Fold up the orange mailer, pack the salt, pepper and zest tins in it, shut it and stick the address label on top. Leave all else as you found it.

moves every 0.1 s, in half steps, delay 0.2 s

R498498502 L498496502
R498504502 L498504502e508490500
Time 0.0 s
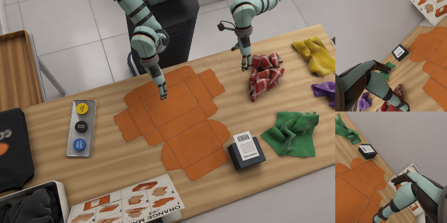C571 R502741357500600500541500409081t513490603i518589604m503590605e501755418 L584748391500600500459500591080t513510603i518411604m503410605e623730464

R498520500e494526492 L498520500e520476501
R498538500e500542492 L500536500e524480499
R500546500e512544497 L500544500e522488497
R502548498502500500500e514544497 L498540502e518492495
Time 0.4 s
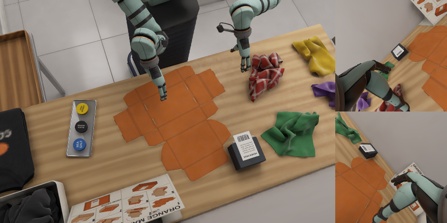C571 R502746357500600500541500409081t513490603i518589604m503590605e501760418 L584753391500600500459500591080t513510603i518411604m503410605e626727464

R500540498504500502500e512536493 L498524504e514490495
R498520500e506520492 Le508480496
hold
hold
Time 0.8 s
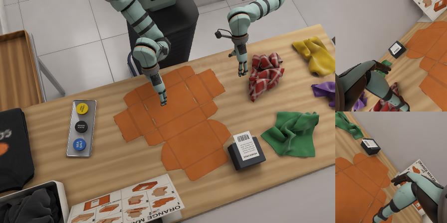C571 R503755356499600502541502409081t513490603i518589604m503590605e504768417 L584760391500600500459500591080t513510603i518411604m503410605e630724463

hold
hold
hold
B496494498
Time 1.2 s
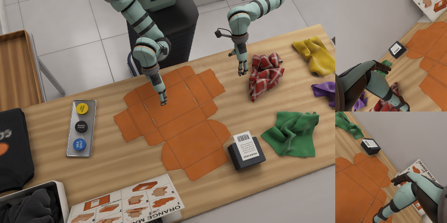C571 R503755356499600502541502409081t513490603i518589604m503590605e504767417 L584760392500600500459500591080t513510603i518411604m503410605e630723463

B489483494
B481471490
B475461486
B472456484
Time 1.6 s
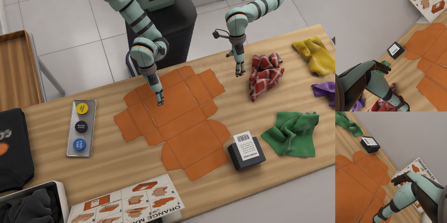C571 R494755357498600502539503408081t513490603i518589604m503590605e495767419 L576761391499600500461499592080t513510603i518411604m503410605e621723462

B472457485
B476464487
B483475491
B492487496
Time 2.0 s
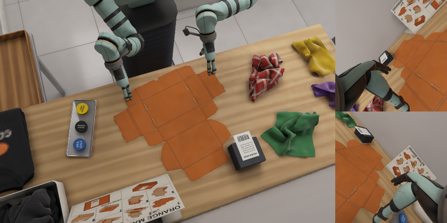C571 R463755362500600502535502406081t513490603i518589604m503590605e470768423 L546759392501600500465500594080t513510603i518411604m503410605e599723461

hold
hold
hold
hold
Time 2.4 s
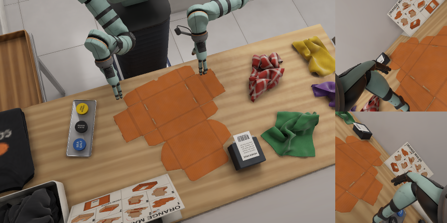C571 R461755362499600502534503406081t513490603i518589604m503590605e465768423 L545760392500600500466499594080t513510603i518411604m503410605e595723461

hold
L494494504
hold
hold
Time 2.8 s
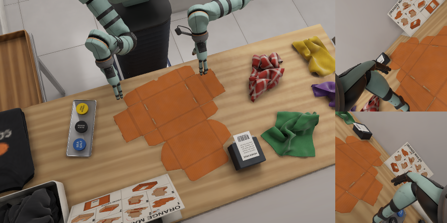C571 R460755362499600502534502406081t513490603i518589604m503590605e466768423 L544760392500600500466500594080t513510603i518411604m503410605e595723461

hold
E501500
E514498
E539495
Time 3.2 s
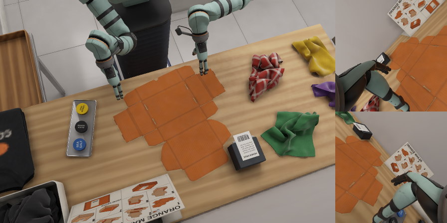C571 R461755362499600502534502406081t513490603i518589604m503590605e466768423 L544760392500600500466500594080t513510603i518411604m503410605e595723461

E565492
E575490
E562492
hold
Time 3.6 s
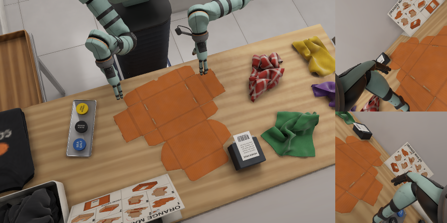C571 R461755362499600502534502406081t513490603i518589604m503590605e466768423 L544760392500600500466500594080t513510603i518411604m503410605e595723461

hold
hold
hold
hold
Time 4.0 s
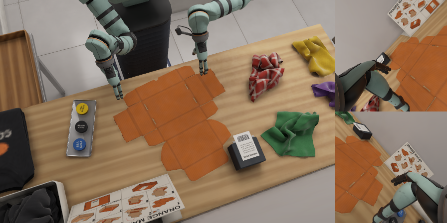C571 R461755362499600502534502406081t513490603i518589604m503590605e466768423 L544760392500600500466500594080t513510603i518411604m503410605e595723461

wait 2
R503494499498498499500
R521482488494488500500
R552464472485472501500
R588450459478454503500e458490451
R619452457477440507500e440484435
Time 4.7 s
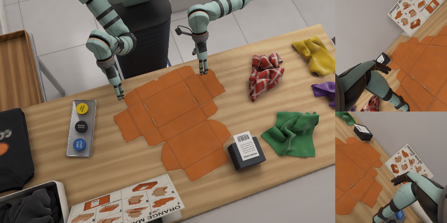C571 R464753360499600499541499409081t513490603i518589604m503590605e464767420 L544760392500600500466500594080t513510603i518411604m503410605e595723461

R633474466482432511500e426476426
R623514475493430514500e414468424
R591558475507440515500e404458429
R540594463520458515500e398450435
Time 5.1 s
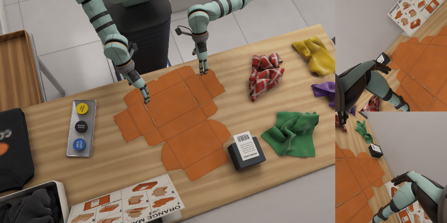C571 R491746350494598483577494437081t513490603i518589604m503590605e450761405 L544760392500600500466500594080t513510603i518411604m503410605e595723461

R482612447528480512500e398448446
R433610430528500505500e404450460
R402592423523516500500e414454472
R393566429516522497500e430460482
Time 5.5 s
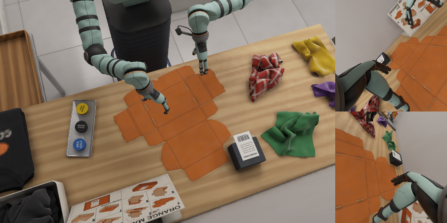C571 R496767341484599497590513458081t513489603i518589604m503590605e429749394 L544760392500600500466500594080t513510603i518411604m503410605e595723461

R409540445507522498500e451470489
R444516468501514498500e474482495
R478504490
R496498501500502500500
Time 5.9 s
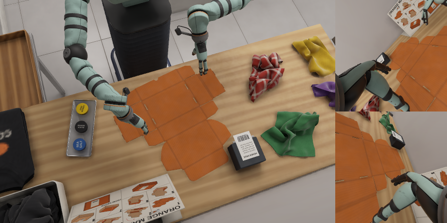C571 R476780327485598509583518447081t513489603i518589604m503590605e417743391 L544760392500600500466500594080t513510603i518411604m503410605e595723461

hold
R501496503
hold
Li499500500m500507500
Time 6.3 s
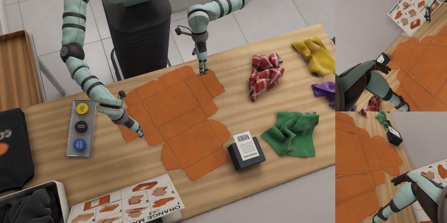C571 R475781327485598510582518446081t513489603i518589604m503590605e417743391 L544760392500600500466500594080t513510603i518411604m503410605e595723461

Li497500500m500525495
Li496500500m501545478
Li496500500m502544461
Li498500500m500528464
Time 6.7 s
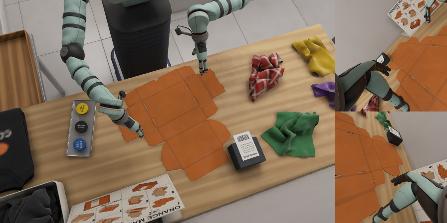C571 R475781327485598510582518446081t513489603i518589604m503590605e417743391 L544760392500600500466500594074t513510603i515411604m504436600e595723461

Li498500500m501510477
Lm501502494
Lm500501497
Lm500500498
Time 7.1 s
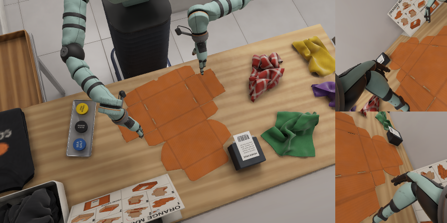C571 R475781327485598510582518446081t513489603i518589604m503590605e417743391 L544760392500600500466500594060t513511603i513411604m505463564e595723461

Ri499500500m500493500
Ri497500500m500474495
Ri496500500m501455478
Ri496500500m502456461
Rm501473463
Rm500490478
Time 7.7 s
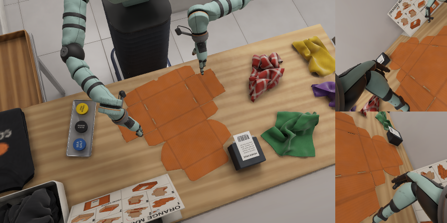C571 R475781327485598510582518446069t513490603i515589604m505554594e417743391 L544760392500600500466500594060t513511603i513411604m505463562e595723461

Rm501498494
Rm500499497
R499506502t500503501i500496501 L507506498502502501500t500497501i500503501
R502544501t500508501i500492499 L538538483506514500500t500492501i500508500
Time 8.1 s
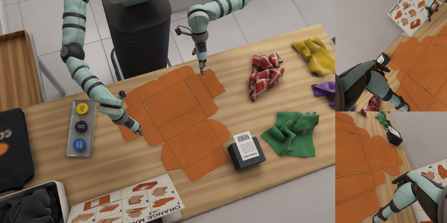C571 R475781327485598510582518446060t513489603i513588604m505537565e417743391 L544760392500600500466500594060t513511603i513411604m505463562e595723461

R503582499t500511497i500488492 L568570469512524502500t500489497i500511495
R506596494t500512493i500490490 L581582462514528503500t500489493i500512491
R510586491t500511488i500490487 L581586462514530503500t500489488i500511487
R504550495t500510488i500492492 L576590465511528504500t500490489i500510491
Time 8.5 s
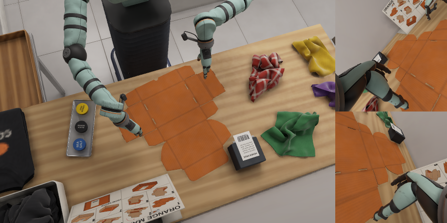C571 R475794326485598510582518446044t513499604i513575602m505536562e422748393 L554771387499600508477492597046t513501604i513422603m505463562e596732465

Rt500506493i500497496 L564596467509524503500t500494496i500499500
Rt500504496i500497499 L546604472504514499500t500491498i501507499m500500499
R499496504498500499500t500503499 L526602479501506498500t500500499i500501499m500501500
Rt500503499i501495499 L510562491t500499497
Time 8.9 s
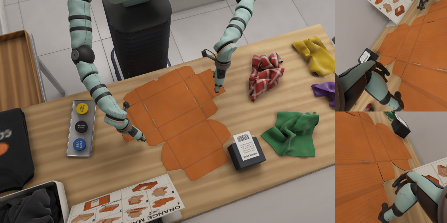C571 R476803324485598510582518446029t513510591i513567592m505536562e425750394 L569792379499598517497483598031t513490593i513430594m505463562e593743464

Rt500508499i501490498m500500498 L503518499t500500498i500500499m500500501
Rt500502500i500498500m501500500 L499500502498500499500t500499500i501504499
Rt500499500i499503500m500500501 Lt500490498i502513495m500500498
Rt500497500i499506501m500500501 Lt500499499i500500499m500500499
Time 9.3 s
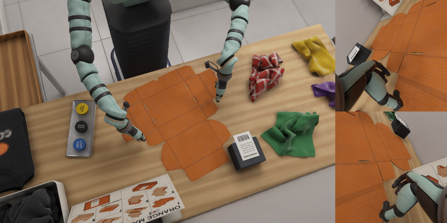C571 R476803324485598509582517446021t513515590i514560591m505537562e425750394 L571803377500598518498482598026t513488591i513434592m505464563e591747464

hold
R497494503 L497494501t500504500i499493502m500500501
R496492505 L497492503
hold
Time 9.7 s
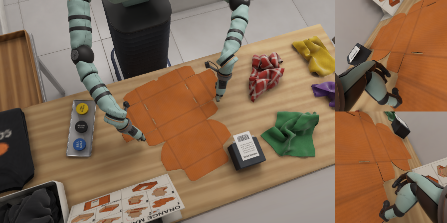C571 R476803324485599509582517446025t513513590i513565591m505536563e425750394 L571803377500598517498483598023t513485590i514436591m505464562e591747464

hold
hold
R503512503 L504514501
R508528503 L506528502
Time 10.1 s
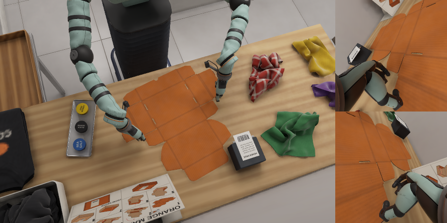C571 R476803325485599509582517446025t513513590i513566592m505536563e424750394 L571802377500599517498483598025t513487590i513435591m505464562e591747464

R506528502 L503528503
R501518503 L501520503
R499512504 L499512502
R499508504 L497508503
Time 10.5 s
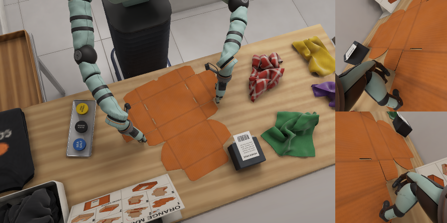C571 R477809324485598509583517446025t513513590i513566592m505536563e428751394 L572809377500598517498483598025t513487590i513435591m505464562e590750464

hold
L499500502
hold
hold
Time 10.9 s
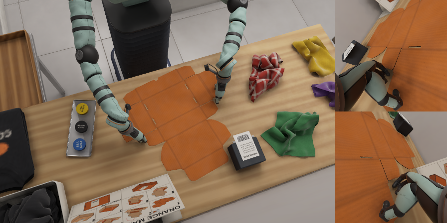C571 R477810324486599509583517446025t513513590i513565591m505536563e429751395 L572810377500599517498483599025t513487590i514435591m505464562e589750464

R491498514 L498498506
R485496524 L494496511i499499501
R479494535500502500500 L491494514
R478496545500506500500 L491494514
R476496551502508501500 L490496518500504500500
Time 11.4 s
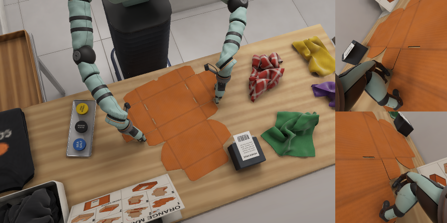C571 R476810327486599509582517446025t513513590i513566591m505536563e420755396 L571810378500599517498483599025t513487590i513435591m505464562e590750465

R476496551502508501500 L488496523500508500500
R476498551502508501500 L489496526500508500500
R476498551503508499500 L489498526502508501500
R477498549501506498500 L489498526502510501500
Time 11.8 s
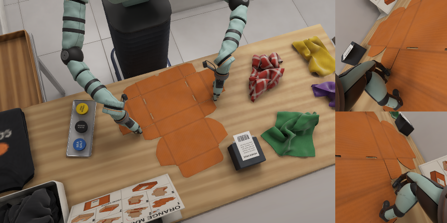C571 R471809337486599509579517441025t513513590i513566592m505536563e407760400 L569810382501599517502483599025t513487590i513434592m505464562e592750468

R477498547500506500500 L487496525500510500500i500501500
R477498549502508501500i500499500 L487496525500510500500
R478498550502508501500 L490498524500510500500
R479498548502508501500e461498516 L490498524500510500500
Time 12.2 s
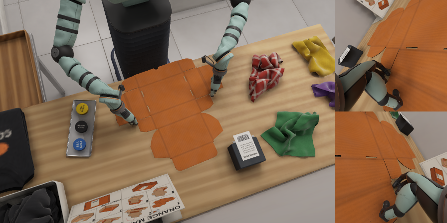C571 R466810348487599510576517437025t513513590i513566592m505536563e396762405 L567809388502599517509483598025t513487590i513434592m505464562e595750472

R478496545502508501500 L488496523500510500500
R486498529 L492496516
hold
hold
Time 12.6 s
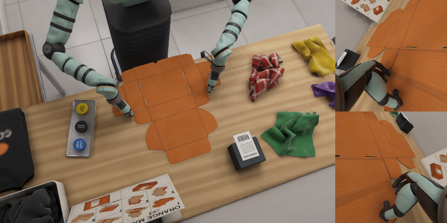C571 R462809358487599511572517432025t513513590i513565592m505536563e388762409 L565809392503599517516483597025t513487590i513435592m505464562e596750475

hold
hold
Ri500501500
hold
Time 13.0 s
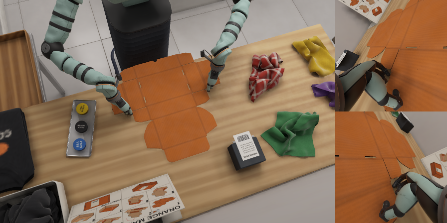C571 R462810358487598512572518432025t513513590i513565591m505536563e389762409 L565809393503599517516483597025t513487590i513435592m505464562e596750475

R500498500
hold
Ri500501500
hold
R500494500 L500494500
R502474494 L503476492
R509452493499498497500 L503456486499504502500
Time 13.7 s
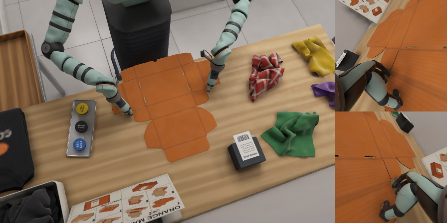C571 R462810358487598512572518433025t513513590i513565591m505536563e389762408 L565809393503599517516483597025t513487590i513435592m505464562e596750475

R535452514498488495500 L498454482499516502500
R561464543496474492500 L494466481497530501500
R580480562493466489500 L490484480497540501500
R590494570492462487500 L488500481497544503500
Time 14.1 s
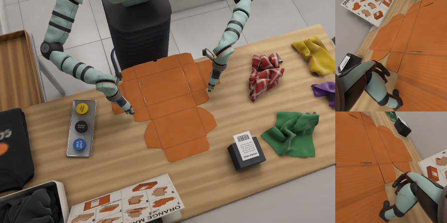C571 R467802359489599510576515437025t513513590i513566591m505536563e391760406 L565802389504599516524483596025t513487590i513435592m505464562e596746472

R595500575494460487500 L486506478497544503500
R590506571494462487500 L486508478495544502500
R564528552495472490500 L488508479496546501500
R536550531498482493500e528540523 L488508481496546501500
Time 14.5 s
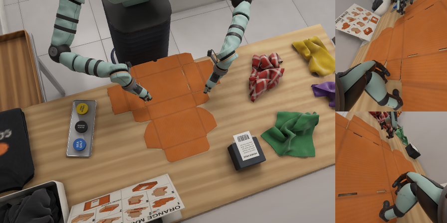C571 R487801374496600502592505461025t513513590i513566591m505536563e400766406 L562802384507599512554486583025t513487590i513435592m505464562e592749466

R514546513499492496500 L486508480495544502500
R502530505 L486506480497542501500
R497514501 L491502489498526499500
Rt501500500i500500501 L496500499
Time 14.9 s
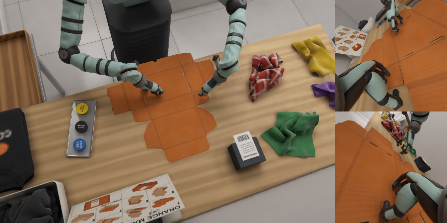C571 R495810379500600500596500472025t513513590i513566591m505536563e404772409 L560805379508599507579489560025t513487590i513435592m505464562e585751458

Rt500500501i500500501
Rt500503500i500496500m500500499 L500498500500500500500
R497508501t501507499i501492499m500500497
Rt501510499i502490498
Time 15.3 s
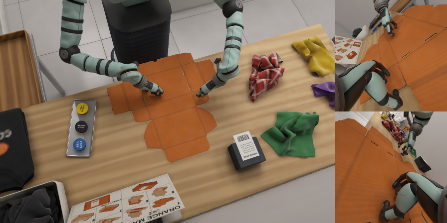C571 R495810379500600500596500472025t513513590i513566591m505536563e404772409 L559806378509599506584490554025t513487590i513435592m505464562e584751457

Rt501508499i501493499m500500497
Rt501504500i500499500m500500497
Rt500495501i498508502m500500503 L502498501
Rt500493502 L504498501
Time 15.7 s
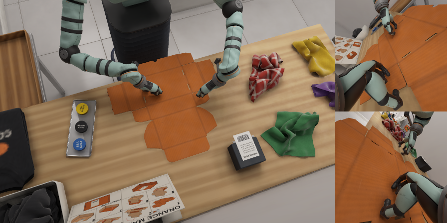C571 R495811379500600500596500472016t513518589i515557589m505537559e404772410 L559805378509599506584490554025t513487590i513435592m505464562e584751457

Rt500492502i498509502 L502498501
Ri499508502
Rt501493501i499506502
Rt502493501i499505502
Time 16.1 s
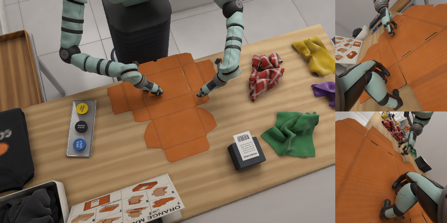C571 R496810379500600500596500472022t513516590i514564590m505536562e404772409 L560806378509599506584490554025t513487590i513435592m505464562e584751457

Rt502492501 Li505509504
Rt503493501i499504502
Rt503493501 Li504516493
Li501517492
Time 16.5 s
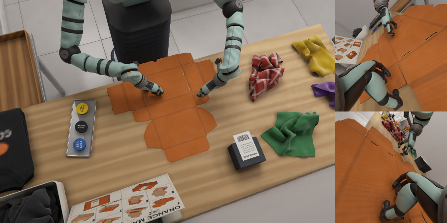C571 R496810379500600499596500472025t513514591i513566591m505537562e404772409 L559806378509599506584490554022t513487590i517440595m505464562e584751457

Rt503493501 Li500516490
Li499513489
Rt503494500i499502502 Li499512488
Li499510487
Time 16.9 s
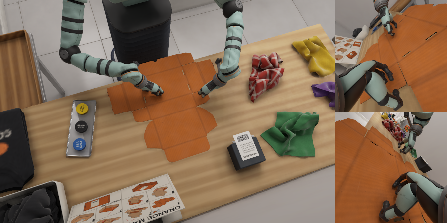C571 R496810379500600499596500472026t514513591i513567592m505537562e404771409 L559806378509599506584490554012t513487590i518460584m505464562e584751457

Li499508486
Rt503495499 Li499506488
Ri500501501
hold
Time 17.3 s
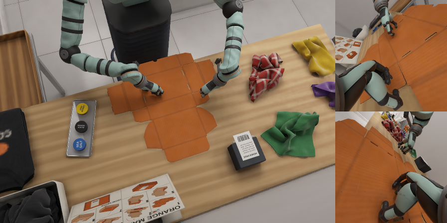C571 R496810379500600499596499472028t515511591i513567592m505537562e404772409 L559806378509599506584490554007t513487590i517471567m505464562e584751457

Rt502497499
Rt503498499i500500501
hold
Rt503499499 L497496501
hold
Ri500499501 L497498501
Rt503500499
hold
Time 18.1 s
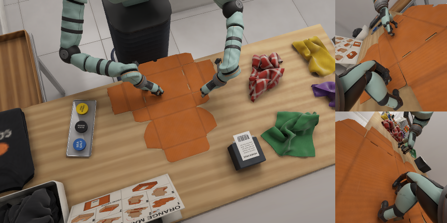C571 R495810379501600499596499472028t516511590i513567591m505537562e404772409 L559806378509599506584490554006t513487590i516472564m505464562e584751457

Rt502500498i500498501 L499500502
L499512502
Ri500497501 L499524502
L496524499
L494518498
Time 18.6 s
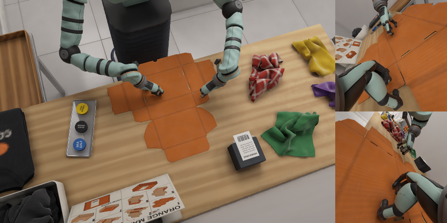C571 R495810379501600499596499472026t518513590i513567591m505537562e404772410 L559809378509599506584490554006t513487590i516472564m505464562e583753457

Rt500499499i500497501 L488508498
Ri500496501 L484500497
L484498497
Rt499499499 L486496497
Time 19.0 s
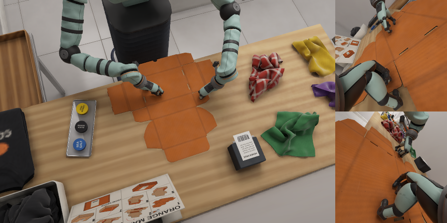C571 R496810379501600499596499472026t518513590i513567591m505537562e404772410 L557811377509599506584490554006t513487590i516472564m505464562e581754456

hold
Ri500498502 L492498499
hold
Ri499499502
Rt499498499i499501502
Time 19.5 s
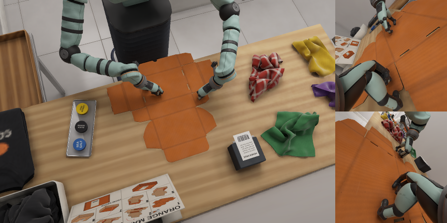C571 R496810379501600500596499472024t517513590i514563591m505537562e404772410 L556811377509599506584489554008t512489591i516472564m505464562e581754456

L497492501496500505500
Ri499502502 L499484502492500512500
Ri499503502 L497476501487500519500
L497472501484500526500
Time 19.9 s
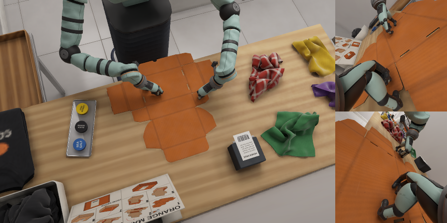C571 R496810379501600500596499472024t517513590i514563591m505537562e404772410 L556810377505600503584495554007t512488591i516472564m505464562e582755457

Ri499504502 L496468501481500531500
Rt499498500 L492464499479500531500
Ri499505502 L486460497481500529500
L480458495484500528500
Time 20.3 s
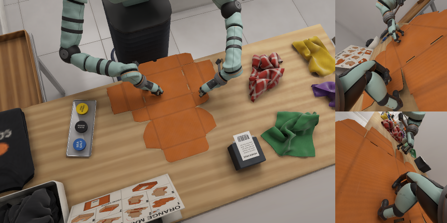C571 R495810379501600500596499472024t517513590i514563591m505537562e404772410 L555803377484598489583520552008t512489591i516472564m505464562e584759463

L473460493487498519500
Rt500498500i499506502 L464464488492498510500
L448468480499490504500
Ri499506502 L434474471503482497500
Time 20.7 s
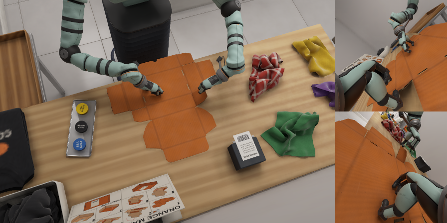C571 R495810379501600499596499472024t517513590i513564591m505537562e404772410 L550794375470593480578536550007t513488590i516472564m505464562e584760465

Ri499506502 L432490470503482497500
Rt500497500i498506503 L439504475500486500500e485500482
L448516480500488500500
Ri499507503 L455526482500488500500
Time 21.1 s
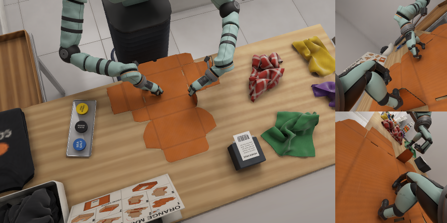C571 R495810379501600500596499472024t517514590i513565591m505537562e404772410 L536791369474594478572534560005t514486590i516472564m505464562e582759461

Ri499507502 L461534484499488502500
L469538487497486501500
Rt501497499 L475538491498488499500
Ri499507502 L485536495500490500500
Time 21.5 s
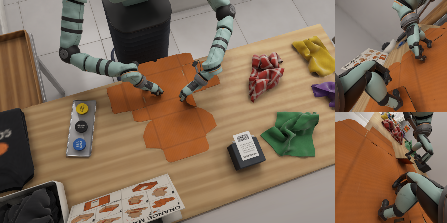C571 R495810379501600500596499472025t517513590i513565591m505537562e404772410 L528798365476594476566534567006t513487590i516472564m505464562e577762459

L492526497500492500500
Rt501497500 L494518498
hold
Ri498507503 L500502500500498500500
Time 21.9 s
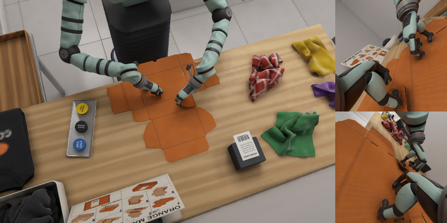C571 R495810379501600500596499472025t517513590i513566591m505537562e404772410 L526805364477594475562534570006t513487590i516472564m505464562e574766459

hold
hold
hold
hold
Ri499506502
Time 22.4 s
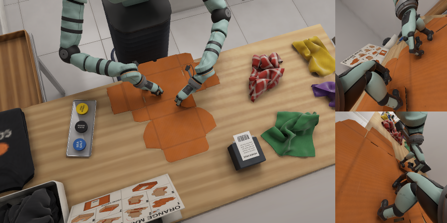C571 R495810379501600500596499472026t517513590i513566591m505537562e404772410 L526805364477594474562534571006t513487590i516472564m505464562e574766459

L502498501
Ri499505502
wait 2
L511464506
L523426512
Rt500498499 L529402519
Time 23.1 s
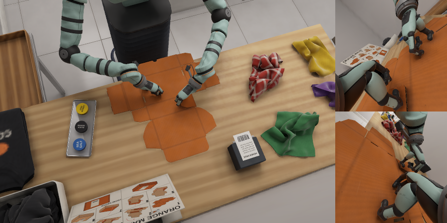C571 R495810379501600500596499472026t517513590i513566591m505537562e404772409 L526805364477594475562534571006t513487590i516472564m505464562e576764460

L528394529
L508414556497498501500
L484444581497494503500
L462476597496492505500
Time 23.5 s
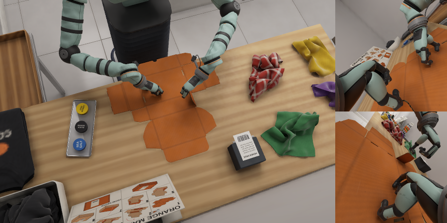C571 R495810379501600500596499472026t517512590i513566591m505537562e404772410 L532784370478594473561535571006t513487590i516472564m505464562e587756465

L447500604496490505500
Ri498504503 L440510606494490506500e495560570
Ri499504503 L439510604494490506500e480572569
L439510595494490506500e468572563
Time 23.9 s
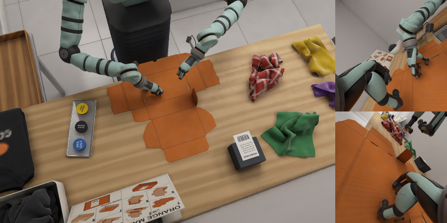C571 R495810379501600500596499472026t517512590i513566591m505537562e404772410 L524780391478592468555539574006t513487590i516472564m505464562e592762480

L439512585494488504500
L441524577496488505500
L448542575496490505500
L464572574497494503500
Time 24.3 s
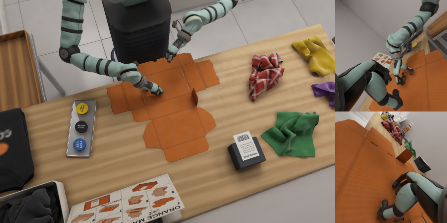C571 R495810379501600500596499472026t517512590i513566591m505537562e404772410 L511783411477589462547545576006t513487590i516472564m505464562e582779494

L481590567
L492560542
Ri499504502 L497520516
hold
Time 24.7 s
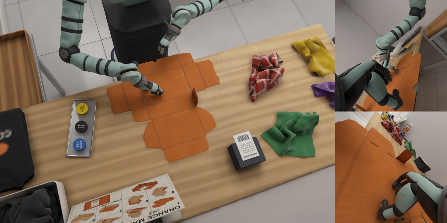C571 R495810379501600499596499472026t517512590i513566592m505537562e404772410 L504799426477588459543547577006t513487590i516472564m505464562e575786514

Ri499503502 L501500498500500500500
L501498498
L500502500
L500524500
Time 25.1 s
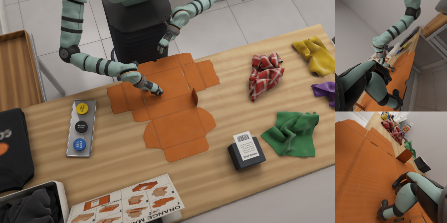C571 R495810379501600500596499472026t517512590i513566591m505537562e404772410 L504800426477588459543547577006t513487590i516472564m505464562e574786514

L497546501500502500500
L498548499
Rt500499500 L501540498
L504522489
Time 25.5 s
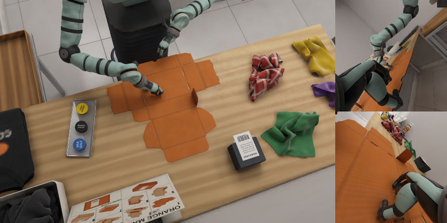C571 R495810379501600499596499472026t517512590i513566591m505537562e404772410 L504807426477588459544547577006t513487590i516472564m505464562e573787516

L508504477
L511498470
L511496470
L506484483
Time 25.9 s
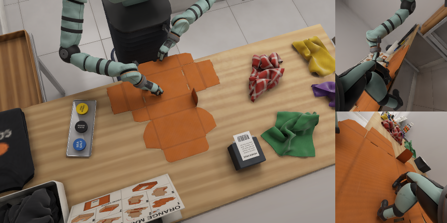C571 R495810379501600499596499472027t517512590i513566591m505537562e404772409 L505811423477588459544547577006t513487590i516472564m505464562e574786513

Ri499503502 L502470494503500499500
L499462496
L501460492503500497500
Ri499502502 L503458486505500498500
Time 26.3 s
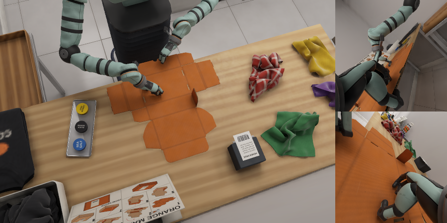C571 R495810379501600499596499472027t517512590i513566591m505537562e404772409 L506808420477589460544546577007t514488590i516472564m505464562e576786509

L505454479505500498500
L508456471505500498500
L511460463505502498500
L513468456505502498500
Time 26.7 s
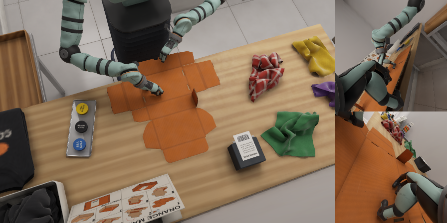C571 R495810379501600499596499472027t517512590i513566592m505537562e404772409 L507800416479590463544543579008t514489591i516472564m505464562e578783501

L514476454505500498500
L513486458503500497500
Ri499501502 L511494463503500497500
L507498473
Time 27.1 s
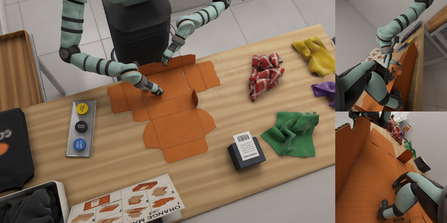C571 R495810379501600499596499472027t517512590i513567592m505537562e404772409 L510794407480592466545540580008t515489591i516472564m505464562e581779490

Rt499498500 L506500483501500498500
Ri500500502 L503498492501500498500
hold
hold
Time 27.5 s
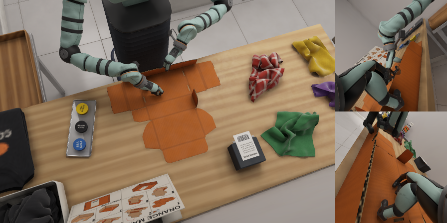C571 R495810379501600499596499472027t517512590i513567592m505537562e404772410 L512794402481593467546538580008t515488591i516472564m505464562e581777486

L490488524497500501500
Ri500499501 L485474548495500502500
L510456546497500501500
L542448532503500499500
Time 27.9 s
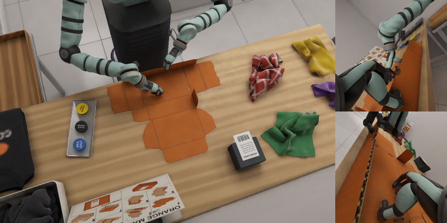C571 R495810379501600500596499472027t517512590i513566592m505537562e404772409 L511793406481592466545539580007t515488591i516472564m505464562e581779490

L576458524506498496500
L602472523508498494500
L611480534510498495500
Ri500499501 L604488547510496495500
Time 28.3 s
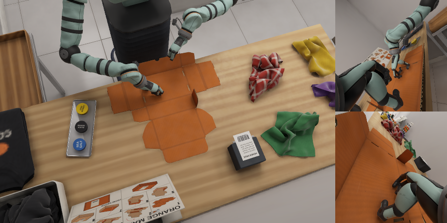C571 R495810379501600500596499472027t517512590i513566592m505537562e404772409 L523784413483593468545537581006t513487590i516472564m505464562e595766497

R495510502 L576524556508498496500
Ri500499501 L547556559505500498500
L522544540
L506514515503498499500
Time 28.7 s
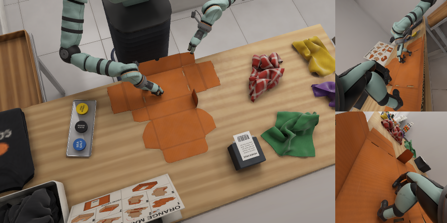C571 R496810379501600500596499472027t517512590i513566591m505537562e404772409 L542787423486595473545531584006t513487590i516472564m505464562e603751515

hold
hold
Rt500498500
Ri500498501
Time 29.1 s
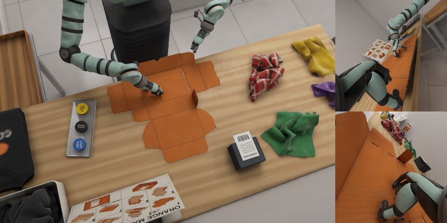C571 R496810379501600500596499472027t517512590i513566591m505537562e404772409 L545791426486596474544529585006t513487590i516472564m505464562e602750517

L496498499
hold
hold
hold
L502530501500504500500
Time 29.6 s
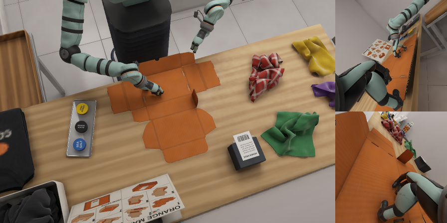C571 R496810379501600500596499472027t517511590i513565591m505537562e404772409 L544791426486596474544529585006t513487590i516472564m505464562e602751517

L505560498500506500500
Rt501498500 L503558497
Ri500499501 L498542499
L486524497
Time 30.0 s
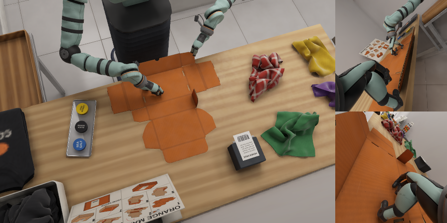C571 R496810379501600500596499472027t517511590i513565591m505537562e404772409 L545801426485596475546529584006t513487590i516472564m505464562e601754517

L473510493
L465502490
L466496488
L481482483503504499500
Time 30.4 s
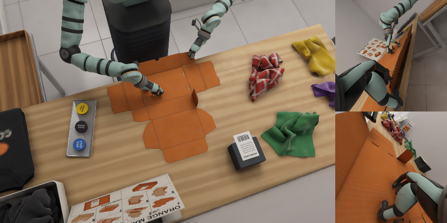C571 R496810379500600500596499472027t517511590i513565591m505537562e404772409 L541805424486596475546529584006t513487590i516472564m505464562e597761516

L494468475503510497500
L493458470506516496500
L487454466508520494500
L476458464508520494500
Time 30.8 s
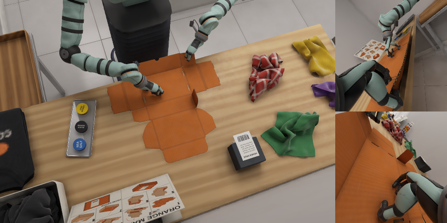C571 R496810379500600499596499472027t517511590i513565591m505537562e404772409 L538799419486597478553526581007t513487590i516472564m505464562e600758506

L468466465506520496500
Rt501498501 L456474468503522497500
L450482472502520501500
L445490481500516500500
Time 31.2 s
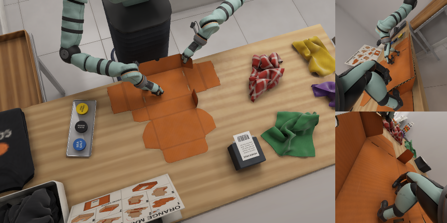C571 R496810379500600500596499472027t517511590i513565591m505537562e404772409 L532792412486598484566521572007t513487591i516472564m505464562e600754491

L444496489500512500500
L445504500500510500500
Rt500498500 L448512509500510500500
L455516514500510500500
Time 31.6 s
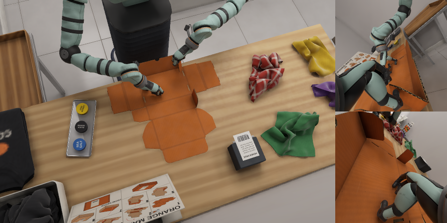C571 R496810379500600500596500472027t517511591i513565592m505537562e404772409 L520792410485598486573520565007t513487590i516472564m505464562e596757481

L462520517500508500500
Rt499498500i500499500 L471520517500508500500
L478516516500506500500
L488508511
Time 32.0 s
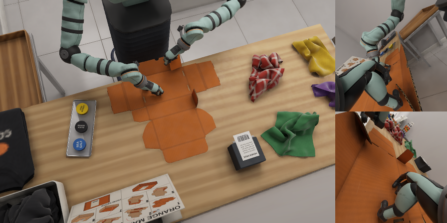C571 R496810379500600500596499472027t517511591i513565592m505537562e404772409 L512796413484598487577520560006t513487590i516472564m505464562e592761479

Ri500500501
Ri500500501
Rt500497500
L503492497
Rt501497500 L520464486
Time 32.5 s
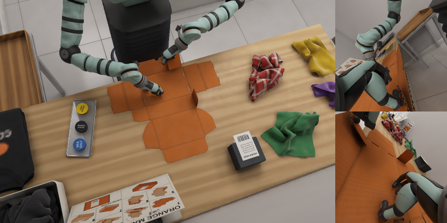C571 R496810379500600500596500472027t516512590i513565591m505537562e404772409 L511798414484598488578520559006t513487590i516472564m505464562e592762480

L540434476e526450492
L558426478501502498500
Rt501496500 L572438483504504495500
Ri500501500 L587482488508504490500
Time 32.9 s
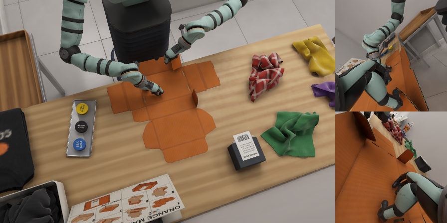C571 R496810379500600500596500472027t517512590i513565591m505537562e404771409 L517788411484598488578520559006t513487590i516472564m505464562e597753479

L599528490509506486500
L602550493512506485500
L601552495512506483500
L601552495510506482500
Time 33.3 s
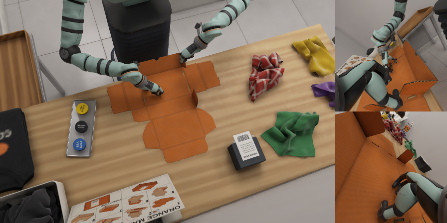C571 R496810379500600500596500472027t517512591i513565591m505537562e404771409 L537788408491599493582511557006t513487590i516472564m505464562e601745483

L601552495510506482500
Rt501495500 L601554495510506482500
L593550494510506484500
Ri499501501 L554528496
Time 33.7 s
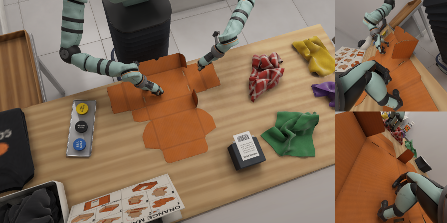C571 R496810379500600500596500472027t517512591i513565591m505537562e404771409 L561800407503600502585497553006t513487590i516472564m505464562e602745485

L517506500502500494500
hold
Rt501495500
L496498499
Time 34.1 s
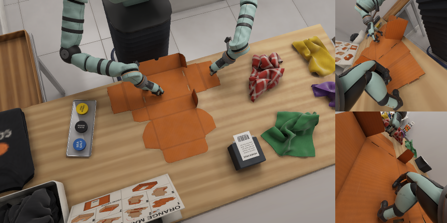C571 R496810379500600500596500472027t517511591i513565591m505537562e404771409 L571806407508600505585490551006t513487590i516472564m505464562e601746484

hold
Rt501494500 L498506499
L496520501
L493526502
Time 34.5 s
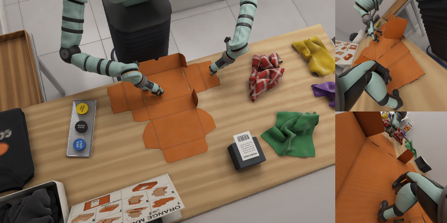C571 R496810379500600500596500472027t517511591i513565591m505537562e404771409 L571806407509599505585490551006t513487590i516472564m505464562e601746484

L491520501
Rt501493499 L490512499
L486504497
L482498496
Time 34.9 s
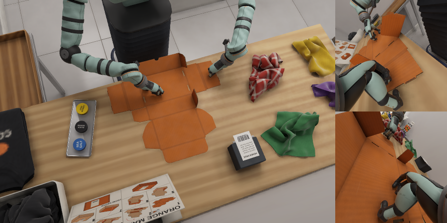C571 R496810379500600500596500472027t517511591i513565592m505537562e404771409 L570811407509599505585490551006t513487590i516472564m505464562e600749483

Rt501492499 L482498496
L487498495
hold
hold
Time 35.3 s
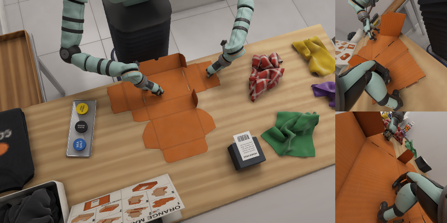C571 R496810379499600500596500472032t516507591i513566592m505537562e404771409 L568811406509599505585490551007t513488591i516472564m505464562e599749482

hold
L496492499498500506500
L496482501494500513500
L496476501487500519500
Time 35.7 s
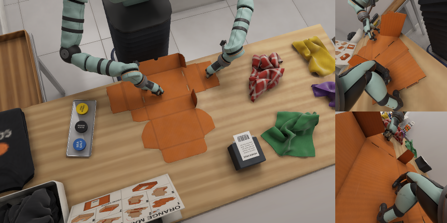C571 R496810379499600500596501472033t516506591i513566592m505537562e405771409 L568811406507600505585491551008t513488591i516472564m505464562e599750482

L496470501483500526500
Ri500500499 L494466500481500531500
L492464499481500531500
L491460497484498528500
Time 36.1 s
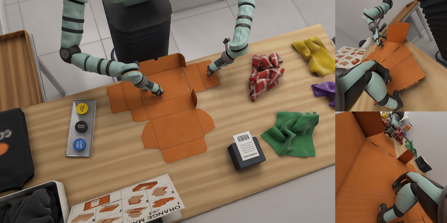C571 R496810379499600500596501472033t516505591i513566592m505537562e404771409 L567805406489599493585513551008t512489591i516472564m505464562e600752489

L489458496488498523500
Rt502498499 L480450495490500518500
L471442492492500512500
L462436489496498505500
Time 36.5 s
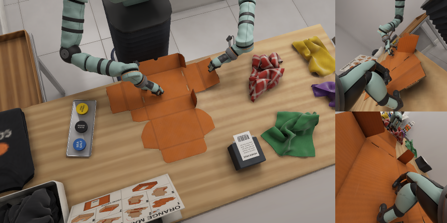C571 R496810379499600500596501472033t516505591i513566591m505537562e404771409 L564796405472595483581532549008t513489591i516472564m505464562e600753493

L451432483500496500500
L440434479504494495500
L429440479508492490500
L414452487508492488500
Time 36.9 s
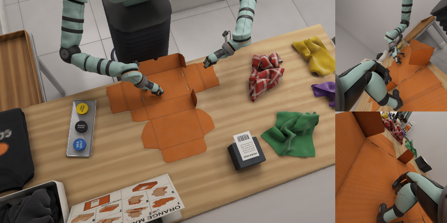C571 R495810379499600500596501472033t516506591i513566591m505537562e405771409 L554783401473595482579532552006t513487590i516472564m505464562e602748489

L403462494508492490500
L401474491505492493500
L406486484
L416498479499498502500
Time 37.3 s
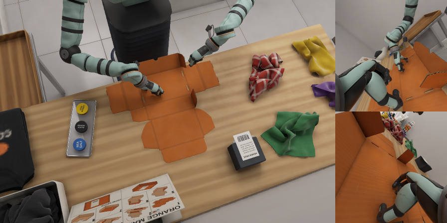C571 R495810379499600500596501472033t516506591i513566591m505537562e405771409 L535775399482597486578523558006t513487590i516472564m505464562e601741478

L427504479496498505500
L456504487496500505500
Rt501498499 L484500497
hold
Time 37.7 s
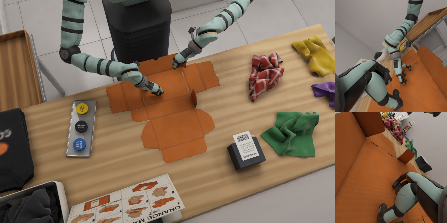C571 R495810379499600500596501472033t516506591i513566591m505537562e405771409 L520775395480597485577526558006t513487590i516472564m505464562e595744469

hold
hold
hold
L539486509503500497500
L579482521505502491500
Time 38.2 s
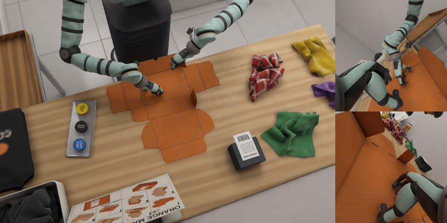C571 R495810379499600500596501472033t516506591i513566591m505537562e405771409 L520775395479597484577526558006t513487590i516472564m505464562e595744469

L591516523509504486500
L590554521512506483500
L588570520512506483500
L589572518513506481500
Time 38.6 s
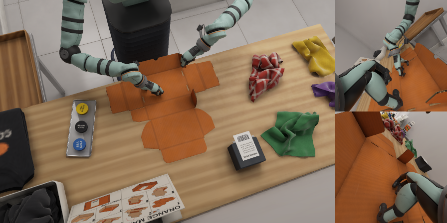C571 R495810379499600500596501472033t516506591i513566591m505537562e405771409 L536778399486598489580517558006t513487590i516472564m505464562e601740478

L589572518513506481500
L586572519513506481500
L588574520513506481500
L583568518513506481500
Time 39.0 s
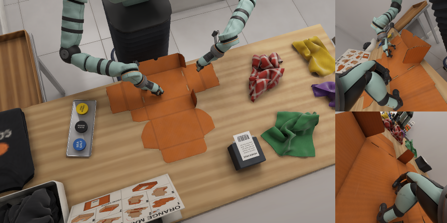C571 R495810379499600500596501472033t516506591i513566591m505537562e405771409 L557794404498600499584502555006t513487590i516472564m505464562e602742483

L549540511
hold
hold
hold
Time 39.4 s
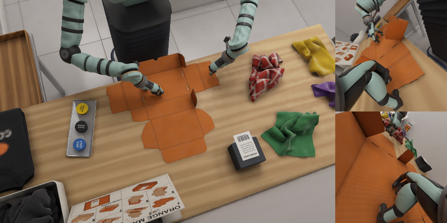C571 R496810379499600500596501472033t516506591i513566591m505537562e405771409 L571806407508600505585491551006t513487590i516472564m505464562e602744484

L497498501501500498500
hold
L496506499
L492520497
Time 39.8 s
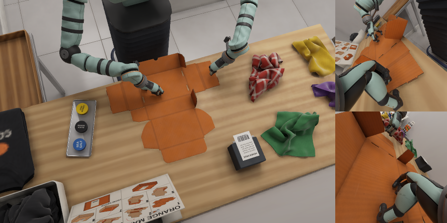C571 R495810379499600500596501472033t516506591i513566591m505537562e405771409 L571806407509599506585490551006t513487590i516472564m505464562e602744484

L490526499
L490520499
L489512496
L487504495
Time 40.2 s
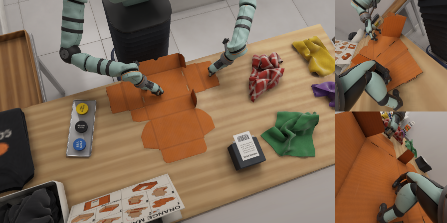C571 R495810379499600500596501472033t516506591i513566591m505537562e405771409 L570810407509599506585490551006t513487590i516472564m505464562e600747483

L484498497
L484498497
L487498495
hold
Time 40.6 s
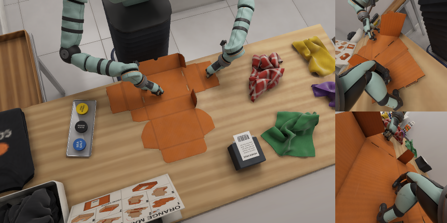C571 R496810379499600500596501472033t516506591i513566591m505537562e405771409 L567812406509599506585489552007t513488591i516472564m505464562e600748482

hold
Rt502499499 L496492499496500505500
L499482502492500512500
L499476502488500521500
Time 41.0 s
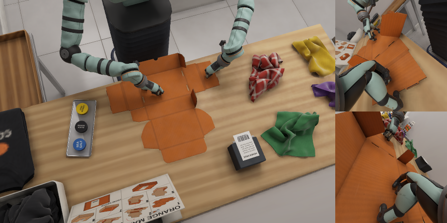C571 R496810379499600500596501472033t516505591i513566591m505537562e405771409 L567811406509599505585490551009t512489591i516472564m505464562e600748482

L497472501484500528500
L494466500481500529500
L492464499481500529500
L490464499481500529500
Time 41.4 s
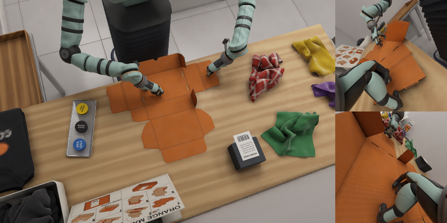C571 R495810379499600500596501472033t516506591i513566591m505537562e404771409 L567806406492600495585510551008t512489591i516472564m505464562e601750488

L487466495484500526500
L481468493489500519500
L477468494491500514500
L473458493
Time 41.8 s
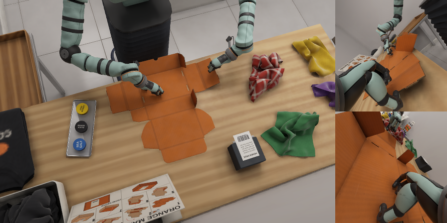C571 R495810379499600500596501472033t516506591i513566591m505537562e404771409 L565799405472595483581532549008t513489591i516472564m505464562e600753493

L469448491e509476493
L462442487503496499500e511466487
L458444487504494495500e511462481
L450448485505494491500
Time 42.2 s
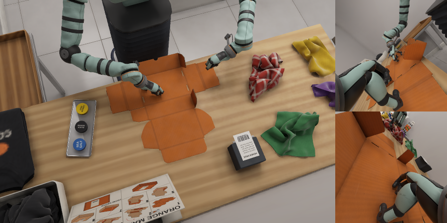C571 R495810379499600500596501472032t516506591i513566591m505537562e404771409 L559789403469593481580536548006t513487590i516472564m505464562e602749491

L438452483508494490500
L418456486508492488500
L401460493508492488500
L400472490505494493500
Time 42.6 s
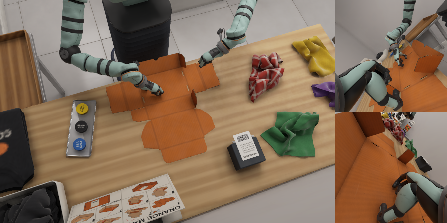C571 R495810379499600500596501472033t516506591i513566591m505537562e404771409 L547779400477596484579528554006t513487590i516472564m505464562e603740483

L408486485503494499500
L416496479499496504500
L427504479496500505500
L456504487496500505500
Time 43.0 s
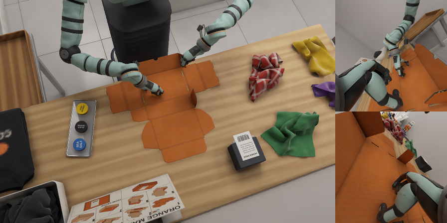C571 R495810379499600500596501472032t516506591i513566591m505537562e405771409 L526774397482597486578523559006t513487590i516472564m505464562e598738471

hold
hold
hold
hold
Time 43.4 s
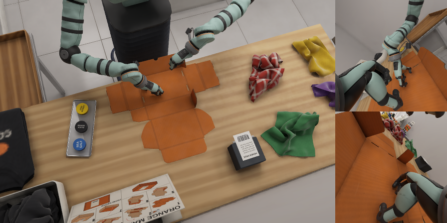C571 R495810379499600500596501472032t517506591i513566591m505537562e405771409 L519775395479597484577526558006t513487590i516472564m505464562e596740468

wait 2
L500498500
Rt501499499
hold
L500500500
hold
L521492505501502498500
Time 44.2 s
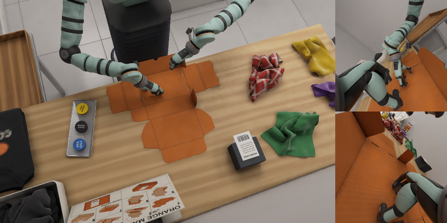C571 R495810379499600500596501472032t516506591i513566591m505537562e404771409 L519776395479596484577526558006t513487590i516472564m505464562e596741468

L559480514505502493500
L584496521508504488500
L590536523510506484500
L590564521512506483500
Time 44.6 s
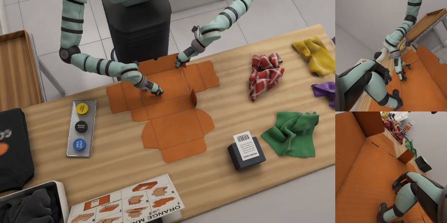C571 R495810379499600500596501472032t516507591i513566591m505537562e404771409 L530774398483598487579521558006t513487590i516472564m505464562e600736473

L589572518512506483500
L589574518513506481500
L589574518513506481500
L589572518513504481500
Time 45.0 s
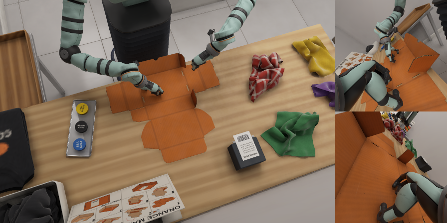C571 R495810379499600500596501472032t516506591i513566591m505537562e404771409 L551790402496600497584506555006t513487590i516472564m505464562e602738480

L588572520513504481500
L567556515510504484500
L532524507
hold
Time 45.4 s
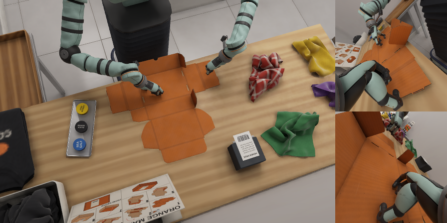C571 R495810379499600500596501472032t516506591i513566591m505537562e404771409 L569805406507600505585491552006t513487590i516472564m505464562e602742482

hold
L498498499
L498506499
L497522501
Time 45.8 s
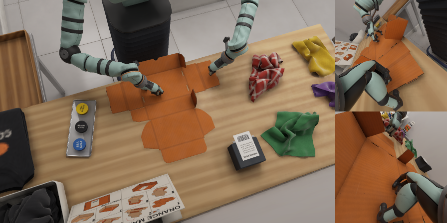C571 R495810379499600500596501472032t516506591i513566591m505537562e404771409 L570806407509599505585490551006t513487590i516472564m505464562e602742483

L496528501
L492522497
L491512497
L486504497
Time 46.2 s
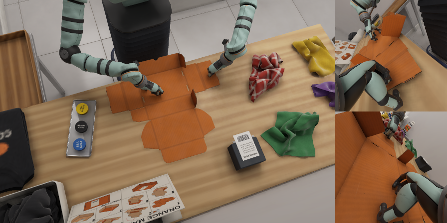C571 R495810379499600500596501472032t516506591i513566591m505537562e404771409 L569811406509599505585490551006t513487590i516472564m505464562e601745482

L482500496
L483498494
L487498495
L488500498
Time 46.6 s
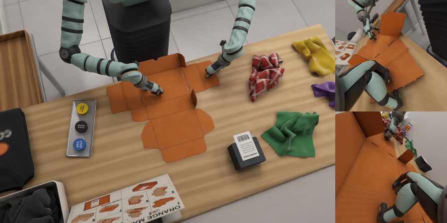C571 R495810379499600500596501472032t516506591i513566591m505537562e404771409 L567811406509599505585489552008t513489591i516472564m505464562e600745481

hold
Rt502500499
hold
L494496498499500504500
L498488499495500507500
L500480500490500516500
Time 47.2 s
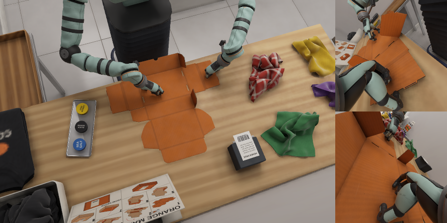C571 R495810379499600500596501472032t516506591i513566591m505537562e404771409 L567811406509599505585490551009t512490591i516472564m505464562e600746481

L499474502485500524500
L497468501483500530500
L494464500481500531500
L492464499481500529500
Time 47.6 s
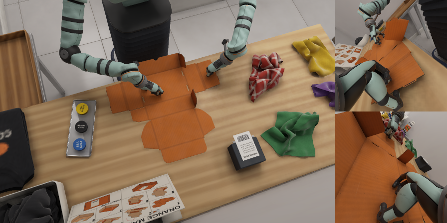C571 R495810379499600500596501472032t517507591i513566591m505537562e404771409 L567807406495600497586506551007t513488591i516472564m505464562e602747487

L490466499484500526500
L488468498486500523500
L483468494490500518500
L479464493494500511500e503494499
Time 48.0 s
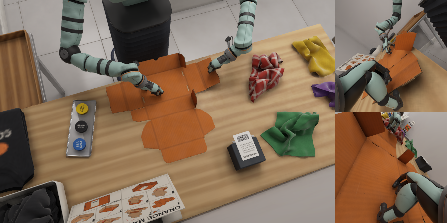C571 R495810379499600500596501472032t516507591i513566591m505537562e404771409 L565800405474595484582530549007t513488590i516472564m505464562e601751492

L475452493
L469444491500498500500
L462442487503496497500
L455444484505494493500
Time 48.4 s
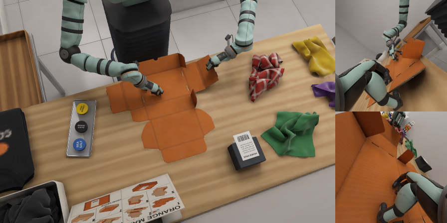C571 R495810379499600500596501472032t516507591i513566591m505537562e404771409 L560791404468593481580537548007t513488590i516472564m505464562e603748492

L445450483506494489500
L429454486508494488500
L406458491510492489500
L397466492508492490500
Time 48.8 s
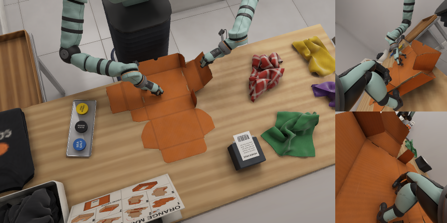C571 R495810379499600500596501472032t516507591i513566591m505537562e404771409 L550780400475595483579530553007t513487590i516472564m505464562e604739485

L403480487504494495500
L411492482500496500500
L421502479496498505500
Rt501500500 L442504484495498507500
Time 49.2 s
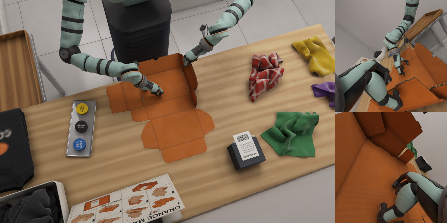C571 R495810379499600500596501472032t517507591i513566591m505537562e404771409 L529775398482597487578523558007t513487590i516472564m505464562e600735472

L473502493
hold
hold
hold
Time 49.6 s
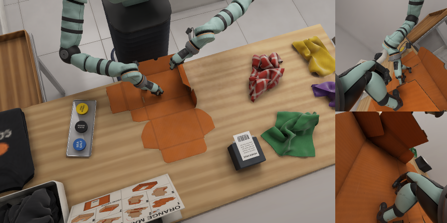C571 R495810379499600500596501472032t517507591i513566591m505537562e404771409 L519775395479597484577526558007t513487590i516472564m505464562e597738467

R492480504499504497500 L542484513501502496500t502490499i501484521
R485446507499506497500 L583466523505502493500t503494500i499466527
R476416519t498503500 L591454523504498495500t501498500i497466523
R467404535501502498500t497505499 L578454514506496496500t500503501i496474510
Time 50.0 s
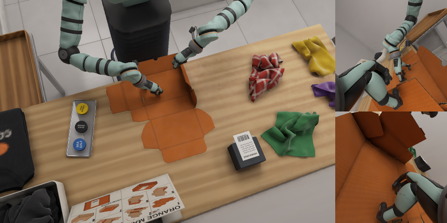C571 R494805380500600500595500470032t517507591i513566591m505537562e402770408 L528772397481597486578523558007t514482590i518461582m505464562e600733473

R452408547499502496500t497506499 L527476490512484489500t498505500i497488502
R439420549498504493500t498504499 L474504466519470481500
R421450545496510486500e412486541 L441536452521466477500
R406480539493514478500t499501500e390506580 L430562452517472481500
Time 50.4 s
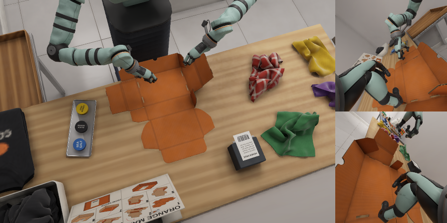C571 R485786389503600498595496468026t514512590i513566591m505537562e390761407 L535768395490599493571512569023t513485590i513435591m505464562e601726471

R399496535490514473500e379506610 L433582468508482488500t500501500
R402510534490514473500e385500629 L446596483
R418540535492512480500e413506633 L467598493
R439568534495508490500e448514618 L484596499
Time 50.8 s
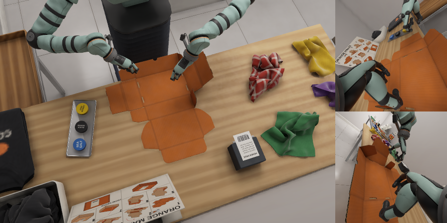C571 R464784396521597490588476459025t513513590i513566591m505537563e365762430 L522786388500600501561500579025t513487590i513435591m505464562e590732456

R467550520498504495500e476510570 L496592501
Re495504521 L499586502
L502566501
L500540500
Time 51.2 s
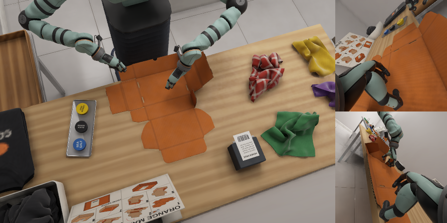C571 R456794400526595486585470457025t513513590i513566591m505537563e358763446 L520806387500600501561500579025t513487590i513435591m505464562e585745455

L499518504
R499498504
hold
hold
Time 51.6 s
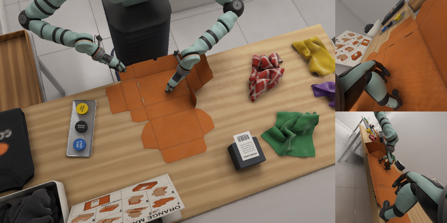C571 R456794400526596486585471456025t513513590i513566591m505537563e358763446 L520810387500600500561500579024t512486590i513435590m505464562e584748456

Lt502501501i500499502
hold
R500512500
R499538497500498500500
R499550497 Lt502501501
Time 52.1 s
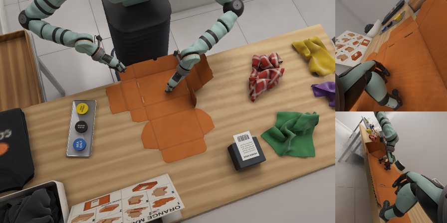C571 R456795400526596487585471456025t513513590i513566591m505537563e359764447 L520810387500600499561501579024t512486590i513435591m505464562e584748456

R498546499
R508534503
R521518507 Lt503501501
R528506510 Li499498502
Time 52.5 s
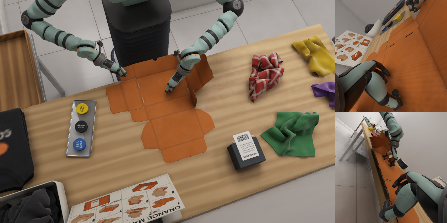C571 R456805400526596487585470457025t513513590i513566591m505537563e361768449 L520810387500600499561501579024t512486590i513435591m505464562e584748456

R532500511
R530488506499498502500 Lt503502501
R521470495501492503500
R517458487502486505500
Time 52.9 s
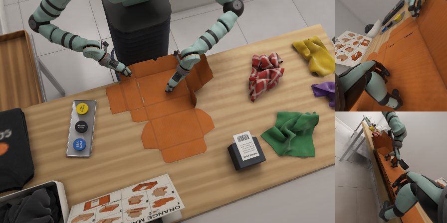C571 R463806401526596487586471458025t513513590i513566591m505537563e366774448 L519810387500600499561501579024t513486590i513435591m505464562e584748456

R522452486504482508500
R531452490504480508500 Li499497502
R540456495504480508500e534482427
R547464499502480507500 Li499497503
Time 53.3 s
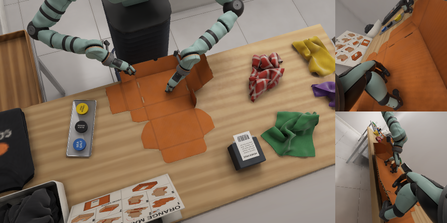C571 R468797399522597492592476468026t513513591i513566591m505537563e368767433 L519810387500600499561501579024t513487590i513435591m505464562e584748456

R553474506501478503500
R555484513500480500500 Li499496503
R555494519500486500500
R548504525500490500500 Lt502501501
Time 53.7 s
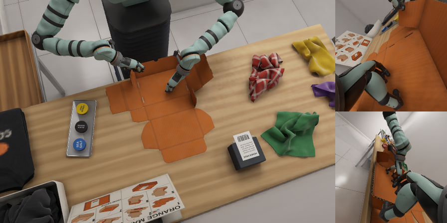C571 R478792399520598496596479483026t513513591i513566591m505537563e377767421 L519810387500600499561501579025t514487590i513436591m505464562e584748456

R541512533500490500500
R532518535501490498500 Li499495502
R525522532501492498500
R518524527500492500500
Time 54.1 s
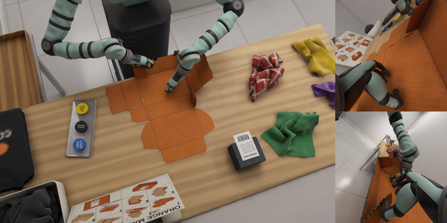C571 R488794406521598498597479490026t513513590i513566591m505537563e386772418 L519810387499600499561501579025t514487590i513435591m505464562e584748456

R511522523500494500500
R507516517500496500500t501501500e507516515
Lt501502501i499495502
hold
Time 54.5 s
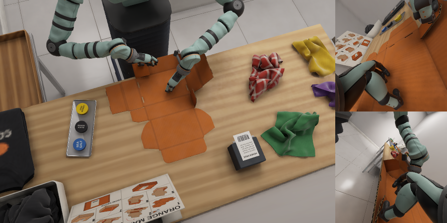C571 R491799411521598499598479495025t513513590i513566591m505537563e388775421 L520810387499600499561501579025t514487590i513435591m505464562e584748456

hold
R489464477
R478428454 Lt500502501
R465422443499498502500t500499500
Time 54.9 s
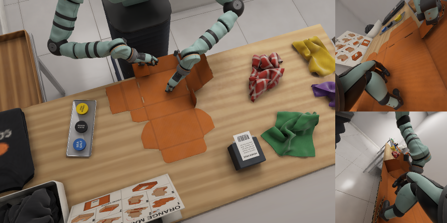C571 R490797409521598499598479495025t514514590i513566591m505537563e388773419 L520810387499600499561501579024t514486590i513435591m505464562e584748456

R451438441500498506500
R435482437500496513500e460446486
R426526434500494517500e463468504
R421546430500494519500e470478508
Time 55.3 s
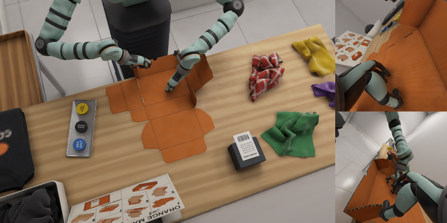C571 R479785396516599499599484497025t514513590i513566591m505537563e380759412 L520810387499600499561501579024t514486590i513435591m505464562e584748456

R421548430500494519500e477480507
R420548432500494519500e486484504
R420550432499494521500e494490500 Lt499503501
R420550432499494521500
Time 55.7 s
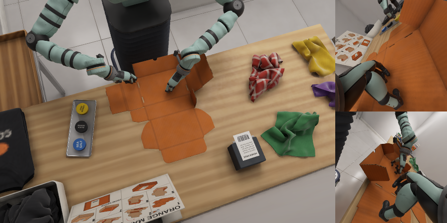C571 R461796381502600500600498502025t514513590i513566591m505537563e374755414 L520810387499600499561501579024t514486590i513435591m505464562e584748456

R427546436500494519500
R456528461
R488508487498500506500 L501510503
R500498500
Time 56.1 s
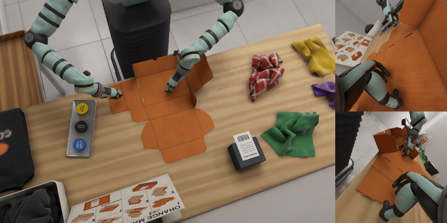C571 R446806368491600500599509506025t514513590i513566591m505537563e374754414 L519810387500600499561501579025t513487591i513435591m505464562e584748456

hold
hold
hold
R503498499
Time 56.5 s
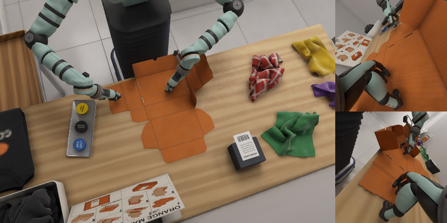C571 R446806368490599499599510506025t514513590i513566591m505537563e374754414 L519810387500600499561501579025t513487591i513434591m505464562e584748456

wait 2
R502498501 Lt500502501
hold
Lt501502500
Ri506491504
hold
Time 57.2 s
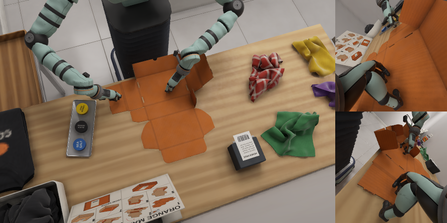C571 R446806368490599499599510506025t514513590i513566591m505537563e375754413 L519810387500600499561501579025t513487591i513434591m505464562e584748456

Ri505484493 Lt502502501i499495503
Ri501484492
Ri499485491
Ri498488489 Lt503502500
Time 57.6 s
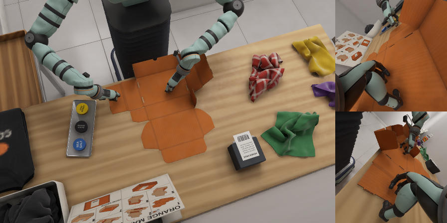C571 R446806368490599499599510506018t514513590i519550588m505537563e374754413 L519810387499600499562501579025t514487591i513434591m505464562e584748456

Ri498489488
Ri499490487
Ri499492488 Li499495502
Ri499493489
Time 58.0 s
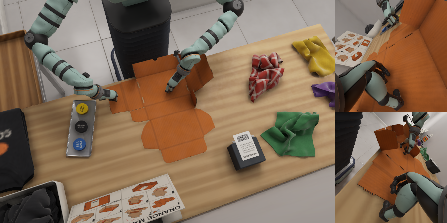C571 R446806368490599499599510506010t514513590i517536575m505537563e374754413 L519810387499600499562501579026t515487590i513435592m505464562e584748456

Ri499495492 Lt502501500
Ri500497496 Lt503501500
hold
R502506501
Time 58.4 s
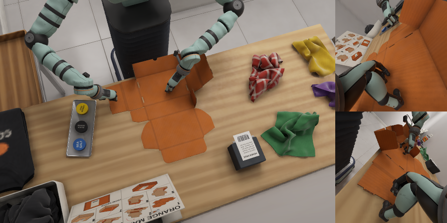C571 R446806368490599499599510506007t514513590i516528564m505537563e374754413 L519810387499600499562501579026t515487590i513434591m505464562e584748456

R501520503
R501526503
R503522503
R509514503
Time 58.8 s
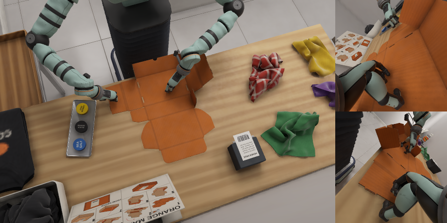C571 R446810368490599499599510506007t514513590i517528564m505537563e375756414 L519810387499600499562501579026t516487590i513434591m505464562e584748456

R513504505 Lt502500500
R515500505
R515500505
R511498504
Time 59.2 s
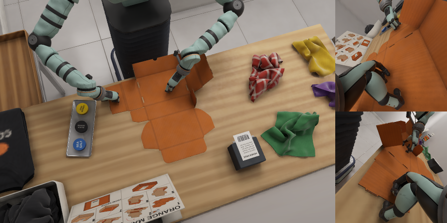C571 R448811369489599499599511506007t513513590i517528564m505537563e377757414 L519810387499600499562501579026t516487590i513434591m505464562e584748456

Rt500501500
R506500502
hold
hold
R504492501500500494500 Li499496502
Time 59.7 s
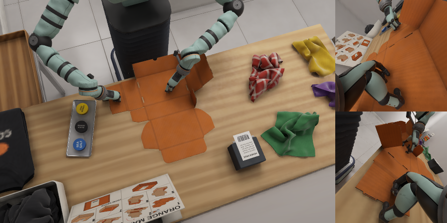C571 R449811369489599499599511506008t513511591i517528564m505537563e377758413 L519810387499600499562501579025t517487590i513434591m505464562e584748456

R502484501501500485500 Lt501500500
R501476503502500475500
R503472503503500467500
R505466504502500463500
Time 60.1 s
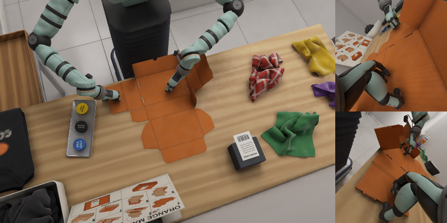C571 R449809369500600500600500506008t513511591i517528564m505537563e375758416 L519810387499600499562501579025t517487590i513434591m505464562e584748456

R508466503504500465500
R508478503501500479500
hold
R506496502501502498500
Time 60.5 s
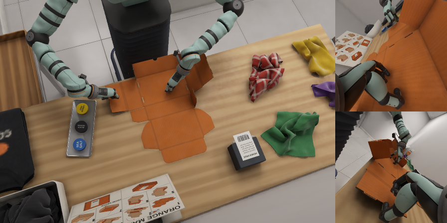C571 R450803369522598501597478506009t513511592i517528564m505537563e372761420 L519810387499600499561501579025t517487590i513434591m505464562e584748456

Lt501500500
R506496502501500498500 Lt500500501
R509484503501500492500 Lt500500501
R511472504501500485500 Lt499500500i499496503
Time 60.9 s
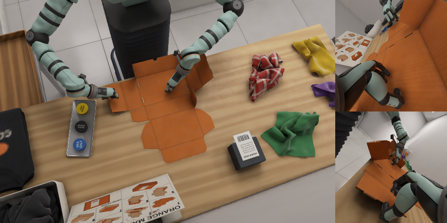C571 R450803369523597501597477506009t513511591i517528564m505537563e372761421 L519810387499600499561501579025t517487590i513434591m505464562e584748456

R514464507501500484500
R514464507501500485500 Lt500499500
R511476504501500492500 Lt500499500
R508490503501500496500 Lt500499500
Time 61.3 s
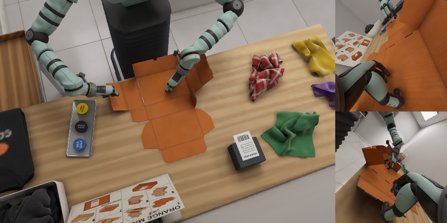C571 R452796370533595501594467506008t512511591i517528564m505537563e371761422 L519810387499600499561501579025t516487590i513435591m505464562e584748456

Lt499500500
hold
R506496502
R509484503501500498500 Lt499500500
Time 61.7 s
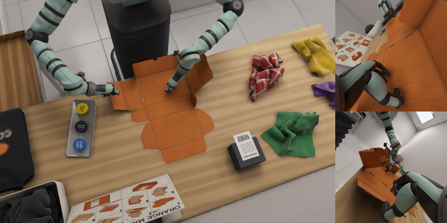C571 R453795370534594502594466506008t513512591i517528564m505537563e371761422 L519810387499600499561501579025t516487590i513435591m505464562e584749456

R515472505499500496500 Lt498500500
R521466507499502496500
R525462509
R528460510501504503500
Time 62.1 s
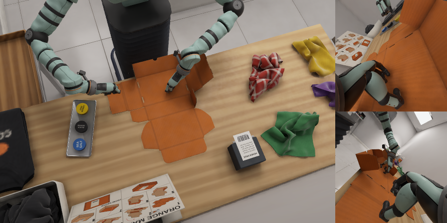C571 R456790371536593501593464505007t513513591i517528564m505537563e371760421 L519810387499600499561501579025t515487590i513434591m505464562e584749456

R530464511501504504500 Lt500501501
R521478507
R508490503
hold
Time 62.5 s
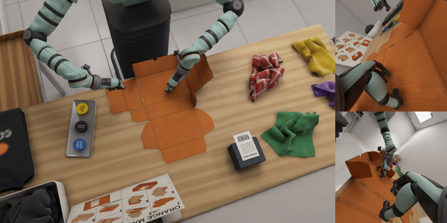C571 R461784373534594501594466503007t513513590i517528564m505537563e371757418 L519810387499600499561502579025t514487590i513434591m505464562e584749456

hold
hold
hold
R468518489498500512500
R440540479498500525500
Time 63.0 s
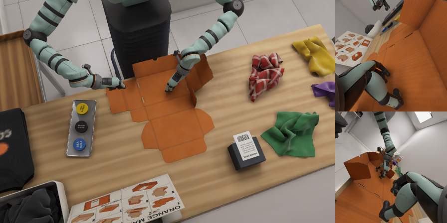C571 R461783373534594501594466503007t513513590i517528564m505537563e371757418 L519810387499600499561501579025t514487590i513435591m505464562e584749456

R446556483498498535500
R468568489498496544500 Li499495502
R478572490499498546500
R482568492498498544500 Lt500501501
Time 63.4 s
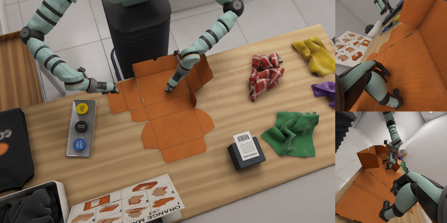C571 R450794370515599500599485505007t513513590i517528564m505537563e371753416 L519810387499600499561501579025t514487590i513435591m505464562e584749456

R489540496496498528500
Lt500502501
R499498502
hold
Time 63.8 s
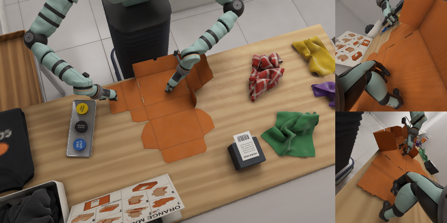C571 R446806368490599499599510506007t513513590i517528564m505537563e374753413 L519810387499600499561501579025t514487590i513434591m505464562e584748456

R502500501
R502514501
R501528503
R503526503
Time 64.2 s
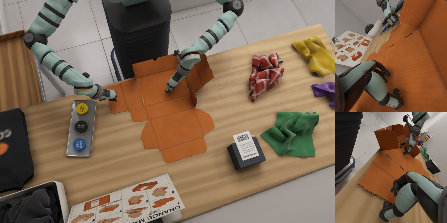C571 R446807368490599499599510506007t513513590i517528564m505537563e375754413 L519810387499600499561501579025t514486590i513434591m505464562e584748456

R506518502
R511508504
R515500505 Lt499502501
R515500505
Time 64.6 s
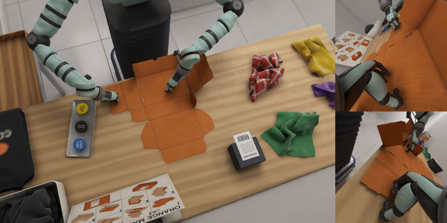C571 R447811368490599499599510506007t513513590i517528564m505537563e376756413 L519810387499600499561501579025t514486590i513434591m505464562e584748456

R513500505 Lt499503501
R509500503
hold
R505500504 Li499496502
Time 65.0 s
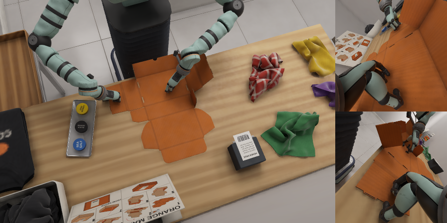C571 R449811369489599499599511506008t513512591i517528564m505537563e377757413 L519810387500600499561501579025t514487591i513434591m505464562e584748456

hold
R506498502501500498500 Lt500502500
R504492501502500494500
R501484503502500488500
R501476503502500477500 Lt501502500
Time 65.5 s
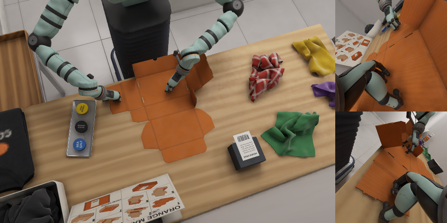C571 R449811369491600499599509506008t513512591i517528564m505537563e377757413 L519810387500600499561501579025t514487590i513434591m505464562e584748456

R501470503503500467500
R503466503503502461500 Lt502502500
R505464504502502458500
R509462505502500456500 Lt503502500
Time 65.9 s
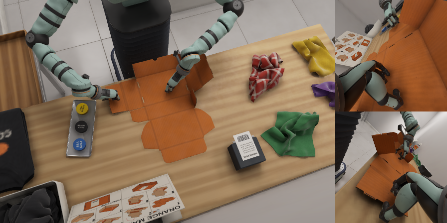C571 R450805369513599501599487506008t512512591i517528564m505537563e372758418 L519810387499600499562501579025t514487590i513434591m505464562e584748456

R513462506503500455500
R514464507504500453500 Lt504502500
R516468508504500453500
R518470508504500453500
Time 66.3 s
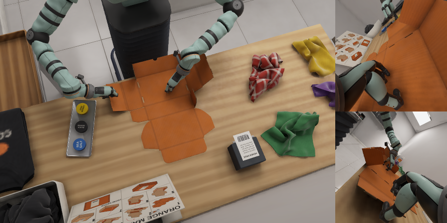C571 R452797370545589502589455505008t512512591i517528564m505537563e371765425 L519810387500600499562501579026t515487590i513435591m505464562e584748456

R520474509502500456500
R515486505502500471500
R506494502
Li499496503
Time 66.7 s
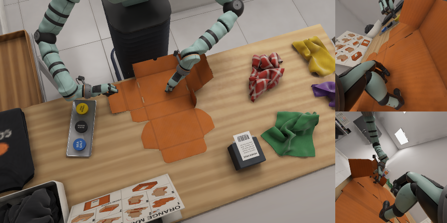C571 R456792371569573504572431505007t513513591i517528564m505537563e376773430 L519810387499600499562501579026t516487590i513434591m505464562e584748456

Lt498499500i500502500
R500498500499500504500 Lt498494500i501506499m500500498
R491498497499500521500 Lt498491499i501510498m500500497
R479500493498500537500 Li501508498
R475504491498500544500 Lt498494500i500502500m500500497
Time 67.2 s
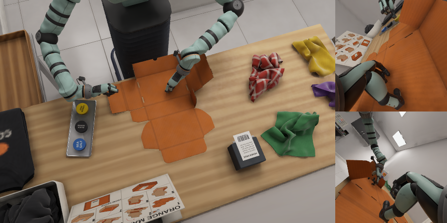C571 R455792371567574504574433505007t513513590i517528564m505537563e374771429 L519810387500600500561501579024t515487590i514437591m505464561e584748456

R477510492497500545500 Lt499504501i499493502m500500503
R481518493497500545500 Lt499506502i499492502m500500503
R489516496498500537500 Lt499506502i499492502
R496506499 Lt498506502i499492502
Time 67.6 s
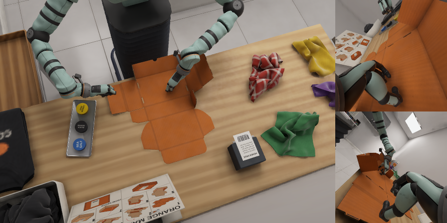C571 R449795369540592502592460506007t513513590i517528564m505537563e369760423 L519811387500600500561500579018t514483589i514441590m505464560e584748456

Lt498506501
Li499494502
L502498501t498506501
Lt499507501
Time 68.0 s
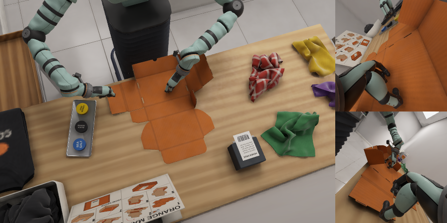C571 R448797369528596502596472506007t513513590i517528564m505537563e369758421 L519810387500600500561500579023t514485590i514435591m505464562e584748456

L501500503i499497501
hold
Lt500502500
R499498502499500502500 L502504505t500501499i499499500
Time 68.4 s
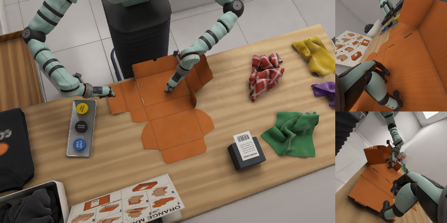C571 R448797369528596502596472506007t513513590i517528564m505537563e369758421 L519810387500600500561500579029t512489591i513432592m505464562e584748456

R497500501500500506500 L504510506i500500501
R497508501499500515500 L506514508t502500499i500501500
R498522499498500529500 L506516506i500502501
R499536497496500541500 L504514506t502500500i500503501
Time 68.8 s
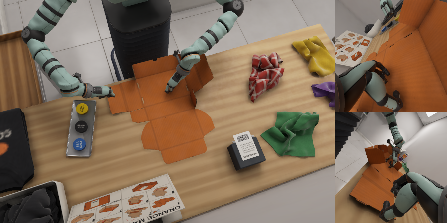C571 R447798369523597502597477506007t513513590i517528564m505537563e369756420 L519810387500600499561501579028t512488590i513431591m505464562e584748456

R499542497497500545500 L504514506i500504501
R501540498497500539500 Lt503500500i500505501
R502532501498500523500 Li500506501
R506524502 Lt503500500
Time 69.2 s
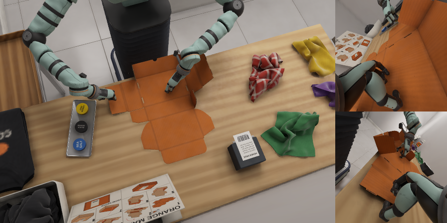C571 R445807368493600500600507506007t513513590i517528564m505537563e374753414 L520810387499600499562501579028t513488590i513431591m505464562e584748456

R508518503 Lt503500500i500506501
R509510505 Lt504499500
R511504506 Li501506501
R515502505
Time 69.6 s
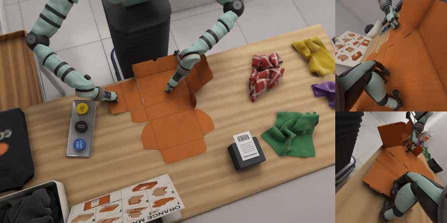C571 R446811368490599500599510506007t513513590i517528564m505537563e376755413 L520810387499600499561501579026t514487590i513433591m505464562e584748456

R517500506500500500500 Lt503500499
R515500505 Li500505501
Lt503500500
R505500504 Lt502501500
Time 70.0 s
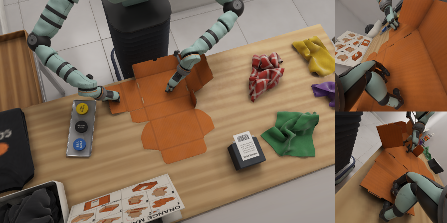C571 R449811369489599499599511506007t513513591i517528564m505537562e377756413 L520810387499600499561501579024t516486590i513435591m505464562e584748456

hold
hold
R502486501500500487500 Li500503502
R504472499502500475500 Li500502502
R504462499503500461500 Lt502502501
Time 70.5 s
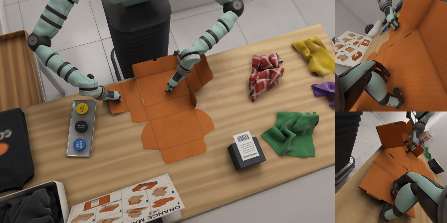C571 R449811369490600499599510506007t513513591i517528564m505537563e376756413 L520810387499600499561501579024t516486590i513436591m505464562e584748456

R504456501504500453500
R503456503502500456500
R507460505501500466500 Li500501502
R513462505502500475500 Lt501502500
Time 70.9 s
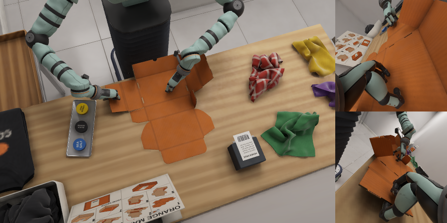C571 R451803369520598501598480506007t513513591i517528564m505537563e372759419 L520810387499600499561501579024t516486590i513436591m505464562e584748456

R518462508503500480500 Lt500502500
R522456510 Li500500502
R526452509499502497500
R534448512499504502500 Lt501503501
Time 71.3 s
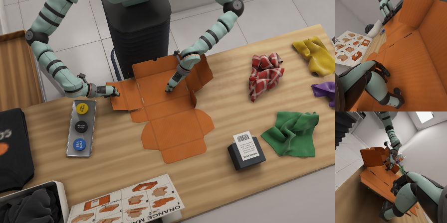C571 R454795370537593502593463505007t513513591i517528564m505537563e371760421 L520810387499600499561501579024t516486590i513436591m505464562e584748456

R542444513500506506500 Li500499502
R552446516500506511500 Li499499502
R560452521500506513500
R570456537499508515500 Li499498502
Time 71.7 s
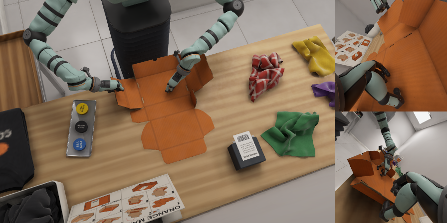C571 R462784372534594501594466502007t513513591i517528564m505537563e372754416 L520810387499600499561501579024t516486590i513436591m505464562e584748456

R580462551499508515500 Lt500504500
R588474552501506509500
R589484542501504503500
R555492524500504500500 Li499498502
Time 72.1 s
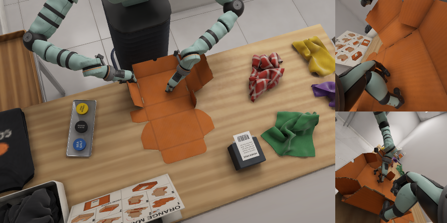C571 R477776380523597499597477497007t513513591i517528564m505537563e380749406 L520810387499600499561501579024t516486590i513435591m505464562e584748456

R520496509500502500500
Lt500505501i499497502
Lt501505501
Lt501505500
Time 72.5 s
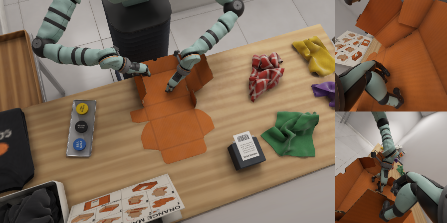C571 R487775384523597499597477495007t513513591i517528564m505537563e385749403 L520810387499600499561501579024t516486590i513435591m505464562e584748456

R475494491500498500500 Lt501506500
R436488476500496500500e454486524 Li499497502
R423480459500496500500 Li499496502
R432470445499494502500 Lt501506500
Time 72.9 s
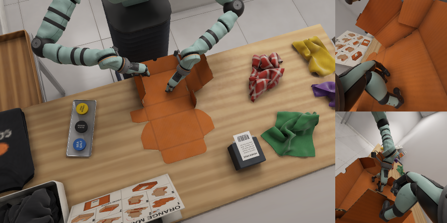C571 R483774383523597499597477496007t513513591i517528564m505537563e380748406 L520810387499600499561501579024t516486590i513435591m505464562e584748456

R461486425499492515500 Lt502506500
R497516404500492530500
R518538394499494540500
R519546397498494542500 Li499496502
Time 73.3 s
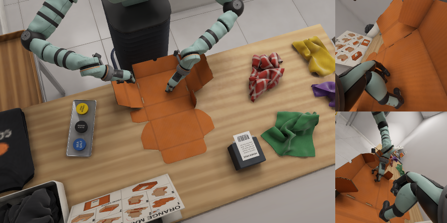C571 R471771369516599500599484501007t513513591i517528564m505537563e383742402 L520810387500600499561501579024t516486590i513435591m505464562e584748456

R514566422497496533500 Lt501506499
R507594460496498518500
R501610490 Lt501507499
R499616502497500503500 Li499495502
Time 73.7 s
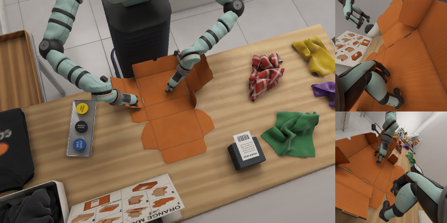C571 R473785349492600501599508506007t513513591i517528564m505537563e401744394 L520810387500600500562501579024t516487590i513435591m505464562e584748456

R501588504
R502540505
hold
hold
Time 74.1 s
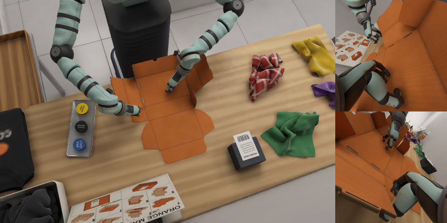C571 R472806349490599500599510506007t513513591i517528564m505537563e404753397 L520810387500600500561501579025t516487590i513435591m505464562e584748456

R502500501
R501514503 Lt501506498i499495502
R503526503500502500500
R505526504 Lt501507498
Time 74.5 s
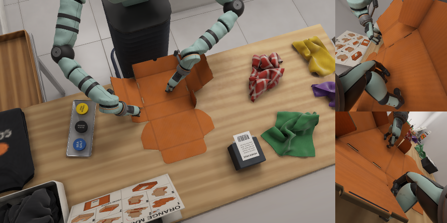C571 R473807349490599499599510506007t513513591i517528564m505537563e404754397 L520810387500600500561501579025t516487590i513435591m505464562e584748456

R509518505
R513508505 Li499494502
R513502505
R515502505
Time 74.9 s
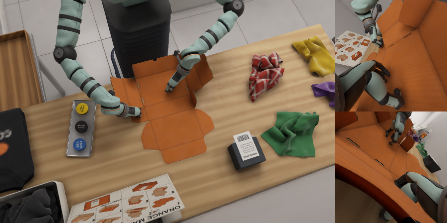C571 R474811350490599500599510505007t513513590i517528564m505537563e406756398 L520810387500600499561501579026t516488590i513435591m505464562e584748456

R515502505
hold
hold
hold
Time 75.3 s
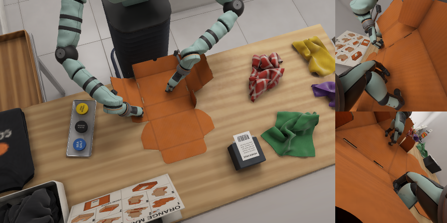C571 R476811350489599499599511505008t513511591i517528564m505537563e407756398 L520810387500600499561501579027t516489590i513434591m505464562e584748456

R504494501500500494500
R501486503500500487500 Lt502506499
R501478503502500477500
R503474503503500467500 Li499495502
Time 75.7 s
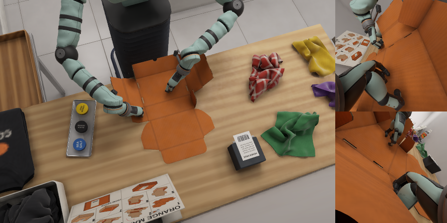C571 R476811350492600499600508505008t513511591i517528564m505537563e406756398 L520810387500600500561500579027t516489590i513434591m505464562e584748456

R505468504502500463500
R507462505502500463500
R514458507502500465500
R521458507503500467500
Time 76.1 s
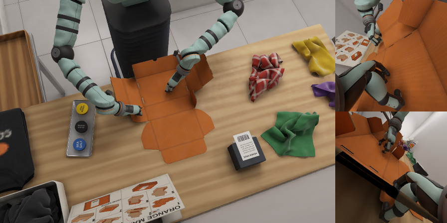C571 R477805351516599501599484505008t512511591i517528564m505537563e400760402 L519810387500600500561500579028t516489591i513434591m505464562e584748456

R528460510502500475500
R540464514501502485500 Li499496502
R558468516501510498500
R574476517501518504500
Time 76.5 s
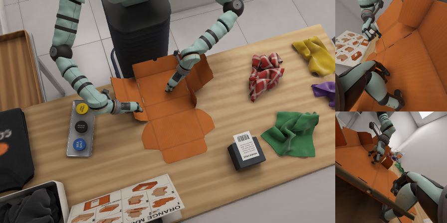C571 R481796352535593501593464504008t512512591i517528564m505537563e399762404 L520810387500600500561500579028t516490591i513434592m505464562e584748456

R576492518499518504500
R566506517500514500500
R557520513501512498500 Li500497501
R550528513501512498500 Lt502506499i500498501
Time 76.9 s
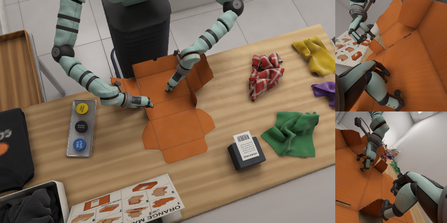C571 R495791355533594497594467494005t515515590i517528564m505537563e404761402 L520810387500600499561501579029t516490591i513433592m505464562e584748456

R542532513499512497500
R532536511498512499500
R525538509500512500500
R518536504500510500500 Li499498501
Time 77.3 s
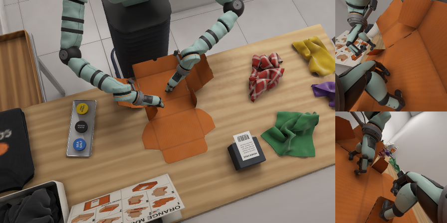C571 R505798357534594495593466485006t513513590i517528564m505537563e410765403 L520810387500600500561500579029t516491591i513434592m505464562e584748456

R510526501498508499500
R506516502498506499500
R504508501
hold
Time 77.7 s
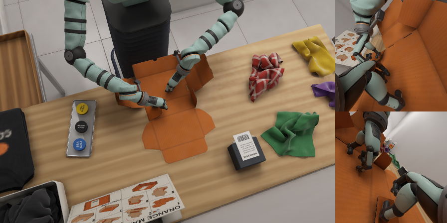C571 R508805358534594492592466479006t513513590i517528564m505537563e412768405 L520810387500600500562500579029t516491591i513434592m505464562e584748456

Lt501506499i499499501
hold
R499494502 L501512504
R490466499 L493494502
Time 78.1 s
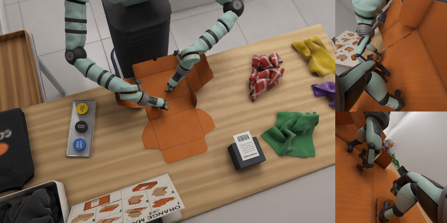C571 R508806358533594492591466479006t513513590i517528564m505537563e412769405 L520810387500600500562500579029t516491591i513434592m505464562e584748456

R478432497 L476474496
R468408500 L435460480t500500499
R460400501501498503500 L405462469t498494499i500501499
R456412498501488509500 L429476478t497492499
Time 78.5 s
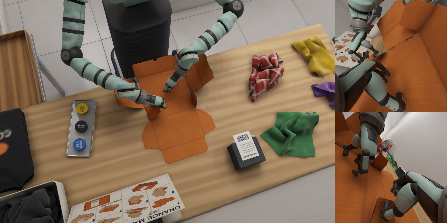C571 R504793357533594492591466478006t513513590i517528564m505537563e406763403 L513806385500600500561500579034t517495591i513433593m505464562e581747451

R460436493503476516500 L475490493
R472466490505468521500
R481492489505464523500 Lt499498500
R483504488504462525500
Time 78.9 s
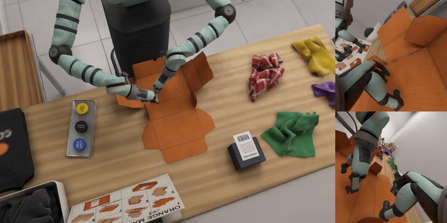C571 R495780356524597498597476492006t513513590i517528564m505537563e403752397 L504803382500600500561500579026t514488590i513434592m505464562e574746446

R481508487506462525500
R479508488503462527500
R482506490502466524500
R489500494501480515500
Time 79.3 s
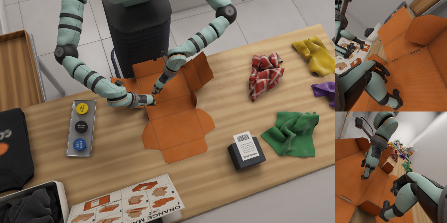C571 R490783353505600505598494520006t513513590i517528564m505537563e413745392 L504803381500600500561500579025t513487591i513434592m505464562e574746446

hold
hold
R499498504500500500500
hold
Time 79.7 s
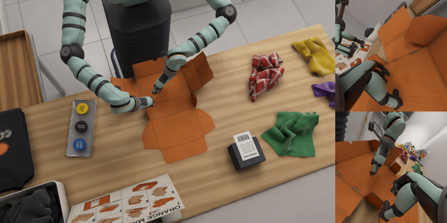C571 R489783352498600506596500529006t513513590i517528564m505537563e417742391 L504803382500600500561500579025t513487591i513434592m505464562e574746446

hold
hold
R501498504 L501496504
hold
R499498504
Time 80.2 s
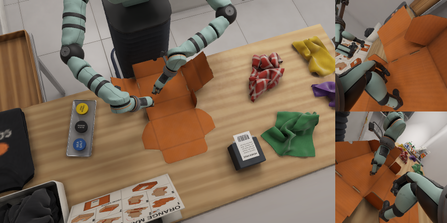C571 R489783352498600506596500529006t513513590i517528564m505537563e417743391 L504803382500600500561500579025t513487591i513434592m505464562e575746447

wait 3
Lt500501503i500498504m500500504
Lt501507510i501490511m499498518
Lt502516513i502482513m498480536
Lt500521510i503481508m498453538
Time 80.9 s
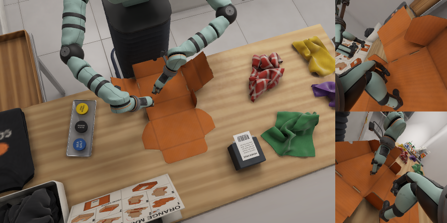C571 R489783352498600506596500529006t513513590i517528564m505537563e417743391 L504803382500600500561500579026t513487592i513433594m505464564e575746447

Lt500516504i504488502m499454525
Lt498509500i503495499m500468509
Lt499504499m500483500
hold
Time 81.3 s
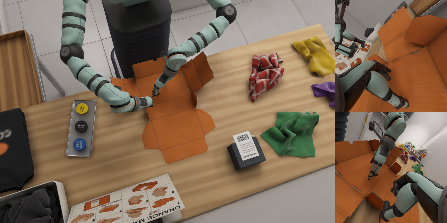C571 R489783352498600506596500529006t513513590i517528564m505537563e417743391 L504803382500600500561500579078t514508604i516412604m503422606e575746447

hold
hold
Rt500500501i500500504
Rt501496507i500505522m500501510
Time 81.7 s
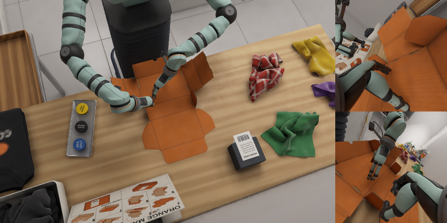C571 R489783352498600506596500529006t513513590i517528564m505537563e417743391 L504803382500600500561500579080t513510603i517413605m503411605e575746447

Rt501489512i501527540m499512529
Rt500480512i501554537m498531540
Rt500480506i502555519m499549532
Rt499487501i500538501m500539515
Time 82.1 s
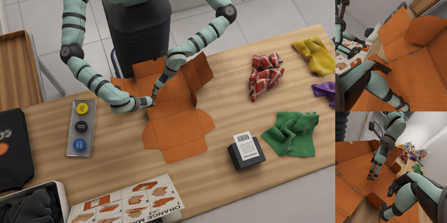C571 R489783352498600506596500529032t514503602i518551603m504545590e417743391 L504803382500600500561500579080t513510603i517413605m503411605e575746447

Rt499494499i500516497m500527503
hold
Rm500506500
hold
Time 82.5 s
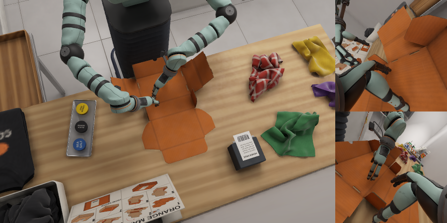C571 R489783352498600506596500529081t513490603i518589604m504587606e417743391 L504803382500600500561500579080t513510603i517413605m503411605e575746447

hold
R501504503500498500500t500505501i500493501m500496500 L499498502t500491501i500505500m500505500
R502510501500496500500 L499500502500498500500t500485501i500510500m500511500
R502514501t500506501i500493501m500496500 Lt500485501i501510500m500512500
R501514503t500507501i500495500m500495500 L499500502500498500500t500488500m500512500
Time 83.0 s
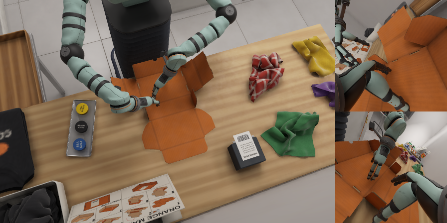C571 R489784352498600507595500530081t513492604i518585605m504587605e418743391 L504803382500600500561500579079t513506604i517416606m503413605e574747447

R501514503t500506500i500495500 L499500502t500489500i500507499m500512500
R499514502t500505500i500496500m500495500 L499500504t500494500i500510500m500512500
R499514504t500504500i500496500m500495500 L499500504t500495500i500505500m500505500
R499512504t500505500i500495500m500495500 L501502503i500505500m500504500
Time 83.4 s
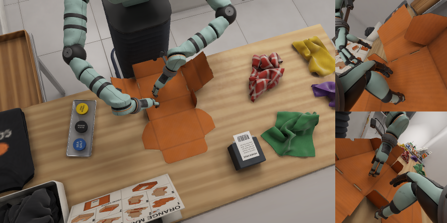C571 R489788351498600507595500531068t513499605i518578605m504582605e419745392 L504804382500600500560500580050t513490605i518427605m503428605e574747447

R499512502t500505500m500495500 Lt500495500
R501512503t500504500i500495500m500495500 L499500502t501482497i500512499m500506499
R501510503t500504500i500495500m500495500 L499500502t500497500i500503500m500502500
R499508502t500504500i500495500m500495500 L499500504t499504500i500499500m501500500
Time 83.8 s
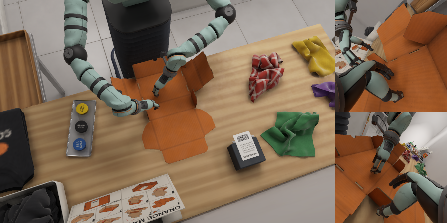C571 R489792351498600507595500531058t513504605i518573605m504576605e419747392 L504805382500600500560500580040t513486605i518433605m503434605e574748447

R499506504t500504500i500495500m500495500 L499500504t499509501m500498500
R501504504t500504500i500495500m500495500 L499500502
R501504503t500504500i500495500m500495500 Li500499500
R499506502t500504500i500495500m500495500 L501500503
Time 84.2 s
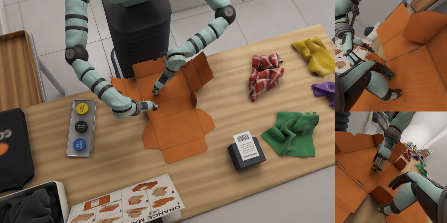C571 R489794352498600507595500531048t513508605i518567605m504570605e420748393 L504805382500600500560500580038t513485604i518435605m504435605e574748447

R499506504t500504500i500495500m500495500
R499504504t500504500i500495500m500495500 L499500502
R499502502t500504500i500494500m500495500 L499500502
R499500502t500504500i500494500m500495500 L499502502
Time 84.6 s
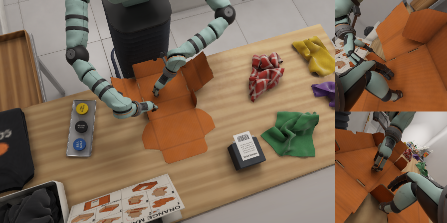C571 R489796352498600507595500531037t513513605i518561605m504564605e420749393 L504806382500600500560500580039t512486604i518434605m503435605e574748447

R501500504t500504500i500494500m500495500 L501504503
Rt500505500i500494500m500495500 L501508503
R499498502t500505500i500494500m500495500 L501514503
Rt500505500i500494500m500495500 L501518503
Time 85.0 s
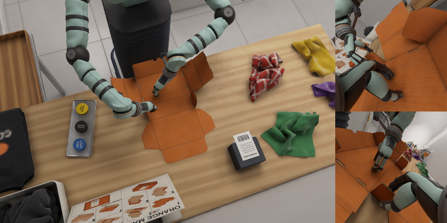C571 R489797352498600507595500531026t513517605i518554606m504558605e420749393 L504807382500600500560500580039t512487604i518434605m503435605e574749447

Rt500505500i500494500m500494500
Rt500505500i500494500m500494500
Rt500505500i500494500m500494500 Lm500500501
Rt500505500m500494500 Lt501500501
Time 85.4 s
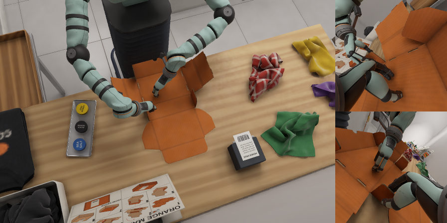C571 R489797352498600506595500531014t513523605i518547606m504552606e421749393 L504807382500600500560500580039t512487604i517435605m503435605e573749447

Rt500506500m500494500
Rt500506500m500494500
Rt500506500i500499500
Rt500508497i499492497m500497498 Lm500499501
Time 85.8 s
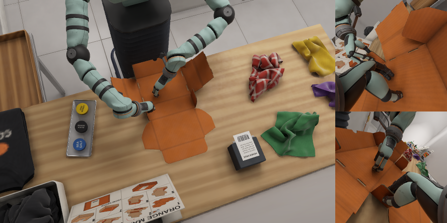C571 R489797352498600506595500531003t513528605i518543606m504545606e421749393 L504807382500600500560500580039t512487605i518435605m503435605e573749447

Rt502524489i497481491m500493495 Lt502499500i501499501
Rt505536477i496472483m500488491
Rt506539474i496471481m501487492
R501496498t506539473i495471480m501486492
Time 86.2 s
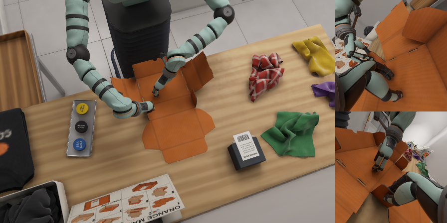C571 R489797352498600506595500531000t513531604i518541605m504542605e421749393 L504807381500600500560500580039t512487605i518435605m503435605e573749447

Rt506539474m500487492 Lm500498500
hold
hold
R496492505486500497500 Li500499500
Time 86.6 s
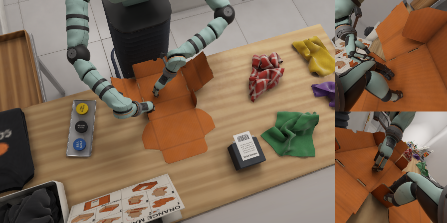C571 R489797352498600507595500530000t513532604i518541605m504542604e421749393 L504807382499600500560501580039t513487604i518435606m504434605e573749447

R493488514473500493500
R491486520468500489500
R491486520468500489500
R493488521468498489500e442510516 Lm500500501
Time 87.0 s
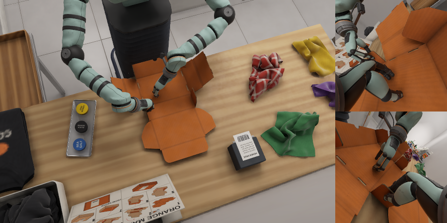C571 R488796354503600490595500530000t513532604i518541605m504542604e411752395 L504807381499600500560500580040t513487604i518435605m504434605e573749447

R494488523468498489500e447512518 Li500498500
R491488525468500489500 Lt502498501
R491490525468500489500
R493492525466498488500
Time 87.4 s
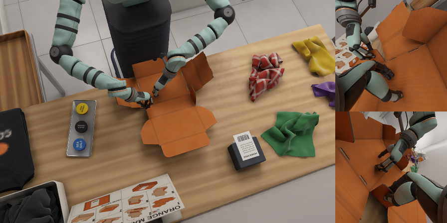C571 R487795357510594467595500530000t513532604i518541605m504542604e399755400 L504807381499600500561500580040t513488604i518435605m504434605e573749447

R493492525466498488500
R493494525467500491500 Lt501497500
R493496525467500491500 Li499499500
R493498525466498488500 Lm499499501
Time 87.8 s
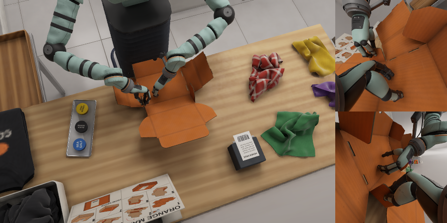C571 R486794361517582445595500530000t513532604i518541605m504542604e391761406 L504807382500600500561500579040t513488605i518434605m504435605e573749446

R493498525468498489500
R496496518481500493500
R499494508492500497500
Lt501496500m499499501
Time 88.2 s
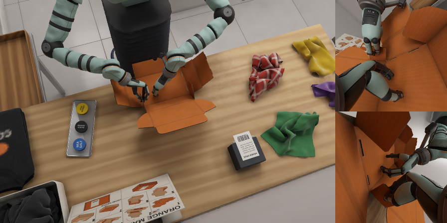C571 R484794365523568430595500530000t513532604i518541605m504541604e386768414 L503807382500600500561500579041t513488605i517434605m504435605e573749447

Li501500500
R500494506t506537476i496472482m500489494
R497496516502502501500t504532482i496477486m500491495 Li500501500
R491498525506504502500t503526488i497481490m500494497 Lt500495499
R491502526508504503500t502522490i497483491m498495497 Lm498499501
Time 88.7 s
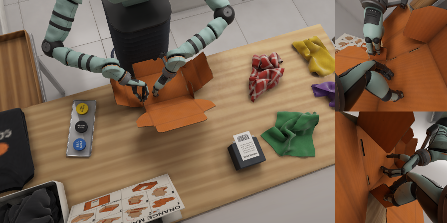C571 R484795365523567429595500530000t513532604i518541605m505542605e386768415 L504807382500600500561500580041t513488605i518434605m504435605e573749447

R492504523508502503500t502520492i498485493m497496498
R495504520509500503500t502518492i498486493m499496498
R495506520509498503500t503517493i498487494m501497499 L506518502t500494500m499498501
R495508520509500503500t504516494
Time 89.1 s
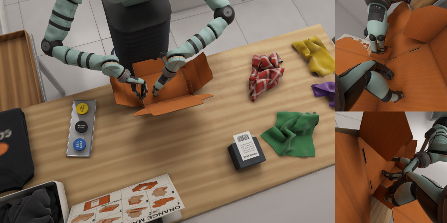C571 R483796369520571433596500528000t512531605i518541605m503542605e385769416 L503807382499600500561501579041t513488604i518434605m503435605e573749447

R496508518509500503500t504515494i499488494m500498499
R496508518509500503500t504515495i499488495 Lt499493500i500501501
R497508516508500503500t504514495i499489495 Lm500498501
R498506512506500502500 Li500502500
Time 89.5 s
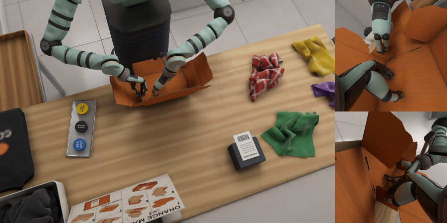C571 R482798372519575437596500528000t511531604i518541605m504542605e384768416 L503807382499600500561500580041t513488604i518434605m503435605e573749447

Li500502500
hold
Rt506515495i502492497m501499500
L504512501t498493500
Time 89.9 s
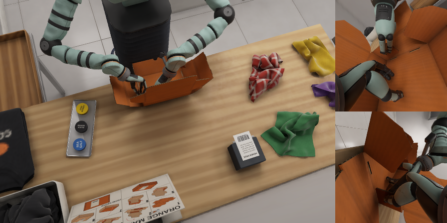C571 R481799374518577439596500528000t510530605i515539604m503542605e384768416 L504807382499600500560501580041t513488605i518434606m503434605e573749447

L504472501
L506424502i500503500
L507392511497506497500t500501500i500501500m501501500
L514392526493512495500t501504500i500499500
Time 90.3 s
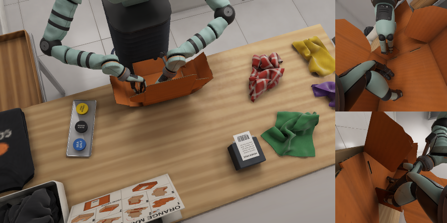C571 R481799373518578440596500528000t512530605i519540605m504542605e384768416 L504802382500600500560500580035t512482605i518435606m503433606e575745446

L529420550486524491500t501505500
L545456571482538485500
L553474580478542484500
L555482580478542484500
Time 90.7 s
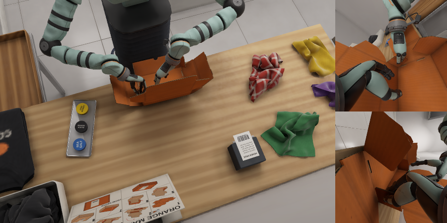C571 R481799374518577439596500528000t512530605i519540605m504542605e384768416 L509783389505599491571503571038t512485605i518435606m504434606e586734452

L555484580479544482500
Rt506515495 L553488580481544483500
L550510581482538485500
L548528576485528488500
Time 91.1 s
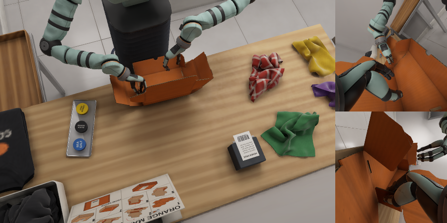C571 R481799374518578439596500528000t512530605i519540605m504542605e384768416 L521779405511595471590503544039t512486605i518435606m504434606e599729469

L530522548494516494500
L509508518499506497500
hold
hold
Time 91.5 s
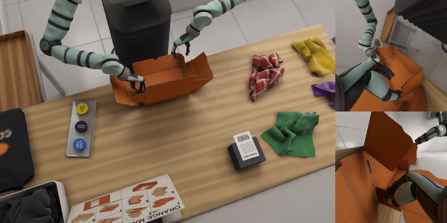C571 R482799374518577439596500528000t512530605i519540605m504542605e384768416 L529783417511591460596500528039t512486605i518435606m504434606e604729481

hold
hold
L504514501500502500500t500496500i500504500m500504500
L508528501t500495500i500506500m500506500
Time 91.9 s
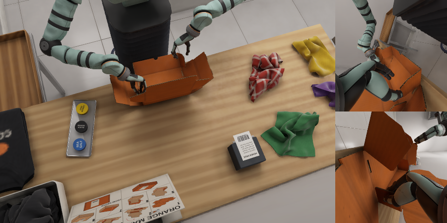C571 R481799374518578439596500528000t512530605i519540605m504542605e384768416 L529783417511591461596500527039t512486605i518435606m504434606e604729481

L504530501t500495500i500506500
L501528503t500495500i500506500m500506500
L499522502t500495500i500506500m500506500
L499516502i500507500m500506500
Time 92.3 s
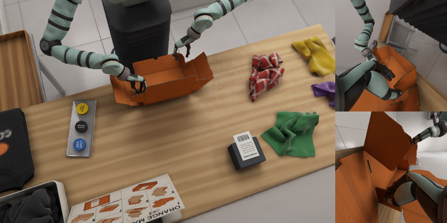C571 R481799374518578439596500528000t512530605i519540605m504542605e384768416 L530789417511591461596500526029t513482605i518440606m504440606e604733482

L499512502t500495500i500507500m500506500
L499508502t500495500i500507500m500506500
L499504502t500495500i500507500m499506500
Lt500495499i500507499m499507499
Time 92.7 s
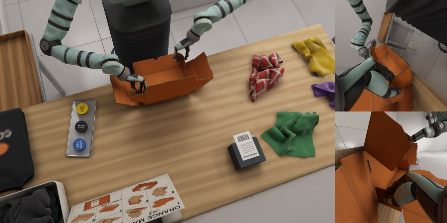C571 R481799374518578439596500528000t512530605i519540605m504542605e384768416 L530793417511591461596500527017t513477605i518448606m504447606e604735482

Lt500495500i500507499m500507499
L498498499t500495500m500506500
Lt500496500i500503500m500505500
L499498502t500498499m500501499
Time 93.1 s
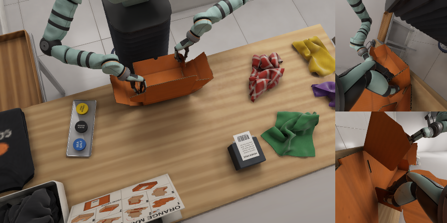C571 R481799374518578439596500528000t512530605i519540605m504542605e384768416 L530794417511591461596500527003t513471604i518456605m503455605e604735482

Lt501492497i499506497m500501498
Lt501487494i499510495m501503497
Lt502485494i499510495
Li499511495m500504498
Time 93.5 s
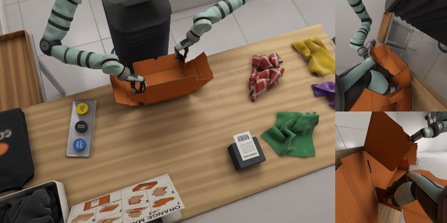C571 R481799374518578439596500528000t512530605i519540605m504542605e384768416 L530794417511591461596500527000t513470604i518457605m503457604e604736482

hold
hold
L503498492514502503500
L507498481529502508500
L507500475533500509500
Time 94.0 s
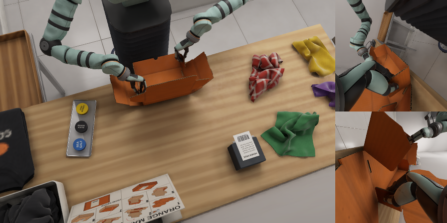C571 R481799374518578439596500528000t512530605i519540605m504542605e384768416 L530794417510592462596500526000t513469604i518458605m503458604e603734480

L507502475533498509500
L506504477533500509500
L505508479533500509500
L507510479531500509500
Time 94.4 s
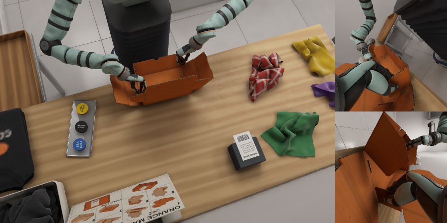C571 R481799374518578439596500528000t512530605i519540605m504542605e384768416 L531794412504599485596500526000t513469604i518458605m503458604e600730472

L507514479531500509500
L507516481533500509500
L507518481533500507500
L507522481533500507500
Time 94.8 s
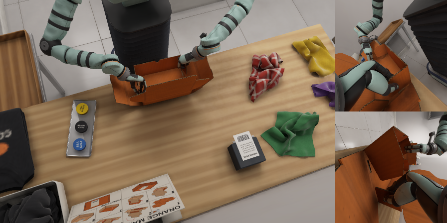C571 R481799374518578439596500528000t512530605i519540605m504542605e384768416 L532796408497599510596501526000t513469604i518458605m503458604e595733464

L504524482529500508500
L503518491518500504500e474512472
hold
hold
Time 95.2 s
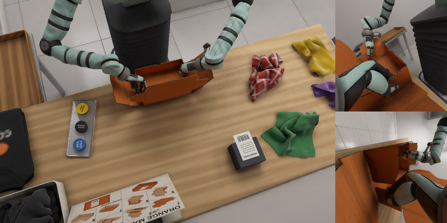C571 R481799374518578439596500528000t512530605i519540605m504542605e384768416 L533799404491594532596501526000t513468603i518458605m503458604e589736456

hold
R501500503497500501500
R501502504488502498500t507526488i497485492m500495497 L501508503t502477489i497517491m501507496
R501504504477504494500t509538477i496477485m500490494 L501508503500502500500t505465479i497525484m501511493
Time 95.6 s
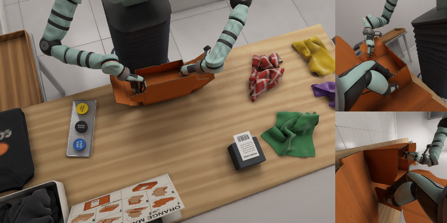C571 R481799374518577439596500528000t513530605i519540605m504542605e384768417 L533799404491594533596500527000t513468603i518458605m503458604e589736456

R500506506471504492500t510542471i495473482m500488493 L501506504t505463477i496527483m501512493
R500506506471504492500i496472481 L501506504
R501504504471504492500m499488492 Li497527482m500512493
R501504504471504492500m499487492 Lt505464476
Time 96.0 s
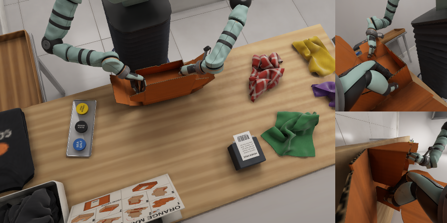C571 R481800374520565427597500526000t513532604i518540605m506542605e383776425 L533799403491594533597501526000t513467603i518458605m504458604e588736455

R499502502480504495500
hold
hold
R498504506500500500500 L501506504501500498500
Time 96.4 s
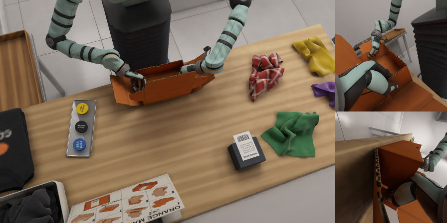C571 R482800375520552417597500523000t513532604i518540605m504542605e384781432 L533799403490594533597501526000t513467603i518458605m504458604e588736455

R497508508502500501500
R497506508501500503500
hold
hold
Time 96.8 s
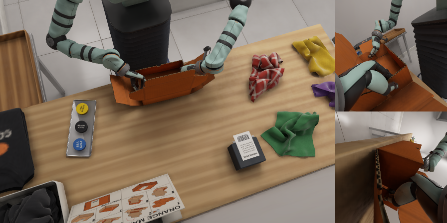C571 R481801375520555419597500523000t513532604i518540605m504542605e384780432 L533799403491594534597500526000t513467603i518458605m504458604e588736455

hold
Lt502480491i498515492m500507496
L502504505t500499500i500501500m500501500
Lt500501500i500499500m500499500
Lt500502500i500499500m501499500
Li499499499m500498499
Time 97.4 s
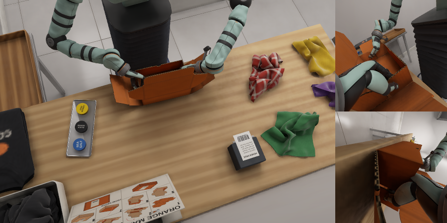C571 R481801376519555419597500523000t513532604i518540605m504542605e384780432 L533799403491594533597500526000t513469604i518456606m503457605e588736455

Lt500502499i500498499m500498499
Lt500508500i500489499m500489500
Lt500510501i500484499m500484501
Lt500508501i500486500m500487501
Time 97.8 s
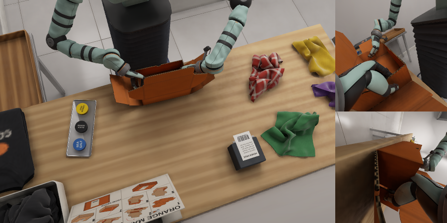C571 R481801376519555419597500523000t513532604i518540605m504542605e384780432 L533800404491594534597500526006t513471603i518453605m503453604e588736455

Li500494501m500495501
hold
Li500502500
hold
L497496501i500501500
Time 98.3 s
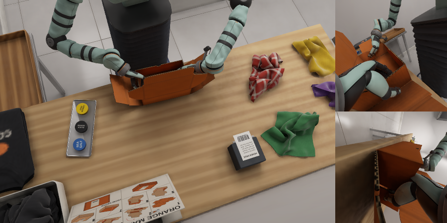C571 R481801376519555419597500523000t513532604i518540605m504542605e384780432 L534800404491594534597500526025t513479604i518441605m503442605e588736455

L497472501
L499430502
L499400502
L497388501
L509392503497500503500e516440514
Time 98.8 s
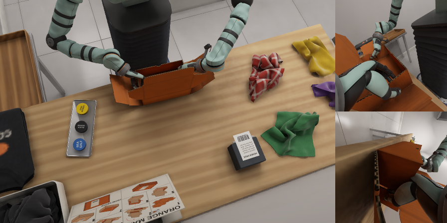C571 R481801376519555419597500523000t513532604i518540605m504542605e383780432 L533790404491594533597500526025t513479604i518442605m503442605e591729456

L531402509487498508500
L559428514475496512500
L586464519462494517500
L603496525459494520500
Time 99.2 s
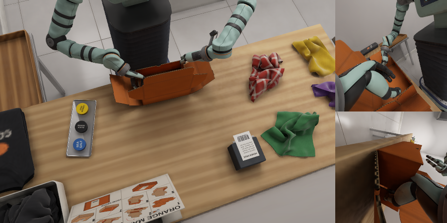C571 R481801376519555419597500523000t513532604i518540605m504542605e384780432 L538769404488596525596505527025t513479604i518442605m503442605e598719465

L613520529462496518500e535558601
L614542531472498514500e519580585
L608562536485498507500e506578561
L577558529e499556534
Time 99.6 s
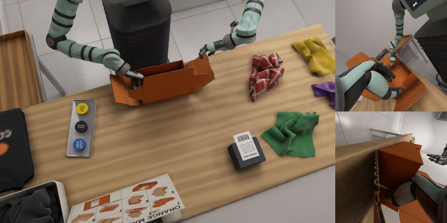C571 R481801376519555419597500523000t513532604i518540605m504542605e383780432 L561769409474596497593526526025t513479604i518442605m503442605e606730487

L533530514e496528511
L505508504
hold
L497498501
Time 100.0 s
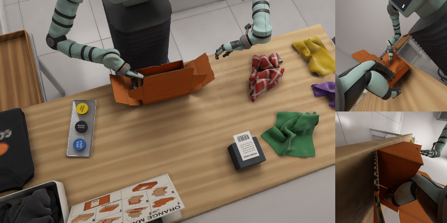C571 R482801376519555419597501523000t513532604i518540605m504542605e383780432 L574778413472596492592530525025t513479604i518442605m503442605e606737491

hold
hold
L496496499
hold
hold
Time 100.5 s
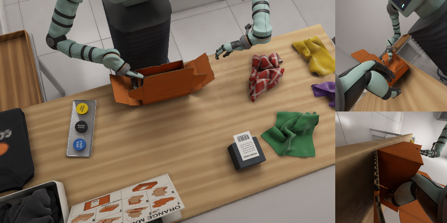C571 R482801376519555419597500523000t513532604i518540605m504542605e383780432 L574779413472596493592529526025t513479604i518442605m503442605e606737491

hold
L500530500498500506500t500506500i500494500m500494500e492534497
L501560498497500509500t500512500i500489500m500489500e483560494
L493562495497500509500t500514500i500486500m500486500e480564491
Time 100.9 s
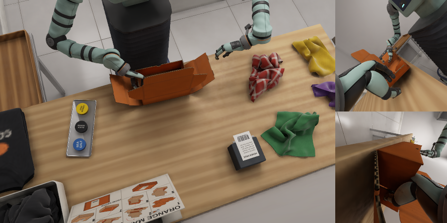C571 R481801376519555419597500523000t513532604i518540605m504542605e383780432 L574781413470595492592531525026t513480604i518441605m503441605e605740491

L481548493497500508500t500511500e478554490
L462518489e485534488
L445488483
L440472479498500499500
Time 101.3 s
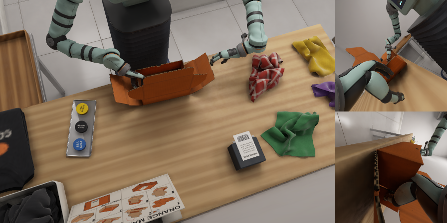C571 R482801376519555419597501523000t513532604i518540605m504542605e383780432 L570791411465593491590537525053t513494604i518428606m503428605e601751489

L443466476499500502500
L445468476498500506500
L443470474498500506500
L441474475498500506500
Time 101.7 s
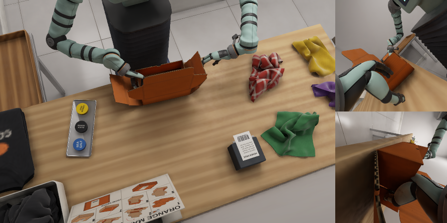C571 R481801376519555419597500523000t513532604i518541605m504542605e384780432 L558786406463592490589538524055t513495604i518427605m503427605e600751485

L438478478
L444486485
L451492487m500499499
L457500489
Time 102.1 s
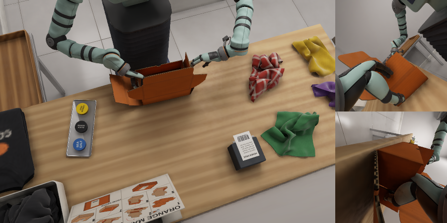C571 R481801376519555419597500523000t513532604i518541605m504542605e383780432 L545782401461592490588540524055t513495604i518427605m503427605e597753479

L461506491
L465510492m500499500
L467516493i500497500
L468524493i500495500m500500501
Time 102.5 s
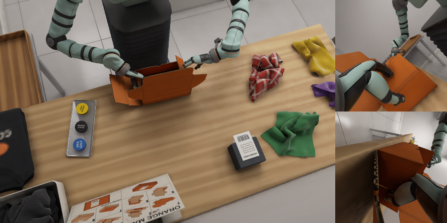C571 R481801376519555419597500523000t513532604i518541605m504541605e383780432 L537783398461591490588541524053t513495604i518430605m503427605e594755475

L474530495e487514489
L478532497i500495499
L484530497
L490520499i500501500
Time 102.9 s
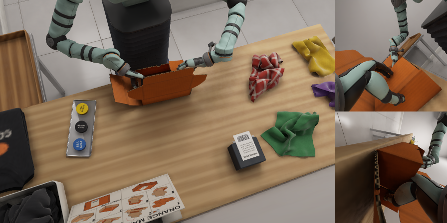C571 R481801376519555419597500523000t513532604i518541605m504542605e383780432 L531789397461591489588541524055t513495604i518426605m503428605e591758473

hold
Lm500499500
hold
L499500502501500496500t500496500i500503500m500503500
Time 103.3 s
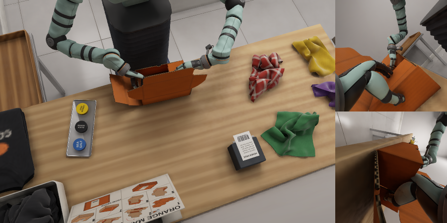C571 R481801376519555419597500523000t513532604i518541605m504542605e384780432 L530792397461591489588541524055t513495604i518427605m503427605e590760473

L498508499505502480500t500490500i500509500m500509500
L497518497510504465500t500487500i500512500m500512500
L499522497511502463500t500499500i500502500m500503500
L500524500508500471500t500494500i500501500m500498500
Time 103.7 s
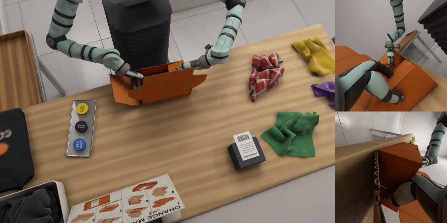C571 R481801376519555419597501523000t513532604i518541605m504542605e384780432 L530794396473596493593528524045t513490604i518432605m503431605e590756470

L500524500506500477500t500491499i500503500m500499500
L502520501505500480500m500502500
L504516501503500484500t500494500
L503514503501500490500t500494499i499506499m500504499
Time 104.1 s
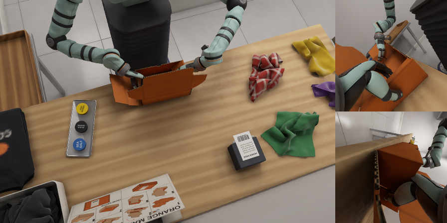C571 R481801376519555419597500523000t513532604i518541605m504542605e384780432 L531800396491600498597509525038t513484604i518435605m503432605e590753465

L503512503500500494500t500493499i499507499m500504499
L503510503501500498500t500493499i500507499m500504500
L506508502499500502500t501492499i500506499m500504500
L506506502499500504500t501491499i500506499m500504500
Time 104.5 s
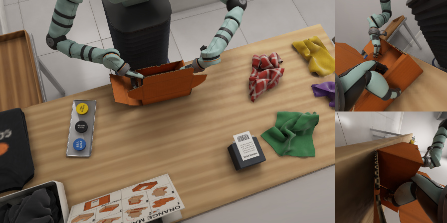C571 R481801376519555419597500523000t513532604i518541605m504542605e384780432 L533803397496600499597504525028t513479604i517440605m503436604e589753465

Rt508540472m501488493 L505504504499500504500t501491498i500507499m500504499
L505502504499500504500t500491498i500507499m500504499
Lt500490497i500507498m500505499
Lt501490498i500507499
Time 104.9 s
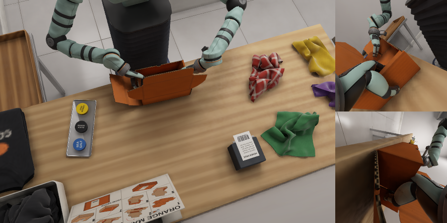C571 R481801376519555419597500523000t513532604i518541605m503542605e384780432 L534804397494600498597506525017t513473603i518445604m504441604e590754467

Lt501490497i500507498m500504499
Lt501489497i500507499m500503500
Lt501488496i499508498m500504500
R498502499 L499498502500500506500t501487496
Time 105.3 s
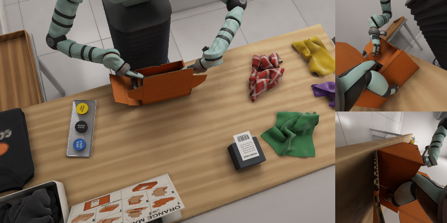C571 R481801376519555419597500523000t513532604i518540605m502541605e383780432 L534804397494600498597507525010t513470603i518449604m504446603e590754467

L504498501497500514500t502485494i499509497m500504499
L504496501493500519500t502484494i500509497m500504499
L504494501492500523500t502484494i500511496m500504499
L502496501495500520500t502484494i500513495m500504499
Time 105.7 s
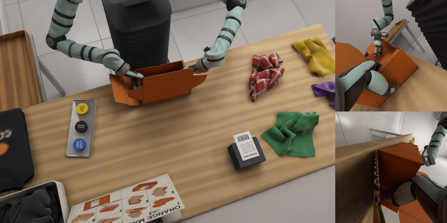C571 R481801376519555419597500523000t513532604i518540605m502541605e383780432 L535804397485599496596515524005t513467602i517450604m504449603e590757469

R498502499496500499500 Lt502483493i499515494m500506498
L499496502t502482492i499516493m500507497
Lt502480491i499516493m500507497
Lt503479490i500517493m501508497
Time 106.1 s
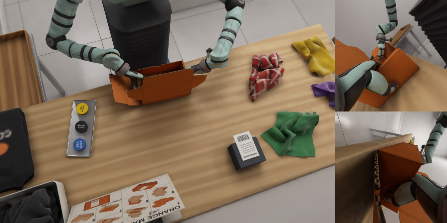C571 R481801376520555419597500523000t513532604i518540605m502541605e383780432 L535804397477597494594524524004t513467602i517451604m503449604e590759471

L499496502499500502500
Lt503478489i499518492m501508496
Lt503476488i497518491m500508496
hold
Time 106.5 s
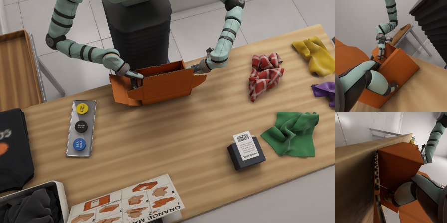C571 R481801376520555419597500523000t513532604i518540605m502541605e383780432 L535804397477597494594524524003t514467603i520451605m504450604e590759471

Lt503475487i498519491m500509496
L500498500501500498500t504474486m500509495
L496500501503500484500t504477489i501518492m500508496
L494504500507500475500t503482492i501514494m500507496
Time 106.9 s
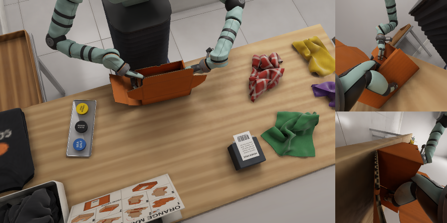C571 R481801376520555419597500523000t513532604i518540605m502541605e383780432 L535804398478597494594523524003t512466603i516451605m504450604e590759471

L494508500506500477500t502486494i501511495m501505497
L496512501503500484500t502489496i500509496m501504498
L497512501503500492500t501490496i500507497m501503499
Lt501491497i500506498m500502500
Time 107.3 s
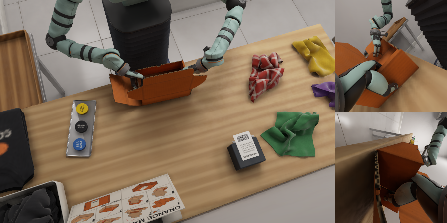C571 R481801376520555419597500523000t513532604i518540605m502541605e383780432 L535804397494600498597507525004t513468603i517452604m504451603e590754467

Lt501492498
Lt501493498i500505499
Lt501495498i500504499m500501499
L499502502501500496500t500498500i500501500m500501500
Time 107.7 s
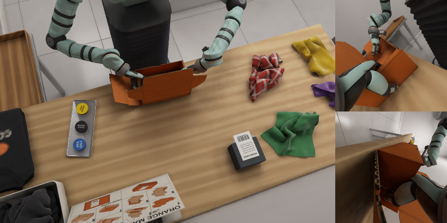C571 R481801376519555419597500523000t513532604i518540605m502541605e383780432 L535805397495600498597506525005t512469603i517451604m504451603e590754467

L499498502t500500499i500499500m500499500
L499494502t500501500i500499500m500498500
L499490502t500502500i500498500m500498500
L499490502m500498500
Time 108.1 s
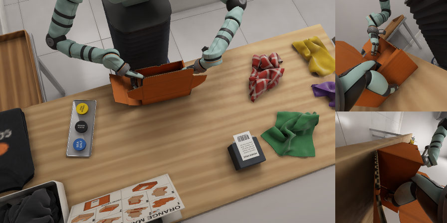C571 R481801376519555419597500523000t513532604i518540605m502541605e383780432 L535805397496600499597504525008t512470603i517450605m504449604e590754466

hold
Li500500499
hold
Rt505530484i497479488m502491495 L502490501t500502500i499499499m501499500
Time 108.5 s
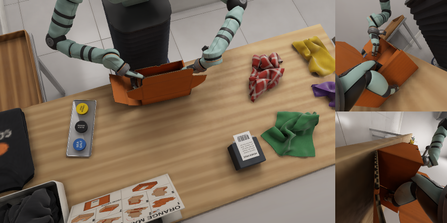C571 R481801376520555419597500523000t513532604i518540605m502541605e383780432 L534804397496600499597504525012t512471603i518447605m504447604e590753466

Rt501510497i499493498m501497499 L502466501t500506500i500496500m500495500
Rt500499500i500501500m500501500 L499440502t500507501i500494501m500493501
Ri500501500m500501500 L499426502t501506501i500494501m500494501
Rt501499499i500503500m500502499 L504426501t501504501i500496500m500496501
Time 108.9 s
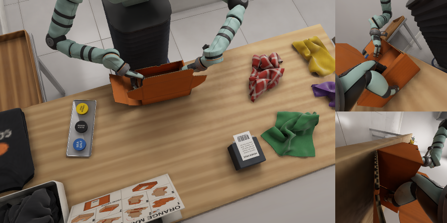C571 R481801376520555419597500523000t512530605i518541605m502542606e383780432 L535797398496600499597504525021t512476604i517442605m504441604e592750466

Rt501500499i500506501m500503499 L516448501499502504500m500498500
Rt501496500i500512501m500509500 L527474503500502506500t500501500i500501500m499500500
Rt502490500i501519500m500514501 L518500502501500504500t500501500i500503500m500503500
Rt501490500i500518499 L506518502m500503500
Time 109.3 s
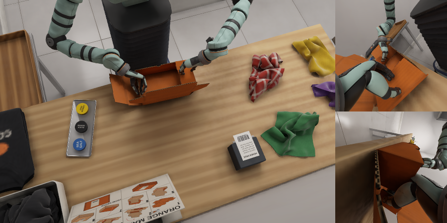C571 R481801376519555419597500523005t512527604i517544606m502545605e383780432 L538786398494600498597506524029t513480605i517439605m504438605e595744467

Rt500495500i500510499m501508500 L499526502m500503500
R501498498500500500500t499500500i500502500 L499530502i501502501
R501476496516498503500t500502500 L502532501
R502452494532498507500e500454434 Li501500502m500499501
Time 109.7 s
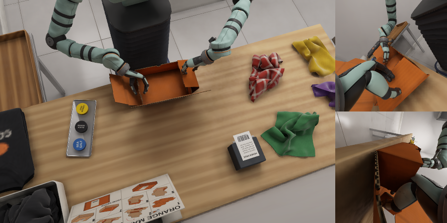C571 R481800376519556419597500523027t513519604i518559605m503557605e384780431 L538786398492600497597509525025t513480605i517442604m503442604e594745468

R501440496538498511500e505442425 L506522502i501499503
R499438502542498513500 L507510505i501498503m500497502
R495436509543500511500 L505498504i501497502
R488436515543500511500 L493490502499498496500m500499500
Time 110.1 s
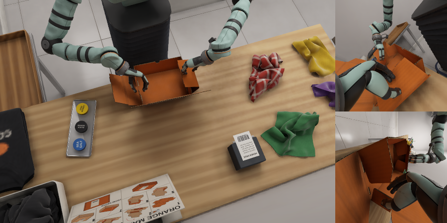C571 R481790376516576438597500524025t513521604i518558605m503558605e384768417 L538786397491600498596509525025t513480605i518443606m504442605e595745468

R483436517543500511500 L456488491500484494500e493484478
R479438518543498511500 L422492481503472491500i499498500
R466442513545498505500 L407500476503468491500
R454450505544498496500 L411512475503470492500
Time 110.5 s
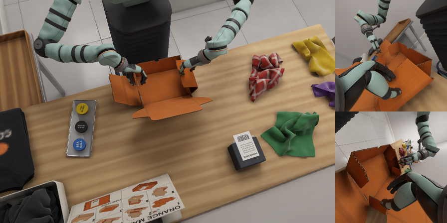C571 R477778380509593464597500524025t513521604i518558605m503558605e383752406 L530785395496600499593504535026t513480605i518442606m504441605e593742463

R434464496539496484500 L432542483501482496500i500499500
R417478488534494474500e441502549 L458570492499492497500i500501499
R410486484531496471500e445514555 L481588500
R409496483527496471500 L496586501
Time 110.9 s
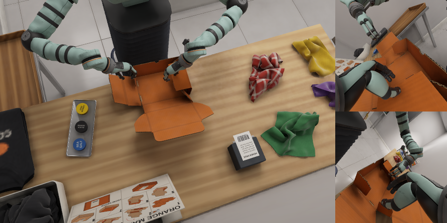C571 R464771381520598493595482525025t513521604i518558605m503558605e373746411 L516793391500600501587499549024t513478604i518440606m504441605e585745455

R410516484521498478500 L501562503
R412534484513498486500 L503538503
R416548486 L501518503
R426552487 L501510504500500500500
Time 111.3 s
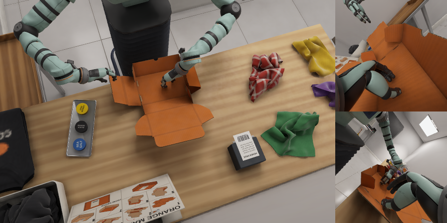C571 R445774377537593508590463523025t513521604i518558605m503558605e364749422 L515807391500600500587500549026t513480604i518442605m504441605e582753456

R460532493
R489510496
R500500500 L503510503
hold
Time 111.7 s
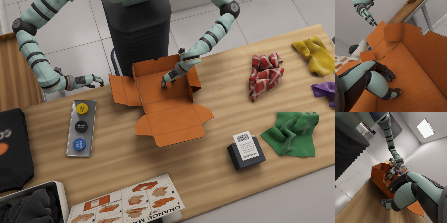C571 R434781375537592509590462523025t513521604i518558605m503558605e362751426 L515807391500600500587500549026t512481604i518442605m504441605e582754456

Lt501499500
Rt500499500i500501500m500501500
R523488489492502510500t500493500i500507500m500507500 Li500499501
R559472470483502526500
R584464459476502534500t500494500i500506500 Li500498501
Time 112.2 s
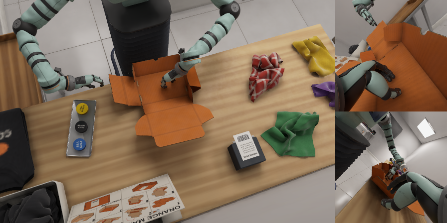C571 R435781375536593508590463523025t513520604i518558605m503558605e363750424 L515807391500600500587500549026t512481604i518442605m504441605e582754456

R593464458473504535500
R598472467475504529500
R603486477482502521500 Lt501498501
R606500486489502513500
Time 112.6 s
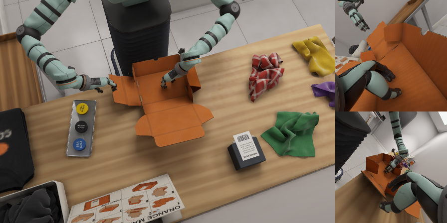C571 R452775366512599491596490525038t513514604i518565605m503565605e375745408 L515807391500600500587500549027t512481604i518442605m504441605e582754456

R604512494
R594528499 Li500498500
R580546500 Lt501499500i500498500
R554540502
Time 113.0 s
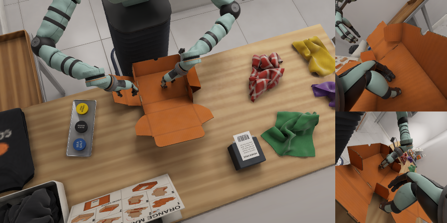C571 R474777362503599485597500525039t513514604i518565605m503565605e393747398 L515806391500600500587500549026t512480605i518441606m504441605e582753456

R525518502498500499500
Lt501500500
hold
Rt500501500i500499500
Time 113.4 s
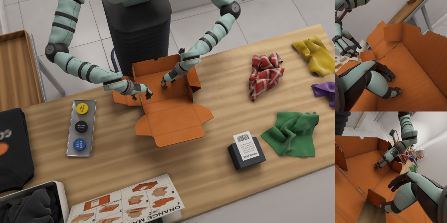C571 R484783362503599485597501525039t513514604i518565605m503565605e399751398 L515807391500600500587500549026t513479605i518441605m504441605e582753456

R500506500t500506500i500495500m500495500 L501512503
R500520500t500505500 L501516503t501500500
R498528499t500505500i500495500 L501518503m500501500
R498528499t500504500i500495500m500495500
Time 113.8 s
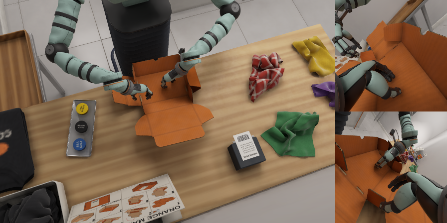C571 R483785362504599485597500525034t513516604i518563605m503563605e399752398 L515807391500600500587500549026t513480605i518441605m504441605e582753456

R501524498t500504500i500495500m500495500 Lt501500500
R502520501i500495500m500495500
R502516501t500504500i500495500m500495500
R500510500t500504500i500495500m500495500
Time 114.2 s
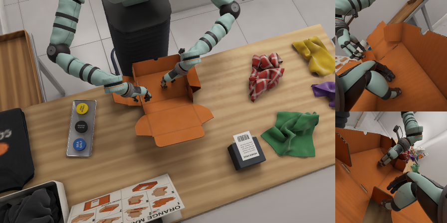C571 R483791362504599485597500525023t513521604i518557605m503557605e399755399 L515807391500600500587500549026t513480604i518441605m504441605e582754456

R500504500t500504500i500495500m500495500
R500502500t500504500i500494500m500495500
Rt500504500i500494500m500495500
Rt500504500i500494500m500495500
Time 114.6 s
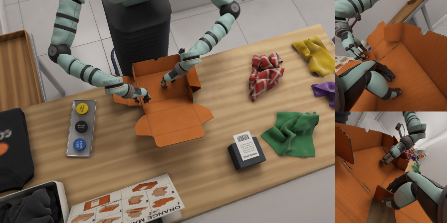C571 R483793362504599485597500525013t513525604i518551606m503551605e399756400 L515807391500600500587500549026t513480604i518441605m504441605e582754456

Rt500504500i500494500m500495500
Rt500504500i500495500m500495500
Rt500505500m500496500 Li500498501m499500501
Rt500502500m500499500
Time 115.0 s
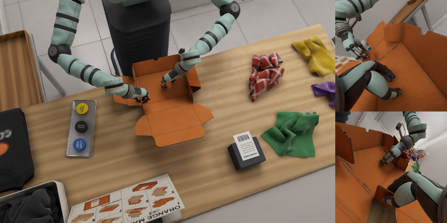C571 R483793362504599485597500525003t513529604i518545606m503545605e399756400 L515807391500600500587500549026t513480604i518441605m504441605e582754456

Rt501517493i498487495m501495497
Rt504532482i497477487m501489493 Lt502499501m500499500
Rt506539473i497471481m501486490
Rm500486491 Li500497501
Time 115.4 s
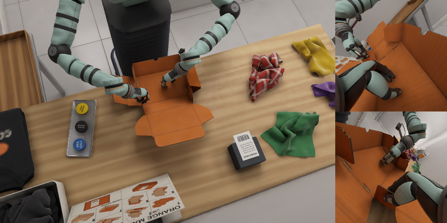C571 R483793362504599485597500525000t513532604i516542605m504543605e399756400 L515807391500600500587501549026t513481604i518442605m503442605e582754456

Rt506538474i497471481m499486491
R500498500498500499500m500486492
R499498504492500497500i496472482
R497498508488500498500
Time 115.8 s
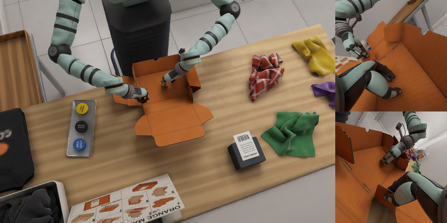C571 R483793362504599484597500525000t513533604i518542605m504542604e399756400 L515807391500600500587500549026t513480605i518441606m503441605e582754456

R497498509488500498500 Lt501500500i499497500
R497498508488500498500
R497498508488500498500
R499498510489500496500
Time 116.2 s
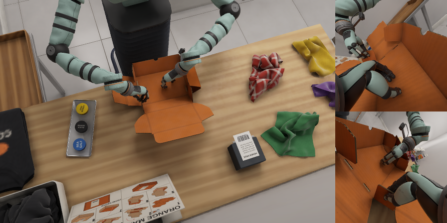C571 R483793364506597475597500525000t513533604i518542605m503542605e396758402 L515807391500600500587500549026t513480605i518441605m503441605e582754456

R497498509489500496500
R497498509486500497500 L501518503
R497498509486500497500 Lt502501500
R499498508488500498500
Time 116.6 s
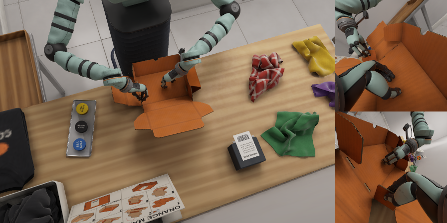C571 R482794365509594466597500525000t513533604i518542605m503542605e393760405 L515807391500600500587500549026t513480604i518441605m503441605e582754456

R499498508488500498500e493516514 Lm501500500
R499498510489500496500
R497498509489500496500
R497498508488500498500 Li500497501
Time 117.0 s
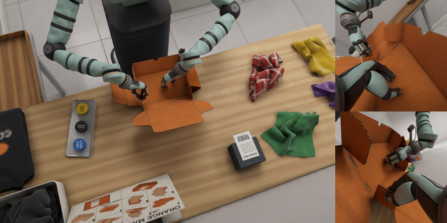C571 R482794367511590458597500525000t513533604i518542605m503542605e391763408 L515807391500600500587500549026t513481604i518441605m504441605e582754456

R498498506 Lt501498500i500499500m500501500
Lt501492498i500505499m500502499
R499496502 Lt501486497i500509498m500504499
Lt501483496i499511498m500505499
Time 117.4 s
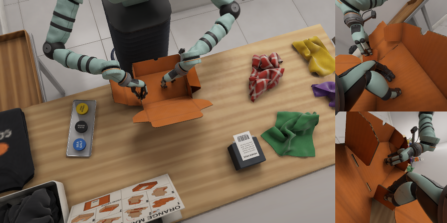C571 R482794367512587453597500525000t513533604i518542605m503542605e389765410 L515807391500600500587500549026t513480604i518441605m504442605e582754456

R499498504498500499500t505534478i496474484m501488492 Lt501484496i499511497
R498500512494500498500t504529484i497479488m501490494 Lt499509502i500498501m499497501
R498504518492500499500t503523489i498483492m501492496 Li500495502
R498508518492502499500t502520491i498485493m500493496 Lm499494502
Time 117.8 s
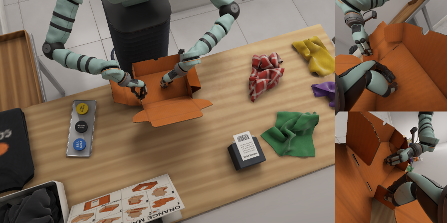C571 R481794368513586451597499525000t513533604i518542605m504543605e388765411 L514807390499600500587501549007t514466601i517446603m504446604e581754456

R499506515t501517493i498487494m500494497 Lt500511503i501493503m500494502
R500502506498500499500t501516494i499488495m500495497 Lt500510502
Rt502515494i498490496m500496498 Lt500510502i501493501m500495501
Rt502515494i497492496 Lt499510502i501493501
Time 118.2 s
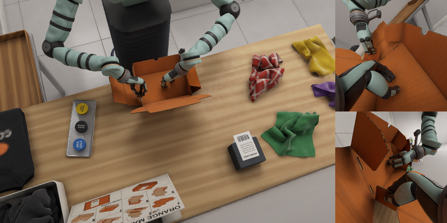C571 R481795371513584447597500524000t513531604i520541605m503542604e387767413 L515807391499600499587501549020t513476604i518444605m503441605e582754457

Rm500497499 L500498500500500500500t499510502i500492501
Ri500491496 L500498500t499511502i500492502
Lt499509501i500497500m500501500
R499498502 Li500503499m500503500
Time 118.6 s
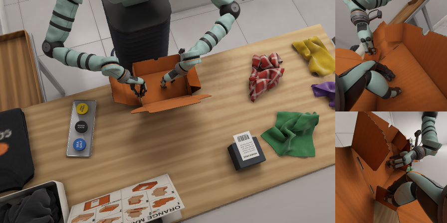C571 R481795370513584448597500524000t513531604i518542605m503543605e387767413 L514806390498600500587502549031t513482605i518437606m503438606e582754456

Lt499505500i500505499
Rt502514495
Lt499502500
Rt502513495i498492496 L501512503t500501500
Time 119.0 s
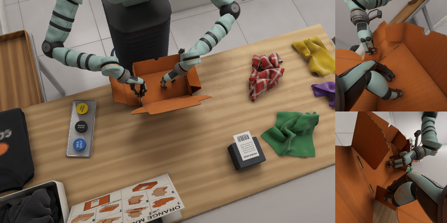C571 R481795370513584447597500524000t513531604i519542605m503543605e387767413 L514806390499600500587501549031t513484605i518441605m503441606e582754456

Ri498492497 L501526503
R500502506498502499500 L503530503t499499500
R500506511496502499500 L503530503
R502508513496502501500 Lt500497500
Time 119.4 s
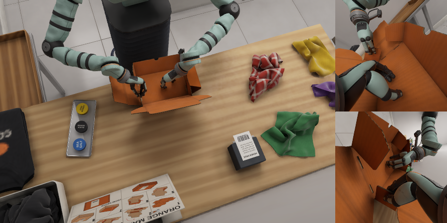C571 R481796371513584447597500524000t513531604i519542605m503543605e387768414 L514807390500600499587501549031t513485604i518441605m503441605e581754456

R499510515494502500500 Lt500496500
R499510515492500497500m500497499 L505530504t500495500
R497510514492500497500 Lt500494500
R497510514492500497500 Lt500493500
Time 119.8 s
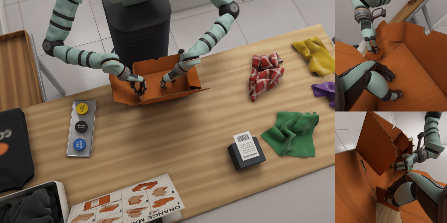C571 R481798374514581443597500523000t512531604i519541605m503542605e386771418 L514807390499600500587501549031t513485604i518441605m503441605e581754456

R498510512494500500500 Lt500492500
R499508508496500501500 Lt500491500
Rt504513496 Lt500490500i499500500
hold
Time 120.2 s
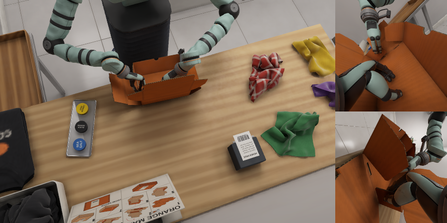C571 R480800376514577438597500523000t512531604i519541605m503543605e385774421 L514807390500600500587501549031t513484605i518441605m503441605e581754456

Lt500489500
Lt500491500i500498500m500499500
L501518503t500498500i500492500m500492500
L501500503t500505500i500484499m501485499
L497480508499496504500t500515500i500477499m501478499
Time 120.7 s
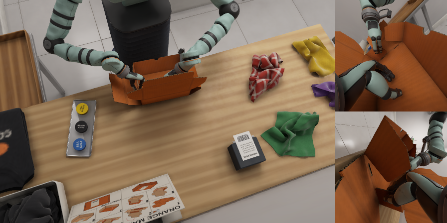C571 R480800376514577438597500523000t512531605i519541605m503543605e385774421 L515807391501600500587499549030t513482605i517440605m503440605e581753456

L493458514500488500500t499524499i500477498m501476498
L490446522501482496500t500524498i500487500m500482500
R499498504 L489448526505478493500i500493500
L488454528507474492500i500498500m499497501
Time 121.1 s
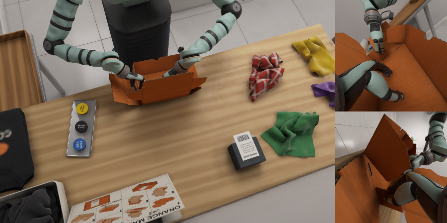C571 R480800376514578439597500523000t513531605i519541605m503543605e384774421 L514801392501600501584499554070t512498605i517415604m504416604e584749456

L488458530509472493500
L488468528508470494500
L487480525506468496500m500501500
Rt505514495 L484490526508468496500
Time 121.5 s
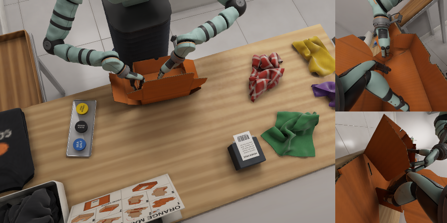C571 R480800376514578438597500523000t513531605i519541605m503543605e384774421 L512792398506600506571491570080t513510603i517411604m503410605e585742454

L484496526508470496500
L485496524507470498500
L487496525507468498500
L487498525508468496500
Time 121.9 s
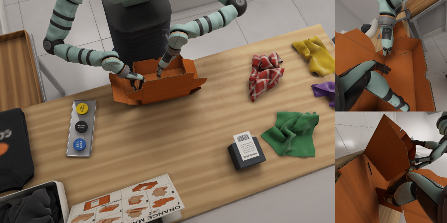C571 R480800376514578439597500523000t513531605i519541605m503543605e384774421 L509790404507599513552486584080t513511603i517411604m503410605e584740451

L487498525508468496500
L488496523508468496500
L487496525508470496500
L486504523507470498500
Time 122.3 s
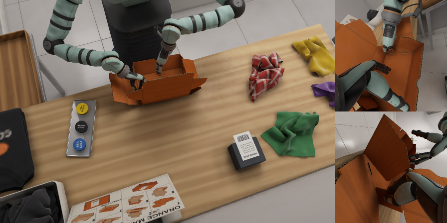C571 R480800376514578439597500523000t513531605i519541605m503543605e384774421 L506790409505598519530480593080t513511603i517411604m503410605e580738448

L488514521505470498500
L490522516503478499500
L495528509500488500500
L498520506498494499500
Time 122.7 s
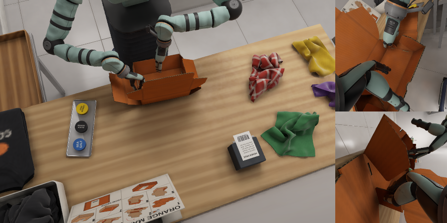C571 R480800376514578439597500523000t513531605i519541605m503543605e384774421 L503792414502597524508475597080t513511603i517411604m503410605e576737444

hold
L499500502
hold
hold
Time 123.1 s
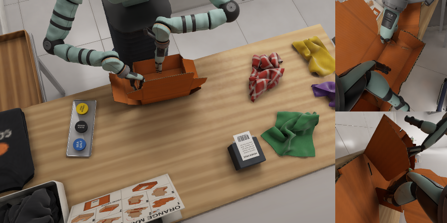C571 R480800376514578439597500523000t513531605i519541605m503543605e384774421 L502796414501597524504476597080t513511603i517411604m503410605e575739444

hold
L501496503
L503498503
hold
L501498503
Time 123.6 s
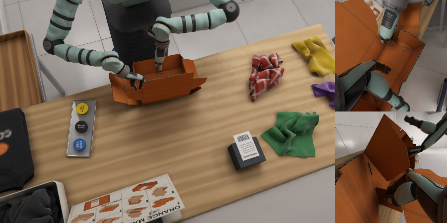C571 R480800376514578439597500523000t513531605i519541605m503543605e384774421 L503796414501597524504476597080t513511603i517411604m503410605e576739445

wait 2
L501514504
L502530507
L501532504
L500526500
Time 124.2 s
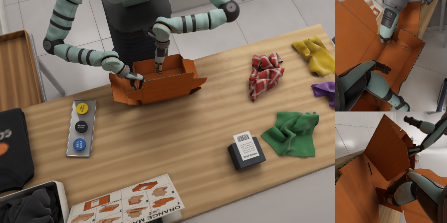C571 R480800376514578439597500523000t513531605i519541605m503543605e384774421 L503798415501597524504476597080t513511603i517411604m503410605e576742445

L500520500
L501516503
L501512503
L501512503502504501500
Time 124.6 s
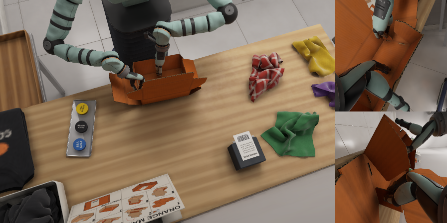C571 R480800376514578439597500523000t513531605i519541605m503543605e384774422 L503804414501597524504476597080t513511603i517411604m503411605e575745446

L506510502506514500500m500498501
L512508502509526499500
L515508501511534500500
L515506499513536498500m500496502
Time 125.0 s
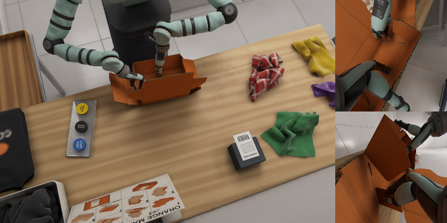C571 R480800376514577438597500523000t513531605i519541605m503543605e385774421 L503804414503597523511477597080t513511603i517411604m503412604e577745447

L513506498516534497500
L511506498517532495500m501495501
L512506496517532495500m501494501
L512508496517532495500t498499500m501493501
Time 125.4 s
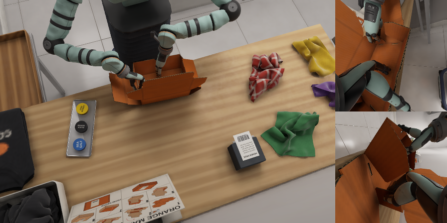C571 R480800376514577438597500523000t513531605i519541605m503543605e385774421 L506803413511596527535471589080t514511603i517411604m503413605e579742448

L512508496515532493500m502492500
L511508498515530493500t497498500m502491500
L510508497515528493500t496499500m501490499
L508508496513526492500t496499500m501489499
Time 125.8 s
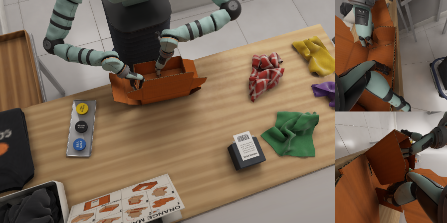C571 R480800376514577438597500523000t513531605i519541605m503543605e385774421 L508802412522593530553463576080t515511603i517411604m503414606e577739446

L506508500510516495500m501488499
L506510502508506496500m501487499
L505510504m501486498
Lm500485498
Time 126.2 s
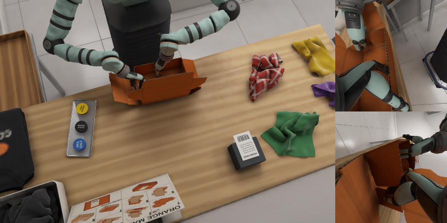C571 R480800376514578438597500523000t513531605i519541605m503543605e385774421 L509802410529591530562458566080t513511603i517411604m504415606e576738444

Lm500484498
Lt498499500
Lm500483497
hold
L504512501505504498500t499500499m500482496
L506512500506516496500t499499499m500481496
L507510498508524494500m500481495
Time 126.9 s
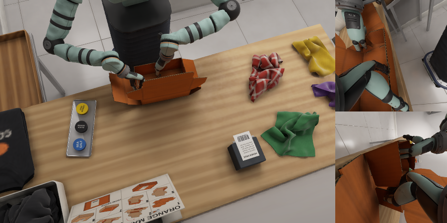C571 R480800376514577438597500523000t513531605i519541605m503543605e385774421 L509802410530591530562458566080t512510603i517411604m504414606e576738444

L508510496508528494500t498499500m500480495
L508512496506526494500t498498501m500480495
L505512498506514496500t497497501m500479495
Lm500478494
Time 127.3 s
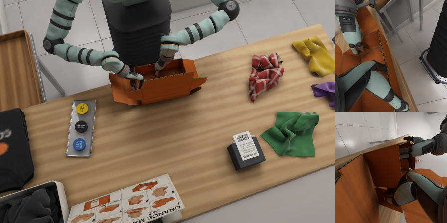C571 R480800376514577438597500523000t513531605i519541605m503543605e385774421 L510801409536590526572456554080t513509603i517411604m504414606e575738444

L504512501m499478494
Lt498498500m499477494
hold
Lm498477493
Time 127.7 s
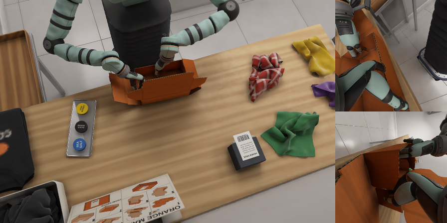C571 R480800376514577438597500523000t513531605i519541605m503543605e385774421 L511801409537589525573455551080t513506603i517411604m504413606e575738444

Lm498476493
hold
R499500502494500498500t505523489i498487494m501493496 L504512499505506498500m498475492
R499504502482502496500t507535479i496478488m501489493 L505510498505514498500
R499506504475504493500t509540471i497473483m501486491 L506510496503516497500m498474492
R497504503471504492500m501486491 L503510497503510497500
R497504503468504493500t508539472i497472482m500485491 L503510499m498474492
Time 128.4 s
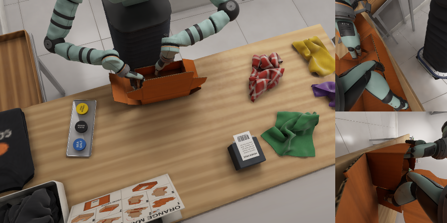C571 R480800377516570430598500522000t513533604i517542605m505542605e384777426 L511801409539589522577455545080t513506603i517411604m504412605e575738444

R496504505470504494500
R497502503476502496500 Lm498475491
R497500501486502497500
Lt499500500
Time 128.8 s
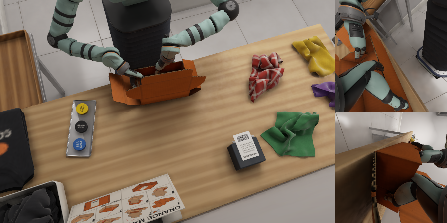C571 R480800377517554417598500520000t514533604i518542605m503543606e384783436 L512801408539589521578455544080t513506603i517411604m504410606e575738444

R497502501496500501500
Lm497476491
hold
hold
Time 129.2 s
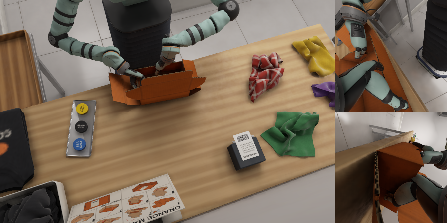C571 R480800377516553417598500520000t514533604i518542605m503542606e384783436 L512801408539590521578455544080t513506603i517411604m504410605e575738444

hold
R495504502496502499500 Lm497477492
R492506504498504499500
L499512504503492497500
L498510506503482497500
L497508508503480497500t500503500
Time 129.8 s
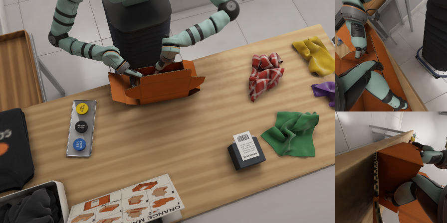C571 R479801377515555418598500518000t514533604i518542605m503542605e384784437 L512801409538590522577456546080t512506603i517411604m504409605e575738444

L496508505503480497500t501505500m497479493
L497508503m497481493
L499508502503496497500
Rm501484489 Lm498483494
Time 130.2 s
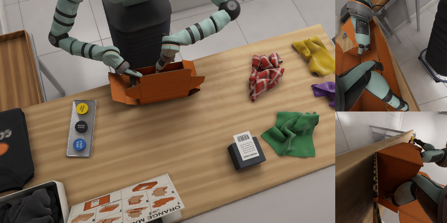C571 R479801377515555418598500518000t514533604i518542605m503542605e384784437 L511801410535590526571456555080t513510603i517411604m503406605e576738444

hold
L500504500m498486495
L501478498m498487496
L503446497m498489497
L507414498503500499500m501508503e510448497
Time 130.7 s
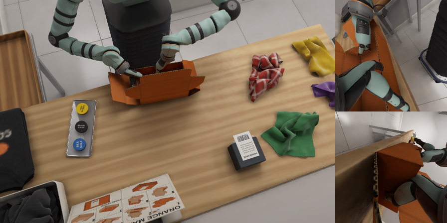C571 R479801377515555418598500518000t514533604i518542605m504542605e384784437 L511801410535590527571456555080t513511603i517411604m502399603e576736444

L513400500499502504500m502515505
L530418500492510518500m502515504
L549444498483518530500m501509502
L562462498479522535500
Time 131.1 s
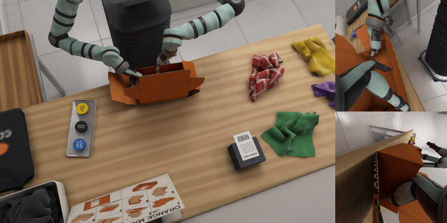C571 R479801377515555418598500518000t514533604i518542605m504542605e384784437 L513783409533591525573459555080t513511603i517411604m503404604e582727447

L565472497479522537500
L563478496480520540500
L561482494480520540500
L560488491480520540500
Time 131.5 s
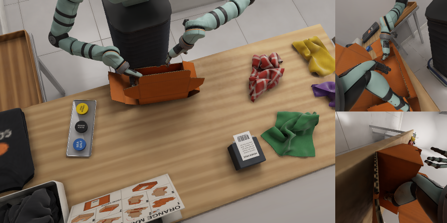C571 R479801377515555418598500518000t514533604i518542605m504542605e384784437 L526775407509599507588489546080t513510603i517411604m503410605e596733465

L561496489481518542500
L559502489484514545500
L557508488484512545500
L553514487484512545500
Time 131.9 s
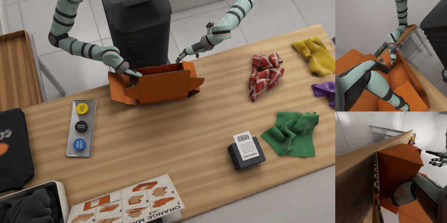C571 R479801377515555418598500518000t514533604i518542605m504542605e384784437 L538773404478597494592523532080t513510603i517411604m503410605e600743478

L549520487486512546500e470572500
L534528487486510546500e453584488
Rt507538473 L515538486486508546500e440586479
L490550486488504547500e424586474
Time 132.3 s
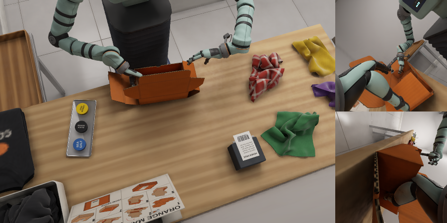C571 R479801377515555418598500518000t514533604i518542605m504542605e384784437 L548776401445583488580556519080t513510603i517411604m503410605e594759480

L473556486491502545500e412584472
L477538494495500528500e438554478
L487514500
hold
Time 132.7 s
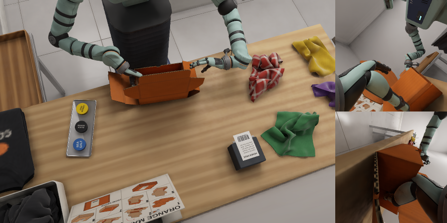C571 R479801377515555418598500518000t514533604i518542605m504542605e384784437 L545786398420558484557581512080t513510603i517411604m503410605e579774475

L499500502500500500500
hold
hold
hold
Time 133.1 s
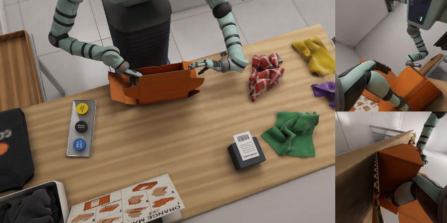C571 R479801377515555418598500518000t514533604i518542605m504542605e384784437 L545787398420557484556582511080t513510603i517411604m503410605e578775475

hold
L497496501
hold
Rt506538474i496473483 L497498501
L497498501
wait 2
L486514493500502500500t500491501i500505501m500506500
L474528484501506498500t500485501i500511501m500512500e464510469
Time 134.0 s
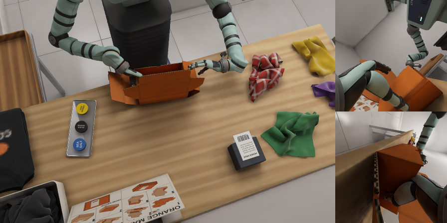C571 R479801377515555418598500518000t514533604i518542605m504542605e384784437 L544786398420557484556582511080t513510603i517411604m503410605e578775475

L469518485502504488500t500486501i500512501m500512500e466512476
L469502491503500478500t500495500m500512500e481510493
L473494497503500473500t499504500i501501499m500505500e496504501
L479494499505500472500i500502500m500504500
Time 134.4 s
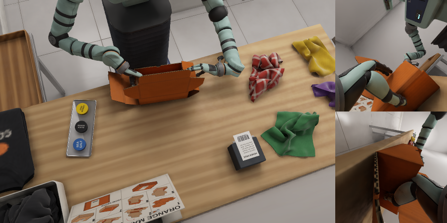C571 R479801377515555418598500518000t514533604i518542605m504542605e384784437 L539791395423562487561578511062t513497605i517423606m503421605e573777471

L482494498505500472500t500494500i500501500m500501500
L480494497505500474500t501476499i500511500m500506499
L480496497504500476500t503459493i500522498m500511498
L481498500503500478500t504454486i499528495m500514497
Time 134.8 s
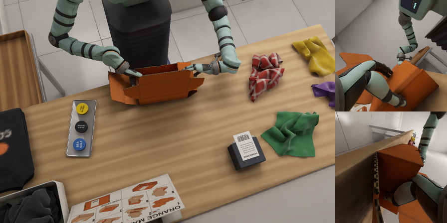C571 R479801377515555418598500518000t514533604i518542605m504542605e384784437 L535791395437577489576563513061t513499605i517425606m503426605e574776471

L482498498503500478500t502473492i499516498m500508499
L482498498503500478500t501484494i500515495m500514498
L478496497504500482500t500496500i500510497m500510500
L477498498503500486500t499503502i500504499m500505501
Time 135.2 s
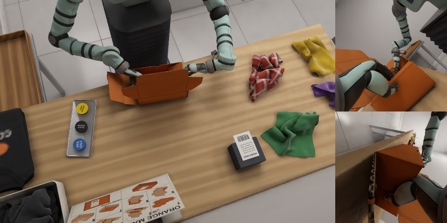C571 R479801377515554417598500518000t514533604i518542606m504541605e384784438 L532791394452587491586549515013t514467600i517443605m503439603e576774469

L484502499t499503501i500499500m500499501
L490504499501500498500t499501500i500495501m500497501
Lt499500500i501494502m500497501
Lt498501500m500498501
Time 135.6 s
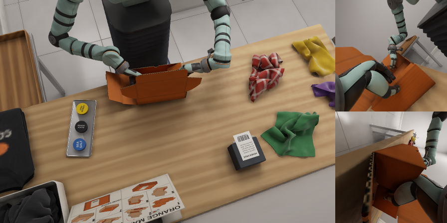C571 R479801377515554417598500518000t514533604i518542606m504541605e384784438 L530791394460591493590541516017t514475604i517447603m503445604e576773468

Lt499501501i500497501m500498501
Lt499501500
L497502501500500500500t500501500i500498500
L500508500501502490500
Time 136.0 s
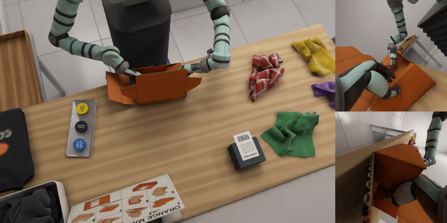C571 R479801377515554417598500518000t514533604i518542606m504541605e384784438 L529792393460592493590540516024t513479604i518441605m503442605e575773468

L500514500503502478500
L500520500505502474500
L497522501505500474500
L496520501505500474500
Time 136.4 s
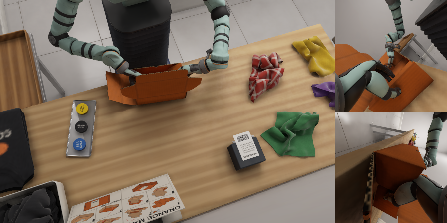C571 R479801377515554417598500518000t514533604i518542606m504541605e384784438 L529794393470595495594530516026t513479604i518440605m503441605e576771466

L496520501503500478500
L497520501502500482500
L499518502503500486500
L500516500501500490500
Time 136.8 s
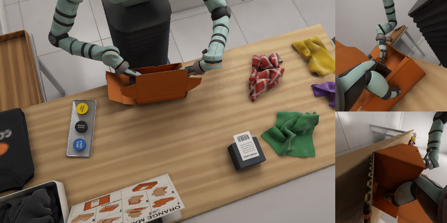C571 R479801377515554417598500518000t514533604i518542606m504541605e384784438 L529800393488599498598512516027t513480604i518440605m503441605e575770464

L500514500500500494500
Lt500507500i500496500m500494500
Lt500512501i500490500m500486500
Lt500514500i500488500m501482499
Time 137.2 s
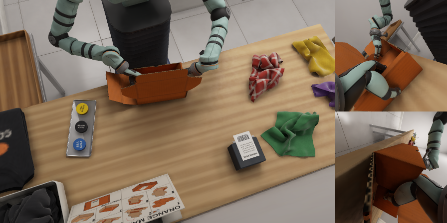C571 R479801377515554417598500518000t514533604i518542606m504541605e384784438 L529803393495600499599506516027t513480604i518440605m503441605e575770464

Lt500510500i500490500m501485499
Li500494500m500496500
Li500496500m500502500
L501500503
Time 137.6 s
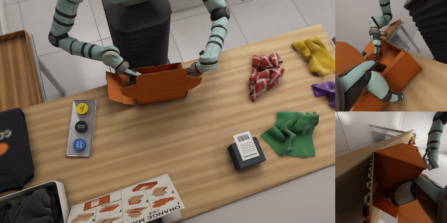C571 R479801377515554417598500518000t514533604i518542606m504541605e384784438 L529803393494600499599506516055t513493604i518427605m504423605e575770464

Li499500500m500503500
L502498501i500501500
Rt504538475 Li500503500
Lm500502500
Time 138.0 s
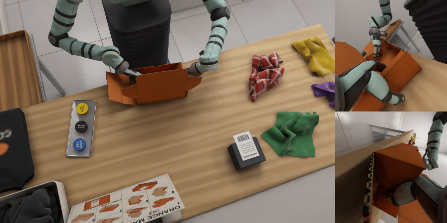C571 R479801377515554417598500518000t514533604i518542606m504541605e384784438 L529803393494600498599506516057t513494604i518424605m504425605e575770464

Lm500503500
L501500503t500494500i500501500m499500500
L506502502501500503500i500499500
L508502503501500504500i500499500m500499500
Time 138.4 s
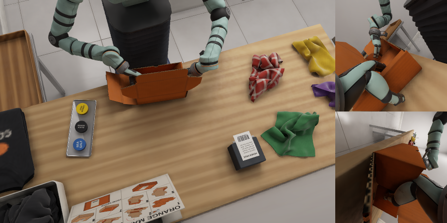C571 R479801377515554417598500518000t514533604i518542606m504541605e384784438 L529803393494600499599506516055t513494604i518426605m504426605e575770464

L508502503497500508500t500495500
L508500503497500509500t500496500
L508498503498500512500t500496500
L508498503499500515500t500497500
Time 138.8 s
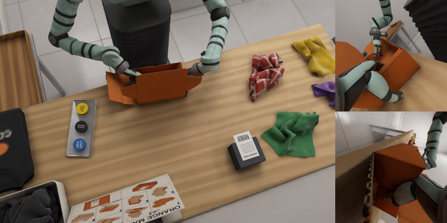C571 R479801377515554417598500518000t514533604i518542606m504541605e384784438 L530804393490599498598510516051t513488604i518424605m503425605e575771465

L506496502498500518500t500497500
L504496501497500516500t500497500
L501498503497500508500
Lt500498500
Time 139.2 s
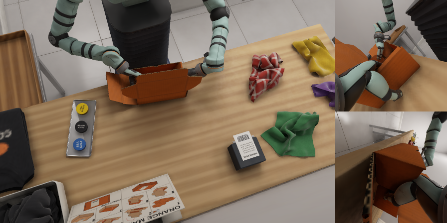C571 R479801377515554417598500518000t514533604i518542606m504541605e384784438 L531804393478598497596522516047t513484604i518424605m504424605e575773467

Lt500498500
Lt500498500
Lt500498500
Lt500498500
hold
Lt500498500
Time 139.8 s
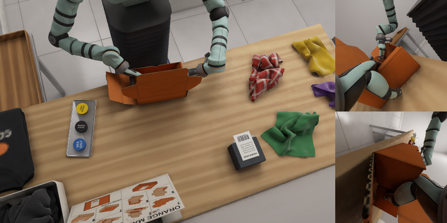C571 R479801377515554417598500518000t514533604i518542606m504541605e384784438 L531804394476597496596524516043t513480604i518424605m504424605e575773467

Lt499500500i500503500
Lt501489497i500511500m500505500
Lt502474491i499521499m500511499
Lt505463481i499530495m500516498
hold
L497496501499500502500t504471482i500521492m500514496
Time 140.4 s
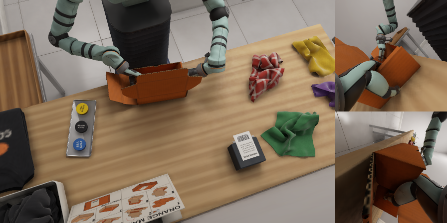C571 R479801377515554417598500518000t514533604i518542606m504541605e384784438 L532804394477597496596524516021t514468601i517436605m504431605e575773468

Lt504470482i500515494m500511497
L496492501499500502500t504469481m500509498
L494494504502498494500t505469480m500504500
L495494509503496486500t505469479
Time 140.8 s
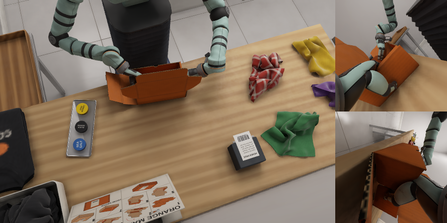C571 R479801377515554417598500518000t514533604i518542606m504541605e384784438 L532805394478597496596522516004t514463601i518448603m504446601e575773468

L494496506503498484500
L495498502503500486500t504468478i499520492m500509497
L496500501501500492500
L496498501
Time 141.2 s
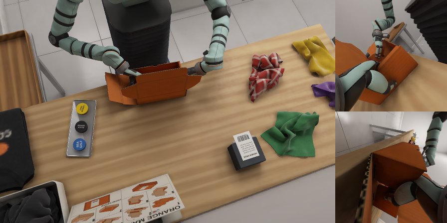C571 R479801377515554417598500518000t514533604i518542606m504541605e384784438 L532804395489599498598511518003t514461601i518446604m503445603e576771467

hold
Lm501510496
Lt504471481i501519493
L492500504501498498500t503476486i501515495m501507498
L489504509501496496500t502479488i500512496m500506498
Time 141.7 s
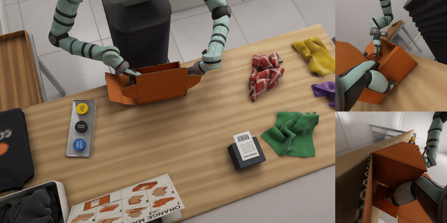C571 R479801377515554417598500518000t514533604i518542606m504541605e384784438 L532804395491600498598509518003t513461602i517446604m503445603e576771467

L491508507503496492500t502481490i499509497m500504498
L492512504503498492500t501483491i499507498m500503499
L495514502502500494500t501484492i500506498
L495516502t502485493i500508498m500501501
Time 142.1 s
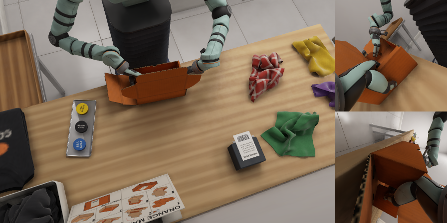C571 R479801377515554417598500518000t514533604i518542606m504541605e384784438 L531805396496600498598505521003t513462602i517446604m503445602e577771467

Lt502486494
Lt502487494i500508498
hold
Lt502487494i500507498
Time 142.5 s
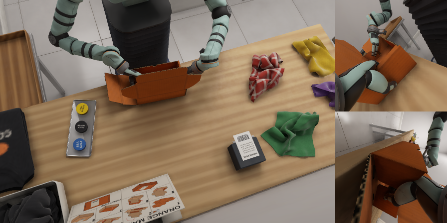C571 R479801377515554417598500518000t514533604i518542606m504541605e384784438 L531806396496600498598504521004t513462602i518446604m503445604e576771467

L495508502t503483492i500510497m500503499
L492504506t505472482i499518492m501508497
L490500509501498503500t506468477i499522490m501510496
Rt503537475 L493498508498498512500t506467477e493516514
L499496504495500521500
L501496503495500526500
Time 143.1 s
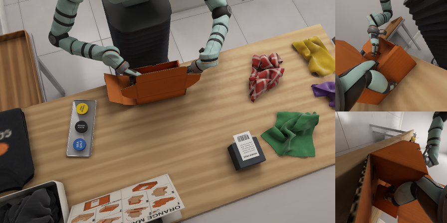C571 R479801377515554417598500518000t514533604i518542606m504541605e384784438 L530805397493600498597507522003t513461602i518446604m504446603e576773469

L501494503495500526500i498523490
L499494502494500517500
L499494502497500509500
Lt506465475i500520491m500507497
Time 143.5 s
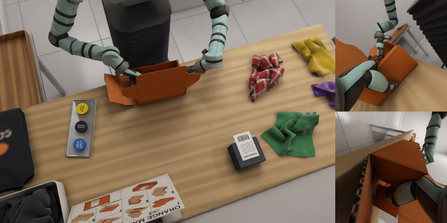C571 R479801377515554417598500518000t514533604i518542606m504541605e384784438 L530805397480598495595521522003t513463603i517448604m504447603e575775472

hold
hold
hold
hold
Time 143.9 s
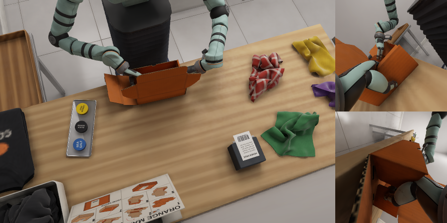C571 R479801377515554417598500518000t514533604i518542606m504541605e384784438 L530805397480598495595520522003t514463603i521448604m504447604e576775472

hold
hold
L496492505
hold
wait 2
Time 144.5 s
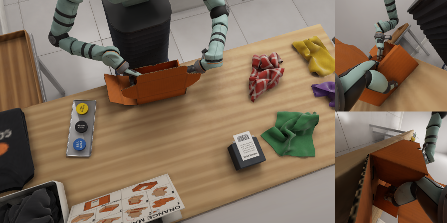C571 R479801377515554417598500518000t514533604i518542606m504541605e384784438 L530805397480598495595521522003t514463603i521448604m504447604e576775472

L497494501503502497500t504466477i495518492m500505497
L496496501505502487500t503470482i496514494m500503498
L493498502507502481500t503474485i497513495
L494500500507500479500t504478487i501512495m500504498
L494504500505500480500t503479489i499511496m500503499
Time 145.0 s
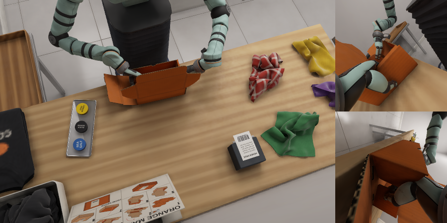C571 R479801377515553417598500518000t514533604i518542606m504541605e384784438 L530805397488599497597512522003t513462602i517446604m504446604e576773469

L494506500504500482500t503481489
L496506501504500489500t502481490i499509497m500502500
L497508501t502481491m500501500
Lt502482491i500508498
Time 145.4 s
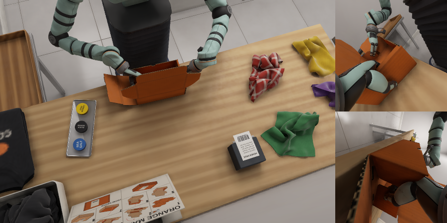C571 R479801377515553417598500518000t514533604i518542606m504541605e384784438 L530805397502600501597498522004t513463603i517447604m504446603e577770466

hold
Li500507498
hold
Lt503478488i500510496m500503499
L498510499502500494500t506467478i500519492m500507497
L498512499503500492500t506465475i500521491m500508497
L497514501503500491500t506465474m500509497
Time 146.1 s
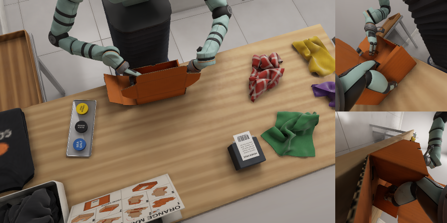C571 R479801377515553417598500518000t513533604i518542606m504541605e384784438 L530805397503600501597497522004t513463603i517446604m504446603e577770466

L496516501503500491500m500508497
L497518501503500492500t506466476i499522491m500509497
L497518501
hold
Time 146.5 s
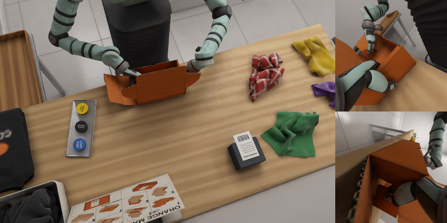C571 R479801377515553417598500518000t513533604i518542606m504541605e384784438 L530805397508600503597491522003t514462603i518447603m504447603e576769464

hold
hold
L500518500499500502500t503480490i502511496m500504498
L500518500500500506500t499500500i501500500m500501500
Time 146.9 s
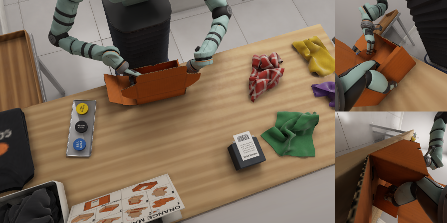C571 R479801377515553417598500518000t513533604i518542606m504541605e384784438 L530806397509600503597491522002t513463603i514448603m503447603e576769464

L503516499500500506500t500501500i500499500m500499500
L503512499498500506500t500501499i499498500m500498500
L504502501497498508500t500500499i499497500m500497500
L503500503497498508500t500501499i499496500m500496500
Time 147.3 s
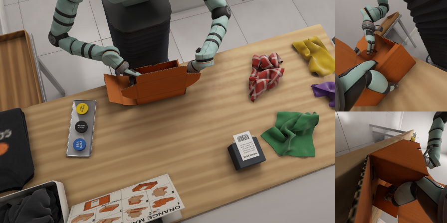C571 R479801377515554417598500518000t513533604i518542606m504541605e384784438 L529807397504600501598496521007t513467604i515447603m503447603e576771466

L501494503499500504500t500509500i500492501m500495501
L501490503t500514501i501490502m500496502
L501492503i503490502m500499502
Lt500506501m501500502
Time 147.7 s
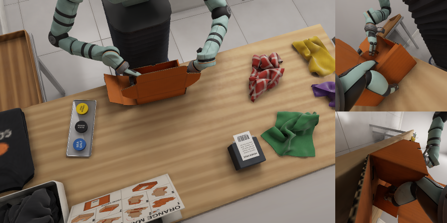C571 R479801377515554417598500518000t513533604i518542606m504541605e384784438 L529806397500600500598500522021t513473603i514439604m503440604e576771467

Li503501501
L502498501i501505500
L502498501499500502500t500497500i501502500
L503496503497496509500t500495500i500506500m500501499
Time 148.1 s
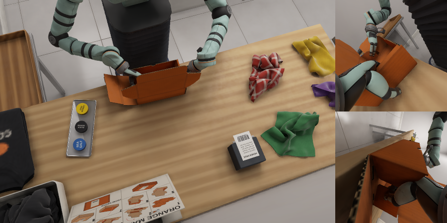C571 R479801377515554417598500518000t513533604i518542606m504541605e384784438 L529806397500600500598500522029t513480604i518436606m504439606e577771467

L503492503494492517500t500496500i500505500
L503490503494494523500t500496500
L503488503493498525500t500497500i500501500e491522520
L503492503494500523500t500497500
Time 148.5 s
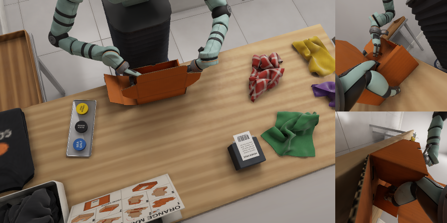C571 R479801377515554417598500518000t513533604i518542606m504541605e384784438 L530805397488599497596512525022t513475604i518440606m504440605e577773471

L504496501493500519500t500497500
L502500501496500511500t500496500
L499504502
L499506502t500496500
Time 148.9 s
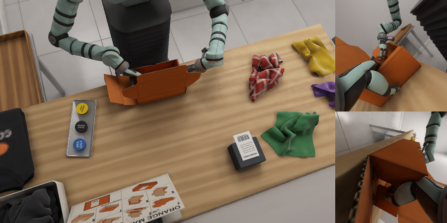C571 R479801377515554417598500518000t513533604i518542606m504541605e384784438 L530804397475597493593526524019t513472604i518440606m504440605e575777474

L501506503t500496500
L501506503t500500499i500503500
Lt500497499i500506499m500502500
Lt500496498i500507499
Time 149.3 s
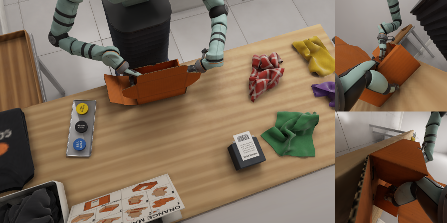C571 R479801377515554417598500518000t513533604i518542606m504541605e384784438 L530805397475596493593526525017t513469605i518440606m504440605e575777474

Lt500495498
Li500503499
hold
Lt501493498i500503499m500501499
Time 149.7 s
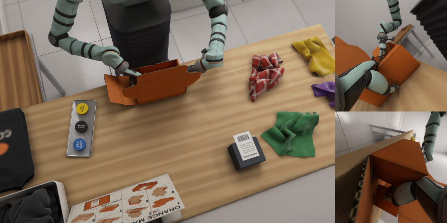C571 R479801377515554417598500518000t513533604i518542606m504541605e384784438 L529805397475597493593526525013t513469604i518443605m504441605e575777474

Lt501488496i500507498m500503499
L504502501t502485494i500509497m500504498
L504504501m500503499
Li499507498
hold
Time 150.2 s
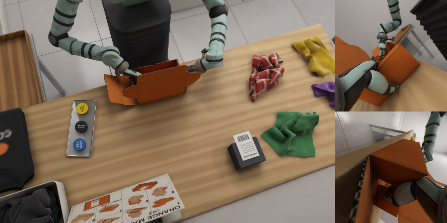C571 R479801377515554417598500518000t513533604i518542606m504541605e384784438 L530805397475597493593525525009t513467603i518446604m504444604e575777474

hold
hold
L503504503t502481491i500509498m500502499
Lt502480490m500503499
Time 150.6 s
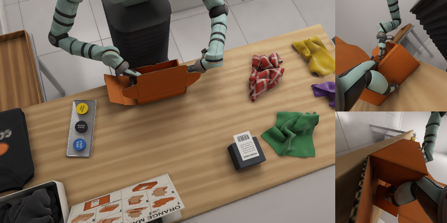C571 R479801377515554417598500518000t513533604i518542606m504541605e384784438 L530805397476597493594525525008t513467603i517447604m504445603e575777474

Lt503479490i500509497
hold
L504506501
Rt504537476m501485489
hold
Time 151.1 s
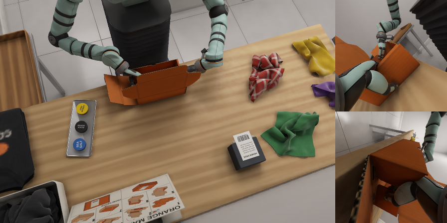C571 R479801377515554417598500518000t513533604i518542605m504541605e384784438 L530805397477597494594524525005t513466603i518449603m504447603e575777474

hold
L503508503t502482492i500506499
L503512503
L503516503t502484493i500505499m500499500
L503520503i499507498
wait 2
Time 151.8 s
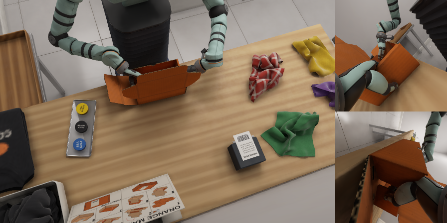C571 R479801377515554417598500518000t513533604i518542605m503541605e384784438 L530806397477597493594524525006t513466603i518448604m504447603e575777474

Lt502485494i500506498
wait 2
Lt501492497i500503499
Lt500499500i499500500
Lt500501500i500499500m500499500
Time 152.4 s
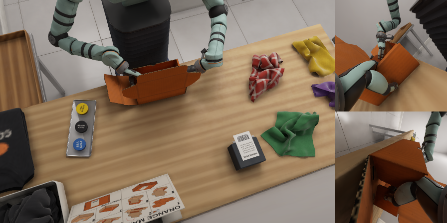C571 R479801377515554417598500518000t513533604i518542605m503541605e384784438 L530806397477597493594524525006t513466603i517449603m504446603e575777474

Lt500501500i500498500m500498500
Li500499500m500499500
Lm500501500
Lm500503500
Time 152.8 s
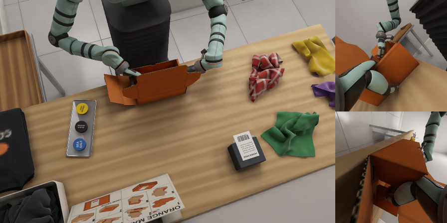C571 R479801377515554417598500518000t513533604i518542605m503541605e384784438 L529807397476597494594525525011t513469604i517446604m504445603e574777474

L506514502i500501500m500503500
hold
hold
Rt502529484i496478488m501489492 Lt501497499i500502500
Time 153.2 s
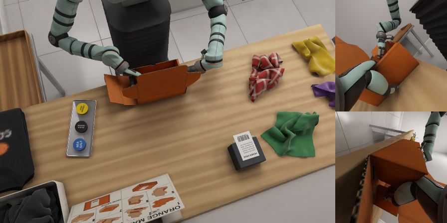C571 R479801377515554417598500518000t513533604i518542605m503541605e384784438 L529807397476597493594525525010t513470603i517445604m504448603e574777474

Rt500511496i499492497m500496498
Rt500499500i500501500m500501500
Rt500499500m500501500
Rt500499500i500502500m500502500
Rt500499499i500503500m500503500 Lt500496499
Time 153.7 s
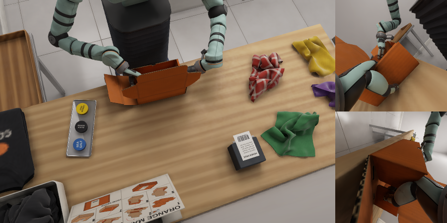C571 R479801377515554417598500518000t513530604i518543606m503543605e384784438 L529807397476597493594525525010t513470603i517446604m504448603e574777474

Rt500496499i500510500m500507500
Rt500490499i500516499m500512500
Rt499487500i500519499m500512500
Rt499488500i500510499m500509500
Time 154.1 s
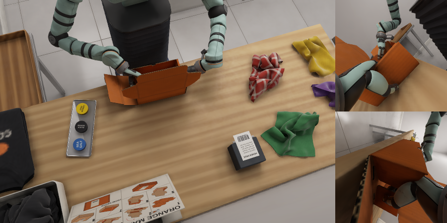C571 R479801377515554417598500518010t513526604i518549606m503549605e384784438 L529807397476597493594525525009t513469603i517446604m504448603e574777474

Rt499491500 Lt501495499
Ri500498500 Lt501495498i500502499
Rt500498500
Rt500500501
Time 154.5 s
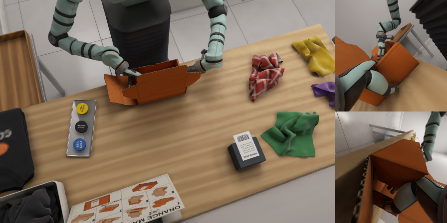C571 R479801377515554417598500518032t512514604i518559605m503558605e384784438 L529807397476597493594525525009t513469603i517446604m504448603e574777474

Rt500502501
Rt501503501 Lt500495498
R503496499500500500500t501504501
R503476499516494503500 Li500500501
R501452496532490507500t500503500 Lt501494499
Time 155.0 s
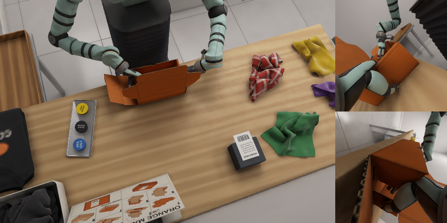C571 R479801377515554417598500518030t513515605i518558605m503558605e384784437 L529807397476597493594525525009t513469603i517447603m504448603e574777474

R499442497539488509500t500503500e490430414
R494438500541490510500
R485438505543494511500t500503499 Lt500496499m500501500
R482438511544498513500
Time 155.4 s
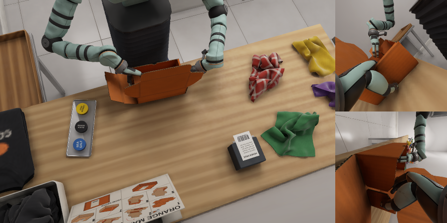C571 R478791378517575436597500525027t513519605i518558605m503558605e382770420 L530807397475597493593526525007t513467603i517447604m504448603e574777474

R479438512544498513500 Li500500499m500502499
R475440510545500511500 Lt500497499
R464444506545498505500
R451450502545496499500
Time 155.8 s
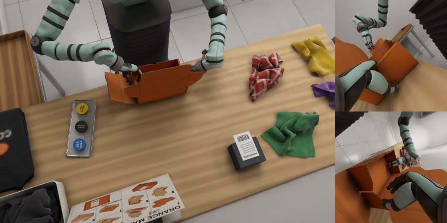C571 R473779381510593464597500526024t513521604i518558605m503558605e379753409 L530807397475596493593526525007t513467603i517447604m504448603e574777474

R432464493541496487500e455476527 Lm500502499
R417480484534496474500
R409492481532496469500
R408500479530496468500
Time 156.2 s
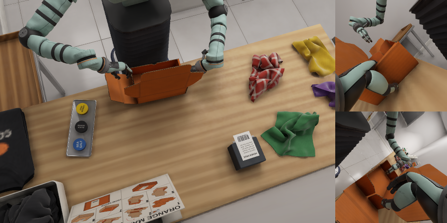C571 R459771381521598493595482527024t513521604i518558605m503558605e369746414 L530807397475596493593526525007t513468603i517446603m504448603e574777474

R408518479523496476500 Lt500497498
R410536479514498484500 Lt500497499i500500501
R416550479
R426554483503500499500 Lt500497499m500502499
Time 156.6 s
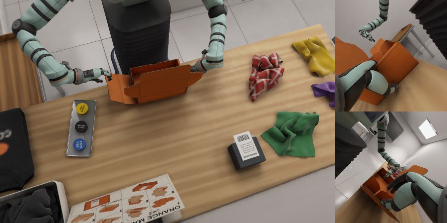C571 R439775377539592509588460524024t513521604i518558605m503558605e362749424 L530807397475596493593526525008t513468603i517446604m504448603e574777474

R455536491 Li500501500
hold
R500500500 Lm500502500
Li500501499
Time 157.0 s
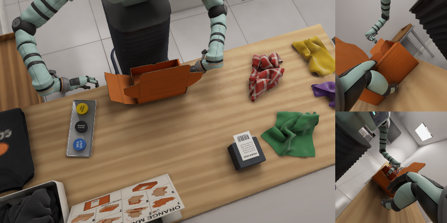C571 R429783375540591510588459524024t513521604i518558605m503558605e361751427 L530807397475596493593526525008t513468603i517446604m504449602e574777474

hold
hold
L499510502
L497510501
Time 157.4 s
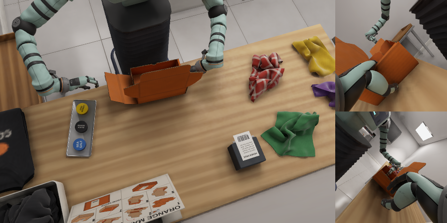C571 R429783375540591510588459524024t513521604i518558605m503558605e361751427 L530807397475596493593526525008t513468603i517447603m504449603e574777474

L496510501
L496510501
Lt501496499m500501499
L497510501t501495499m500500499
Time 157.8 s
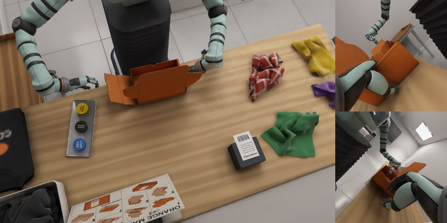C571 R429783375539591510588459524024t513521604i518558605m503558605e361751427 L529807397475597493593526525009t513470603i517447603m504450603e574777474

Lm500499500
Lt501494499
R502504501t500496500i500504500m500504500 Li500500501
R505530504t500490500i500510500m500510500 Lt501493498
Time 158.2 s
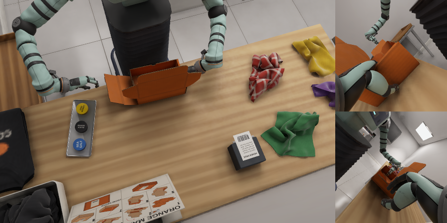C571 R429783375539591510588459524024t513521604i518558605m503558605e361751427 L529807397475597493593526525009t513470603i517447603m504449602e574777474

R510552508t500485500i500515500m500515500
R526546511
R542524513 Lt501493498
R553498512499500502500 Li500501499
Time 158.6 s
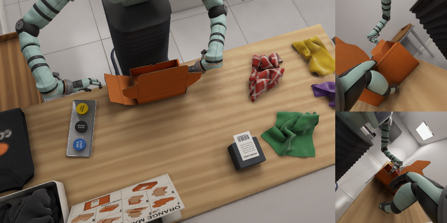C571 R432792376540591511588459524050t513508604i518571605m503571605e364756428 L529807397475597493593526525009t513470603i517446604m504449602e574777474

R559478512
R557468512499500504500 Lt501492497
R556464509
R557464505 Lt501491497
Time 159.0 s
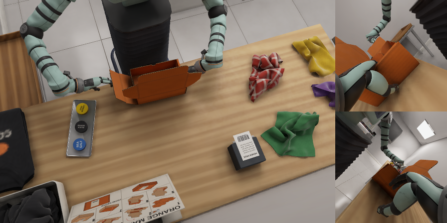C571 R444789378538592510589461524055t513505604i518573605m503573605e366758425 L529807397475597493593526525009t513470603i517447604m504449602e574777474

R559468506501500498500
R561474508501502496500
R561480513
R554488515499500496500 Lt501491497
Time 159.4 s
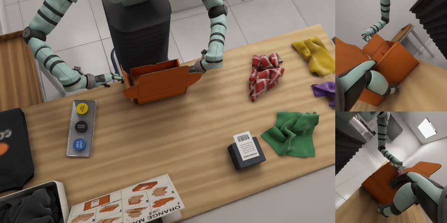C571 R457783380538592510589461524055t513505604i518573605m503573605e371758419 L529807397475597493593526525008t513469603i517447604m504449603e574777474

R546494514
R540500512500500500500
R537506511m501501501 Lt501490497
R533514509
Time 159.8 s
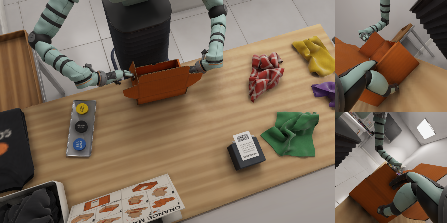C571 R468781382539591510588460524055t513505604i518572605m503573605e376760416 L529807397475596493593526525008t513469603i517447604m504449603e574777474

R531518509
R529524508i499503500m500502500
R525530509 Li500500501
R519534507i500501500m499503500 Lt501489496
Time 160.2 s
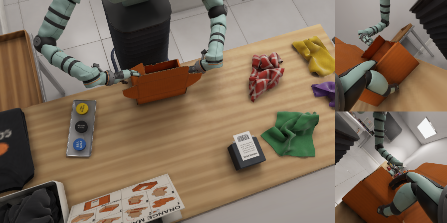C571 R475785384539591510588459524054t513505604i518573605m504571605e381764415 L529807397475597493593526525009t513469603i517447604m504449603e574777474

R513532505i500499500
R508520503m499502500
Li500501499
hold
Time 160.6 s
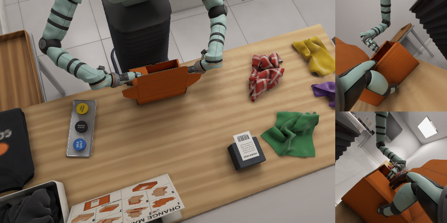C571 R478792385539591510588459524056t513505604i518573605m503574605e384768416 L529807397476597493594525525009t513469603i517446605m504449603e574777474

Rm500501501 Lt501488496
R502500501499500504500t500505500i500496500m500498500
R504508501495500520500t500510500i500491500m500491500
R504518499491500533500t500509501i500487500m500488500
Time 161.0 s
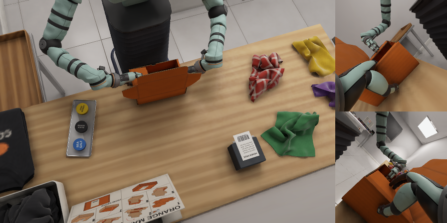C571 R478792385539592510589460524056t513506604i518573605m503575605e384767416 L529807397476597493594525525009t513469603i517446604m504449603e574777474

R503522499490500535500t500500501i500488500m500488500
R500526500491500531500t500508500i500498500m500501500
R498524499493500525500t500508499 Lt501487495
R498520499495500520500t500510499i500499500m501502500 Li500502499
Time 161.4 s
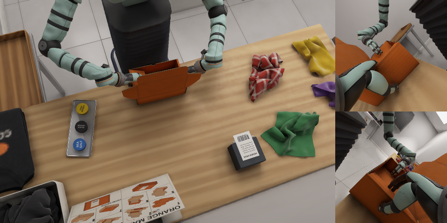C571 R477797385515599504595484526041t513510605i518562605m503564605e386762410 L529807397476597493594525525009t513469603i517446604m504449603e574777474

R496518499495500513500t500506499i500495499m501498499
R496518501497500509500i500494499 Lt502487495i500501500
R496516501t500506499i500493499m500496499
R494514498t501507500
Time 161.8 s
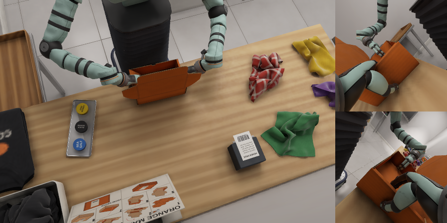C571 R476801384504600501597496526035t513516604i518562605m504566605e388760408 L529807397476597493594525525008t513469603i517447603m504449603e574777474

R494514498t501507499i500494499m500497500
R494512500t501508499i500494499m500497500
R494508500501500498500t500508499i500493499m500496500
R492506497t500508499i500492499m500496500
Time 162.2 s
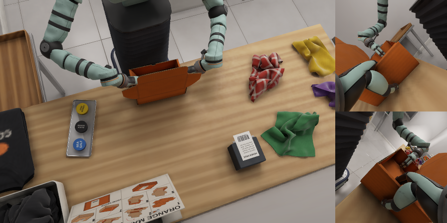C571 R475804384504600501597496526027t513521604i518558604m504563604e388762409 L529807397476597493594525525008t513469603i517446604m504449603e574777474

R494506498501500498500t500508498i500490498 Lt502487495
Rt501509498i499487497m500496499
Lt502486495
Rt501510498i499486497m500495499 Li500502500
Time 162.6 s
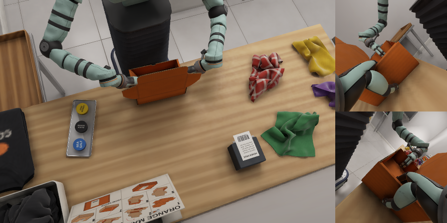C571 R475804384505600501597494526024t513524603i518559605m504561605e387762409 L529807397476597493594525525008t513469603i517446604m504449603e574777474

Rt501511497
Rt501513497i500486497m500496499
R492506497502500494500t501514496i500486496
R489504496505500487500 Lt502486494
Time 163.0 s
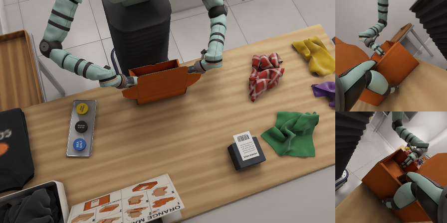C571 R475804384505600501596494526022t513524604i517558605m504559605e387762410 L529807397476597493594525525008t513469603i517447604m504449603e574777474

R486506497505500479500t501515495i499484495m500495498
R488506498507500473500i499482494m500493497
R490504499506500477500 Lm500499500
Rt502514495i500480493m500492497
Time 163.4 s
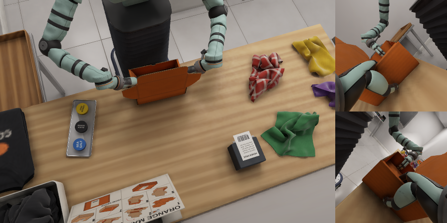C571 R474805384520598505594479525020t513527603i517560605m504561605e384766414 L529807397476597493594525525008t513468603i517447604m504449603e574777474

Rt502515495i500478493m500490497
Rt502516495i500478493 Li500501500m500501500
Rt502516494i499479492m500491497 Lm500501500
Rt502519493i499480492m500492498
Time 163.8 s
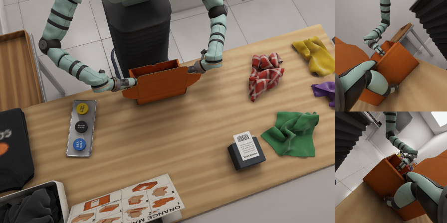C571 R473805384525597506593474525012t513530602i518554604m503555603e383767416 L529807397476597493594525525008t513469603i517447604m504448603e574777474

Rt502520492i499482492m500493498
Rt503520491i499484493 Li500501499
Rt503522490i498483493m500495499
R502504501t503523489 Li500500499
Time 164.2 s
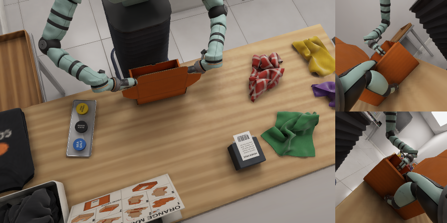C571 R473805383524597506594475525004t513532602i520548603m503550602e383767416 L529807397476597493594525525008t513469603i517447604m504448603e574777474

R502510501t503522490i498484493
R502516501t503519492i502487494m501496498
R503522499t503516494i503488496m501497499 Lt502485495
R503522499t503517493i502489496m501498500
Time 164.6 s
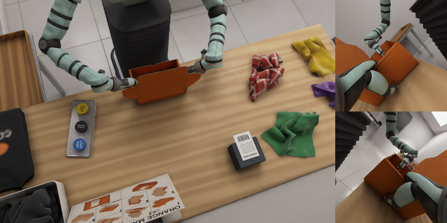C571 R473805384525597506594475525004t512532602i515548603m503549603e383767416 L529807397476597493594525525009t513469603i517446603m504448603e574777474

R502522501t502516494i499490496m500499500 Li500501501
Rt502515494
Rt502514495i500491496 Lt502485494
Rt502513496i500491497
Rt501506498i500496499m500499500
R502522501t500500499i499500500m501500500
R502522501t500499500i500501500m500501500
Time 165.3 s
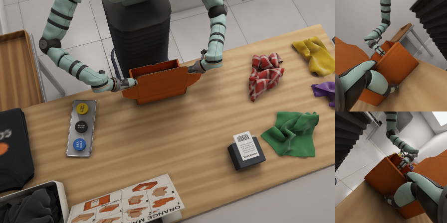C571 R473806383524597506594475525005t513532602i517549604m504550603e384767416 L529807397476597493594525525009t513469603i517446604m504448603e574777473

R502518501t500499500i500502500m500502500
Ri500502500 Lm500501499
Li499502499
Lt503485493
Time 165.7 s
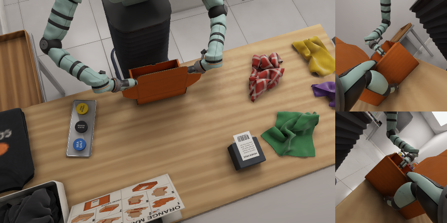C571 R473807383525597506593475525009t513529602i517550604m504551603e384768416 L529807397476597493594525525009t513468603i517446604m504448603e574777473

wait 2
Rt500502499
Ri500501500 Li501501500m500502500
R499510502t500493501i500508501m500507501 L497506501499500502500t502493496i501494501m501495501
R497500501499500502500t500487502i500513501m500510501 L501498503500500500500t501501498i501488501m501489502
R500492500499500508500t500485502i500514500m500509501 L501490503501502496500t501505499i501486501m500487502
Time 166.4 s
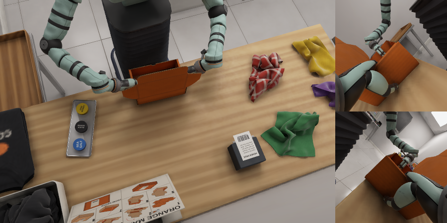C571 R473807384525597506593474525011t513529602i517552604m504552603e384768416 L529807397476597493594525525008t513468603i517447603m504449603e574777474

R501484503497500514500t500485502i501511500m500506501 L497482501503502491500t501508501i501487501m499492502
R503476503495500515500t500486501i501505500 L497476503503500484500t500511502i501492501m499497501
R501472504494500517500t500497501i501498501 L497474503504500482500t499511503i500501501
R501478504495500513500t500503500 L497480503504500489500t499509502i500506500
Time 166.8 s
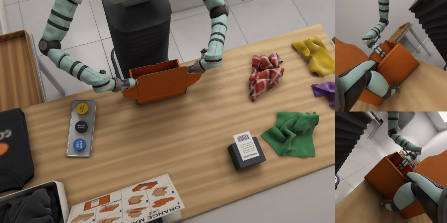C571 R473805383518598505595482525038t513514604i517567605m504562605e384764413 L530805397482598496595518525027t514474602i518431605m504436605e576774472

R501490503i500496500 Li500507500
Lt499503500
hold
hold
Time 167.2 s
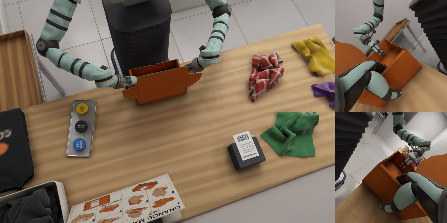C571 R473802383510599502596490525037t513514604i518564605m504563605e384761411 L529802397490599497596511526035t513484604i518436605m503436605e577772470

hold
hold
R501498504 L501502503
hold
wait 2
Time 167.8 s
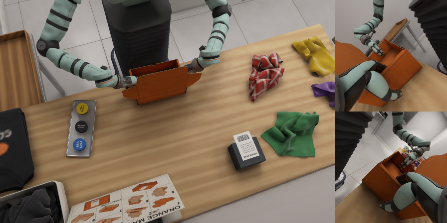C571 R473802384510599502596489525036t513515604i518563605m504563605e384761411 L530802397489599497596511525035t513485604i518437605m503436605e577772470

R499452502t500494500i500506500m500507500 L501452503
R497408503t500489500i500512500m500512500 L503406503
R484394509t500484500i500517500m500517500 L511392517
R468400514502502501500t500483500i500517500m500517500 L524398534500498500500
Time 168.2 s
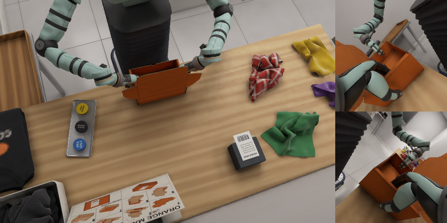C571 R473792384510599502596489525045t513511604i518568605m504569605e382756408 L530792397490599497596511526035t512485604i518437605m503437605e581768468

R445416513502512501500 L540410548501488498500e551458530
R428440505501524503500 L555428555503474499500
R433466492503536503500 L552452550505462498500
R446486479503544503500 L548470538505454498500
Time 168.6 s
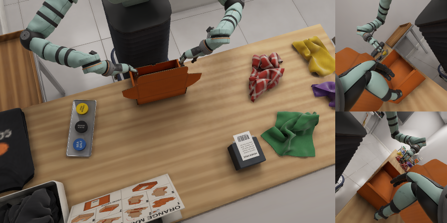C571 R462774385510600501598490516079t513494605i518585605m504585605e370742411 L538773406491600496593510535035t512485604i518437605m503437605e592758475

R453496471503548503500 L546478531505452498500
R455498470503548503500 L545478530506452496500
R457498472501548504500 L543478530506452496500e525470551
R454496473501548504500e476468526 L543476530504452495500e522470548
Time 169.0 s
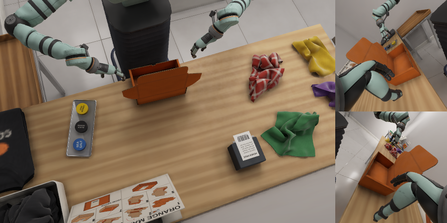C571 R451773379508600501598492481079t513494604i518585605m504585605e361733419 L549768413495600497575505566035t512485604i518437605m503437605e601751489

R454496473501548504500 L542476532504450495500e522462548
R454496473501548504500 L539480528504454495500e519460543
R454496473501548504500 L526486517503472497500e510472525
R455498472501548504500
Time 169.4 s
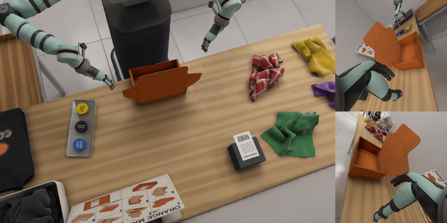C571 R440772373505600499584496446079t513494604i518585605m504585605e357725424 L558763419500600499546501589035t512485604i518437605m503437605e605743499

R455500470501548504500
R453506471501548504500
R443528470501546504500
R437556468501540503500 L499498504
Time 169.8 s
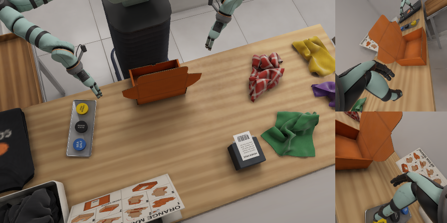C571 R430773366502600499560498420079t513494604i518585605m504585605e355719427 L559763420500600500542500591035t512485604i518437605m503437605e606742500

R438582472501524503500
R447590477499510502500
R468560489
R490520499
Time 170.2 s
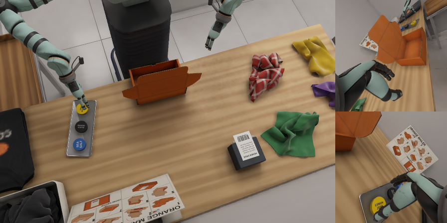C571 R417789360500600500542500409079t513494604i518585605m504585605e354726429 L559763420500600500542500591035t512485604i518437605m503437605e606742500

hold
hold
hold
R496526494t500503500i500497500m500497500
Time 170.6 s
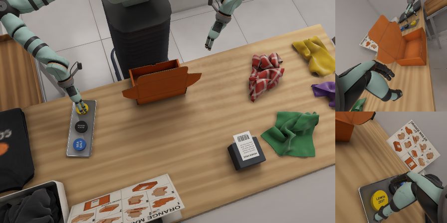C571 R416792359500600500542500409079t513494604i518585605m504585605e354728429 L559763420500600500542500591035t512485604i518437605m503437605e606742500

R491550489t500505500i500494500m500495500
R494552494
R498540499t500504500i500495500m500495500
R499528502t500504500i500495500m500495500
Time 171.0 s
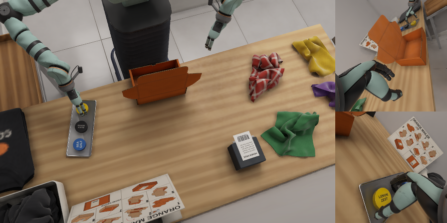C571 R415801357500600500542500409070t513498605i518580605m504581605e355735429 L559763420500600500542500591035t512485604i518437605m503437605e606742500

R501518503t500504500i500495500m500495500
Rt500504500i500495500m500495500
Rt500504500i500495500m500495500
Rt500504500i500495500m500495500
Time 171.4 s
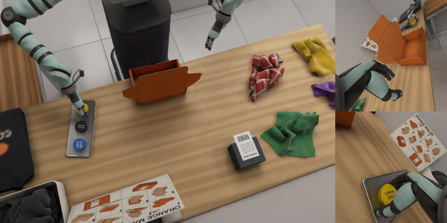C571 R415806357500600500542500409060t513502605i518574605m504576605e356739429 L559763420500600500542500591035t512485604i518437605m503437605e606742500

Rt500504500i500495500m500495500
Rt500504500i500495500m500495500
Rt500504500i500495500m500495500
Rt500502500i500498500m500499500
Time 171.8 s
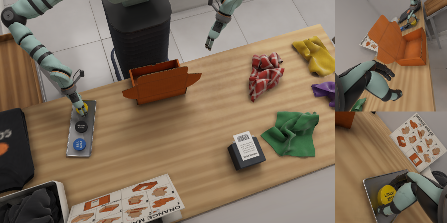C571 R415806357500600500542500409051t513506605i518569605m504570605e356739429 L559763420500600500542500591035t512485604i518437605m503437605e606742500

R499498502t500510500i500495500m500498500
Rt501518499i499491499m500496499
Rt501521498i499489499m500494499
R499494502t501521497i499487498m500492498
R499486502
R499476502t500519497
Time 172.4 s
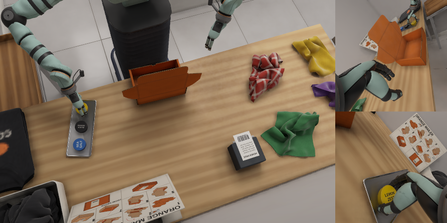C571 R415806357500600500542500409048t513508605i518568605m504570605e356739429 L559763420500600500542500591035t512485604i518437605m503437605e606742500

R501460503
R501444503
R499432502
R499430502
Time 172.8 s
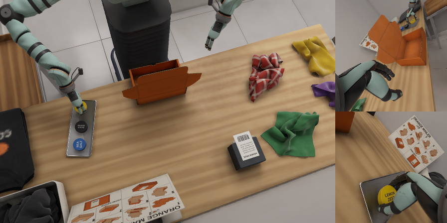C571 R415798357500600499542499409048t513508604i518567605m503569605e355733429 L559763420500600500542500591035t512485604i518437605m503437605e606742500

R501454503
R501482503
hold
hold
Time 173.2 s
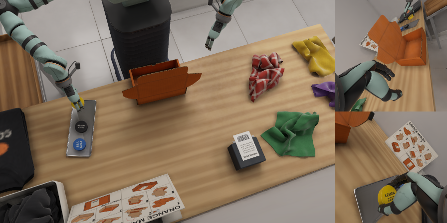C571 R415789358500600500542500409048t513508604i518567605m503569605e354725429 L559763420500600500542500591035t512485604i518437605m503437605e606742500

hold
hold
R507446509500494500500
R521402518500486500500
R546416537500472500500
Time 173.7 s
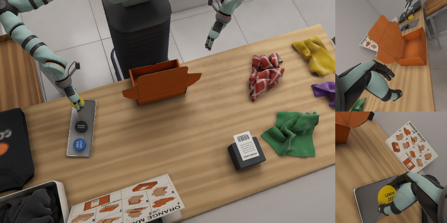C571 R415784358500600500544500410048t513508604i518567605m503569605e354721429 L559763420500600500542500591035t512485604i518437605m503437605e606742500

R570450554500460500500
R578478561502452501500
R582492562503450499500
R586498562501452498500
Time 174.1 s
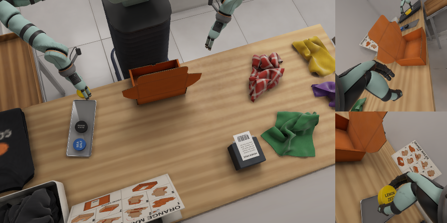C571 R429772368499600500566500425048t512508604i518567605m503569605e355716428 L559763420500600500542500591035t512485604i518437605m503437605e606742500

R593498562501454498500
R605496558501464498500
R614496550500478500500
R617496541500488500500e588572423
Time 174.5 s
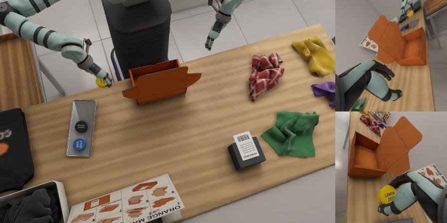C571 R449773380500600500587500450048t512508604i518567605m503569605e361728419 L559763420500600500542500591035t512485604i518437605m503437605e606742500

R619496535
R620496533
R617496534
R617496534
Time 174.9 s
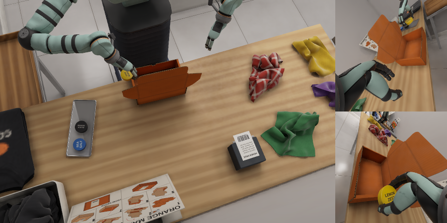C571 R476773387499600500589501455048t512508604i518567605m503569605e382741402 L559763420500600500542500591035t512485604i518437605m503437605e606742500

R618496533
R618496533e627520474
R613504529
R589538512
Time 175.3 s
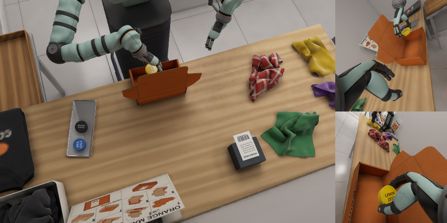C571 R502772394499600500589501455048t512508604i518567605m503569605e410745393 L559763420500600500542500591035t512485604i518437605m503437605e606742500

R560566493
R527550488
R504518495
hold
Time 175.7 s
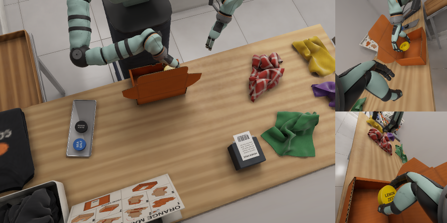C571 R517782394499600500589501455048t512508604i518567605m503569605e424752394 L560763420500600500542500591035t512485604i518437605m503437605e606742500

hold
hold
hold
R496496499
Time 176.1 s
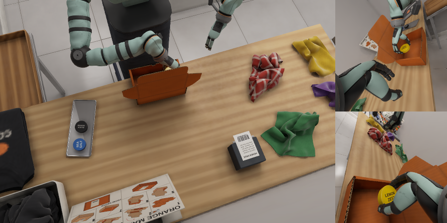C571 R517783394500600500589500455048t512508604i518567605m503569605e424752395 L559763420500600500542500591035t512485604i518437605m503437605e606742501

R496496499
R496496499
hold
hold
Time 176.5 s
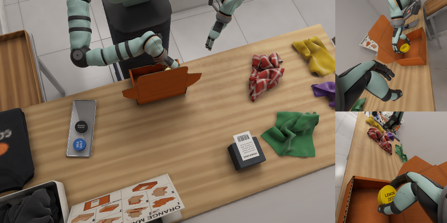C571 R517783394500600500589500455048t512508604i518567605m503569605e423752395 L559763420500600500542500591035t512485604i518437605m503437605e606742500

hold
R499530502
R500562500
R498568499
R497564501
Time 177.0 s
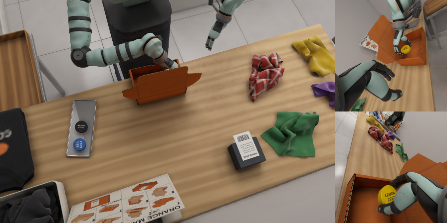C571 R517790394500600500589500455048t512508604i518567605m503569605e423756396 L560763420500600500542500591035t512485604i518437605m503437605e606742500

R497554501
R497542501
R497530501
R497520501
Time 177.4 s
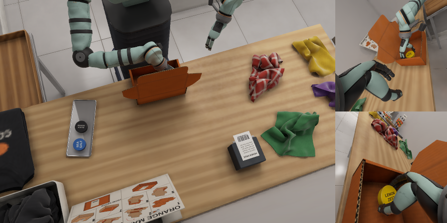C571 R517802394500600500589500455048t512508604i518567605m503569605e422763400 L559763420500600500542500591035t512485604i518437605m503437605e606742500

hold
R497500501
hold
hold
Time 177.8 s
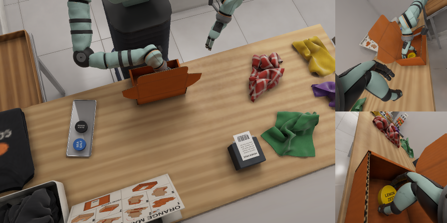C571 R517806394500600500589500455048t512508604i518567605m503569605e422764401 L560763420500600500542500591035t512485604i518437605m503437605e606742500

R497498501t501515499i500491499m500495500
R497500501t500505500i500497500m500498500
Rt500499500i500501500m500501500
Rt500499500i500501500
R497492501t500499500i500502500m500502500
R497486501t500498500i500502500m500502500
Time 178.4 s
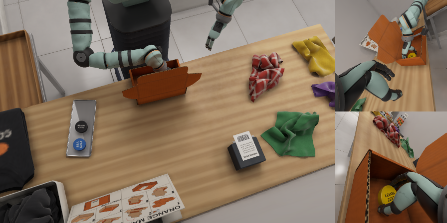C571 R517806394500600500589500455051t512506604i518568605m503570605e422765401 L560763420500600500542500591035t512485604i518437605m503437605e606742500

R497472501t500495500i500508500m500506500
R497454501t500491500i500511500m500509500
R497428501t500493500
R499412502t500497500
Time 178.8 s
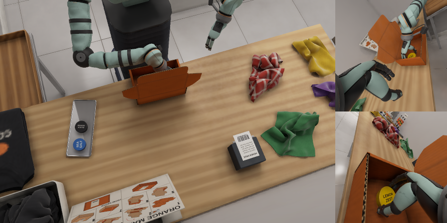C571 R517802394500600500589500455059t512503605i518573606m503574605e422762400 L559763420500600500542500591035t512485604i518437605m503437605e606742500

R499440502
R497478501
hold
hold
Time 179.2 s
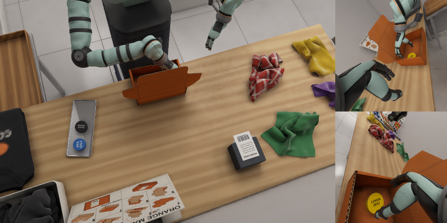C571 R517789394500600500589500455070t512498605i518580605m503580605e423756396 L560763420500600500542500591035t512485604i518437605m503437605e606742500

R483448513t500497500i500503500m500503500 L497496501
R465404522t500496500i500505500m500505500
R431416510
R398450490
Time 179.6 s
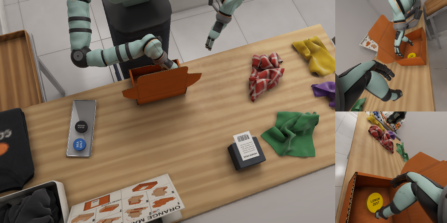C571 R515781395500600500589500455073t512496605i518582605m503582605e421750394 L560763420500600500542500591035t512485604i518437605m503437605e606742500

R381478476
R375492469
R376498467e373482543
R378498468e378476553
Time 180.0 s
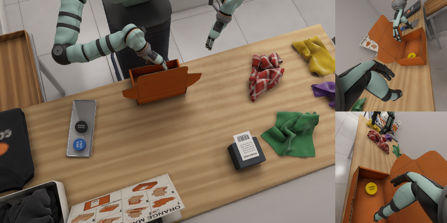C571 R493772392501600499589499455079t512494604i518585605m503585605e396744396 L559763420500600500542500591035t512485604i518437605m503437605e606742500

R377498470e383466563
R376498467
R378498460502508501500
R386500452502518501500
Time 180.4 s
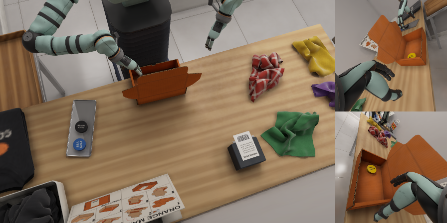C571 R467772386501600500589499455079t512494604i518585605m503585605e370737410 L559763420500600500542500591035t512485604i518437605m503437605e606742501

R404498441499530502500
R426498432499542502500
R444498430499548502500
R454498431499550502500
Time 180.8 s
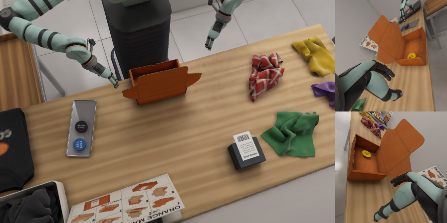C571 R444772374501600500580500440079t512494604i518585605m503585605e359726421 L559763420500600500542500591035t512485604i518437605m503437605e606742500

R460496433499552502500
R460496433498552499500
R459498435498550499500
R459504435497550501500
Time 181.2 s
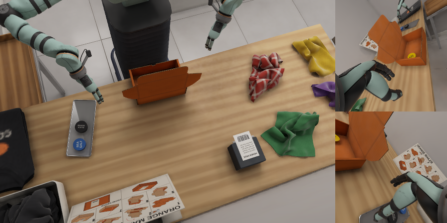C571 R433772358500600501552501415079t512494604i518585605m503585605e360726420 L559763420500600500542500591035t512485604i518437605m503437605e606742500

R453528433497546501500
R446556435497538501500
R446584449499524502500
R450594466
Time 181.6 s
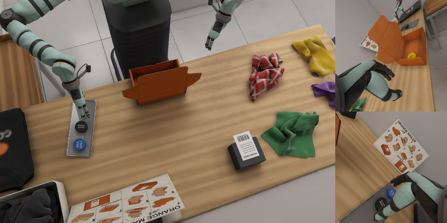C571 R423777344501600500520500402079t512494604i518585605m503585605e363731416 L559763420500600500542500591035t512485604i518437605m503437605e606742500

R472562484497504501500
R492520497
R501500503
hold
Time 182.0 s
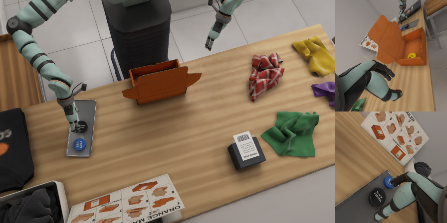C571 R414792337500600501512501401079t512494605i518585605m503585605e364738417 L559763420500600500542500591035t512485604i518437605m503437605e606742501

hold
hold
R501498503
R503496503
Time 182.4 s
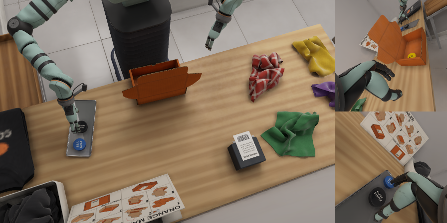C571 R415792337500600500512500401079t512494605i518585605m503585605e364738417 L559763420500600500542500591035t512485604i518437605m503437605e606742500

hold
hold
hold
R502520494500464500500t500505500i500496500m500495500
R504544489500432500500
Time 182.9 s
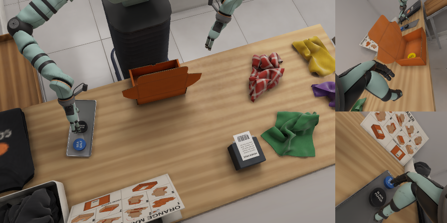C571 R415792337500600500512500401079t512494605i518585605m503585605e364738417 L559763420500600500542500591035t512485604i518437605m503437605e606742500

R501548492500430500500i500496500m500495500e514534496
R499542497498442499500t500503500i500496500m500495500e516536497
R499534502499468497500t500504500i500496500m500495500e511526498
R501522503498490499500t500504500i500496500m500495500
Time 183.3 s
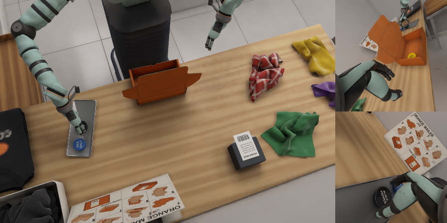C571 R415802335500600500557500418068t512499605i518580606m503580605e366744416 L559763420500600500542500591035t512485604i518437605m503437605e606742500

R501510503t500504500i500496500m500495500
R501500503500500500500t500504500i500496500m500495500
Rt500504500i500496500m500495500
R499496502t500504500i500496500m500495500
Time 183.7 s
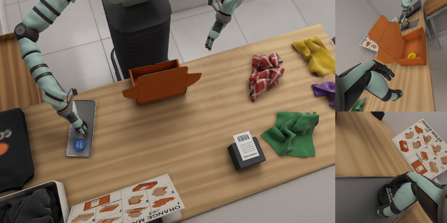C571 R416806335500600500560500420058t512504605i518575606m503573605e367746416 L559763420500600500542500591035t512485604i518437605m503437605e606742500

Rt500504500i500496500m500495500
Rt500499500i500496500m500499500
Ri500496500
Ri500496500m500501500
Ri500501500m500499500
Rt501509500i500497500m500497500
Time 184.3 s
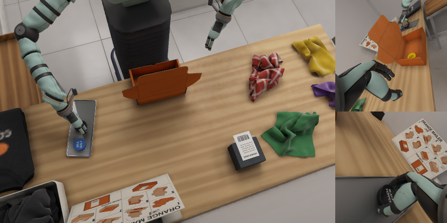C571 R416806335500600500560500420053t513504605i518569606m503570605e367746416 L559763420500600500542500591035t512485604i518437605m503437605e606742500

R499494502t501517499i500492499m500494499
R501486503t501520498i500487498m500493498
R501476503
R499458502t501520498i499486498m500491499
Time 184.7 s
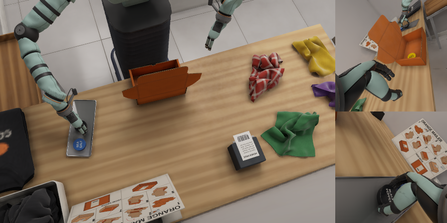C571 R416805335500600500560500420049t513507605i518568605m503569605e367746416 L559763420500600500542500591035t512485604i518437605m503437605e606742500

R499442502
R499432502
R501430503
R501454503
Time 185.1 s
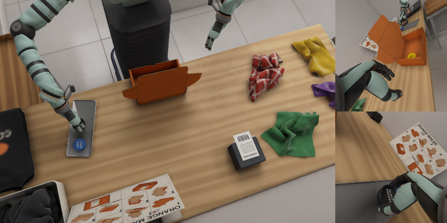C571 R416794335500600500560500420049t513507605i518567605m503568606e365740416 L559763420500600500542500591035t512485604i518437605m503437605e606742500

R499482502
hold
hold
R509446516
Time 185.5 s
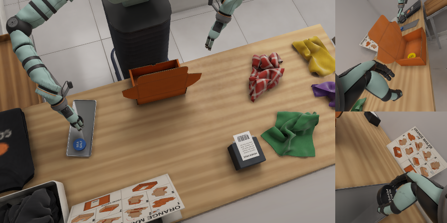C571 R416788335500600500560500420049t513507605i518567605m503568606e364737416 L559763420500600500542500591035t512485604i518437605m503437605e606742500

R522402533500498500500
R542416563500496500500
R560450591500494500500
R569476605500494500500t500521497i500488498m501493498
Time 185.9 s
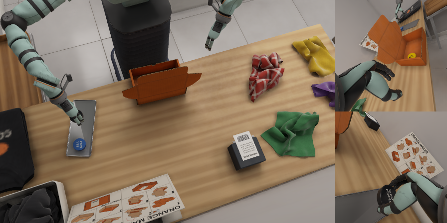C571 R421775342500600499561500421048t513507605i518567605m503568606e361727418 L559763420500600500542500591035t512485604i518437605m503437605e606742500

R574492609503494499500
R577498607503494499500
R578498604503494499500
R588498594503494499500
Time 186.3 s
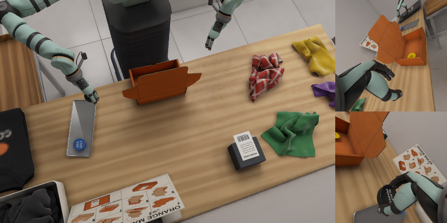C571 R437772365500600499564500424048t512507605i518567605m503568605e359722421 L559763420500600500542500591035t512485604i518437605m503437605e606742500

R601496580
R612496562500496500500
R621496548
R623496541
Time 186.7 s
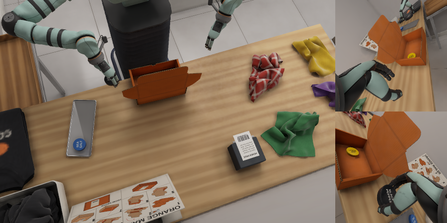C571 R458772382500600500567500425048t512507605i518567605m503568605e369732410 L559763420500600500542500591035t512485604i518437605m503437605e606742500

R624496539501500498500
R623496536
R618504533
R595538514
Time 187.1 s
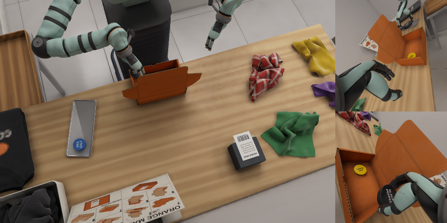C571 R486772389500600500567500426048t512507604i518567605m504568605e397741395 L559763420500600500542500591035t512485604i518437605m503437605e606742500

R568566494
R533550490e529548514
hold
Rt502520498
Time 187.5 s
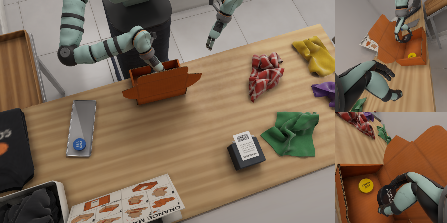C571 R502782390499600500567500426048t512507604i518567605m504568605e413749394 L560763420500600500542500591035t512485604i518437605m503437605e606742500

hold
R497498501
hold
hold
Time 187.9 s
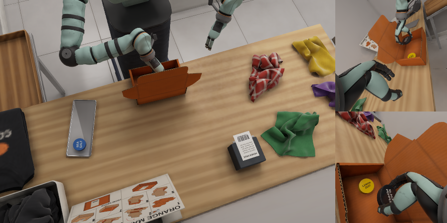C571 R502783390500600500567500426048t512507605i518567605m504568605e413750394 L559763420500600500542500591035t512485604i518437605m503437605e606742501

R496498501
hold
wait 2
R498528499
R498560499
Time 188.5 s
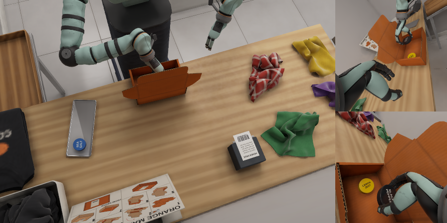C571 R502783390500600500567500426048t512507605i518567605m504568605e413750394 L559763420500600500542500591035t512485604i518437605m503437605e606742500

R497570501
R497566501
R497554503
R497542501
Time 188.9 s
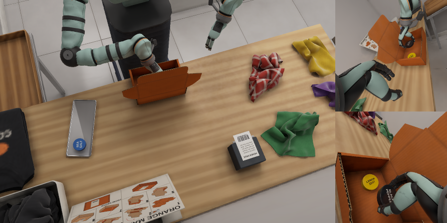C571 R502796389500600500567500426048t512507605i518567605m504568605e411759398 L560763420500600500542500591035t512485604i518437605m503437605e606742500

R497530501
R497520501
R499508502
hold
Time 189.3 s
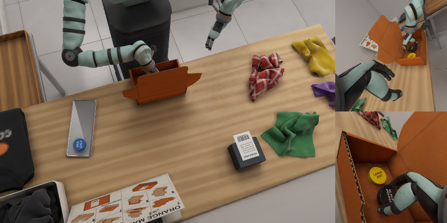C571 R501805389500600500567500426048t512507605i518567605m504568605e411763401 L560763420500600500542500591035t512485604i518437605m503437605e606742500

hold
hold
Rt503520498
R497498501t502515499i499491499m500494499
R497500501t500505500i500497500m500498500
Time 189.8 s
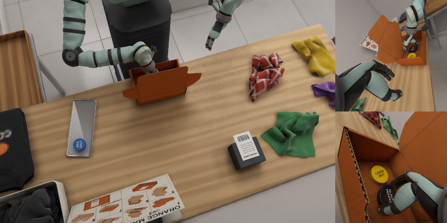C571 R502806389500600500567500426049t513507605i518567605m504568605e411763401 L559763420500600500542500591035t512485604i518437605m503437605e606742500

R497500501t499500500i500501500m500501500
Rt499499500i500501500m500502500
Rt499499500i500502500m500502500
R497494501t500498500i500502500m500502500
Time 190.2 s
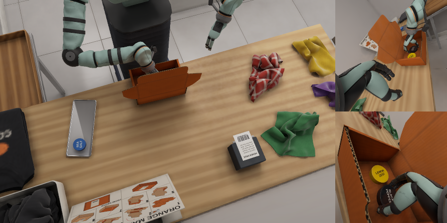C571 R502806389500600500567500426052t513505605i518569605m503570605e411763401 L559763420500600500542500591035t512485604i518437605m503437605e606742500

R497488501t500495500i500507500m500507500
R497472501t500491500i500511500m500510500
R499452502t500494500
R499426502t500498500
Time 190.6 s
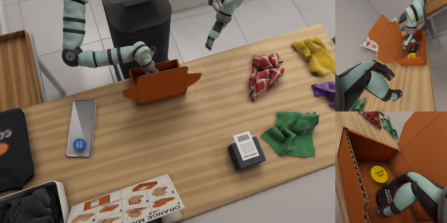C571 R501803389500600500567500426063t513500605i518576605m503576605e411762401 L559763420500600500542500591035t512485604i518437605m503437605e606742500

R497414501
R497440501
hold
R499494502
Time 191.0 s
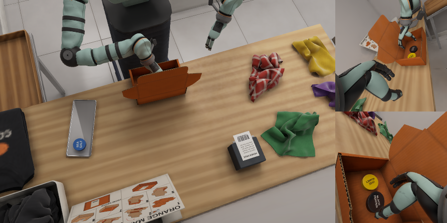C571 R501789389500600500567500426070t513498605i518581605m503580605e412755397 L560763420500600500542500591035t512485604i518437605m503437605e606742500

hold
R497490503t500497500i499503500m500504500
R485450512t500496500i499504500m500505500e495466485
R467412520t500496500
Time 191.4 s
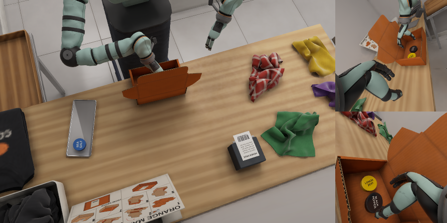C571 R501788390500600500567500426071t512497605i518582605m503581605e412755396 L559763420500600500542500591035t512485604i518437605m503437605e606742500

R433420509
R402448489
R386474475
R380490469
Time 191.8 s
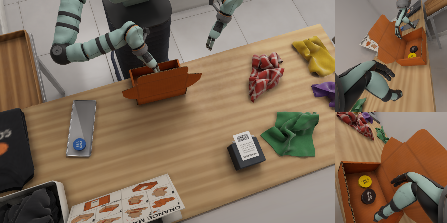C571 R489773391501600499567499426079t513494604i517585605m503585605e400743395 L560763420500600500542500591035t512485604i518437605m503437605e606742501

R379498464
R382498463
R387498459499506502500
R393498448499512502500e424450567
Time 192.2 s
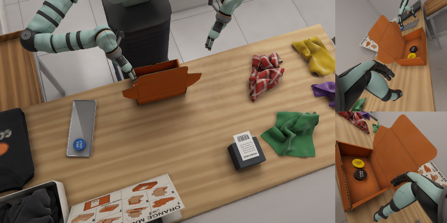C571 R463772383501600500567499426079t513494604i517585605m503585605e372735407 L559763420500600500542500591035t512485604i518437605m503437605e606742501

R410498429502522501500
R428498409500532500500
R443498397499540502500
R453498391499542502500
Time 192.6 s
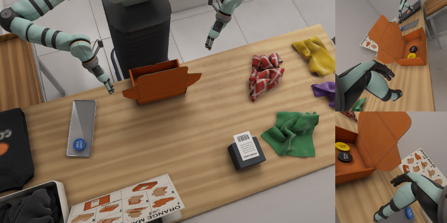C571 R443772368501600500555500416079t513494604i517585605m503585605e361726418 L559763420500600500542500591035t512485604i518437605m503437605e606742500

R456498389499544502500
R456498389497544501500
R456498389497544501500
R457504392497542501500
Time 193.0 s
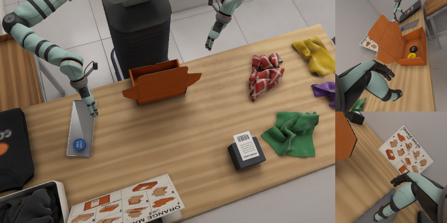C571 R432772343501600501525501403079t513494604i517585605m503585605e367730412 L559763420500600500542500591035t512485604i518437605m503437605e606742500

R456530402497534501500
R454558418497526501500
R456582438497516501500
R462592457
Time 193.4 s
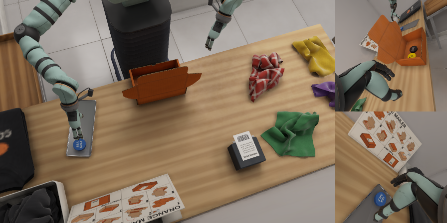C571 R421779321501600501500501400079t513494604i517585605m503585605e376736405 L559763420500600500542500591035t512485604i518437605m503437605e606742500

R479560480
R495518496
R503500503
R503498503497500501500
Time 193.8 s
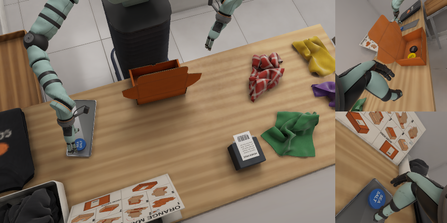C571 R415792315501600501497501400079t513494604i517585605m503585605e380743404 L559763420500600500542500591035t512485604i518437605m503437605e606742501

hold
hold
R501496503
hold
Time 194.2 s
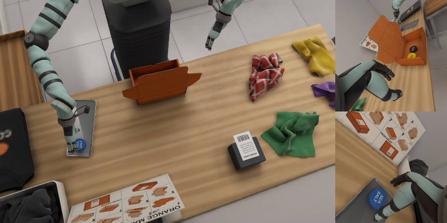C571 R416793315500600500497500400079t513494604i517585605m503585605e380743404 L559763420500600500542500591035t512485604i518437605m503437605e606742500

R499510502t500505500i500495500m500495500
R501536498
R501550498i500495500m500495500
R500546500t500504500i500496500m500495500
R499534502t500504500i500495500m500495500
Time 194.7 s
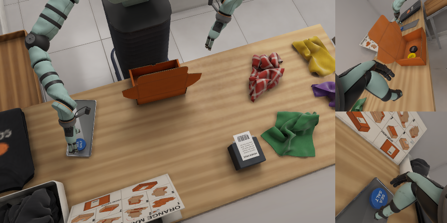C571 R416798315500600500497500400070t513498605i517580605m503581605e382746404 L559763420500600500542500591035t512485604i518437605m503437605e606742500

R499524502t500504500m500495500
R499512502t500504500i501496500m500495500
R501502503t500504500i501495500m500495500
Rt500504500i500495500m500495500
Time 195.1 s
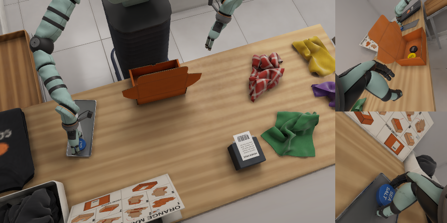C571 R416806315500600500497500400061t513502605i517575605m503576605e384749404 L559763420500600500542500591035t512485604i518437605m503437605e606742501

Rt500504500i500495500m500495500
Rt500504500i500495500m500495500
Rt500499500i500499500m500498500
Rt500507500i500496500
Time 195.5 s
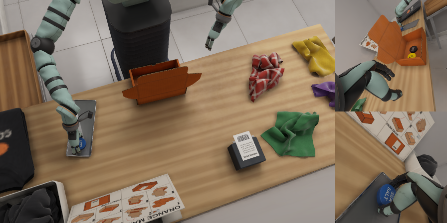C571 R416806315500600500497500400051t513505605i518569605m503570605e384749404 L559763420500600500542500591035t512485604i518437605m503437605e606742501

Rt501515499i500492499m500497499
Rt501522498i499488499m500495499
Rt501519498m500494499
Rt501520497i499486498m500492498
hold
Rm501492499
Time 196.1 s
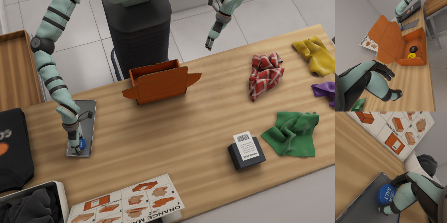C571 R416806315500600500497500400049t513508605i518569605m503570605e384749404 L559763420500600500542500591035t512485604i518437605m503437605e606742501

R501496504
R501494504
hold
hold
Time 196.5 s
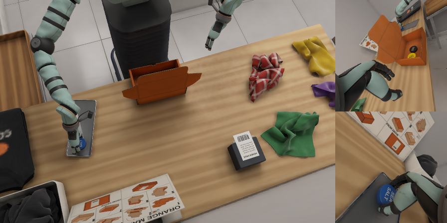C571 R416806315500600500497500400049t513507604i518568605m503569605e383749404 L559763420500600500542500591035t512485604i518437605m503437605e606742501

hold
R501488503
R501474503
R499458502
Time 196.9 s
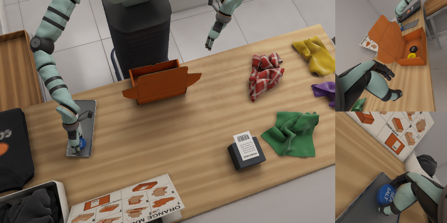C571 R416805315500600500497500400049t513507604i518568605m503569605e383749404 L559763420500600500542500591035t512485604i518437605m503437605e606742501

R499444502
R499430502
R499428502
R499454502
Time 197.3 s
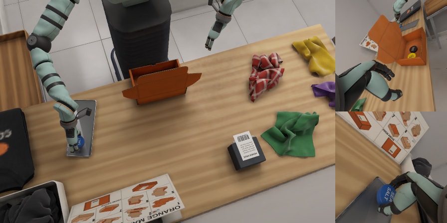C571 R416794315500600500497500400049t513507604i518568605m503569605e381744404 L559763420500600500542500591035t512485604i518437605m503437605e606742501

R499482504
hold
hold
R507446515500496500500
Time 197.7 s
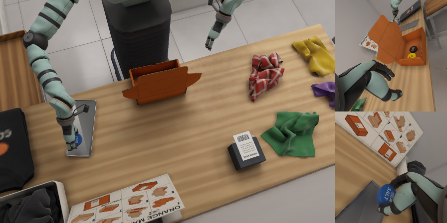C571 R416788315500600500497500400049t513507604i518568605m503569605e380741404 L559763420500600500542500591035t512485604i518437605m503437605e606742500

R516400533500490500500
R529414567500478500500
R544452600500468500500
R551478615502462501500
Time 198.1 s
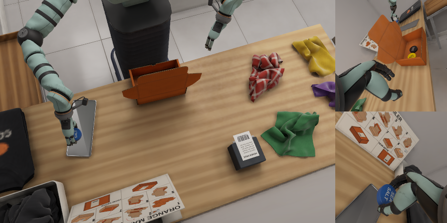C571 R420775322500600499506499400049t513507604i518568605m503569605e374735406 L559763420500600500542500591035t512485604i518437605m503437605e606742501

R553492620503460499500
R555496621503458499500
R555498621503458499500
R557498622503460499500
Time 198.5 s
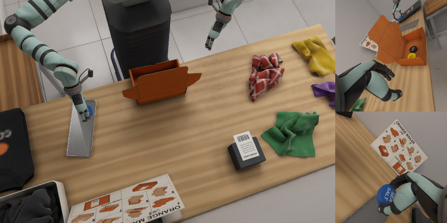C571 R432772348500600498534499406049t513507604i518568605m503569605e364729415 L559763420500600500542500591035t512485604i518437605m503437605e606742500

R560498620504460499500
R569498611504464499500
R583498597503470499500
R603498574503480499500
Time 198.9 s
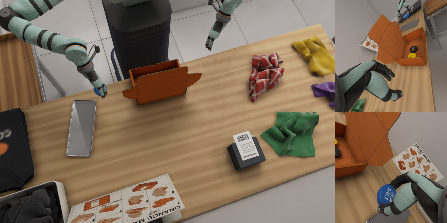C571 R445772372500600499559499420049t513507604i518568605m503569605e362728418 L559763420500600500542500591035t512485604i518437605m503437605e606742500

R617498553502490501500
R623496541
R622502534
R598536515
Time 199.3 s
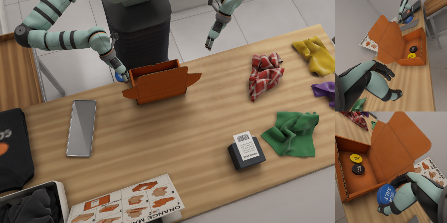C571 R470772385499600500567500425049t513507604i518568605m503569605e380739402 L559763420500600500542500591035t512485604i518437605m503437605e606742500

R570564499
R534548495
R507518498499498497500
hold
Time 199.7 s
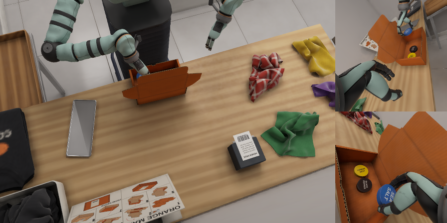C571 R486782386499600500567501426049t513507604i518568605m503569605e397749397 L560763420500600500542500591035t512485604i518437605m503437605e606742500

hold
hold
hold
R498498499
hold
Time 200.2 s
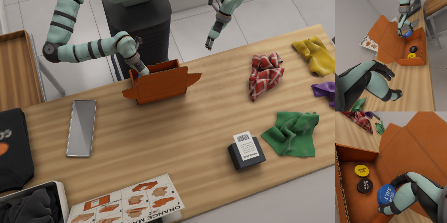C571 R486783386500600500567500426049t513507604i518568605m503569605e396750398 L559763420500600500542500591035t512485604i518437605m503437605e606742500

hold
R497496501
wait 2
R497528501
R497560501
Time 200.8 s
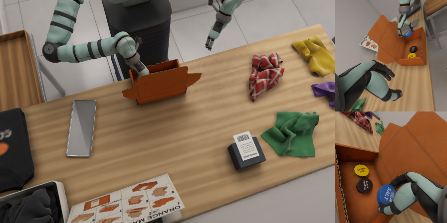C571 R486783385500600500567500426049t513507604i518568605m503569605e396749398 L559763420500600500542500591035t512485604i518437605m503437605e606742500

R497570501
R499566502
R497556503
R499542504
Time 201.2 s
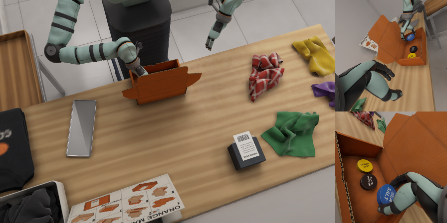C571 R486795385500600500567500426049t513507604i518568605m503569605e396758402 L559763420500600500542500591035t512485604i518437605m503437605e606742500

R499530502
R497520501
R497508501
hold
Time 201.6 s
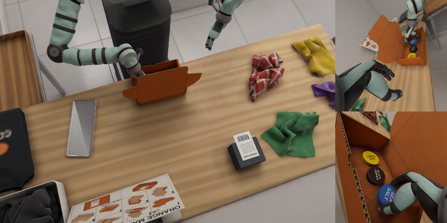C571 R486805385500600500567500426049t513507604i518568605m503569605e395762405 L559763420500600500542500591035t512485604i518437605m503437605e606742500

hold
R499498502t500515499i500490499m500494499
R499500502t500505500i500497500m500498500
Rt500499500i500501500m500501500
Rt500499500m500502500
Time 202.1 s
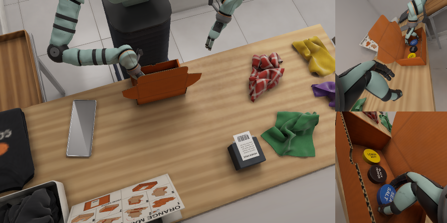C571 R486806385500600500567500426049t513507604i518568605m503569605e395762405 L559763420500600500542500591035t512485604i518437605m503437605e606742500

R499494502t500499500i500502500m500502500
R499488502t500498500i500502500m500502500
R497472501t500495500i500507500m500506500
R497452501t500492500i500510500m500510500
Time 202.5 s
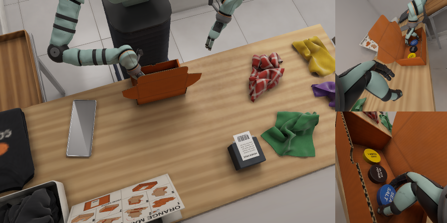C571 R486805385500600500567500426053t513505604i518570605m503571605e395762405 L559763420500600500542500591035t512485604i518437605m503437605e606742500

R499426502t500494500
R499412502
R499440502
hold
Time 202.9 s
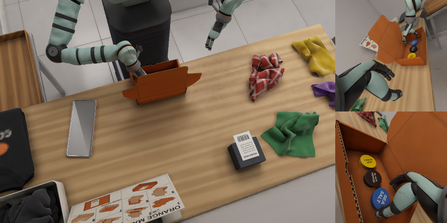C571 R486793385500600500567500426070t513498604i518580605m503580606e396755401 L559763420500600500542500591035t512485604i518437605m503437605e606742500

hold
hold
R483446511
R463402521
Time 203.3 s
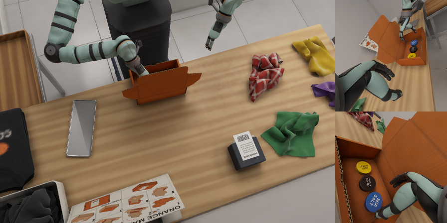C571 R486789385500600500567500426071t513497604i518580605m503581605e396754400 L559763420500600500542500591035t512485604i518437605m503437605e606742500

R428416507
R395452485
R379476471
R380486467502494501500
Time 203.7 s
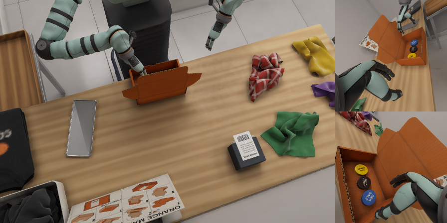C571 R475774387500600499567499426071t513497604i518581605m503581605e381740402 L560763420500600500542500591035t512485604i518437605m503437605e606742501

R410478477502476501500
R450462491499460502500
R492454499499452502500
R521456507500452500500
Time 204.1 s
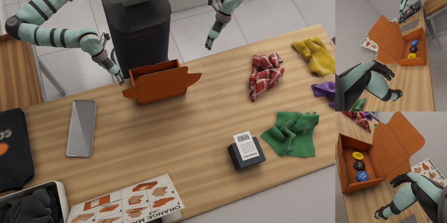C571 R453769381500600500576500435071t513497604i518581605m503581605e363727416 L559763420500600500542500591035t512485604i518437605m503437605e606742500

R519472507500470500500
R505488504
hold
hold
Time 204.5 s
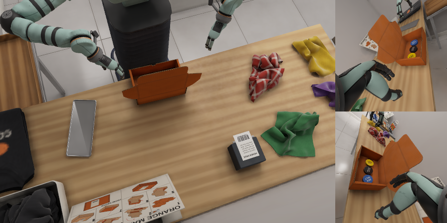C571 R455762382500600500591500458071t513497604i518581605m503581605e365725414 L560763420500600500542500591035t512485604i518437605m503437605e606742500

hold
hold
R502500501
hold
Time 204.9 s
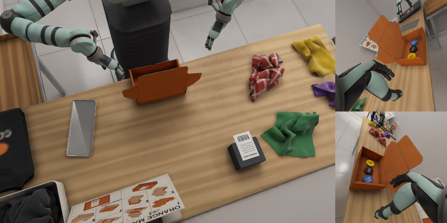C571 R455762382500600500591500458071t513497604i518581605m503581605e365725414 L559763420500600500542500591035t512485604i518437605m503437605e606742500

hold
hold
B497500495
B488502482
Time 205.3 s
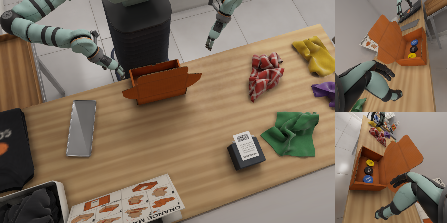C571 R455762382500600500591500458071t513497604i518581605m503581605e365726414 L559763420500600500542500591035t512485604i518437605m503437605e606742500

R498496506 B479504470
B478503469
B486502480
hold
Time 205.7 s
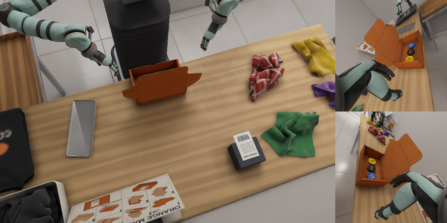C571 R446762391500600500587500451071t513497604i518581605m503581605e357725429 L552762421500600500549500587035t512485604i518437605m503437605e604742498

hold
hold
hold
hold
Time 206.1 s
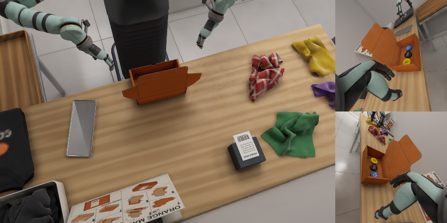C571 R445763391500600500587500450071t513497604i518581605m503581605e357726431 L551763420500600500550500587035t512485604i518437605m503437605e604742497

hold
hold
hold
hold
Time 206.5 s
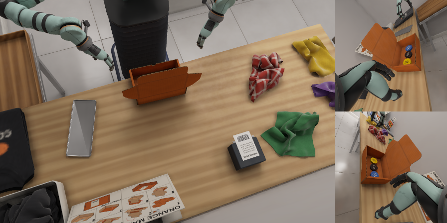C571 R444762393500600500587500450071t513497604i518581605m503581605e356726432 L551762422500600499550500587035t512485604i518437605m503437605e604742497

R503496497501500496500t500501500 L501496496499500504500i500501500
R512484485507502479500t500506500i500494500m500494500 L499484479496498522500t500495500i500505500m500505500
R521474466516504463500t500512500i500488500m500489500 L496474460494496540500
R526472455518506455500t500512500i500488500m500488500 L497470448492494547500m500505500
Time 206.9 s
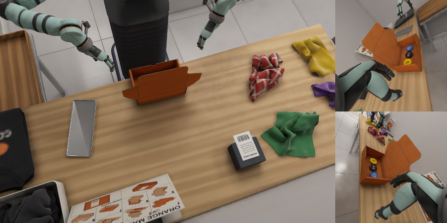C571 R446761390507600502586496450068t513499604i518580605m503580605e357727431 L551762419493600499549504587034t512484604i518438605m503437605e603743497

R528472454518506453500t500512500i500489500m500488500 L498472444492494549500t500496499i500504499m500501499
R528472454518506453500t500511500i500488500m500488500 L497472446490494549500t501484496i499511497m500505498e472556474
R530472456518506453500t500511500i500490500m500489500 L497472448490494549500t500498500i500502500m500501500
R529474458518506453500i500494500m500494500 L495472447492494549500t501490498i500506499m500504500
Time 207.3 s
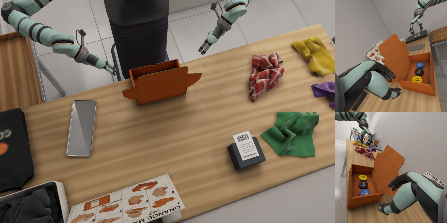C571 R453755380540590515579474444039t513513605i518565606m503565606e360736429 L549755406457590493540526588020t513477603i518445605m504442604e599753492

R530474456516506453500t500503500i500497500m500496500 L495474447492494549500t500508502i500494501m500498501
R532474457516506453500t500502499i500496499m500498499 L495474447490494549500i500495501
R531476458518506453500t501512497i499490498m500494498 L495474447490494549500
R532476457518506453500t500501500i499500500m500499500 L493474447492494549500
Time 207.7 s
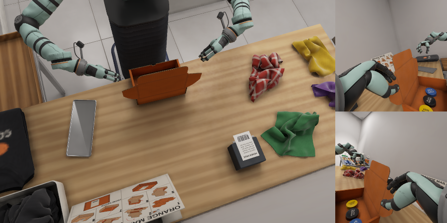C571 R461749370569568524564457437025t513520604i518558605m503558605e368750426 L547749394427567486523543587019t513476604i518445605m503443605e591763485

R535476459518506453500i500503501m500501501 L489476446492494549500
R551484472517506457500m500503501 L472484447491494543500
R560492482513506464500 L456490454493494535500
R541496494507504479500 L468494473496496522500
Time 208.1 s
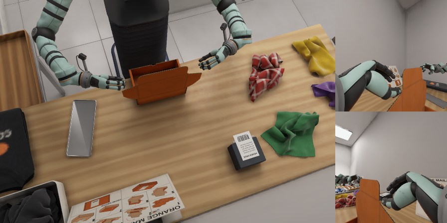C571 R470744361589536529545448428023t513522604i518557606m503557605e382763423 L543744381409537480503553585024t513479604i518442605m503442605e579771475

R516496502
L497496503
hold
hold
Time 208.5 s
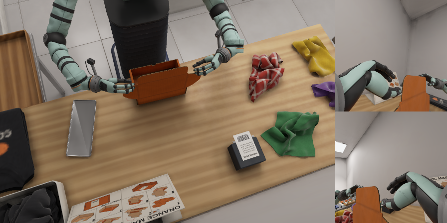C571 R475743360592527528539446425024t513521604i518558606m503558605e388766423 L539743377406527478496554584025t513479604i518442605m503442605e574774473

hold
R521502507 L478502496
R540508514498500500500 L459508492498500500500
R543510517494498499500 L454508492494500499500
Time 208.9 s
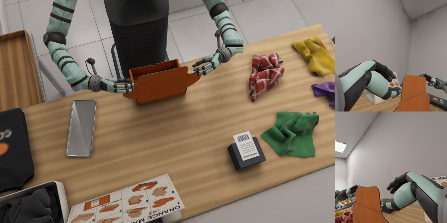C571 R477744360592527528539446425024t513521604i518558606m503558605e389767423 L537744377406527478496554584025t513479604i518442605m503442605e573774472

R537506516488498497500 L460508494488502497500
R522502510479496495500 L478504498479504495500
R507498506471494491500 L491498502469506492500
R499496506468492490500 L497496505467506492500
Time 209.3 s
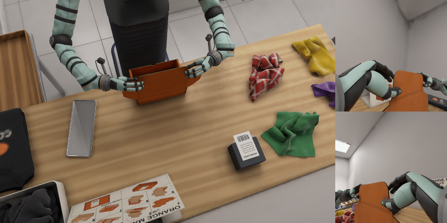C571 R485746363592528527539438432024t513521604i518558606m503558605e395771423 L529746375407527477499562579025t513479604i518442605m503442605e567777470

R499496506465492491500 L499496506465506491500
R499496510465494491500 L498496510466506489500
R498496516465494491500 L497496514466506487500
R495498519465496493500 L495496519468506488500
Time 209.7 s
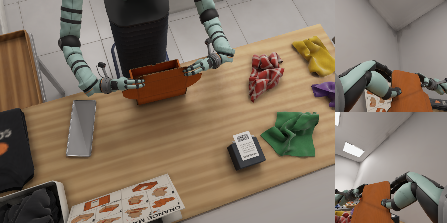C571 R485746364593528525537420452024t513521604i518558606m503558605e403774424 L529746376407528474507580560025t513479604i518442605m503442605e561778467

R495498521465496493500 L494496523468504488500
R494496523465496493500 L492498523466504487500
R495498521464496495500 L493498521466504487500
R496498517464496495500t498500500i500499499 L494500517467504485500t499499500
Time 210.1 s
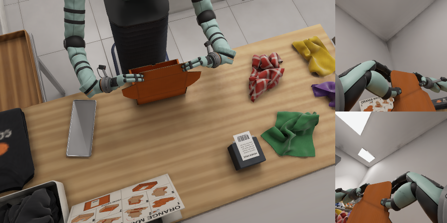C571 R484746368594529520534409476025t514521605i518558606m503558605e407777425 L528746380409529470517591538025t514480604i518442606m503442605e559779467

R498500516464496495500 L495500513467504483500t498499500
R498500514464498497500 L495500513467502483500
R498502514464498497500t497500500 L495500513467502485500t497499500
R498502514464496497500t496500500 L495502513469502486500t496499500i501502500
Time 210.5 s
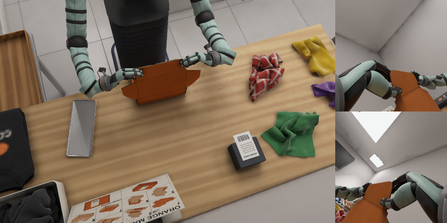C571 R483746371594531513531405503025t515520605i517559605m503558605e409777425 L527746383412531464528595513025t515480605i517441606m503442605e557779466

R499504512464498497500t495500500 L495504511469502484500i501502499
R499506510464500497500t494500499 L496506509467502483500t494499499
R499506512464498497500i501498500 L496506509467502483500i501503499
R499506512464498497500t494500499i501497500 L495506511467500483500
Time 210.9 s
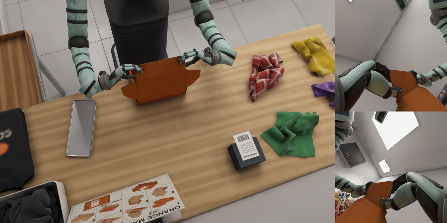C571 R482748373595531506528408529025t515521605i517559605m503558605e411777425 L526748385415531457538592490025t515479605i518441605m503442605e556779465

R499508510464500497500 L495508511467498483500t494500500
R499508510464502497500t497501500i500499500m500499500 L496508509467498483500t496498500i500501500
R499508510464504497500t500507499i500496499m500497499 L496508509467498483500t500492498i500504499m500502499
R499510510464504497500t501513497i500492498m500495498 L496510509467498483500t501485496i499508498m500505499
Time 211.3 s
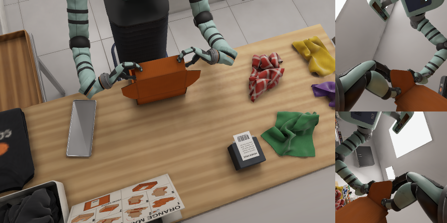C571 R482750375596529497526419553025t513521604i518558605m503558605e412778425 L525750387419529449549581468025t512479605i518441605m503442605e556779465

R499510510464504497500 L496510507467496483500t501487496m500504499
R500510508464504497500t500507498i500494499m500499500 L496508507467496483500t500492498i500506499m500502500
R500510506464504497500t499502500i500495500m500501501 L496508507467494483500t499497499m500499500
R500512506464506497500t498500500i500497500m500502501 L497510505467494485500t498500500i501502500m500498501
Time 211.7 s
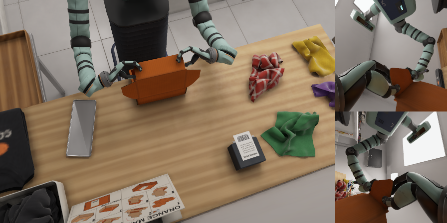C571 R482752376596524487526435572016t515527603i517558605m503554604e413779427 L525752388424524440559564451016t515473603i517443604m504446604e554780465

R500512506464506495500t498498501m500502501 L497512505467494485500t498501500e500504506
R501512504464506495500t498498500 L497512503469494486500t498501501i500500501m500498501e510502511
R503512503464506495500t499498500i501499499m500502500 L498512501469494486500t498501500e510502509
R502514500465506493500t499498500i501499500 L498514500466496487500m500500501e502504507
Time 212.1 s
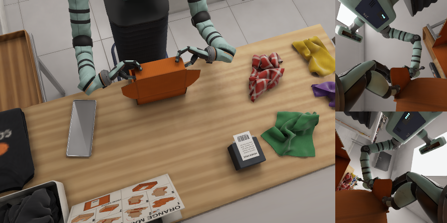C571 R482755377596515477528456586019t514525604i517557605m503556605e414781430 L525755388429515431567544440018t514475604i517444605m503444605e554782467

R502514499467504492500t499500500m500498500 L499514498466496489500t499500500i500499500e499504504
R502514499467504494500 L499512498466494489500m500501500e500504506
R502512499467506494500t500497500i500502500m500501500 L500510500470494488500
R502506500479504495500i500502500 L500506500481496493500t500503500i501499500m500498499
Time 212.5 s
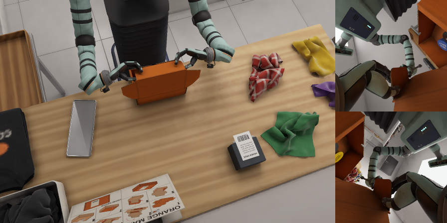C571 R482758376596503471529478593019t513524604i518556605m503555605e417783432 L524758388433503426573521435020t513476604i517443605m503444606e554783469

Rm500503500 Lm500498500
Ri501502501 Li501499500
hold
R501496502503500503500 L500496502502500500500
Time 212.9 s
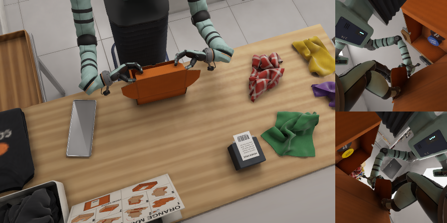C571 R482759376595498469530487594024t513521604i517558605m503558605e418784433 L525759387434498425574514434023t513478604i518442605m503442605e553784470

R501490502516498504500i501500500 L499492504514502503500
R500486502527496507500t500500501 L501486504527504509500
R499484504533496508500 L501484504532506510500
R499482504535496507500i500499500 L499482504532506510500
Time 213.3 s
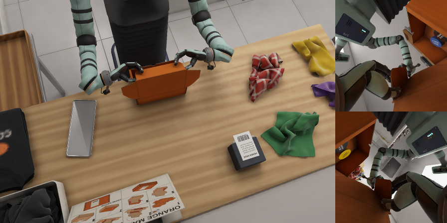C571 R482758376596504471529477593025t513521604i518559606m503558605e417783432 L525758388433504426573523435024t513479604i518442605m503442605e555783470

R497482503535494507500 L499482504532506512500
R498484501533494506500 L501484502531504514500
R500484500534496505500i500498500 L502486500531504514500i500501500
R500484500536496503500 L502486500531504514500
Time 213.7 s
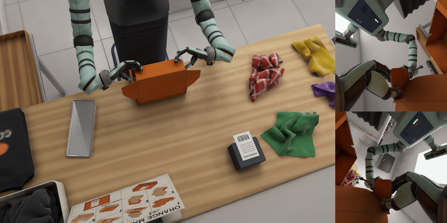C571 R482755376596516477528455585025t513521605i518559606m503558605e414781429 L525755388429516431567545441024t513479604i518441605m503442605e559781469

R498486500536496503500i500498499 L502486500531504514500i499501500
R499486498534496503500i500498499 L502484499531504516500
R499486498534496503500 L500486498531504516500
R499486498534498503500 L500486498531502516500
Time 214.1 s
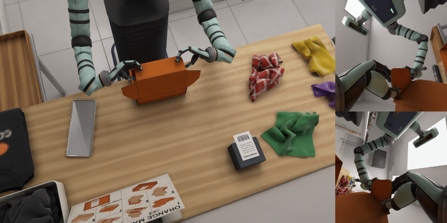C571 R482753376596524486527435571024t513521605i518558605m503558605e412780428 L525752388425524439559565453024t513479604i517442605m503442605e561779468

R499488498534500503500 L500486498531500516500
R500488498534500503500 L502488499529500516500
R500488498535500501500 L502490499529500518500
R499490496535500501500i500501500 L503490497530500518500
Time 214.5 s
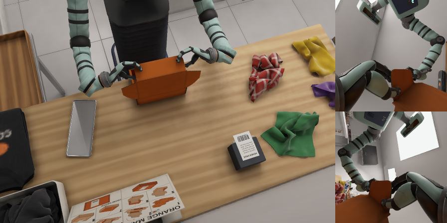C571 R482750375596529494528419551024t513521605i518557605m503558605e411779428 L525750387421528446550581470024t513479604i517442605m503442605e562779469

R495490495532500502500 L504488499531500516500
R484486496532502502500 L513486505531498516500
R453478498532502502500 L544480523529498516500
R426474500531502502500 L567474538526498513500
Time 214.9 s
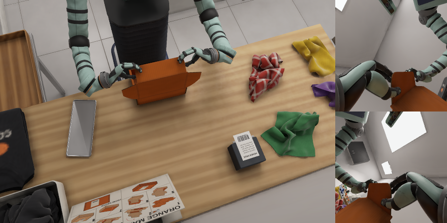C571 R481749374595530501529408528024t513521605i518558605m503558605e409780428 L527749387417530453539592491024t513479604i517442605m503442605e563780471

R446482501518502501500 L546480528515498508500
R481492503 L514492512505500503500
hold
L500498500
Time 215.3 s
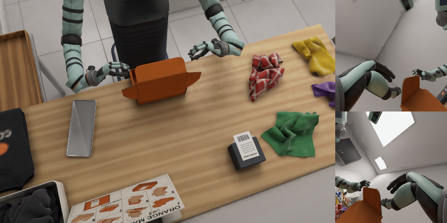C571 R470745374595531504530406514025t513521605i518558605m503558605e401779430 L536745392416531456533594503024t513479604i517442605m503442605e570779476

R498502500498496501500t500497499i500503500m500503500 L504502501499502498500t500504501i501497500m500496500
R484524492487486511500t500492499i500508500m500508500 L518524503494514484500t500509501i501491500m500491500
R468546481478474521500t500488499i500512500m500512500e502458453 L536548503491526471500t500513500i500488500m500488500e517460459
R461558476473468526500t500490500e514448446 L546558499490532465500t500510500i500490500e512452445
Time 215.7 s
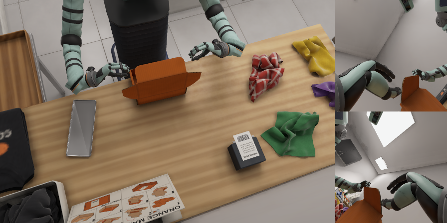C571 R469748373594534508532407519030t513518604i518561605m503561605e400777428 L538748392416534459538593500030t513482605i518439605m503439605e571777474

R463560474473468526500e531446444 L542560496491532463500e506444437
R485552471475472525500e558442445 L527552482490528465500e488440425
R509542471478476521500e576436445 L510540469493524471500e471438418
R515524483486484515500e555454462 L499522479497516481500e477456443
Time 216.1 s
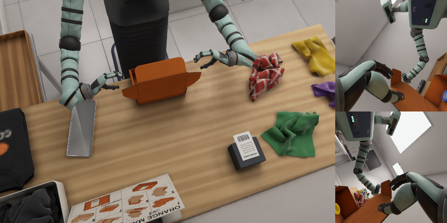C571 R462762367583552519540420544049t513509604i518570605m503570605e407766416 L547762390419553474557580482049t513492605i518430605m503430605e571766462

Re522480485 L495506495e491480477
Le498494493
hold
hold
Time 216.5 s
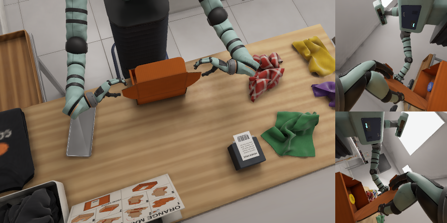C571 R463765364578559522542425552049t513508604i518570605m503570605e414761412 L547765387422559479562575477049t513492605i518430605m503430605e569762455

hold
hold
L498496501
hold
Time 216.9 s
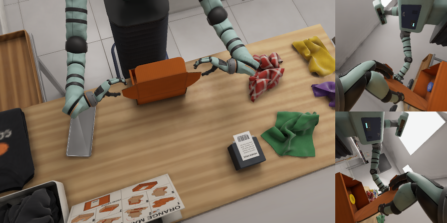C571 R463765364578559522542425552049t513508604i518570605m503570605e414761412 L547765387422559479562575477049t513492605i518430605m503430605e569762455

hold
hold
hold
R508498485496502499500 L501496482496500499500
R519498474492502498500 L497496464490500498500
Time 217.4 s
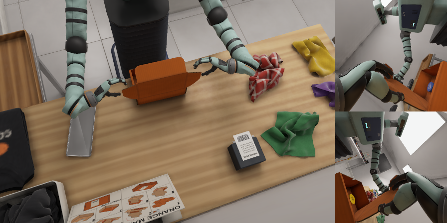C571 R463765364578559522542425552049t513508604i518570605m503570605e414761412 L547765387422559479562575477049t513492605i518430605m503430605e568762455

R532496489492504498500 L478498472492498498500
R536496511496508499500 L462498488498494500500
R523496524498520500500 L467496508500482500500
R505496530500532498500 L481496524500468500500
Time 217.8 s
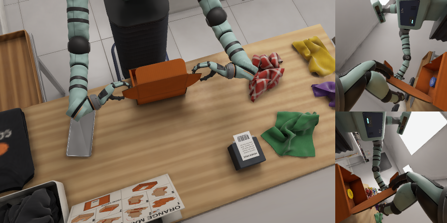C571 R470766361579559517543427553049t513508604i518570605m503570605e419760411 L542766381423558476563573475049t513492605i518429605m503430605e565758450

R497496528500536498500 L489496526498462501500
R496496522500538498500 L491496520497462503500
R499498518501538496500e512552559 L490498516499464504500
R502500517501536496500e504546557 L488500514500464502500
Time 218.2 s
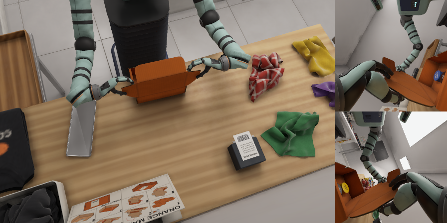C571 R470765366581559495555427541050t512508604i518570605m503570605e420777425 L539765384432558456568573491050t512492605i518429605m504430605e560776463

R504498517500536498500e498542555 L488500514500462502500e473546551
R506498518500536498500t502501501e496540557 L486498513499462504500m499499500e488542557
R508498518500536498500t503501501e500536556 L485498511499464504500t503498500e490534555
R508500517501536496500e506532557 L483500510500464502500e488530555
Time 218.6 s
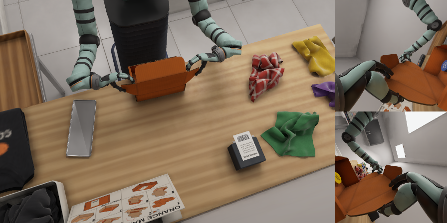C571 R471766368577558473563426524051t511507604i518570605m504570605e420787437 L538765386446557438567574511051t510493604i518430605m504430605e554786475

R509500515501536496500t504503500e512528559 L483500508500464502500t504497500e487528552
R511500515500536498500t503502500i500498500e514524557 L482500508499464504500e487524550
R513500514500536498500t503510500i500493500m500497500e510522556 L482502506499464504500t504498500e486520548
R513500514501536496500t502516498i500488499m500494499e508518556 L482502506500462502500t504498500e483518543
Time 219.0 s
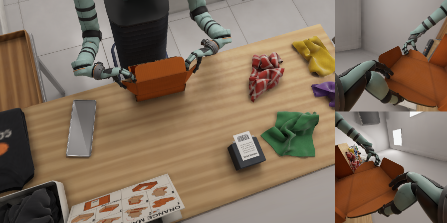C571 R472766371567557453567426505051t511507604i518570605m503571605e421793450 L535765388465557426560575528050t511492604i518430605m503429605e552792486

R515500514501536496500t502514499i500492499m500495499e517516556 L480500505500462502500e477516535
R515498512499534498500i500494500m500494500e526512550 L481498503499466504500m500501500e468514527
R508496508499522498500t502501500i500505501m500501500e519506530 L487498503500480502500t503499501e476508514
Rt502498500i500507501
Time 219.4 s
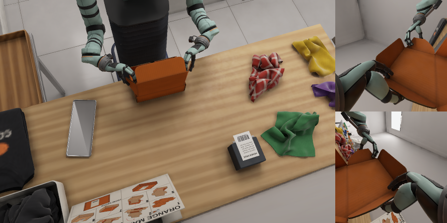C571 R474766373553556437564424487034t511517604i518560604m504567605e425797462 L533765388485556418549576543050t513492604i518429605m503429605e548796494

Rt502497500m500503500 L496500499500498500500
Rt502497500i500505500
Rt502497501 L498498501m500501500
Rt502497500m500501500 Lt501498500
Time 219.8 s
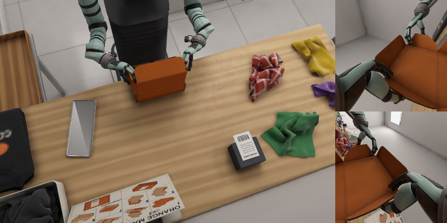C571 R475766373552555435563424485041t511514604i518567605m504568605e425797463 L532766388488556418548576545050t514492605i518429605m503429605e546796495

Rt502502500i500498500m500498500 Lt501499500i500501500
R503500505496494507500t502508500i500490500m500492500e475500485 L495500503500506494500t499496500i500505500m500505500e534492503
R504502509491484518500t502512499i500487499m500491500e430496466 L490504508499516481500e574480502
R505502512488480524500t502512499m500492500e413490453 L487506509501522473500i500505500m500505500
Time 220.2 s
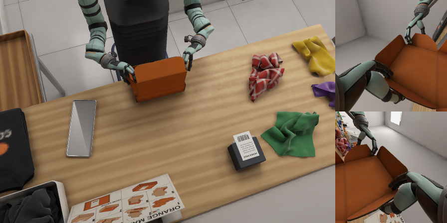C571 R475766373551556435565425488040t511513604i518565605m504567605e423797462 L532766389488556418550575544049t513492605i518431605m503430605e549795495

R505502512487480526500i500494499e421482453 L485506509503522472500t501501500i500505500m500505500
R507502512489482526500t502509498i500496499m500496499e432478452 L484504506504518470500t501502500i500505500m500505500
R508500510489484526500t502508498i500496499m500496499e449476456 L484504504505514470500i500505500m500505500
R508500510491486527500t502508499i500496500 L486502505507512473500i500505500m500505500
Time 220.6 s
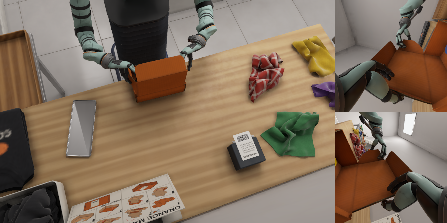C571 R476767375549560437579439504023t512521604i518555604m504559605e406794452 L529768390488560421571561535042t511492605i518437605m503437605e562790494

R510500509491490527500 L487502503507508473500t502500500i500505500m500505500
R510500509491494529500t501507499i499497500m500498500 L487504503507506471500i500505500m500505500
R510502509493496529500t501507499i499497499m500497500 L487502503507502471500i500505500m500505500
R511500507493498529500i500497499m500497500 L487502501509498473500i500505500m500505500
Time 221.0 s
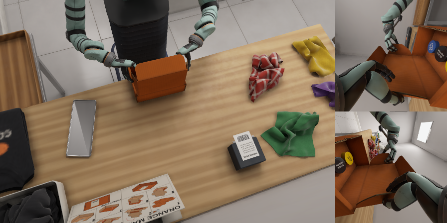C571 R478768377540565436590458514016t512524603i518551604m504555604e401789445 L527769390497565424585542533039t511495604i518443605m503443605e568786489

R509500506493502529500t501507499m500497500 L488502499511496474500i500505500m500505500
R505500505493500527500i500498500m500497500e507484471 L492502500509500471500i500505500m500505500
R503500505493494527500t501506498i500498500 L497502503507504471500i500505500m500506500
R503500505493490529500t501506498i500498500m500498500 L499502504507508473500i500505500m500506500e511478472
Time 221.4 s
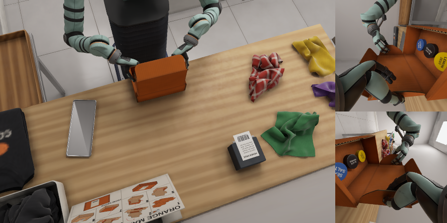C571 R479769377526569432597479516009t513528603i518548603m504552604e401786438 L525771390512569429591520536033t512495604i518449605m503448606e570782482

R501500504493490529500i500498500m500498500 L499500504509510473500i500506500m500506500
R499500504495492519500t501505499i500498500 L500498502507508479500t500499500i500506500m500506500
R500498502498496508500t501505499 Lt500496500i500502499m500501499
Rt501505499i500498500m500499500 L498496501500500498500t500492500i500502498m500501499
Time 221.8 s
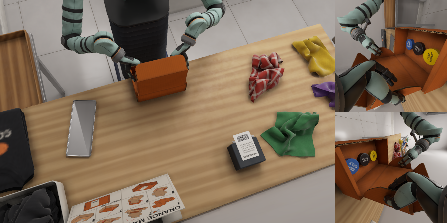C571 R479770378517570430597499523004t513530602i517545603m504549604e400781432 L525772391521570432595501530027t513495604i518455606m503455606e573778477

Rm500499500 Lt500488499i499504497m500501498
Rt501505499m500498500 Lt500488499
Ri500498500 Lt500487499i500504499m500503499
Rm500498500 Lt500488499i500506500m500505500
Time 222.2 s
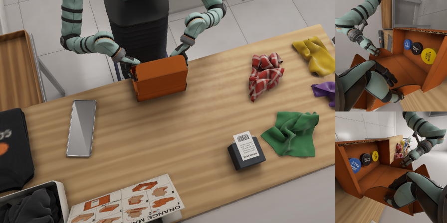C571 R479770378517570430597500523002t513531603i518544604m504548604e400780431 L525772391522570432595500530017t513488604i517459603m503457604e573777476

Rt501506499i500497499 Lt500490499
R500498502m500498500 Lt500490498i499506498m501506499
Rt501507498i500497499 Lt500491498i499506497m501505499
Ri499496499 Lt500491498
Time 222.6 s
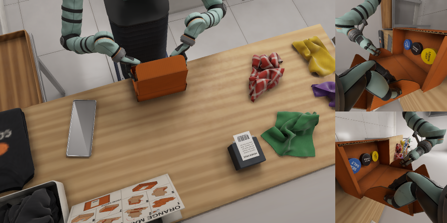C571 R479770378517570430597500523001t513532603i518544604m504546604e400780431 L525772391522570432595500530004t514480604i517465603m504462604e573777476

Rt501507498m500499500
R500498502496502499500 L499498504494498499500t500492499
R499500504488506497500 L499498504488494497500
R499502506486506497500t501508497i500495498m500499499 L499500506486494497500
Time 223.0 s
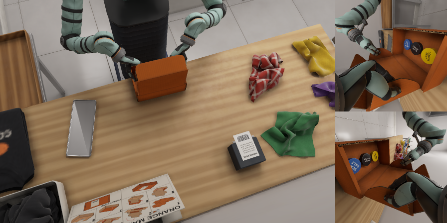C571 R479770378517569429597500523000t512532603i517544604m504545604e400781432 L525772391523569431595500531000t514478604i516466602m504466603e572778477

R498504508488504497500 L498504508488498497500t500492498
R498508510486500497500 L498508510486500497500
R497514512481500493500t502508498m500499500e496528547 L497514512483500496500
R497522512479500493500e496532557 L495520513479500495500
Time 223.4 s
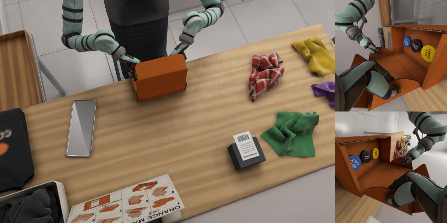C571 R479771379516561422598499520000t512532603i517543604m504545604e400785437 L525772392526561425594501533000t514478604i516466602m504465603e571782482

R497526512477500492500 L497526512477500494500
R498528510477500492500 L498528508477500494500
R498530508477500492500 L497528505477500494500
R499530506477500494500 L499528506477500494500
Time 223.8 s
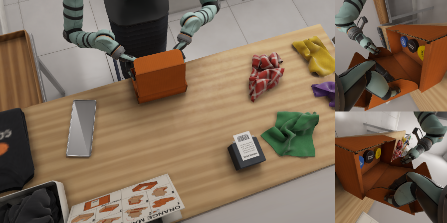C571 R478776381519546413598497520000t512532604i517543604m504545604e398791450 L525777394528546416594503533000t512478604i516466602m504465603e568787493

R499528504477498494500 L499528506476502496500e481518549
R500528502479498493500 L499528504479502495500e483516541
R500528502481500493500 L500528502481500495500t502492499e488510532
R500518500486500497500 L500520500486500497500t503492499e492506523
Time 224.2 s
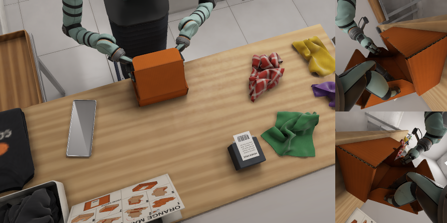C571 R478781382522530407598495522000t512532604i517544604m504545604e394793460 L525783395529530409595504532000t512477604i516466602m504465603e564791502

R500508500
L500502500498500500500t503492498m500501499
hold
hold
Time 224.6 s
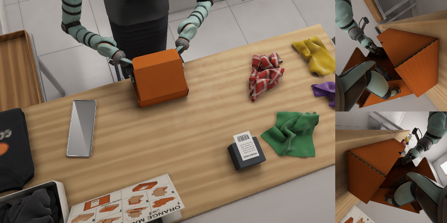C571 R478784382522524406597495522000t512532604i517544604m504545604e393794462 L525785395529524408595505531000t513477604i516465602m504465603e563792505

R502506500494500499500t503513495i500493497 L500508500494500499500t503488497i500506497m500503499
R502514499491500496500t505525487i499484492m500495497 L500514498490500499500t504475490i498514491m500507496
R502510499493500496500t507536475i498476485m500490494 L500510500t506463480i497522484m501511492
Rt507536475 L500504500498500500500t507462479i496522483m501511492
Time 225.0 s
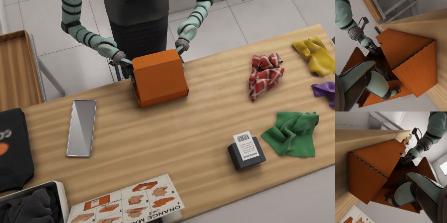C571 R478785381523521405597495522000t512533603i518543604m504544604e393794463 L525786394530520407595506531000t513477604i517466602m504466603e562792507

Ri498475484m501490495
hold
R500496502t507534477m503491496
Rt503518492i499487494m502495498
Rt500499500i501500500m499500500
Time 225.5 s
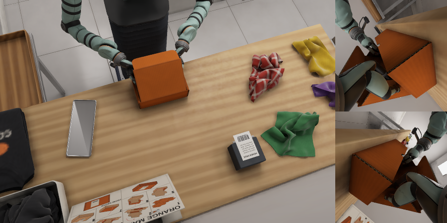C571 R478786381523519405597494522000t513534603i517543604m501544603e392794464 L525787394530519406595506531000t513475603i517466602m504466603e562793507

Ri500501500m499501499
Rt500499500i500502500m499502500
Rt500500499i500503499m499503499
Rt500499499i500504500m499504500
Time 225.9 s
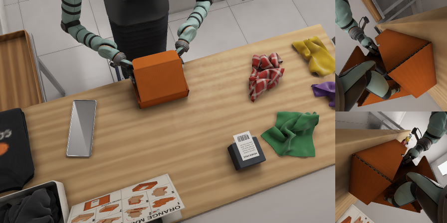C571 R478786381523519405597494522001t513531604i518544604m501545603e392794464 L525787394530519406595506531000t513475603i517466602m504466603e562793507

Rt500491500i500510501m500510501
Rt500484500i500516501m501515501
Rt500477500i500519501m500518502
Rt500483500i500516500m502515501
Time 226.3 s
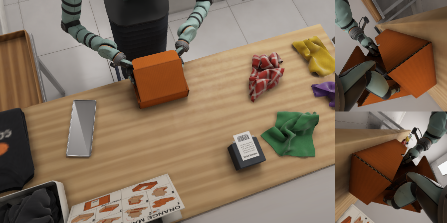C571 R478786381523519405597494522013t512525604i518551605m501551604e392794464 L525787394530519406595505531000t513475603i517466602m504466603e562793507

Rt500492500
Rt500499501m502505500
hold
hold
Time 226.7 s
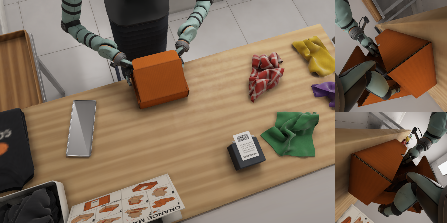C571 R478786381523519405597494522049t512507604i518569605m503568605e392794464 L525787394530519406595506531000t513475603i517466602m504466603e562793507

Rt500501500
hold
R496494517
R490490541
R470486544 L498498501
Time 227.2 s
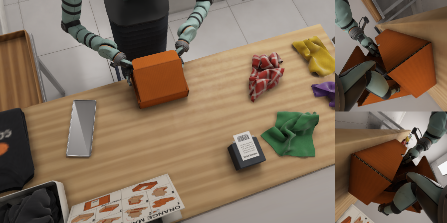C571 R478786383523519405597494522048t512509605i518570605m503570605e392794465 L525787394530519406595505531000t513475603i517466602m504466603e562793507

R443484529e443484529
R417486502502500500500e416462505
R398488472504500501500e394438477
R419478454519498505500e415434443
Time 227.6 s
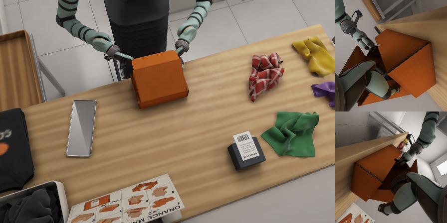C571 R466783389523520405597494522049t512509604i518570605m503571605e381790471 L525787394530519406595506531000t513475603i517467602m504465603e562793507

R460464448540500512500i499489501m500487499e458442405 Lt505466481i495524483
R492456450554500516500i498479502m499476500e486438377
R506454452558502517500i497474502m499470499
R512452453560502517500i497471501m499467498 L520502501500498498500t505472482i494530479
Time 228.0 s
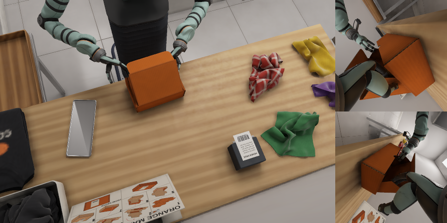C571 R458779379522546414597495523068t512509604i520588603m505591604e370778452 L522786394529519406595506530000t513467602i518459605m503458607e561793507

R514452454560502515500i498474499m498463496
R514452452560502515500i498474499m498461495
R515452450560502515500i500492500m498458493
R515450448558504515500i501509501m498455491
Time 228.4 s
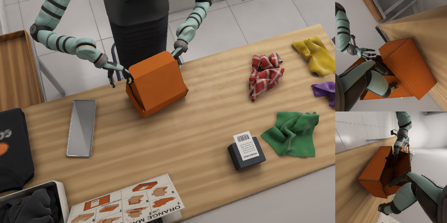C571 R463772371514581443598498522052t512509604i517559604m506589605e376758424 L523786393529519406595506530000t513467601i518458605m503460606e561793506

R515450448558504515500i501513501m497453489 L515506508
R520450447558504515500m495452488
R531452452559504513500m495470492
R562464477552502513500m499513506 Lt505469481i495526482
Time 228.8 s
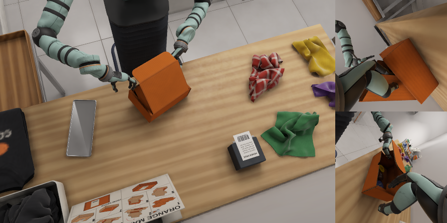C571 R467763362503599484598501522037t512509604i518568605m504549598e392740407 L524787394530519407595506532000t513470602i518461604m503462605e561793507

R593474499541502510500m499524510 Li495524484
R613486518525502508500m500522507
R617496536
R616500546
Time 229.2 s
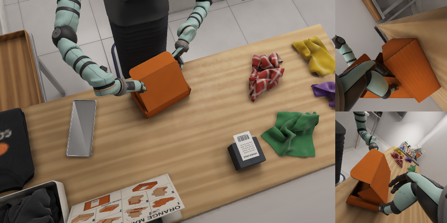C571 R484759361495598517598501521045t513509604i518569605m503565605e419729401 L525787394530519406595505531000t512470602i518462604m503461606e562793507

R616502548
R586502534
R539500518
R509498506500500498500
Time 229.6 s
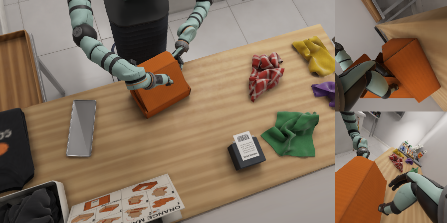C571 R507759369494598517598502521048t512509604i518569605m503570605e435728403 L525787394529519406595505531000t512470602i518462604m503461606e562793507

Lt507468480
hold
hold
hold
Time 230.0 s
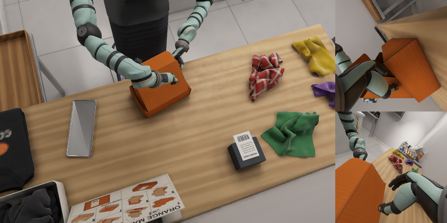C571 R508759369495598517598501521048t512509604i518569605m503570605e436728403 L525787394529519406595505531000t513470602i518462604m503461606e562793507

hold
R497496503
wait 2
R497500503500498500500
R495514513500486500500
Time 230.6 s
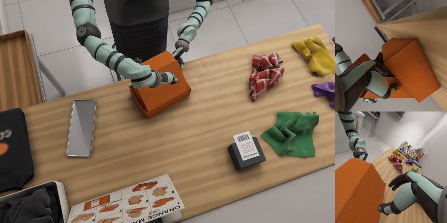C571 R508759369495598517598501521048t512509604i518569605m503570605e435728403 L525787394529519406595505531000t513470602i518462604m503461606e562793507

R493528521500474500500
R492536525498470500500
R491538529500470500500
R487538528500480500500
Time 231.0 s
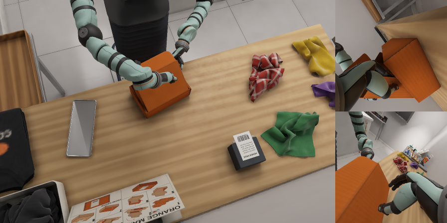C571 R507765373492598516593502536048t512509604i518569605m503570605e437731404 L525787394529519406595505531000t513470602i518462604m503461606e562793507

R486534523
R490518516
hold
hold
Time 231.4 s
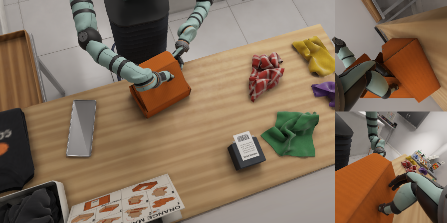C571 R505772377491599515590502544048t512509604i518569605m503570605e434737404 L525787394529519406595505531000t513470602i518462604m503461606e562793507

Rt501500500
Ri500501500 Lt506472486i496518489m502512492
R497500503 Lt502490497i499507497m501504498
Lt500501500i500499500m500499500
Ri501501501 Lt500501500m500499500
Lt500501499i499499500m500498499
Rt501500500i501501501 Lt500501500i500498501m500498500
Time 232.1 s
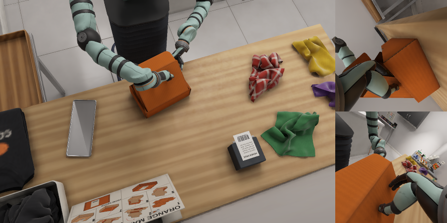C571 R505772377491598515590501544048t512509604i517569605m503570605e433737404 L525787394529519406595505531000t513472603i519461605m504460606e562793507

Lt500505501i501491501m500491500
Ri501501500 Lt500512501i500479500m500484500
Lt500517502i500478500m500485500
Lt500518501i499478499m500484499
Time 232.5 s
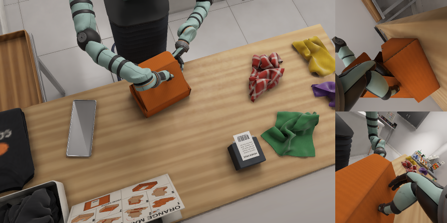C571 R505772377491598515590501544048t513509604i518570606m503570605e433737404 L525787394530519406595505531007t513476603i519457605m503455606e562793507

Lt500518501i499481500m500481500
Lt500518500i499482500m500479500
Li500487500m500483500
Lt500505500
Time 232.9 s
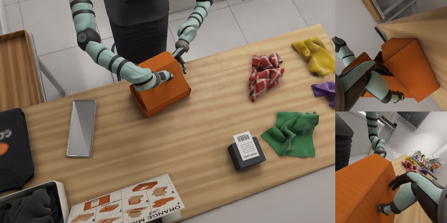C571 R505772377491598515590501544048t513509604i518570606m503570605e433737404 L525787394529519406595505531052t513496605i518430605m503434605e562793507

Lt500499500i500497500
Lt500496500
Ri500502499 L497496505
L491492529
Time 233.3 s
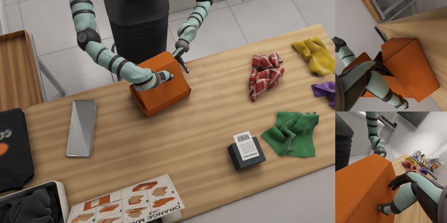C571 R505772377491598515590501544048t513509604i518570606m503570605e433737404 L525787394529519406595505531070t513504605i518420605m503421605e562793507

L489486553
L512486565
Ri500499500 L544490569500500500500
L577492563505498503500
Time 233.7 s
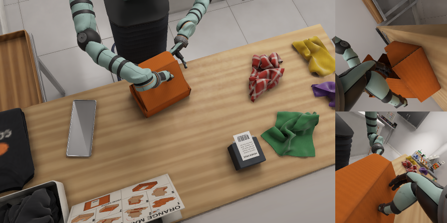C571 R505773377491598515590501544049t513509604i518572605m503570605e433737404 L525785404530519406595505531069t513502604i518420605m503420605e563792516

L596490551514494510500
L581482531529490518500
L555474512543484525500e544468480
L541470502549482527500e539474454
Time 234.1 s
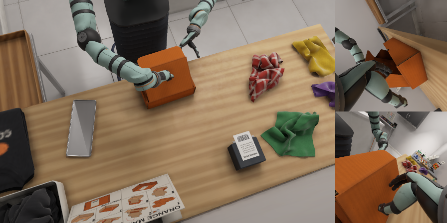C571 R505773378491598515590502544048t513509604i518571605m503570605e433737404 L543784414531533411593509535070t513502604i518420605m503419605e579780527

L535470501551482527500
L524470504550482529500m500502500
L504472509550482529500
L461472515552484530500
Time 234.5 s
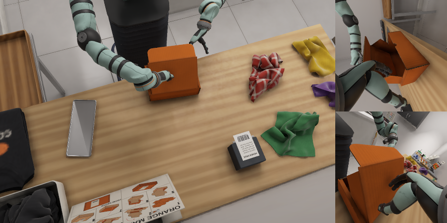C571 R505773377491598515590502544048t513509604i518570605m503570605e433737404 L550779416530569435585511551070t513502604i518420605m503419605e589773516

L417474516552488530500m500502500
L387474521552490530500m501500500
L372476525550492529500m500499500
L368480516543496525500e465480371
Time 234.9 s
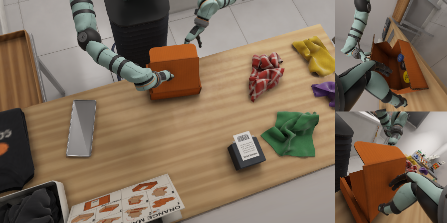C571 R505773377491598515590502544048t513509604i518570605m503570605e433737404 L535775420517594470577506563069t513502604i518420605m503421605e594763494

L371484502536500522500e446492379
L382486486530502520500e436494393
L398488472525502517500e434496411
L419492461514500512500e439500431
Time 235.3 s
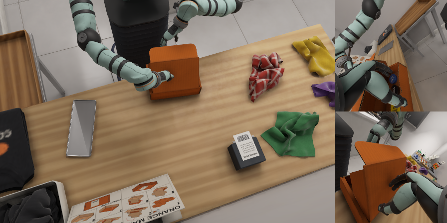C571 R505773377491598515590502544048t513509604i518570605m503570605e433737404 L508772422502600498575500566069t513502604i518420605m503420605e584759468

L443494457504500507500e448502452
L468496473e469504476
Ri500499501 L487498493e487504495
Le496506501
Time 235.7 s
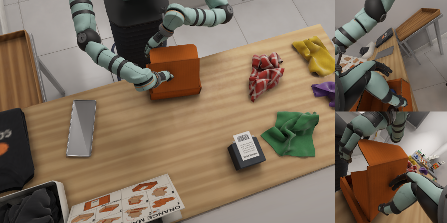C571 R505773377491598515590501544048t513509604i518570605m503570605e433737404 L496771414498600505575499566069t513502604i518420605m503420605e574758457

hold
L500498502500500500500
R505488497500502500500 L501498519
R514474487500508500500 L503498544500502500500
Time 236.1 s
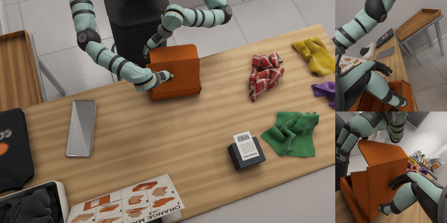C571 R505772377491598515590501544048t513509604i518569606m503570605e433737404 L496771414497600505575499566069t513502604i518420605m503420605e573759457

R526468496500516500500 L525496556500512500500
R535474517500524500500 L557496550500524500500e548504554
R539478526498528500500 L578496541500530500500e555502568
R538480528498530500500 L584496536500532500500e554494570
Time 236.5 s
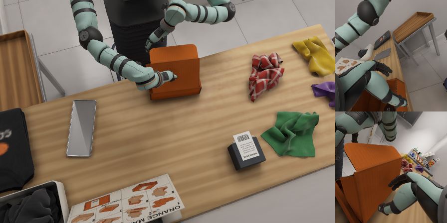C571 R510767377493598516594502534048t513509604i518569606m503570605e436734404 L502771424498600504581499559069t513502604i518420605m503420605e581759464

R538480528500530500500 L584496534502534499500e551488569
R538480528500530498500 L584498534502534499500e543486565
R528484521500522498500 L562496524500526500500
R510490511 L526496511
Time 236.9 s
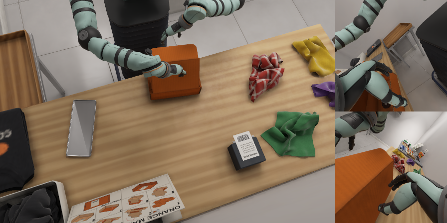C571 R519764383496598517599502511048t513509604i518569606m503570605e435734404 L521771431499600505593500537069t513502604i518420605m503420605e592757480

hold
L498498500
hold
hold
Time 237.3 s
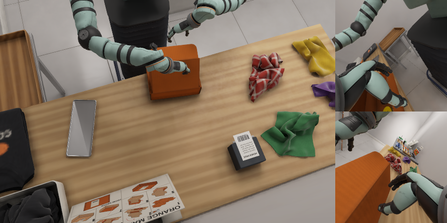C571 R521763384497598517600502507048t513509604i518569606m503570605e435733403 L524771432498600505595500532069t513502604i518420605m503420605e594757482

R496508517
R492520531
R491522535
R492522531
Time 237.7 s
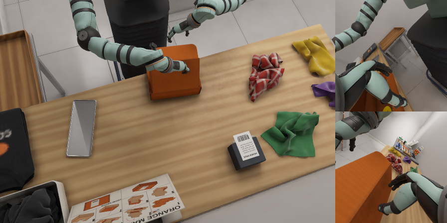C571 R521765387497598517600502507048t513509604i518569606m503570605e433736403 L525771432499600505595500532069t513502604i518420605m503420605e594757483

R494528525
R495530519
R495518511i500500499
R497506503
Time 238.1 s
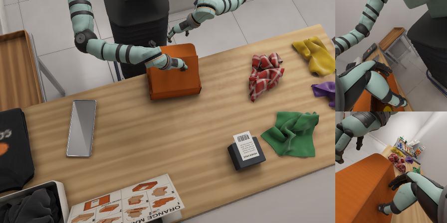C571 R520771392497598517600501507048t513509604i518570606m503570605e430740404 L524771432499600505595500532069t513502604i518420605m503420605e594757483

hold
hold
L499496487516500502500
Rt499500500 L502496476532500504500
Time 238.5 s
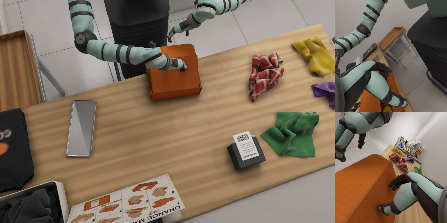C571 R520772392497598517600502508048t513509604i518569605m503570605e430741404 L525771432499600505595500532069t513502604i518420605m503420605e594757483

L503498472534500505500
Ri500500501 L502504476530500505500
L500512484520500503500
L500518492
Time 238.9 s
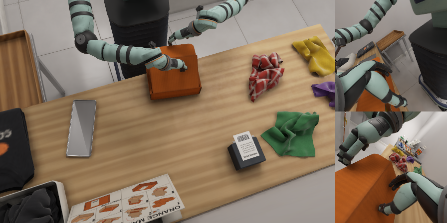C571 R520772392497598517600501508048t512509604i518570605m503570605e430741404 L525771427495596529595495531069t513502604i518420605m504420605e592752474

Rt501500500i500501500 L500522494496500499500
Ri501501500 L500522492488498497500
L501520490483498496500
L501520490478500496500e488534515
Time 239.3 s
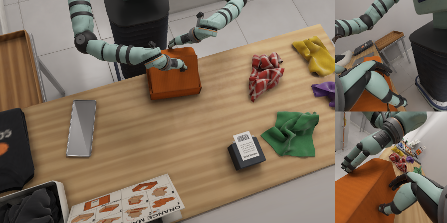C571 R520772392497598517600501507048t512509604i517569605m503570605e430741404 L526776425496596528595495531069t513502604i518420605m504420605e591755474

L501518490476500496500m498499500
L501516488476498496500
L501516488478498496500
Ri501501500 L500514485482500497500
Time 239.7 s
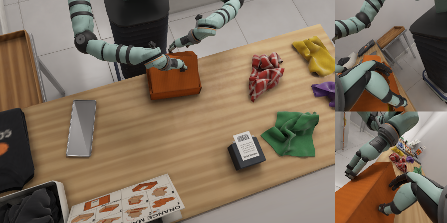C571 R519772392497598517600501507048t512509604i517570605m503570605e430741404 L526781422498599512595498532069t513502604i518420605m504420605e589761478

L500512485482500497500m498499500
L501510488482498497500
Rt501499500 L501506488482498497500
Rt501499501i501501500 L501504488486500497500m498499500
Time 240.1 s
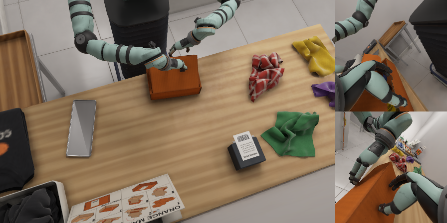C571 R519772392497598517600501507048t512509604i517570605m503570605e430741404 L527785419500600498595501532069t513502604i518420605m504420605e587766481

L500502494492500498500
hold
Ri501501500 Lm498499500
L498496500500498500500
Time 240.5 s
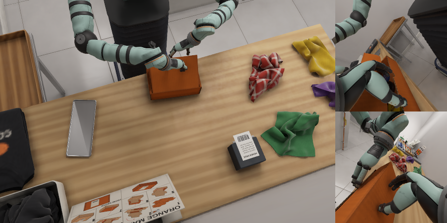C571 R520772392497598517600501507048t512509605i518570605m503570605e430741404 L527786417501600491595502531069t513502604i518420605m504420606e585768482

hold
Rt501503500i500497500m500498500 Lm498499499
Rt501510499i500492500m500496500
R498506501t501517497i499487499m500494499 L498504500
R498514500i500490499m500496499 L499512498
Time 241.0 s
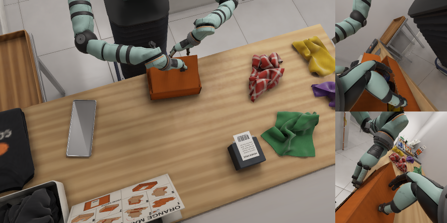C571 R520772392497598517600502507047t512509605i518570605m503569605e430741404 L527786417501600491595501532069t513502604i518420605m503420605e585769482

R497518503t501505499i500496500m500499500 L499510498
R497520505t500486501i501509500m500505501 L498502501
R496522507498500501500i501512501 L497496503m498499500
R497514505i501512500
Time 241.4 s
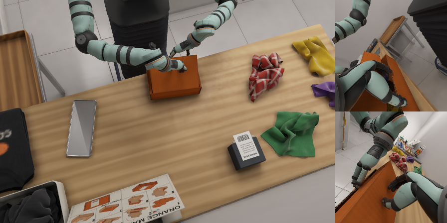C571 R520775392498598517600501507027t513523603i517561605m503565604e430743405 L527789416501600491595501532069t513502604i518420605m503420605e585770483

Rt500492500i500510500m500502500
R499502504500500500500
Lm499499500
Rt500497501
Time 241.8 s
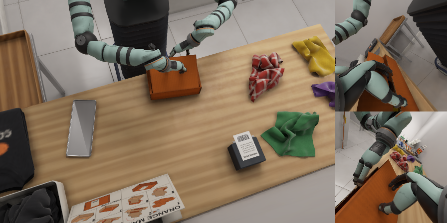C571 R519777392497599516600501507049t513510604i518573605m503569605e429744405 L527788416501600491595501532069t513502604i518420605m503420605e585770483

R498498501i500500501 L498498501500500500500
Ri501498501 Lm500500501
Ri500495500
Rt501499500i500494500
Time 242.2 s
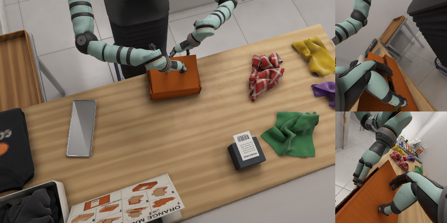C571 R520777393497599516600502507053t512507605i518575606m503570605e429743405 L527788416501600491595502532069t513502604i518420605m503419605e585770483

Ri500494500
Rt501500500i500496500 Lm499500500
R497500503i500496500 L498496501
R497506505498500500500t502501500 L497496503
R496512507496500499500 L497496505
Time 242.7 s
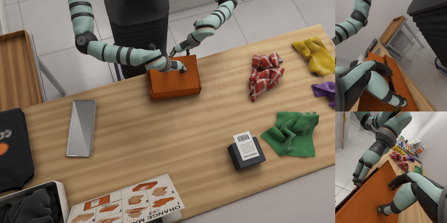C571 R520777393497599516600501507050t512507605i518570605m503570605e429744405 L527788417501600491595502532069t513502604i518420605m503420606e585770483

R494516509494500499500t502502500 L499496506m499500499
R496518509492500498500t501502500 L498496508
R496520507490500498500t501502500 L495494511
R496522509490500499500 L498492516
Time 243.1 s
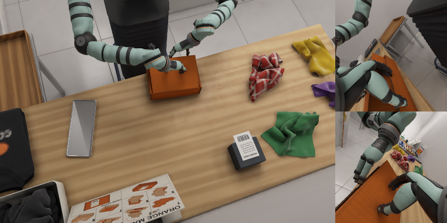C571 R519780394498599512600501507049t513507605i518568605m503570605e428746406 L527788418501600491595501532069t513502604i518420605m503420605e585770484

R496522509490500499500i500502500 L502488523m501500500
R498524510488500497500t499502500 L514480533
R498524510488500497500t499501500 L527470538
R498520510492500498500i500503500 L543454540
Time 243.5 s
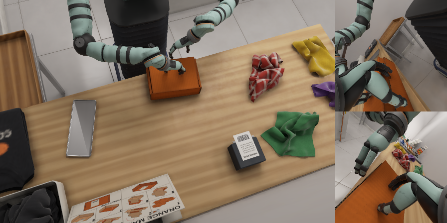C571 R519785395499600504600500507047t514509605i518568605m503570605e426749407 L528786423501600491595502532069t513502604i518420605m503420605e588768488

R498516508494500499500t499500500 L559442538e542454539
R497512505 L550450529e531460531
R497508503 L529468518e518474517
Ri500499500 L513484507
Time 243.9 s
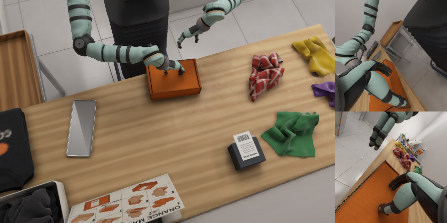C571 R519789396501600500600499507049t512509605i517570605m503570605e424752408 L539776430501600491595502532069t513502604i518420605m504420605e596759496

hold
Rm501501501
hold
hold
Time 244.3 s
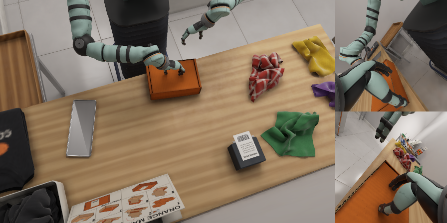C571 R519789396501600500600499507048t512509604i518570605m503570605e425752408 L541774431501600491595502532069t513502604i518420605m504420605e598758497

R493484502t501501500m501501501 L473514493495508497500
R489458501 L437538482485520492500
R467442492 L416550474480526491500e444566453
R436442484t500499500 L412550473479526493500e435568457
R419446479t500499500 L418554473481524493500e433562464
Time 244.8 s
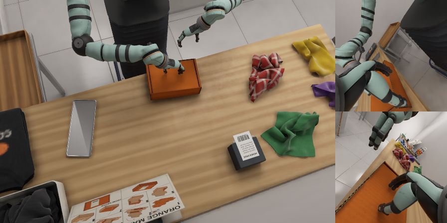C571 R517784396500600500600500507048t513509605i517570605m504571606e421748406 L532780428504599484597500522069t513502604i518420605m504420605e591766490

R415450478m499499500 L430558468481522493500e435556473
R438466484 L458552462487514495500e446540478
R475484494 L488538458494506499500e463522482
L503522464498500500500
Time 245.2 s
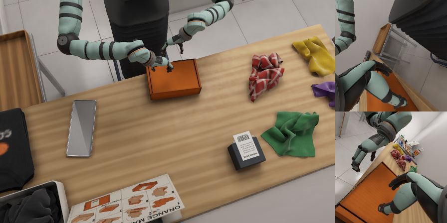C571 R501773391501600499600499507049t513509605i517570605m504570606e407743404 L516793420505596471600497505069t513502604i518420605m504420605e578777484

R501498502 L506508475500496500500
L503498480500494500500
L500496477498492500500
L501498473498490500500
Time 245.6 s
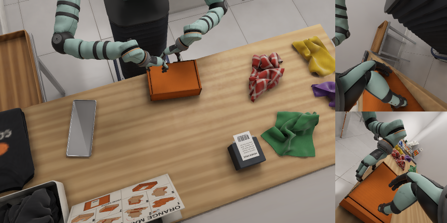C571 R500772391500600500600500507048t513509605i517570605m503570606e407743405 L517797413505595470600497506069t513502604i518420605m504420605e575778481

L501496471500490500500
L503496474500492500500
L502498476498492500500
L501496480498492500500m499500501
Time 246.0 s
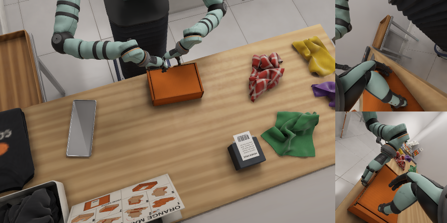C571 R499772391500600500600500507048t513509605i517570605m503570606e407743405 L517797407507595471599496512069t513502604i518420605m504420605e573777477

L502496486500494500500
L500498492
hold
hold
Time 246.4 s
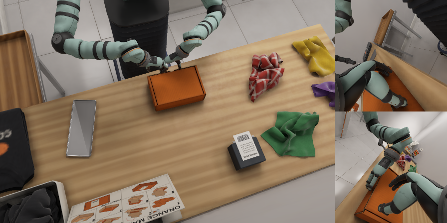C571 R499772391500600500600500507048t513509605i517570605m503570606e407743405 L517797403509595471598496517069t513502604i518420605m503420606e572777475

hold
R446488503500516500500t500504500i500496500m500496500 L506452516t500495500i500505500m500504499e514486495
R392478501500532500500t500511499i500493499m500496499 L515408529498498500500t500489500i500511500m500509499e535464490
R369472504500538500500t500502500i500498500m500498500 L525396525495492503500t500488500i500512500m500511500e545456493
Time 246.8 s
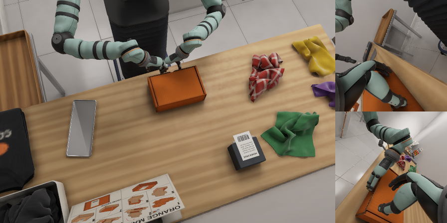C571 R495772391500600500600500502047t513509605i517569605m503569606e402742405 L518793403508595471598497517068t513501604i518421605m503421606e573776475

R369472506502540500500t500508499i500495499m500496499 L534408511494482509500t500496500i500502500m500505500e541462500
R371474502501540502500t500498500i500501500m500499500 L548432490490470514500t500488500i500507500m500504500e525484515
R374476501501538502500 L561456472485462519500t499499500i500502500e510508527
R375476503501538502500 L565468465482458520500t500496500i500505500m500505500e498520531
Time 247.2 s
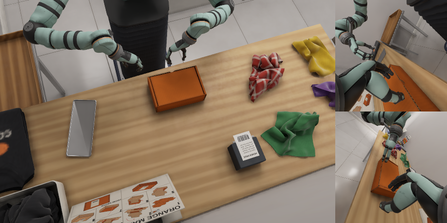C571 R467766391501600500596499473035t513516604i517564605m503565605e374735415 L525774405507594466595504530048t513491605i518430605m503430605e581769476

R382476503501536502500 L564470467481456518500t500488498i500508499m500506499e493526529
R427482502500522502500 L564476469481456518500t502471492i499519496m501511498
R474492504 L561482470480456520500t500497500i500503500m500502500
L563488473480454520500t500510501i500494501m500498501
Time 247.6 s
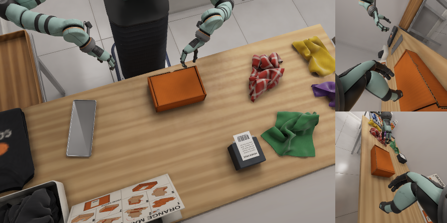C571 R444762392500600499587499451039t513513604i517565605m503565605e356722431 L539768397506590456579523557026t513477603i518441604m503436604e581774482

L564494475481454518500
L564496477479456517500e458540520
L561494480479456517500
L561496480481454518500
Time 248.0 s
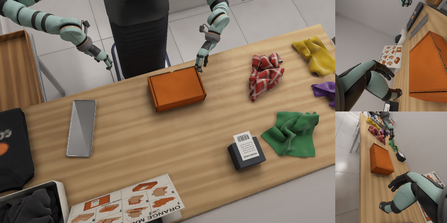C571 R444762392500600500587500451039t513513604i517565605m503565605e356722432 L553767390508584447552542575038t513486604i518435605m503435605e574781488

R500498502 L561498478481454520500
L561498478481454520500
L561496478481454518500
L563496479481454518500
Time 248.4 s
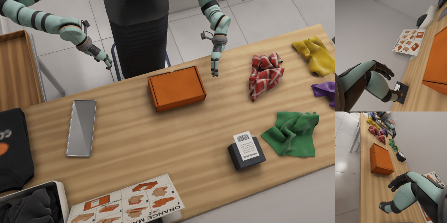C571 R444762392500600500587500451039t513513604i517565605m503565605e356722432 L567766385515578440518558580039t513487604i518435605m503435605e564788488

L561496478481454518500e445512474
L559496478481454518500e461504474
L555496479481458518500e474500473
L534498488487474509500e484498481
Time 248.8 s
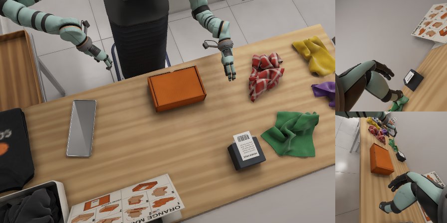C571 R444762392500600500587500451039t513513604i517565605m503565605e356722432 L581766379525573436482568571039t513487604i518435605m503435605e554790483

L511496497
L501496502
L501498504500498500500
L500498502
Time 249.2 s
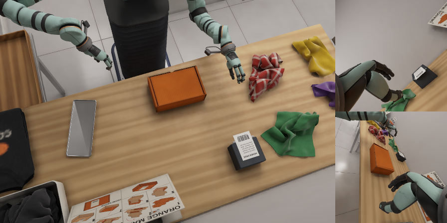C571 R444762392500600500587500451039t513513604i517565605m503565605e356722432 L585766377529571435472571565039t513487604i518435605m503435605e552790481

hold
hold
hold
L501496502
R501496502 L503496503
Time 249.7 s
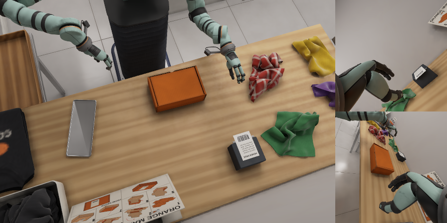C571 R444762392500600500587500451039t513513604i517565605m503565605e356722432 L585766377530571436471571565039t513487604i518435605m503435605e551790481

hold
hold
hold
B504503495
B514509483
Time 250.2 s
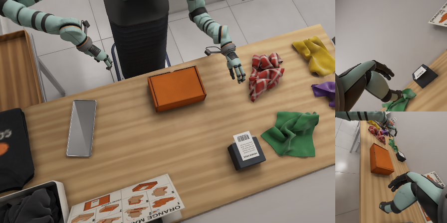C571 R444762392500600500587500451039t513513604i517565605m503565605e356722432 L586766377530571436471571565039t513487604i518435605m503435605e552790481

B525516469
B530520462
R510500492502500500500 B527518467
B515511481
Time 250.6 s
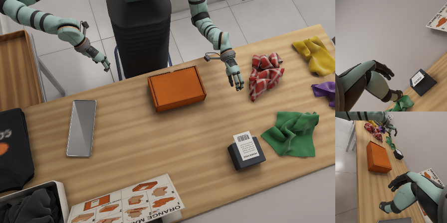C571 R443762387500600500583500444039t513513604i517565605m503565605e359722433 L583765361524571434476571567039t513487604i518435605m503435605e558790467

hold
hold
hold
R500500498
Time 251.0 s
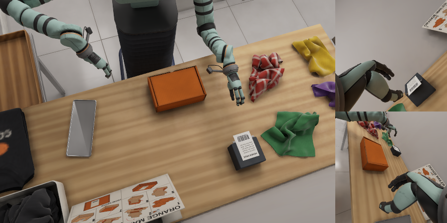C571 R443762385500600500581500441039t513513604i517565605m503565605e359721435 L581765355522571433479571567039t513487604i518435605m503435605e560790462

hold
L507506495
hold
hold
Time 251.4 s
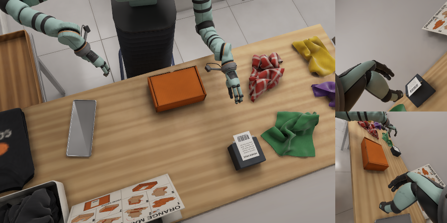C571 R443762384500600501581500441039t513513604i517565605m503565605e360722434 L582766354522571433479570568039t513487604i518435605m503435605e560790461

hold
R539502483500480500500 L513518465498500500500e519486482
R582508461500460500500 L528542425496500499500e525476465
R602510451500452500500 L534558412492500499500
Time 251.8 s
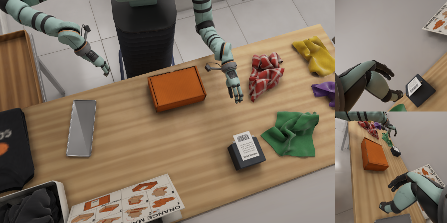C571 R445762384500600500584500446039t513513604i517565605m503565605e362725431 L582767352522570432479571567039t513487604i518435605m503435605e561789460

R601508455500452500500 L531566421488500496500
R598506461498454500500 L524574441485500494500
R596506463496452499500 L516576460482500496500
R594506462498452500500 L505548480488502496500
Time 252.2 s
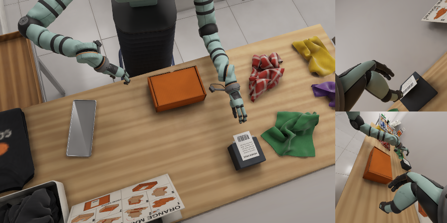C571 R467765373500600501598500479039t513513604i517565605m503565605e382735412 L589782334524565427480576561039t513487604i518435605m503435605e561784452

R594506458498454500500 L499516496
R597508457498454500500 L502500502498500500500
R590508460498456498500
R556504477496472497500
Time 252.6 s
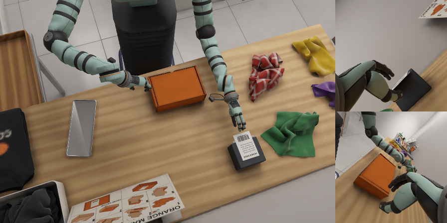C571 R488767363499600501599500515039t513513604i517565605m503565605e409737400 L589789331524560424482580557039t513487604i518435605m503435605e559784449

hold
hold
R495496503
L498496502
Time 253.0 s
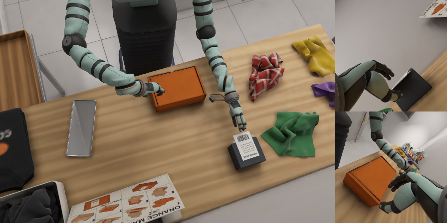C571 R495768360500600500596500527039t513513604i517566605m503565605e419737398 L590789331524560424482580557039t513487604i518435605m503435605e559784450

hold
hold
L500496500
hold
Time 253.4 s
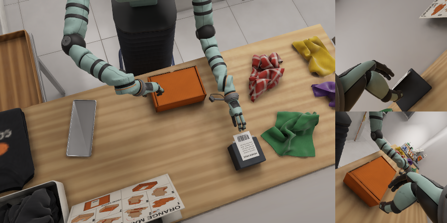C571 R495768360500600500596500527039t513513604i517566605m503565605e419737398 L590789331524560424482580557039t513487604i518435605m503435605e558784449

hold
hold
L505502491496502499500t500497500i500503500m500503500
L513506478494502497500t500495500i500505500m500505500
L514502474496502497500i500505500m500505500
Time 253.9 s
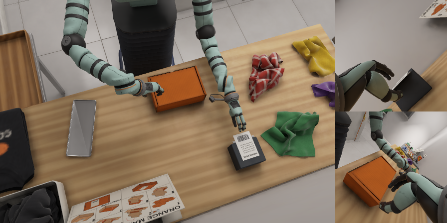C571 R495768360500600500596500527039t513513604i517565605m503565605e419737398 L590789330524560423482580557039t513487604i518435605m503435605e559783448

L510498473t500496500i500505500m500505500
L507496479t500497500i500505500m500505500
L504494484t499497500i500505500m500505500
L503494492t499497500i500505500m500505500
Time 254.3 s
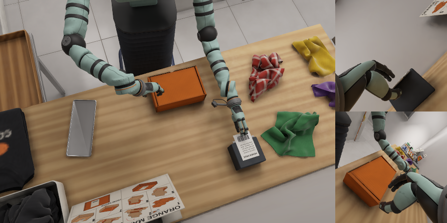C571 R495768360500600500596500527039t513513604i517565605m503565605e419737398 L592790324524557422484582555029t513482604i517441605m503440605e560777441

L500496498t500497500i500505500m500505500
Lt500496500i500505500m500505500
L500496502t500496500i500505500m500505500
Lt500496500i500505500m500505500
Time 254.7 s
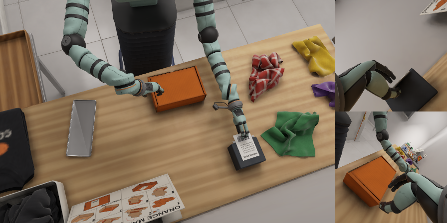C571 R495768360500600500596500527039t513513604i517566605m503565605e419737398 L593790322524557422484582555019t513479604i517447605m503447605e560775439

Lt500496500i500506500m500505500
Lt500496500i500506500m500506500
Lt500496500i500506500m500506500
Lt500496500
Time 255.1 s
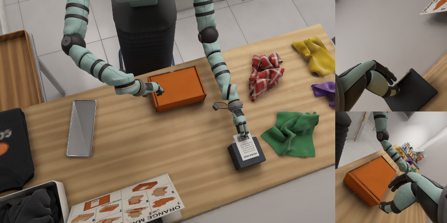C571 R495768360500600500596500527039t513513604i517565605m503565605e419737398 L593790322524558422484582555009t513474604i517453606m503452606e560775439

Lt500496500i500503499
Lt500495500m500501499
Lt501492498i500507498m500504498
Lt503476490i498518492m501510495
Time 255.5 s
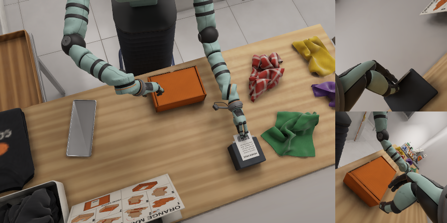C571 R495768360500600500596500527039t513513604i517565605m503565605e419737398 L593790322524558422484582555003t513472605i518456606m503456606e560775439

Lt505464478i497527484m501516491
L500496502t506463475i496530481m501517489
L500482502i496530480m501518489
L500464502t506465477
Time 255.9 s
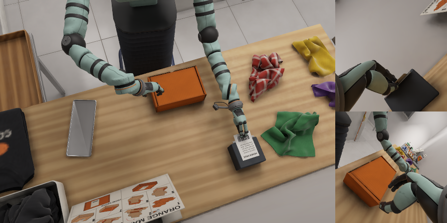C571 R495768360500600500596500527039t513513604i517565605m503565605e419737398 L593789322524557421484582555000t513467603i518458605m504457606e560774439

L499440504
L497422506
L497412506
L495412507
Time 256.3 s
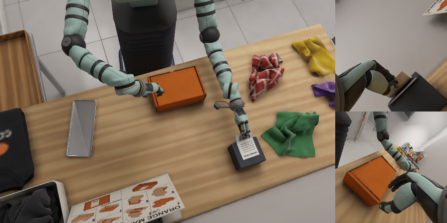C571 R495768360500600500596500527039t513513604i517565605m503565605e419737398 L593781321524558422483582555000t513465603i518459605m503459605e563775440

L473424521498500500500e513504510
L448438537e491524523
L424462554496502499500
L406484566496502499500e449552546
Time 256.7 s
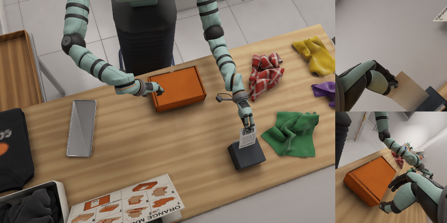C571 R495768360500600500596500527039t513513604i517565605m503565605e419737398 L589764324524557422483582555000t513465603i518459605m503459605e565777443

L399494571496500497500e461548551
L397498571496500497500e479540554
L397498571496500499500e491532551
L399498571496502499500e498524546
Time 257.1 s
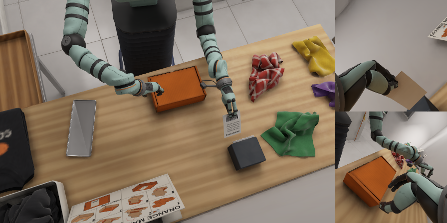C571 R495768360500600500596500527039t513513604i517565605m503565605e419737398 L569760339524555420485583553000t513465603i518459605m503459605e558787455

L400500569496502499500t505467478e505516539
L398500569496502499500e508510529
L397498571e503508523
L399500571496500499500e494508515
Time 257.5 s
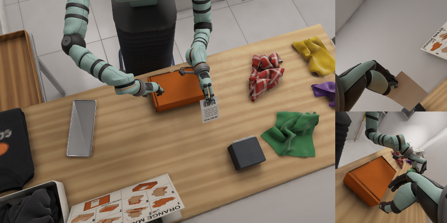C571 R495768360500600500596500527039t513513604i517566605m503565605e419737398 L547760354524553419485585551000t513465603i518459605m503459605e558792464

L400502569e491506509
L406508564498502498500e496502501
L437530546498502498500e501504508
L468548526e501508520
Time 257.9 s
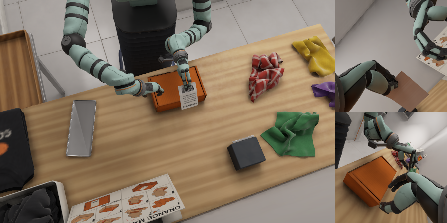C571 R495768360500600500596500527039t513513604i517566605m503565605e419737398 L526761369524551417486586549000t513465603i518459605m503459605e557793467

L488534511
hold
L500500502
hold
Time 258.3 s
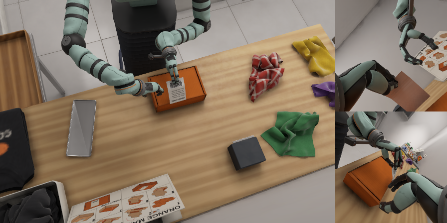C571 R495768360500600500596500527039t513513604i517566605m503565605e419737398 L519768374524550417487587548000t513465603i518459605m503459605e557794470

L497498506
L493498525
L486502543
L489508537502500500500
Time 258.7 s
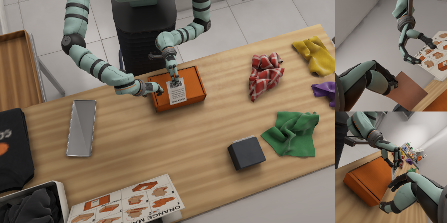C571 R495768360500600500596500527039t513513604i517566605m503565605e419737398 L519768375524550417487587548000t513465603i518459605m503459605e556795472

L493514523504500503500
L496518518508500503500
L496518518512500504500
L493522521516500504500e490504515
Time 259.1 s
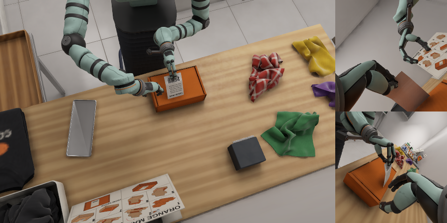C571 R495768360500600500596500527039t513513604i517566605m503565605e419737398 L517771382523552418486585550000t513465603i518459605m503459605e555796477

R505498505 L493526523516500504500
R532512515 L495528524516500504500
R562526523 L495530520514498504500
R575534526 L498530514514498504500
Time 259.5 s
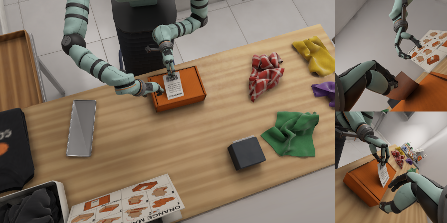C571 R496769360500600500596500527039t513513604i517565605m503565605e422737398 L515777386521562424483579559000t513465603i518459605m503459605e553797482

R577536529 L498528512512500504500t505468479i496529480
R573536528 L499522508510500503500
R565538527 L499514506506500503500
R544544520
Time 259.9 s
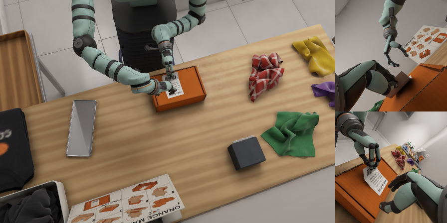C571 R512777366500600500596500527039t513513604i517566605m503565605e434741399 L515785389520569431481572566000t513465603i518459605m503459605e550798485

R520548513 L497500504
R505536507
R499520504500500500500
R498510502
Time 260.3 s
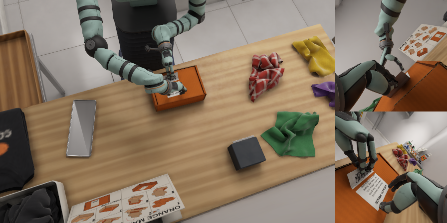C571 R521787369500600500596500527039t513513604i517566605m503565605e440746402 L515786390519570432480571567000t513465603i518459605m503459605e550798486

R498510502
hold
Ri500500501m501501501
hold
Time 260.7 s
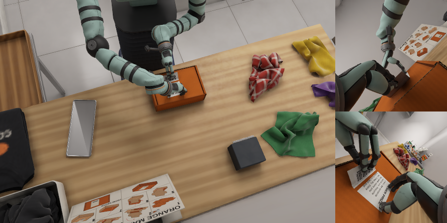C571 R521788369500600500596500527040t513513604i517565605m503565605e440746402 L515786390519570432480571567000t513465603i518459605m503459605e550798486

Rt500501501
Lt503475487i497523486m501513492
Rm501502501 Lt501491497i499508497m500505498
Lt500501500i500499500m500499500
Ri501501500 Lt500501500i500499500m500499500
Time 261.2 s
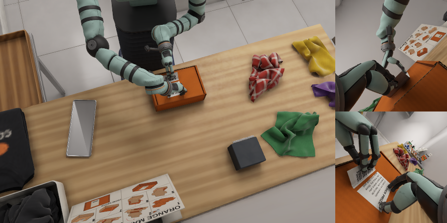C571 R521788369500600500596500527039t513513605i518565606m503565605e440746402 L515786390519570432480571567000t513465603i518459605m504459605e550798486

Lt500501500i500498500m500498500
Lt500501500i500495501m500497500
Rm500502500 Lt500505500i500491500m500493500
Rt499500500 Lt501513501i501482499m500487500
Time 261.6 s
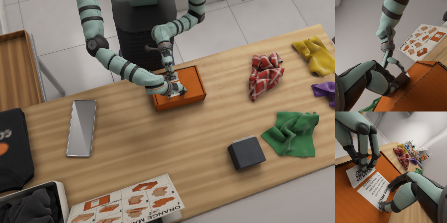C571 R521788369500600500596500527039t513513605i518565606m504565605e440746402 L514786390519570432480571568000t512468603i518458605m503457606e550798486

Lt501518501i500481499m500486500
Lt501518501i500489500
Ri499500500 Lt501514500
hold
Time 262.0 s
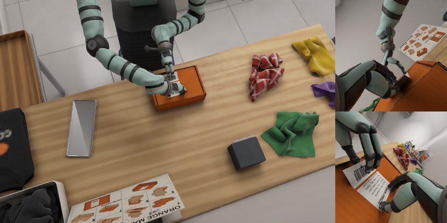C571 R521788369500600500596500527039t513514605i518566605m504565605e440746402 L514786390519570432480571568024t513480604i518442605m503444606e550798486

Lt501511500
L497496508
Rm500502501 L496494514t500511501
L493492521e501500506
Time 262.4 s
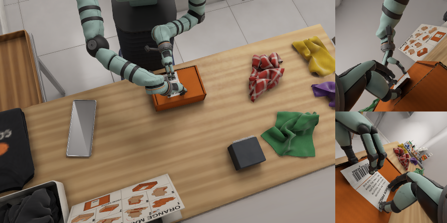C571 R521788369500600500596500527039t513513605i518565605m503565605e440746402 L515786390519570432480571567029t513483603i518441606m503441606e550798486

L492488527
L490486531
Rt495500500 L489482537t499506500
L486478541t499502500
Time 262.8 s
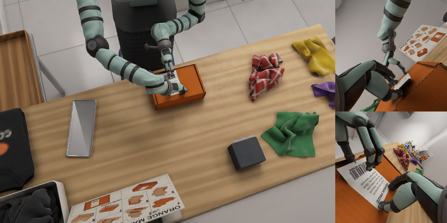C571 R521788370500600500596500527040t516513605i517565605m504566605e440746402 L514785393520570431480571567033t514487605i518441606m503441606e550799488

Rt494500500m500501501 L489480539502500500500t499493500
R496512497i501500500 L489480537t500490500
Rt494500500m500500501 L491480533t500491500
Rt493499500 L493486519t500494500
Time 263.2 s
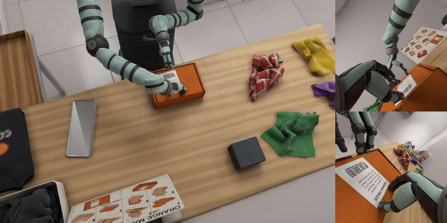C571 R521788370500600500596500527040t515514605i517566605m503566605e440746402 L511781402519571432480571568034t513488605i518441606m503441606e548799494

hold
Rt493499499
Rt492499499
Rm500499500
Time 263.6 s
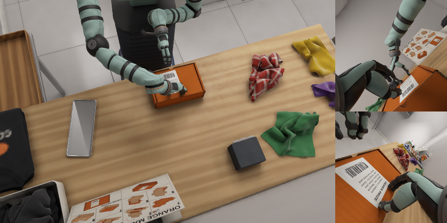C571 R521788370500600500596500527040t515514605i518566605m503566605e440746402 L510779406519571432480571568027t513481605i518441606m503441606e546799495

Rt501500500
Rt504500501i499500500
Rt506500501m500499501
Rt506500501
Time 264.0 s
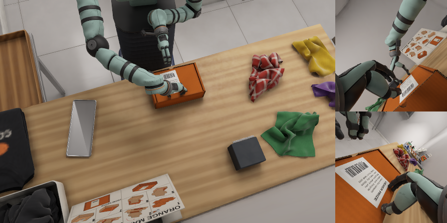C571 R521788369501600500596499528040t508513604i518566605m504566605e440747402 L510779405519571432480571568027t513480605i518441606m503441606e546799495

Rt507500500 L498498500
Rt508500500
hold
R496506499t507501500m499499501 L522494485508502501500e512500484
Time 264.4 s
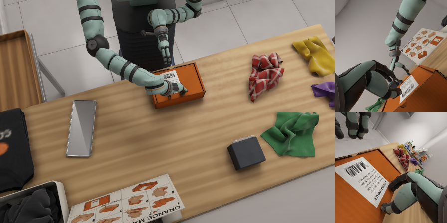C571 R521788369501600500596499528040t511513604i518566605m504566605e440746402 L510779405519571432480571568027t513480605i518441606m503441606e546799495

R498494500 L561486456522508505500e519498462
R497488506t502500501 L587482441531512508500e532494444
R496488514t499500500 L596478445533514507500e554486427
R493492525t496500500 L599476457531514506500e556480429
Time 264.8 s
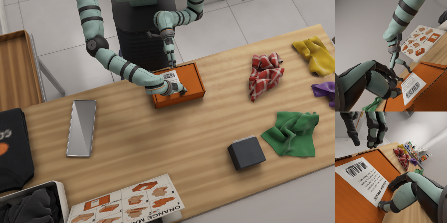C571 R521788369500600500596500527039t517513604i517566605m503565606e440746402 L521777397513580442482560578027t513480605i518441606m503441606e551799488

R489498537m500500499 L601474467531516506500e545480439
R489506533t497500500 L600476475532518504500e540476443
R494514517 L597478483532520502500e558468443
L596478493530520500500e573460451
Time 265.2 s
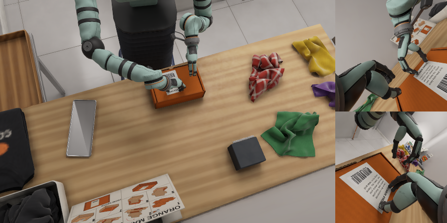C571 R519788375500600499596500527039t513514604i517566605m503565605e434748402 L543773389504593462491538592027t513480605i518441606m503441606e561794474

R498494502 L591478502528522500500e574456464
R494488511m501501501 L588478508528524500500
R490490531 L583476511528526500500
R489502537 L561478512520520499500
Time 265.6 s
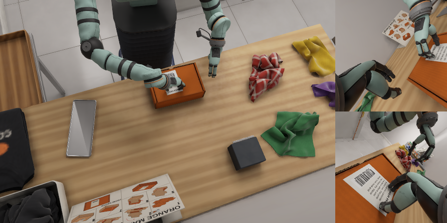C571 R519788377500600500596500527039t513513604i517566605m503565605e433748402 L564769389500599483507517598027t513480605i518441606m503441606e578785466

R491514521 L527486510510508499500
R495508505
R496494501 L496498499500500500500
R494490511
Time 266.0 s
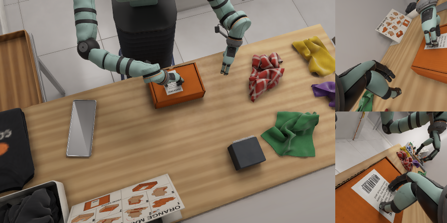C571 R518789381500600500596500527039t512514604i517566605m503566605e430750402 L573767391499600493516507598027t513480605i518441606m503441606e587778465

R490492531
R489500535
R493512519
hold
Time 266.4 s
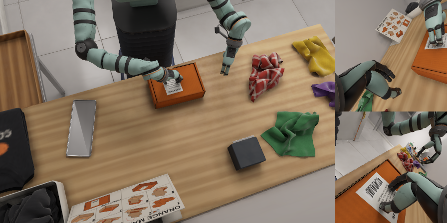C571 R516788386500600500596500527040t512513604i517566605m504566606e427751402 L572767391499600493516507598027t513480605i518441606m503441606e587778465

R496494501 L498498502
R492490511
R490492531
R489502535
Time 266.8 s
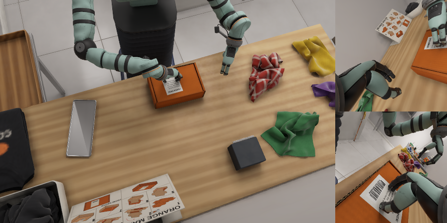C571 R516788387500600500596500527040t512513604i517566605m504566606e426751403 L572767391499600493516507598027t513480605i518441606m503441606e587778465

R491512521
hold
R498494502
R495490509
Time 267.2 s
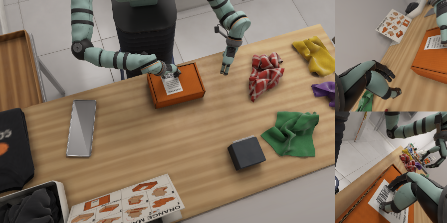C571 R515789392500600500596500527039t512513604i517566605m503565605e423753403 L572767391499600493516507598027t513480605i518441606m503441606e587778465

R490492527
R490502529
R494512517
R497514506
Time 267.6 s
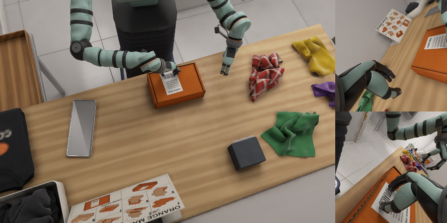C571 R514789396500600500596500527040t512513604i517566605m504566606e421753403 L572767391499600493516507598027t513480605i518441606m503441606e587778465

hold
R496492501
R494460499500502500500
R475436489500510500500
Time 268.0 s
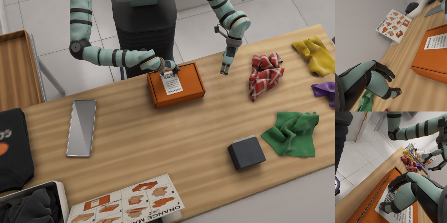C571 R513789396500600500596500527040t512513604i517566605m504566605e421753404 L572767391499600493516507598027t513480605i518441606m503441606e587778465

R443438474500520500500
R418448463500528500500
R407456459502532500500
R405460455502534500500
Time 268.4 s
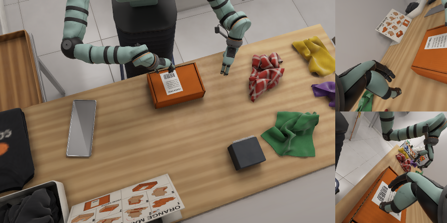C571 R503777391500600499599500514040t512513604i517566605m504566606e410745402 L572767391499600493516507598027t513480605i518441606m503441606e587778465

R406460453500534500500
R405460455500534500500
R405460455500536502500
R428470466500526502500
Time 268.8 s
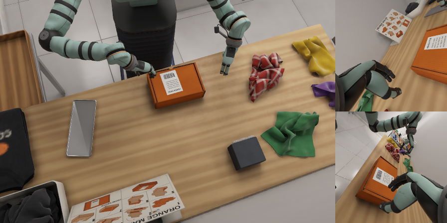C571 R482768381501600500599499487040t512513604i517566605m504566606e391738407 L572767391499600493516507598027t513480605i518441606m503441606e587778465

R468484485500512500500
hold
hold
R500498502
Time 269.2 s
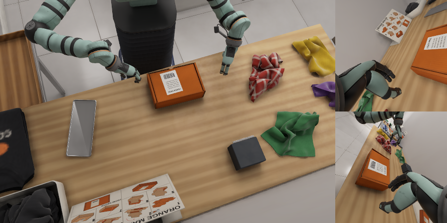C571 R473764376501600499597499475040t512513604i517566605m504566606e384734410 L572767391499600493516507598027t513480605i518441606m503441606e587778465

hold
L497496504
L499496506
L499496504
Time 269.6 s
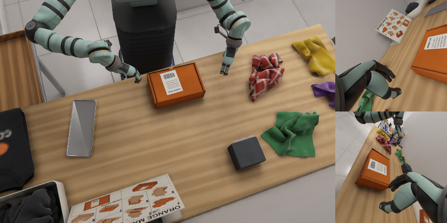C571 R473764376500600499597500475040t512513604i517566605m504566606e384734410 L572767391499600493516507598027t513480605i518441606m503441606e587778465

hold
hold
R500498502
hold
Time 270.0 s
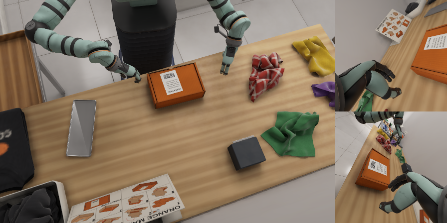C571 R473764376500600500597500475040t512513604i517566605m504566606e384734410 L572767391499600493516507598027t513480605i518441606m503441606e587778465

hold
hold
hold
hold
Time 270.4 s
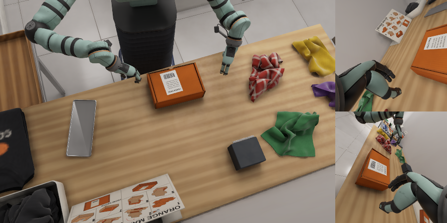C571 R473765376500600500597500475040t512513604i517566605m504566606e384734410 L572767391499600493516507598027t513480605i518441606m503441606e587778465

done
